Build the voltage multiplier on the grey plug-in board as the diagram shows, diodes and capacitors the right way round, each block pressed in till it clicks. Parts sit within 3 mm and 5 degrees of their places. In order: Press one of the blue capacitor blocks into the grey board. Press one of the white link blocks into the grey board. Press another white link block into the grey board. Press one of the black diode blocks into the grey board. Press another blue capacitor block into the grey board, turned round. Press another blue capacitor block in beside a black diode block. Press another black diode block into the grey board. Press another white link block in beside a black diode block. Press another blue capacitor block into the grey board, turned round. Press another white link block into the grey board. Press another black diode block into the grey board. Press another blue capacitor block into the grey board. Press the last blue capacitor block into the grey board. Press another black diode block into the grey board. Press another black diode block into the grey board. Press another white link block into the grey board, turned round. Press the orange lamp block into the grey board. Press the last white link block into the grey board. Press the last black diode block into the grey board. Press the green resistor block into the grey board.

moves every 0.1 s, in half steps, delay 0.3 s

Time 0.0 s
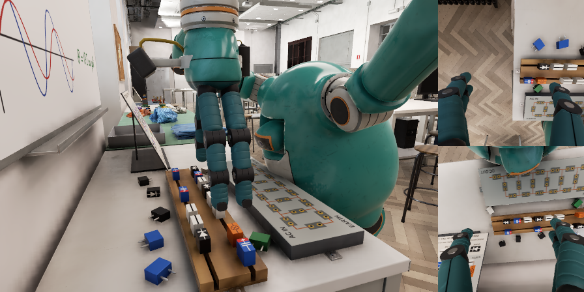C514 R500506444501600499523499403126t500425646i512574647m488574647e467481503 L497523322500600499477500597126t500575645i512426647m488426647e572469327

hold
E490500
E464500
E432500
E407500
E402500
E418500
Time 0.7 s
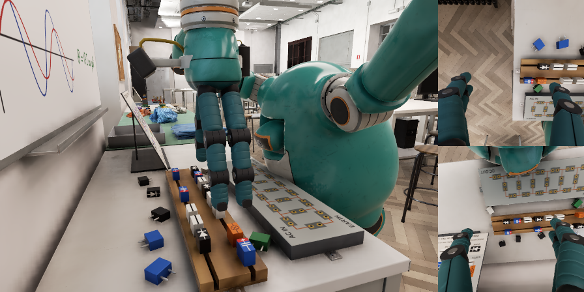C514 R500506444501600499523499403126t500425646i512574647m488574647e467481503 L497523322500600499477500597126t500575645i512426647m488426647e572469327

hold
hold
hold
hold
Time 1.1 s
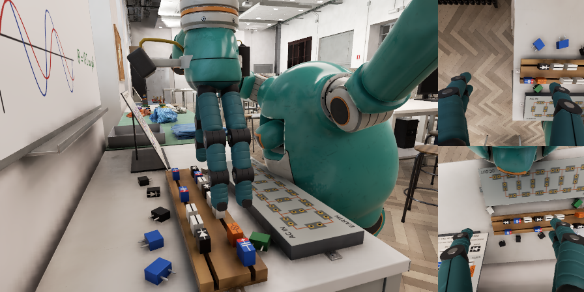C514 R500506444501600499523499403126t500425646i512574647m488574647e467481503 L497523322500600499477500597126t500575645i512426647m488426647e572469327

hold
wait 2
B498501500
B489504503
B474508506
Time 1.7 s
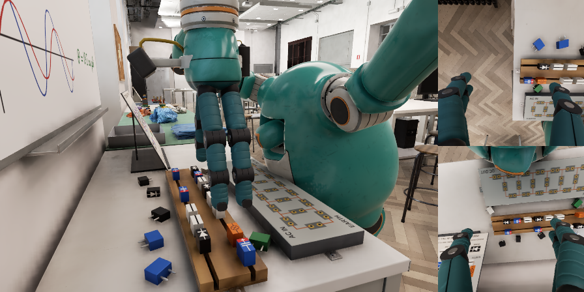C514 R500506444501600499523499403126t500425646i512574647m488574647e467481503 L497523322500600499477500597126t500575645i512426647m488426647e572469327

B460512509
B452515511
B452515511
B459513509
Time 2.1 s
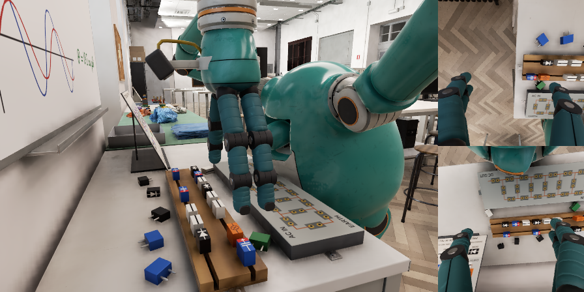C514 R506507443501600499524499403126t500425646i512574647m488574647e472481502 L505523320501600499476501597126t500575645i512426647m488426647e578469326

B472508506
B488503503
hold
hold
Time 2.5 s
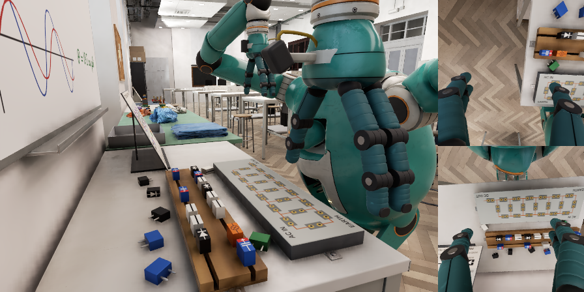C514 R529506439500600499527499404126t500425646i512574647m488574647e491481497 L531523317500600500473500596126t500575645i512426647m488426647e602469325

hold
hold
hold
hold
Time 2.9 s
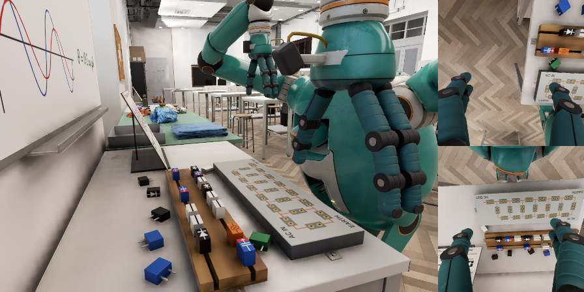C514 R528507439501600499527499404126t500425646i512574647m488574647e494481497 L531523317500600499473501596126t500575645i512426647m488426647e606469325

hold
hold
hold
hold
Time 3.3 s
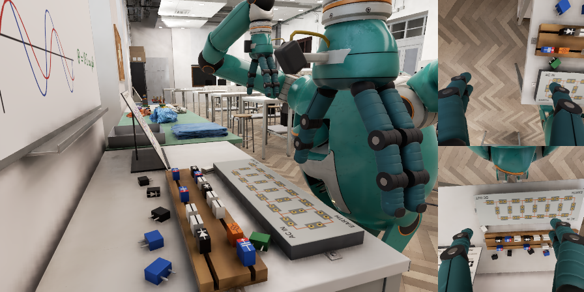C514 R529506439501600499528499404126t500425646i512574647m488574647e494481497 L532523317500600499473501596126t500575645i512426647m488426647e606469325

hold
L498500500500502500500
L496500500500506502500
L494498502500510504500
L494498502498512504500
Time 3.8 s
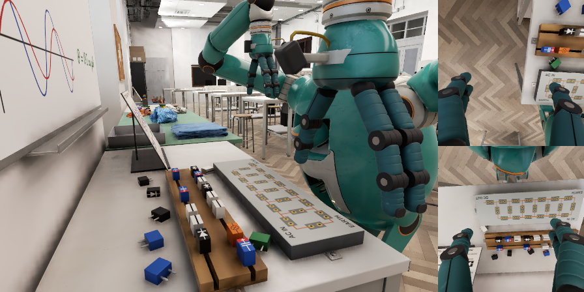C514 R529506439501600499528499404126t500425646i512574647m488574647e494481497 L532523317500600499473501596126t500575645i512426647m488426647e606469325

L492498502498514504500e502494504
L490500504498518506500e502494504
L488498504498522506500e502496502
L488498504498524506500e502498502
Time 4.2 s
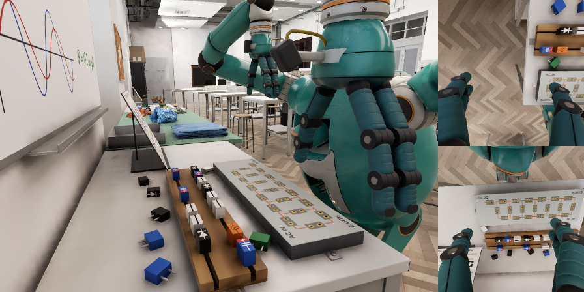C514 R529506439501600499528499404126t500425646i512574647m488574647e494481497 L531523317498600499479501598126t500575645i512426647m488426647e606470325

L484496504498526508500e502496502
L484496506496530510500e504498502
L482494506494534510500e504496502
L482496506494536510500e502496502
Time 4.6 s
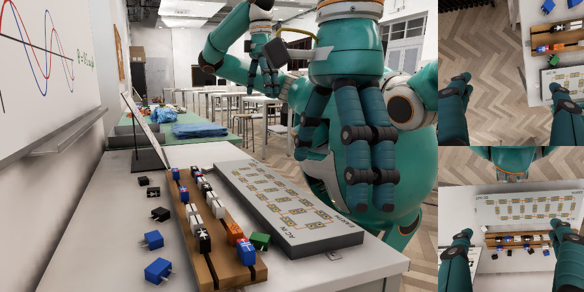C514 R529506439501600499528499404126t500425646i512574647m488574647e494481497 L528522318493600498495502600126t500575645i512426647m488426647e607468326

L478492508492538512500e504496502
L478494508492540512500e504496504
L478492508490542512500e504496504
L478490510488546512500e506494504
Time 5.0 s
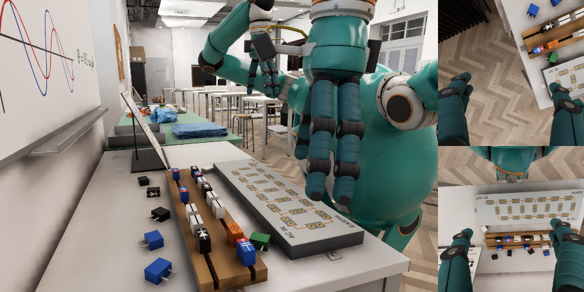C514 R529506439501600499528499404126t500425646i512574647m488574647e494481497 L524521319486599497519506598126t500575645i512426647m488426647e607467327

L476488510486548514500e506494504
L474488510486548514500e506494504
L474488512484552516500e506496502
L474486514480554516500e508494504
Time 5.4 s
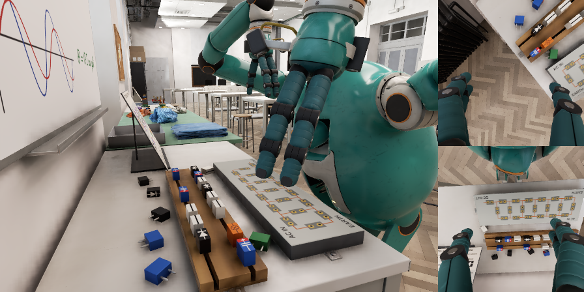C514 R529506439501600499528499404126t500425646i512574647m488574647e494481497 L519519321476597495548516586126t500575645i512426647m488426647e608466327

L474484514478554516500e508494504
L474482514476554516500e506494504
L474480514474556516500e508494504
L474480516472558518500e508494506
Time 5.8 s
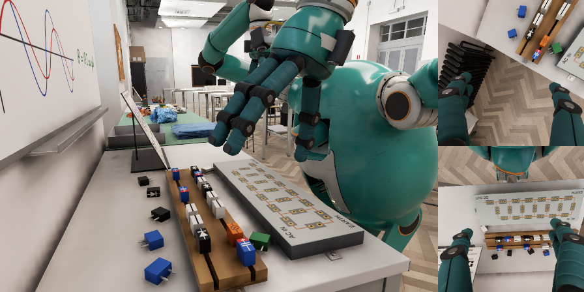C514 R529506439501600499528499404126t500425646i512574647m488574647e494481497 L513517324464593495574532559126t500575645i512426647m488426647e609465328

L474478518468558518500e510494506
L474478518466558518500e508496504
L476480514462558518500e510496504
L476484510458556520500e510496504
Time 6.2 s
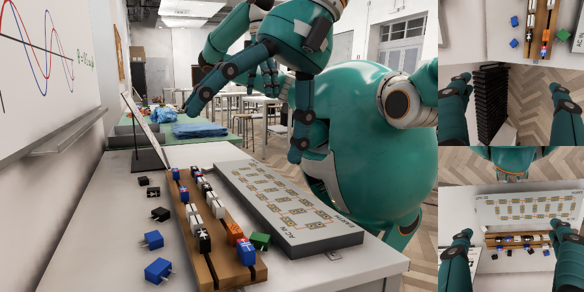C514 R529506439501600499528499404126t500425646i512574647m488574647e494481497 L507512327451587495585549517126t500575645i512426647m488426647e611463330

L478492504454556520500e510498502
L478502496448556518500e508502498
L480514486442558519500e506508494
L478530480438558519500e506512490
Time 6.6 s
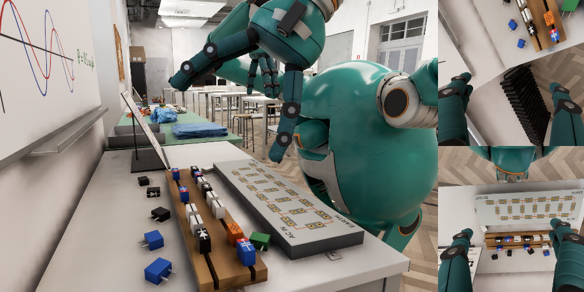C514 R529506439501600499528499404126t500425646i512574647m488574647e494481497 L502508330438578496575557466126t500575645i512426647m488426647e613462331

L476544482440554525500e504518486
L476546494456544530500e502524484
L474530510482530536500e502526482
L472500522504520544500e502528480
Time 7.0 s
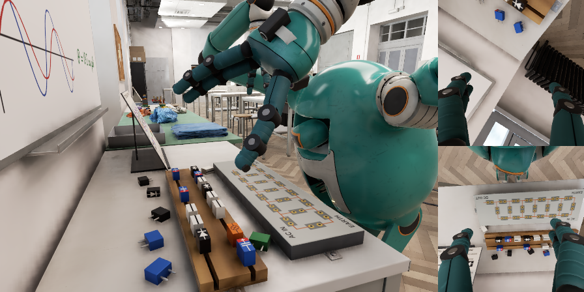C514 R529506439501600499528499404126t500425646i512574647m488574647e494481497 L497510327426567494542540419126t500575645i512426647m488426647e614464330

L472462532510524552500e506532480
L478430546497536558500e508536478
L488412556475542560500e508538480
L499408564459544558500e504536480
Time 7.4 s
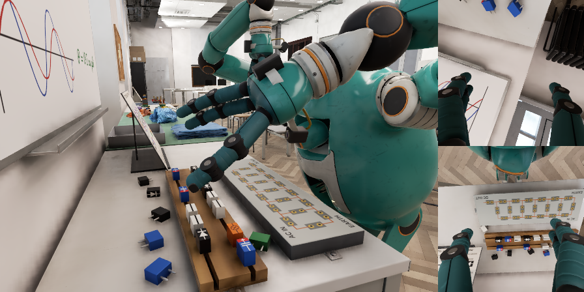C514 R529506439501600499528499404126t500425646i512574647m488574647e494481497 L490515328411545503512530405126t500575645i512426647m488426647e615469325

L511418572452544556500e500536482
L523430578450546556500e496534482
L533450586448546556500e490536482
L541462588448546554500e488532484
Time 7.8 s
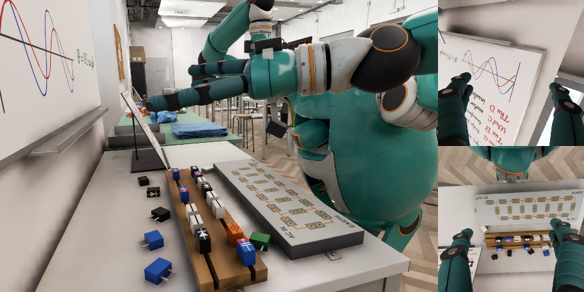C514 R529506439501600499528499404126t500425646i512574647m488574647e494481497 L487498341404508528473512404126t500575645i512426647m488426647e616477321

L549478588450546550500
L553494584450546548500
L557508580448548546500e476528488
L559524571448546542500
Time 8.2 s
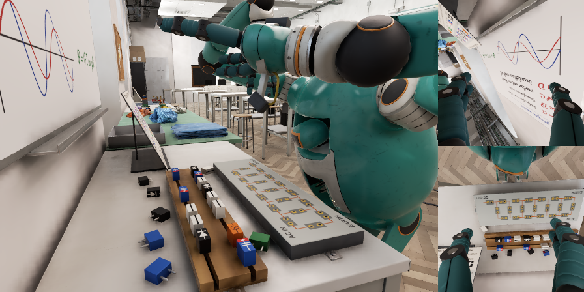C514 R529506439501600499528499404126t500425646i512574647m488574647e494481497 L494485359420489559449461424126t500575645i512426647m488426647e614484318

L561536569446550544500
L556546556448548538500e466520492
L550554540450544534500e468510496
L546560530450544534500e466506498
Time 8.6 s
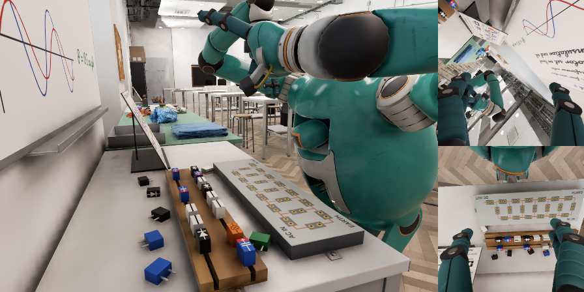C514 R529506439501600499528499404126t500425646i512574647m488574647e494481497 L506487377448495585449421465126t500575645i512426647m488426647e610489316

L540564520450542530500
L532564508450540528500
L526562496450538526500e468504500
L520560488452536524500e468500502
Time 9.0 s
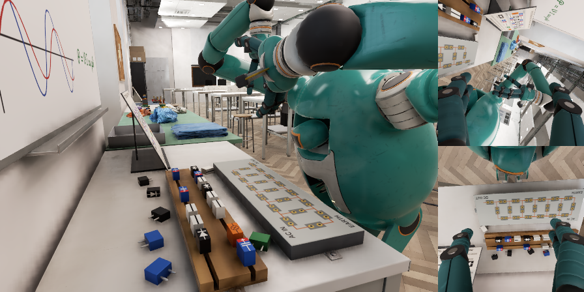C514 R529506439501600499528499404126t500425646i512574647m488574647e494481497 L518499387478520595469406513126t500575645i512426647m488426647e603492314

L512554482452534520500e466494504
L506550474452530518500e470494504
L502544468454528518500e470492506
L498540464456526514500e472492506
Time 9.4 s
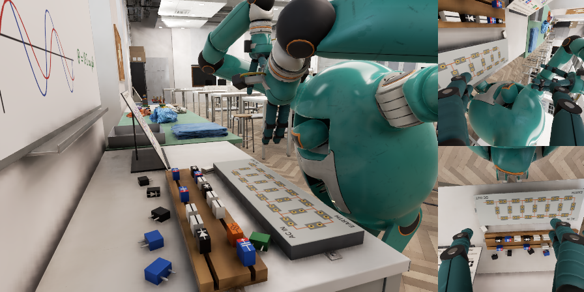C514 R529506439501600499528499404126t500425646i512574647m488574647e494481497 L525513387497552585497415552126t500575645i512426647m488426647e596493314

L492530460458524512500
L490524460460522512500
L488516460462518512500
L488512462462516510500e480486508
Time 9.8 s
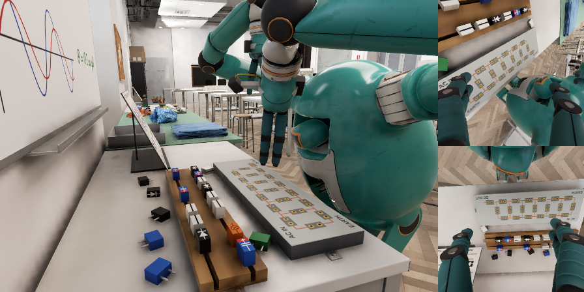C514 R529506439501600499528499404126t500425646i512574647m488574647e494481497 L525524380505578563520438576126t500575645i512426647m488426647e590491315

L486506462466514508500e480486508
L486502464468514508500e482486508
L486498468472510508500
L488498470474508506500
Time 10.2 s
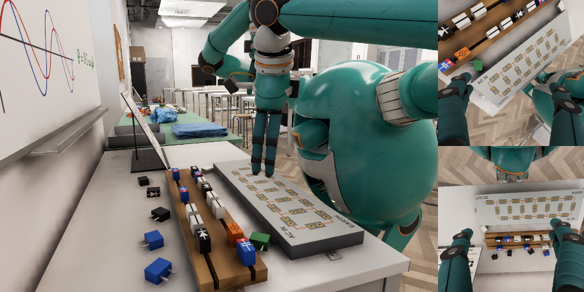C514 R529506439501600499528499404126t500425646i512574647m488574647e494481497 L523528371505593537535463586126t500575645i512426647m488426647e585490317

L488496474478508504500
L488494478480506504500
L490494480482504504500
L494494484486504502500
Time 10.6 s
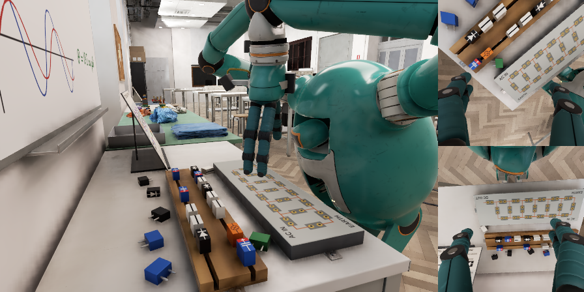C514 R529506439501600499528499404126t500425646i512574647m488574647e494481497 L520528363503599516544484589126t500575645i512426647m488426647e582488318

L496496488490504502500
L496496492494502502500
L498498496
L500500498498500500500
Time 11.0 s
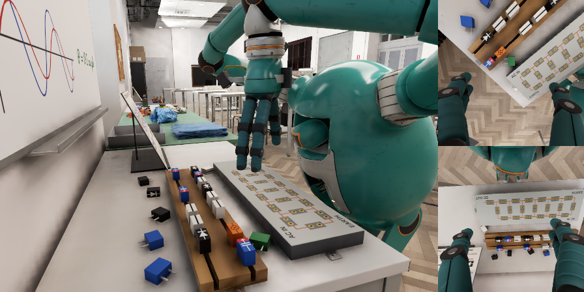C514 R529506439501600499528499404126t500425646i512574647m488574647e494481497 L518527358501600503547497588126t500575645i512426647m488426647e579487319

L500500500
hold
hold
R498502498500502500500t500505500i500495500m500495500 L500502500t500495500i500505500m500505500
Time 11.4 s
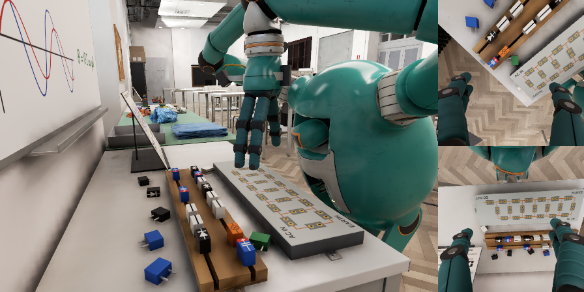C514 R529506439501600499528499404126t500425646i512574647m488574647e494481497 L518527357500600500548500588126t500575645i512426647m488426647e579487319

R496506498500506500500t500512500i500488500m500488500e502490510 L498504498500502500500t500488500i500512500m500512500
R490510496500510500500e504486516 L498506496500506500500t500488500i500512500m500512500e504496500
R486514494500514500500t500510499i500490499m500490499e502488516 L498508496500510500500t500490500i500511500m500511500
R482520492500520500500t500507499i500489499m500489499e504488516 L496510494500512500500t500493500i500511500m500511500
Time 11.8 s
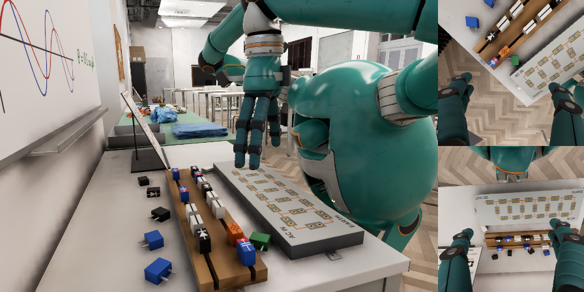C514 R529507439501600499526499404126t500428646i512571647m488571647e494481497 L518527357500600500548500588126t500572646i512429647m488429647e579487319

R476526488500526500500t500506500i500489500m500489500e504486520 L494518492500514500500t500494500i500511500m500511500
R470530486500532500500t500506500i500488500m500488500e500496518 L492518490500518500500t500495500i500511500m500511500
R464534484500538500500t500506500i500487500m500487500e496508508 L492520488500522500500t500494500i500511500m500511500
R460542482500542500500t500507500i500488500m500488500e492518504 L490526486502526500500t500493500i500511500m500511500
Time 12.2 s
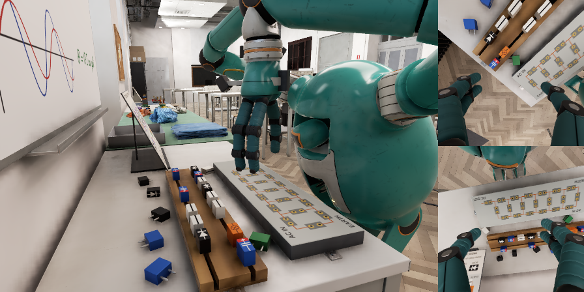C514 R525510438501600500514500401098t500441645i512556646m488556646e495478500 L517529356500600500555500584099t500559646i512444647m488444647e579487319

R458542480498544500500t500508500i500488500m500488500 L488526484502528502500t500492500i500511500m500511500
R458548480500546500500t500509500i500488500m500488500 L488532482500530500500t500491500i500512500m500512500
R458544480500546502500t500509500i500490500m500490500 L486532480500532500500t500491500i500512500m500512500
R456546480500548502500t500509500i500495500m500495500 L486534482500534500500t500491500i500505500m500505500
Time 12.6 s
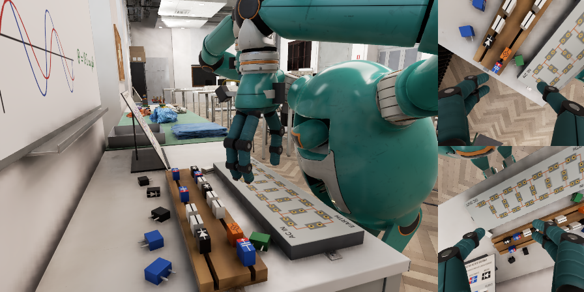C514 R517518434501600500485500401077t500448645i512542646m488542646e494479502 L515534353500600500568500573079t500552646i512457647m488457647e579489319

R456544480500546500500t500509500i500496500m500496500 L488532482500532500500t500492500i500505500m500505500
R456546480500546500500t500512500 L490530484500530500500t500489500
R458546480498546502500t500503500i500496500m500496500 L490528484500526502500t500498499i500504499m500504499
R456546480500548502500t500512498i500489498m500489498e496516494 L490526486500522500500t500488498i500511498m500511498
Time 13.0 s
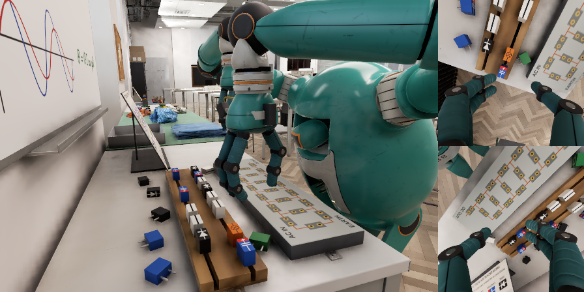C514 R508528430500600500452500412057t500458646i512532647m488532647e493484502 L512541349500600500584500554057t500542646i512467647m488467647e579492318

R456544480500546500500t500501500i500499500m500499500e498512490 L492522488500520500500t500498500i500501500m500501500
R460542480500542500500t500512498i500494499m500494499 L494522492500516500500t500488498i500507499m500507499
R462540482500540502500t500499501i500505501m500505501 L496520492500514500500t500500501i500495501m500495501
R468536486500536502500 L496520494500510500500
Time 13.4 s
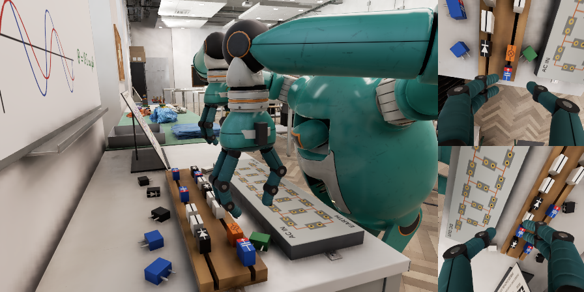C514 R498538426500600500425500434040t500468645i512525646m488525646e491488500 L510547346500600500593500538042t500533645i512474646m488474646e578494317

R472530488498532502500 L496514496500508502500
R476528490498524500500i500503500m500503500 L498510498t500502500
R482526492500520500500 L500508500500502500500
R488524494500514500500 L500508500
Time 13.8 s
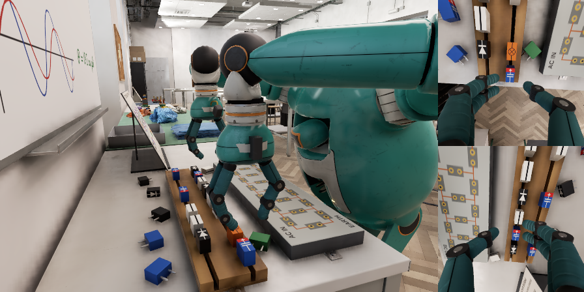C514 R491546422500600500409500459041t500470645i512528647m488528647e491491496 L509551344500600500596500529041t500530646i512472647m488472647e578496317

R492520496500508502500 L500508500
R496514498 L500506500
R498510498500502500500 L500504502
R500508500 L500504500
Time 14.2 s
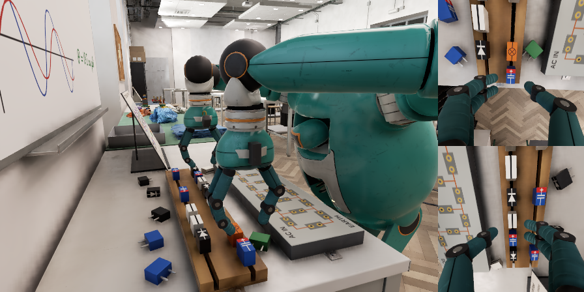C514 R487552420500600500404500471044t500469646i512530646m488530646e491495495 L509553344500600500596500527044t500531646i512470647m488470647e578497317

R500508500 L500504500
hold
R500504500
hold
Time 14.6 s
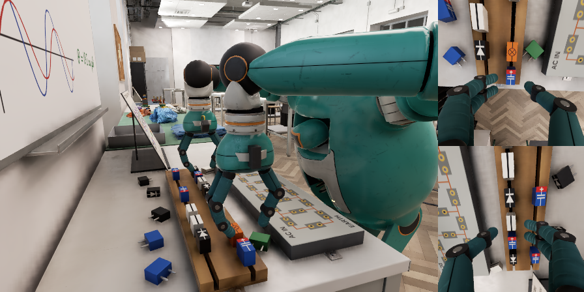C514 R487554420500600500404500472044t500469646i512530646m488530646e490496495 L509554344500600500596500527044t500531645i512470647m488470647e578497317

hold
L500500500
hold
hold
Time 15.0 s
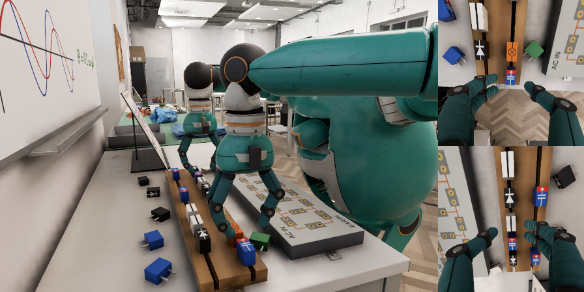C514 R486555420500600500404500472044t500469646i512530646m488530646e490496495 L509554344500600500596500527044t500531645i512470647m488470647e578497317

L500512500t500495500i500505500m500505500
L500524498
L500534498t500495500i500505500m500505500
L500536500t500495500i500505500m500505500
L500534500t500495500i500505500m500505500
L500528500t500495500i500505500m500505500
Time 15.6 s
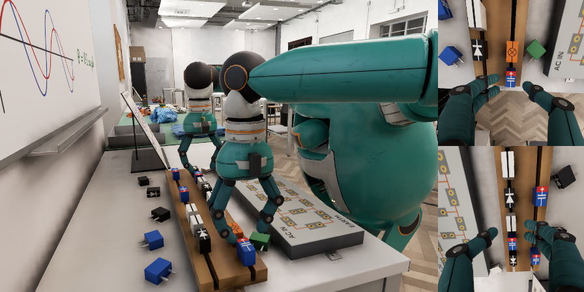C514 R486555420500600500404500472044t500469646i512530646m488530646e490496495 L509557344500600500596500527036t500527645i512474647m488474647e578498317

L500520500t500495500i500505500m500505500e500498500
L500514500t500495500i500505500m500505500
L500506500t500495500i500505500m500505500
Lt500495500i500505500m500505500
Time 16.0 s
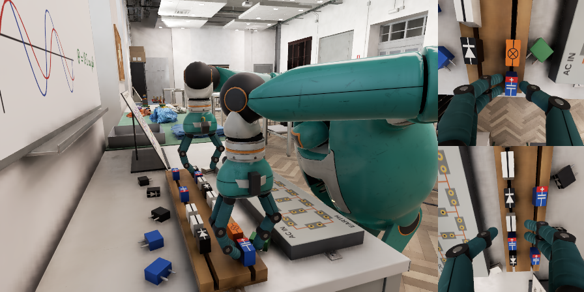C514 R486555420500600500404500472044t500469646i512530646m488530646e490496495 L509564344500600500596500527026t500522645i512479647m488479647e578501317

Lt500499500i500506500m500506500
L500498498t500490496i500508497m500508497
L500490498t500479490i500516493m500516493
L500476500t500470483i500521489m500521489
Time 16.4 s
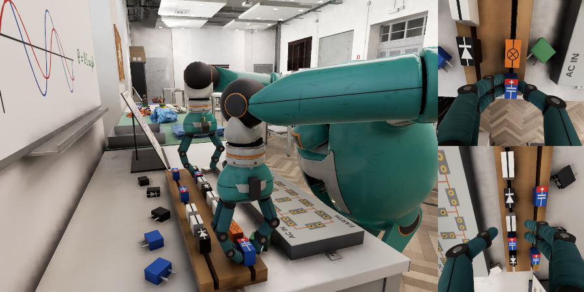C514 R486555420500600500404500472044t500469646i512530646m488530646e490496495 L509565344500600500596500527017t500518646i512483647m488483647e578500317

L504452506t500471484
L512434512i500522490m500522490
L526436526
L542450544500500502500t500472486
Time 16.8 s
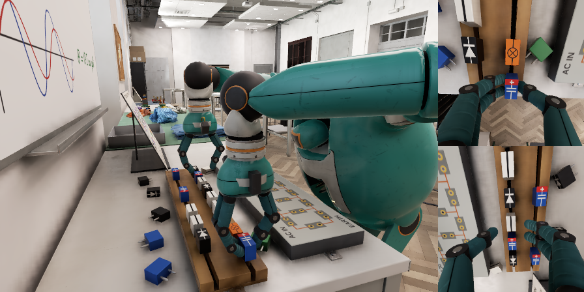C514 R486555420500600500404500472044t500469646i512530646m488530646e490497495 L509562344500600500596500527014t500516645i512485646m488485646e578499317

L561470561
L573486575500500502500
L573500575500500502500
L567508567500500502500
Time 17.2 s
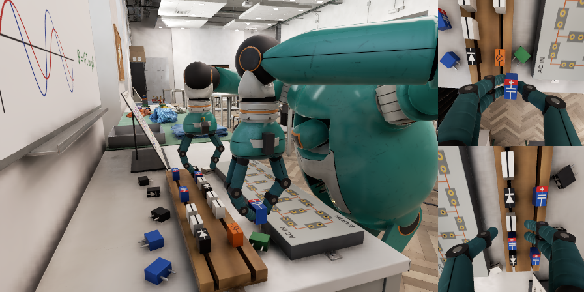C514 R486555420500600500404500472044t500469646i512530646m488530646e490497495 L516549351498600500596502527014t500516645i512485646m488485646e581495317

L550522552
L532530534500500500500
L516532518e498504498
L506526506
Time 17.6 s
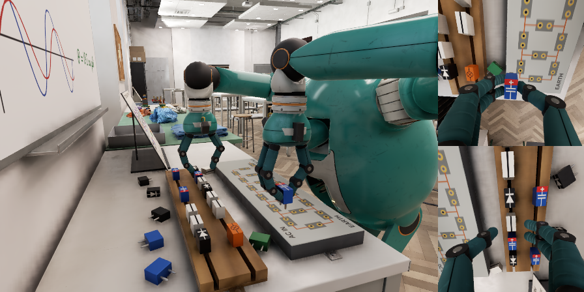C514 R486555420500600500404500472044t500469646i512530646m488530646e490497495 L530550367496600499596504527014t500516645i512485646m488485646e586492316

L502516502
L500510500
hold
hold
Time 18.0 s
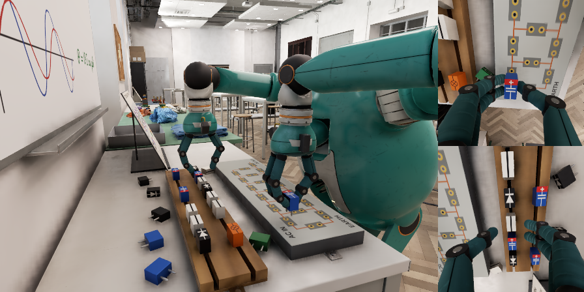C514 R486555420500600500404500472044t500469646i512530646m488530646e490497495 L533556370496600499596504527014t500516645i512485646m488485646e585493316

hold
L498502500
L498504500502498500500
L498508502
L500510502
L500510500500500502500
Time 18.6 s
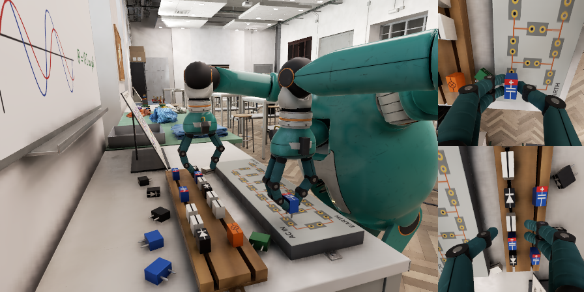C514 R486555420500600500404500472044t500469646i512530646m488530646e490497495 L533557370496600499596504527014t500516645i512485646m488485646e585494316

L500510500
L500510500
L500512500
L500512500
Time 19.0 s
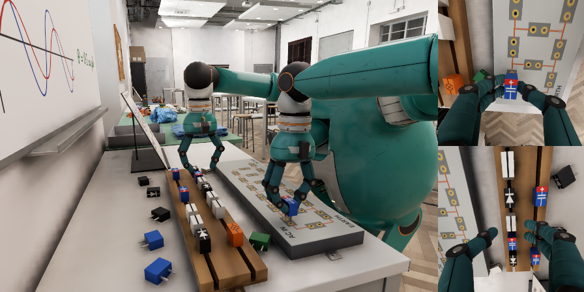C514 R486555420500600500404500472044t500469646i512530646m488530646e490497495 L533559370496600500596504528014t500516645i512485646m488485646e585495316

L500512500
L498512500
L498512502
L500510502
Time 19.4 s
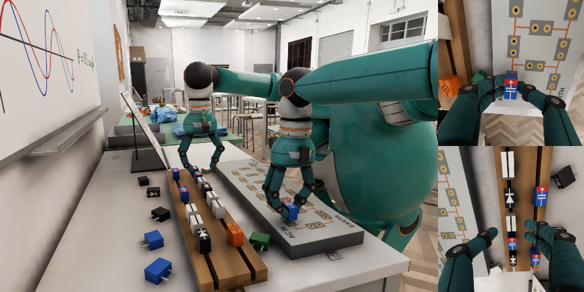C514 R486555420500600500404500472044t500469646i512530646m488530646e490497495 L533561370496600500596504528014t500516645i512485646m488485646e585496315

L500512500
L498514500
L498518500
L500520500
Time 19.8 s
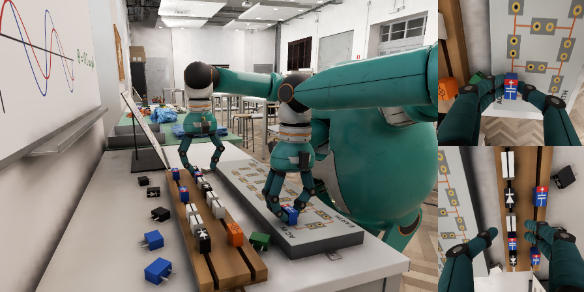C514 R487555420500600500404500472044t500469646i512530646m488530646e490496495 L533563370496600500596504528014t500516645i512485646m488485646e585497315

L498500500
hold
hold
hold
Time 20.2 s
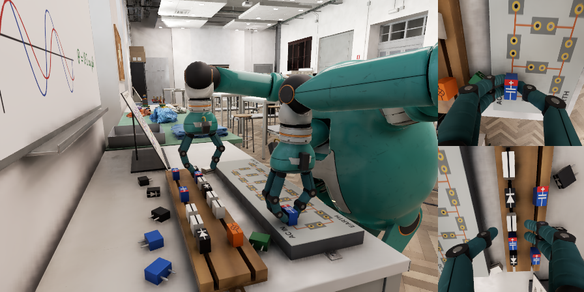C514 R487555420500600500404500472044t500469646i512530646m488530646e490497495 L533564370495600499596505528013t500516645i512485646m488485646e585497315

hold
hold
R498512502t500505500i500496500m500496500 L498500502t500478490i500517493m500517493
R500524502i500495500m500495500 Lt500492497i500506498m500506498
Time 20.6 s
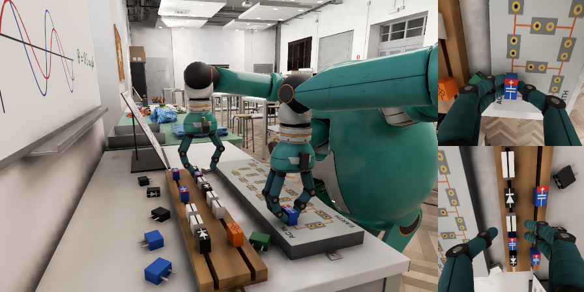C514 R487555420500600500404500472044t500469646i512530646m488530646e490497495 L533564370496600500596504528014t500516645i512485646m488485646e585497315

R500532502t500505500 Lt500501500i500499500m500499500
R500536502t500505500i500495500m500495500 L498498502t500502500i500498500m500498500
R498534502t500505500i500495500m500495500 L498490500t500503500i500497500m500497500
R500530500t500505500 L500476500t500503500i500496500m500496500
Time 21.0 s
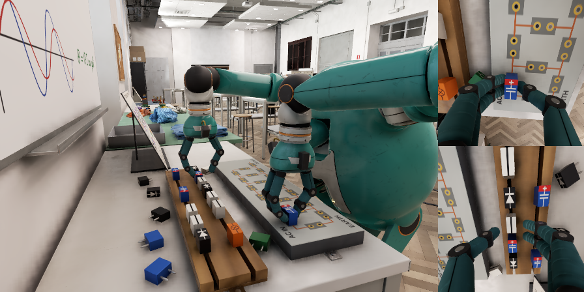C514 R487558420500600500404500472037t500473646i512527646m488527646e490498495 L533564370496600499596504528015t500517645i512485647m488485647e585497315

R500522500t500505500i500495500m500495500 L500456500t500513500i500488500m500488500
R500514500t500505500i500495500m500495500 L500440500t500513500i500488500m500488500
R500506500t500505500 L500444500t500509500
Rt500505500i500495500m500495500 L500456500
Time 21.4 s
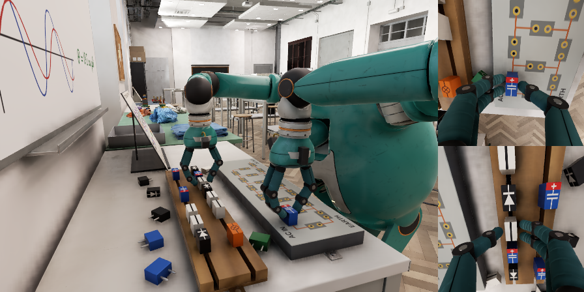C514 R486565421500600500404500472026t500479646i512522646m488522646e490502495 L533560370495600500596504528023t500521645i512481647m488481647e585496315

Rt500505500i500495500m500495500 L500476498
Rt500505498i500497499m500497499 L500492498
R500490500t500516492i500489495m500489495
R500476500t500526486i500481491m500481491 L498500502
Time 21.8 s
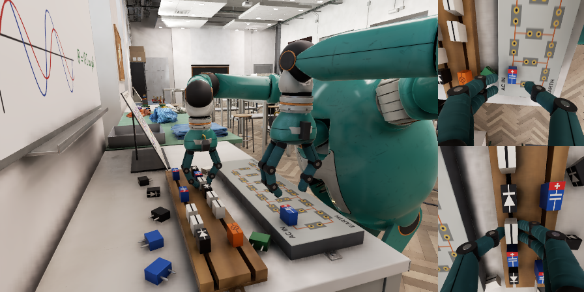C514 R486566421500600500404500472018t500483646i512518647m488518647e490503495 L533549370495600500596505528044t500531645i512470647m488470647e586492316

R504452504t500528484i500478490m500478490 L492500506
R512436510t500527485i500478490m500478490 L484500512
R524438526 L466500522500500498500
R540448540500500502500 L446500534
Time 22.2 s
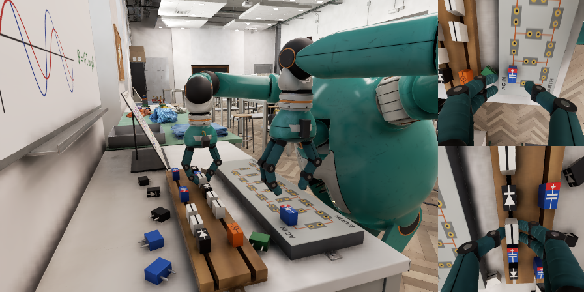C514 R487562421500600500404500472014t500486645i512517646m488517646e490501495 L532549370496600500596504528045t500531645i512470647m488470647e586492316

R561470559t500526486 L424502551500500498500e404510535
R575486571500500502500 L411502561500500498500
R573502571500500502500e505486562 L403500565500502498500
R567510563498500502500e506490552 L405500563500502498500
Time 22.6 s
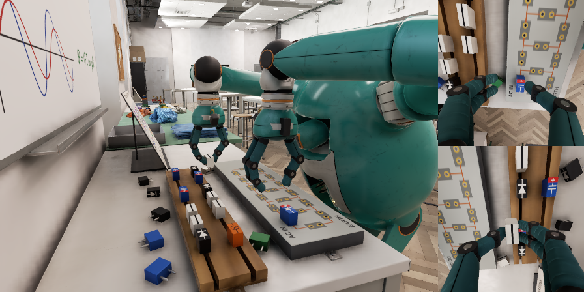C514 R493550427499600500404499472014t500486644i512517646m488517646e490494500 L523549376497600500596503528045t500531645i512470647m488470647e576494318

R550520546500500502500e504498534 L416504555
R534530530 L430508547500500500500
R518530516 L452514530
R506528506 L470522518502500500500
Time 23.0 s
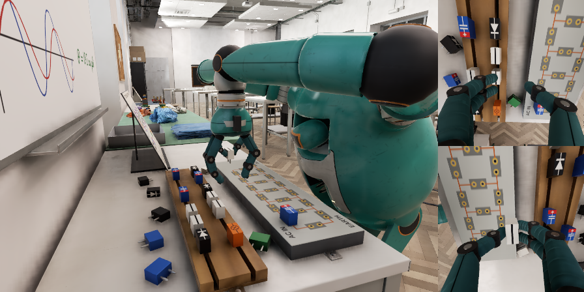C514 R508551442496600499404496472014t500486645i512517646m488517646e491491513 L503549389499600500596500527045t500531645i512470647m488470647e553497330

R502516500 L484520508
R500508498 L496518502
L502512500
R500502500
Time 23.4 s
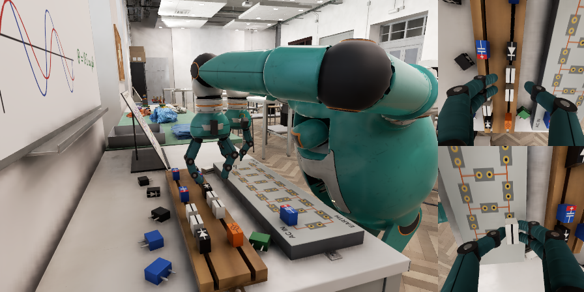C514 R512557445496600499404496472014t500486645i512517646m488517646e491494516 L493552395500600501596500527045t500531645i512470647m488470647e543499339

hold
hold
hold
R500502500
R502504500498502500500
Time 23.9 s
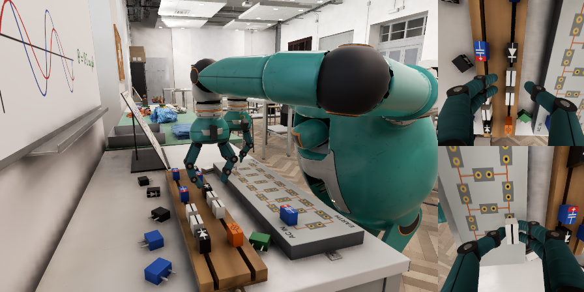C514 R512557445496600499404496472014t500486645i512517646m488517646e490494516 L493554395500600501596500527045t500531645i512470647m488470647e543501339

R504508500
R502508502
R502508500500500498500
R500510500
R500512500
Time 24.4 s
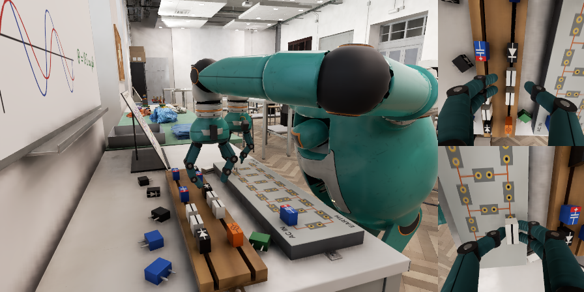C514 R512559445497600498404496473014t500486645i512517646m488517646e490495516 L493554395500600501596500527045t500531645i512470647m488470647e543501339

R500512500
R502512500
R500512500
R500510500
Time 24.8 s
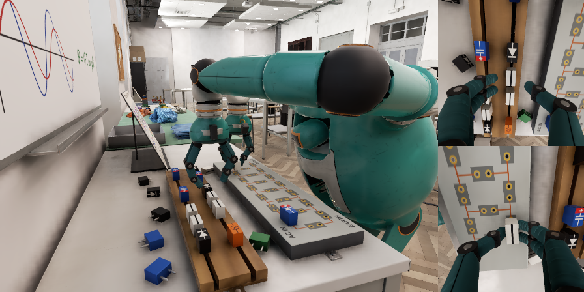C514 R512561445497600498404497473014t500486645i512517646m488517646e490496516 L493554395500600501596500527045t500531645i512470647m488470647e543501339

R500510500
R502510500
R500510500
R500510500
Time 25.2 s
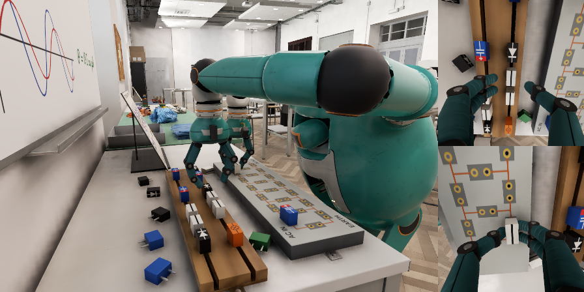C514 R512563445497600498404497473014t500486645i512517646m488517646e490498516 L493554395500600501596500527045t500531645i512470647m488470647e543501339

R500512500
R500516500 L498502500
R500518500
R500520500
R498500500500500500500
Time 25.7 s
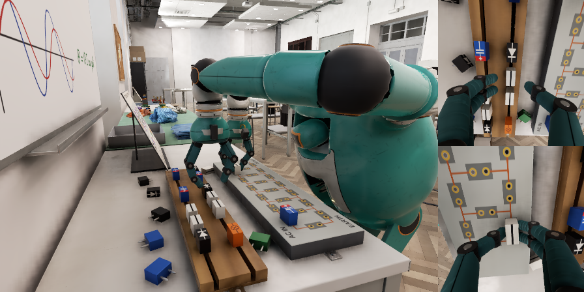C514 R512564445497600498404497473014t500486644i512516646m488516646e490499516 L494554395500600501596500527045t500531645i512470647m488470647e543501339

R500500500
hold
hold
L500500500
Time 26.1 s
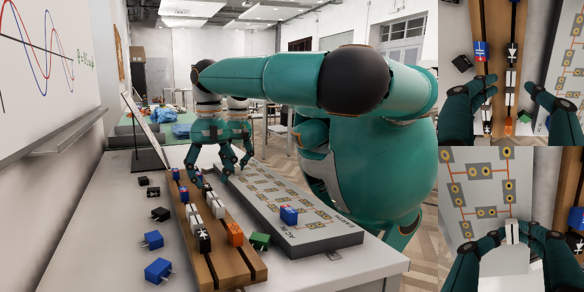C514 R512564445497600498404497473014t500486644i512516646m488517646e490499516 L493555395500600501596500527045t500531645i512470647m488470647e543501339

hold
Ri500479492m500479492 Li500501500m500501500
Rt500513495i500490497m500490497 L500508500t500495500i500505500m500505500
R500500500t500499500i500499500m500499500 L502518498
Rt500498500i500501500m500501500 L502528496i500505500m500505500
Rt500497500i500502500m500502500 L502534496t500495500i500505500m500505500
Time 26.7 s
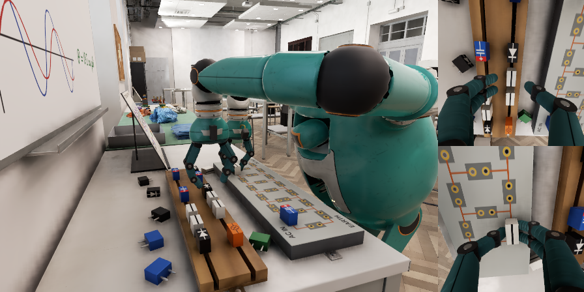C514 R512564445497600498404496473014t500486644i512517646m488517646e490499516 L493554395500600501596500527044t500531645i512470647m488470647e543501339

R502494500t500497500i500504500m500504500 L502532500t500495500i500505500m500505500
R502482500t500490500i500509500m500509500 L500528500i500505500m500505500
R500458500t500481501i500518500m500518500 L500522500t500495500i500505500m500505500
R498434500t500481500i500517500m500517500 L500518500t500495500i500505500m500505500
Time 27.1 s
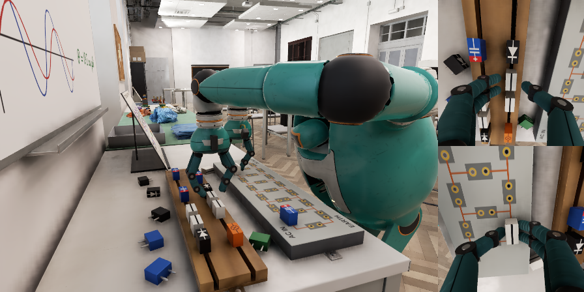C514 R512564445497600498404497473019t500483645i512519646m488519646e490499516 L494561395500600501596500528032t500525645i512476647m488476647e543503339

R492428500t500486500m500512500 L500510500i500505500m500505500
R484436498 Lt500496500i500505500m500505500
R462456494502502498500 Lt500495500i500506500m500505500
R438478489502504498500 Lt500495498i500505498m500505498
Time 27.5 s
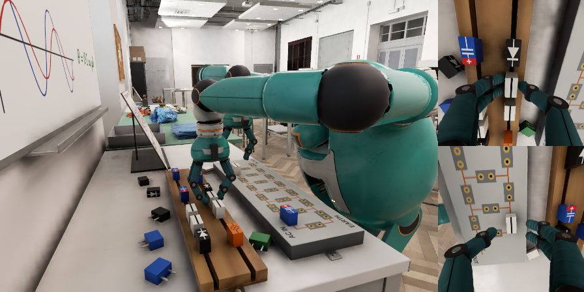C514 R512554445497600498404496473053t500465645i512535647m488535647e491494517 L494565395500600501596500528020t500519645i512482647m488482647e543506338

R412498485500504498500e500502498 L500496500t500484493i500513495m500513495
R392508481500504498500 L500486500t500474486i500520490m500520490
R380508481500506498500 L502470502t500472485i500521490m500521490
R376512481502506498500 L506456504t500472485i500522489m500522489
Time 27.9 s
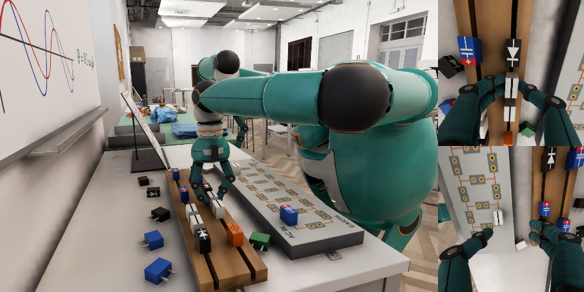C514 R502546443498600499403498475060t500461645i512538646m488538646e492490517 L494565395500600501596500527016t500518646i512485647m488485647e543506338

R376510479502504500500 L520454516i500522490m500522490
R378510479500504500500 L540464530498500502500
R388510481500506500500 L564476545
R404508483 L580484557498500502500
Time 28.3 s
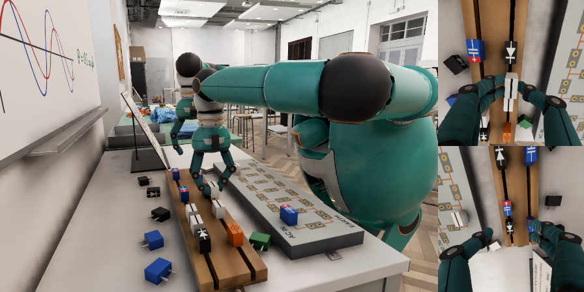C514 R476548439500600499402500479061t500461645i512538646m488538646e490493513 L495558395499600501596500527014t500516645i512485646m488485646e543503338

R428506487500502502500 L585490561500500502500
R454504490500502502500 L576492555500500502500e488484514
R476502494 L558500541500500502500
R490502498 L538512526
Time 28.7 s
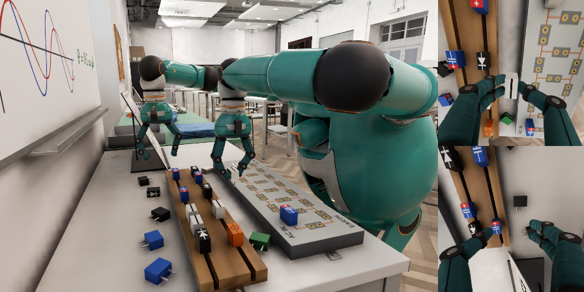C514 R453549435501600500402501482061t500461645i512538646m488538646e490497501 L509553406498600499596502527014t500516645i512485646m488485646e543500339

L516516514
L506520504
L502516500
L500508500
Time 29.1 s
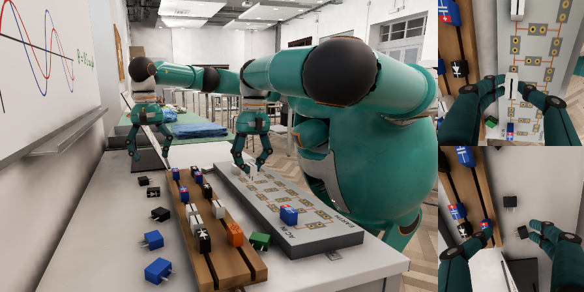C514 R449550434501600500402501482061t500461645i512538646m488538646e490498496 L520554414496600499596504527014t500516645i512485646m488485646e540498342

hold
hold
L500502500
L500504500
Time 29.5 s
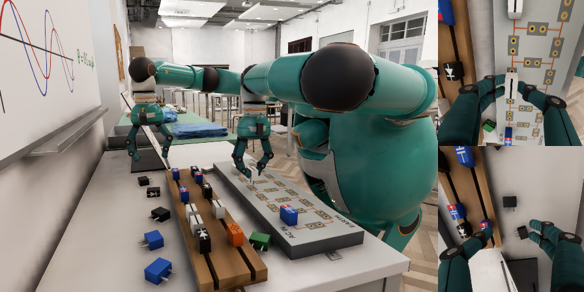C514 R449550434500600500402500482061t500461645i512538646m488538646e490498496 L520557415496600500596504527014t500516645i512485646m488485646e540500343

L498506502
L498508502
L498510500502500498500
L500510500
L500510500
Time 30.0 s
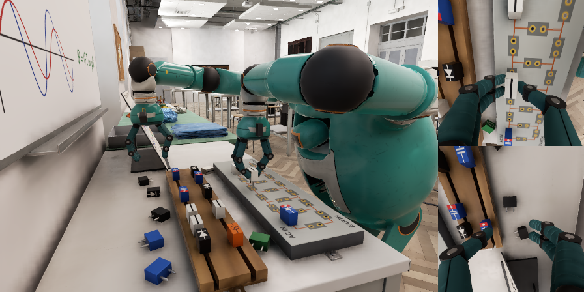C514 R449550434500600500402500482061t500461645i512538646m488538646e490498496 L520557415497600500596503527014t500516645i512485646m488485646e540500343

L500510500
L500510500
L500512500
L500512500
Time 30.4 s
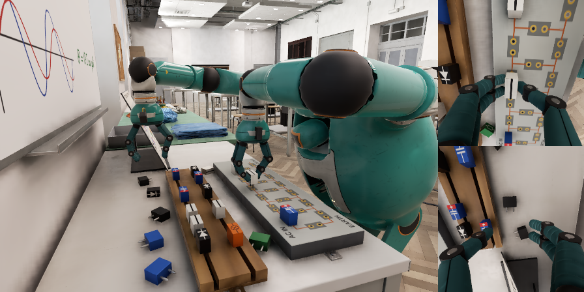C514 R449550434500600500402500482061t500461645i512538646m488538646e490498496 L520560415498600500596502527014t500516645i512485646m488485646e540502343

L500512502
L500512502
L500512500
L500512500
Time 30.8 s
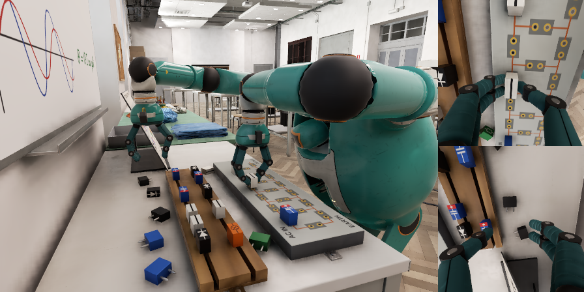C514 R449550434500600500402500482061t500461645i512538646m488538646e490498496 L520562415498600500596502527014t500516645i512485646m488485646e540503343

L500516500
L500518500
L500520500
L498500500500500500500
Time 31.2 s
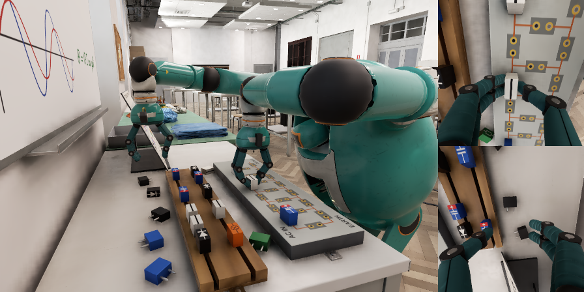C514 R449550434500600500402500482061t500461645i512538646m488538646e490498496 L520563415497600500596503527014t500516644i512485646m488485646e540504342

hold
hold
R500498500
hold
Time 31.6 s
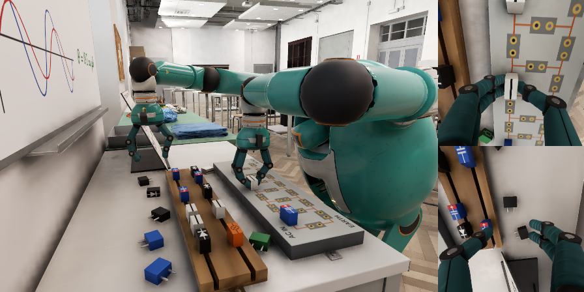C514 R449550434500600500402500482061t500461645i512538646m488538646e490498496 L520564415497600500596503527014t500516644i512485646m488485646e540504342

hold
R502504490 L498500502t500478489i500518492m500518492
R506510476 Lt500491497i500507498m500507498
R510526460 Lt500501500i500499500m500499500
R510540456 L498498502t500502500i500498500m500498500
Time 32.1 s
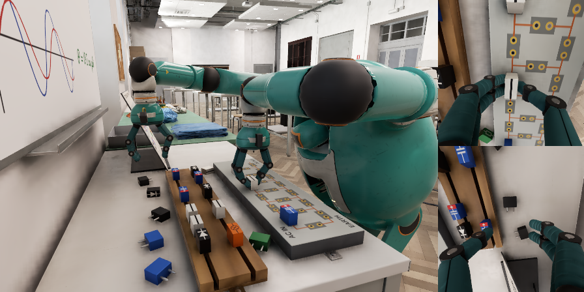C514 R449550434500600500402500482061t500461645i512538646m488538646e490498496 L520564415497600500596503527014t500516644i512485646m488485646e540504342

R508544468 L500492502t500503500i500497500m500497500
R504538484 L500482502t500503500i500496500m500496500
R502526496 L500468500500498500500t500512500i500488500m500488500
R500514500 L496458500502494500500t500511500i500488500m500488500
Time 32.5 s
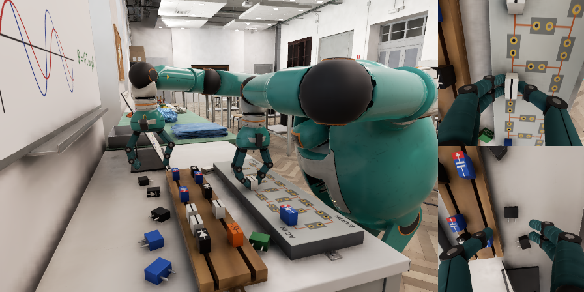C514 R451555427500600500402500482061t500461645i512538646m488538646e491500489 L520563415497600500596503527018t500518645i512484647m488484647e539504343

L490456504508482500500
L480462508516468502500t500503500
L468464514528450502500
L460464520538432498500
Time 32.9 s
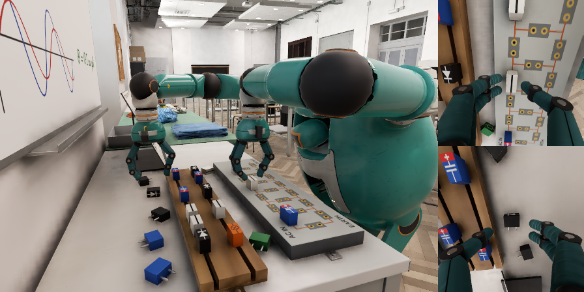C514 R451560425500600500402500482061t500461645i512538646m488538646e491503488 L519557415497600501596503529036t500528645i512475647m488475647e540501342

L454460524546420492500e526504472
L450458526550416486500
L448456526552418480500
L448456528554420474500
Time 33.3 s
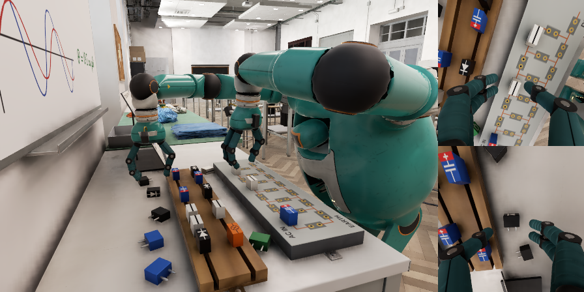C514 R451561425500600500402500482061t500461645i512538646m488538646e491503488 L513549418493598518579494561043t500531645i512470647m488470647e543500339

L450460526554426470500
L454466526550434468500
L462476524542450470500
L470486522530466478500
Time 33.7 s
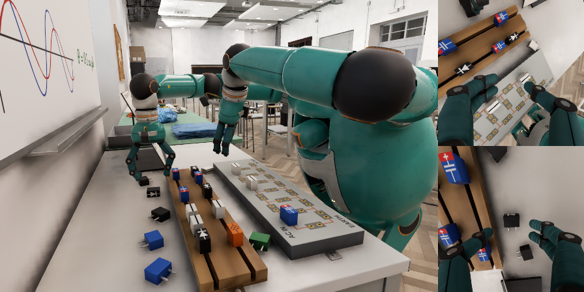C514 R451561425500600500402500482061t500461645i512538646m488538646e491503488 L502539425486586548528457586044t500531645i512470647m488470647e548503334

L482498518518480486500
L492502512508490494500e498500502
L498504506
L500502502
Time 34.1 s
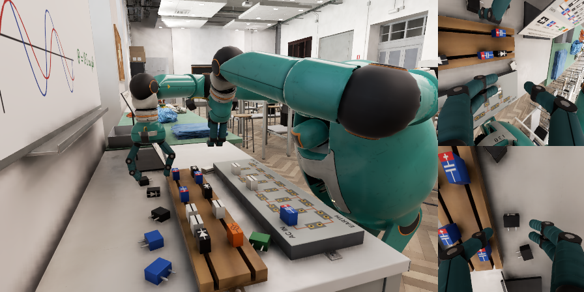C514 R451561425500600500402500482061t500461645i512538646m488538646e491503488 L493533430480572566485431571044t500531645i512470647m488470647e548507333

hold
hold
hold
R500512500500500502500t500505500i500495500m500495500 L492500490
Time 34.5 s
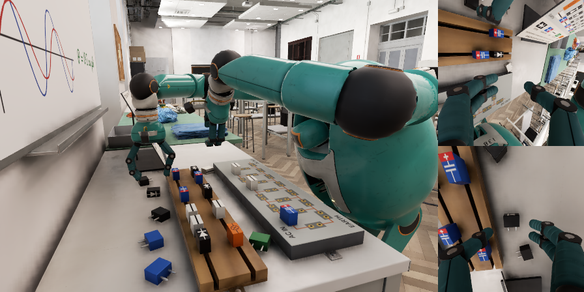C514 R451561425500600500402500482061t500461645i512538646m488538646e491503488 L492533432479570568480429567044t500531645i512470647m488470647e548507334

R500526500 L482500474
R500538500i500495500m500495500 L468500454
R500540498t500505500i500495500m500495500 L459498442500502500500
R500536498t500505500i500495500m500495500 L466500450
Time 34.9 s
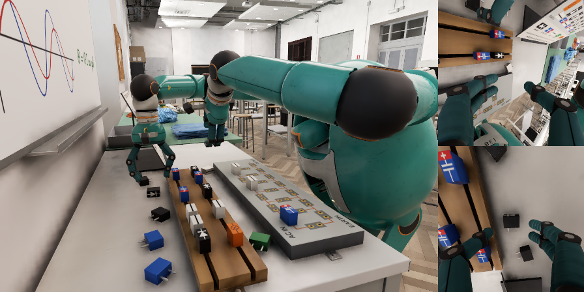C514 R451562425499600500402499482057t500463645i512537646m488536647e491504488 L491533430479570568480429567044t500531645i512470647m488470647e548508333

R500532500i500495500m500495500 L476500468
R500524502t500505500i500495500m500495500 L488500484
R498516500t500505500i500495500m500495500
R500508500i500495500m500495500
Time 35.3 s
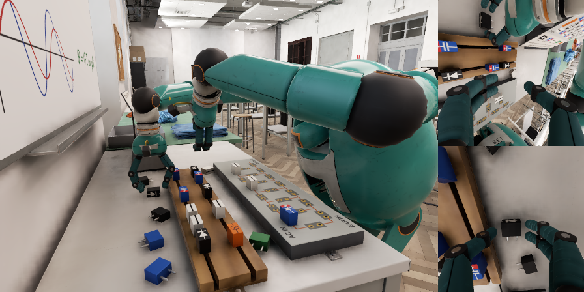C514 R451570424499600500402499482046t500468645i512531647m488531647e491508488 L484533420480570568481429567044t500531645i512470647m488470647e550509332

Rt500505500i500495500m500495500 L500500500
Rt500504500i500495500m500495500
R500498500t500500501i500499500m500499500
R500488500t500511497i500492498m500492498
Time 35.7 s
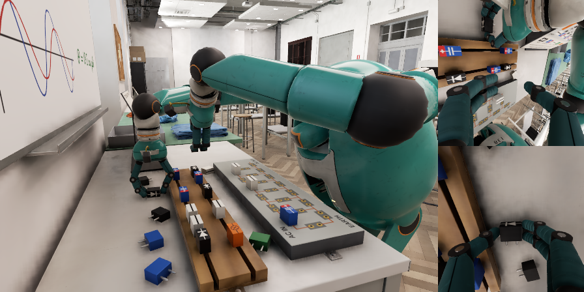C514 R451573424499600500402499482035t500473645i512526647m488525647e491510488 L483533418480570568481429568044t500531645i512470647m488470647e550509332

R502472502t500522491i500484494m500484494
R512442508494498498500t500530485i500477491m500477491
R526420516484498496500t500528487
R548414528470496492500t500528487i500476491m500476491
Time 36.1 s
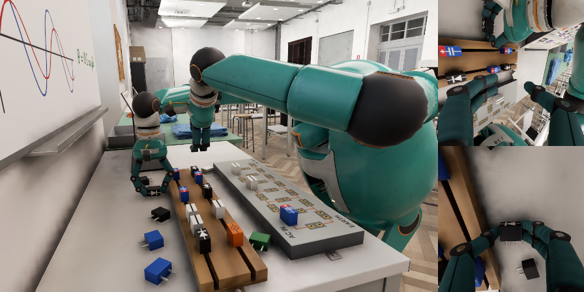C514 R451572425499600500402499482032t500475646i512524647m488524647e491509488 L483533418480570568481429568044t500531645i512470647m488470647e550509332

R570422539458494488500
R590438549446492486500
R604452555440492485500
R602462555442492485500e547528662
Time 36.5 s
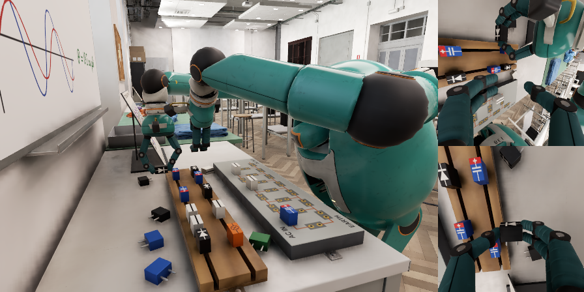C514 R459555428503599484402500480030t500477645i512523646m488523646e489503501 L483533418479570568481429568044t500531645i512470647m488470647e550509332

R592468547446492486500e557522638
R570478535458494490500
R546486524472496492500
R524494510484498494500
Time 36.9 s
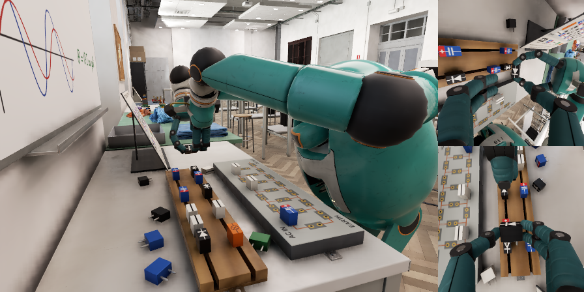C514 R480545439514583446403500474030t500477645i512523646m488523646e494507536 L483533419479570568481429568044t500531645i512470647m488470647e550510332

R510498502
hold
R500500500
hold
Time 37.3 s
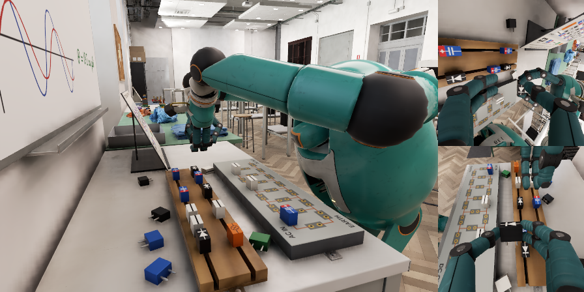C514 R489542443518571432404499473030t500477645i512523646m488523646e503509552 L483533418479570568481429568044t500531645i512470647m488470647e550509332

hold
L508498508
L516496518
L528494532
L538494544
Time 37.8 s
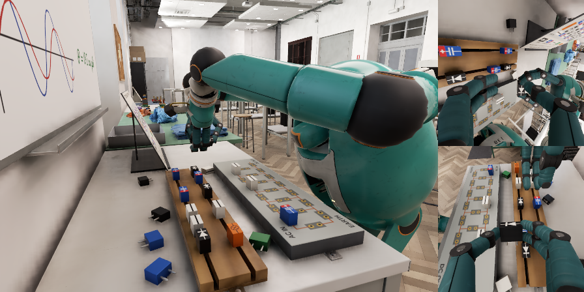C514 R489542443519571432404499472030t500477645i512523646m488523646e503510552 L483533419480570568481429568044t500531645i512470647m488470647e550509332

L536496548
L528502542500498502500
L516504528
L506504514500500500500
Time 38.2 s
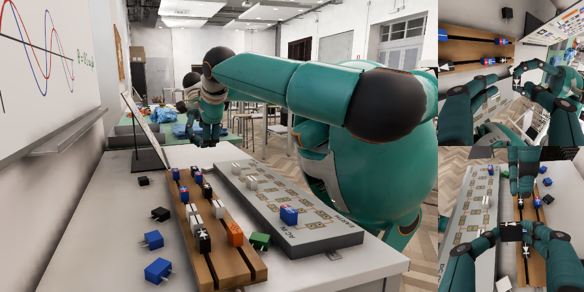C514 R489542443519571432404499472030t500477645i512523646m488523646e503510552 L490532426479570568481429568044t500531645i512470647m488470647e550508332

L500504506
hold
hold
hold
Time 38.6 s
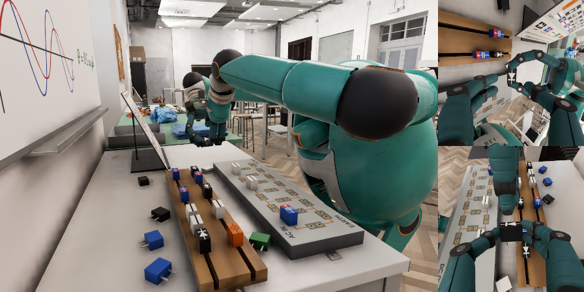C514 R489542443519571432404499472030t500477645i512523646m488523646e503510552 L492533432479570568481429568044t500531645i512470647m488470647e548508333

L496508508502500500500t500496501i500505500m500505500
L494516516504500498500
L492524522t500496500i500505500m500505500
L490524524502498500500t500495500i500505500m500505500
L492524524t500495500i500505500m500505500e486506514
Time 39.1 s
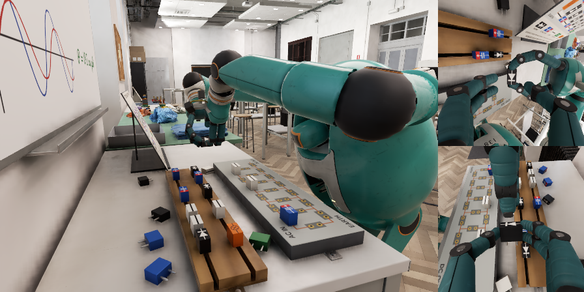C514 R489542443519571432404499472030t500477645i512523646m488523646e503510552 L492534432479570568481429567042t500530645i512471647m488471647e548508334

L494520520t500495500i500505500m500505500e488504512
L496514516t500495500i500505500m500505500e492506510
L498510512t500495500i500505500m500505500e494506508
L498506506t500495500i500505500m500505500e496502504
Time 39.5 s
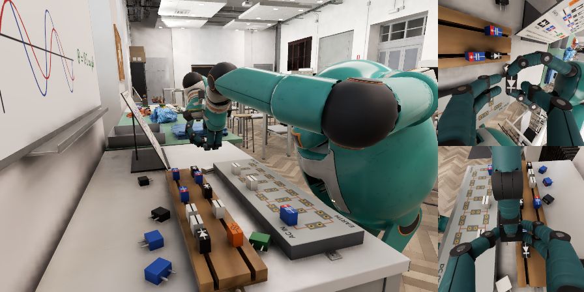C514 R489542443519571432404499472030t500477645i512523646m488523646e503510552 L490539437479569569480428566030t500524646i512477647m488477646e544511337

Lt500495500i500505500m500505500e498502500
Lt500497500i500505500m500505500
Lt500494497i500504498m500504498
Lt500483492i500512495m500512495
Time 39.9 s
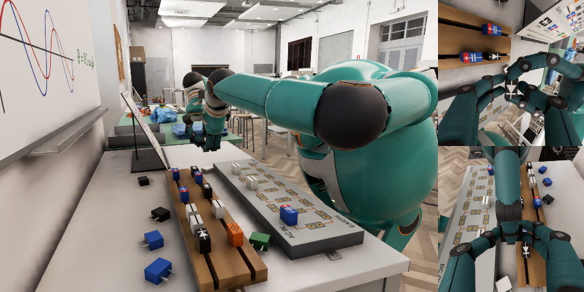C514 R489542443519571432404499472030t500477645i512523646m488523646e503510552 L489541440479569569480428566019t500519646i512483647m488483647e543512338

L500500500t500473486i500520491m500519491
Rt500521492i500482494m500482494 Lt500472485i500522490m500521490
R500500502t500507498i500494499m500494499 Lm500522490
Rt500499500i500501500m500501500 Li500522490
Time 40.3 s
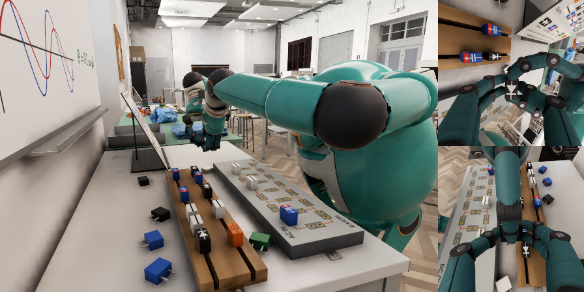C514 R489542443519571432404499472030t500477645i512523646m488523646e503510552 L489541440479569569480428566016t500517645i512484646m488484646e543512338

Rt500498500i500502500m500502500
R500498502t500497500i500503500m500503500 L500498498
R498494508t500496500i500504500m500504500 L502494492
R496486514 L504486486
R494476522 L508476476
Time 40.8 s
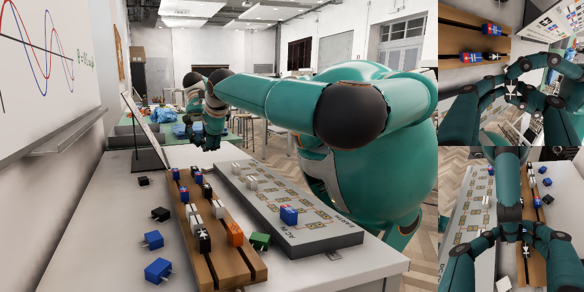C514 R489542443519571432404499472034t500475645i512526647m488525647e503510552 L489541440479569569480428566014t500516645i512485646m488485646e543512338

R492470526500502498500t500498500 L510470470
R488474522506512490500m500501500 L508474474
R486484514514524480500 L504482484
R484496504522538470500 L502492492500502498500
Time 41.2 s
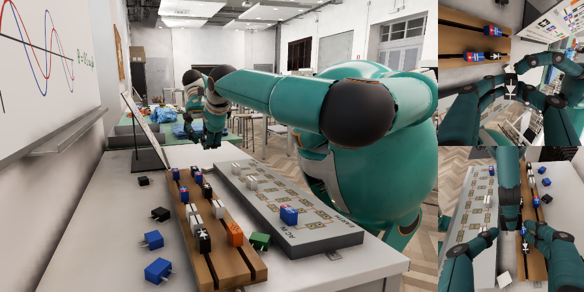C514 R488539446519571432404499472041t500471645i512529647m488529647e504508554 L490538437478569569480427566014t500515645i512485646m488485646e545511336

R482504494530554460500 L502500500498502498500
R480506490536568454500 L512508510490500496500
R478506490538576452500e478464458 L526514522478500494500
R476506492538582456500e480464458 L544526538462500490500
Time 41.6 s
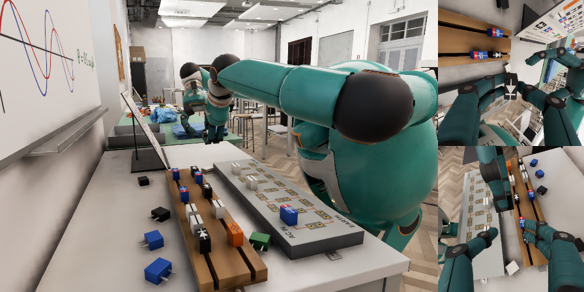C514 R486535449518575436402515490043t500470645i512529647m488530647e504504554 L492534433479569569480428566014t500515645i512485646m488485646e547509334

R476506490538586458500e480470456 L562536553448500486500
R476508490534586462500e482472456 L575546563436502483500
R476506490534588466500e484472456 L581548567432502483500
R478506492534592470500 L573546559438500485500
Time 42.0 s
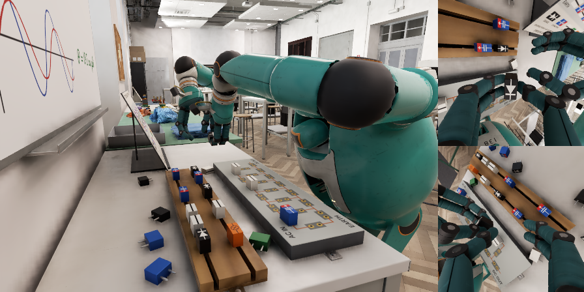C514 R481537447514585449422541548043t500470645i512530647m488530647e500498546 L497538437483580558477440577014t500515645i512485646m488485646e542503339

R478506490534594472500 L558540547448500488500
R478506488532594478500 L538534532466500492500
R476508488530594482500 L522530518480500494500
R476508488528596486500 L510524508
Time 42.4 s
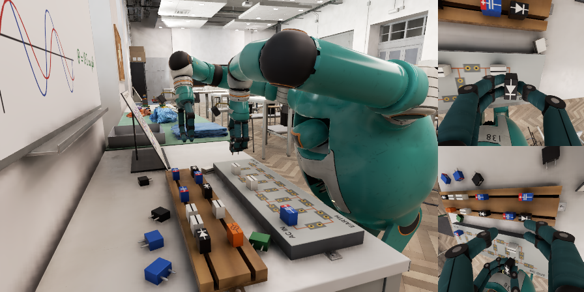C514 R475539446510593464481537591043t500470645i512530647m488530647e496492536 L513548450496599516472484595014t500515645i512485646m488485646e527491368

R476508488528598490500e494472444 L504520502
R478512490526594494500e496474446 L502512500
R482518490524586498500 L500506500
R486538494518570500500
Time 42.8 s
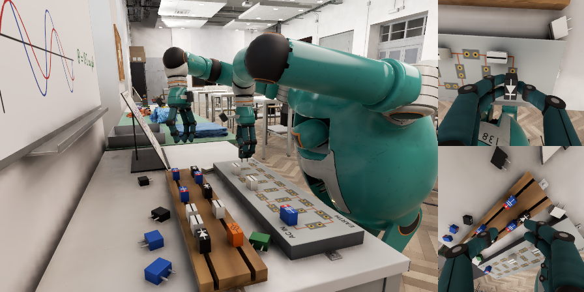C514 R470540444505598481550514585043t500470645i512530647m488530647e494488525 L519555455501600497472503596014t500515645i512485646m488485646e524490383

R488550494512550502500
R492554498508530502500
R498546498
R500530500500504500500
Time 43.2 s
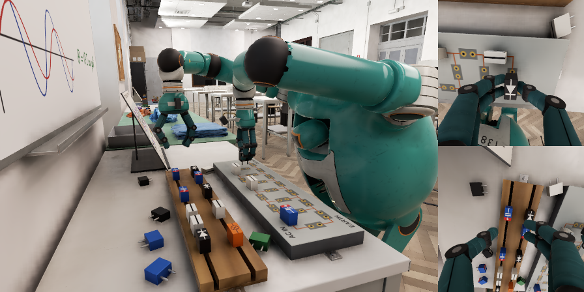C514 R466545442501600496591501541043t500470645i512530647m488530647e493485514 L519557455501600498472502596014t500515645i512485646m488485646e524491383

R500514500
R500504500
hold
hold
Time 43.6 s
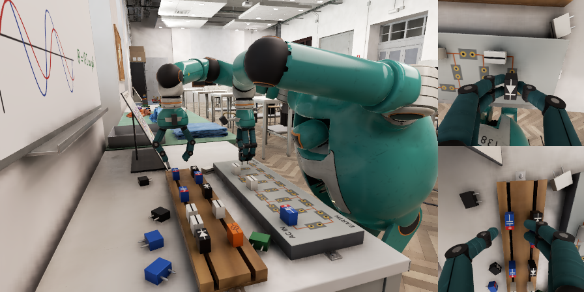C514 R465555442500600499596500528043t500470645i512530647m488530647e491489512 L519557455501600498472502596014t500515645i512485646m488485646e524491383

hold
L500502500
L500506500
L498508500
L498508500502502500500
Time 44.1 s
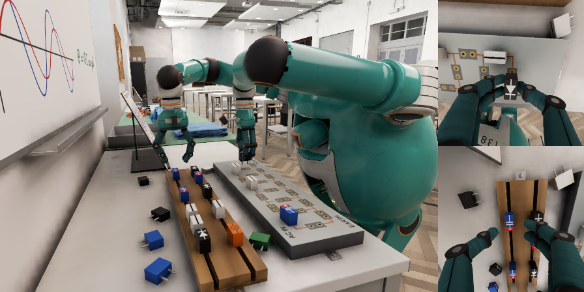C514 R465555442500600499596500528043t500470645i512530647m488530647e491489512 L519557455501600498472502596014t500515645i512485646m488485646e524491383

L500510500
L500512500
L500512500
L500510500
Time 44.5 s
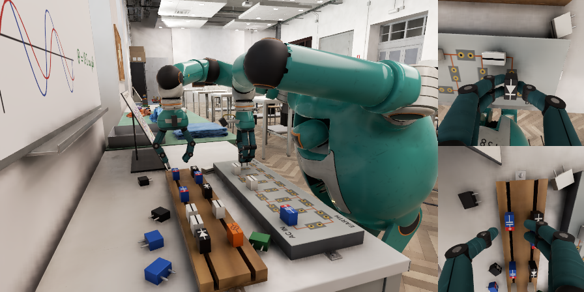C514 R465555442500600499596500528043t500470645i512530647m488530647e491489512 L519558455501600499473502596014t500515645i512485646m488485646e524492382

L500510500
L500512502
L500512500
L500512500t500474487i500523489
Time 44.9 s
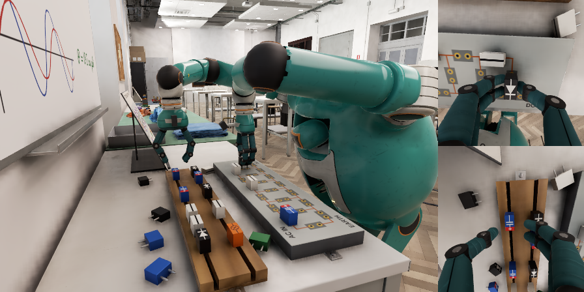C514 R465555442500600499596500528043t500470645i512530647m488530647e491489512 L519561455500600499473501596014t500515644i512485646m488485646e523493382

L500512500
L500512500e500500502
L500510500
L500514500
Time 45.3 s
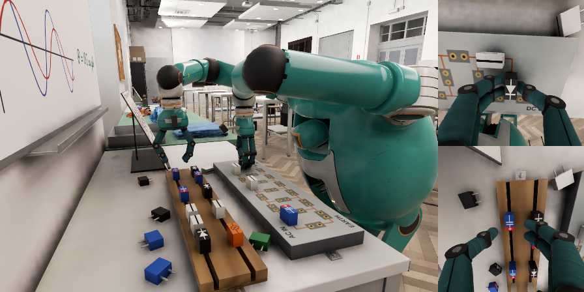C514 R465555442500600499596500528043t500470645i512530647m488530647e491489512 L519564455501600499473501596014t500515645i512485646m488485646e523495382

L500518500
L500520500
L500522500t500473486i500522491
L498500500
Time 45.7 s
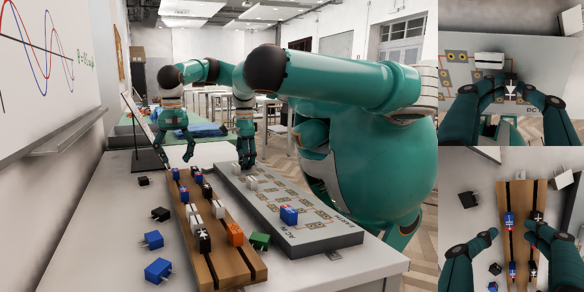C514 R465555442500600499596500528043t500470645i512530647m488530647e491489512 L519564455500600499473501596014t500515644i512485646m488485646e523495383

hold
hold
L500502500
hold
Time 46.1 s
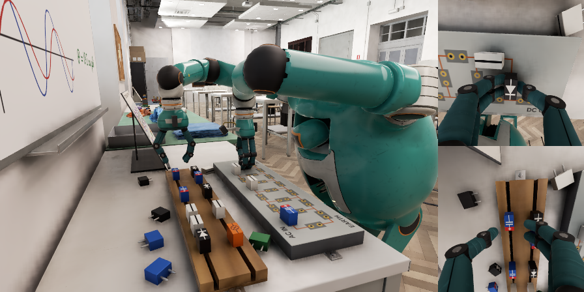C514 R465555442500600499596500528043t500470645i512530647m488530647e491489512 L519564455501600499473502596014t500515644i512484646m488485646e523495383

hold
R498512500t500504501i500494500m500495500 Lt500481491i500516494m500516494
R496524498 L500500498t500494498i500505499m500505499
R496532498m500495500 Lt500501500i500499500m500499500
R496534500t500505500i500494500m500495500 L500498500t500502500i500498500m500498500
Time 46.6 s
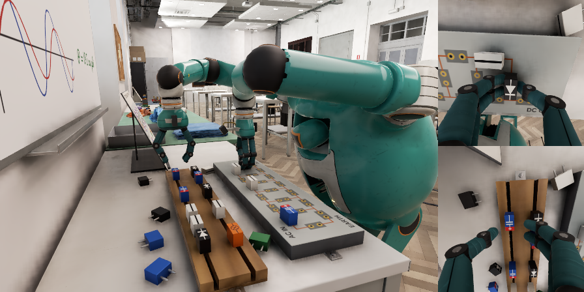C514 R465555442500600499596500528043t500470645i512530647m488530647e491489512 L519564455500600499473501596014t500515644i512484646m488485646e523495383

R498534500t500506500i500494500m500495500 L500490500t500503500i500496500m500497500
R500528500t500506500i500494500m500495500 L498474500t500504500i500495500m500496500
R500522500t500506500i500494500m500495500 L496448496500496500500t500513500i500488500m500488500
R500514500t500506500i500494500m500495500 L492428490500490500500t500511500
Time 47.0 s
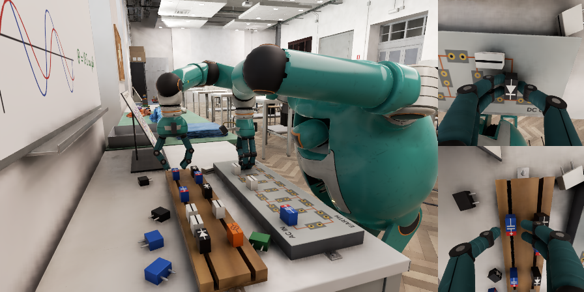C514 R464561442500600499596500528033t500474646i512523647m488524647e491492511 L519564455500600499473501596018t500518645i512483647m488483646e523495383

R500508500t500506500i500494500m500495500 L478420474500476500500
Rt500506500i500497500m500495500 L462426454500462500500t500503500
Rt500506498i500495498m500496499 L441446433500442502500
R500500500t500517492i500487494m500488495 L429470419500428502500
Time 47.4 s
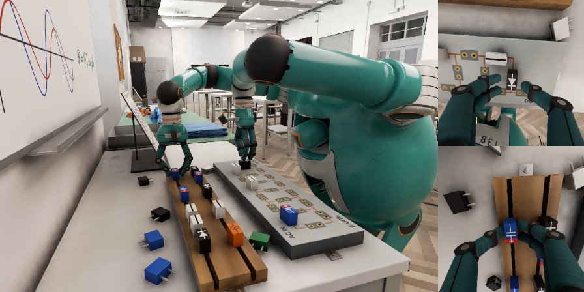C514 R464566442500600499596500528019t500481646i512517647m488519647e490494511 L518554454500600499469501595037t500528645i512474647m488474647e524489381

R500490500t500526486i500479490m500480491 L421488411500420502500
R502474500t500529484i500476489m500477490 L417496407500416502500
R506446498500494500500i500476489m500477490 L417500403500414502500e520494456
R512426496500486500500 L419502405500416502500
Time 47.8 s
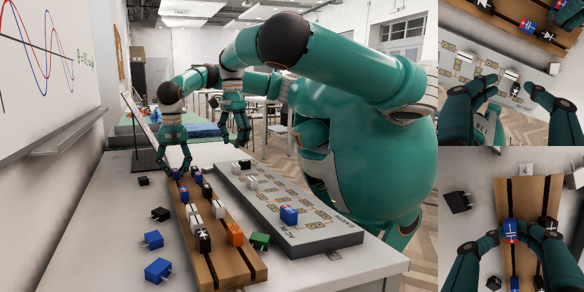C514 R464566442500600499596500528016t500483646i512515647m488517647e490494511 L507542441500600500435500576043t500530645i512470647m488470647e529483370

R528416492500468500500 L423504411500420502500
R544422488500446500500 L429514417500426500500
R562440481500424502500 L443532432500440500500
R578464477500408502500 L458548450498456502500
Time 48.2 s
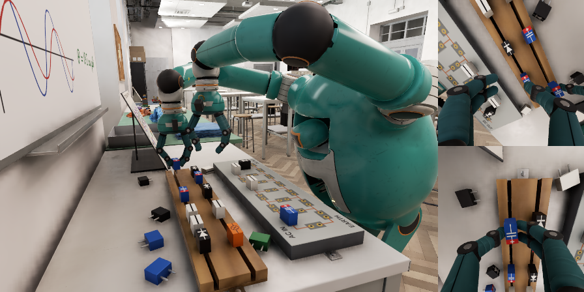C514 R466555441500600499595500532014t500485645i512515647m488516647e491489512 L490541420499600500402499522043t500531645i512470647m488470647e533483360

R584484475500400500500e502490488 L476552472498476502500
R586494475502398500500e500496484 L488544490500490502500
R586498475502396500500e498502480 L496530498
R586500477502396500500e500498476 L500514500
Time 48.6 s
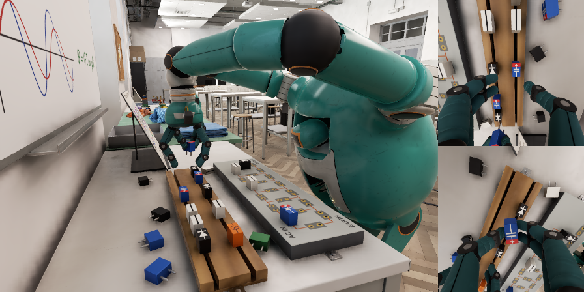C514 R478543438499600499565502576014t500485645i512515647m488516647e493484512 L477548404500600500403500477043t500531645i512470647m488470647e534487356

R586500475500396500500 L500504500500500500500
R586500475500398500500
R588504475502396500500
R586498475502396502500
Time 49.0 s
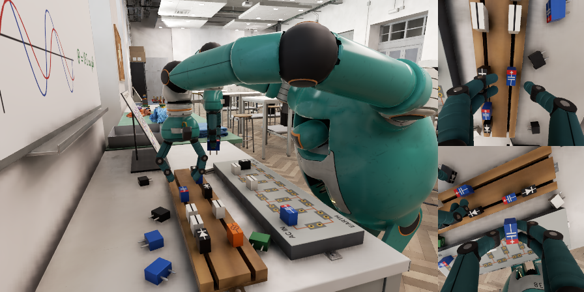C514 R497542433499600500494500600014t500485645i512515647m488516647e493483507 L476554403499600500404499472043t500531645i512470647m488470647e533490356

R586500475502396500500
R586500475502396500500e507500442
R582506475502402500500
R576514477502408502500 L502500500
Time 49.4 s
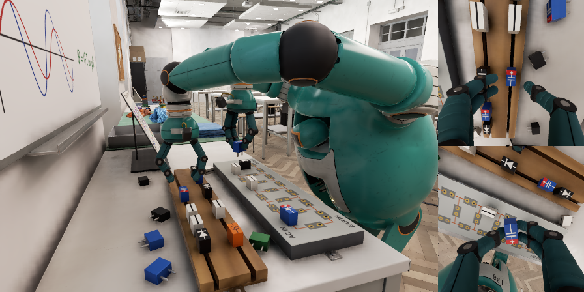C514 R516542427498600499426499567014t500485645i512515647m488516647e493484498 L476555403500600500404500472043t500531645i512470647m488470647e533490356

R562536483502426502500
R546558488502446500500 L500500500
R526562494502468498500
R510552496500486500500
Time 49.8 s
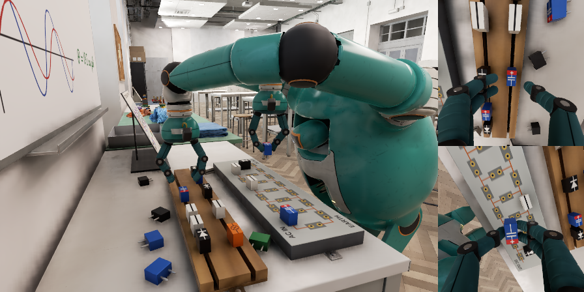C514 R534543422497600499400497500014t500485645i512515647m488516647e495485485 L476555403499600500404499472043t500531645i512470647m488470647e533491355

R502534498
R500518500
hold
hold
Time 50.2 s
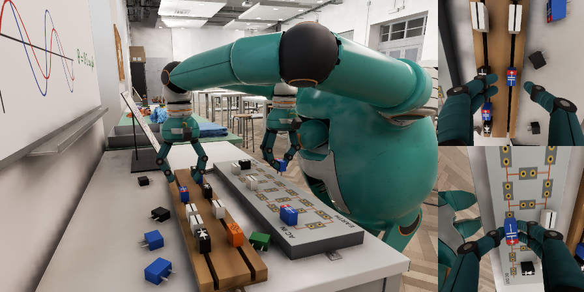C514 R540555421497600499404497472014t500485645i512515647m488516647e495493479 L476555403499600500404500472043t500531645i512470647m488470647e533491355

hold
R502502500
R502506500500504500500
R502508500500506500500
R500510498500506500500
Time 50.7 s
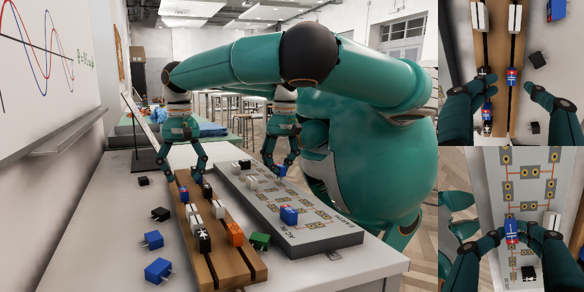C514 R540557421497600499404496472014t500485645i512515647m488516647e495495478 L476554403499600500404499472043t500531645i512470647m488470647e533491355

R500510498
R500510500500502500500
R500510500
R500512500
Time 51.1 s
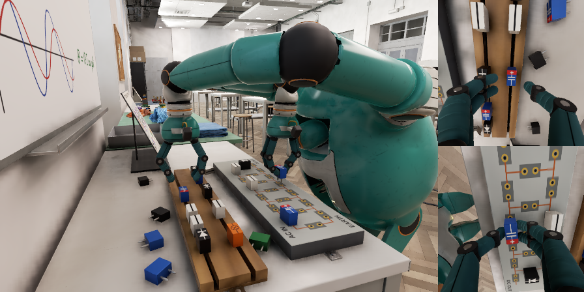C514 R541559421497600499403497476014t500485645i512515647m488516647e495495478 L476554403499600500404499472043t500531645i512470647m488470647e533491355

R500512500
R500512500
R500512500
R500512500
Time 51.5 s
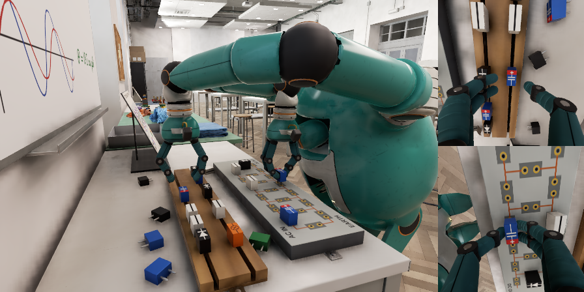C514 R541561420497600499403497477014t500485645i512515647m488516647e495497478 L476554403499600500404499472043t500531645i512470647m488470647e533491355

R500510500
R500512500
R500516500
R500518500500500498500t500527486i500475489m500476489
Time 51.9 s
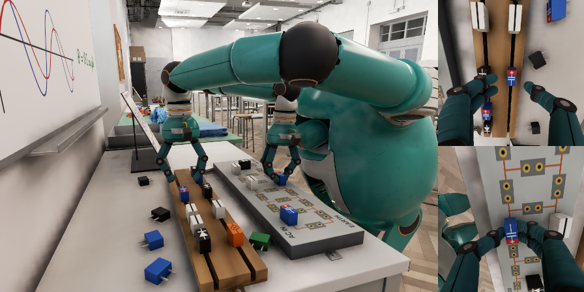C514 R541564421497600499403497477014t500485645i512515647m488516647e495498477 L476554403499600500404499472043t500531645i512470647m488470647e533491355

R500522500t500527485i500476489m500477490
R500500500500500500500
hold
hold
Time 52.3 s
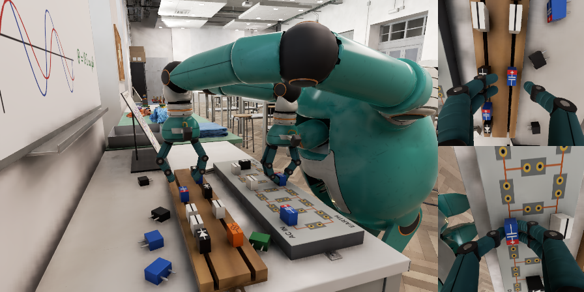C514 R541564421497600499403496477013t500485645i512515647m488516646e494499478 L476554403499600500404499472043t500531645i512470647m488470647e533491356

hold
hold
hold
Rt500524488i500479491m500480492 L500512500t500498500i500503500m500502500
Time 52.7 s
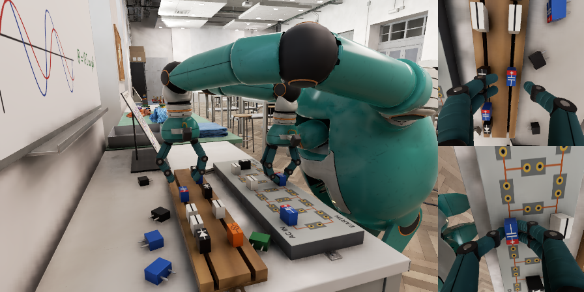C514 R541564421496600499403496476014t500485645i512515647m488516646e494499477 L476555403499600500404500472043t500531645i512470647m488470647e533491355

R500500500t500510496i500491497m500491497 L498522500500502500500t500496500i500505500m500505500
Rt500499500i500501500m500501500 L498530502i500505500
R500498500t500498500i500502500m500502500 L498534502t500496500i500505500m500505500
R500492500t500497500i500503500m500503500 L500532500t500496500i500505500m500505500
R500484500t500497500i500503500m500503500 L500526500t500496500i500505500m500505500
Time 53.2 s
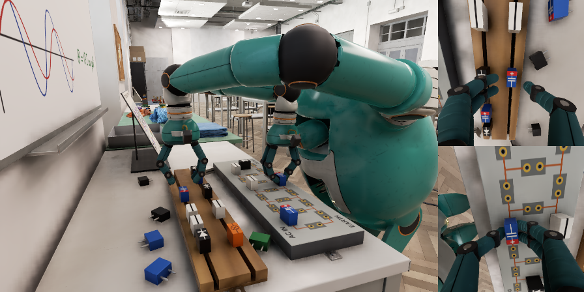C514 R541564421496600499403496476014t500485645i512515647m488517647e494499478 L476557403499600500404500473040t500529645i512472647m488472647e533492356

R500468500t500489500i500510500m500509500 L500520500t500496500i500505500m500505500
R496460502t500488500i500512500m500510500 L500514500t500496500i500505500m500505500
R482464512 L500508500t500496500i500505500m500505500
R466474522500500498500t500495500 Lt500496500i500505500m500505500
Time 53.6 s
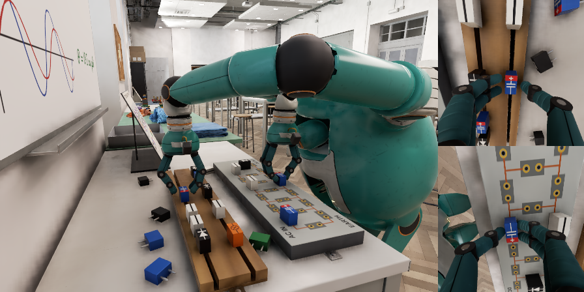C514 R541563421497600499403496476021t500481645i512518647m488520647e494498478 L475563403499600500404499473029t500524645i512478647m488478647e532495356

R444484538 Lt500496500i500505500m500505500
R424490551502498498500 L500498500t500496500i500505500m500505500
R411494561 L500488500t500496499i500504499m500504499
R403494567 L500472500t500485494i500512495m500511495
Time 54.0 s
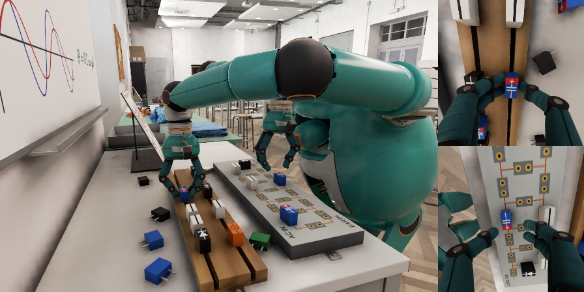C514 R537555423497600499403497477042t500470645i512530647m488529647e493494483 L475565403499600500404499473019t500520645i512483647m488483647e532496356

R399492571500498498500e501500610 L504446504500506502500t500475487i500519490m500519491
R399492571 L510426508500516500500t500472485i500522489m500521490
R399492569502498500500 L520418518500534500500t500472485i500522490m500521490
R399494567502498500500 L532424526500552500500
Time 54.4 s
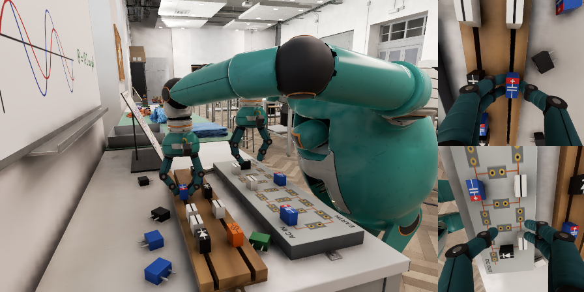C514 R519553435498600499403498476044t500469645i512530647m488530647e490495504 L475562403499600500404499473016t500519645i512486647m488486647e532495355

R399492567502498498500 L548438538500574500500t500473486m500522490
R403492567 L558464547498592500500
R414492559502498500500 L562484551498600500500
R430494549 L564496553500602500500e498496506
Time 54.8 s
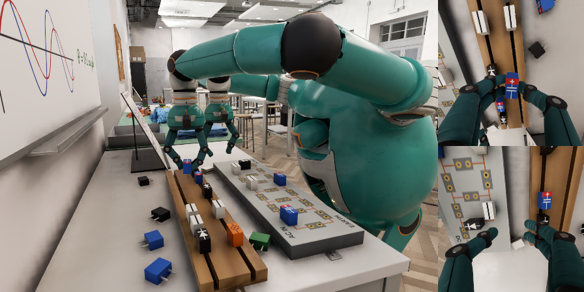C514 R496551450500600499403499474044t500469645i512530647m488530647e492496525 L480546407498600500400498497014t500517644i512486646m488486646e534487355

R450496532500498500500 L564500551500604498500
R470498520 L564500551498606500500
R488500508 L564502553498604500500
R496500502 L564500553498604500500
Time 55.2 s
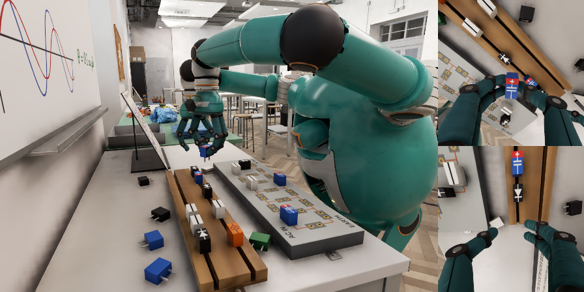C514 R478550463501600500404501473044t500469645i512530647m488530647e495497535 L493541418497600500422498563014t500517644i512486646m488486646e535485356

L564500551498602498500
L564500551498602498500e484504532
R500500500e500494500 L566500553498604498500e484502538
L564500553498604500500e484500542
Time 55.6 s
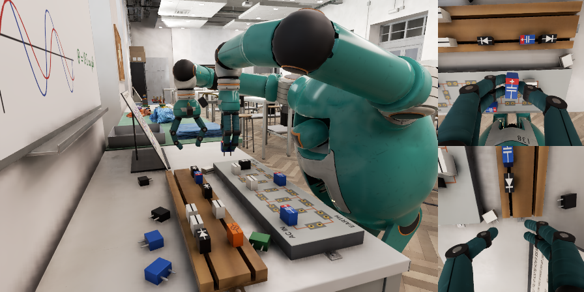C514 R474550465501600500404501472044t500469645i512530647m488530647e495497536 L506541430497600500490499599014t500517644i512486646m488486646e532486359

L560504551498600500500e482508546
L556516546498590500500e482516546
L546538538498572498500
L534556528498554500500
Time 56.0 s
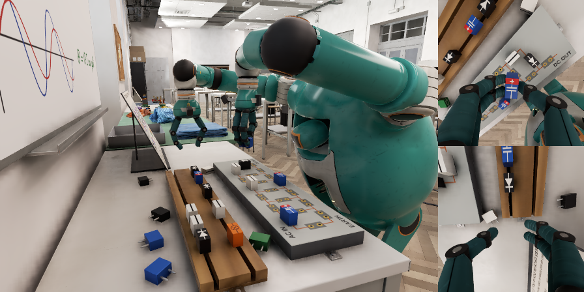C514 R473549465500600500404500472044t500469645i512530647m488530647e496496536 L520541441497600500562502578014t500517644i512486646m488486646e529486367

L520562516500532500500
L508550506500514500500
L502532500
L500518500
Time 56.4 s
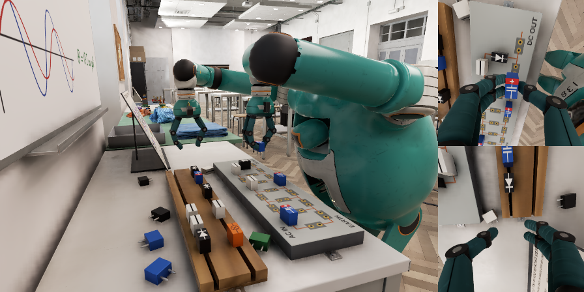C514 R474550465501600500404500472044t500469645i512530647m488530647e496496536 L530549450497600500594503534014t500517644i512486646m488486646e525492376

hold
hold
hold
L500502500
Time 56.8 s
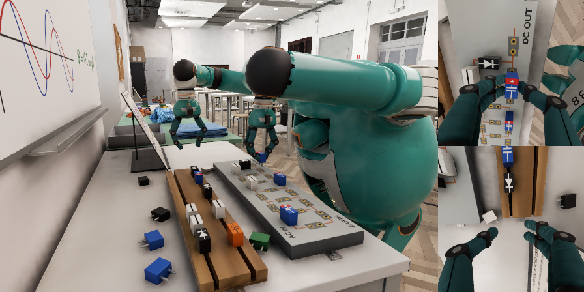C514 R474550465501600500404500472044t500469645i512530647m488530647e496496536 L531557451497600500596503528014t500517644i512486646m488486646e524496377

L500506500502500500500
L500508498
L500508498502500500500
L500510500
L500512500
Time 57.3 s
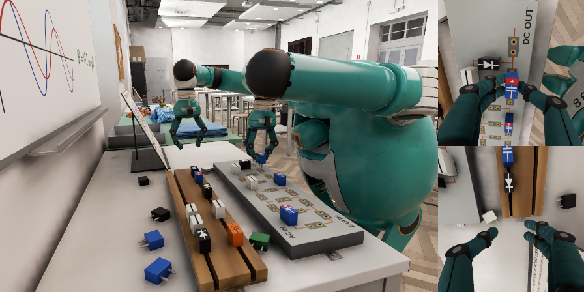C514 R474550465501600500404500472044t500469645i512530647m488530647e496496536 L531557451496600500596503528014t500517644i512486646m488486646e524497377

L500512500
L500512500
L500510500
L500510500
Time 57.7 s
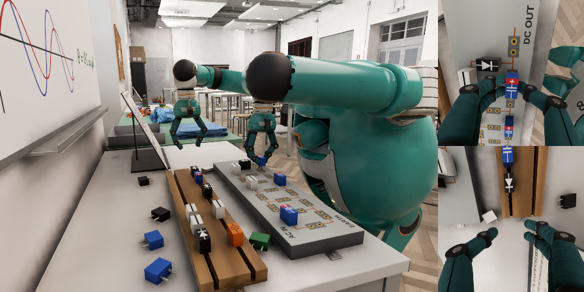C514 R474550465501600500404500473044t500469645i512530647m488530647e496496536 L531559451496600501596503528014t500517644i512486646m488486646e524499376

L500512500
L500512502
L500512502
L500512500
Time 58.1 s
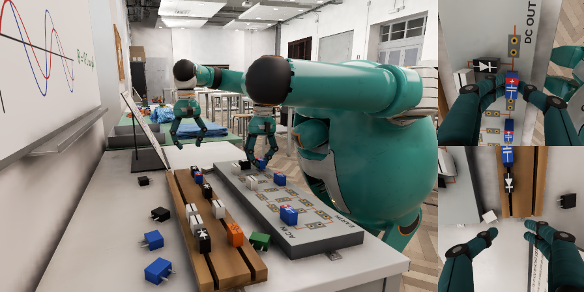C514 R474550465501600500404500473044t500469645i512530647m488530647e496496536 L531562450497600501596503528014t500517644i512486646m488486646e524500376

L500514500
L500516500
L500520500500500498500
L500522500
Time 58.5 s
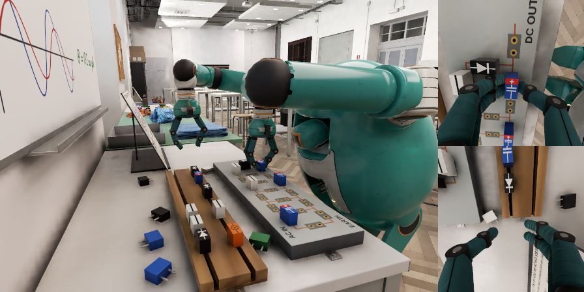C514 R474549465500600500404500472044t500469645i512530647m488530647e496496536 L531564450496600501596503528014t500517644i512486646m488486646e523501376

L500500500500500500500
hold
hold
hold
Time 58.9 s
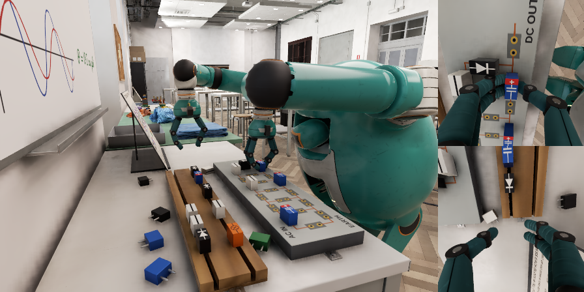C514 R474550465500600500404500472044t500469645i512530647m488530647e496496536 L531564450496600502596503528013t500516644i512486646m488486646e523502376

R500500500
hold
R500500498 L500502502500500498500t500481491i500516493m500516493
R504494488 Lt500494498i500505498m500505498
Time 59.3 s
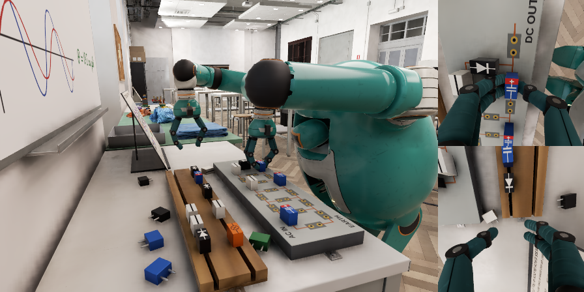C514 R474550465500600500404500472044t500469645i512530647m488530647e496496536 L531564450496600501596503528014t500517644i512486646m488486646e523501376

R508484472 L500500502t500501500i500499500m500499500
R516476446 Lt500502500i500498500m500498500
R519478428 L500498500t500503500i500497500m500497500
R519502430 L500488500t500504500i500495500m500495500
R518530444500500502500 L500472498t500513501i500486500m500486500
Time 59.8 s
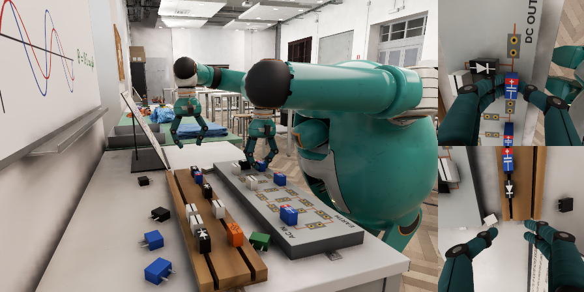C514 R475547461500600500404500473044t500469645i512530647m488530647e495495534 L531564450497600501596503528017t500518644i512484647m488484646e523502376

R510546464 L496450496t500510501i500488500m500488500
R504544484 L492438488
R502530496 L482444468
R500514500 L472462446t500501500
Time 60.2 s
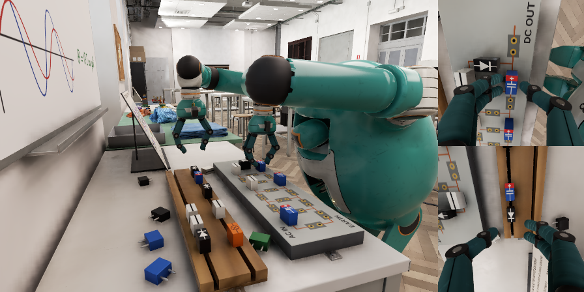C514 R479550447500600500404500472044t500469645i512530647m488530647e491496521 L531560450497600501596503528033t500526645i512476647m488476647e524500376

R500506498 L459480420498500498500t500501500
L451494402
R500500500 L443500392500500498500
L443502390500500498500
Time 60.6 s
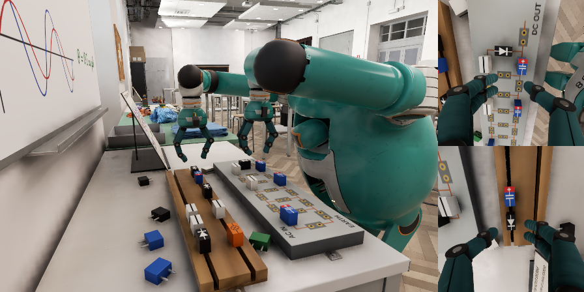C514 R479555446500600500404500473044t500469645i512530647m488530647e490499520 L527549442497600502596503528043t500530645i512470647m488470646e527494368

L441502389e553506420
L443500390498500498500e551502432
L443500388e549502442
L443502390498500498500
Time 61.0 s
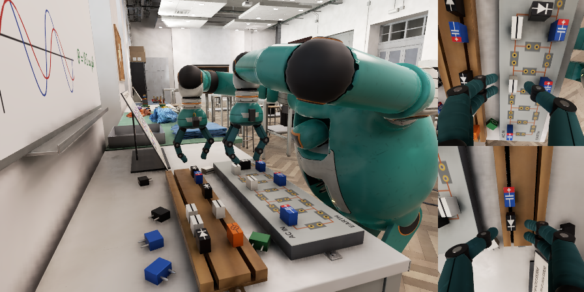C514 R479555446500600500404500473044t500469645i512530647m488530647e490500520 L515549418499600502596501528044t500531645i512470647m488470646e536497348

L447502400498500498500
L457506418
L469514440
L480520462
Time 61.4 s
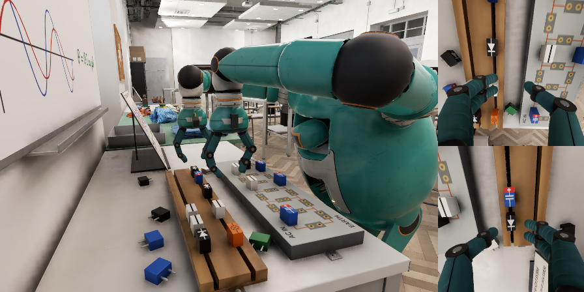C514 R479555446500600500404500473044t500469645i512530647m488530647e490500520 L503549394500600501596500528044t500531645i512470647m488470646e547498335

L490522482
L496518496500500500500
L500514500
hold
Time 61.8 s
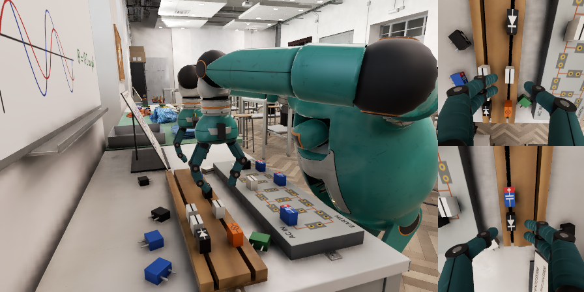C514 R479555446500600500404500473044t500469645i512530647m488530647e490500520 L497552382500600501596499528044t500531645i512470647m488470646e551500331

hold
R500502500i500498500m500499500 L500500502
R500512500t500504501i500494500m500494500
R500522500
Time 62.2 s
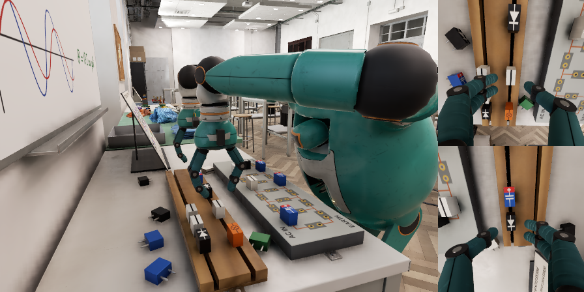C514 R479555446500600500404500473044t500469645i512530647m488530647e490500520 L497554382501600501596499528044t500531645i512470647m488470646e551501331

R500530500t500505500i500494500m500494500
R500536500t500506500i500494500m500494500e500508502
R500534500t500506500i500494500m500494500e500510500
R500528500t500506500i500494500m500494500
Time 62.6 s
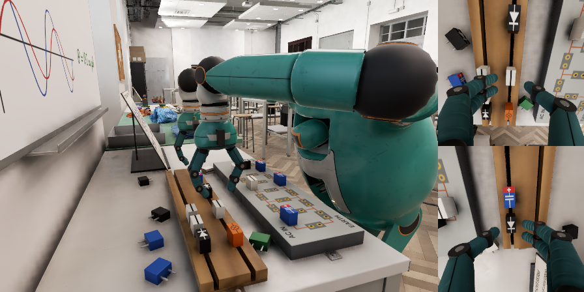C514 R479558446500600500404500473036t500472646i512526647m488525647e490501520 L497554382501600501596499528044t500531645i512470647m488470646e551501331

R500522500t500506500i500494500m500494500
R500514500t500506500i500494500m500494500
R500508500t500506500i500494500m500494500
Rt500502499i500498499m500499499
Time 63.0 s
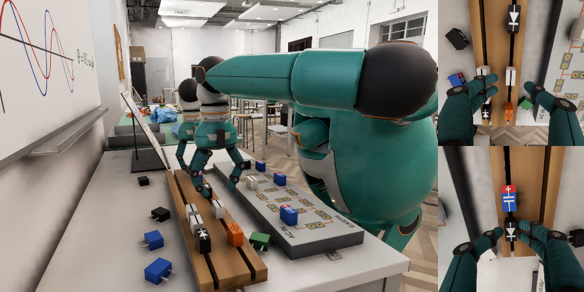C514 R479565446500600500404500473023t500479646i512519647m488519647e490504520 L497554382501600501596499528044t500531645i512470647m488470646e551501331

Rt500512495i500491496m500491496
R502500500t500522489i500483492m500483492
R502488500t500529484i500477489m500477489
R502472500
R506448498500506500500
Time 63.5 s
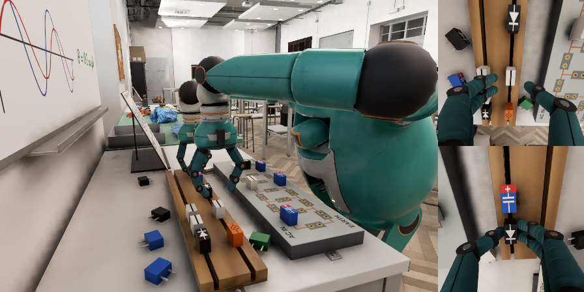C514 R479566446500600500404500472016t500482646i512516647m488516647e490504520 L497554382501600501596499528044t500531645i512470647m488470646e551501331

R516432492500516500500
R538434482502536500500t500527486
R560450473502556500500e502458476
R580472463502574500500e502458466
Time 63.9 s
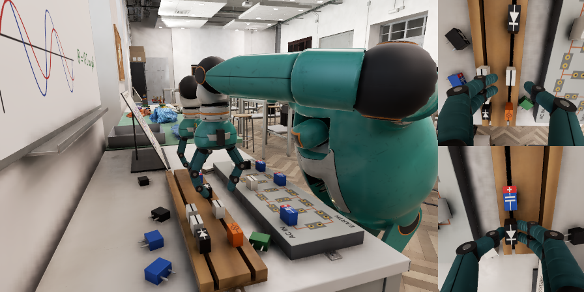C514 R480560446500600500403500474014t500484645i512515646m488515646e490502520 L497554382501600501596499528044t500531645i512470647m488470646e551501331

R592490459502584500500e500470456
R598498457502590502500e500478446
R600502457502592502500e503474438
R600500455500592502500
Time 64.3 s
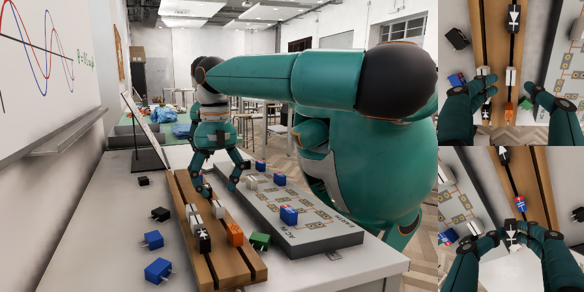C514 R492550441500600501401500512014t500484645i512515646m488515646e491493515 L497554382501600501596499528044t500531645i512470647m488470646e551501331

R598504457500592502500
R584510463500582502500
R564522471500562502500
R540532484500540500500
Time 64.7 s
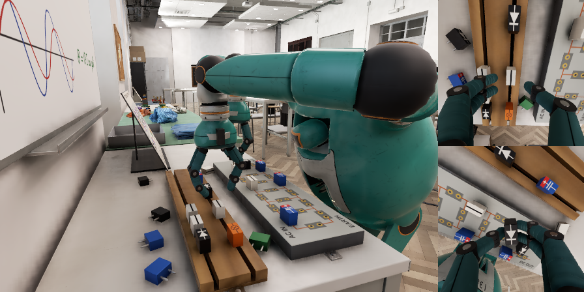C514 R513549431500600502430498571014t500484645i512515646m488515646e492487501 L497554382500600501596499528044t500531645i512470647m488470646e551501331

R520532492500520500500 L500500500
R506524498
R500514500
R500506500
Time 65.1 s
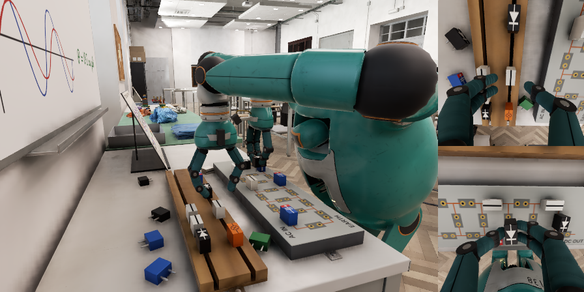C514 R528554425499600503469497595014t500484645i512515646m488515646e494486489 L497554382501600501596499528044t500531645i512470647m488470646e551501331

hold
hold
R498500500
R498504500
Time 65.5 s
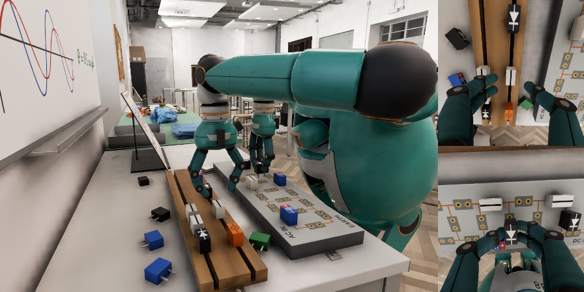C514 R529557425499600503472497596014t500484645i512515646m488515646e493488488 L497554382501600501596499528044t500531645i512470647m488470646e551501331

R498508498498500498500
R498510498
R498508498
R498508498
R500510500
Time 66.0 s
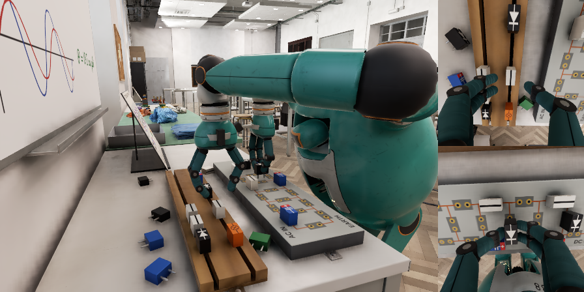C514 R528558425500600502472498596014t500484645i512515646m488515646e493489488 L497554382501600501596499528044t500531645i512470647m488470646e551501331

R500512500
R500512500
R500512500
R500514500
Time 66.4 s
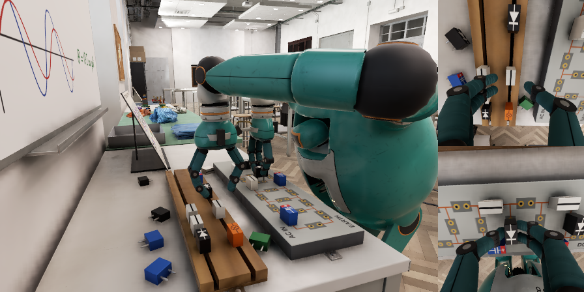C514 R528560425500600502472498596014t500484645i512515646m488515646e493490488 L497554382501600501596499528044t500531645i512470647m488470646e551501331

R500512500
R500510500
R500512500
R498512498
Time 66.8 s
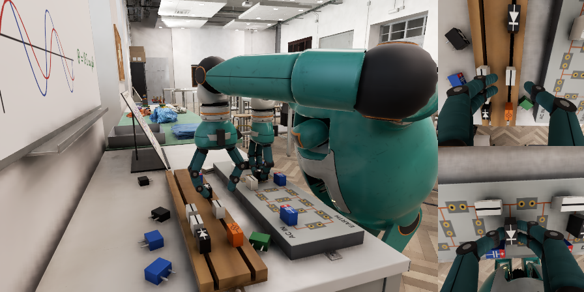C514 R528563425500600502472498596014t500484645i512515646m488515646e492492488 L497554382501600501596499528044t500531645i512470647m488470646e551501331

R498516500
R498518500
R498520500
R498500498
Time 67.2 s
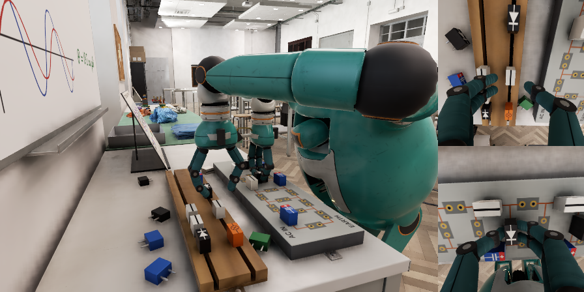C514 R528564425500600502472498596014t500484645i512515646m488515646e492493488 L498554382500600501596499528044t500531645i512470647m488470646e551501331

hold
hold
hold
hold
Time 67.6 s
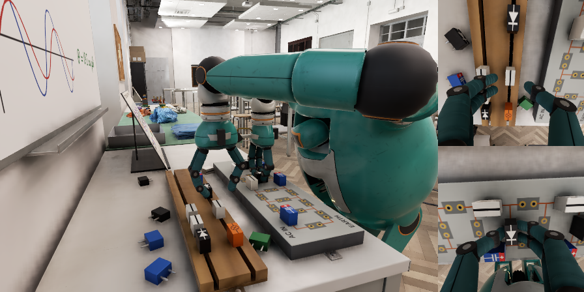C514 R528564425500600502472498596014t500485644i512515646m488515646e492493488 L498555382501600501596499528044t500531645i512470647m488470646e551501331

hold
Rt500526487i500479491m500479491 L500504500t500499500i500501500m500501500
Rt500513495i500489497m500489497 L500512498t500495500i500505500m500505500
R498500498t500499500i500500501m500500501 L500522498500500502500
Rt500498500i500501500m500501500 L500530498t500495500i500505500m500505500
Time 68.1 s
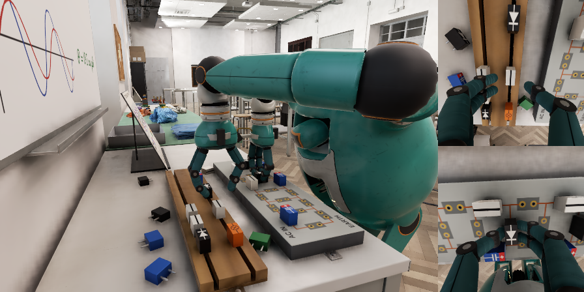C514 R528564425500600502472498596014t500485644i512515646m488515646e492493488 L497554382501600501596499528044t500531645i512470647m488470646e551501331

R498500500t500497499i500502499m500502499 L500534498t500495500i500505500m500505500
R498490500t500497500i500503499m500503499 L498534498t500495500i500505500m500505500
R498472500t500491500i500509499m500509499 L498528500t500495500i500505500m500505500
R496446500500504500500t500488501i500512500m500512500 L500520502t500495500i500505500m500505500
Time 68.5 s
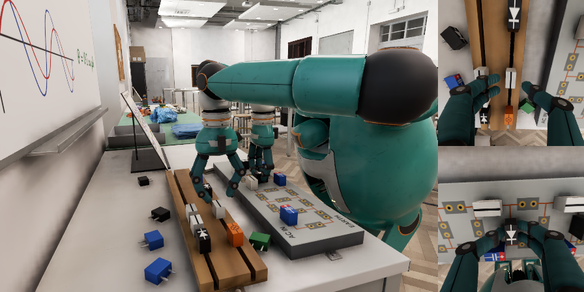C514 R528564425500600502472498596017t500483645i512517647m488517647e492493488 L498558382500600500596500528035t500526645i512474647m488474646e552503331

R490426502500512500500 L500512500t500495500i500505500m500505500
R472420506500530500500 L500508500t500495500i500505500m500505500
R452428510500548500500 Lt500495500i500505500m500505500
R426450515498572502500 Lt500499500i500501500m500501500
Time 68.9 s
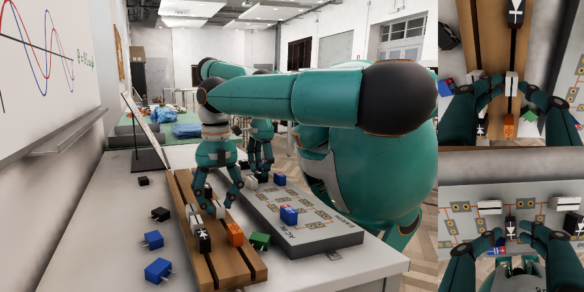C514 R528558425500600502473498596032t500475645i512524646m488524646e493489489 L497564382500600500596500528023t500520645i512480647m488480646e551506330

R410474517498590502500e502478548 L500498500t500490496i500509497m500508497
R400490519498600500500e502484546 L500490500t500479490i500517493m500516493
R398498521498602502500 L502474500t500472484i500523489m500522490
R400504521500600502500 L504450504t500473485
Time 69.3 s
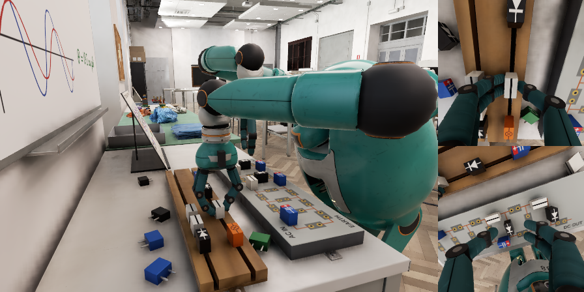C514 R518543427500600501507499600043t500469645i512530646m488529646e494482497 L497565382500600500596500528017t500517646i512483647m488483647e551506330

R408512519500594500500 L510434514t500473485m500522490
R426530515498576500500 L524438534500500502500i500523490
R446548510498556502500 L538450554t500474486
R470552506500532502500 L555472572
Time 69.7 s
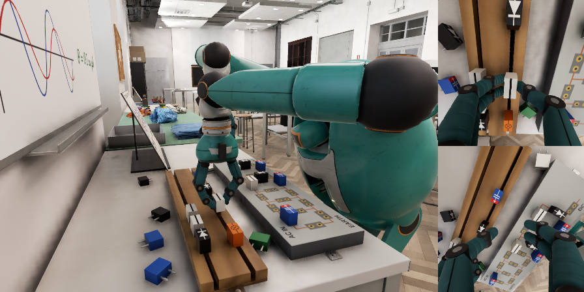C514 R496542431500600500574500568044t500469645i512530646m488530646e494480505 L498560382500600500596500528014t500515644i512484646m488484646e552504330

R486546502500516502500 L567488589500500500500e472484528
R496530500 L573498597e462486540
R500516500 L575500601500500502500
L575500601
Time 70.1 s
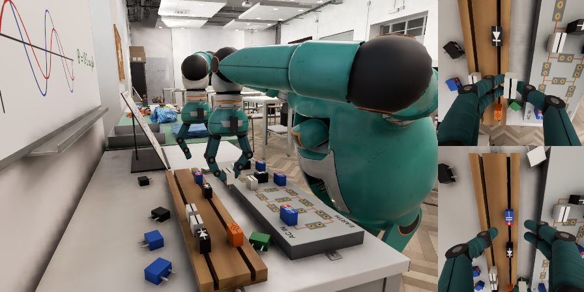C514 R483551433500600499595500530044t500469645i512530646m488530646e492484507 L505549393498600500596501528014t500515644i512484646m488484646e550499333

L575500599
R500500500 L569504591500500500500
L561508581
L547518562e469496562
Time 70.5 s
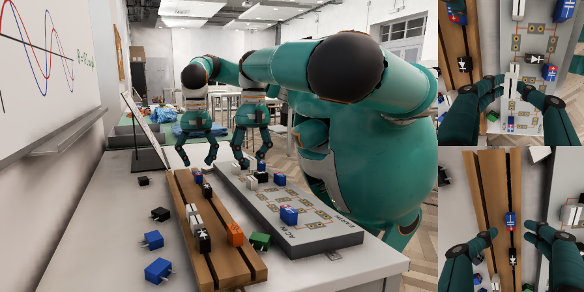C514 R483555433500600499596501528044t500469645i512530646m488530646e492486507 L521549415497600500596503528014t500515644i512484646m488484646e540496343

L530528542502500500500
L516532522
L506528508
L500518500
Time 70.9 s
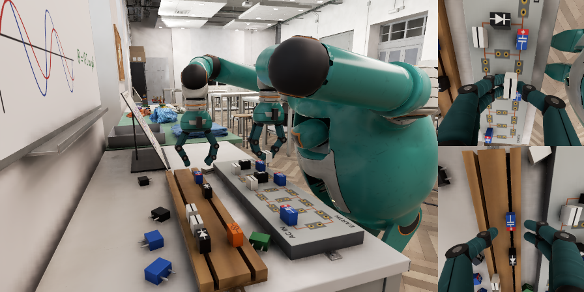C514 R483555433499600499596501528044t500469645i512530646m488530646e492486507 L534551433497600499596503528014t500515644i512484646m488484646e530495359

L500510500
L500504500
hold
hold
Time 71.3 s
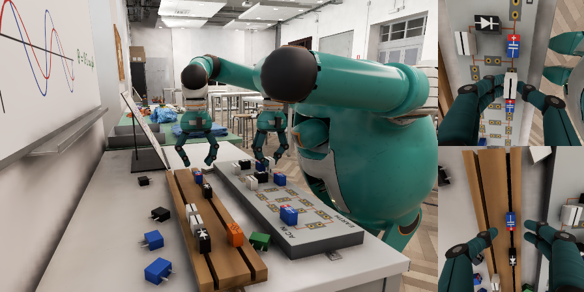C514 R483555433499600499596501528044t500469645i512530646m488530646e492486507 L536556436497600500596503528014t500515644i512484646m488484646e529498362

L500502500
L500506500500498502500
L500508500
L502508500
L502510500502500500500
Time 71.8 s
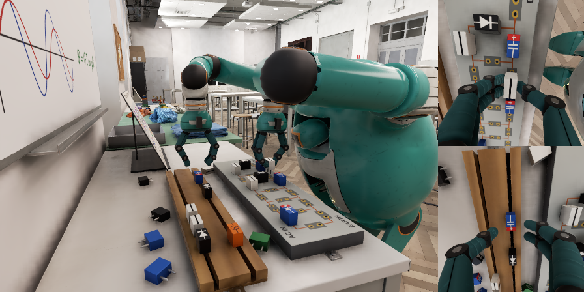C514 R483555433499600499596501528044t500469645i512530646m488530646e492486507 L536557436497600500596503528014t500515644i512484646m488484646e529498362

L500512500
L500512500
L500510500
L500510500
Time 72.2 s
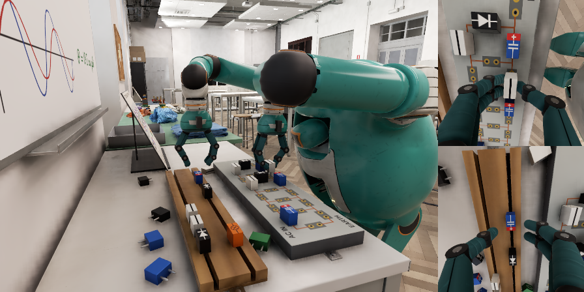C514 R483555433499600499596501528044t500469645i512530646m488530646e492486507 L536559436496600501596504528014t500515644i512484646m488484646e528500362

L500512500
L500512500
L500512500
L500512500
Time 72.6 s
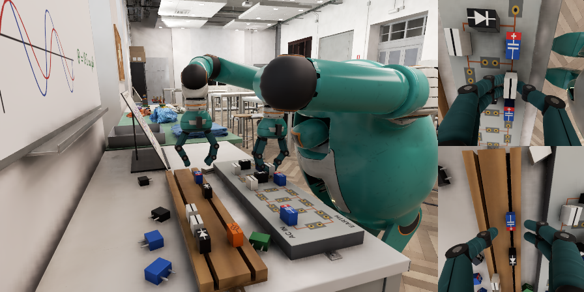C514 R483555433499600499596501528044t500469645i512530646m488530646e492486507 L536561436496600501596504528014t500515644i512484646m488484646e528501362

L500512500
L500516500
L500518500
L500522500
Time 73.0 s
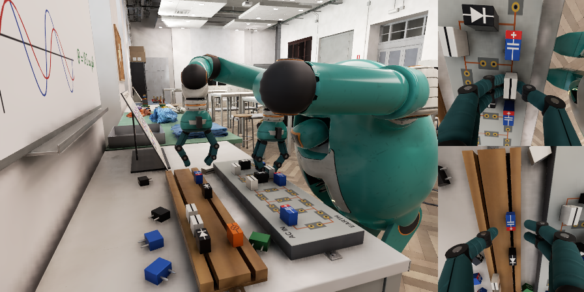C514 R483555433499600499596501528044t500469645i512530646m488530646e492486507 L536563436496600501596504528014t500515644i512484646m488484646e528503362

L498500500500500500500
hold
hold
hold
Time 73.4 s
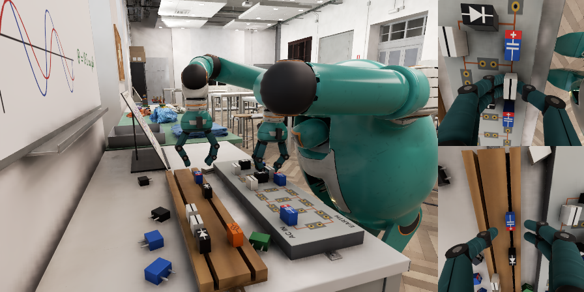C514 R483555433499600499596501528044t500469645i512530646m488530646e492486507 L536564436495600501596504528013t500515644i512484646m488484646e528503362

hold
hold
R498512500t500505500i500496500m500496500 Lt500481491i500516493m500516494
R498522500 L500500500t500494498i500505499m500505499
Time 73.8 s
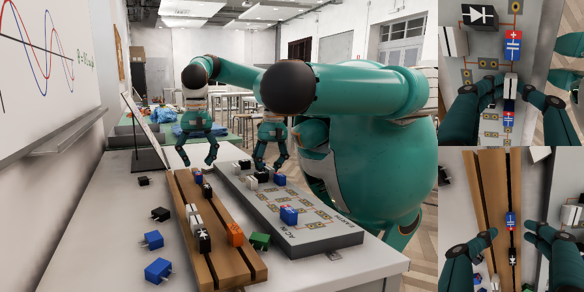C514 R483555433499600499596501528044t500469645i512530646m488530646e492486507 L536564436495600501596504528014t500515644i512484646m488484646e528503362

R498532500500500498500t500505500 Lt500501500i500499500m500499500
R498534500t500505500i500496500m500496500 L500498500t500502500i500498500m500498500
R500532502t500505500i500496500m500496500 L500488500t500503500i500497500m500497500
R500526500t500505500 L498472500500498500500t500504500i500495500m500496500
R500520500t500505500i500496500m500496500 L496448498500494500500t500513500i500488500m500488500
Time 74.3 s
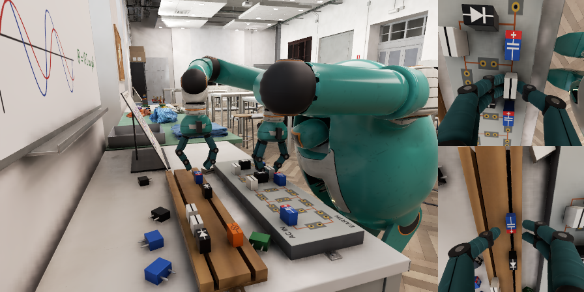C514 R483559433500600499596500528036t500474645i512526646m488526646e491488507 L536564436495600501596504529016t500516645i512483647m488483646e528503362

R500514500t500505500i500496500m500496500 L494428492500488498500m500490500
R500508500t500505500 L482420482500472498500
Rt500505500i500496500m500496500 L472428468502452498500t500504500
Rt500505500i500496500 L458450454504428498500t500501501
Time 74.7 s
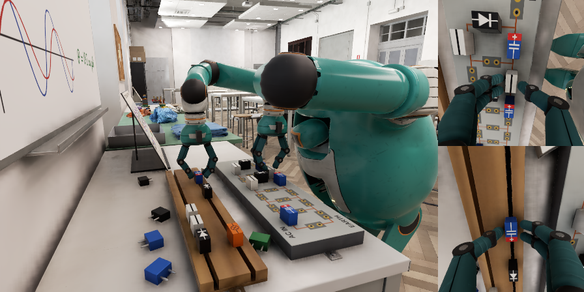C514 R482565433500600499596500528026t500479645i512522646m488522646e491491506 L536558435495600501595504530027t500522645i512478647m488478646e529499361

R500498500t500499500m500496500 L446474442504410498500m500499500e538478446
R500488500t500505498i500497499m500497499 L439490437502400498500e538484448
R500474500t500516492i500489496m500489496 L439498437502398498500e536488454
R502448500500496500500t500527485i500482492m500482492 L439502435502396498500
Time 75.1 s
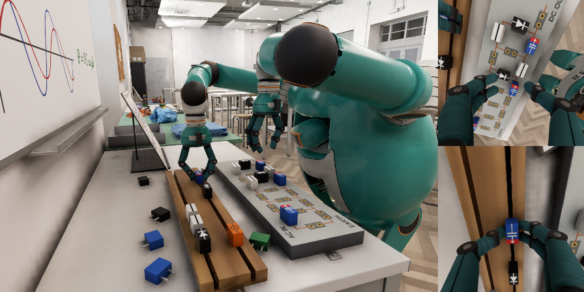C514 R482566433500600499596500528018t500484646i512519646m488519646e490492506 L530543429496600502579502561044t500531645i512470647m488471646e534490354

R506426500500486500500t500528484i500480491m500480491 L437500435502396500500
R512414498500466500500t500526486i500479491m500479491 L437498435502394500500
R520420498500446500500 L437500435502394500500
R528440498500424500500 L437502435500396500500
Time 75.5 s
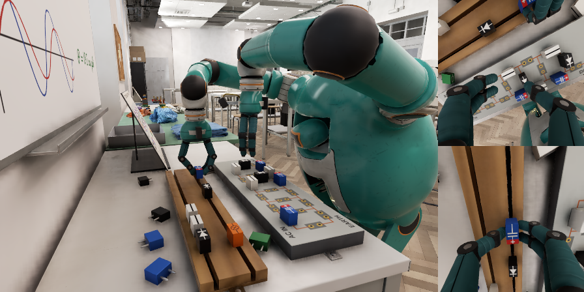C514 R483560433500600499596500529015t500486644i512518646m488518646e491489507 L517542415498600502516499599044t500531646i512470647m488470646e542488344

R534464498500408502500e504486498 L437502435500396498500e514494488
R536486496502402502500e502496496 L439500437500396498500e510492492
R536494496502398500500e498504494 L439498437500396500500e506496496
R538500496502396500500e496510494 L439504437500400500500e504498498
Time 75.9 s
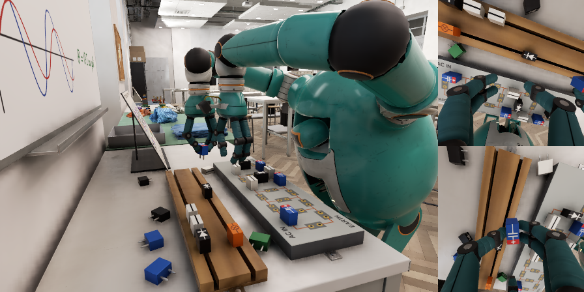C514 R487544433500600498578501563014t500487644i512518646m488517646e493483508 L504541400497600502441497580044t500531646i512470647m488470646e547488338

R538502496500394500500e496512496 L443512440500406500500
R538500496500396500500e498508492 L456530454500426500500
R538500496502396502500 L468548466498444500500
R538498494500394502500 L480550480498468500500
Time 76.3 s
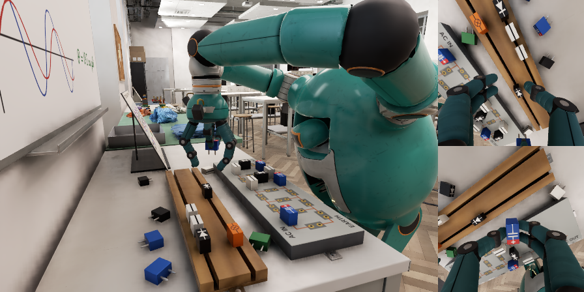C514 R495542432499600499513501599014t500487644i512518646m488517646e493483507 L491542386498600501401498516044t500531646i512470647m488470646e548487337

R538504496502394500500 L492550492500486500500
R536500496502396502500 L498530498500496502500
R538500496502398502500 L500516500
R538506496502400502500e498508486
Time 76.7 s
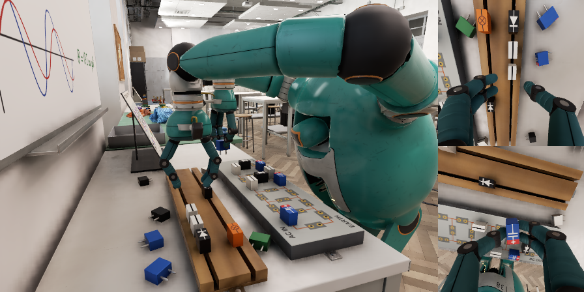C514 R503542431499600499440500580014t500487644i512518646m488517646e492485505 L484550378499600500404499474044t500531646i512470647m488470646e547491338

R534516496502408500500
R526538498502426500500
R518556498502446502500 L500498500
R512560498502468500500
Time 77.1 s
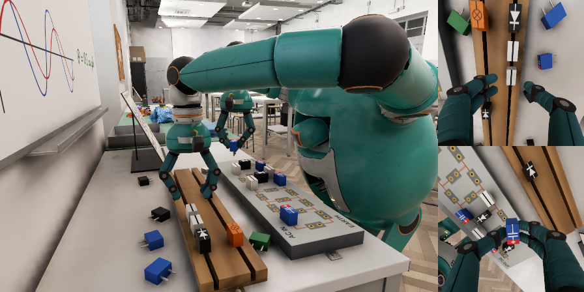C514 R511542430497600499401497516014t500487644i512518646m488517646e492488502 L483555378498600500404499472044t500531646i512470647m488470646e546493337

R506550498500486500500
R502534500
R500518502
R498508500
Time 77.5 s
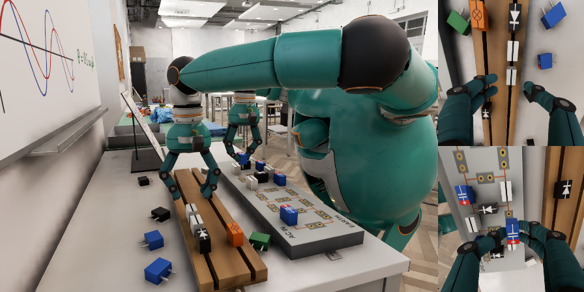C514 R516553430497600499403497474014t500487644i512518646m488517646e490495499 L483554378498600500404499472044t500531646i512470647m488470646e546493337

hold
hold
hold
R502500500t500525488i500478491m500478491
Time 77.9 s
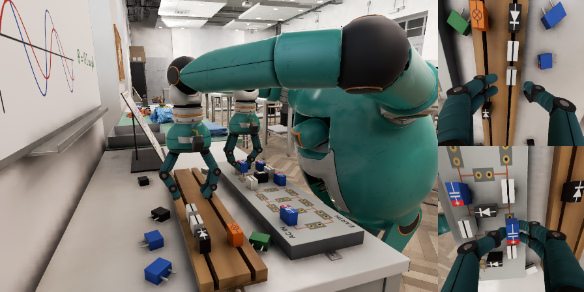C514 R516558430497600499404497472014t500487644i512518646m488517646e490498499 L483554378498600500404498472044t500531646i512470647m488470646e546493337

R504504500
R504508500502500502500
R504510500
R502508500
R502510500
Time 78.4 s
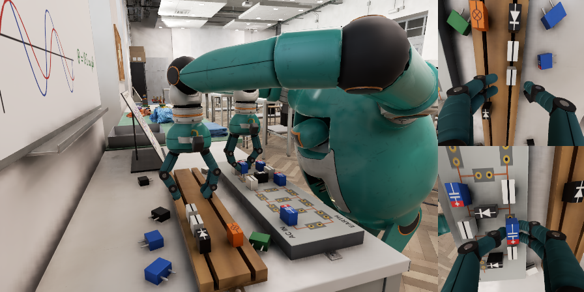C514 R516558430497600499404497473014t500487645i512517646m488517646e490498499 L483554378498600500404499472044t500531646i512470647m488470646e546493337

R500512500
R500512500
R500510500
R500512500
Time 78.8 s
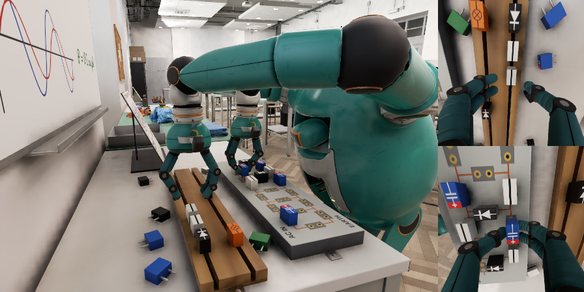C514 R517560430496600500404496473014t500487645i512517646m488517646e490499498 L483554378498600500404499472044t500531646i512470647m488470646e546493337

R500512500
R500512500
R500512500
R500512500
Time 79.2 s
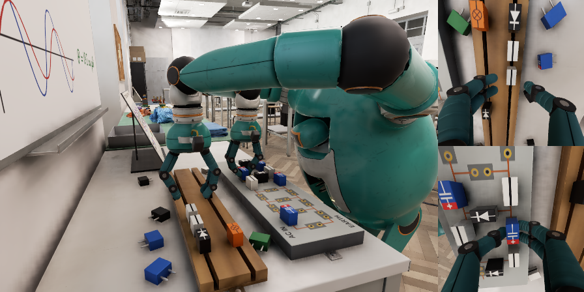C514 R517563430496600500404496473014t500487645i512517646m488517646e490500498 L483554378498600500404499472044t500531646i512470647m488470646e546493337

R500514498
R500518498
R500520500
R500522498500500500500t500526485i500479491m500480491
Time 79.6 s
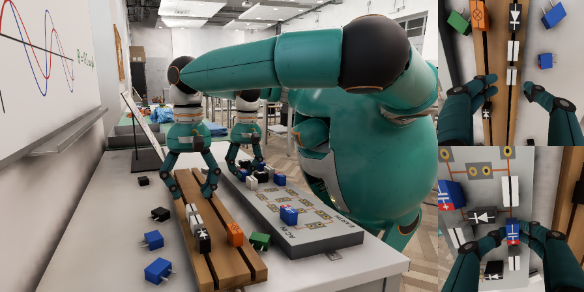C514 R517564430496600500404496473014t500487645i512517646m488517646e490501498 L483554378498600500404498472044t500531646i512470647m488470646e546493337

R500500498
hold
hold
hold
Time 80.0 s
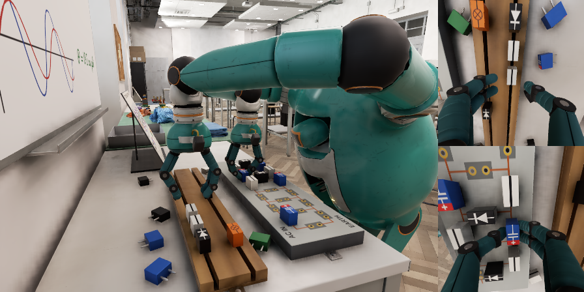C514 R517565430495600499404495473014t500487644i512518646m488518646e490502498 L483554378498600500404498472044t500531646i512470647m488470646e546493337

hold
hold
Rt500514494i500489497m500489497 L500512498t500495500i500506500m500505500
R500500498t500501500i500499500m500499500 L498522498
Rt500499500i500501500m500501500 L498530500500502500500t500495500
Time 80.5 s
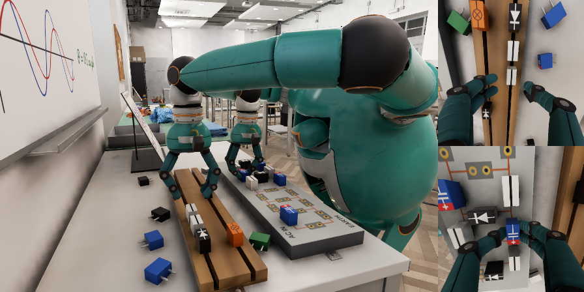C514 R517564430495600500404496473014t500487644i512518646m488518646e490502498 L483554378498600500404498472044t500531646i512470647m488470646e546493337

R500498498t500498500i500503500m500503500 L498534500t500495500i500506500m500504500
R500490498t500497500i500503500m500504500 L500534498t500495500i500506500m500504500
R500474498t500489500i500508500m500508500 L500526498t500495500i500506500m500504500
R500450500t500484500i500510500m500510500 L500520500t500495500i500506500m500504500
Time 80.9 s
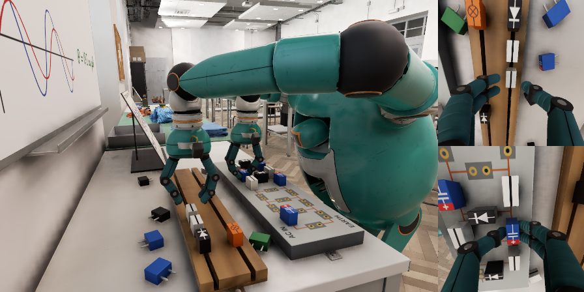C514 R517564430495600500404496473017t500485645i512519646m488519646e490501498 L483558378498600500404498473035t500526646i512475647m488474646e546495337

R500434502t500487500i500507500m500507500 L500514500t500495500i500506500m500504500
R500430502t500493500i500504500 Lt500495500i500506500m500504500
R500438500 L500502500t500495500i500506500m500504501
R498458498 Lt500500499i500501499m500504500
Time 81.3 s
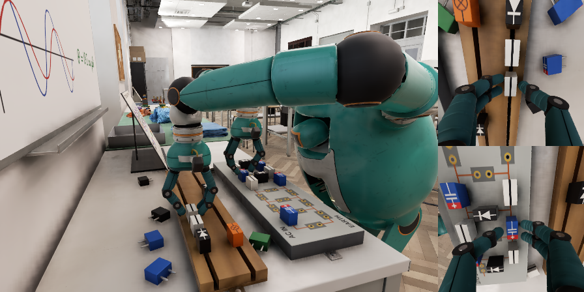C514 R517559429496600500404496473033t500476645i512526646m488526646e490498498 L483564377498600500404499473024t500520646i512481647m488479646e545498337

R498480500 L500500500t500500499m500505500
L500492500t500492497i500507497m500504498
L500480502t500480493i500515495m500511496
L504464502t500471486i500523491m500518492
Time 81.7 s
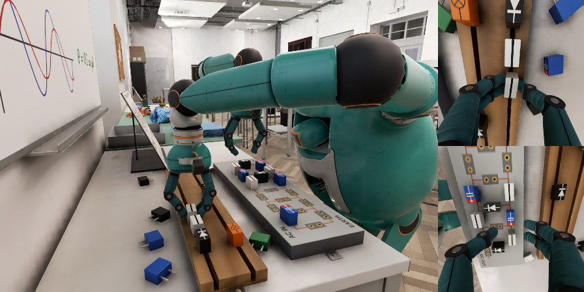C514 R517546429495600499404495473044t500469645i512529646m488530646e491491499 L483565377498600500404498473017t500518646i512484648m488482647e545498337

L514454500t500470484i500525489m500522490
L534460504
R500500498 L558472507502500498500t500472485
R496502494 L586484511502500496500
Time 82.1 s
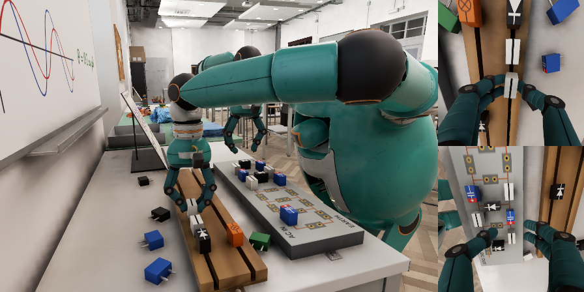C514 R517545430496600500404496473044t500469645i512530646m488530646e491491499 L483561378498600500404498473014t500515645i512485647m488483647e546496337

R488502488 L606490513e554476464
R470504476500500498500 L620492515500500496500
R452508462500500496500 L622490517500498496500
R434514445500500496500 L606496515500498494500
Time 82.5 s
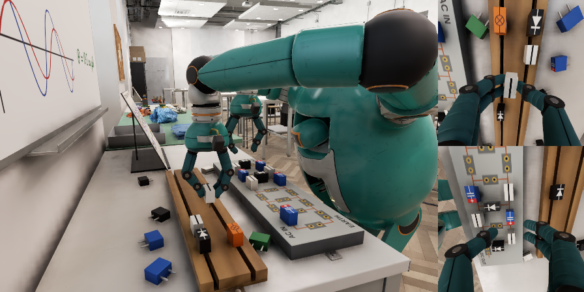C514 R516545429496600500404496473044t500469645i512530646m488530646e491491498 L495554380499600501404499473014t500515645i512485647m488484646e553492332

R421514433500500496500 L586500511
R419516435 L558508507
R432518445500500498500 L534514504
R450522458 L514518502
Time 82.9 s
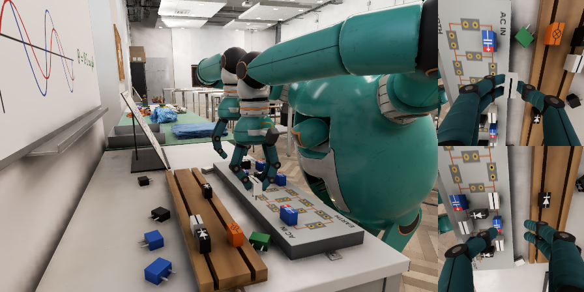C514 R507547421498600500404498473044t500469645i512530646m488530646e491494494 L520553383501600501404501472014t500515645i512485647m488484646e565488325

R468526472498500500500 L504518502
R484524486 L500512502502500498500
R494520496 L500506500
R500512500
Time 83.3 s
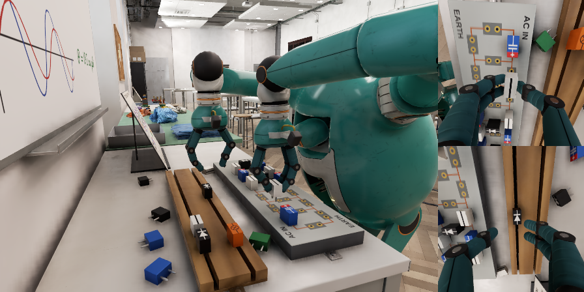C514 R492551409500600501404500473044t500469645i512530646m488530646e493497483 L529555385502600501404502472014t500515645i512485647m488484646e568488323

R502506500
hold
hold
hold
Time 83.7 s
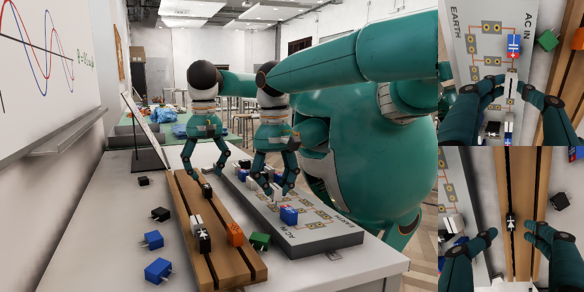C514 R490555407500600500404500473044t500469645i512530646m488530646e493500482 L529557385503600502404503472014t500515645i512485647m488484646e568489323

L500502500
L500504500498498502500
L500506500498496502500
L498506502500494502500
L500508502500496500500
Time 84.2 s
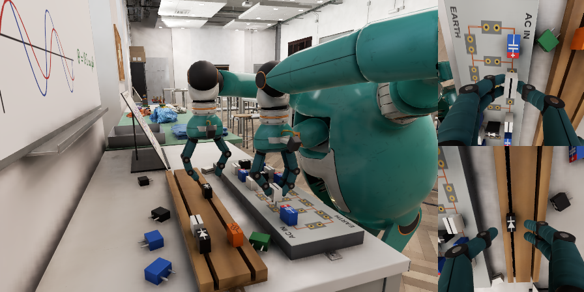C514 R490555407500600500404500473044t500469645i512530646m488530646e493500482 L529557385503600501404503472014t500515645i512485647m488484646e568490323

L500510500
L500512500
L500512500
L500512500
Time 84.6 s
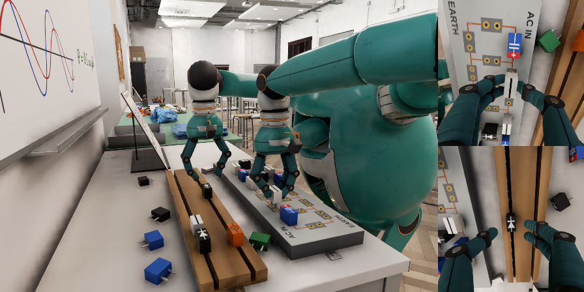C514 R490555407500600500404500473044t500469645i512530646m488530646e493500482 L528559385502600501405502469014t500515645i512485647m488484646e568490323

L500512500
L500512500
L500512500
L500510500
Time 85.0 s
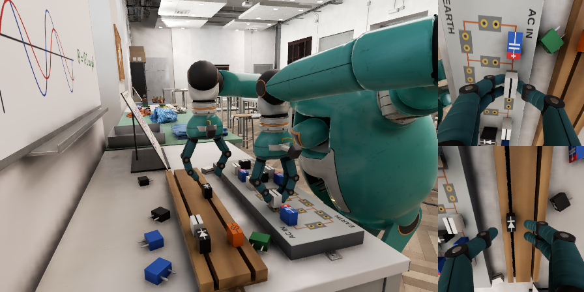C514 R490555407500600500404500473044t500469645i512530646m488530646e493500482 L528561385502600501405502469014t500515645i512485647m488484646e567491323

L500510500
L500512500e496498504
L500514500
L500518500
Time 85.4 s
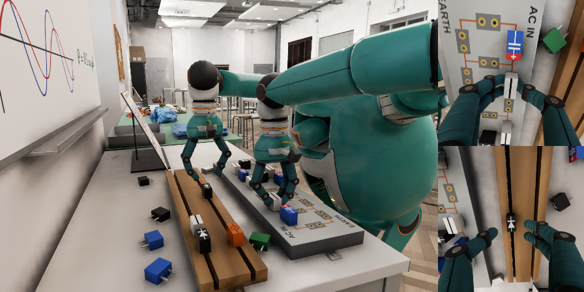C514 R490555407500600500404500473044t500469645i512530646m488530646e493500482 L528563385502600501405502469014t500515645i512485647m488484646e567492323

R498500500 L500520500
L498500500
R498502500 L500500500
hold
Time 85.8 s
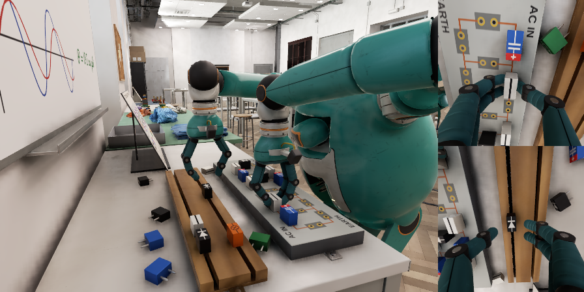C514 R490555407500600500404500473044t500469645i512530646m488530646e493500482 L528564385501600501405501469013t500515645i512485647m488484646e567492323

hold
hold
hold
R500510500t500503500i500496500m500496500 Lt500478489i500519492m500517493
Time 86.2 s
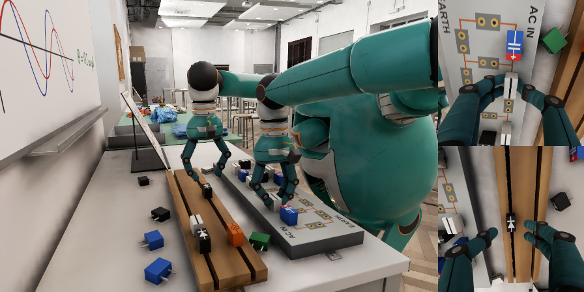C514 R490555407500600500404500473044t500469645i512530646m488530646e493500482 L528563385502600501405502469014t500515645i512485647m488484646e567492323

R500522502t500504500i500495500 L500500502t500492497i500507498m500506498
R500532502t500504500m500496500 Lt500501500i500499500m500499500
R498534502500498500500t500504500i500495500m500496500 L500498500t500502500i500498500m500498500
R500532502t500504500i500495500m500496500 L500492500t500503500i500497500m500497500
R500526500t500504500m500496500 L500484500t500503500i500496500m500496500
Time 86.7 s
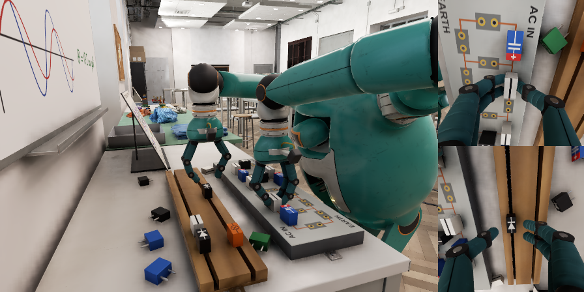C514 R490558408500600500404500473039t500471645i512527646m488527646e493501482 L528563385502600501405502469014t500515645i512485647m488483646e567492323

R500520500t500504500i500496500m500496500 L498470500t500513500i500488500m500488500
R500514500t500504500i500496500m500496500 L496460498500502500500t500520500i500481499m500481500
R500508500t500504500i500496500m500496500 L482462490500512500500t500518500i500482499m500484500
Rt500504500i500496500m500496500 L464474482500524500500i500488499
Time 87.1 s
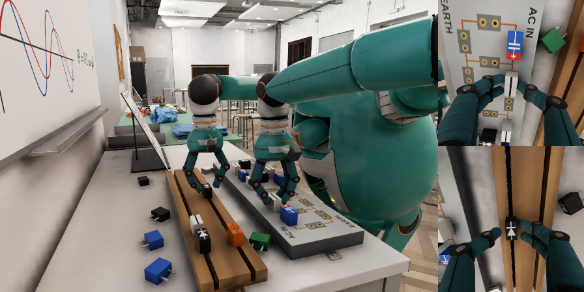C514 R490564408500600500404500472030t500476645i512522646m488523646e492505483 L528561385502600501405502469021t500519645i512481647m488480646e567491323

Rt500504500i500496500m500496500 L438484473500538500500i500495500
R498498500t500504500i500496500m500496500 L418490463502552502500
R498488500t500499500i500498500m500496500 L402494453502562502500e474508512
R500474500500502500500t500504499i500497499m500497499 L394492449500568502500e464510518
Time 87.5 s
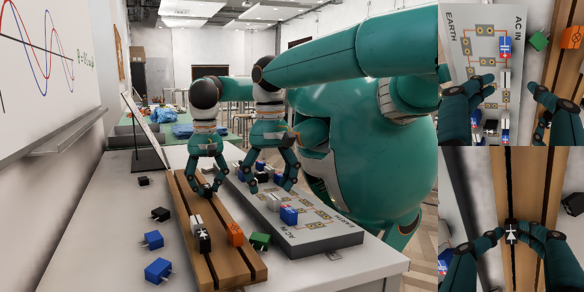C514 R490566408500600500404500472021t500480645i512518646m488519646e492506483 L524554383501600501403502478058t500538645i512463647m488463647e568488323

R506448500500506500500t500515494i500488496m500489496 L390490447500572502500e456512524
R514428502500514500500t500526487i500481491m500483492 L388492447500572502500e450514530
R532414502500532500500t500528485i500478490m500480491 L388490447500572504500e448510536
R550420502502552500500i500478490m500479491 L392492449500570504500
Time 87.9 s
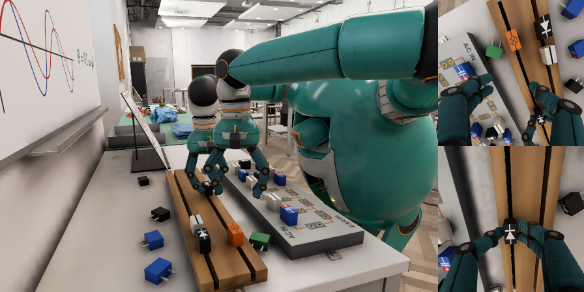C514 R490563408500600500404500472018t500481645i512516647m488516647e493504483 L505552373501600501402501521060t500539645i512462647m488462646e562491326

R570440503504576500500 L406494455500562504500
R584464503502592500500e510460492 L422496463498550504500
R590482503502596502500e516444492 L446496474498534504500
R592494505502598502500e518448486 L468496486498522502500
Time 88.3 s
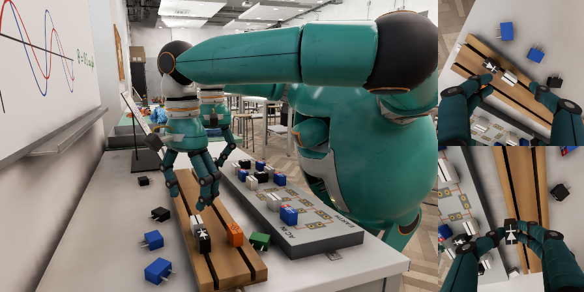C514 R497547408500600500400500495014t500484644i512515646m488515646e494495482 L481550361500600502426499567060t500539645i512462647m488462646e550493333

R592506503502598502500e518462480 L484498494
R584518503502592500500
R568534503502576500500 L498498498500502502500
R552556504502556500500 L500500500
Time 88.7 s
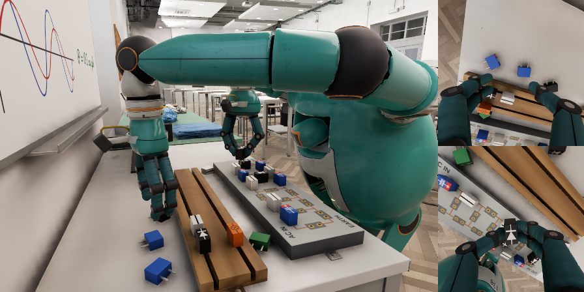C514 R516542409499600501420498560014t500484644i512515646m488515646e497484480 L469549355499600501447499585060t500539645i512462647m488462646e542495341

R530560502500534500500 L500500500500500500500
R514554500500516500500
R504536500500506500500
R502520500
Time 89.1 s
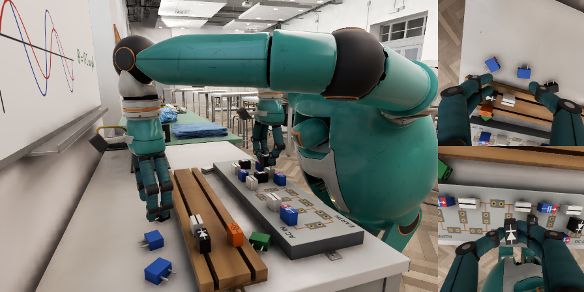C514 R531549410500600503465497594014t500484644i512515646m488515646e499483475 L468549354499600501449499586060t500539645i512462647m488462646e542496341

hold
R500502500
hold
hold
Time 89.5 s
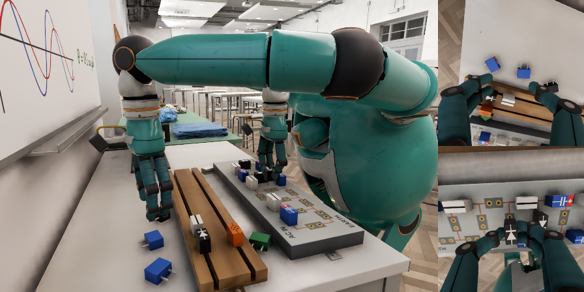C514 R533557410500600503472497596014t500484644i512515646m488515646e499486473 L468549354499600501449499586060t500539645i512462647m488462646e542495341

R498500500
R498504498500502500500
R498508498
R498508500502502500500
R498508500
R500510500
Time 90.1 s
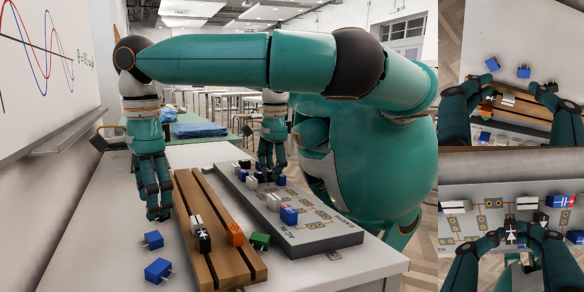C514 R532558410500600503472497596014t500484644i512515646m488515646e499487473 L468549354499600501449499586060t500539645i512462647m488462646e542495341

R500512500
R500512500
R500512500
R500512500
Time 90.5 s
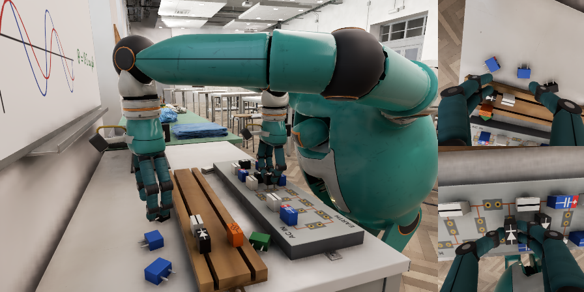C514 R532560410500600504473496596014t500484644i512515646m488515646e499488473 L468549354499600501449499586060t500539645i512462647m488462646e542495341

R500512500
R500510500
R500510500t500526487i500477489m500478490
R500510500
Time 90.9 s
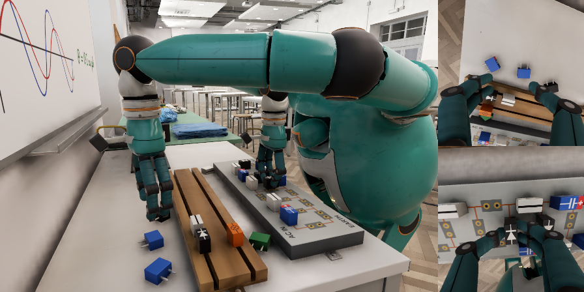C514 R532562410500600504473496596014t500484644i512515646m488515646e498489472 L468549354499600501449499586060t500539645i512462647m488462646e542495341

R500512500
R500514500
R500516500500500500500
R500518500
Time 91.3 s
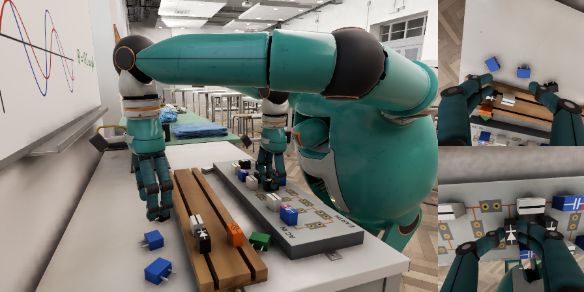C514 R532564410500600504473496596014t500484644i512515646m488515646e498490472 L468549355499600501449499586060t500539645i512462647m488462646e542495341

R500520500t500526486i500478490m500479491
R498500498
hold
hold
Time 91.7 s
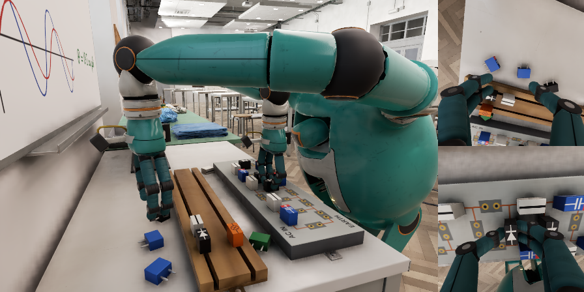C514 R532565410500600503473497596014t500485644i512515646m488515646e498491472 L468549355499600501448499586060t500539645i512462647m488462646e542496341

hold
hold
hold
Rt500523489i500481492m500482492 L496506510
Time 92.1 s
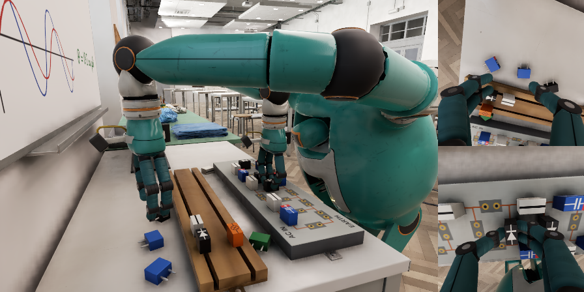C514 R532564410500600504473496596014t500485644i512515646m488515646e498491472 L468549355499600501449499586060t500539645i512462647m488462646e542496341

R498500500t500510496i500492497m500492497 L492512524
Rt500499500i500501500m500501500 L488528538
R498498500t500498500i500502500m500502500 L486540544
R500488500t500497500i500503500m500503500 L490544534
R498474500t500497500i500503500m500503500 L494538516
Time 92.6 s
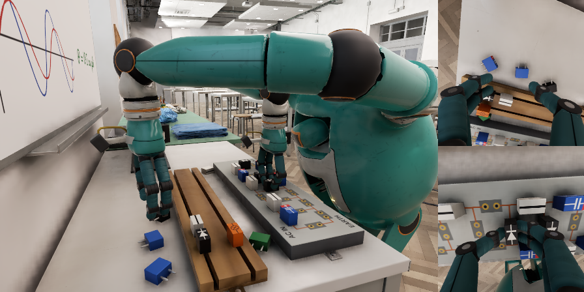C514 R532564410500600504473496596014t500484644i512515646m488516646e498491472 L467550357499600501449499586060t500539645i512462647m488462646e541496342

R496450500498500500500t500489500i500511500m500510500 L500526504
R488432502492500498500t500488501i500511500m500511500 L500514500
R468428508480500494500t500491501
R448436514466500490500i500505500
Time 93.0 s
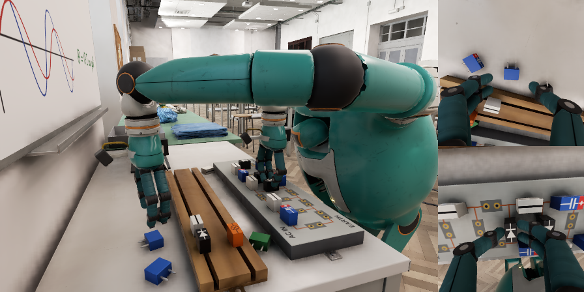C514 R532562410500600504473496596021t500481644i512518646m488519646e498489473 L465558364499600501448499586060t500539645i512462647m488462646e538500345

R420442521450500484500
R402448525438498483500t500499500
R396454527434498483500
R404458523438498483500e503564644
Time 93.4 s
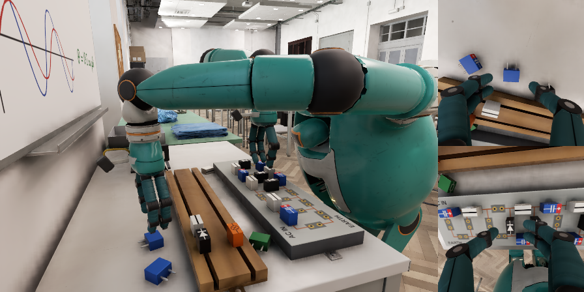C514 R526547411504599489474512596042t500470645i512529646m488529646e495485486 L465560364499600501448499586060t500539645i512462647m488462646e538501345

R422470513450500486500
R444484504462500490500
R470496498478500494500
R488502496490500498500
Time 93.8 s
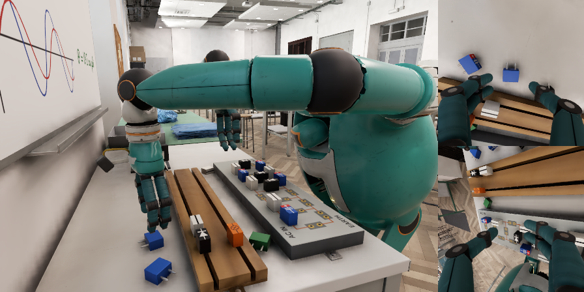C514 R505536415516583446477556579044t500469645i512530646m488530646e491497520 L465560364499600501448499586060t500539645i512462647m488462646e538501345

R498502494
hold
R500502498
hold
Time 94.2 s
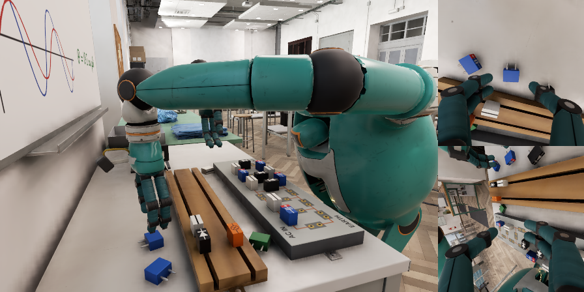C514 R497534415520570432480571567044t500469645i512530646m488530646e492504528 L465560364499600501448499586060t500539645i512462647m488462646e538501345

hold
hold
L502512500t500495500i500505500m500505500
L502524502
L502536500t500495500i500505500m500505500
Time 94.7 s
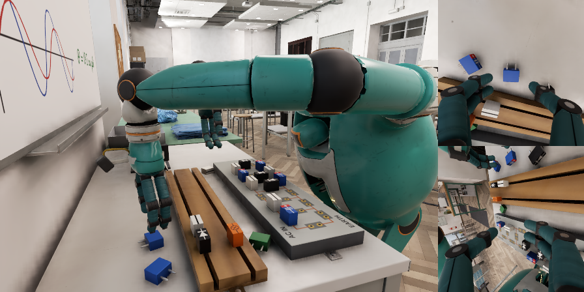C514 R497534414520570432480571567044t500469645i512530646m488530646e492504528 L465560364499600501448499586060t500539645i512462647m488462646e538501345

L500540502t500495500i500505500m500505500
L500536502t500495500i500505500m500505500
L500530500t500495500i500505500m500505500
L500524500t500495500i500505500m500505500
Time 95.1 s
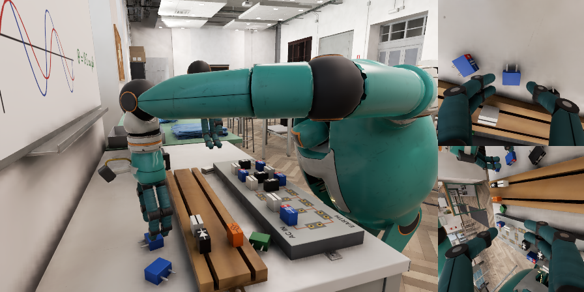C514 R497534414520570432480571567044t500469645i512530646m488530646e492504528 L465566364499600501448499586051t500534645i512466647m488467647e538503345

L500516500t500495500i500506500m500505500
L500508500t500495500i500505500m500505500
Lt500495500i500505500m500505500
Lt500498500i500506500m500505500
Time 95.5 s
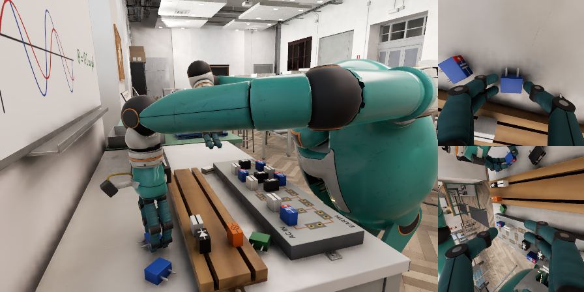C514 R497534414520570432480571567044t500469645i512530646m488530646e492504528 L465572364499600501448499586040t500529646i512472647m488472647e538507345

L500498500t500495499i500505499m500504499
L500488500t500483494i500513496m500512496
L502472502t500472488i500520492m500519493
L510446510504490502500t500470486i500522491m500521492
L520424522512478502500t500470486i500523491m500523492
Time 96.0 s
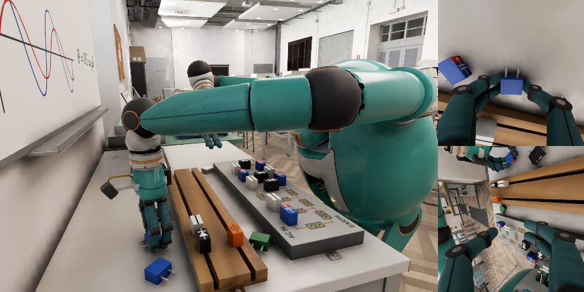C514 R497534414520570432480571567044t500469645i512530646m488530646e492504528 L465572364499600501448499586033t500526646i512476647m488476647e538507345

L536418536522462504500
L552428552534446502500t500471487
L569444567544432498500e565482437
L577460577552422492500e573488437
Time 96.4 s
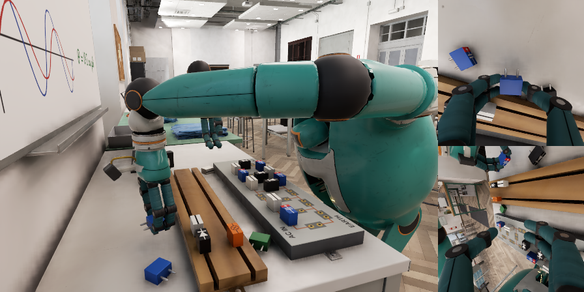C514 R497534414520570432480571567044t500469645i512530646m488530646e492504528 L467561366498600505442495581030t500524645i512477647m488477646e540502342

L583468581558420484500e576498441
L581470581560424477500
L577476575558432471500
L567476567552442472500
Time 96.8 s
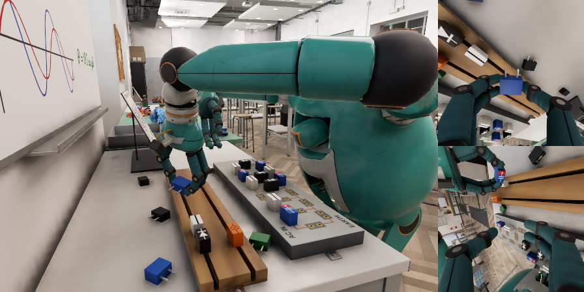C514 R497534414520570432480571567044t500469645i512530646m488530646e492504528 L481549381489594531412476541030t500523645i512477647m488477646e553498330

L550484552540458476500
L534490536530474482500
L516494520518488490500
L506498508
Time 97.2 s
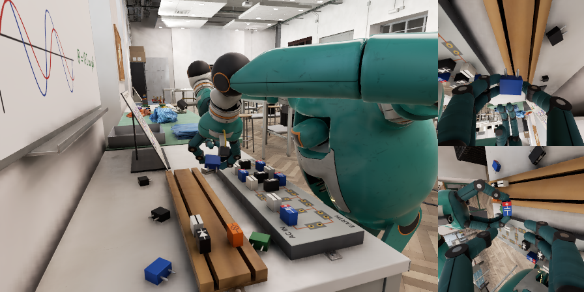C514 R497534414520570432480571567044t500469645i512530646m488530646e492504528 L496542398480578559402487484030t500523645i512477647m488477646e568498321

hold
L500500500500500500500
hold
hold
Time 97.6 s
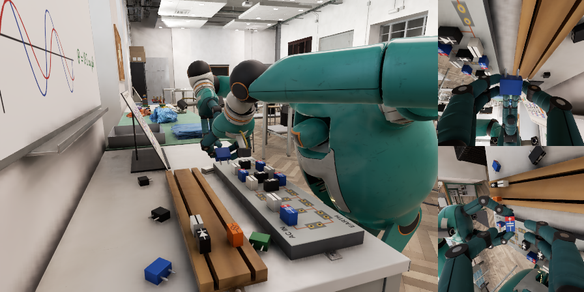C514 R497534414520570432480571567044t500469645i512530646m488530646e492504528 L501541403479571568404498472030t500523645i512477647m488477646e572499319

R504506494498500500500t500505500i500495500m500496500
R508514486496500500500
R510522478m500496500
R510524476498500500500t500505500i500495500m500496500
R508522478498500500500t500505500i500496500m500496500
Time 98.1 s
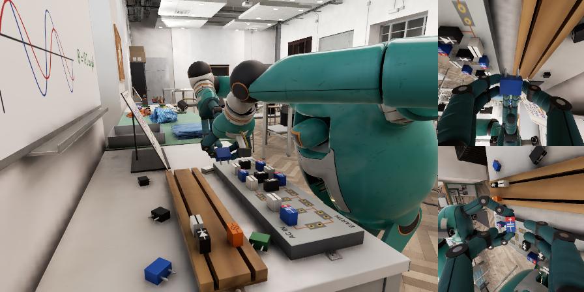C514 R498535413520570431480572567040t500471645i512528646m488528646e492504528 L501541403479571567404498472030t500523645i512477647m488477646e572499319

R506518482i500496500m500496500
R504512486t500505500i500496500m500496500 L500500500
R502510490t500504500i500496500m500496500
Rt500504500i500496500m500496500
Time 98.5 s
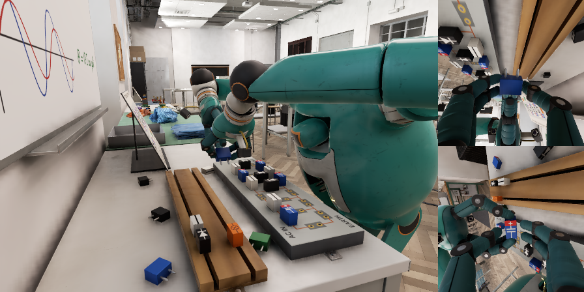C514 R500540409520568430480573565029t500477645i512523646m488524646e491507524 L501541403479571567404498472030t500523645i512477647m488477646e572499319

Rt500504500i500496500m500496500
Rt500504500i500496500m500496500
Rt500499500i500495500m500496500
Rt500501500i500499500m500501500
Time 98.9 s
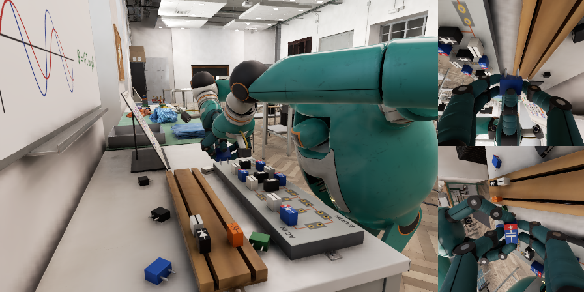C514 R500541407520568430480573565019t500482645i512518646m488519646e490508522 L501541403479571568404498472030t500523645i512477647m488477646e572499319

Rt500511495i500492497m500493497
Rt500523489i500485493m500485494 Lt500478492i500518494m500518494
Rt500529484i500478490m500479491 L500500500t500492498i500506499m500506499
Rt500527485 L500500498t500501500i500499500m500499500
Lt500502500i500498500m500498500
Rt500526486m500479491 L500498498t500503500i500497500m500497500
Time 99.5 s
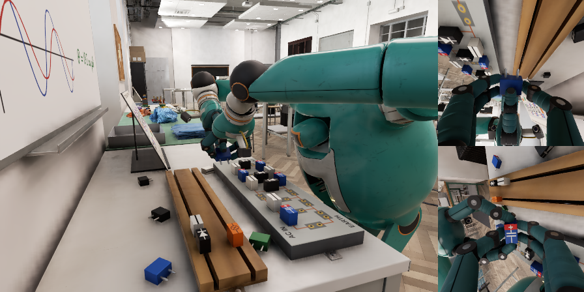C514 R500541407520568430480573565015t500485645i512516646m488516646e490508522 L501541403479571568404498472030t500524645i512477647m488477646e572499319

Ri500478490 L502494492t500504500i500496500m500496500
L504486486t500512500i500488500m500489500
L506476476t500512500i500488500m500488500
R502500500 L506470468498498498500
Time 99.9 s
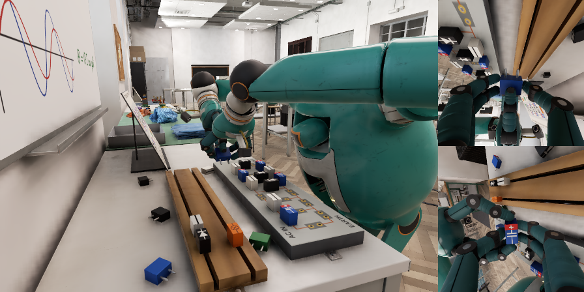C514 R500541407520568430480573565014t500485644i512516646m488516646e490508522 L501540403479571568404498472036t500527645i512474647m488474647e572499319

R506502498506506494500 L496478458494494492500
R510504496514516488500 L484492448488490486500
R520508492526528480500 L465508432480482478500
R532512488538542472500 L451518420472474472500
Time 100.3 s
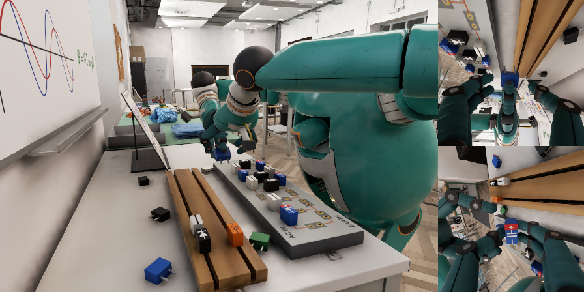C514 R500541407520569430481573566014t500485644i512516646m488516646e490508522 L502535397479572566404499470059t500538645i512462647m488463647e576497318

R540516486548558468500 L443526408468468470500
R546518484556570466500 L439528399464464470500
R548518482556576470500e511434398 L437528397460460470500e440482537
R550520482556582476500e521434390 L437528399458460474500
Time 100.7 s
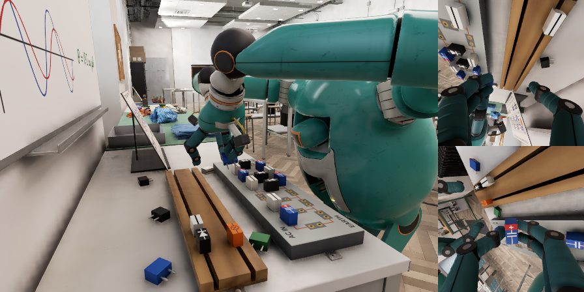C514 R505544405517580442511557581014t500485644i512516646m488516646e490502516 L494538381483584551411510456061t500539645i512462647m488462647e572494320

R550520484554584484500 L439530403458460478500
R548520484550582490500 L443538408462462482500
R540516484542574496500 L453546424468468488500
R532518488534560500500 L466556444474478492500
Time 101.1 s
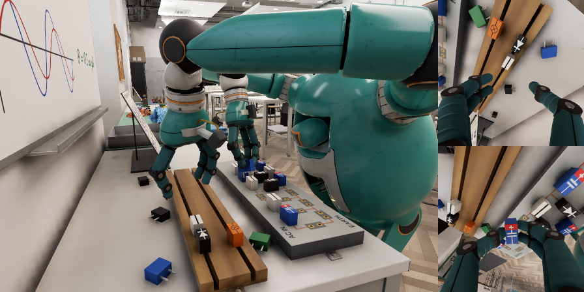C514 R516549402510595471565515574014t500485644i512516646m488516646e492489495 L482544358492597523430511430061t500539645i512462647m488461647e560492327

R524522492522542502500 L480556468484486496500
R514524496512524502500 L490544486492494500500
R506522498506510502500 L496528496
R502516500 L500514500
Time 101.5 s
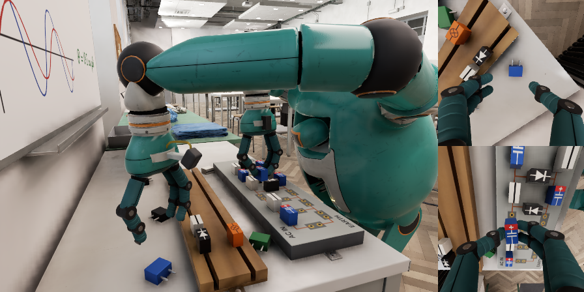C514 R524553400504600496594497535014t500485644i512516646m488516646e500482474 L473554343499600502447502415061t500539645i512462647m488461647e548494335

R500512500 L500506500
hold
hold
R500500500
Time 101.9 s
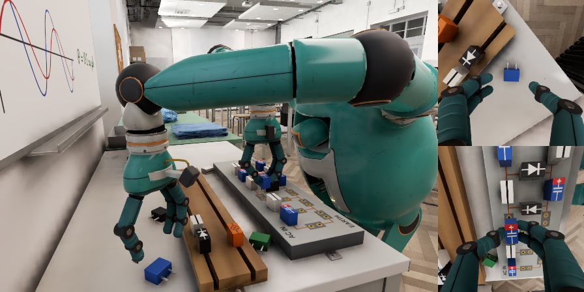C514 R525557400503600500596497528014t500485644i512516646m488516646e502483469 L473560342499600500448500414061t500539645i512462647m488461647e547497336

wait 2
R498502500
R496504498500502500500
R496506498
R498508498498502500500
R498510500
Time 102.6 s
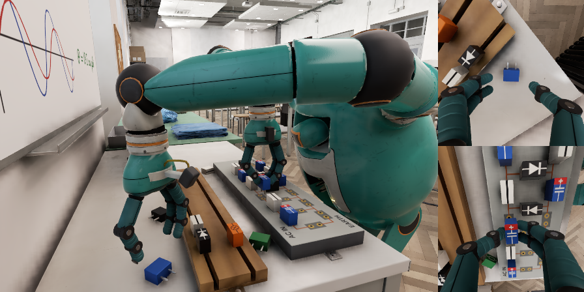C514 R525558400503600500596497528014t500485644i512516646m488516646e502484470 L473560342499600500448499414061t500539645i512462647m488461647e547497335

R498510500t500525487i500477489
R500510500
R500512500
R500512500
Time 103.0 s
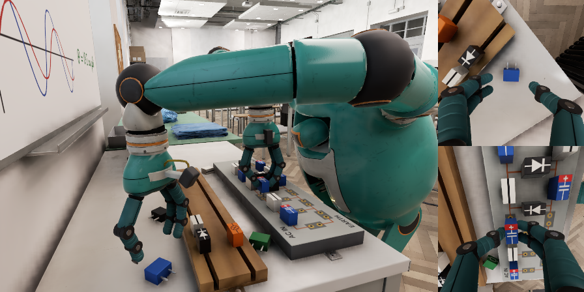C514 R524559399503600499596497527014t500485644i512516646m488516646e501485470 L473560342499600500448499414061t500539645i512462647m488461647e547497335

R500512500
R500512500
R500512500
R500510500
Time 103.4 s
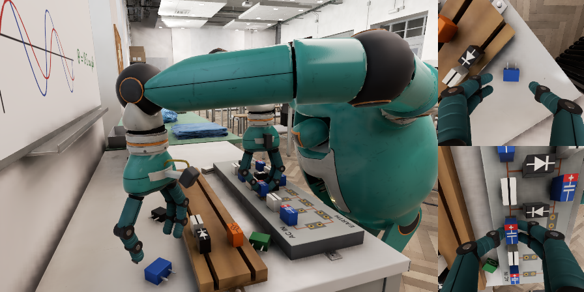C514 R524562399503600499596497527014t500485644i512516646m488516646e501486469 L473560342499600500448499414061t500539645i512462647m488461647e547497335

R500510500
R500512500
R500516500
R500518500
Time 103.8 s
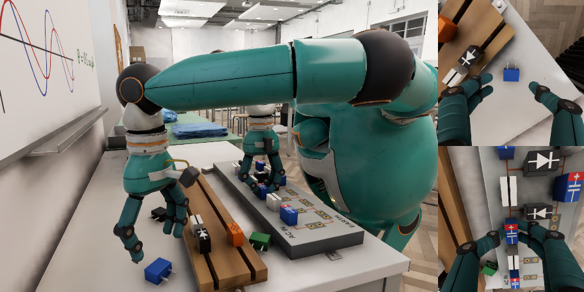C514 R524564400503600499596497527014t500485644i512516646m488516646e501487469 L473559342499600500448499414061t500539645i512462647m488461647e547497335

R500520500
R500520500t500526486i500479491
R498500498
R500500498
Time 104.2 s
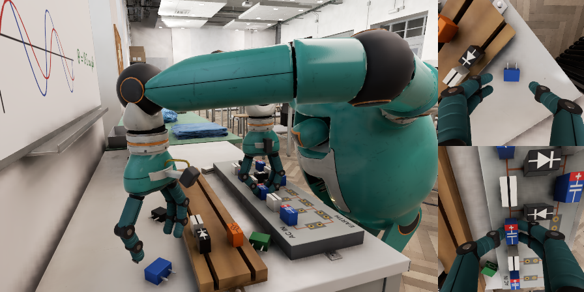C514 R524564400503600499596498527014t500486644i512516646m488516645e501487469 L473560342499600500448499414061t500539645i512462647m488461647e547497336

hold
L500498500
hold
hold
Rt500521490i500482493m500483494 L500514498t500497500i500503500m500503500
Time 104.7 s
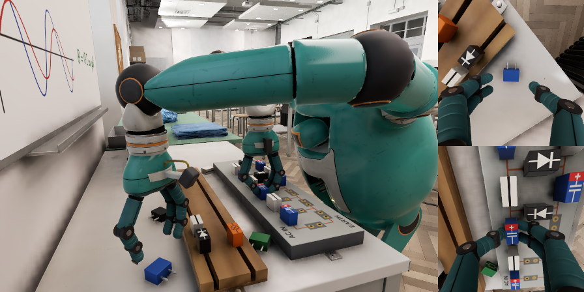C514 R524564400503600499596497527014t500486644i512516646m488516646e501487469 L472560342499600500448499414061t500539645i512462647m488461647e547497335

R500500500t500508497i500493498m500493498 L498526498500498500500t500495500i500505500m500505500
Rt500499500i500501500m500501500 L498536500
Rt500498500i500502500m500502500 L498540500t500495500i500505500m500505500
R500492500t500497500i500503500m500503500 L500540500t500495500i500505500m500505500
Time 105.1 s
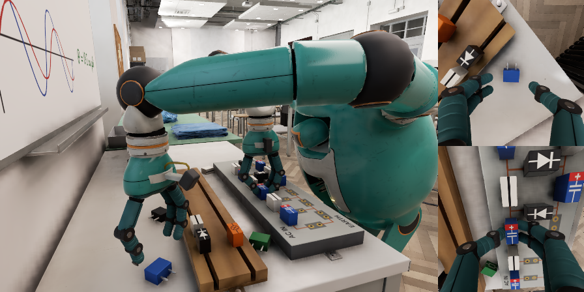C514 R524564400503600499596497527014t500486644i512516646m488517646e501487469 L473561342499600500448499414059t500538645i512462647m488462647e547498335

R500482500t500497500i500504500m500504500 L500532500t500495500i500506500m500505500
R500466500t500487500i500511500m500511500 L500524500t500495500i500506500m500505500
R498458502498496498500t500488501 L500516500t500495500i500506499m500506499
R488456506490482498500 L500508500t500495500i500506499m500506499
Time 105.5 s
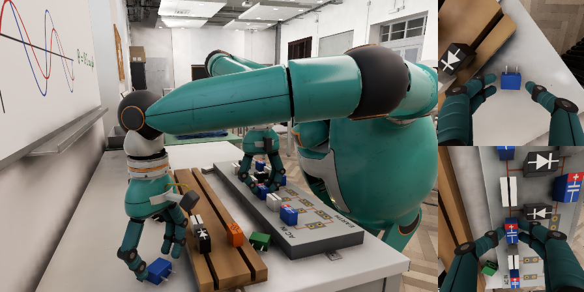C514 R524563400503600499596497527020t500482644i512519646m488519646e501487469 L472569342499600500449499414047t500532645i512468647m488468647e546501336

R478462514482468498500t500496501 Lt500495500i500506500m500505500
R468464524472448498500 Lt500495500m500504500
R458462530464432500500t500499500 L500498502t500499500i500499500m500499500
R450460534456420508500t500499500 L500490500t500489497i500508498m500508498
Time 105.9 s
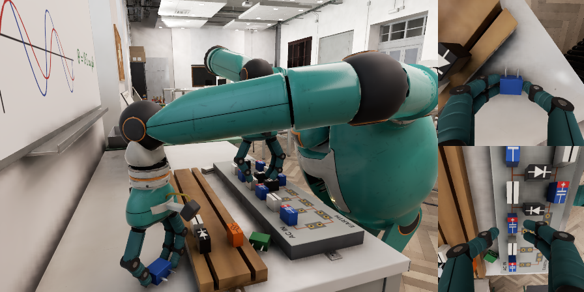C514 R522554400504600494594498535041t500471645i512529647m488529646e500483473 L472572342499600500449499414035t500527645i512475646m488474646e546503336

R446458536450416514500 L502474502t500478492i500517494m500516495
R446458536448416520500 L506448512504504500500t500471487i500524491m500523492
R446458536446420526500 L512426526510508502500
R448460536446426532500e503548606 L524422548518516506500t500471487i500524491m500524492
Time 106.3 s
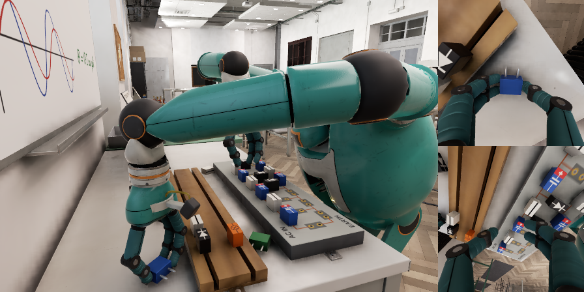C514 R513545406510595470564517575043t500469645i512530647m488530646e493487493 L472571342499600500449499414032t500524645i512476647m488475646e546503336

R454466532450434534500e509544590 L535432568524526510500t500472487m500524491
R462476520458448532500 L547448586532534514500
R474486508470464524500 L551464598536536518500
R486498500482478514500 L555474606538538520500
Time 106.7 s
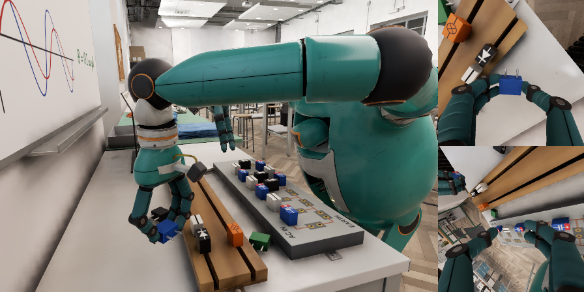C514 R502536413517580442508557582044t500469645i512530647m488530646e491497518 L476556350496599509441505419030t500523645i512476646m488476646e550497333

R496504496492490506500 L555476608538538524500e548506470
R500504496 L555476608538536526500
L555478606536534528500
R500504500500500500500 L551482600532530528500
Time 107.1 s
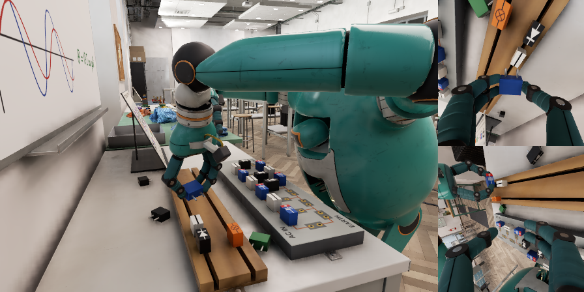C514 R497533415520571432481571568044t500469645i512530647m488530646e492504528 L486548372488593535420512441030t500523645i512476646m488476646e561496325

L543482588528526528500
R500500500 L533486566522520522500
L522492544516514516500
L510496522
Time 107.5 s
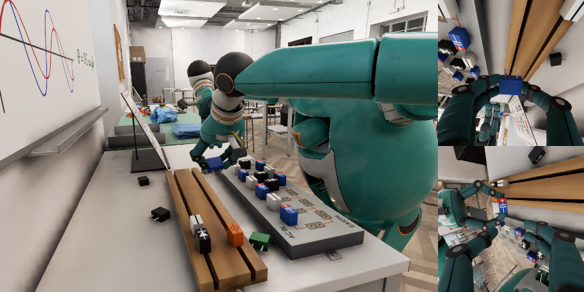C514 R497534414520570432480571567044t500469645i512530647m488530646e492505528 L497543395481579559407505463030t500523645i512476646m488476646e570498320

L504500508504502502500
hold
L500500500
hold
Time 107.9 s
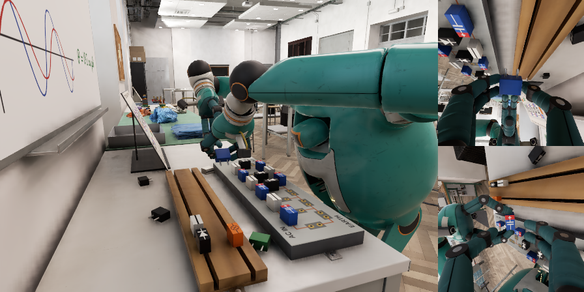C514 R497534414520570432480571568044t500469645i512530647m488530646e492505528 L500541403479571567404498471030t500523645i512476646m488476646e572501319

hold
R504508492498500502500t500504500i500496500m500496500
R506516484t500505500i500495500
R508522478498500502500t500505500m500496500
R508522476496502502500t500505500i500495500m500496500
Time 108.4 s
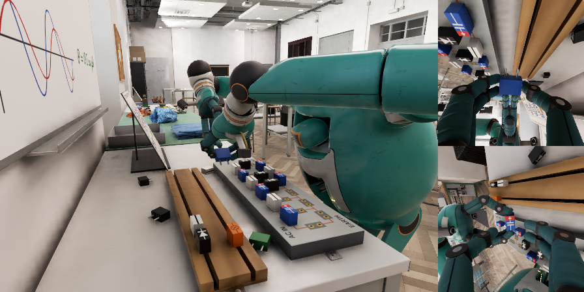C514 R497534414520570432480571568044t500469645i512530647m488530646e492505528 L500541403479570568404498471030t500523645i512476646m488476646e572501319

R508522478t500505500i500495500m500496500
R506520482t500505500i500495500m500496500
R504514486t500505500i500495500m500496500
R502510490t500505500i500495500m500496500
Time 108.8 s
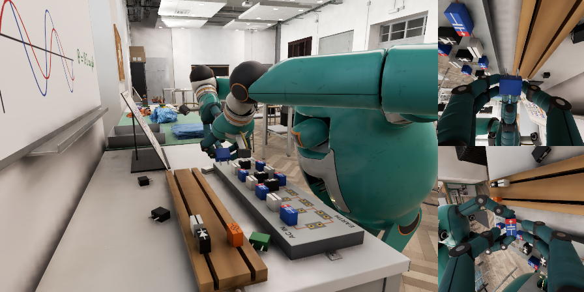C514 R499538410519569430479572566034t500474645i512525646m488526646e491507525 L500541403479571568404498471030t500523645i512476646m488476646e572501319

Rt500505500i500495500m500496500
Rt500505500i500495500m500496500
R500500500t500502500i500495500m500496500
Rt500499500i500500499m500496501
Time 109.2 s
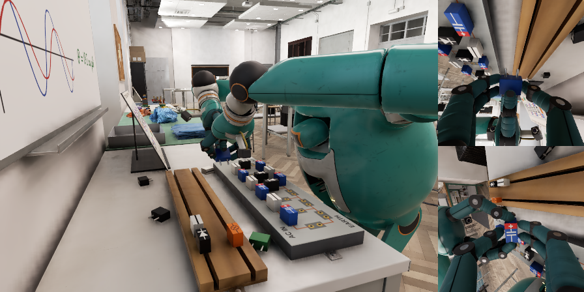C514 R500541407519569430479572566023t500481645i512519646m488521646e490509522 L500541403479571568404498471030t500523645i512476646m488476646e572501319

Ri500500499m500496500
Rt500512496i500491497m500494498
Rt500523490i500482494m500487494 Lt500479492i500519494m500518494
Rt500531483i500476490m500480490 Lt500493498i500507499m500506499
Rt500529484 Lt500501500i500499500m500499500
Rm500479490 Lt500502500i500498500m500498500
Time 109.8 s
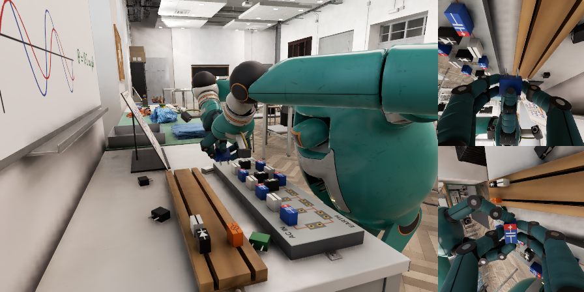C514 R500542407518569430479572566016t500483646i512516646m488516647e490509522 L500541403479571568404498471030t500523645i512476646m488476646e572501319

L500498498t500503500i500497500m500497500
R498494506i500476489 L502494494t500503500i500496500m500496500
R496486514 L504488488t500505500i500496500m500496500
R494476524 L506480480
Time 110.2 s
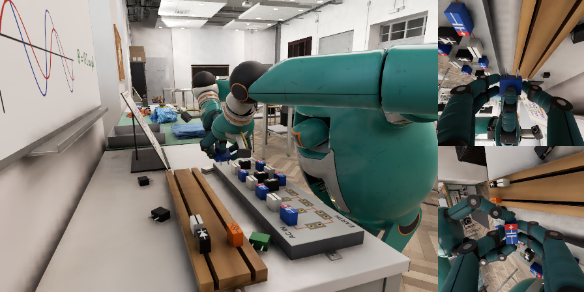C514 R500542407518569430479572566014t500485645i512516646m488516646e490509522 L500541403479571568404499471035t500526645i512474647m488474647e572501319

R496470530502500500500 L506474472
R506478520508506494500 L500478468492500498500
R522492504516516486500 L490486466482500494500
R546506484528532478500 L476500462468500490500
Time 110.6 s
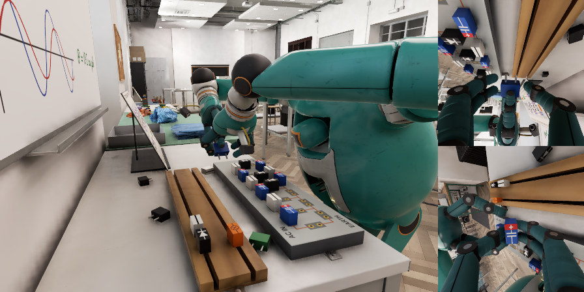C514 R499538410518569430480572566014t500485645i512516646m488516646e491508525 L501538400479571568404498471043t500530645i512470647m488470647e574500318

R566518469540544470500e491440426 L464514456454500486500
R580526459546556468500e497426398 L454522450444500484500e424470543
R586528457550566468500e505430380 L450524448438500483500e418468555
R592528455552572472500 L452522452442500485500
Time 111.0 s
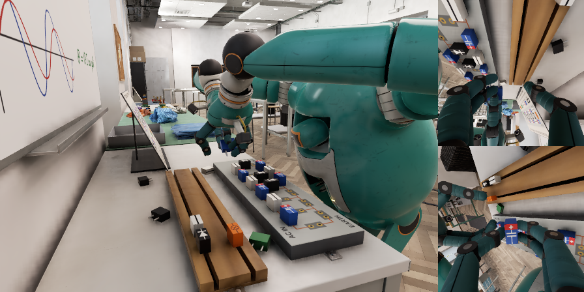C514 R506537410517577439500562578014t500485645i512516646m488516646e491502522 L499536391483582555404499472044t500531645i512470647m488470647e573496319

R594532455552576476500 L458522458450500486500
R594532453550580484500 L470514468462500492500
R594532453548582490500 L482510480474500494500
R586530457542574496500 L490506490486500498500
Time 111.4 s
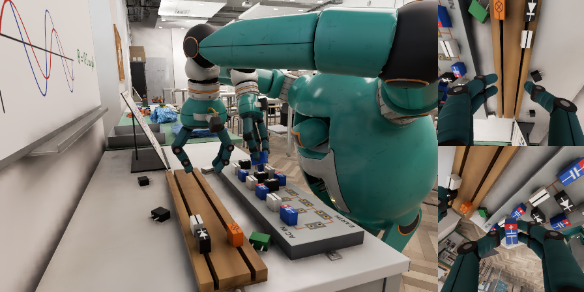C514 R525544402512592464551526582014t500485645i512516646m488516646e492487497 L489542380495598517404500472044t500531645i512470647m488470647e556491329

R572526465534562500500 L496504498494500500500
R550526476524544500500
R530526486514528500500 L500500502
R514524494
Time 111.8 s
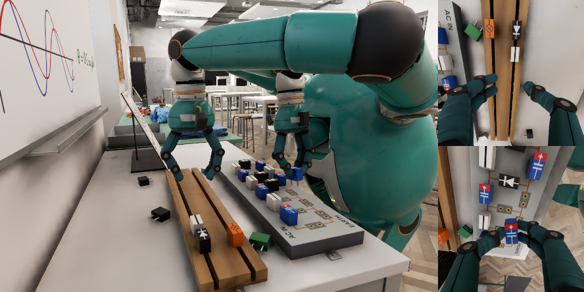C514 R543551393505599492589499545014t500485645i512516646m488516646e505479466 L485544376499600501404499472044t500531645i512470647m488470647e549490336

R504520498500504500500
R500514500
hold
R500502500t500527486
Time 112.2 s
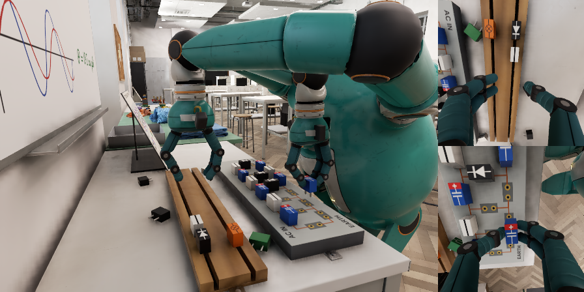C514 R549556390504600500596496529014t500485645i512516646m488516646e513480455 L485544376499600501404499472044t500531645i512470647m488470647e549489336

hold
hold
hold
R498502500502500502500
R498504500502502504500
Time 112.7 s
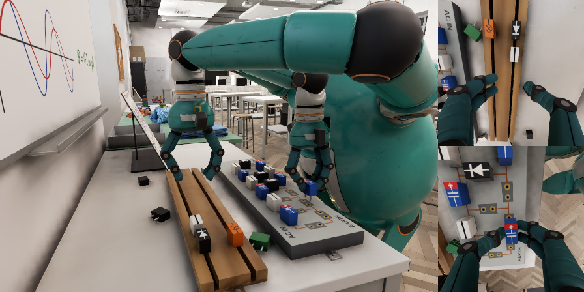C514 R549558390504600500596496528014t500485645i512516646m488516646e513481455 L485544376499600501404499472044t500531645i512470647m488470647e549489336

R498506498502502504500
R498508500502502504500
R498508500
R500510500500500502500
R500512500
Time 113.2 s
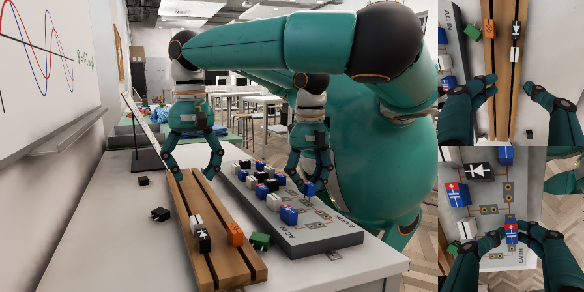C514 R549558390502600501596497527014t500485645i512516646m488516646e514481454 L485544376499600501404499472044t500531645i512470647m488470647e549489336

R500512500
R500512500
R500512500
R500510500
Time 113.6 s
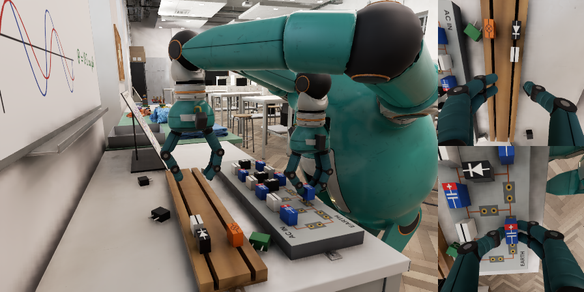C514 R548561390501600501596499527014t500485645i512516646m488516646e514482453 L485544376499600501404499472044t500531645i512470647m488470647e549489336

R500510500
R500510500
R500512500
R500514500
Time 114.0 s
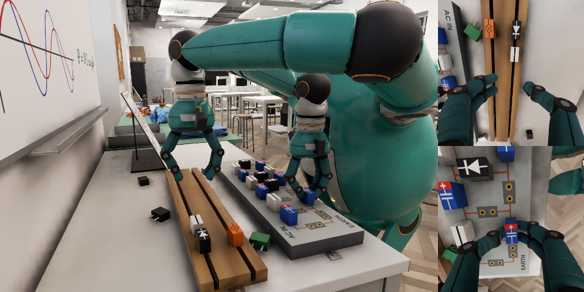C514 R548563390501600501596499527014t500485645i512516646m488516646e514483452 L485544376499600501404499472044t500531645i512470647m488470647e549489336

R500516500
R500520500
R500522500t500528485i500477490m500480491
R500500498
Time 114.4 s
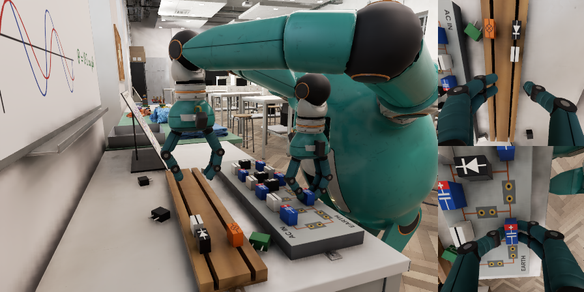C514 R549564390501600501596499527014t500485645i512515646m488516646e514484452 L485544376499600501404499472044t500531645i512470647m488470647e549489336

hold
hold
R500502500
hold
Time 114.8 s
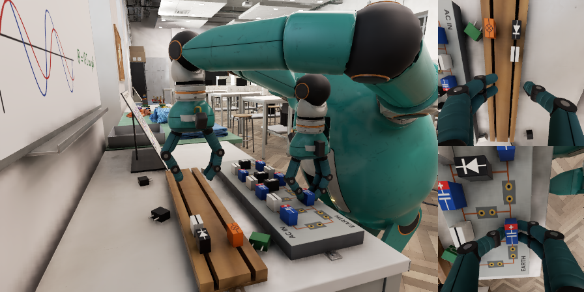C514 R548564390501600501596499527014t500485645i512516646m488516646e514484452 L485544376499600501404499472044t500531645i512470647m488470647e549490336

hold
R500500500t500524488i500480492m500482493
Rt500510496i500491497m500492498
Rt500499500i500501500m500501500
R500498500t500498500i500502500m500502500 L498502500
R500492500t500497500i500503500m500503500 L486504502
R500482500t500497500i500503500m500504500 L470508504
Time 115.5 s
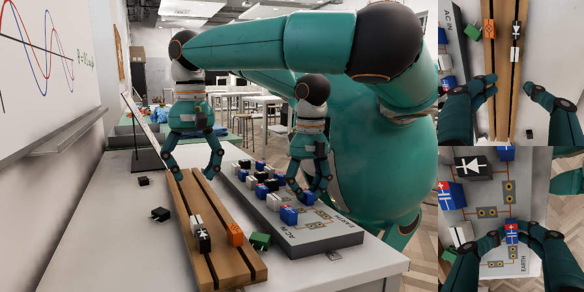C514 R548564390501600501596499527015t500485645i512516647m488517646e514484452 L485544376499600501404499472044t500531645i512470647m488470647e549489336

R498468500t500489500i500510500m500510500 L450514506
R494458504t500488500i500511500m500510500 L436518507
R482462518 L444514506
R468474536t500495500 L464508504
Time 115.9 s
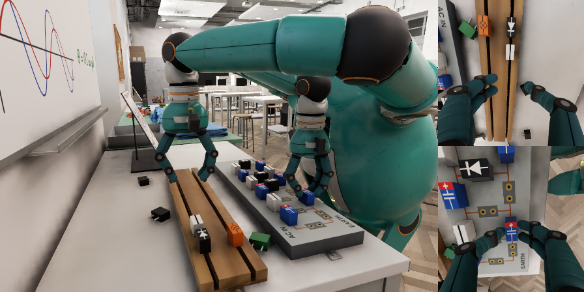C514 R549561390501600501596499527022t500481645i512520647m488520646e514483453 L481545376499600501404499472044t500531645i512470647m488470647e546490338

R450482556 L482504502
R435486573
R421488585
R415488593500500500500
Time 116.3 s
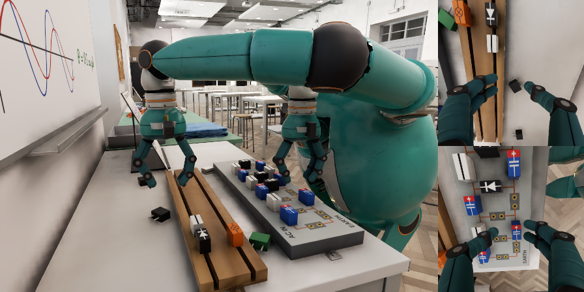C514 R543554396501600501596499527043t500470645i512530647m488529646e511478458 L471547377499600501404500472044t500531645i512470647m488470647e539493346

R413488597
R413488595500498500500
R413488595
R415488593500500500500e491498614
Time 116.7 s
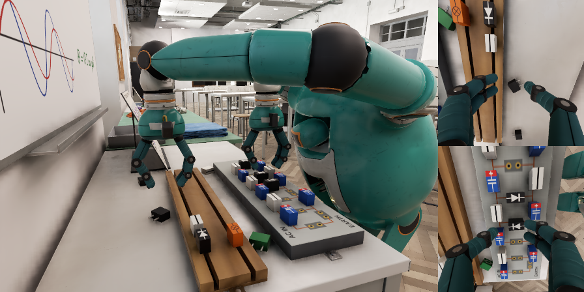C514 R526551414501600500596499527043t500469645i512530647m488529646e500476478 L470547377499600501404499472044t500531645i512470647m488470647e539493346

R415488593500500502500
R415486593
R415488595500500500500
R417488593
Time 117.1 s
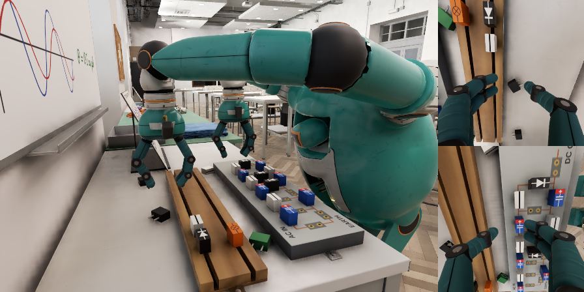C514 R507548434501600499596499528043t500469645i512530647m488529646e495476504 L470547377499600501404499472044t500531645i512470647m488470647e539493346

R427488581
R439490567
R456494544500500502500e514498534
R474496528
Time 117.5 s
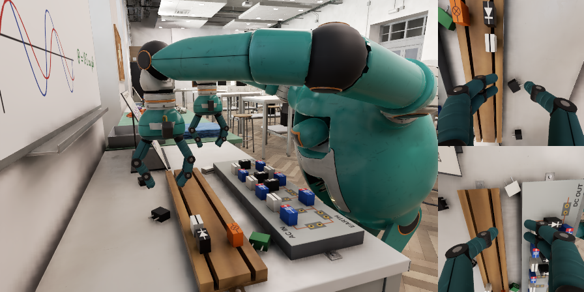C514 R489546454501600499596500528043t500469645i512530647m488529646e497479527 L470547377499600501404499472044t500531645i512470647m488470647e539493346

R488498512
hold
hold
hold
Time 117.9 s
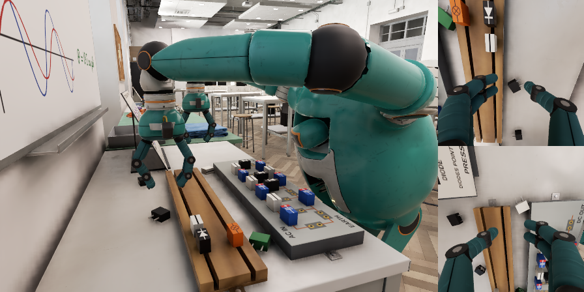C514 R481544463500600498596500528043t500469645i512530647m488529646e500479536 L471547377499600501404499472044t500531645i512470647m488470647e539493346

hold
B498504500
B496510500
B493518500
B490524499
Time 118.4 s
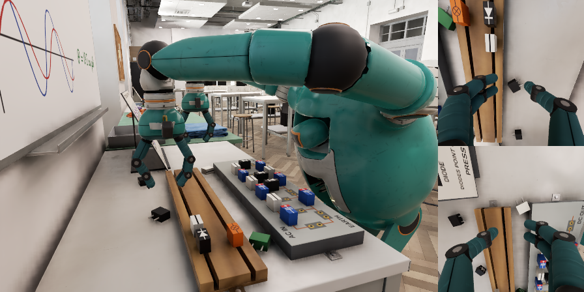C514 R481544463500600499596501528043t500469645i512530647m488529646e500479536 L471547377499600501404499472044t500531645i512470647m488470647e539493346

B488529499
B487532499
B487534500
B487533500
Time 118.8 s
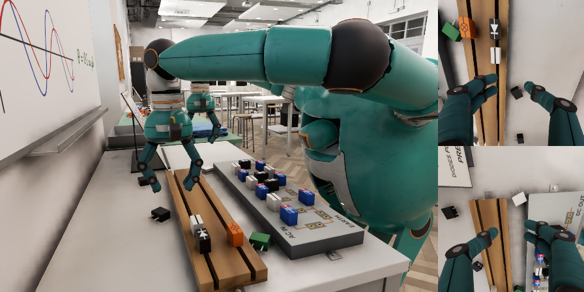C514 R486545456500600498596500528043t500469645i512530647m488529646e505479530 L476547370499600501404499472044t500531645i512470647m488470647e543493340

B488530500
R500500502 B489526499
B492520499
B495513500
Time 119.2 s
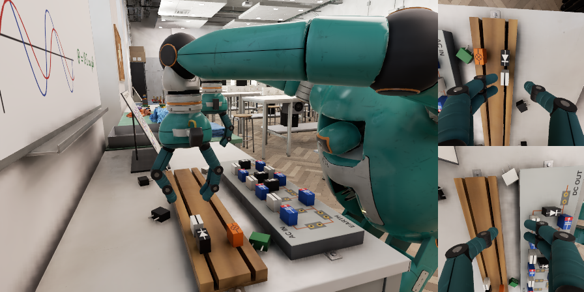C514 R496544444500600499596501528043t500469645i512530647m488529646e514479518 L485547358499600501404499472044t500531645i512470647m488470647e552493328

B498506500
hold
hold
hold
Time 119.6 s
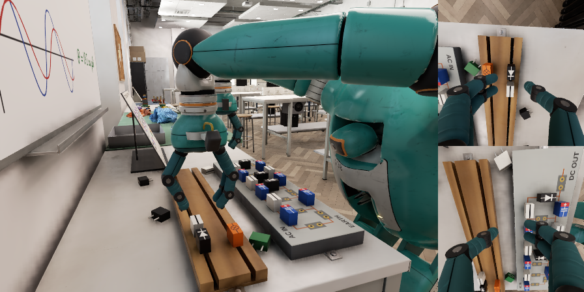C514 R501544437500600499596501528043t500469645i512530647m488529646e520479511 L491547352499600501404499472044t500531645i512470647m488470647e558493321

hold
hold
hold
hold
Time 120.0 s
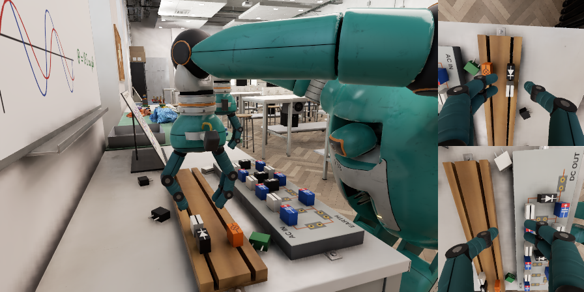C514 R501544438500600499596501528043t500469645i512530647m488529646e521479510 L490547352499600501404499472044t500531645i512470647m488470647e558493321

R494502494500490500500t500493500i500507500m500507500 L500506500
R488504484498478500500t500491500i500509500m500509500 L500512500
R476508468498458502500 L500522498
R461512454498440504500i500504500 L500526498
R449516439498420506500 L500524498
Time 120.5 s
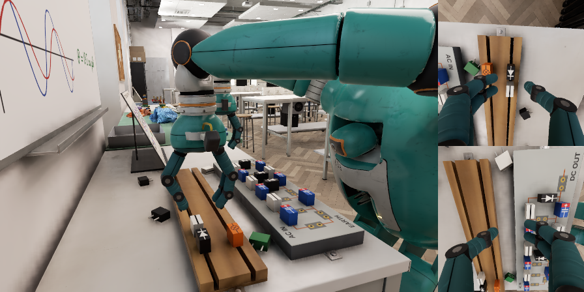C514 R500544438500600498595501530045t500468645i512531647m488530646e520479510 L490548352499600501404499472044t500531645i512470647m488470647e558493320

R443516431496406506500 L500518500
R441518427496400508500e477522428 L500510500
R439520425498398510500 L500506502
R437518423498396512500
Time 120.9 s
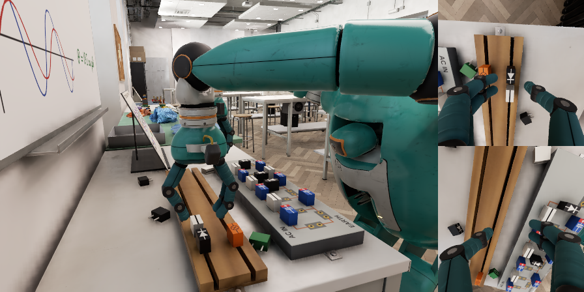C514 R493547428498600497574503567060t500461645i512538647m488538646e516483501 L490553352499600501404499472044t500531645i512470647m488470647e558496320

R437520425498398510500
R437518427500398512500
R441518429500402514500
R447518437500414514500
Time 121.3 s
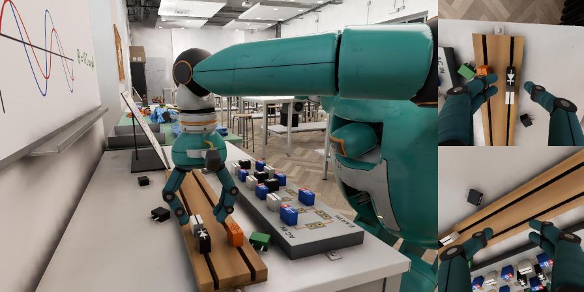C514 R480551412496600494508507599060t500461645i512538647m488538646e511489484 L490554352499600501404499472044t500531645i512470647m488470647e558496320

R457518447500428512500
R470518464500450508500
R482520478500472506500
R490518490500488504500
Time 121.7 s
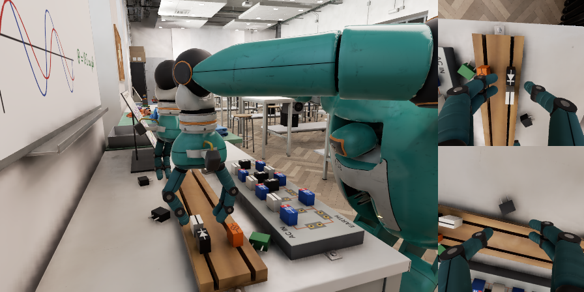C514 R467555397493599490441504581060t500461645i512538647m488538646e511497465 L490554352499600501404499472044t500531645i512470647m488470647e558496320

R496516498
R500510500
hold
R500500500
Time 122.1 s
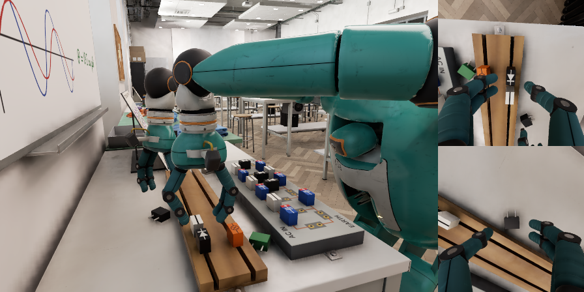C514 R463559391491599489422500563060t500461645i512538647m488538646e513500457 L490554352499600501404499472044t500531645i512470647m488470647e558496320

hold
hold
L502510500t500495500i500506500m500505500
L502522500
L500532500m500505500
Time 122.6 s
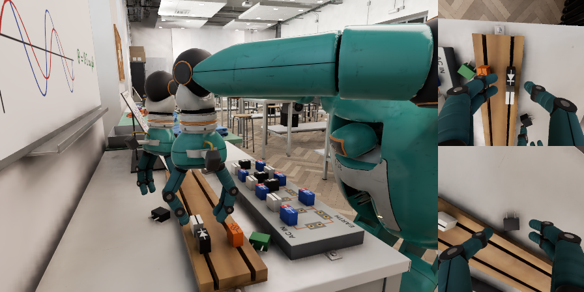C514 R463560391491599489422500563060t500461645i512538647m488538646e513501457 L490554352499600501404499472044t500531645i512470647m488470647e558496320

L500536500t500496500i500506500m500505500
L500532500t500496500i500506500m500505500
R500500500 L500528500t500496500i500506500m500505500
L500522500t500496500i500506500m500505500
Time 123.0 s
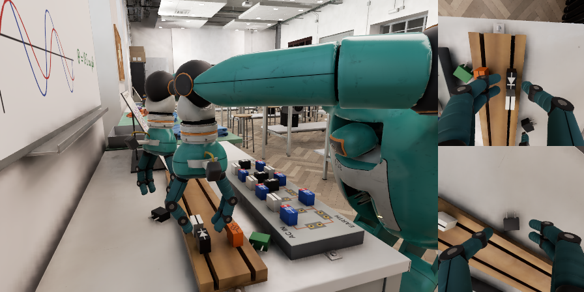C514 R463560391491599489422500563060t500461645i512538647m488538646e513501457 L490559352499600501404499472034t500526645i512475647m488475647e558498319

L500514500500498500500t500496500i500506500m500505500
L500506500t500496500i500506500m500505500
Lt500496501i500506500m500505500
Lt500498501i500501500m500505500
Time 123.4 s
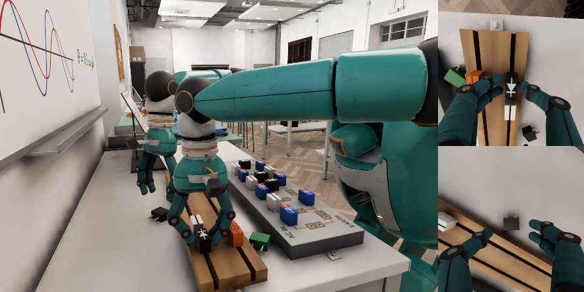C514 R463560391491599489422500563060t500461645i512538647m488538646e513501457 L490565352499600501404499472024t500522645i512482647m488480647e558501319

Lt500501500m500505500
L500490500t500489495i500510496m500508497
L500476500t500478489i500518492m500515493
L504450504500506500500t500469484i500524489m500521490
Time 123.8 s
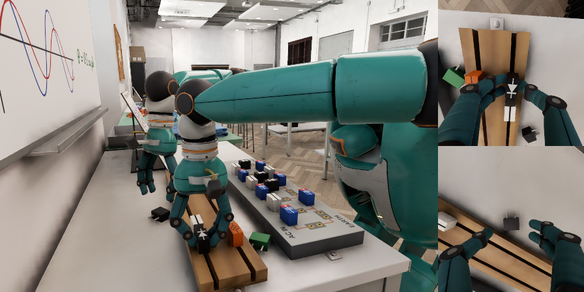C514 R463560391491599489422500563060t500461645i512538647m488538646e513501457 L490565352499600501404499472018t500520646i512485648m488484647e558502319

L512434512500512500500t500471485i500523489m500520490
L528434526498526500500
L545448539498544500500t500473486
L565470557498562500500
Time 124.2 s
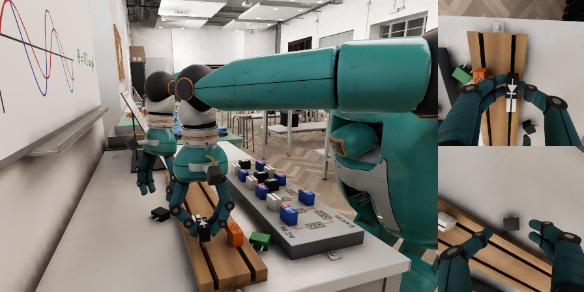C514 R463560391491599489422500563060t500461645i512538647m488538646e513501457 L491558353499600501403499474014t500517645i512487647m488486646e558499319

L579488571498578498500
L587496579498586496500
L589498583500588496500e498488506
L593500583500588496500e494490510
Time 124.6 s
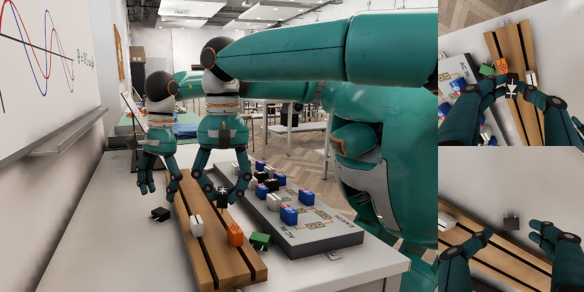C514 R463560391491599489422500563060t500461645i512538647m488538646e513501457 L502549363498600499401498511014t500517645i512487647m488486646e561493317

L591502581500586496500
L583504575500580496500
L571508565500570496500
L553520547500552496500
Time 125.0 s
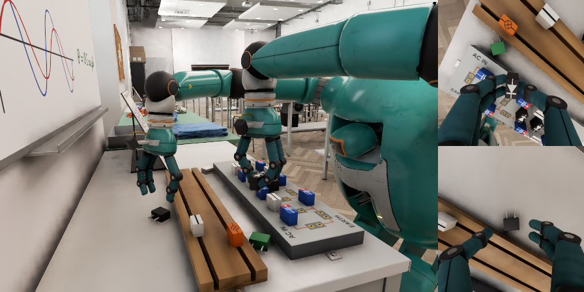C514 R463560391491599489422500563060t500461645i512538647m488538646e513501457 L521548381499600498428501569014t500517645i512487647m488486646e561491318

L536530532500536498500
L518532516500518498500
L506526506
L500518502
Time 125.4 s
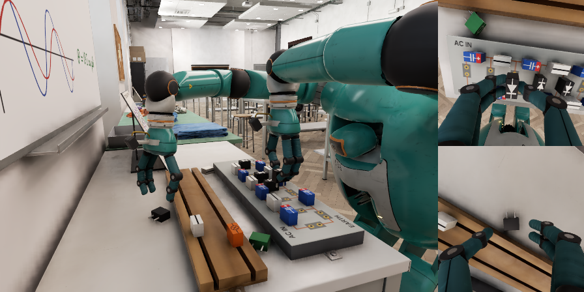C514 R463560391491599489422500563060t500461645i512538647m488538646e513501457 L535551393500600497467503594014t500517645i512487647m488486646e556493323

L500510500
hold
hold
hold
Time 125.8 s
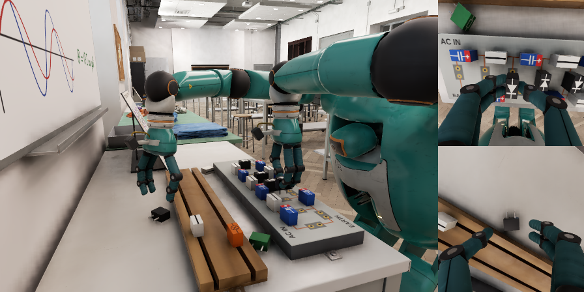C514 R463560391491599489422500563060t500461645i512538647m488538646e513501457 L536556395501600497472503596014t500517645i512487647m488486646e555496325

L500502500
L500506500502498500500
L498508500502496500500
L498508500500496500500
L500508500
L500510500500498500500
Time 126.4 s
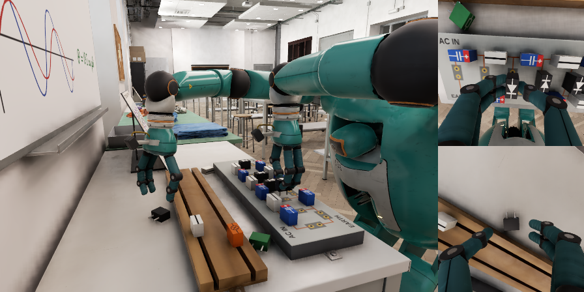C514 R463560391491599489422500563060t500461645i512538647m488538646e513501457 L536557395501600498471502596014t500517645i512487647m488486646e555497324

L500512500
L500512500
L500512500
L500514500
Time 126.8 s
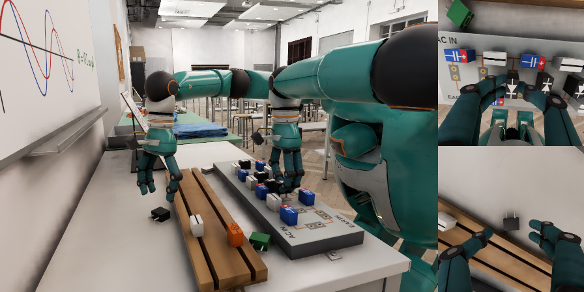C514 R463560391491599489422500563060t500461645i512538647m488538646e513501457 L536559395501600498469502595014t500517645i512487647m488486646e555498324

L500514500
L500510500
L500510500
L500512500
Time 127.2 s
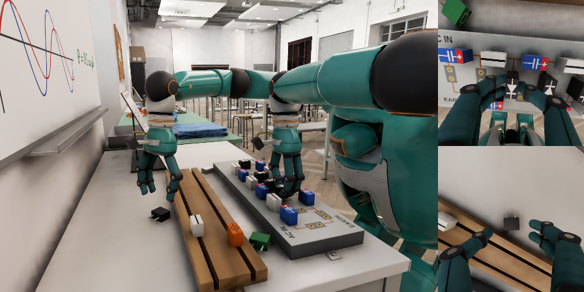C514 R463560391491599489422500563060t500461645i512538647m488538646e513501457 L536562395501600498469502595014t500517645i512487647m488486646e554499324

L498514500
L498516500
L500520500
L500522500t500474487i500524489m500522490
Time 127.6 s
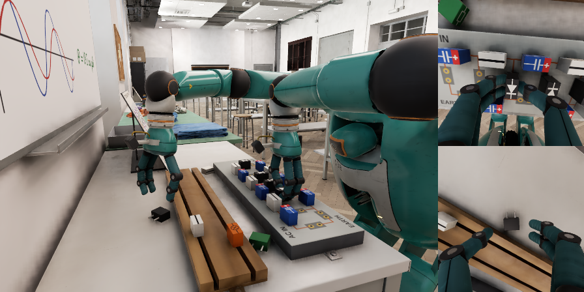C514 R463560391491599489422500563060t500461645i512538647m488538646e513501457 L536563395500600498469502595014t500517644i512487646m488486646e554500324

L498500500
hold
hold
R500498500
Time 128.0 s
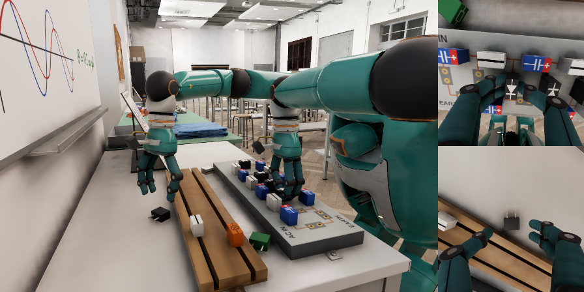C514 R463560391491599489422500563060t500461645i512538647m488538646e513501457 L536564395500600498469502595013t500516644i512486646m488486646e554501324

hold
hold
R500514502t500504500i500496500m500496500 Lt500479490i500518492m500516493
R500526502t500505500i500495500m500495500 L498500500t500493497i500506498m500506498
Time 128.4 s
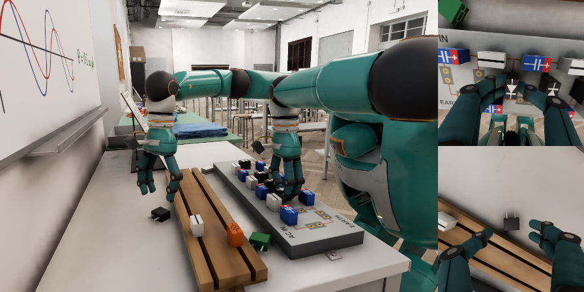C514 R463560391491599489422500563060t500461645i512538647m488538646e513501457 L536564395500600498469502595014t500517644i512486646m488486646e554501325

R500536502i500495500 Lt500501500i500499500m500499500
R502540502t500505500i500495500m500495500 Lt500502500i500498500m500498500
R502538502t500505500i500495500m500495500 L498492500t500503500i500497500m500497500
R500530500t500505500i500495500 L498482500t500504500i500496500m500496500
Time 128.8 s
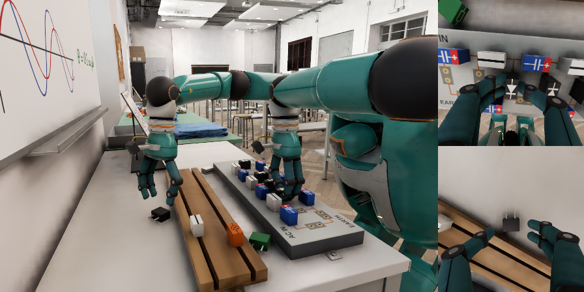C514 R463564392491599489422500563054t500464645i512535647m488535646e513503458 L536564395501600498469502595015t500517644i512486647m488485646e554501324

R500524500t500505500i500494500m500495500 L500468498t500513500i500485499m500487500
R500518500t500505500i500494500m500495500 L498456498504500500500t500510501i500487500
R500508500t500505500i500494500 L488450494514502504500i500490500
Rt500505500i500494500m500496500 L478448488528502508500
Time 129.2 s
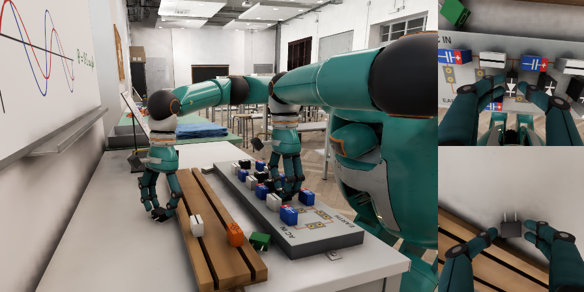C514 R463571392491599489422500563044t500469645i512530647m488530646e512506458 L536561395500600498469502595023t500521645i512482647m488481646e554500324

Rt500505500i500494500m500496500 L464444480546502511500
R500498498t500499500i500499499m500496500 L452438475560502515500t500501500
R500490498t500505498i500495498 L444434473568502519500
R502476500t500517494i500486495m500489497 L444436475568502521500e583540427
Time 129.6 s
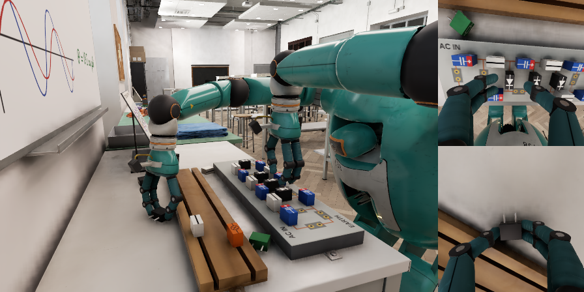C514 R463573392491599489422500563034t500474646i512524647m488525646e512508458 L533550394496599513470487595043t500530645i512470647m488470646e559497318

R508450502498508498500t500528489i500479493m500482494 L452452483556502517500e559534453
R516428506494522494500t500530487i500476492m500479492 L464470492540502513500
R532424508486542490500i500476491m500478492 L478488500524500508500
R548434509482558482500i500475491 L490500504
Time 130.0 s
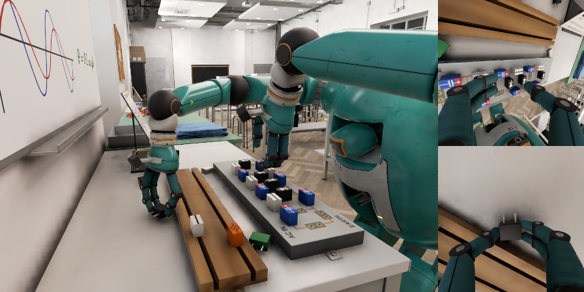C514 R463569392491599489423500563031t500475645i512523646m488524647e512506458 L521536389483581557478441577044t500531645i512470647m488470646e576503301

R562450513478574474500 L496504504504500502500
R570466515478586468500
R576476515478590462500 L500502502
R578478513477592458500e505486580
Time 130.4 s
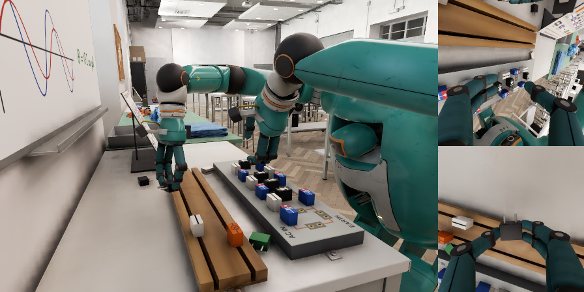C514 R472554393495598480450515585030t500477645i512523647m488524646e511498468 L517533389479570568481429568044t500531645i512470647m488470646e581508298

R578480515481590454500
R576480515483588450500
R576482515485586446500
R574482515485582444500
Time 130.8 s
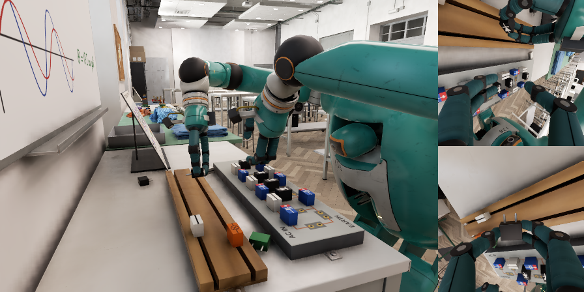C514 R488548396503593464519535592030t500477645i512523647m488524646e510495486 L516533389479570569482428567044t500531645i512470647m488470646e581508298

R570482513489574446500
R562484511491564450500
R544488507493548460500e514488536
R530494506496532472500
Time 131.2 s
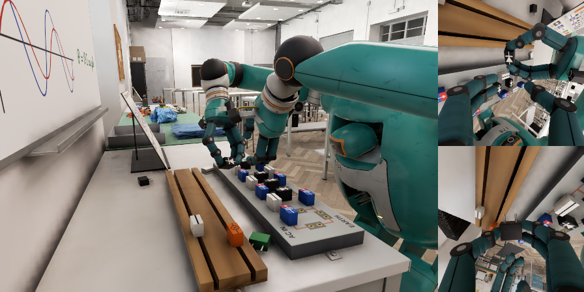C514 R505544399512585449579523557030t500477645i512523647m488524646e513494500 L516533389479570569482428567044t500531645i512470647m488470646e581508298

R514496502498516484500
R504498500500504494500
R500500500
hold
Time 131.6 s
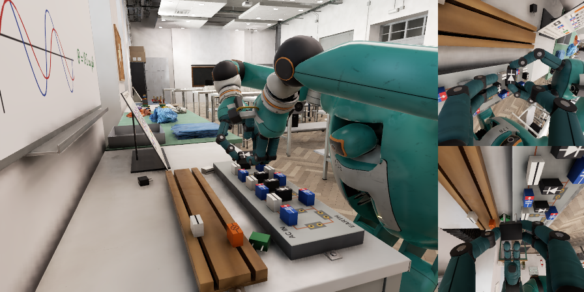C514 R514542400515579441596502528030t500477645i512523647m488524646e516491508 L516533389479570569482428567044t500531645i512470647m488470646e581508298

hold
L500508508t500495500i500505500m500504500
L498516518498500502500
L498522524t500495500i500505500m500504500
L496524526498500502500t500495500i500505500m500504500
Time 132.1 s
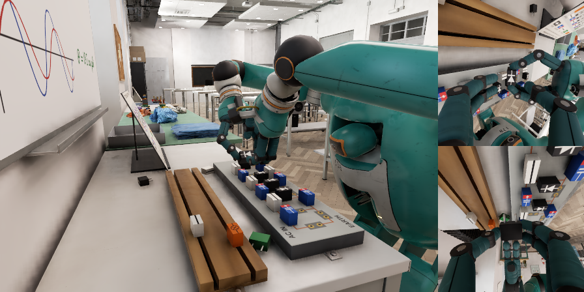C514 R514541400516579441596501527030t500477645i512523647m488524646e516491508 L516533389479570568482428567044t500531645i512470647m488470646e581508298

L494524524t500495500i500505500m500504500
Rm500477491 L494520520t500495500i500505500m500504500
L496516514t500495500i500505500m500504500
L496512510t500495500i500505500m500504500
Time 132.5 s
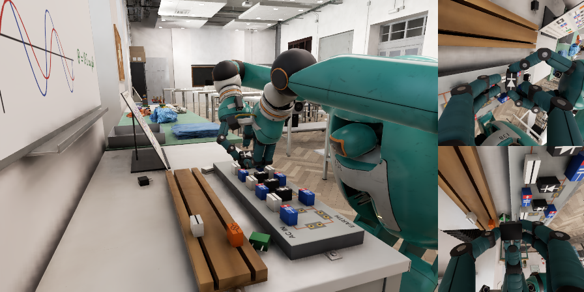C514 R514541400516579441596501527030t500477645i512523647m488524646e516491508 L516538394478570568483429568032t500525645i512476647m488475646e578510300

Lt500495500i500505500m500504500
Lt500495500i500505500m500504500
Lt500501500i500505500m500504500
Lt500501500i500501500m500504501
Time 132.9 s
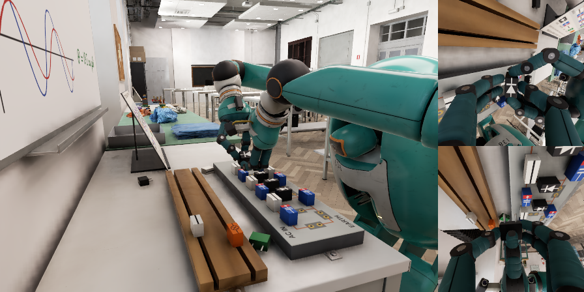C514 R514541400516579441596501528030t500477645i512523647m488523646e516491508 L515541397478570568483429568021t500519645i512482647m488479646e575512302

Li500500499m500504500
Lm500505500
Rt500522492i500481494m500483494 Lt500498499i500502499m500501499
Rt500508498i500493499m500494499 Lt500488496i500510497m500508497
R500498500t500499500i500501500m500501500 Lt500477490i500518493m500516493
Rt500498500i500502500m500502500 Lt500471485i500524490m500523490
R500498502t500497500i500503500m500503500 L502500500i500523490
R498494506t500497500i500504500m500504500 L510504496494500498500m500522490
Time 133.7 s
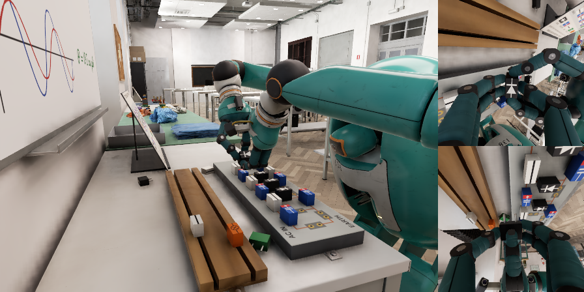C514 R514541400516579441596501528031t500476645i512524647m488524647e516491508 L515541397478570567483429568016t500517645i512485646m488485646e575512302

R496486510t500496500i500505500m500504500 L520508488484500496500
R494474518i500504499m500503500 L538512478466500490500
R490466522502500500500i500502499 L554520465450498485500
R484472504508500502500t500499500 L569526457438498481500
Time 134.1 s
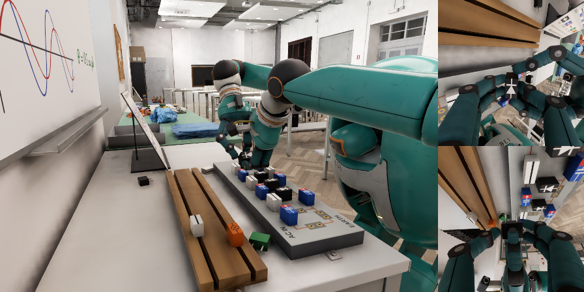C514 R514540401516579441596501528039t500472645i512528647m488529647e516491509 L516542396479573565482431570014t500516645i512486646m488486646e575512302

R474486478516500504500t500499500i500499500 L579530451430498479500
R461502446526500508500i500499500 L571530455434500481500
R451512423534500510500 L556528463446500483500e464466538
R445518409538500512500 L538526476464500488500
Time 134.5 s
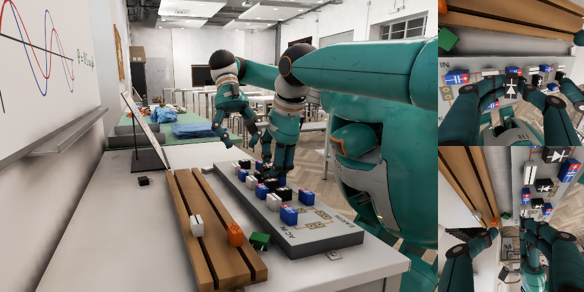C514 R511534403515582444596501527044t500470645i512531646m488530647e517489510 L529547388489594533475465590014t500516645i512486646m488486646e573502304

R443518405540502511500 L520522486480500494500
R451520415536502512500 L510520494
R459518427530500510500 L504514498498500498500
R461520436526500510500 L502512500
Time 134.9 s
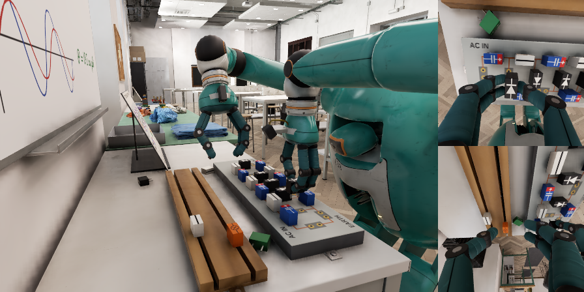C514 R500537387510594466596500528044t500469645i512530646m488530647e513484484 L540553381499600500472500596014t500516645i512486646m488486646e566495311

R467526446522500510500 L500508502
R473538456518500508500 L500504500
R478544462514500506500 L500502500
R484548474512502504500
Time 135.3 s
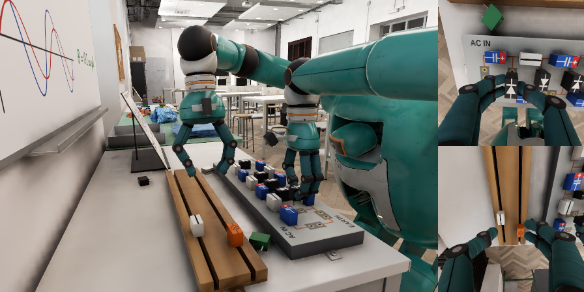C514 R491541372503599488596500528044t500469645i512530646m488530647e518485451 L541556380500600498472502596014t500516645i512486646m488486646e565496312

R490546486
R494536494502500502500
R496520498
R500510500500500502500
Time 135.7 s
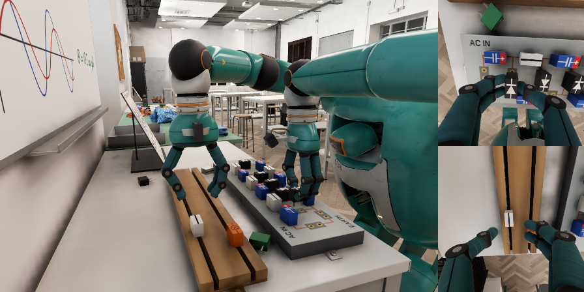C514 R487551366500600498596500528044t500469645i512530646m488530647e529494430 L541557380500600498472502596014t500516645i512486646m488486646e565497311

hold
hold
hold
L500502500i500523489
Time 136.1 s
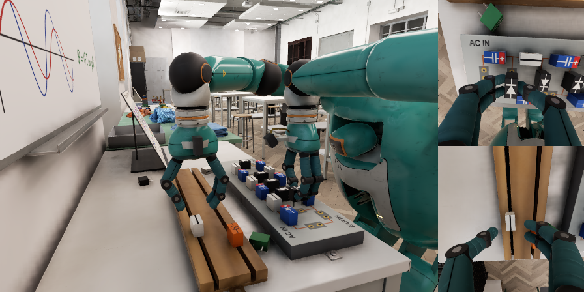C514 R486555366499600499596501528044t500469645i512530646m488530647e530498427 L541557380500600498472502596014t500516645i512486646m488486646e565497311

L500504500
L500506500500500498500
L500508500
L498510500500500498500
L498510500
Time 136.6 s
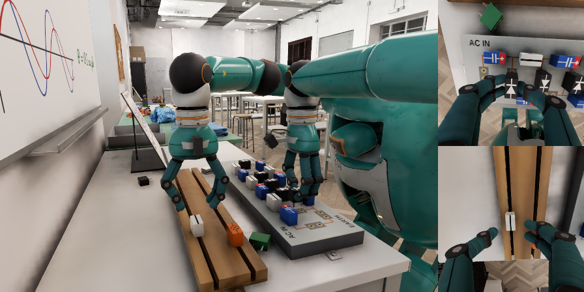C514 R486555366499600499596501528044t500469645i512530646m488530647e529498428 L541557380500600498472502596014t500516645i512486646m488486646e565497311

L500510500
L500510500
L500512500
L500512500
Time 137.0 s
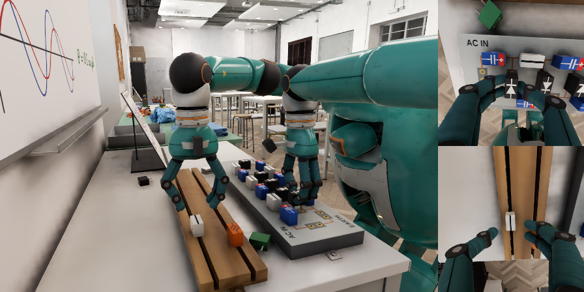C514 R486555366499600498596501528044t500469645i512530646m488530647e529498428 L541559380502600498472503596014t500516645i512486646m488486646e565498312

L500512500
L500512500
L500512500
L500510500
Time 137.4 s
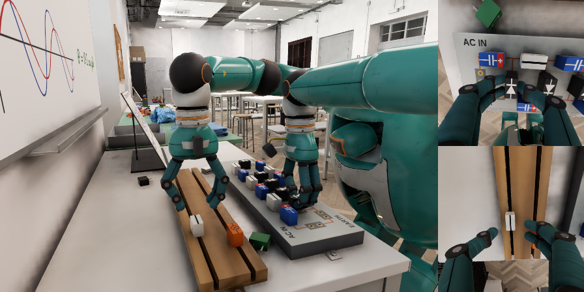C514 R486555366499600498596501528044t500469645i512530646m488530647e529498428 L541562380502600498472503596014t500516645i512486646m488486646e565500312

L500508500
L500512500
L500514500
L500516500
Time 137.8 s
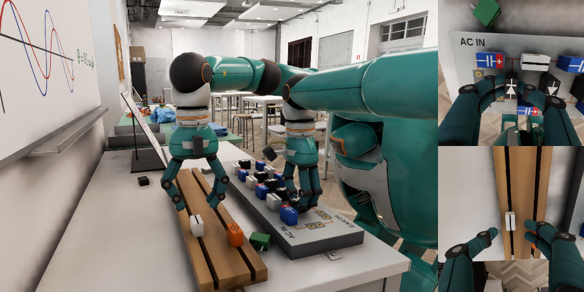C514 R486554366499600498596502528044t500469645i512530646m488530647e529498428 L541564380501600498472503596014t500516645i512485646m488486646e564501312

L500518500t500474487i500524489
L500520500t500474486i500523490
L498500500
R498502500
hold
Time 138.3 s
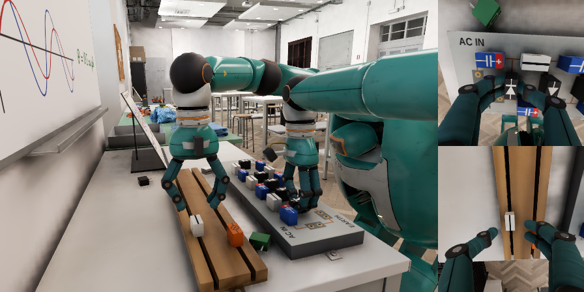C514 R487555366499600498596502528044t500469645i512530646m488530647e529498428 L541564380501600498472503596013t500516644i512485646m488485646e564501312

hold
hold
hold
R498510500t500503500i500497500m500496500 Lt500478489i500519492m500518492
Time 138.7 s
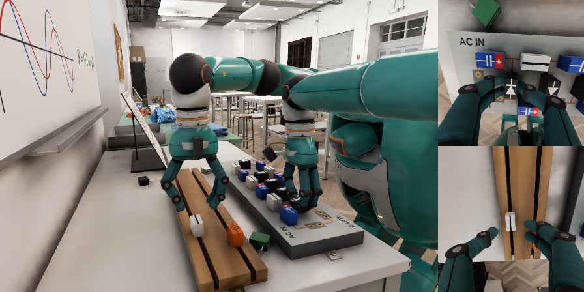C514 R486555366499600498596501528044t500469645i512530646m488530647e529498428 L541564380502600498472503596014t500516644i512485646m488485646e564501312

R498522500t500505500i500495500m500495500 L498500500t500491497i500507498m500507498
R498532500m500495500 Lt500501500i500499500m500499500
R498534500t500505500i500495500m500495500 Lt500502500i500498500m500498500
R498532498t500505500i500496500m500495500 L500492500t500503500i500497500m500497500
R498528498i500496500m500495500 L500484498t500504500i500497500m500497500
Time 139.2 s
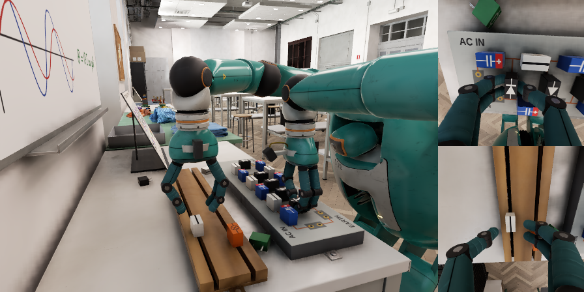C514 R486557366499600498596501528040t500471645i512528646m488528647e529499428 L541564380502600498472503596014t500516645i512485646m488485646e564501312

R500520500t500505500i500496500m500495500 L500468498t500512500i500488500m500488500
R500514502t500505500i500496500m500495500 L498460498500496500500
Ri500496500m500495500 L490462490500482500500
R500504500t500505500i500496500m500495500 L484472476500464500500
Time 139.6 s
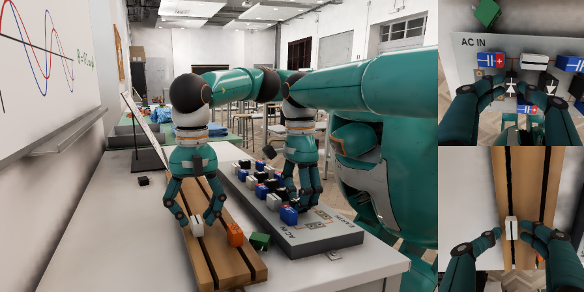C514 R486564365499600499596501528029t500477645i512523646m488522647e529503427 L541562380501600498472503596021t500520645i512482647m488482646e564500312

Rt500504500i500496500m500495500 L474482462500444502500i500498500m500498500
R500500498t500499500i500496500m500499500 L463488450500424502500t500501501
R500488500t500505498i500497499m500495498 L455490441500410502500e530488476
R502474500502498500500t500516493i500489496m500487495 L453490435500402504500e532482478
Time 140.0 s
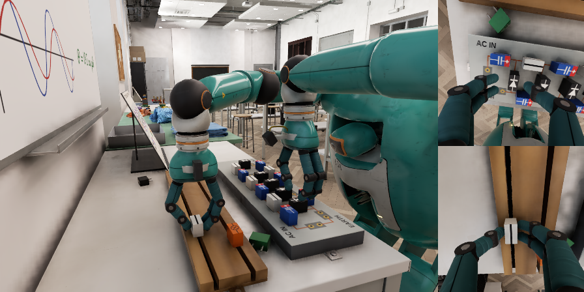C514 R486565366499600498596501528019t500482645i512518646m488517647e529503428 L539554378502600498459502591042t500530645i512471647m488471647e567496310

R504448502500494500500t500527486i500482492m500480491 L453488435500400504500
R510426506500486500500t500528485i500479491m500478490 L453486435500400504500
R520414516500468500500m500477490 L457490443500412502500
R534420524500446500500 L465492454500428502500
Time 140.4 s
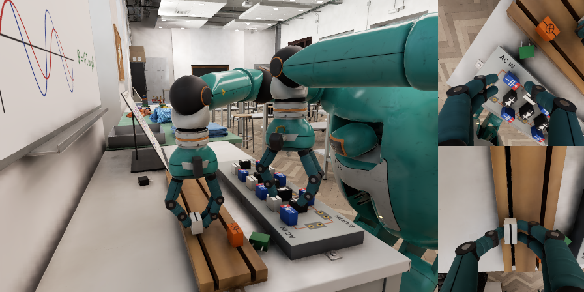C514 R486563366499600499596501528016t500483645i512516646m488515647e529502427 L530552365501600499413501549044t500531646i512470647m488470647e573494305

R546440533500426500500i500479490 L478494468500450500500
R559464539500412500500 L486496480500470500500
R563484543500404500500 L494500492500486502500
R567494545502398500500 L498500498
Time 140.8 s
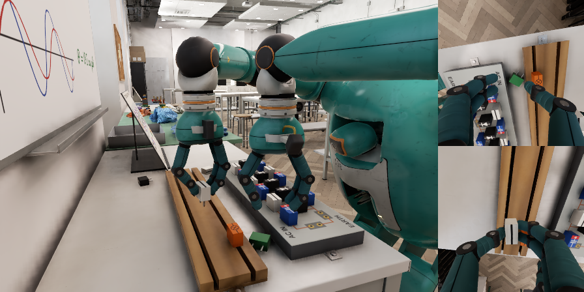C514 R490546368499600499587502550014t500485644i512516646m488515646e525490436 L521549353499600500401499486044t500531646i512470647m488470647e577493303

R569500545502396500500
R567502545502396500500
R567502545502396500500 L500500500
R567500545502396500500
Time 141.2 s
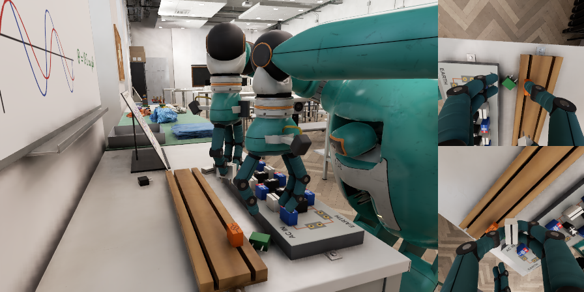C514 R504541377498600498534502594014t500485644i512516646m488515646e519483452 L520549350499600501404499472044t500531646i512470647m488470647e577493302

R567500545504396500500e492498536
R567500545504396500500e494498532
R567500545504396500500e494502530
R565502545504398500500e494506526
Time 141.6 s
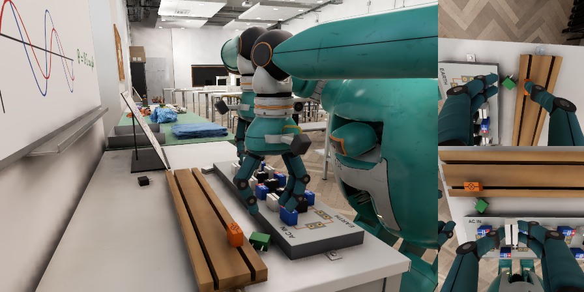C514 R518542387498600498458501591014t500485644i512516646m488515646e515483463 L520549350499600501404499472044t500531646i512470647m488470647e577493302

R563506543502400500500e494510524
R559514539502408500500e494514518
R548534531502424500500
R536558524504444500500
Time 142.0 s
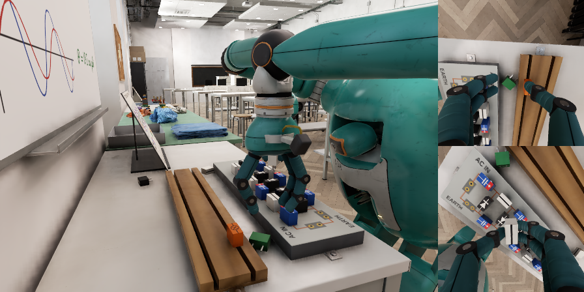C514 R533542397497600499406498535014t500485644i512516646m488515646e514483469 L520549350499600501404499472044t500531646i512470647m488470647e577493302

R522562514502466500500
R510552506502486500500
R504536502500496500500
R500518500
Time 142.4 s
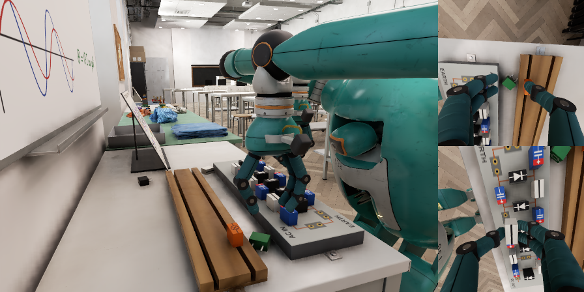C514 R543549404497600499402497479014t500485644i512516646m488515646e512488472 L520549350499600501404499472044t500531646i512470647m488470647e577493302

R500508502
hold
hold
hold
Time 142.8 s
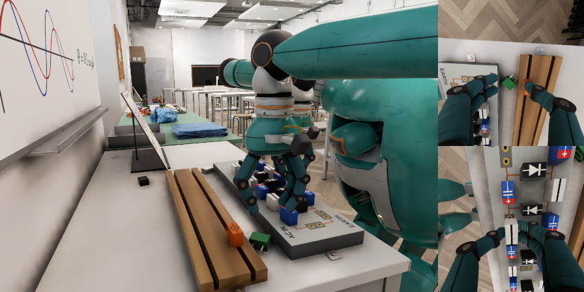C514 R545557405497600499404497472014t500485644i512516646m488515646e511493471 L520549350499600501404499472044t500531646i512470647m488470647e577493302

R500502500
R500504500500498500500
R502508500
R502508500
R502510502500498502500
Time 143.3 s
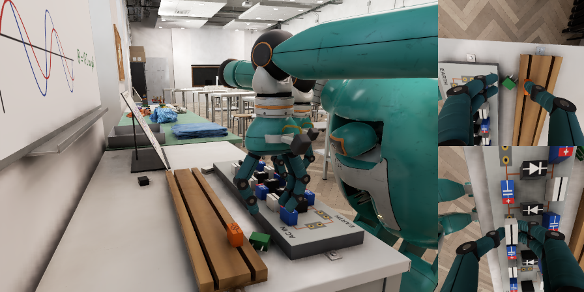C514 R545558405497600499404497472014t500485644i512516646m488515646e511494471 L520549350499600501404499472044t500531646i512470647m488470647e577493302

R502510502
R502512500500500500500
R500512498t500526487i500479490m500477489
R500512500
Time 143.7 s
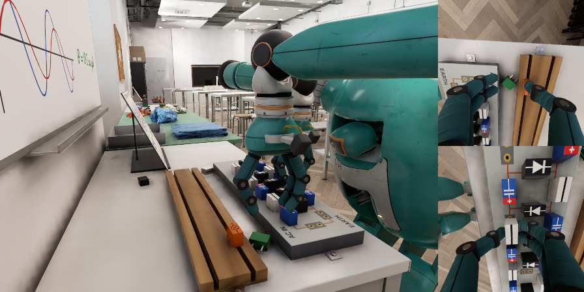C514 R545560406496600499405496471014t500485644i512516646m488515646e511495471 L520549350499600501404499472044t500531646i512470647m488470647e577493302

R500512500
R500512500
R500510500
R500510500
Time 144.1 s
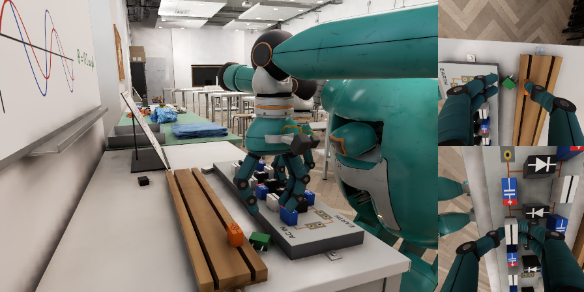C514 R545562406496600499404496471014t500485644i512516646m488515646e511496471 L520549350499600501404499472044t500531646i512470647m488470647e577493302

R500512500
R500514500
R500516500
R500520500
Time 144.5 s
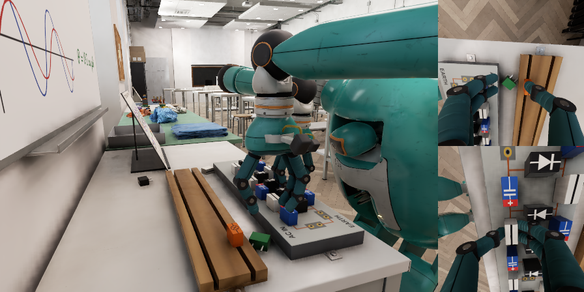C514 R545564406496600499404496471014t500485644i512516646m488515646e511497471 L520549350499600501404499472044t500531646i512470647m488470647e577493302

R500522500
R498500500
hold
Rt500527486i500479491m500478490
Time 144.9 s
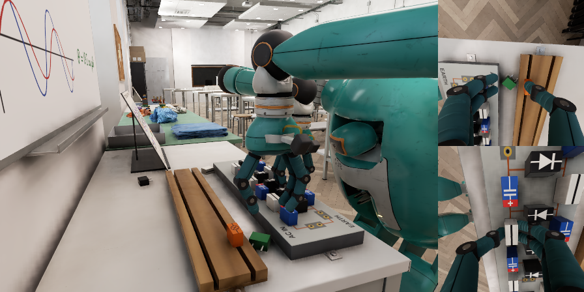C514 R545565406496600499404495471013t500485644i512516645m488515646e511498471 L520549350499600501404499472044t500531646i512470647m488470647e577493302

R500502500
L500500500
hold
Rt500518492i500486495m500485494 L496502500
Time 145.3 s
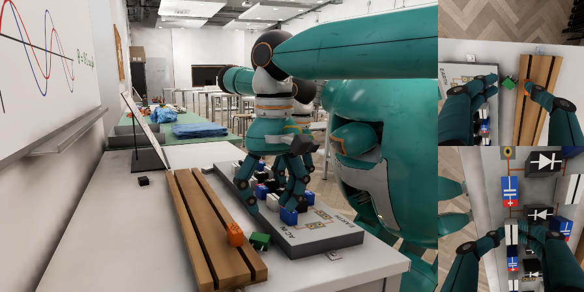C514 R545564406496600499404496471014t500485644i512516645m488515646e511498471 L520549350499600501404499472044t500531646i512470647m488470647e577493302

R500500500t500504498i500497499m500496499 L486502506
Rt500499500i500501500m500501500 L470502514
Rt500498500i500502500m500502500 L448504523
R500496500t500497500i500503500m500503500 L438508527
R500486500t500495500i500505500m500506500 L446514523
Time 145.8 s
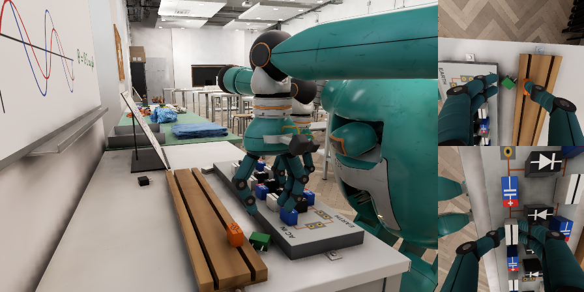C514 R545564406496600499404496471015t500485644i512517646m488516646e511498471 L518549351499600501404499472044t500531646i512470647m488470647e576493303

R498470500t500489501i500510500m500511500 L464518516
R498448502500504500500i500508500m500509500 L484520508
R494438506500514500500 L496516502
R486448514500532500500 L500510498
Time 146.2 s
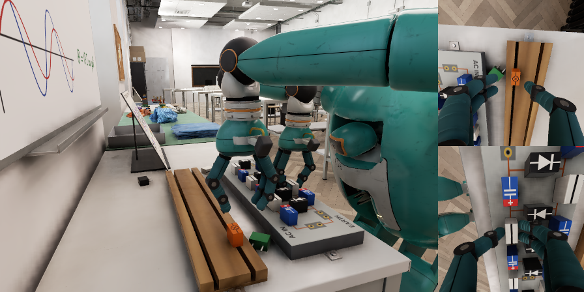C514 R545563406496600499404496471022t500481644i512520646m488519646e511497471 L507551355499600501404499472044t500531646i512470647m488470647e567495310

R476464524498554498500t500498500 L500506500
R468482536498576498500e503478554
R461494545496590498500
R459500547496598498500
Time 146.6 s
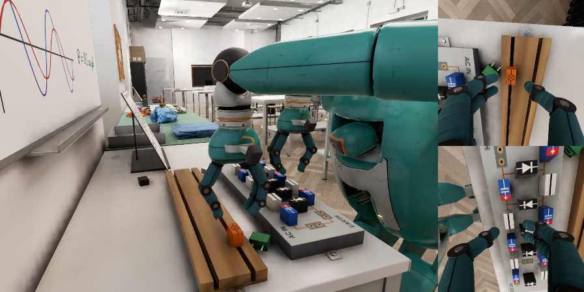C514 R544552407496600499402496482039t500472645i512528646m488528647e511491474 L505554356499600501404499472044t500531646i512470647m488470647e565497312

R457502549498604498500
R457502549498604498500e511492566
R457502549498602498500e515488564
R457500549498604498500
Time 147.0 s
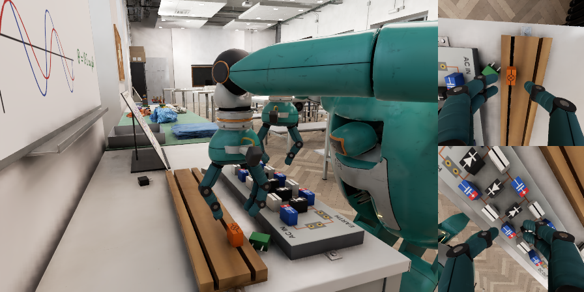C514 R536549416497600498411498545041t500470645i512528646m488528647e512488487 L505554356499600501404499472044t500531646i512470647m488470647e565497312

R455498549498604498500
R455500549498604498500
R457502549498602500500e521494548
R457500549500604500500e523490548
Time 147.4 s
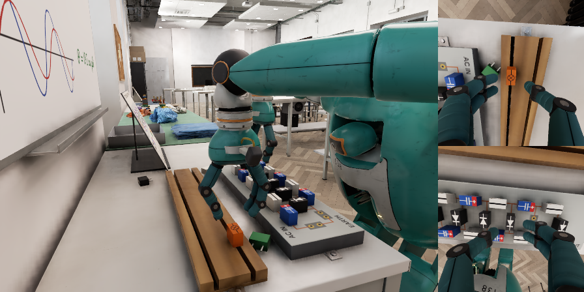C514 R526549426498600498468501595041t500470645i512528646m488528647e515486501 L505554356499600501404499472044t500531646i512470647m488470647e565497312

R457500549498604498500e523492544
R457500547498604498500
R457502549500604498500
R455498549500602500500
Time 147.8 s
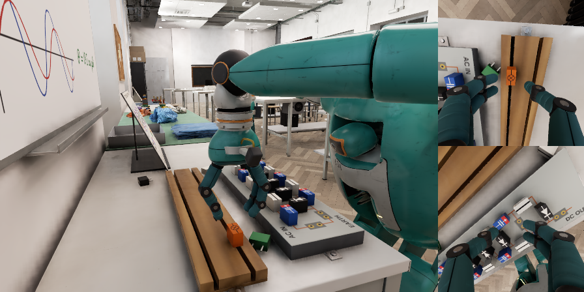C514 R516550437499600498543502590041t500470645i512528646m488528647e519485512 L505554356499600501404499472044t500531646i512470647m488470647e565497311

R455500549500604500500
R457500549500604498500e520494528
R457500549500604498500e518492522
R455500549500606500500
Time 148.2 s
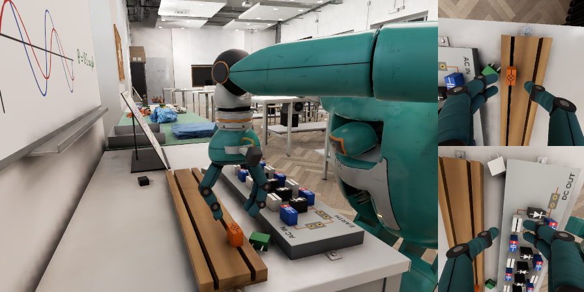C514 R506549447499600498594502535041t500470645i512528646m488528647e524485521 L505554356499600501404499472044t500531646i512470647m488470647e565497312

R457502549500602500500
R459504547500598500500
R463516540500588500500
R470534532502570500500
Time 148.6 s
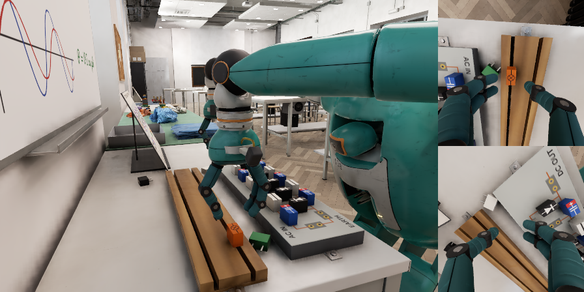C514 R497550458499600498591500458041t500470645i512528646m488528647e528484526 L505554356499600501404499472044t500531646i512470647m488470647e565497312

R480548522502550500500
R488550512500528500500e496512500
R494542506e496508498
R498526502500502500500
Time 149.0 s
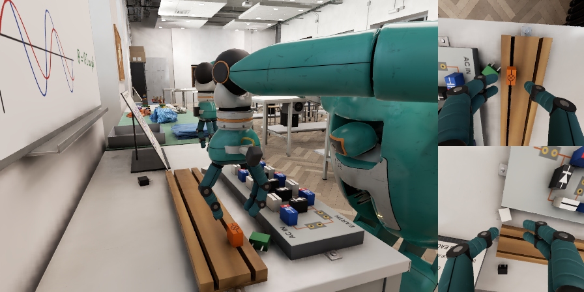C514 R489553467499600499547500412041t500470645i512528646m488528647e529486529 L505554356499600501404499472044t500531646i512470647m488470647e565497312

R500514500
hold
hold
hold
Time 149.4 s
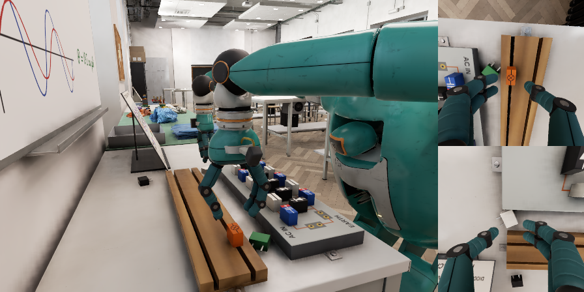C514 R487562468500600500536500407041t500470645i512528646m488528647e528488529 L505554356499600501404499472044t500531646i512470647m488470647e565497312

L500510500t500494500i500505500m500505500
L500522500500502498500
L500532500t500494500i500505500m500505500
L498536500t500494500i500505500m500505500
L500532500t500494500i500505500m500505500
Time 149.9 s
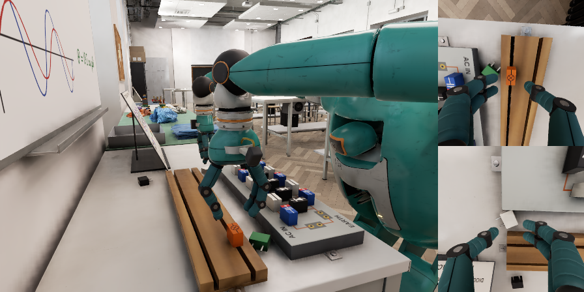C514 R487563468499600500536500407041t500470645i512528646m488528647e528488529 L505555356499600501404499472043t500530646i512471647m488471647e565497312

L500528500t500494500i500505500m500505500
L500520500t500494500i500505500m500505500
L500514500t500494500i500505500m500505500
Lt500494500i500505500m500505500
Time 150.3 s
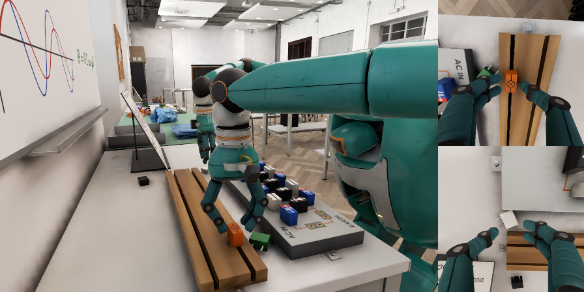C514 R487563468499600500536500407041t500470645i512528646m488528647e528488529 L505562356500600500404500473028t500522646i512477647m488477647e564500312

Lt500497500i500505500m500505500
L500502500t500494497i500504498m500504498
L500500500t500483492i500512495m500512495
L500490500t500473485i500520491m500520491
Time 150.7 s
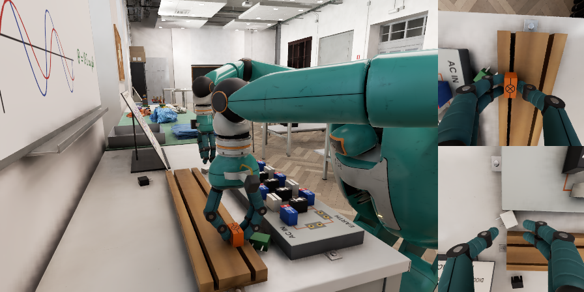C514 R487563468499600500536500407041t500470645i512528646m488528647e528488529 L505565356500600501404500473018t500516646i512482647m488482647e564502312

L500472500500502500500t500471484i500522491m500522491
L506448500500508500500i500522490m500522490
L514432502500516500500t500473485
L532434508498534500500
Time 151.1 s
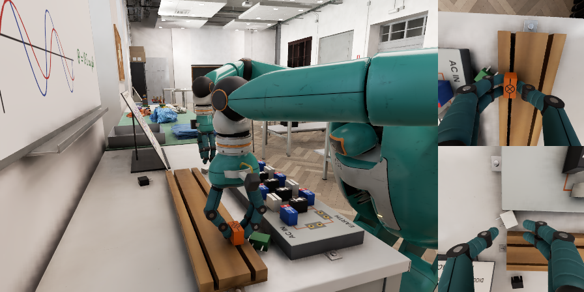C514 R487563468499600500536500407041t500470645i512528646m488528647e528488529 L505564356500600501404500473014t500514645i512483646m488483646e564502312

L552452511498556500500
L570474513498578498500e530480476
L584490517498594498500e534490472
L592498519498604496500e534496472
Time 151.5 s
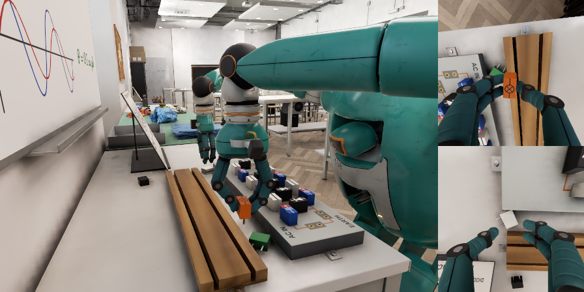C514 R487563468499600500536500407041t500470645i512528646m488528647e528488529 L510551358499600500400499492014t500514645i512483646m488483646e566496311

L594500519498604496500e532496476
L588504519498598496500e528496480
L578506517500588496500
L560518511500568496500
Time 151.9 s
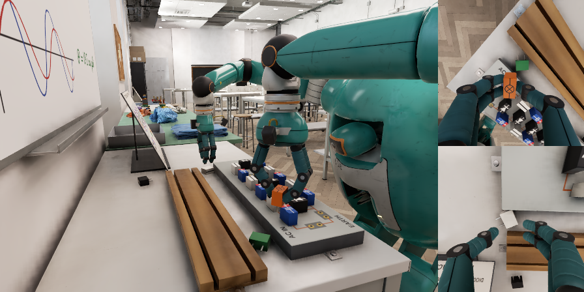C514 R487563468499600500536500407041t500470645i512528646m488528647e528488529 L528549361499600498419501559014t500514645i512483646m488483646e573493305

L542530507500548496500
L522532506500526498500
L508528502
L502518500500500498500
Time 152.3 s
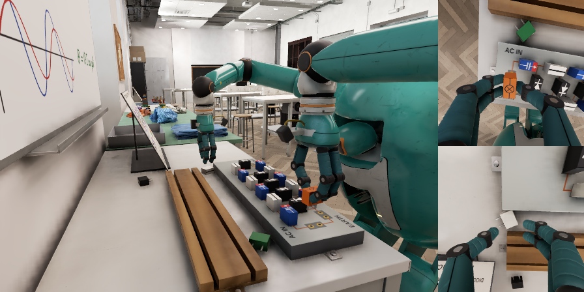C514 R487563468499600500536500407041t500470645i512528646m488528647e528488529 L543551365499600497465503594014t500514645i512483646m488483646e579493301

L500510500
L498504500500500500500
hold
hold
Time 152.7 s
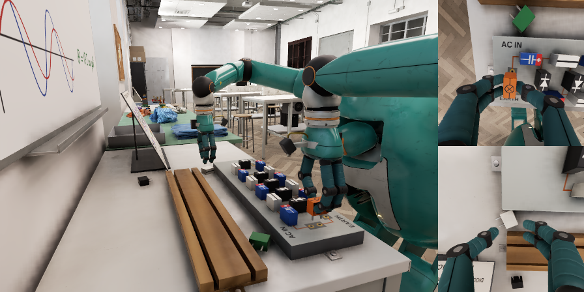C514 R487563468499600500536500407041t500470645i512528646m488528647e528488529 L545556365500600497472503596014t500514645i512483646m488483646e579497301

hold
L500502500
L498504502
L498508504500498498500
L498508502
L498510502500500498500
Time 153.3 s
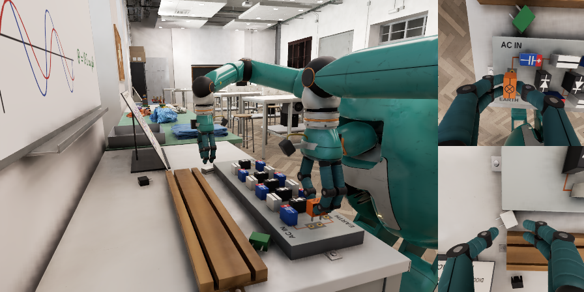C514 R487563468499600500536500407041t500470645i512528646m488528647e528488529 L545557365500600497472503596014t500514645i512483646m488483646e578497301

L500510502
L500512500
L500512500
L500512500
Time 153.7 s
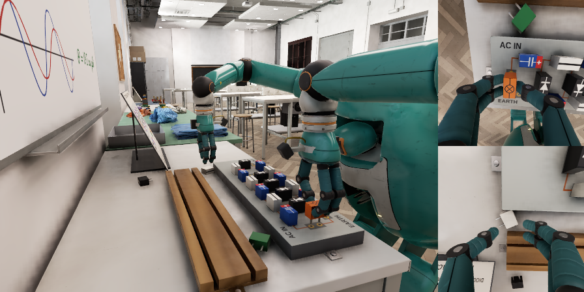C514 R487563468499600500536500407041t500470645i512528646m488528647e528488529 L545559366501600497472503596014t500514645i512483646m488483646e577498301

L500510500
L500510500
L500512500
L500512500
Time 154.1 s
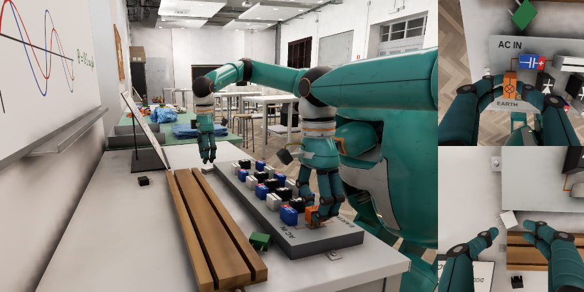C514 R487563468499600500536500407041t500470645i512528646m488528647e528488529 L545561366502600497472503596014t500514645i512483646m488483646e577500301

L498510500
L498512500t500474486i500523490m500523490
L498514500
L498516500
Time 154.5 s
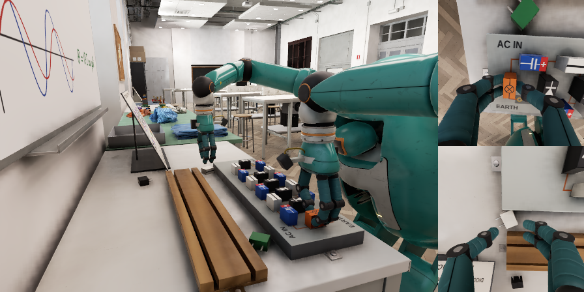C514 R487562468499600500536500407041t500470645i512528646m488528647e528488529 L545563366501600497472503596014t500514645i512483646m488483646e577501301

L500518500
L498500500t500473485i500522491m500522491
hold
hold
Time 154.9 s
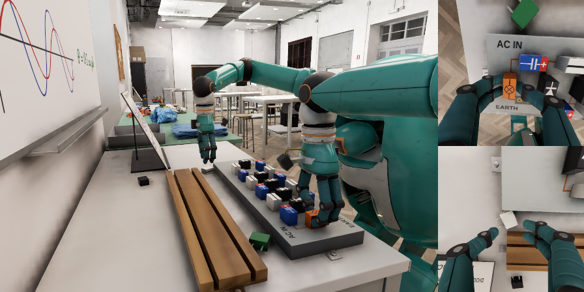C514 R487563468499600500536500407041t500470645i512528646m488528647e528488529 L545564366501600497472504596013t500513644i512483646m488483646e577501301

L498502500
hold
hold
hold
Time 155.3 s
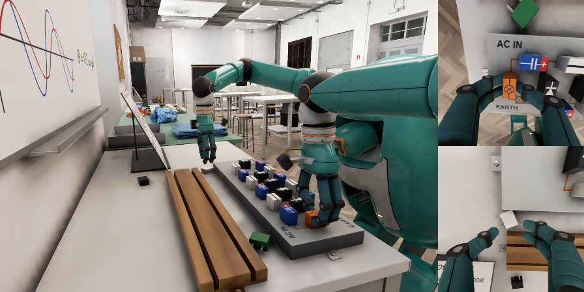C514 R487563468499600500536500407041t500470645i512528646m488528647e528488529 L545564366502600497472504596014t500513644i512483646m488483646e577501301

R500504500500498500500
R500510502500496500500
R500512504500494500500
R500512504500494500500
R500512502500496500500
R500512500
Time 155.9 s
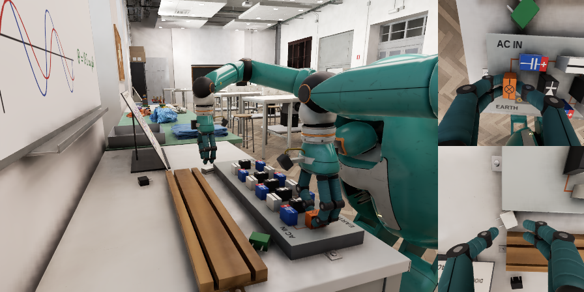C514 R487563469499600500537500407041t500470645i512528646m488528647e528489529 L545564366501600497472504596014t500513644i512483646m488483646e577501301

R500512500
R498512500
R498512500
R500512500
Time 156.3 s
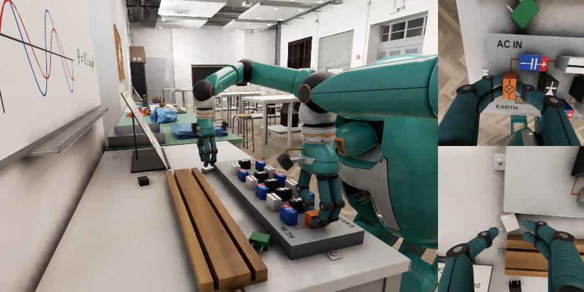C514 R487566469499600500540500408041t500470645i512528646m488528647e528489529 L545564366501600497472504596014t500513644i512483646m488483646e577501301

R500512500
R500512498
R498512498
R498512500
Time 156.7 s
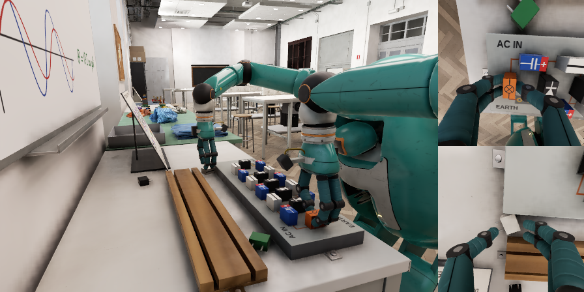C514 R487568469499600500540500408041t500470645i512528646m488528647e528490529 L545564366501600497472504596014t500513644i512483646m488483646e577501301

R500512502
R500512500
R500508500
hold
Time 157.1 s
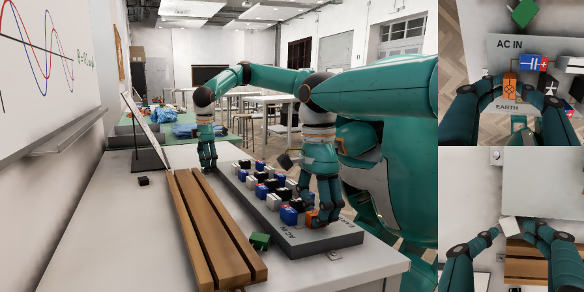C514 R487571469499600500540500408041t500470645i512528646m488528647e527491529 L545564366501600497472504596014t500513644i512483646m488483646e577501301

hold
hold
Rt500501500m500499500 Lt500475486i500521491m500521491
Rt500505500i500496500m500495500 Lt500487495i500511497m500511497
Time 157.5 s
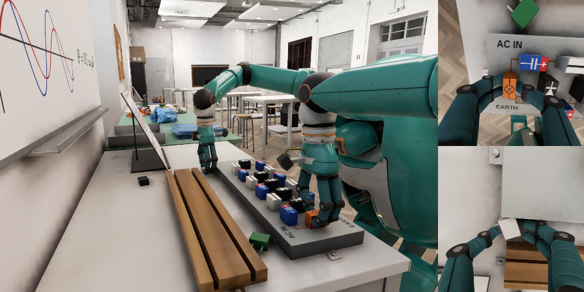C514 R487572469499600500540500408041t500470645i512528646m488528647e527492528 L545564366501600497472504596014t500513644i512483646m488483646e577501301

R498498500 L498500500t500501500i500500501m500500501
Rt500505500m500495500 Lt500502500i500499500m500499500
Rt500505500i500496501m500495500 L498500500t500503500i500498500m500497500
Rt500505500i500496501m500495500 L498490500t500503499i500497499m500497499
Rt500505500i500496500m500495500 L498476500t500510500i500491499m500491499
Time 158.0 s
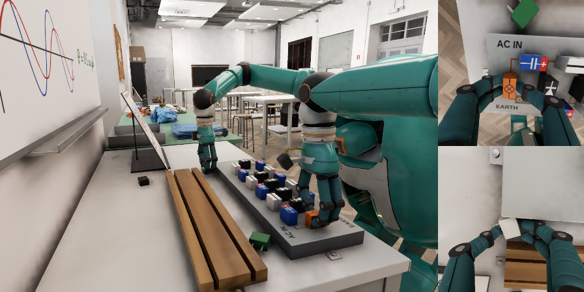C514 R487572469499600500540500408033t500474645i512525646m488524647e527492529 L545563366501600497472504596016t500515645i512482647m488482647e577501301

Rt500502500i500495500m500495500 L498452496t500513501i500488500m500489500
Rt500499500i500494500m500495500 L494438490i500492500m500492500
R502490500i500499500m500494500 L484438472502500500500t500507500
R502480500m500494500 L471452454t500503500
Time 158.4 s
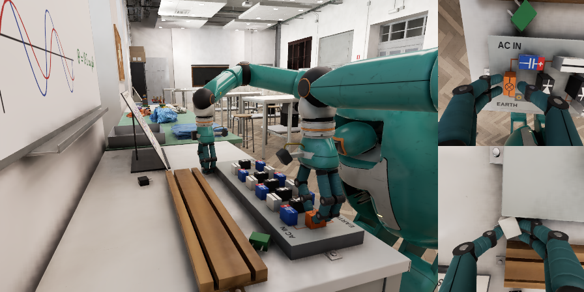C514 R487572469499600500540500408025t500479646i512521647m488520647e527492529 L544560366501600497472503596028t500521645i512476646m488476646e577500301

R500462498m500494500 L459466431502500502500
R498450496i500501500m500493499 L449478415504500502500t500501500
R486456486m500493499 L451484417504500502500
R470472476m500494500 L457488429502500502500
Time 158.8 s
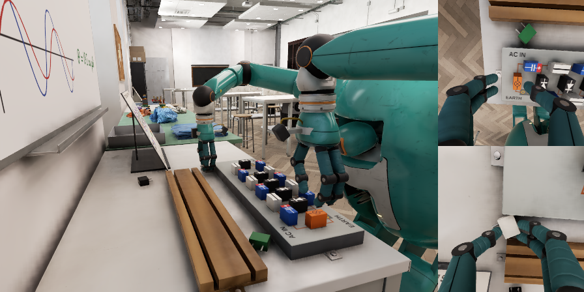C514 R487569469499600500540500408024t500477646i512519647m488516648e527491529 L540548358501600498472502596043t500530645i512470646m488470646e581494299

R449488459m500495500 L467492450
R433496445t500501500i500499500m500499500e457504433 L480496470500500502500e506492498
R433502445t500512496i500490497m500492496e457508429 L490498486
R443504453t500504500i500496500m500497500e467510438
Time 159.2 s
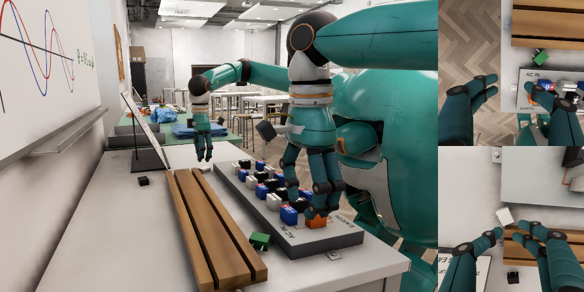C514 R482561465499600500540500408020t500477646i512520647m488508647e526489526 L531544342500600501472499596044t500531645i512470646m488470646e588494296

R462514466t500504500i500495500e477514456
R478520482498500502500t500501502i500497501e488508476
R492524494t500503500i500496500e496508494
R498518498t500504500i500495500e498510500
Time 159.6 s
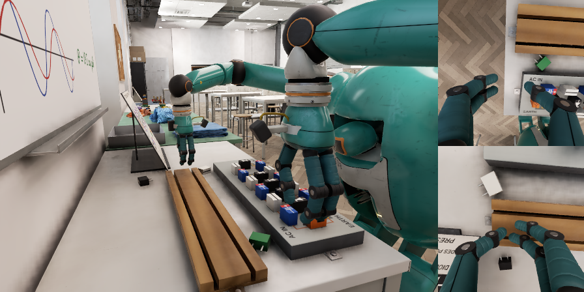C514 R469561454500600500540500408008t500484644i512514646m488503646e518491512 L529544339499600501472499596044t500531645i512470646m488470646e589493295

R500512500t500505500i500495500
R500508500i500495500
Rt500504500i500495500
Rt500505500i500496500
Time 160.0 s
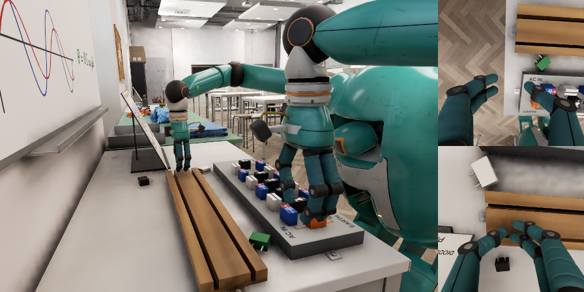C514 R468566453499600499540500408004t500486645i512510646m488504647e516493509 L529544339499600501472499596044t500531645i512470646m488470646e589493295

Ri500497500
Rt500503499i500497499m500497499
Rt500507496i500494497m500494497
R500496500t500500498i500501499m500501498
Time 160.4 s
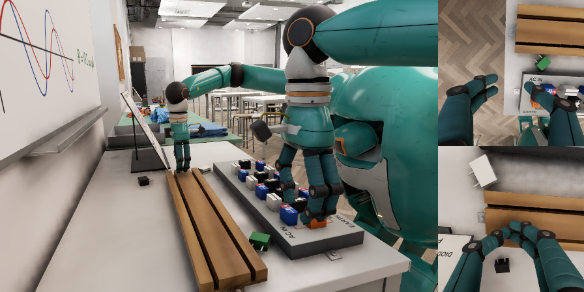C514 R468566453499600499540500408000t500492645i512505647m488504647e516493509 L529544339499600501472499596044t500531645i512470646m488470646e589493295

R502490502t500488500i500514500m500514500
R504482504500498500500t500479502i500517501m500519501
R508476506500496500500t500480502i500521501m500522501
R518474518500492500500
R532478534500486500500
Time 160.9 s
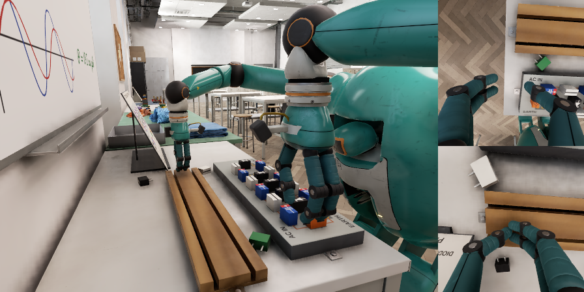C514 R468565453499600499540500408000t500492644i512506646m488505645e516493509 L529544339499600501472499596044t500531645i512470646m488470646e589493295

R549484549500480500500
R559488557500478500500
R557494555500478500500
R547500545502482498500
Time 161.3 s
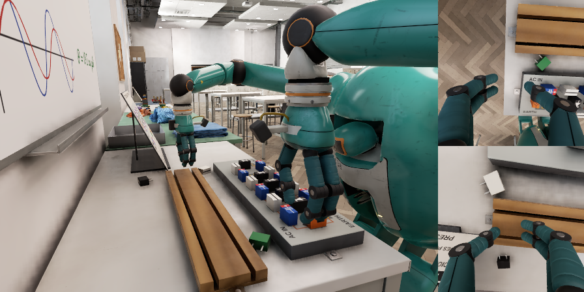C514 R472560457499600499545500411036t500472646i512525647m488526647e519490515 L529544339499600501472499596044t500531645i512470646m488470646e589493295

R528508530502488498500
R514514516500494498500
R506516506
R502514502
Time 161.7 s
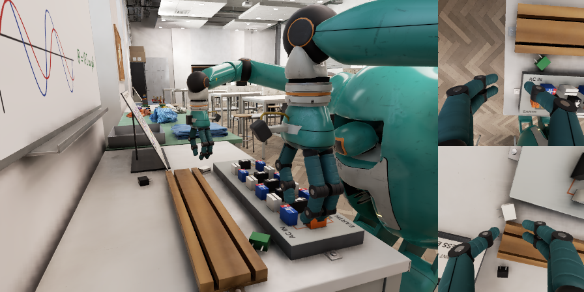C514 R483559468498600499559500419038t500472646i512527647m488527647e527488528 L529544339499600501472499596044t500531645i512470646m488470646e589493295

hold
R500504498
hold
R500502500
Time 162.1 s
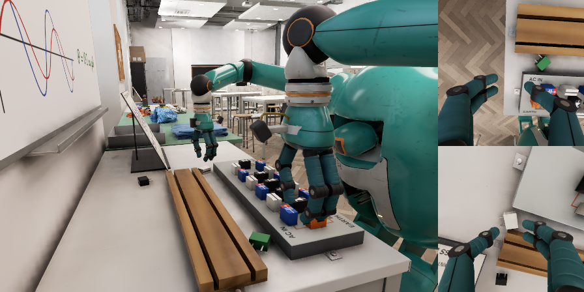C514 R485562470499600499561500421038t500472646i512527647m488527647e529489530 L529544339499600501472499596044t500531645i512470646m488470646e589493295

hold
hold
Rt500497500i500503500m500503500
R498504502500498500500
R498508502
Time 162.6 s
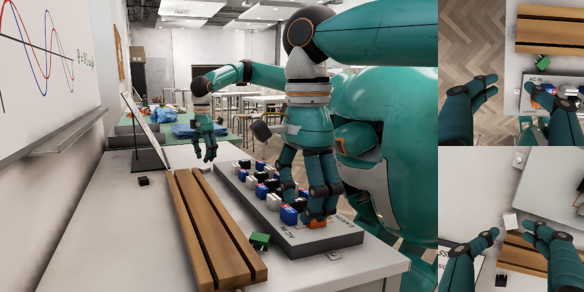C514 R485562470499600499561500420038t500472646i512527647m488527647e529489530 L529544339499600501472499596044t500531645i512470646m488470646e589493295

R496512502
R496512502
R498510502
R500510502
R500512500
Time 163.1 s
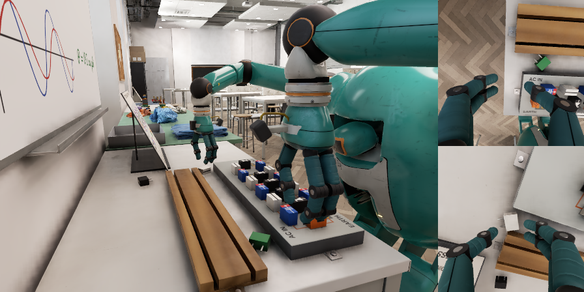C514 R485564470499600499561500421044t500469646i512529647m488530647e528490530 L529544339499600501472499596044t500531645i512470646m488470646e589493295

R500512500
R500512500
R500512500
R500512500e498494496
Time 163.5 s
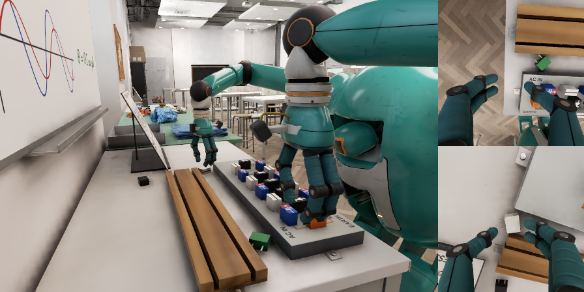C514 R485566471499600499561500421044t500469646i512530647m488530647e528491530 L529544339499600501472499596044t500531645i512470646m488470646e589493295

R500510500e498496496
R500510498
R500514500
R498510500
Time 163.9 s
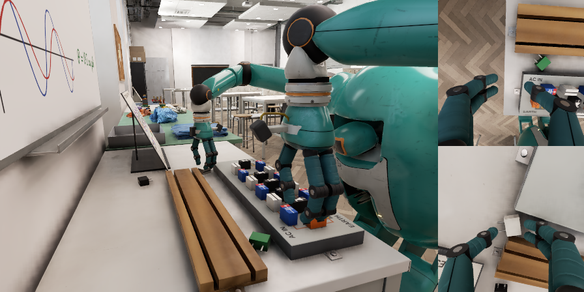C514 R485569471499600499561500421044t500469646i512530647m488530647e528491529 L529544339499600501472499596044t500531645i512470646m488470646e589493295

R500512500
hold
hold
R500500500
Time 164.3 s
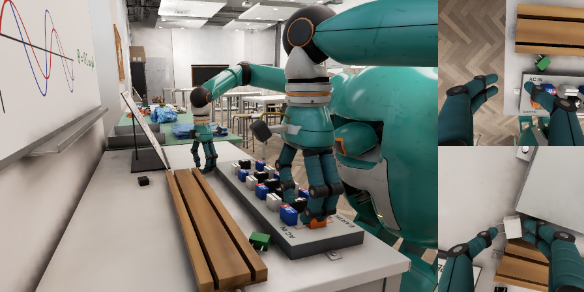C514 R484571471499600499561500421044t500469646i512530647m488530647e527492529 L529544339499600501472499596044t500531645i512470646m488470646e589493295

hold
Rt500503500i500497500m500498500
Rt500506500i500495500m500495500
R500498500i500495500
Rt500506500i500495500m500495500
Rt500506500i500495500m500495500
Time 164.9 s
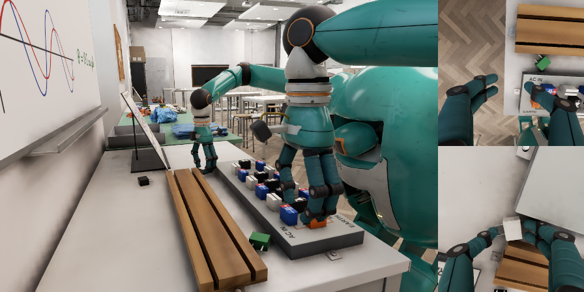C514 R485572471499600499561500421042t500470646i512529647m488529647e527492529 L529544339499600501472499596044t500531645i512470646m488470646e589493295

Rt500506500i500495500m500495500
Rt500506500i500495500m500495500
Rt500501500i500495500m500499500
Rt500505498i500497499m500497499
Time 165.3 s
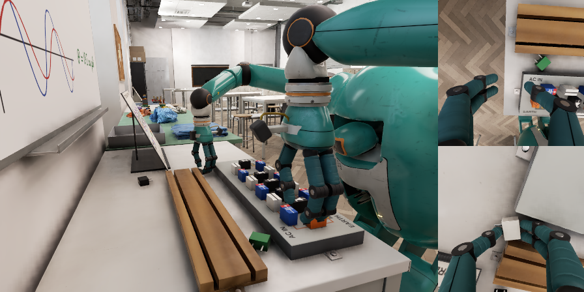C514 R485572471499600499561500421028t500478646i512523647m488523647e527492529 L529544339499600501472499596044t500531645i512470646m488470646e589493295

Rt500516493i500489496m500488496
Rt500527487i500482492m500480492
Rt500530485i500478491m500477491
R500492500i500478491
R500482500t500528486
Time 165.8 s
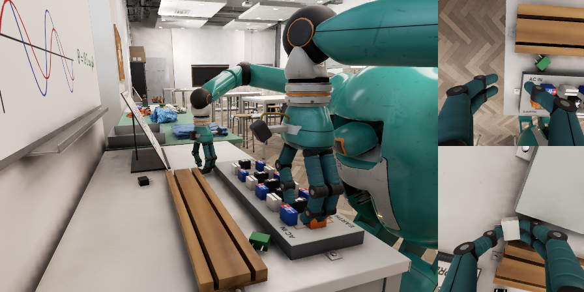C514 R485572471499600499561500421024t500480646i512520647m488522647e527492529 L529544339499600501472499596044t500531645i512470646m488470646e589493295

R500466500
R500452500
R490454492
R478466480
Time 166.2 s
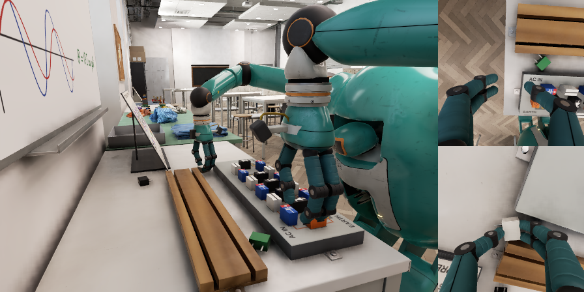C514 R484570471499600499561500421022t500482645i512520646m488521646e527492529 L529544339499600501472499596044t500531645i512470646m488470646e589493295

R460484465
R443494449
R441502447
R447504455
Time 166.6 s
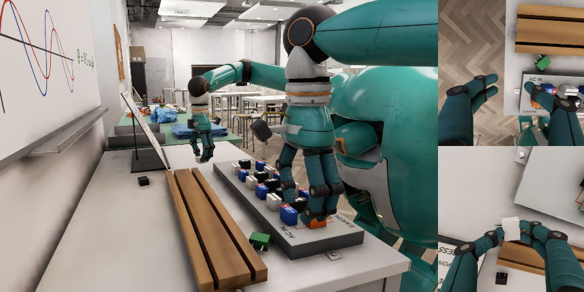C514 R482561469499600499561500421022t500482645i512520646m488521646e527489528 L529544339499600501472499596044t500531645i512470646m488470646e589493295

R464512468
R482520482
R492522494
R496518500500500502500
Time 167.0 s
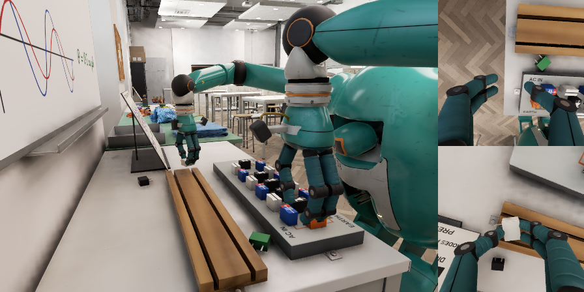C514 R471561458500600499561500421022t500482645i512520646m488521646e519492515 L529544339499600501472499596044t500531645i512470646m488470646e589493295

R500512500
R502508500
hold
hold
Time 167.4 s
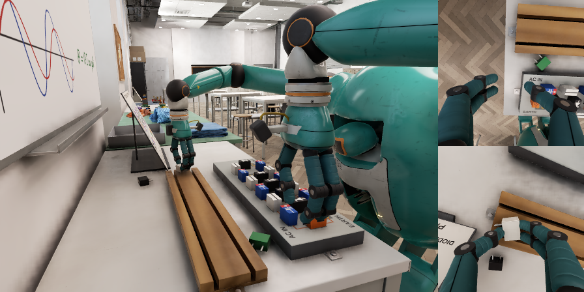C514 R468565456499600499561500421022t500482645i512520646m488521646e517494512 L529544339499600501472499596044t500531645i512470646m488470646e589493295

hold
R500498500t500517493i500486495m500486495 L498498508504500500500
Rt500503499i500497499m500497499 L496494522510500502500
Rt500499500i500501500m500501500 L493488542520500506500
R500498500t500498500i500502500m500502500 L487482562530500508500
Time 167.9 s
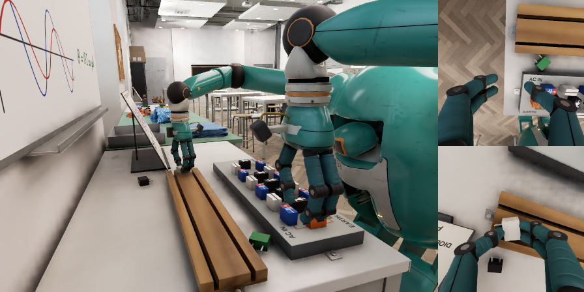C514 R468566456499600499561500421022t500482645i512520646m488521646e517494512 L529544339499600501472499596044t500531645i512470646m488470646e589493295

R500490500t500497500i500503500m500503500e500488496 L483478582540500509500
R500482500t500493500i500506500m500506500 L479474596546500513500
R500468500500498500500t500483500i500514500m500514500 L477472606550500513500
R500458500500494500500t500484500i500515500m500514500 L477474606550500513500
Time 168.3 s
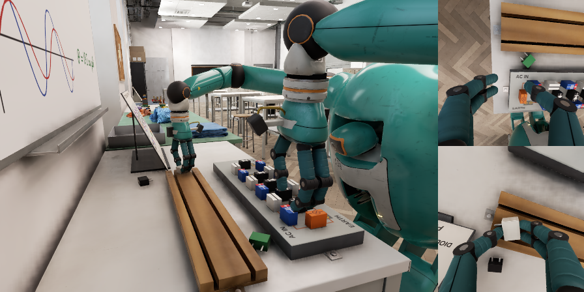C514 R468566456499600499561500421026t500479645i512522647m488523646e517494512 L527541348495599515472485595044t500531645i512470646m488470646e589494295

R498462500500480500500m500510500 L479476598546500513500e486526504
R500472500500462500500 L481480590542500511500e486526504
R502482500500440500500t500498500 L485488574534500510500e486522506
R502486502500420500500 L489498554524500508500e488520506
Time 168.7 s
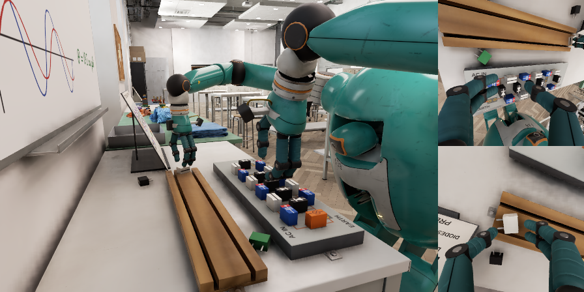C514 R468560456499600499563500422051t500466646i512533647m488534647e518491512 L521535370486587547476451584044t500531645i512470646m488470646e586499296

R500486502500406500500 L492502532e488516506
R500488502502398500500 L496506516504500502500e492512504
R500486500500396500500 L498504508
R500484500500398500500 L500502504502500500500
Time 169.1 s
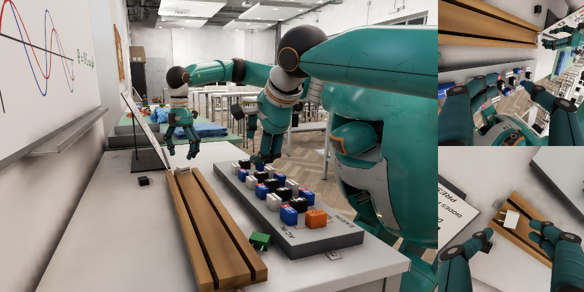C514 R468554456499600499589501455060t500461645i512538646m488538646e518489512 L517532387480572567480430569044t500531645i512470646m488470646e583503297

R502490500500410500500
R502494500500424500500
R500504500500446500500
R500512500500468500500
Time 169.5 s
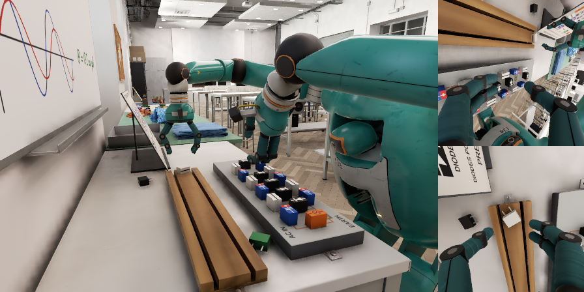C514 R468552456499600499596501528060t500461645i512538646m488538646e518490513 L517533389479570568481429567044t500531645i512470646m488470646e581505298

R500514500500484500500
R500514500
R500510500
R500506500
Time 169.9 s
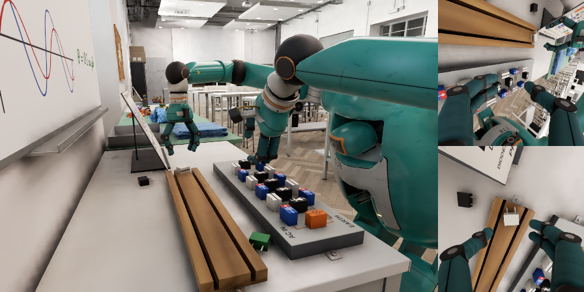C514 R468552456500600499576501565060t500461645i512538646m488538646e518491513 L517533389479570569481428567044t500531645i512470646m488470646e581505298

R500502500
hold
hold
R502512500500504500500t500505500i500495500m500495500
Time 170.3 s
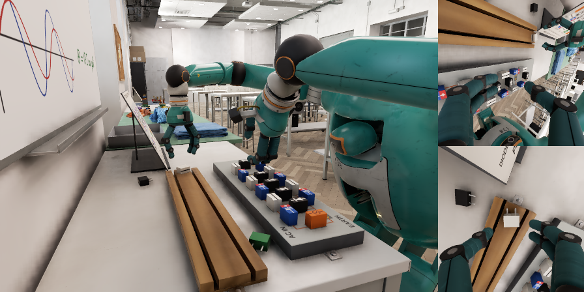C514 R468554456500600499574501567060t500461645i512538646m488538646e518492513 L517533389479570568481428567044t500531645i512470646m488470646e581505298

R502526500500506500500
R500538500t500505500i500495500m500495500
R500540500500504500500t500505500i500495500m500495500
R500538500t500505500i500495500m500495500
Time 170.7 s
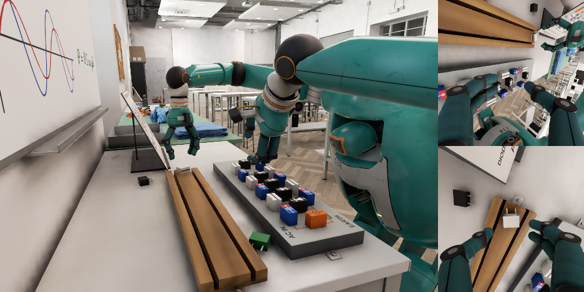C514 R469556456500600499576501565057t500463645i512537647m488536646e518492513 L517533389479570568481428567044t500531645i512470646m488470646e581505298

R500530500t500505500i500495500m500495500
R500524500t500505500i500495500m500495500
R500516500t500505500i500495500m500495500
R500508500t500505500i500495500m500495500
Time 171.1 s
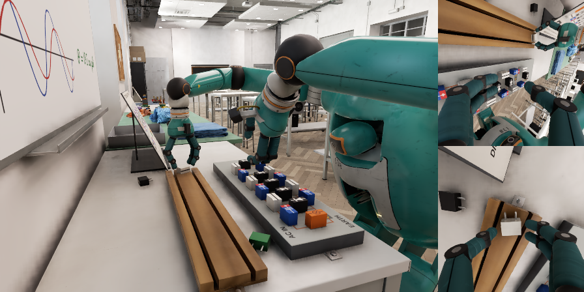C514 R469564456500600499577501564045t500469645i512531647m488531647e517496513 L517533389479570568481428567044t500531645i512470646m488470646e581505298

Rt500505500i500495500m500495500
Rt500505500i500495500m500495500
R500498500t500505499i500496499m500496499
R500488500t500516494i500488496m500488496
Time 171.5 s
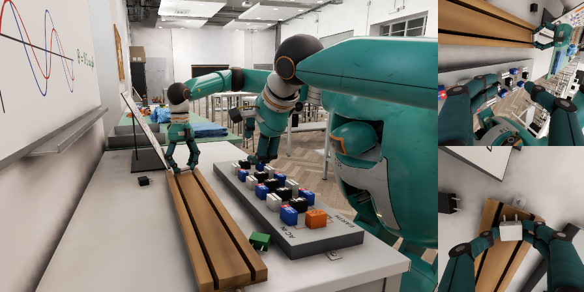C514 R469567456500600499577501564034t500474646i512525647m488525647e517498513 L517533389479570568481428567044t500531645i512470646m488470646e581505298

R502472498t500526488i500480493m500480493
R510446488496502500500t500530486i500478492m500478492e506474504
R520426476490506498500i500477492m500477492e508464504
R537426456482510494500i500477491m500476491
R551438435474514490500
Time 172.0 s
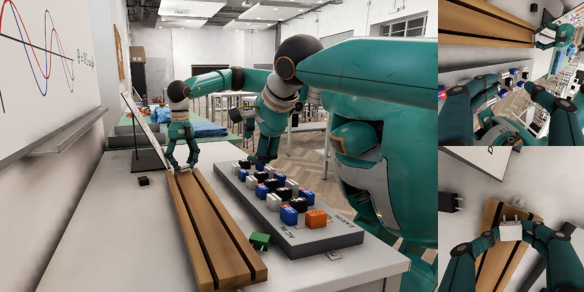C514 R469564456500600499577501564031t500476645i512524646m488524646e517497513 L517533389479570568481428567044t500531645i512470646m488470646e581505298

R565462421470516486500
R575476409464520484500
R577486405462520482500
R579486405462520480500e502508508
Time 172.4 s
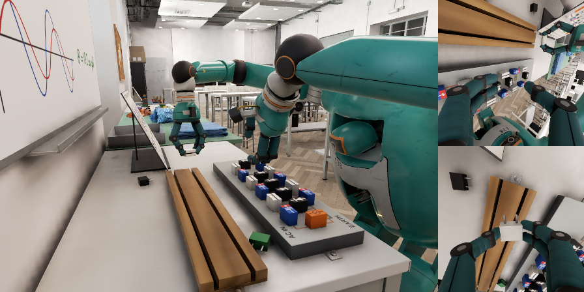C514 R476550447503599486581506558030t500477645i512524646m488524646e519491515 L517533389479570568481428567044t500531645i512470646m488470646e582505298

R579488403462520480500e500508504
R577490405464518478500
R573490409466516478500
R563492421470514480500
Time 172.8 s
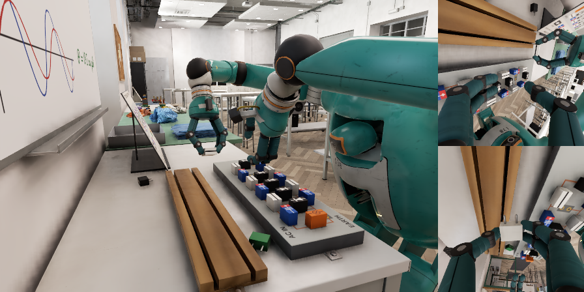C514 R493545426511591460590509543030t500477645i512524646m488524646e520492517 L517533389479570568481428567044t500531645i512470646m488470646e581505298

R549494439476510484500
R533496460484506490500
R518498478490504494500
R506500492
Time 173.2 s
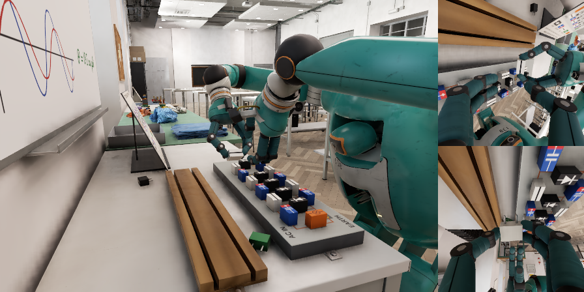C514 R509542407517576438595503530030t500477645i512524646m488524646e518495515 L517533389479570568481428567044t500531645i512470646m488470646e581505298

R500500498
hold
hold
hold
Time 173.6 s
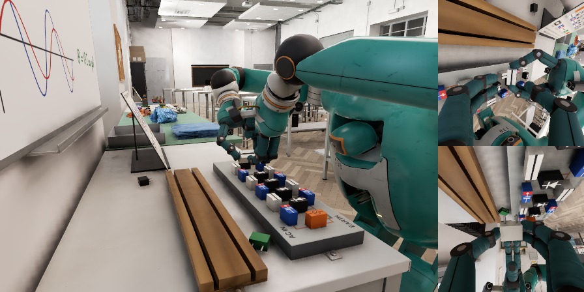C514 R514542401519570431596501527030t500477645i512524646m488524646e517497514 L517533389479570568481428567044t500531645i512470646m488470646e581505298

L498506508500502502500t500495500i500505500m500505500
L496514516500502504500
L494522524500502504500
L494526526500500504500t500495500i500504500m500504500
L494524524t500495500i500504500m500504500
L494520520i500504500m500504500
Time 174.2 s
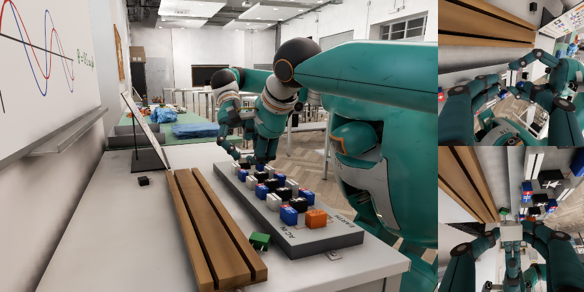C514 R514542401519570431596501527030t500477645i512524646m488524646e517497514 L516534391479570569482428567038t500528645i512473646m488473646e580506299

L496514514t500496500i500504500m500504500
L498510508t500496500i500504500m500504500
L498506504t500496500i500504500m500504500
Lt500496500i500504500m500504500
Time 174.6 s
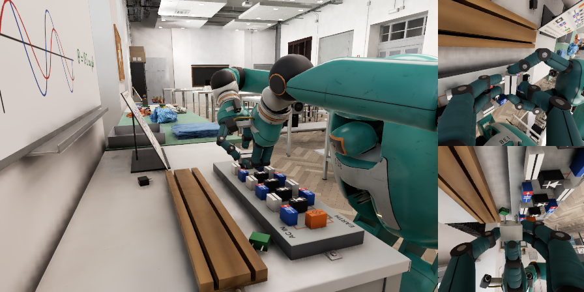C514 R514542401519570431596501527030t500477645i512524646m488524646e517497514 L515539396478569569484428567028t500523645i512478646m488478646e577509301

Lt500496500i500504500m500504500
Lt500501500i500504500m500504500
Lt500499500i500499500m500499500
Lt500489495i500507497m500507497
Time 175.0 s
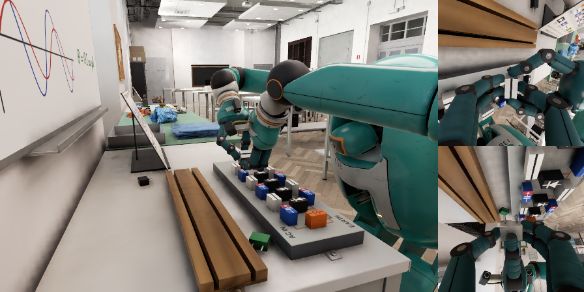C514 R514542401519570431596501527030t500477645i512524646m488524646e517497514 L515541397478569569484428567019t500518645i512482646m488482646e576509301

Rt500521492i500482494m500482494 Lt500477490i500515494m500515494
Rt500508498i500494499m500494499 Lt500471484i500522490m500522490
R500500502t500499500i500501500m500501500 L500500500t500473486m500521491
Rt500498500i500502500m500502500 Lm500521491
R500498504t500497500i500503500m500503500 L502500500500502500500
R498494508t500497500i500504500m500504500 L506500496496506504500
R496488512t500488500i500512500m500511500 L514502492488512510500
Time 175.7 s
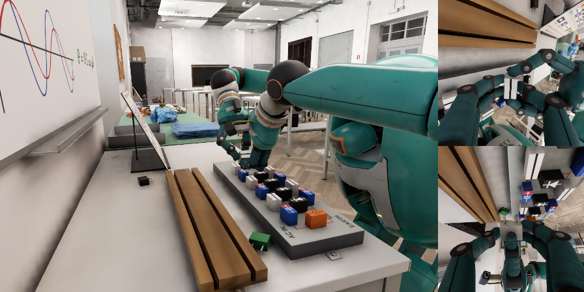C514 R514542401519570431596501527032t500476645i512525647m488525647e517497514 L515541397478569569484428567014t500515644i512484646m488484646e576509301

R494478520t500488500i500512500m500512500 L530504484476524516500
R488470530500498502500t500490500 L544506477466538524500
R476476534502492510500i500504500m500504500 L554508471456552531500
R464488534506484520500 L564510465450562531500e506464498
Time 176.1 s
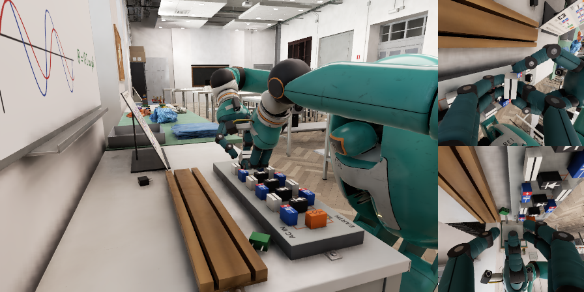C514 R513540402518570431596501527042t500471645i512530647m488530647e518497516 L516541396478571567489430571014t500515644i512484646m488484646e576509301

R444500537510474532500 L570512461446572527500e502460502
R425510541515462544500 L572514461446576523500e498466504
R411516547519452550500 L570514463448578517500e490474510
R401520553523446554500 L568514463450580511500e486478512
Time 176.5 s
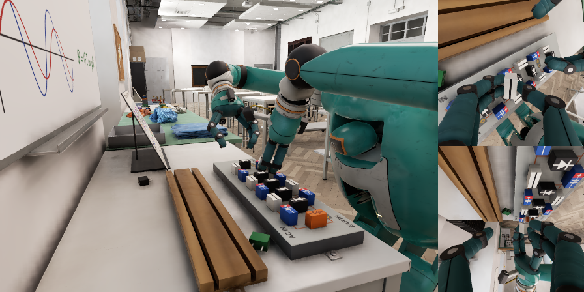C514 R508536409517573433594508532060t500461645i512538647m488538647e520495519 L528543390484586549530457585014t500515644i512484646m488484646e578503300

R397518555527440554500 L562514465456574505500e484482514
R397520555529438550500 L554520471464564500500e484488514
R395522553531436548500 L540528479472546496500e482502510
R393520553533434546500 L526534486482532496500
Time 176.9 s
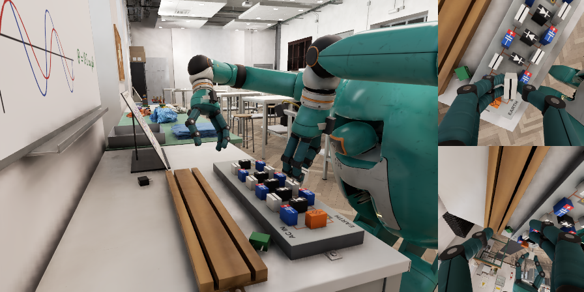C514 R489539420508585448571532563060t500461645i512538647m488538647e519495516 L543547381491598520578495562014t500515644i512484646m488484646e577496302

R395522555537432540500 L514534494490516496500
R397522553538434536500 L506528498
R401524551536436532500 L502518500500500500500
R411532547536440526500 L500508500
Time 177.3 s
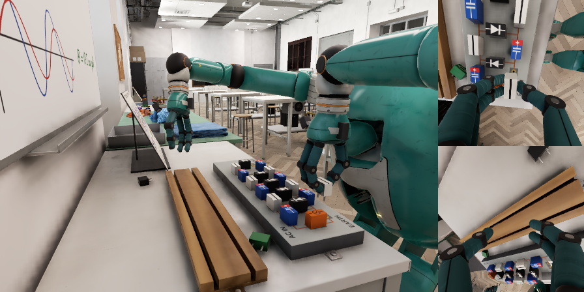C514 R467543432496595469521531593060t500461645i512538647m488538647e515495508 L552552376496600501595504530014t500515644i512484646m488484646e574496304

R428542537530452518500 L500502500
R448550525522466514500
R470548514512482508500
R486540506506492504500
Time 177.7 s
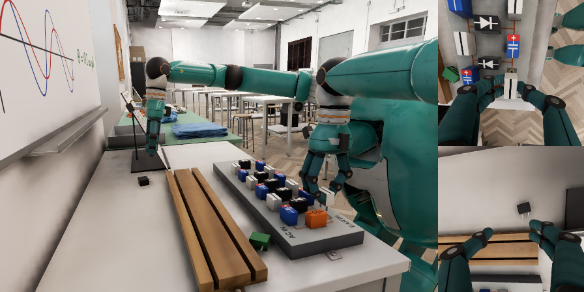C514 R446549444484598491471504595061t500461645i512538647m488538647e512497497 L553557376496600499596504528014t500515644i512484646m488484646e573499304

R496524502
R500512500
R500504500
hold
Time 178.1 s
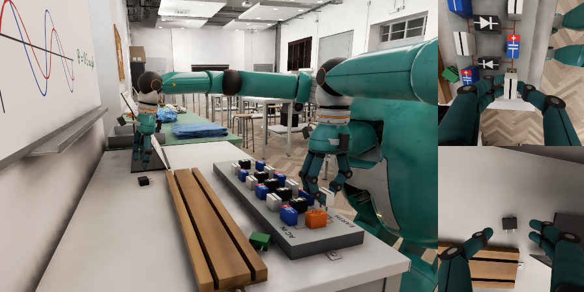C514 R438558447479598499455492589061t500461645i512538647m488538647e511501492 L553557376497600499596504528014t500515644i512484646m488484646e573499304

hold
hold
L500502500
L500506500
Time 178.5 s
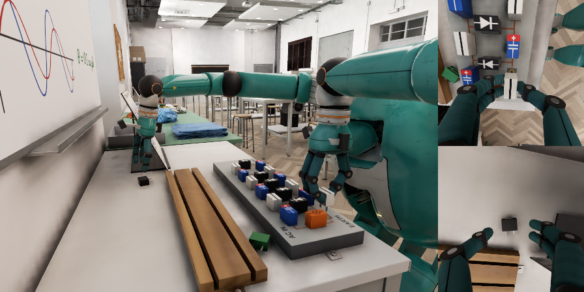C514 R438560448479598499455491589061t500461645i512538647m488538647e511502492 L553557376496600500596504528014t500515644i512484646m488484646e573499304

L500508500
L500508500
L500508502
L500510502
L500512500
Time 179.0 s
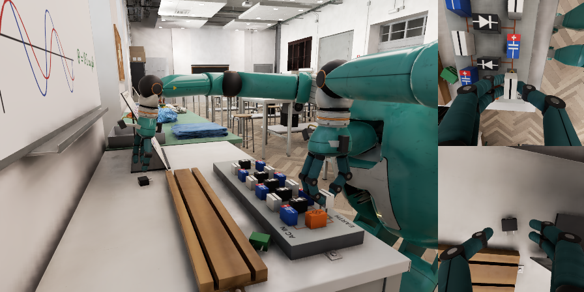C514 R438560447479598499455491589061t500461645i512538647m488538647e511502492 L553558376497600499596504528014t500515644i512484646m488484646e573499304

L500512500
L502510500
L500512500
L500512500
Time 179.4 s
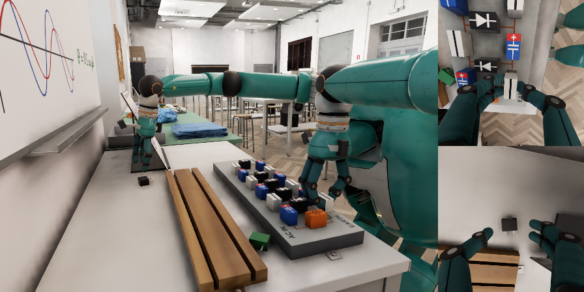C514 R438560448479598499455491589061t500461645i512538647m488538647e511502492 L553560376496600499596504528014t500515644i512484646m488484646e573501304

L500512500
L500510500
L500510500
L500510500t500475487i500522490m500522490
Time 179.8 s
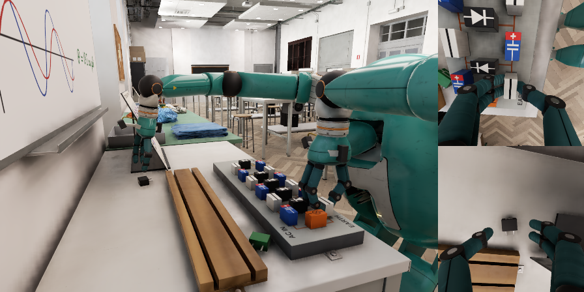C514 R438560448479598499455491589061t500461645i512538647m488538647e511502492 L553563376497600499596503528014t500515644i512484646m488484646e573503304

L500512500
R498502500 L500514500
L500516500
L500518500
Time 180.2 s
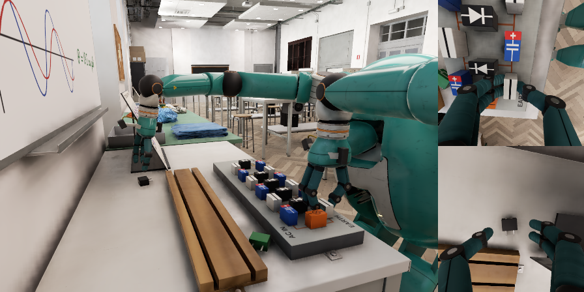C514 R438560448479598499455491589061t500461645i512538647m488538647e511502492 L553564376496600499596504528014t500515644i512484646m488484646e573503304

L498500500500500500500t500474486i500521491m500521491
R498502500 L500500500
hold
R500498500
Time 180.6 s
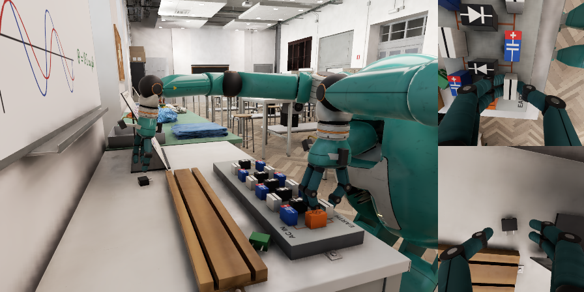C514 R438560448479598499455491589061t500461645i512538647m488538647e511502492 L553564376496600499596504528014t500515644i512484646m488484646e573504304

hold
hold
R500512500t500502500i500497500m500497500 Lt500478489i500519493m500518493
R502524500t500505500i500495500m500495500 L500500500t500490496i500508497m500508497
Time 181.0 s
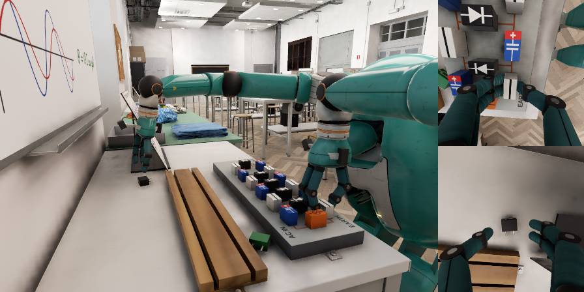C514 R438560448479598499455491589061t500461645i512538647m488538647e510502492 L553564376496600499596504528014t500515644i512484646m488484646e573504304

R502536500m500495500 Lt500501500i500499500m500499500
R500538500t500505500i500495500m500495500 L500498500t500502500i500498500m500498500
R500538500t500505500i500495500m500495500 L500492500t500503500i500497500m500497500
R502532500t500505500i500495500m500495500 L498482500t500503500i500497500m500497500
R502522500t500505500i500495500m500494500 L498468500502498500500t500512500i500490500m500490500
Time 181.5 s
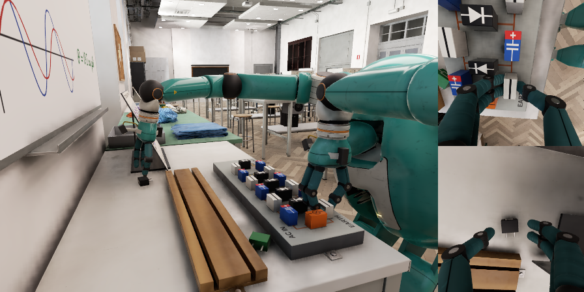C514 R438564448479598499455491589053t500464645i512535647m488535647e510504492 L553564376496600499596504528016t500516644i512483646m488483646e573504304

R500516500t500505500i500495500m500494500 L496458502504494500500t500512501i500490500m500490500
Rt500505500i500494500m500494500 L486456504510484500500
R500504500t500505500i500494500m500494500 L476462506516468502500
Rt500505500i500495500m500494500 L460462511528448502500t500502500m500498500
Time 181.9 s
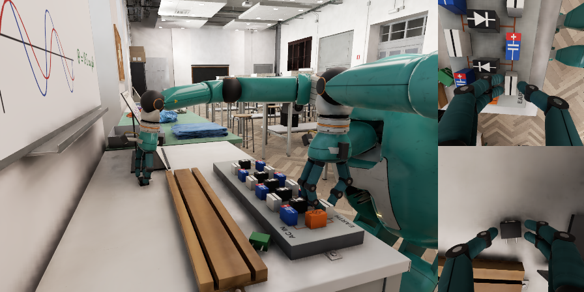C514 R438571448479598499455491589043t500470645i512530647m488529647e510507492 L553560376496600500596504528025t500521645i512479646m488479646e573501304

R500500500t500501500i500499500m500499500 L446462515538432498500e534494478
R500494500t500511496i500491497m500491497 L436460517546422491500e534498478
R500488500t500522491i500483494m500483493 L432458519550418487500i500499500e530506480
R504478498500498500500t500530486i500477491m500476490 L430456519554418479500e524512484
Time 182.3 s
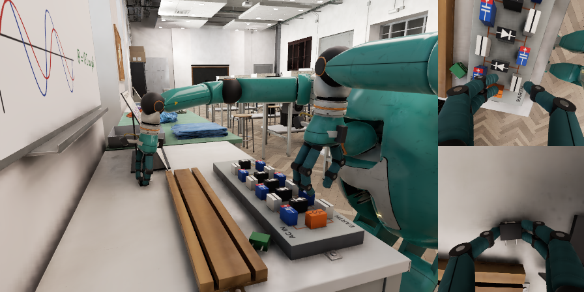C514 R438572448479598499455491589033t500474646i512525647m488524647e510508492 L548551378493599511587500550042t500530645i512471646m488471646e577498301

R512466492498494498500t500529487m500477491 L430454519556422473500e516512490
R530468482492484496500 L434460521554428469500e508514494
R548470471486474494500i500477492 L438466521550434467500
R570468461480462494500 L450474521542450471500
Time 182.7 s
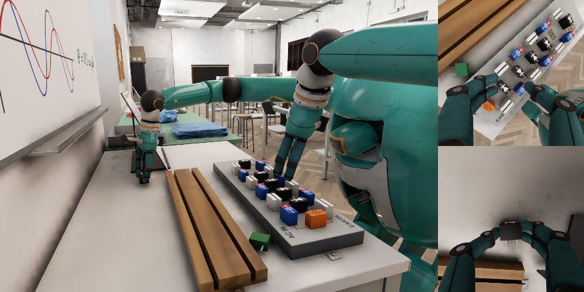C514 R438569447479598499454491589030t500476645i512523646m488523646e510506493 L533541382487590541542468585044t500531645i512470646m488470646e583499298

R587470449474452494500 L462488518532466478500
R597468441470446496500 L476496514518480486500
R599466439468446500500 L490502510508492494500
R601466439466446504500 L498504506
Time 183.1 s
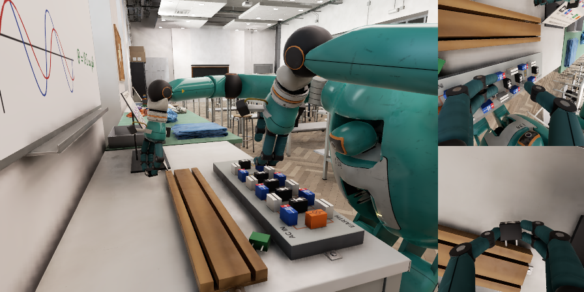C514 R448563441484598486439501579030t500476645i512523646m488523646e512503501 L520533387480574564492434574044t500531645i512470646m488470646e583502297

R603468439464446506500 L500504504
R603468439462448508500
R601468439460450513500
R601468437458452517500e514520528
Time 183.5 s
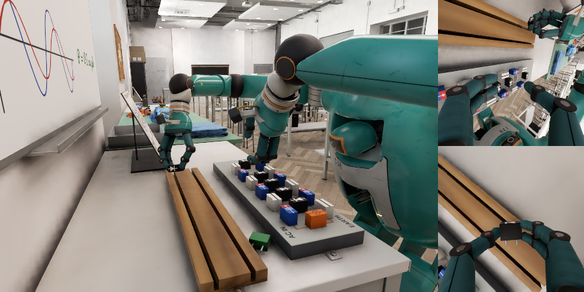C514 R470555428494591460413515547030t500476645i512523646m488523646e516504513 L517533389479569569481428567044t500531645i512470646m488470646e582504298

R599470437458456521500
R593472443460462521500
R581476449464468518500
R562480461472476516500
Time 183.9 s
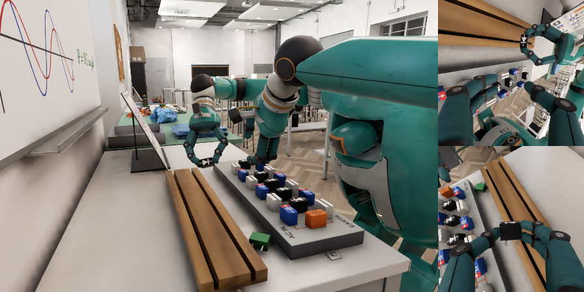C514 R493548414505577436401513508030t500476645i512523646m488523646e519508520 L517533389479569569481428567044t500531645i512470646m488470646e582504298

R542486473480484512500
R522494486488492506500
R508500494
hold
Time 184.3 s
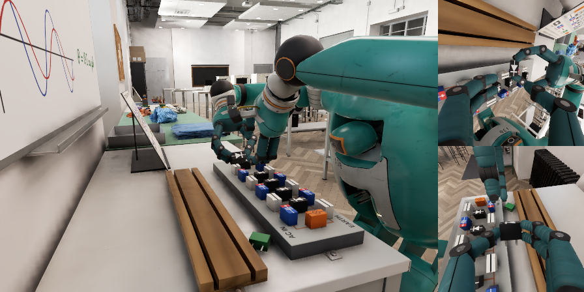C514 R510542403512560421402497483030t500476645i512523646m488523646e521514522 L517533389479569569481428567044t500531645i512470646m488470646e582504298

R500500500
hold
hold
B503498500
B510491500
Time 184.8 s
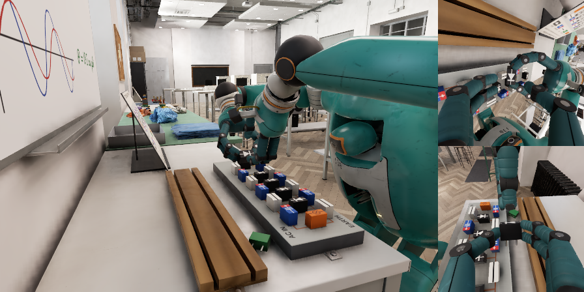C514 R513542401513556418402493480030t500476645i512523646m488523646e521516522 L517533389479569569481428567044t500531645i512470646m488470646e582504298

B520483500
B528476501
B531473501
B529474500
B523479500
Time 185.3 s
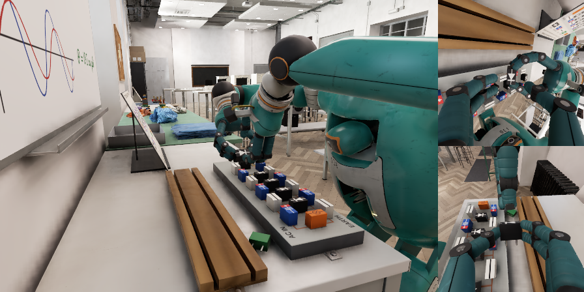C514 R509541403513556418402493480030t500476645i512523646m488523646e516516524 L513533391479569569482428567044t500531645i512470646m488470646e577504300

B514488500
hold
hold
hold
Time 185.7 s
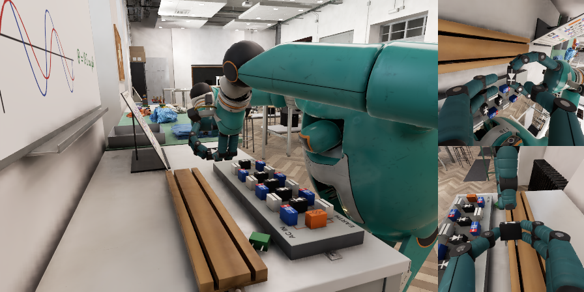C514 R493542411514556418402494479030t500476645i512523646m488523646e501516531 L496533399479570569481428567044t500531645i512470646m488470646e562504307

L500500500
hold
hold
hold
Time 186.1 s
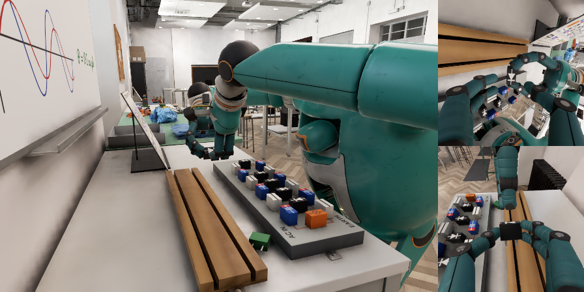C514 R493541410513556418402493479030t500476645i512523646m488523646e500516531 L496533398479569569481428567044t500531645i512470646m488470646e561504308

hold
hold
R502500500 L502498500
R506500500 L506496498
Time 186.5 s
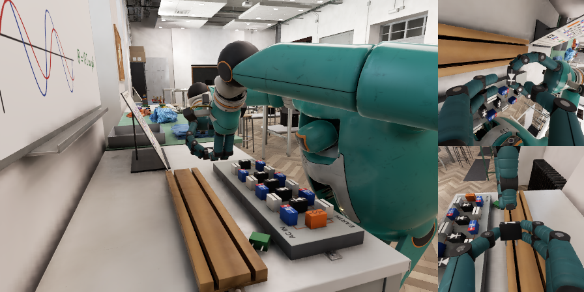C514 R492542411513556418402493479030t500476645i512523646m488523646e500516531 L496533399479569569481428567044t500531645i512470646m488470646e561504308

R508500500 L510496498498500500500
R508502502 L510498498
R506502502 L504500500
L500502502
L500504504
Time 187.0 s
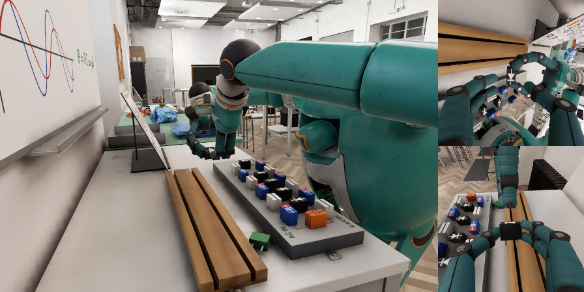C514 R493542411514556418402494479030t500476645i512523646m488523646e500515532 L497533398479570568481428567044t500531645i512470646m488470646e562504307

hold
hold
hold
L498508508500502500500t500495500i500504500m500504500
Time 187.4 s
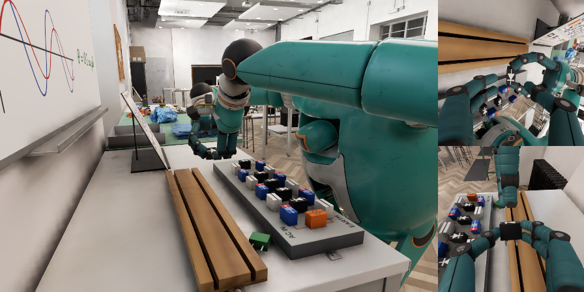C514 R494542411513556418402493479030t500476645i512523646m488523646e500515532 L497533399479570568481429568044t500531645i512470646m488470646e562504307

L494518516502502500500
L492524522502502502500i500504500m500504500
L492526524t500496500i500504500m500504500
L494524524500502502500t500496500i500504500m500504500
L494520520t500496500i500504500m500504500
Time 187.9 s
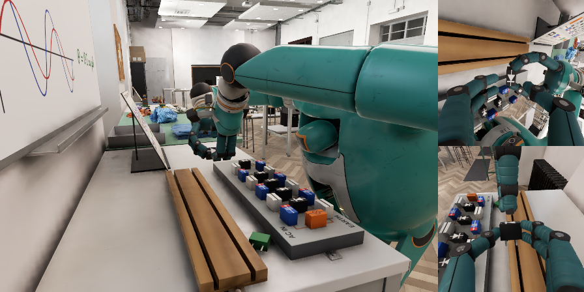C514 R494542411513556418402493479030t500476645i512523646m488523646e500515532 L497535401480570569482428567038t500528645i512472646m488473646e560505308

L496514514t500496500i500504500m500504500
L496510510t500496500i500504500m500504500
L498506506t500496500i500504500m500504500
L500502502t500496500i500504500m500504500
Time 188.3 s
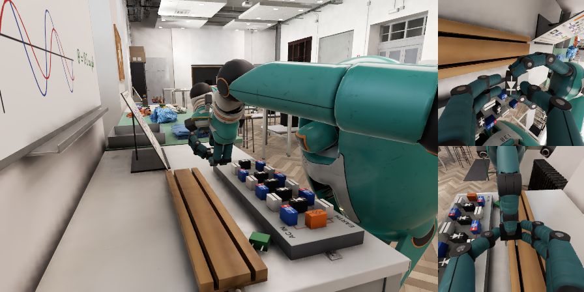C514 R494542411513556418402494479030t500476645i512523646m488523646e500515532 L495540405480569569484428567029t500523645i512477646m488477646e557508310

Lt500496500i500504500m500504500
Lt500496500i500504500m500504500
Lt500501500i500504500m500504500
Lt500495498i500503499m500503499
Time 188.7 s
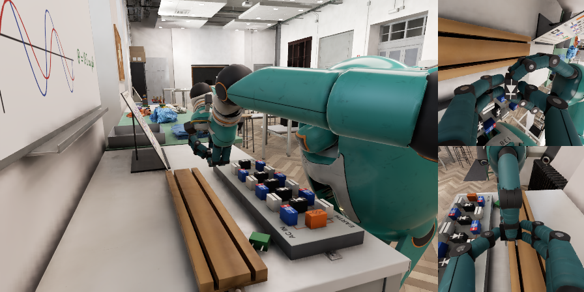C514 R494542411514556418402494479030t500476645i512523646m488523646e500515532 L495541407479569569484428567019t500518645i512482646m488482646e556509311

Rt500522491i500483494m500482494 Lt500484493i500511496m500511496
R500498500t500508498i500494499m500494499 Lt500473487i500518492m500518492
R500498502t500499500i500501500m500501500 Lt500472485i500520491m500521491
Rt500498500i500502500m500502500 Lt500472485i500521490m500521490
Rt500497500i500503500m500503500 Lm500522490
R498494510t500497500i500504500m500504500 L502500502496506504500
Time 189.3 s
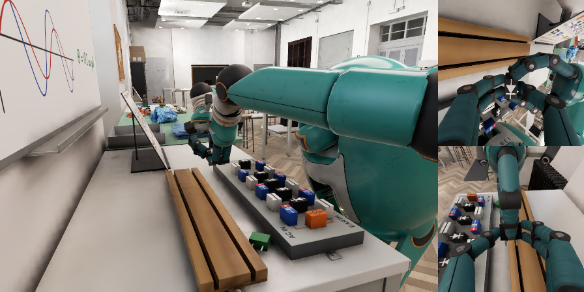C514 R494542411514556418402494479031t500475645i512524647m488523647e500515532 L495541407479569569484428567014t500515645i512484646m488484646e556509311

R496486520t500497500 L506500508492516512500
R494474538m500503500 L514498518484530526500
R493464554 L520498524474544536500
R491462558i500501500 L526498530469560544500
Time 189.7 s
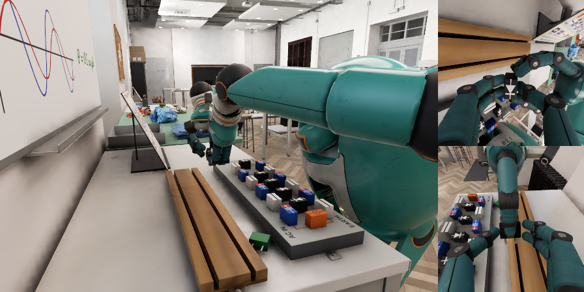C514 R494541412513556418402493480039t500472645i512527647m488527647e501515533 L495541407480570568487429569014t500515645i512484646m488484646e555509311

R491466554t500499500i500501500m500501500 L530498536463574550500e462474532
R490478540504498500500 L530498538463580550500
R492488532508498500500 L530498538463582546500
R488502536520500502500 L532500538464584542500
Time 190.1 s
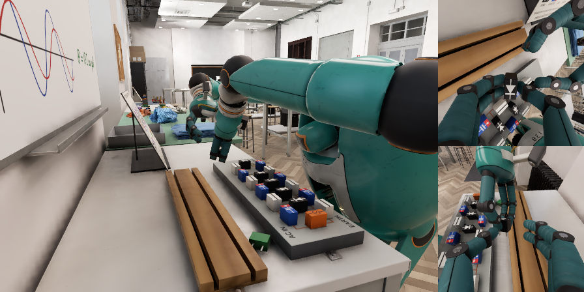C514 R492533423513556418402493480042t500470645i512529647m488529647e506511541 L500541413483578560534447578014t500515645i512484646m488484646e551507315

R481514546536500506500 L532498538464588540500
R475522564552500507500 L532498538466590536500
R467528582564500509500 L530498538466592532500e461470562
R463532592572500511500 L530498538468594528500e463470568
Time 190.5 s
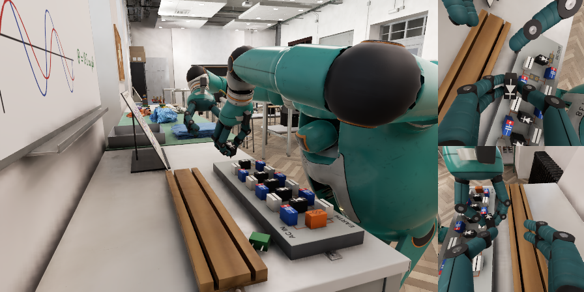C514 R490532432513564425402494479043t500469645i512529647m488530647e509507545 L507541421487588545587487548014t500515645i512484646m488484646e541502324

R463532592574500513500 L532498538468596524500e465474570
R467530580566500511500 L532500538470598518500e467480574
R473524564554500509500 L532500538472596514500e471482578
R481518544540500508500 L530504538474594510500e475488578
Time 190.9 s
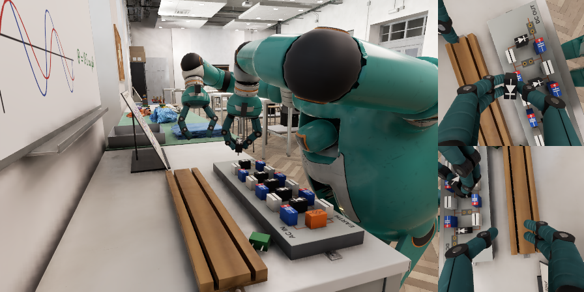C514 R482539450507592462403498476043t500469645i512529647m488530647e507499541 L514541429492595529597514481014t500515645i512484646m488484646e532496338

R488510526524500504500 L528514534476588506500e481492570
R496504512512500502500 L522536528482572504500e485510558
L516556520488552502500
R500502500 L510562510492530500500
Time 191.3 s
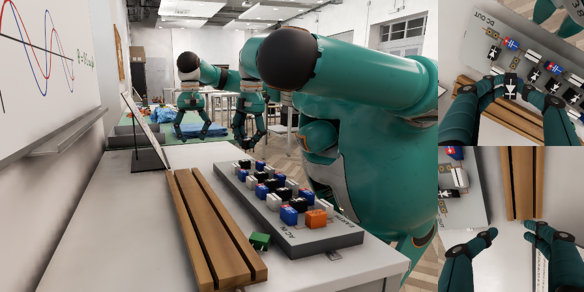C514 R477544464501600497403500476043t500469645i512529647m488530647e503497535 L521542437497599512559512420014t500515645i512484646m488484646e526492354

L504552504496514500500
L502534502
L500518500
hold
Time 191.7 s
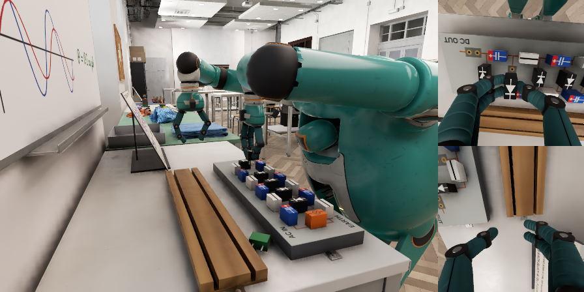C514 R477544465501600500403501476043t500469645i512529647m488530647e502497534 L524553440498600504529504404014t500515645i512484646m488484646e523496363

L500502500
hold
hold
hold
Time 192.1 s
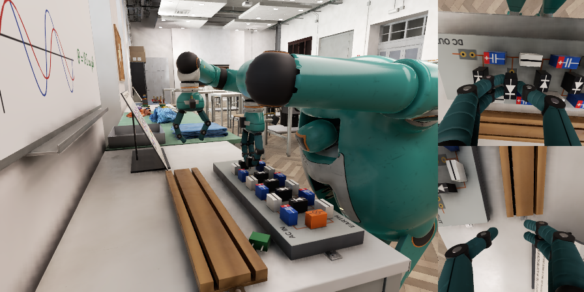C514 R477544465501600500403500476043t500469645i512529647m488530647e502496534 L524557440498600504528504404014t500515645i512484646m488484646e522499364

L500504500t500474486i500522490
L500508498498502498500
L500508498
L500508500498500500500
L500510500
L500512500
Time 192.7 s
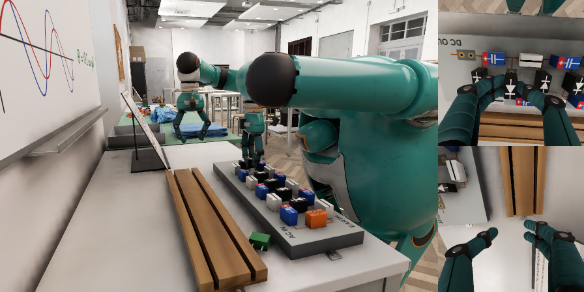C514 R477544465501600500403500476043t500469645i512529647m488530647e502496534 L524558440499600503528503404014t500515645i512484646m488484646e522500364

L500512500
L500512500
L500510500
L500512500
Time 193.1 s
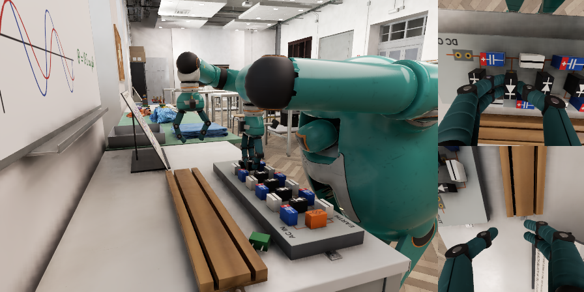C514 R477544465501600500403500476043t500469645i512529647m488530647e502496534 L524560440499600502528502404014t500515645i512484646m488484646e522501364

L500512500
L500512500
L500510500
L500510500
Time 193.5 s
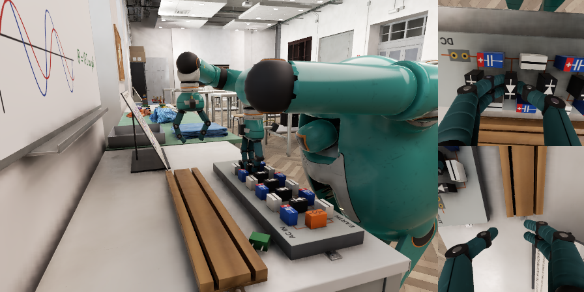C514 R477544465501600500403500476043t500469645i512529647m488530647e502496534 L523563440499600502528502404014t500515645i512484646m488484646e522502364

L502514500
L502516500
L500518500
L500522500
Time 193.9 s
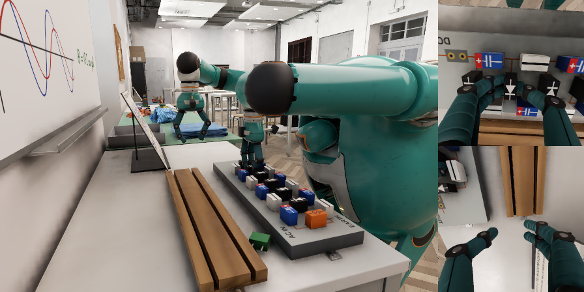C514 R477544465500600500403500476043t500469645i512529647m488530647e502496534 L523564440499600502528503404014t500515644i512484646m488484646e522503364

L500500500500500500500
hold
hold
hold
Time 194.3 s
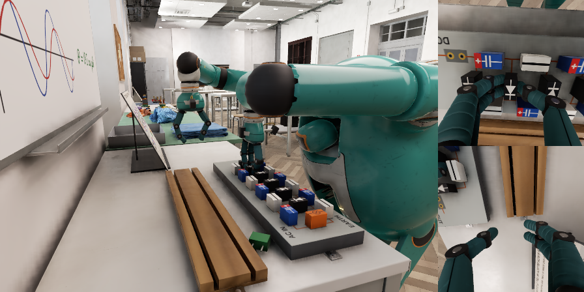C514 R477544465501600500403500476043t500469645i512529647m488530647e502496534 L523564440498600503528503404014t500515644i512485645m488485646e522504364

R500500500
hold
Li500520492m500520492
L502502500t500487495i500510497m500510497
L502500500498500498500t500501500i500500501m500500501
Lt500502500i500499500m500499500
Lt500503500i500498500m500498500
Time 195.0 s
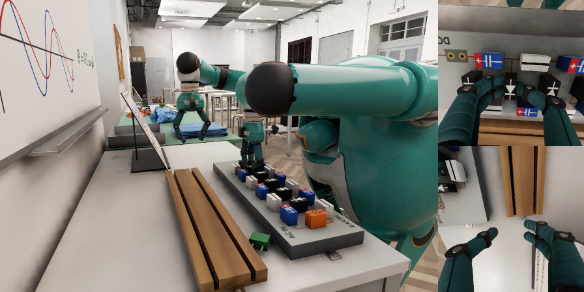C514 R477544465500600500403500476043t500469645i512529647m488530647e502497534 L523564440498600503528503404014t500515644i512484646m488484646e522504364

L502494500t500503499i500497499m500497499
L500480500t500509500i500491499m500491499
L500460498500498500500t500509501i500491500m500491500
L500440496500494500500i500493500
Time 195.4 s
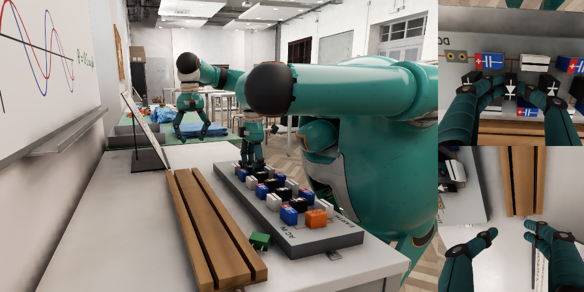C514 R477544465501600500403500476043t500469645i512529647m488530647e502497534 L524564440499600502528502404019t500518645i512482646m488482647e522503365

L498438490500480500500i500497501
L498450482502460500500m500499500
L496470472502438498500t500501500
L496488462500418498500
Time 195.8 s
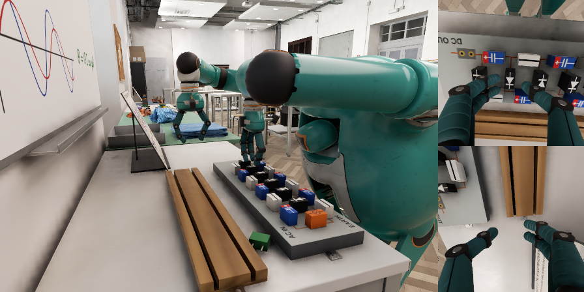C514 R477544465501600500403500476043t500469645i512529647m488530647e502497534 L524554439499600502531502405036t500527645i512474646m488474646e522499364

L495498456500406498500
L495500452500398498500e515486452
L493502452502396496500e519482450
L493500452502396498500
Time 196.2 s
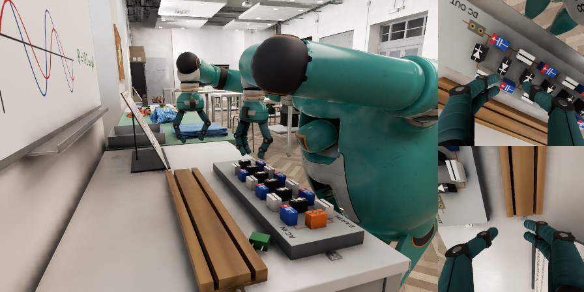C514 R477544465501600500403500476043t500469645i512529647m488530647e502497534 L523549433499600502574502432038t500528645i512473647m488473646e524494358

L495500452500398498500
L495502452500396496500
L495502452500396496500
L493500450500394498500e528482458
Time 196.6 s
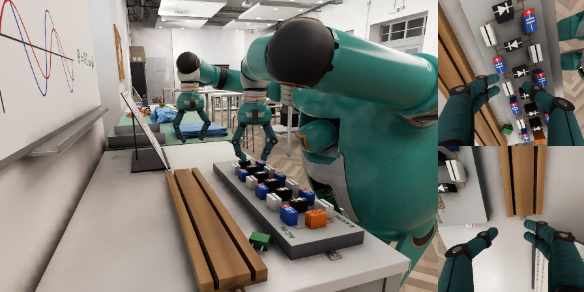C514 R477544465500600500403500476043t500469645i512529647m488530647e502496534 L522549422499600503600501503038t500528645i512473647m488473646e528491348

L495500450500394500500e530480460
L495498452500396498500e530484460
L495500454500398498500e530486462
L493500452500396498500e532484464
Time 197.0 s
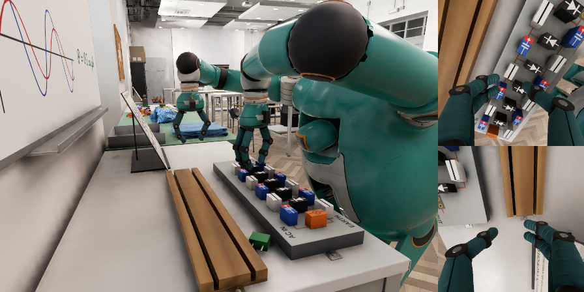C514 R477544465501600500403500476043t500469645i512529647m488530647e502497534 L521549412499600503569499572038t500528645i512473647m488473646e534489338

L493500452500394500500
L495502452500396498500
L495498452500396498500
L495500452500396498500
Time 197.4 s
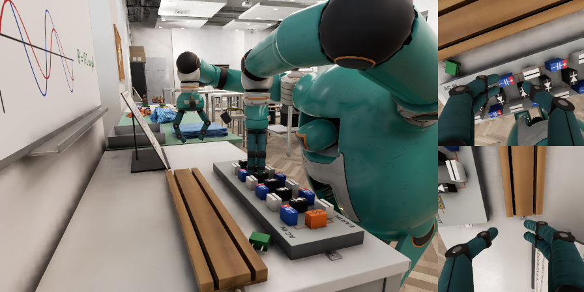C514 R477544465500600500403500476043t500469645i512529647m488530647e502496534 L520549401498600503499497600038t500528645i512473647m488473646e541485329

L495500452500396500500e534486474
L493500452498396500500e534484474
L495500452498396498500e530488480
L495500452500396498500e532490478
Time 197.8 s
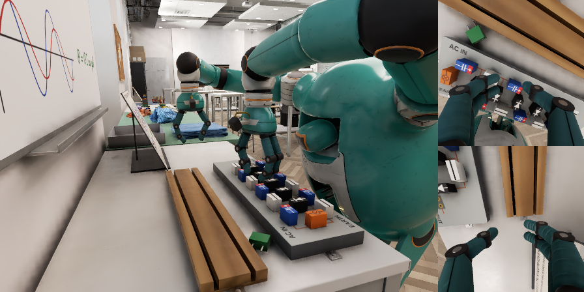C514 R477544465501600500403500476043t500469645i512529647m488530647e502496534 L519549391498600502429497570038t500528645i512473647m488473646e548484322

L493500452500396500500e534492478
L493500452500396500500e532494480
L495500452500396500500e530498482
L495500452500396500500e530496484
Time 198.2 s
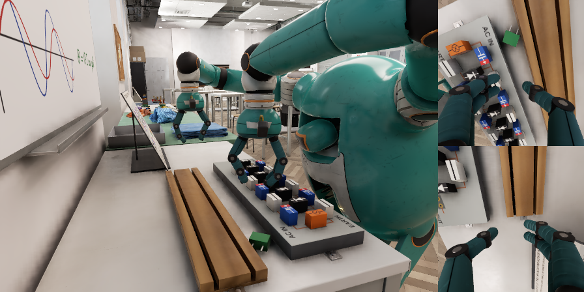C514 R477544465500600500403500476043t500469645i512529647m488530647e502496534 L518549380498600501400498501038t500528645i512473647m488473646e555481317

L493504454500398498500e528496484
L494506456500402498500e526496486
L496520462498418500500
L498542470498438500500
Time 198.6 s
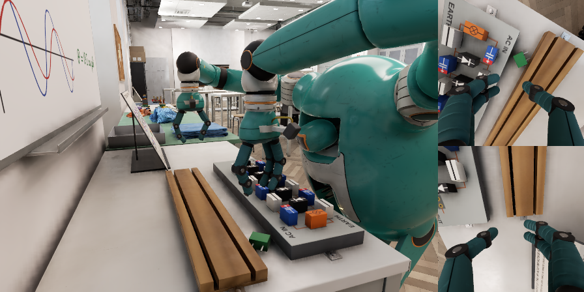C514 R477544465500600500403500476043t500469645i512529647m488530647e502496534 L517549370498600500428499431038t500528645i512473647m488473646e562480312

L500552482500460500500
L498548490500480500500
L500534498500494500500
L500520500500498500500
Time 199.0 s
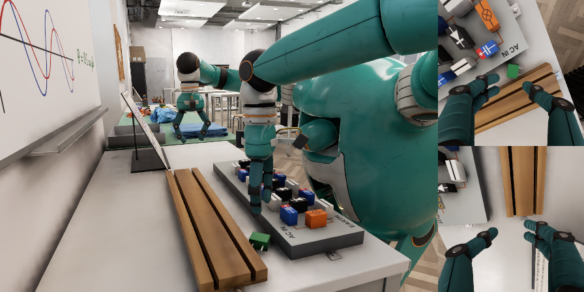C514 R477544465501600500403500476043t500469645i512529647m488530647e502496534 L517555362500600499475499403038t500528645i512473647m488473646e566481310

L500510500
hold
hold
hold
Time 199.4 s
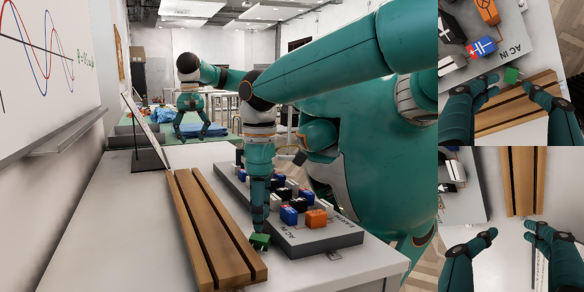C514 R477544465501600500403500476043t500469645i512529647m488530647e502496534 L516562362500600499481499402038t500528645i512473647m488473646e565484309

L500502500
L498506500
L498510500500500502500
L498512500
L498512500
L498512500
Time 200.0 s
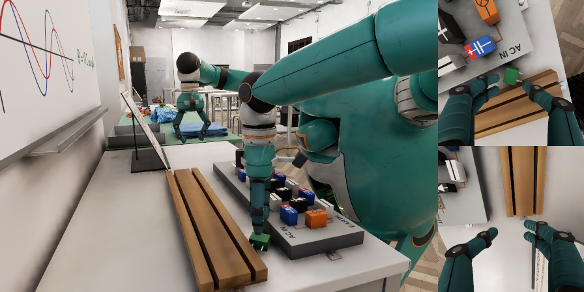C514 R477544465501600500403500476043t500469645i512529647m488530647e502496534 L516563362500600500480499402038t500528645i512473647m488473646e565485309

L500512500
L500512500
L500512500
L500512500
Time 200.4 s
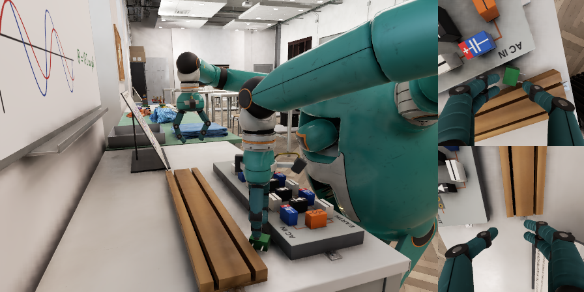C514 R477544465501600500403500476043t500469645i512529647m488530647e502496534 L516565362499600499480499402038t500528645i512473647m488473646e564486309

L500512500
L502512500
L500512500
L500512500
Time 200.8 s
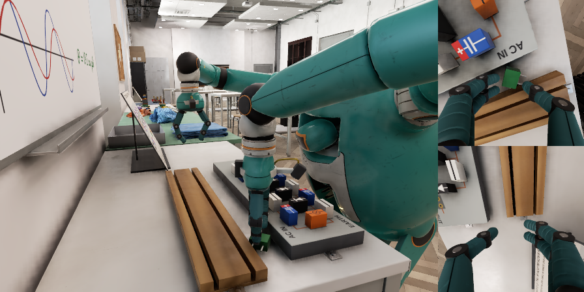C514 R477544465501600500403500476043t500469645i512529647m488530647e502496534 L516568362499600499480499402038t500528645i512473647m488473646e564487309

L500512500
L502512500
L502512500
hold
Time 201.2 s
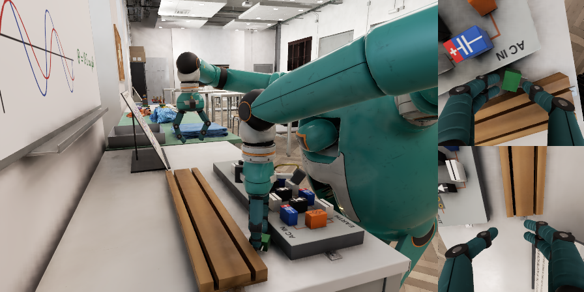C514 R477544465501600500403500476043t500469645i512529647m488530647e502496534 L516570362499600499481499402038t500528645i512473647m488473646e563488309

Li500498500
Lt500502501i500497500
hold
Lt500496500i500504500m500504500
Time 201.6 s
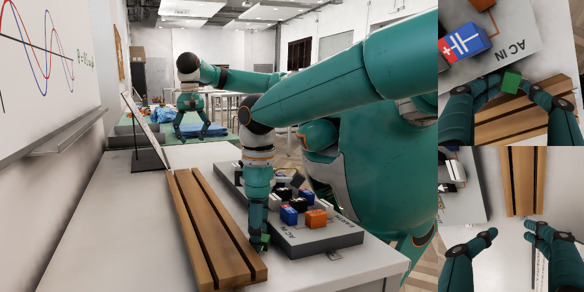C514 R477544465501600500403500476043t500469645i512529647m488530647e502496534 L516572361499600499481499402036t500527645i512475646m488473646e563489309

L502502502
Lt500495500m500504500
L502500500t500495500i500504500m500504500
Lt500496500i500504500m500504500
Lt500501500i500504500m500499500
Lt500501500i500504500
Lt500490497i500506498m500508498
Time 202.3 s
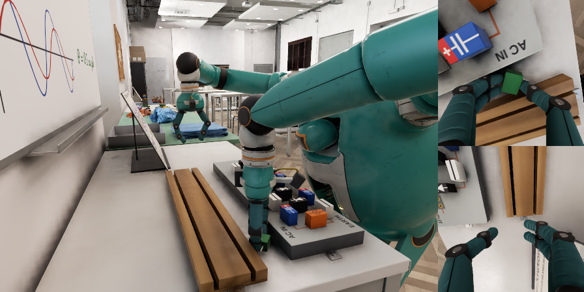C514 R477544465501600500403501476043t500469645i512529647m488530647e502496534 L516572362499600499481499402028t500523645i512479646m488477646e562489309

Lt500477491i500513495m500517495
Lt500474489i500515494m500519494
Lt500479491i500514495m500516495
Re496514500 L500494500t500479491i500516494m500517494e500510494
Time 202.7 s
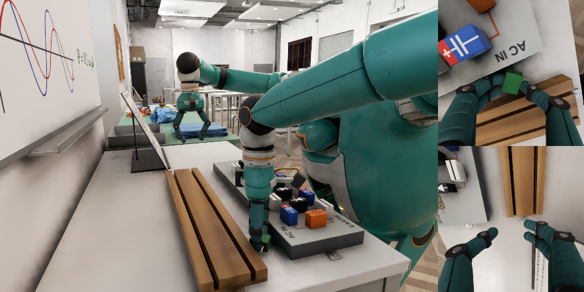C514 R477544465501600500403500476043t500469645i512529647m488530647e502496534 L516572362499600499480499402025t500521645i512482646m488478646e563489309

L500486500
L500474500t500478491m500518494
L498450500t500477489i500518493m500519493
L494454502t500476489m500520493
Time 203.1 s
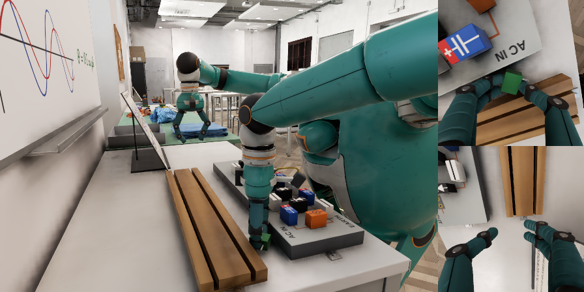C514 R477545465501600500403501476043t500469645i512529647m488530647e502497534 L516572362499600500480499402023t500520645i512482646m488478646e563490309

L478464504
L456478506t500475488i500519492
L432490511m500521492
L420498513t500474488i500520492
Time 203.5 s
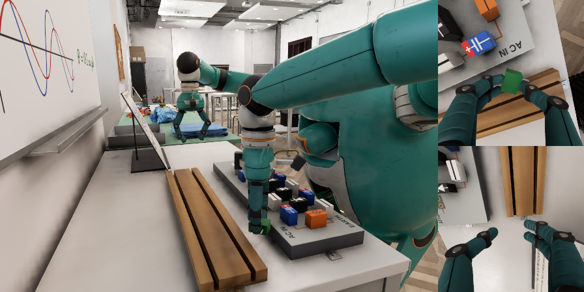C514 R477544465500600500403500476043t500469645i512529647m488530647e502498534 L515562362499600500480499402022t500519645i512482646m488478646e564488308

L426504513m500522492e448504537
L442508511t500473486i500522490m500523491
L464516506
L484522502
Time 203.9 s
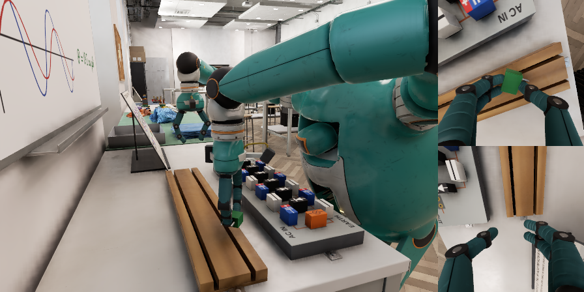C514 R477544465501600500403500476043t500469645i512529647m488530647e502498534 L500560364499600500480500402022t500519645i512482646m488478646e556488314

L496520500
L500514500
L500510500
hold
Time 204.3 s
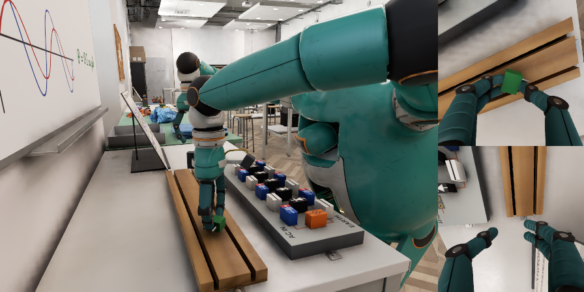C514 R477544465501600500403500476043t500469645i512529647m488530647e502498534 L494564365499600500480499402022t500519645i512482646m488478646e549490318

hold
hold
R504498492496508498500 Lt500484494i500513496m500513496
R506496480492518496500 L500498500t500499500i500501500m500501500
R512492462484534494500 Lt500501500i500499500m500499500
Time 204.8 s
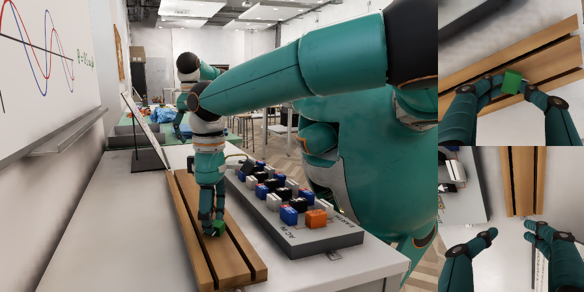C514 R477544465501600500403500476043t500469645i512529647m488530647e502498534 L494566365499600500480499402022t500519645i512482646m488478646e549491318

R517488444476552488500 L500498500t500502500i500498500m500498500
R525486428470568480500 L500492500t500503500i500497500m500497500
R527482416466576474500 L500484500t500507500i500491500m500493500
R529482410466580466500e496506496 L500470500t500517500i500483500m500485500
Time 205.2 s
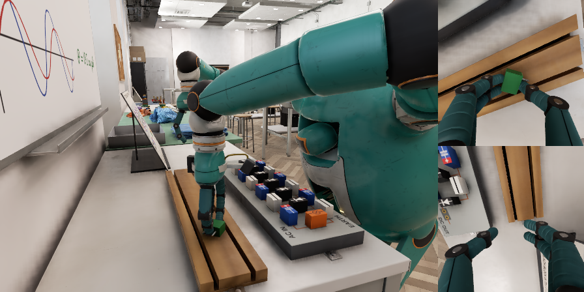C514 R478543460503600493401502490043t500469645i512529647m488530647e501498533 L494565365499600500480499402025t500521645i512481647m488477647e549491318

R529482408466580458500e496508496 L500462498500504500500i500484500m500487500
R531480408467578450500e494510492 L498462494500514500500m500492500
R529482410469574448500e492518490 L494470490500528500500m500497500
R525486420473562450500e492520490 L490478482500550498500
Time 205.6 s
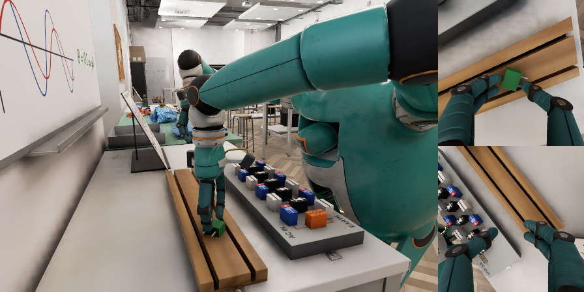C514 R484540442510594467411524539043t500469645i512529647m488530647e500500532 L494562365499600500480499402040t500528645i512473647m488470647e550489318

R521488436479548456500 L486484474500568498500
R514490456486532468500 L482486468500582500500
R508496472492520480500 L482484466502592500500
R504498488496510490500 L482484464500598500500
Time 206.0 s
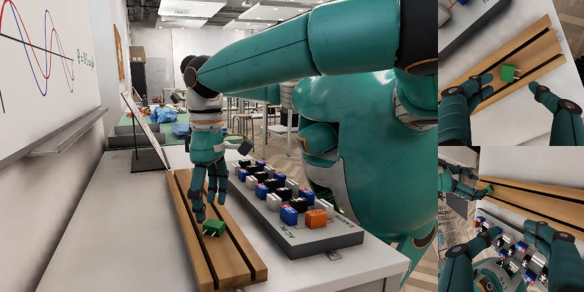C514 R490535423517578440457561567043t500469645i512529647m488530647e498503529 L493555363499600500460499409060t500539645i512462647m488462647e551487317

R502500496 L480484464500598500500e502500498
R500500500498500500500 L480484464500598500500
L480484466500596500500
L484486470500582500500
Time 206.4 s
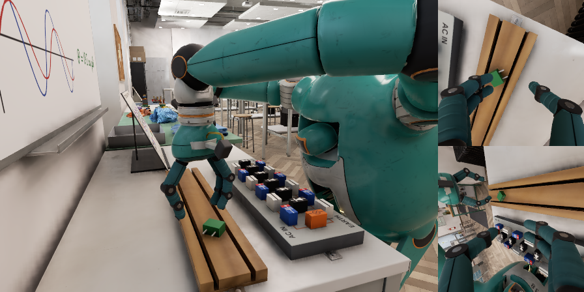C514 R493534416519571432480571568043t500469645i512529647m488530647e497505528 L489552355499600501412499452060t500539645i512462647m488462647e552489316

L486488476500568500500
L490492484500548500500
L494496490500528500500
L498500494500512500500
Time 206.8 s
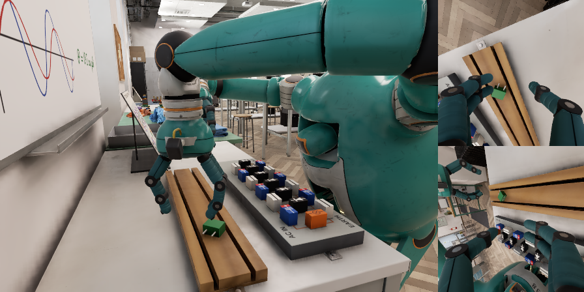C514 R493534416519570431480571567043t500469645i512529647m488530647e497505528 L485548348499600501402499518060t500539645i512462647m488462647e552490316

L500500498
hold
hold
B497498500
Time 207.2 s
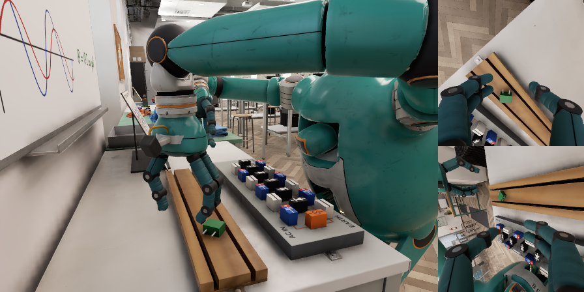C514 R493534416519570431480571567043t500469645i512529647m488530647e497505528 L484547345500600501409499542060t500539645i512462647m488462647e552490316

B490491500
B481482500
B473476500
B470473500
B472474500
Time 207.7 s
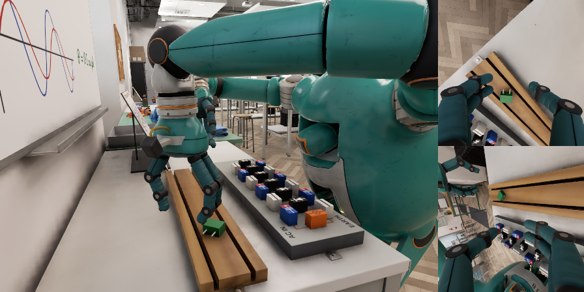C514 R493534417519570432480571567043t500469645i512529647m488530647e498505530 L484548346500600502409499541060t500539645i512462647m488462647e553490317

B478480500
B488489500
hold
hold
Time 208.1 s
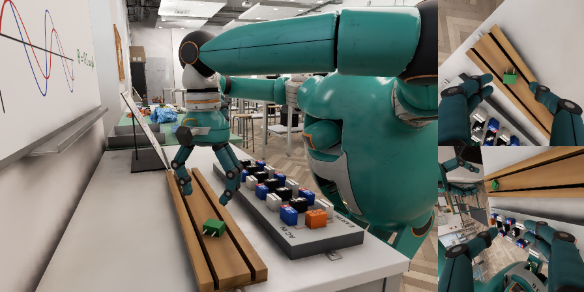C514 R503533432519570431480571567043t500469645i512529647m488530647e507505543 L494547361499600501409499541060t500539645i512462647m488462647e562490331

L498504496500502500500
hold
hold
hold
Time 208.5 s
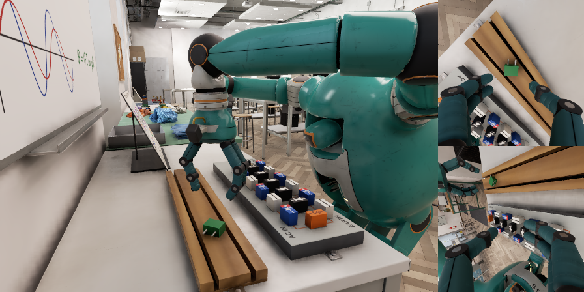C514 R504534435519570431480571567043t500469645i512529647m488530647e509505547 L495547364499600501409499541060t500539645i512462647m488462647e564490335

hold
R496500500 L500506500
R494498502 L500512500
R494498502 L500520500
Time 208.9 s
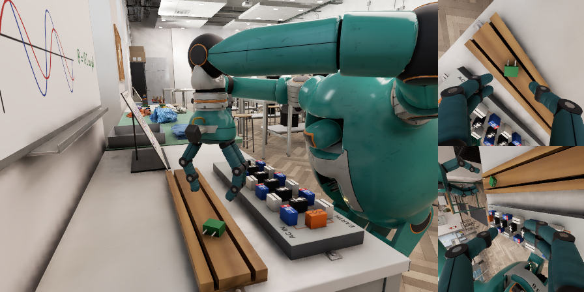C514 R504534435519570431480571567043t500469645i512529647m488530647e509505547 L495547364499600501409499542060t500539645i512462647m488462647e564490334

R492498500 L500524500500498502500
R494500498 L500522500
R498502496 L500518498
R502504496 L500512500
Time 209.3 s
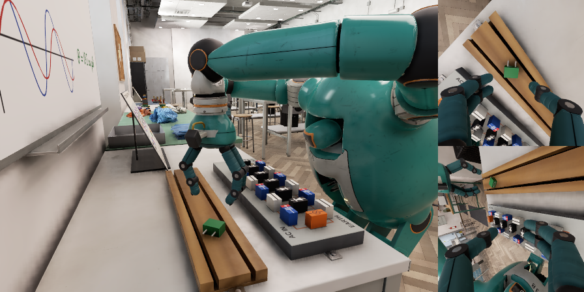C514 R503533435519570431480571567043t500469645i512529647m488530647e509505547 L495550364499600501409499542060t500539645i512462647m488462647e564492334

hold
hold
L500500500
hold
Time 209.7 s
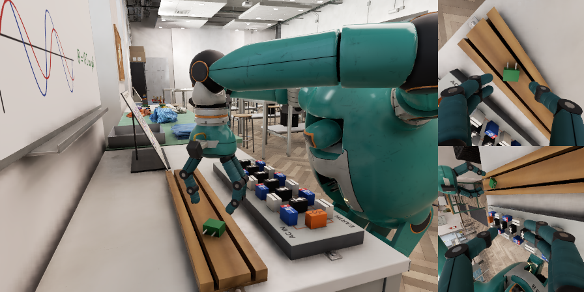C514 R503534434519570431480571567043t500469645i512529647m488530647e508505546 L495554364498600501409498541060t500539645i512462647m488462647e564493334

hold
L500512500500504500500t500495500i500505500m500505500
L500526500500506498500
L500536500500506498500t500495500i500505500m500505500
L500540500500504500500t500495500i500505500m500505500
L500536500t500495500i500505500m500505500
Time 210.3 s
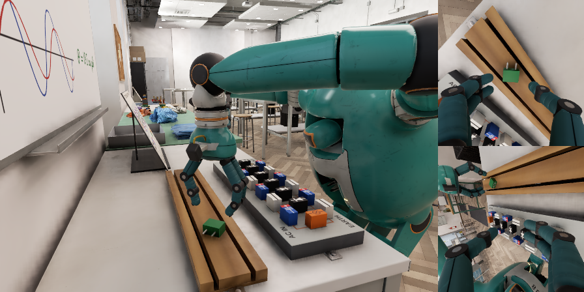C514 R503534434519570431480571567043t500469645i512529647m488530647e508505546 L495555364499600501410498543057t500537645i512464647m488464647e564494334

L500530500t500495500i500505500m500505500
L500524500t500495500i500505500m500505500
L500516500t500495500i500505500m500506500
L500508500t500495500i500505500m500506500
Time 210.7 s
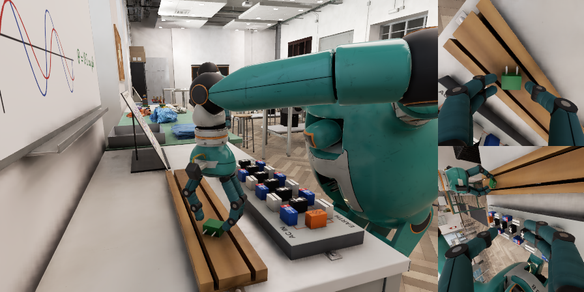C514 R503534434519570431480571567043t500469645i512529647m488530647e508505546 L495563364499600501411499545045t500531645i512469647m488469647e563497333

Lt500495500i500505500m500506500
Lt500498500i500505500m500502500
Lt500495499i500504499m500505499
L500496500t500483494i500512496m500513496
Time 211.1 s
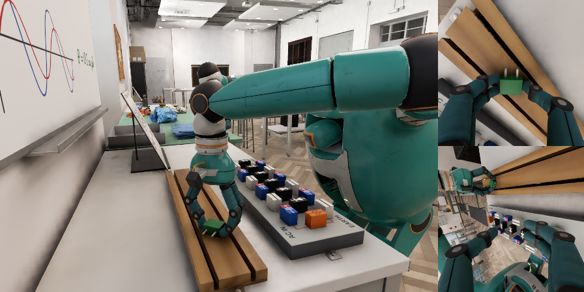C514 R503534434519570431480571567043t500469645i512529647m488530647e508505546 L495566364499600501411499545033t500526646i512475647m488476647e563499333

L500488502t500473488i500520492m500521492
L502476506502498500500t500471486i500522491m500523491
L504468512504496502500t500471487i500523492m500524491
L506466530512490502500
L511466550520480504500
L517466576530470504500i500523491e516490490
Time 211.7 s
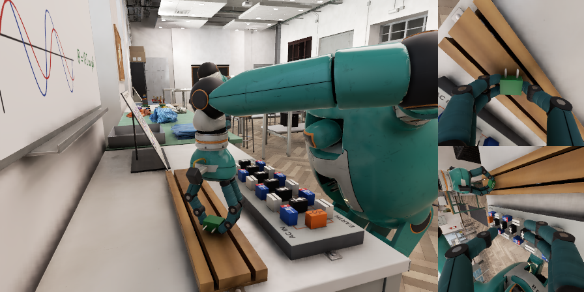C514 R503534434519570431480571567043t500469645i512529647m488530647e508505546 L495564365499600501411499545030t500524645i512477646m488477647e563498333

L521466596538464504500e522492486
L523464608544460502500e520500486
L525464610548460497500e516506488
L525464612550462495500e514504490
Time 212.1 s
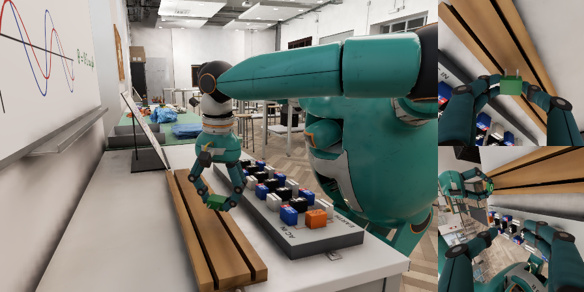C514 R503534434519570431480571567043t500469645i512529647m488530647e508505546 L497556376495599515405491531030t500523645i512477646m488477647e566496332

L523466612550462493500
L523470604546466489500
L521472590542472490500
L515478568532480492500
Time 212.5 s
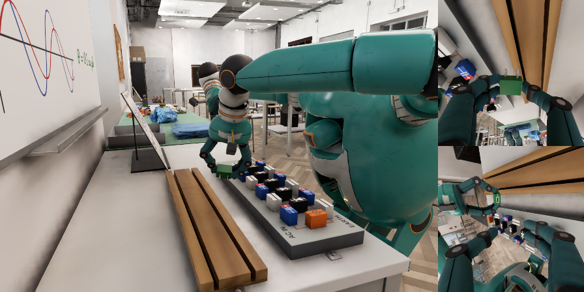C514 R503534434519570431480571567043t500469645i512529647m488530647e508505546 L502548400486589544401485498030t500523645i512477646m488477647e569496329

L509486546522488494500
L504494524512494496500
L502498508
L500500502502500500500
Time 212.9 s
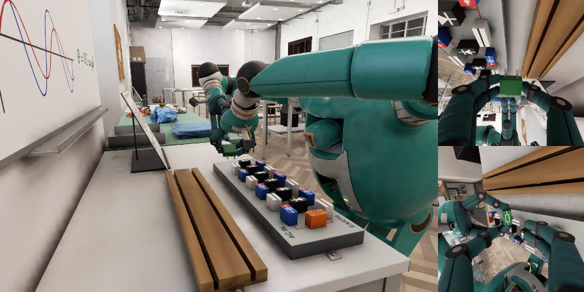C514 R503534434519570431480571567043t500469645i512529647m488530647e508505546 L506542420480574565403496475030t500523645i512477646m488477647e569498329

hold
hold
hold
R502508492t500504500i500495500m500494500
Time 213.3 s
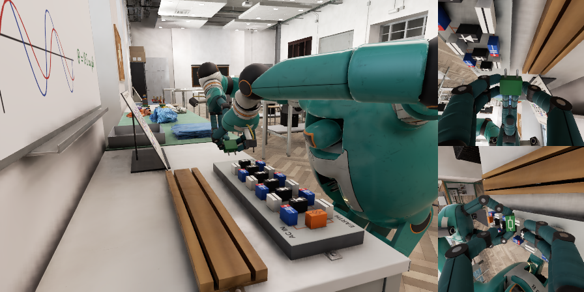C514 R503534434519570431480571567043t500469645i512529647m488530647e508505546 L506541423479570568404499472030t500523645i512477646m488477647e569498329

R504514484
R506520478500498502500t500504500i500495500
R508522476t500504501i500495500m500494500
R508522478t500504500i500495500m500494500
R506520482t500505500i500495500
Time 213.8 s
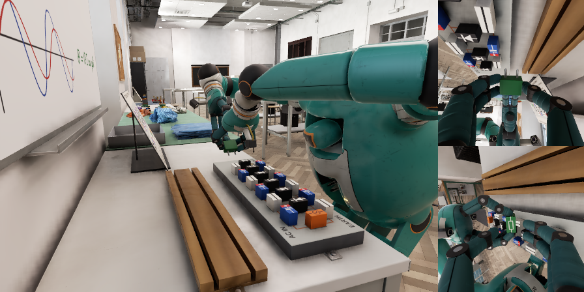C514 R503535433519570431480571567038t500472645i512527647m488526647e508506545 L506541423479570568404499472030t500523645i512477646m488477647e569498329

R504516486t500505500i500495500m500494500
R502510490t500505500i500495500m500494500
Rt500505500i500495500m500494500
Rt500505500i500495500m500499500
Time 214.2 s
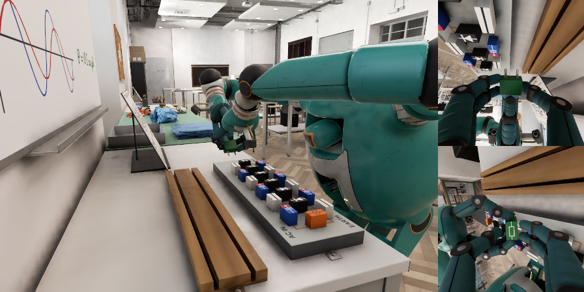C514 R505540428519570431479571567027t500476645i512521647m488520647e506509541 L506541423479570568404499472030t500523645i512477646m488477647e569498329

Rt500505500i500495500
Rt500505498i500495498m500494498
Rt500515493i500487495m500484494
Rt500525486i500479490m500476489
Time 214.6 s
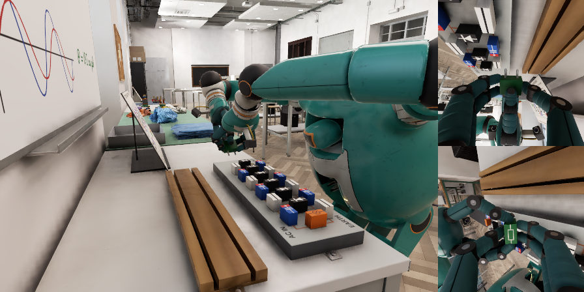C514 R505541427519570432479571567018t500482646i512516647m488517647e505509540 L506541423479570568404499472030t500523645i512477646m488477647e569498329

Rt500527485i500477489m500475488 Lt500478492i500518494m500519494
Rt500527485 L500500500t500492498i500506499m500507499
R500500500 L500500498t500501500i500499500m500499500
Rt500526486 Lt500502500i500498500m500498500
L500500498t500503500i500497500m500497500
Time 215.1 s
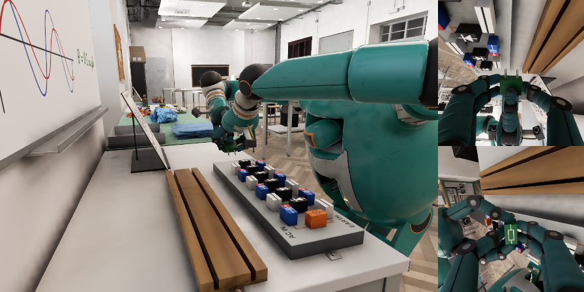C514 R505541427519570432479571567014t500484645i512515646m488515647e505509540 L506541423479570568404499472030t500524645i512477646m488477647e569498329

R504500506502494506500 L502494494t500504500i500496500m500496500
R510502516504488514500 L504488490t500505500i500496500m500495500
R518504528510476526500 L506478480t500503500i500497500
R526508542516462538500 L508472470498500500500m500498499
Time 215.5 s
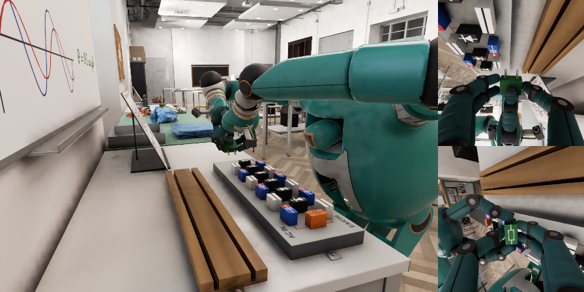C514 R505541427519570432478571567014t500484645i512515646m488515647e505509540 L506541422479570568404499472036t500527645i512474647m488474647e569498329

R533510554523448548500 L510478462490500498500t500501500m500500499
R539512564527436552500 L509488456482500496500
R543512568531428550500e504462502 L509502446468500492500
R543514568533424548500 L511514434454500487500
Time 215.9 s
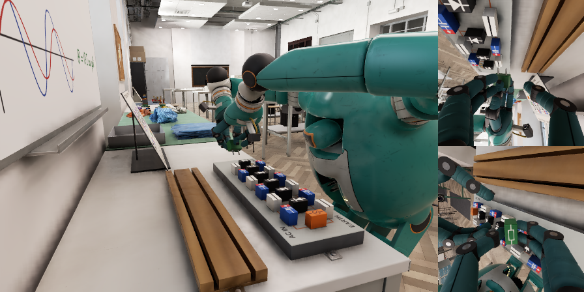C514 R510543434516580442449557564014t500484645i512515646m488515647e506506542 L508536417479571567404499472044t500530645i512470647m488469647e573497327

R543514568534420542500 L513522420442500483500
R543516568536420534500 L515528410434500483500
R539516562536426526500 L513524416438500485500
R533520552532436520500 L513520434448500487500e480474522
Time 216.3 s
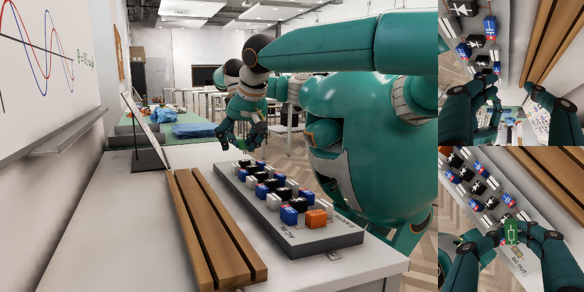C514 R519546449507595468407518532014t500484644i512515646m488515647e507499542 L511537404485588546404499472044t500531645i512470647m488470646e575491327

R524528538524452512500 L509514454464500490500
R518536526518468506500e492506484 L504508472478500494500
R508532514510484502500 L502504488488500496500
R502526504
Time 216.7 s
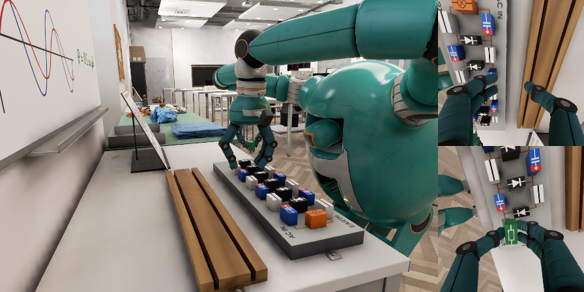C514 R526550462499600494402497483014t500484644i512515646m488515647e506497538 L514543387496600507404499473044t500531645i512470647m488470646e571485331

R502518500 L500500500
hold
R500502498
hold
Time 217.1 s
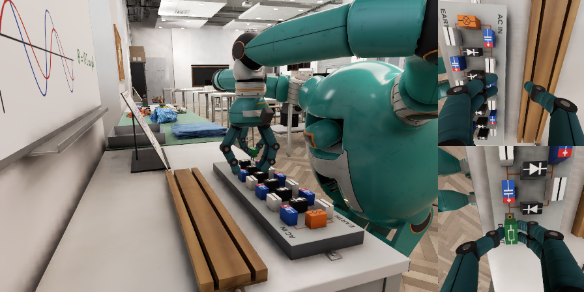C514 R528557465497600499404497472014t500484644i512515646m488515647e505499536 L515543385499600500404499473044t500531645i512470647m488470646e569484333

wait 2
R500502500
R500506500
R500508500500500502500
R500508500
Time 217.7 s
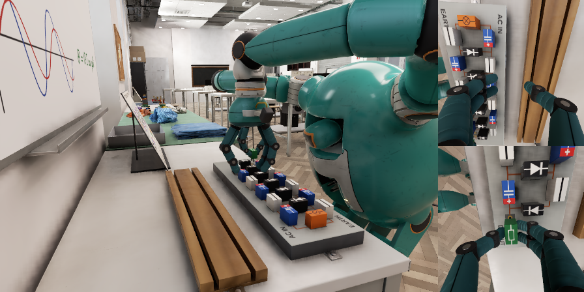C514 R528557465497600499404497472014t500484644i512515646m488515647e505499536 L515543385499600500404499473044t500531645i512470647m488470646e569484333

R500508500
R500510500
R500510500
R500512500
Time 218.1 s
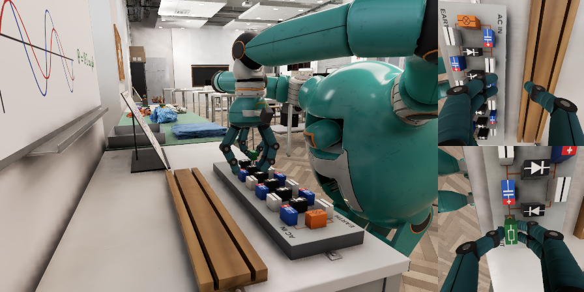C514 R528559465497600499404496472014t500484644i512515646m488515647e504500535 L515543385499600500404499473044t500531645i512470647m488470646e569484333

R500512500
R500512500
R498510500
R500512500
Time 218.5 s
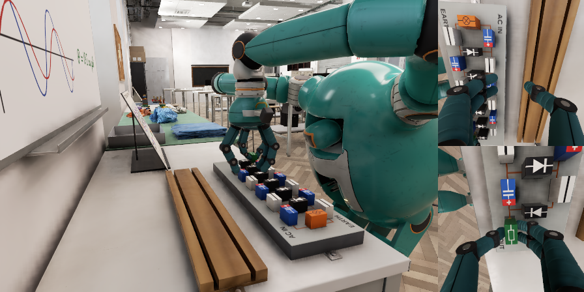C514 R528561465497600499404496472014t500484644i512515646m488515647e504502535 L515543385499600500404499473044t500531645i512470647m488470646e569484333

R500512500
R500510500
R498514500
R498516500
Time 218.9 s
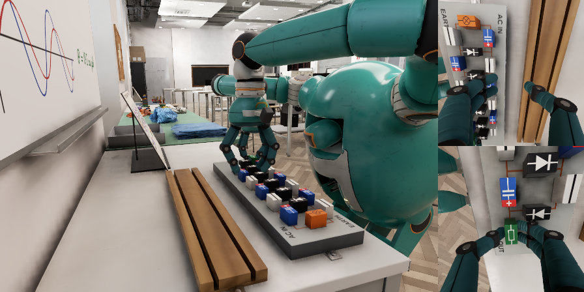C514 R528564465497600499404497472014t500484644i512515646m488515647e504503535 L515543385499600500404499473044t500531645i512470647m488470646e569484333

R500518500
R500518500
R498500500
hold
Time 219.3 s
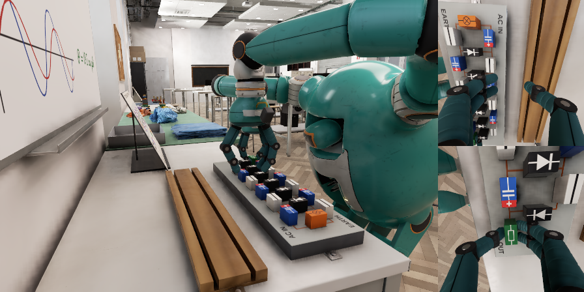C514 R528564465496600499404496472013t500484644i512515646m488514646e504504535 L515543385499600500404499473044t500531645i512470647m488470646e569484333

hold
hold
hold
hold
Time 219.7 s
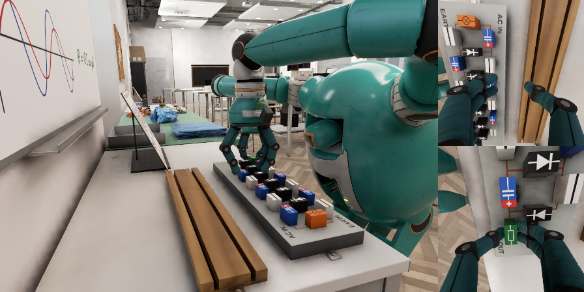C514 R528564465497600499404497472014t500484644i512515646m488514646e504504535 L515543385499600500404499473044t500531645i512470647m488470646e569484333

Rt500521490i500483493m500482492
R500500500t500507497i500494498m500494498
Rt500499500i500501500m500501500
Rt500498500i500502500m500502500
R500492500t500497500i500503500m500503500
R500482500t500496500i500504500m500504500
R498468500t500486501i500513500m500514500
R494458500t500480501i500520500m500521500
R482456498t500479501i500522500m500522500
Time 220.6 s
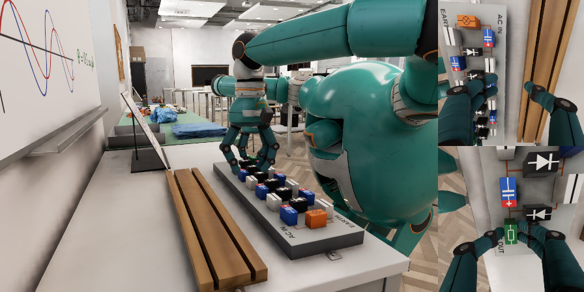C514 R528563465497600499404496472019t500481644i512517646m488517647e504503535 L515543385499600500404499473044t500531645i512470647m488470646e569484333

R464460498
R440460499500500498500
R418458499500500496500
R402452497e506482508
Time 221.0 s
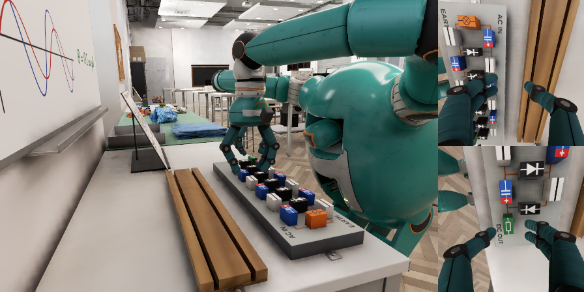C514 R526555465496600499404496472055t500463646i512534647m488535647e505499536 L515543385499600500404499473044t500531645i512470647m488470646e569484333

R398450497500500498500
R408456497500500498500
R424466499
R446474499502500500500
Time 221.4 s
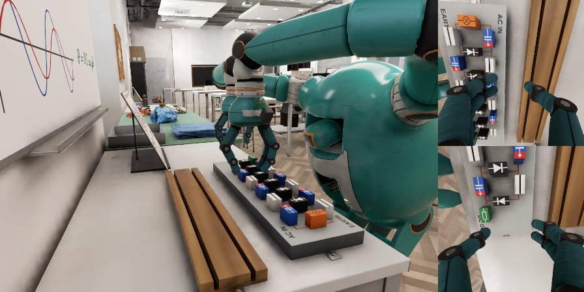C514 R509546464499600499404498472069t500456646i512542646m488542647e506496539 L515543385499600500404499473044t500531645i512470647m488470646e569484333

R470484498
R486494500
hold
hold
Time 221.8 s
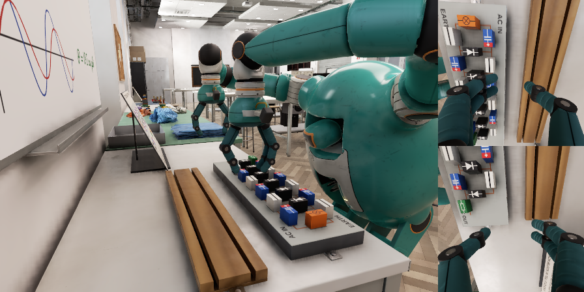C514 R493538464500600499404500472069t500456646i512542646m488542647e506494536 L515543385499600500404499473044t500531645i512470647m488470646e569484333

hold
hold
hold
hold
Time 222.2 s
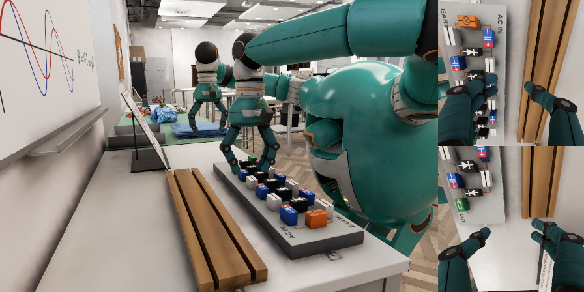C514 R491537464500600500404500472069t500456646i512542646m488542647e505494535 L515543385499600500404499473044t500531645i512470647m488470646e569484333

hold
hold
hold
hold
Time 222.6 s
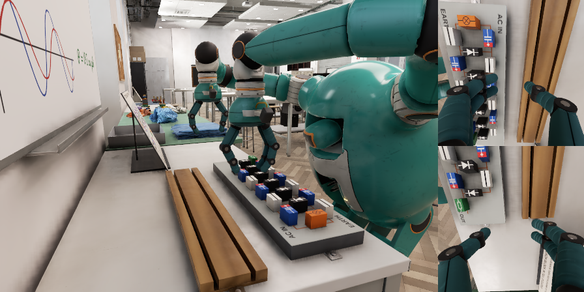C514 R491537464500600500404500472069t500456646i512542646m488542647e505494535 L515543385499600500404499473044t500531645i512470647m488470646e569484333

hold
hold
hold
hold
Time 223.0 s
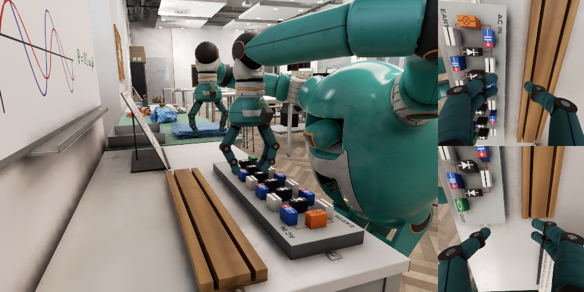C514 R491537464500600500404500472069t500456646i512542646m488542647e505494535 L515543385499600500404499473044t500531645i512470647m488470646e569484333

done
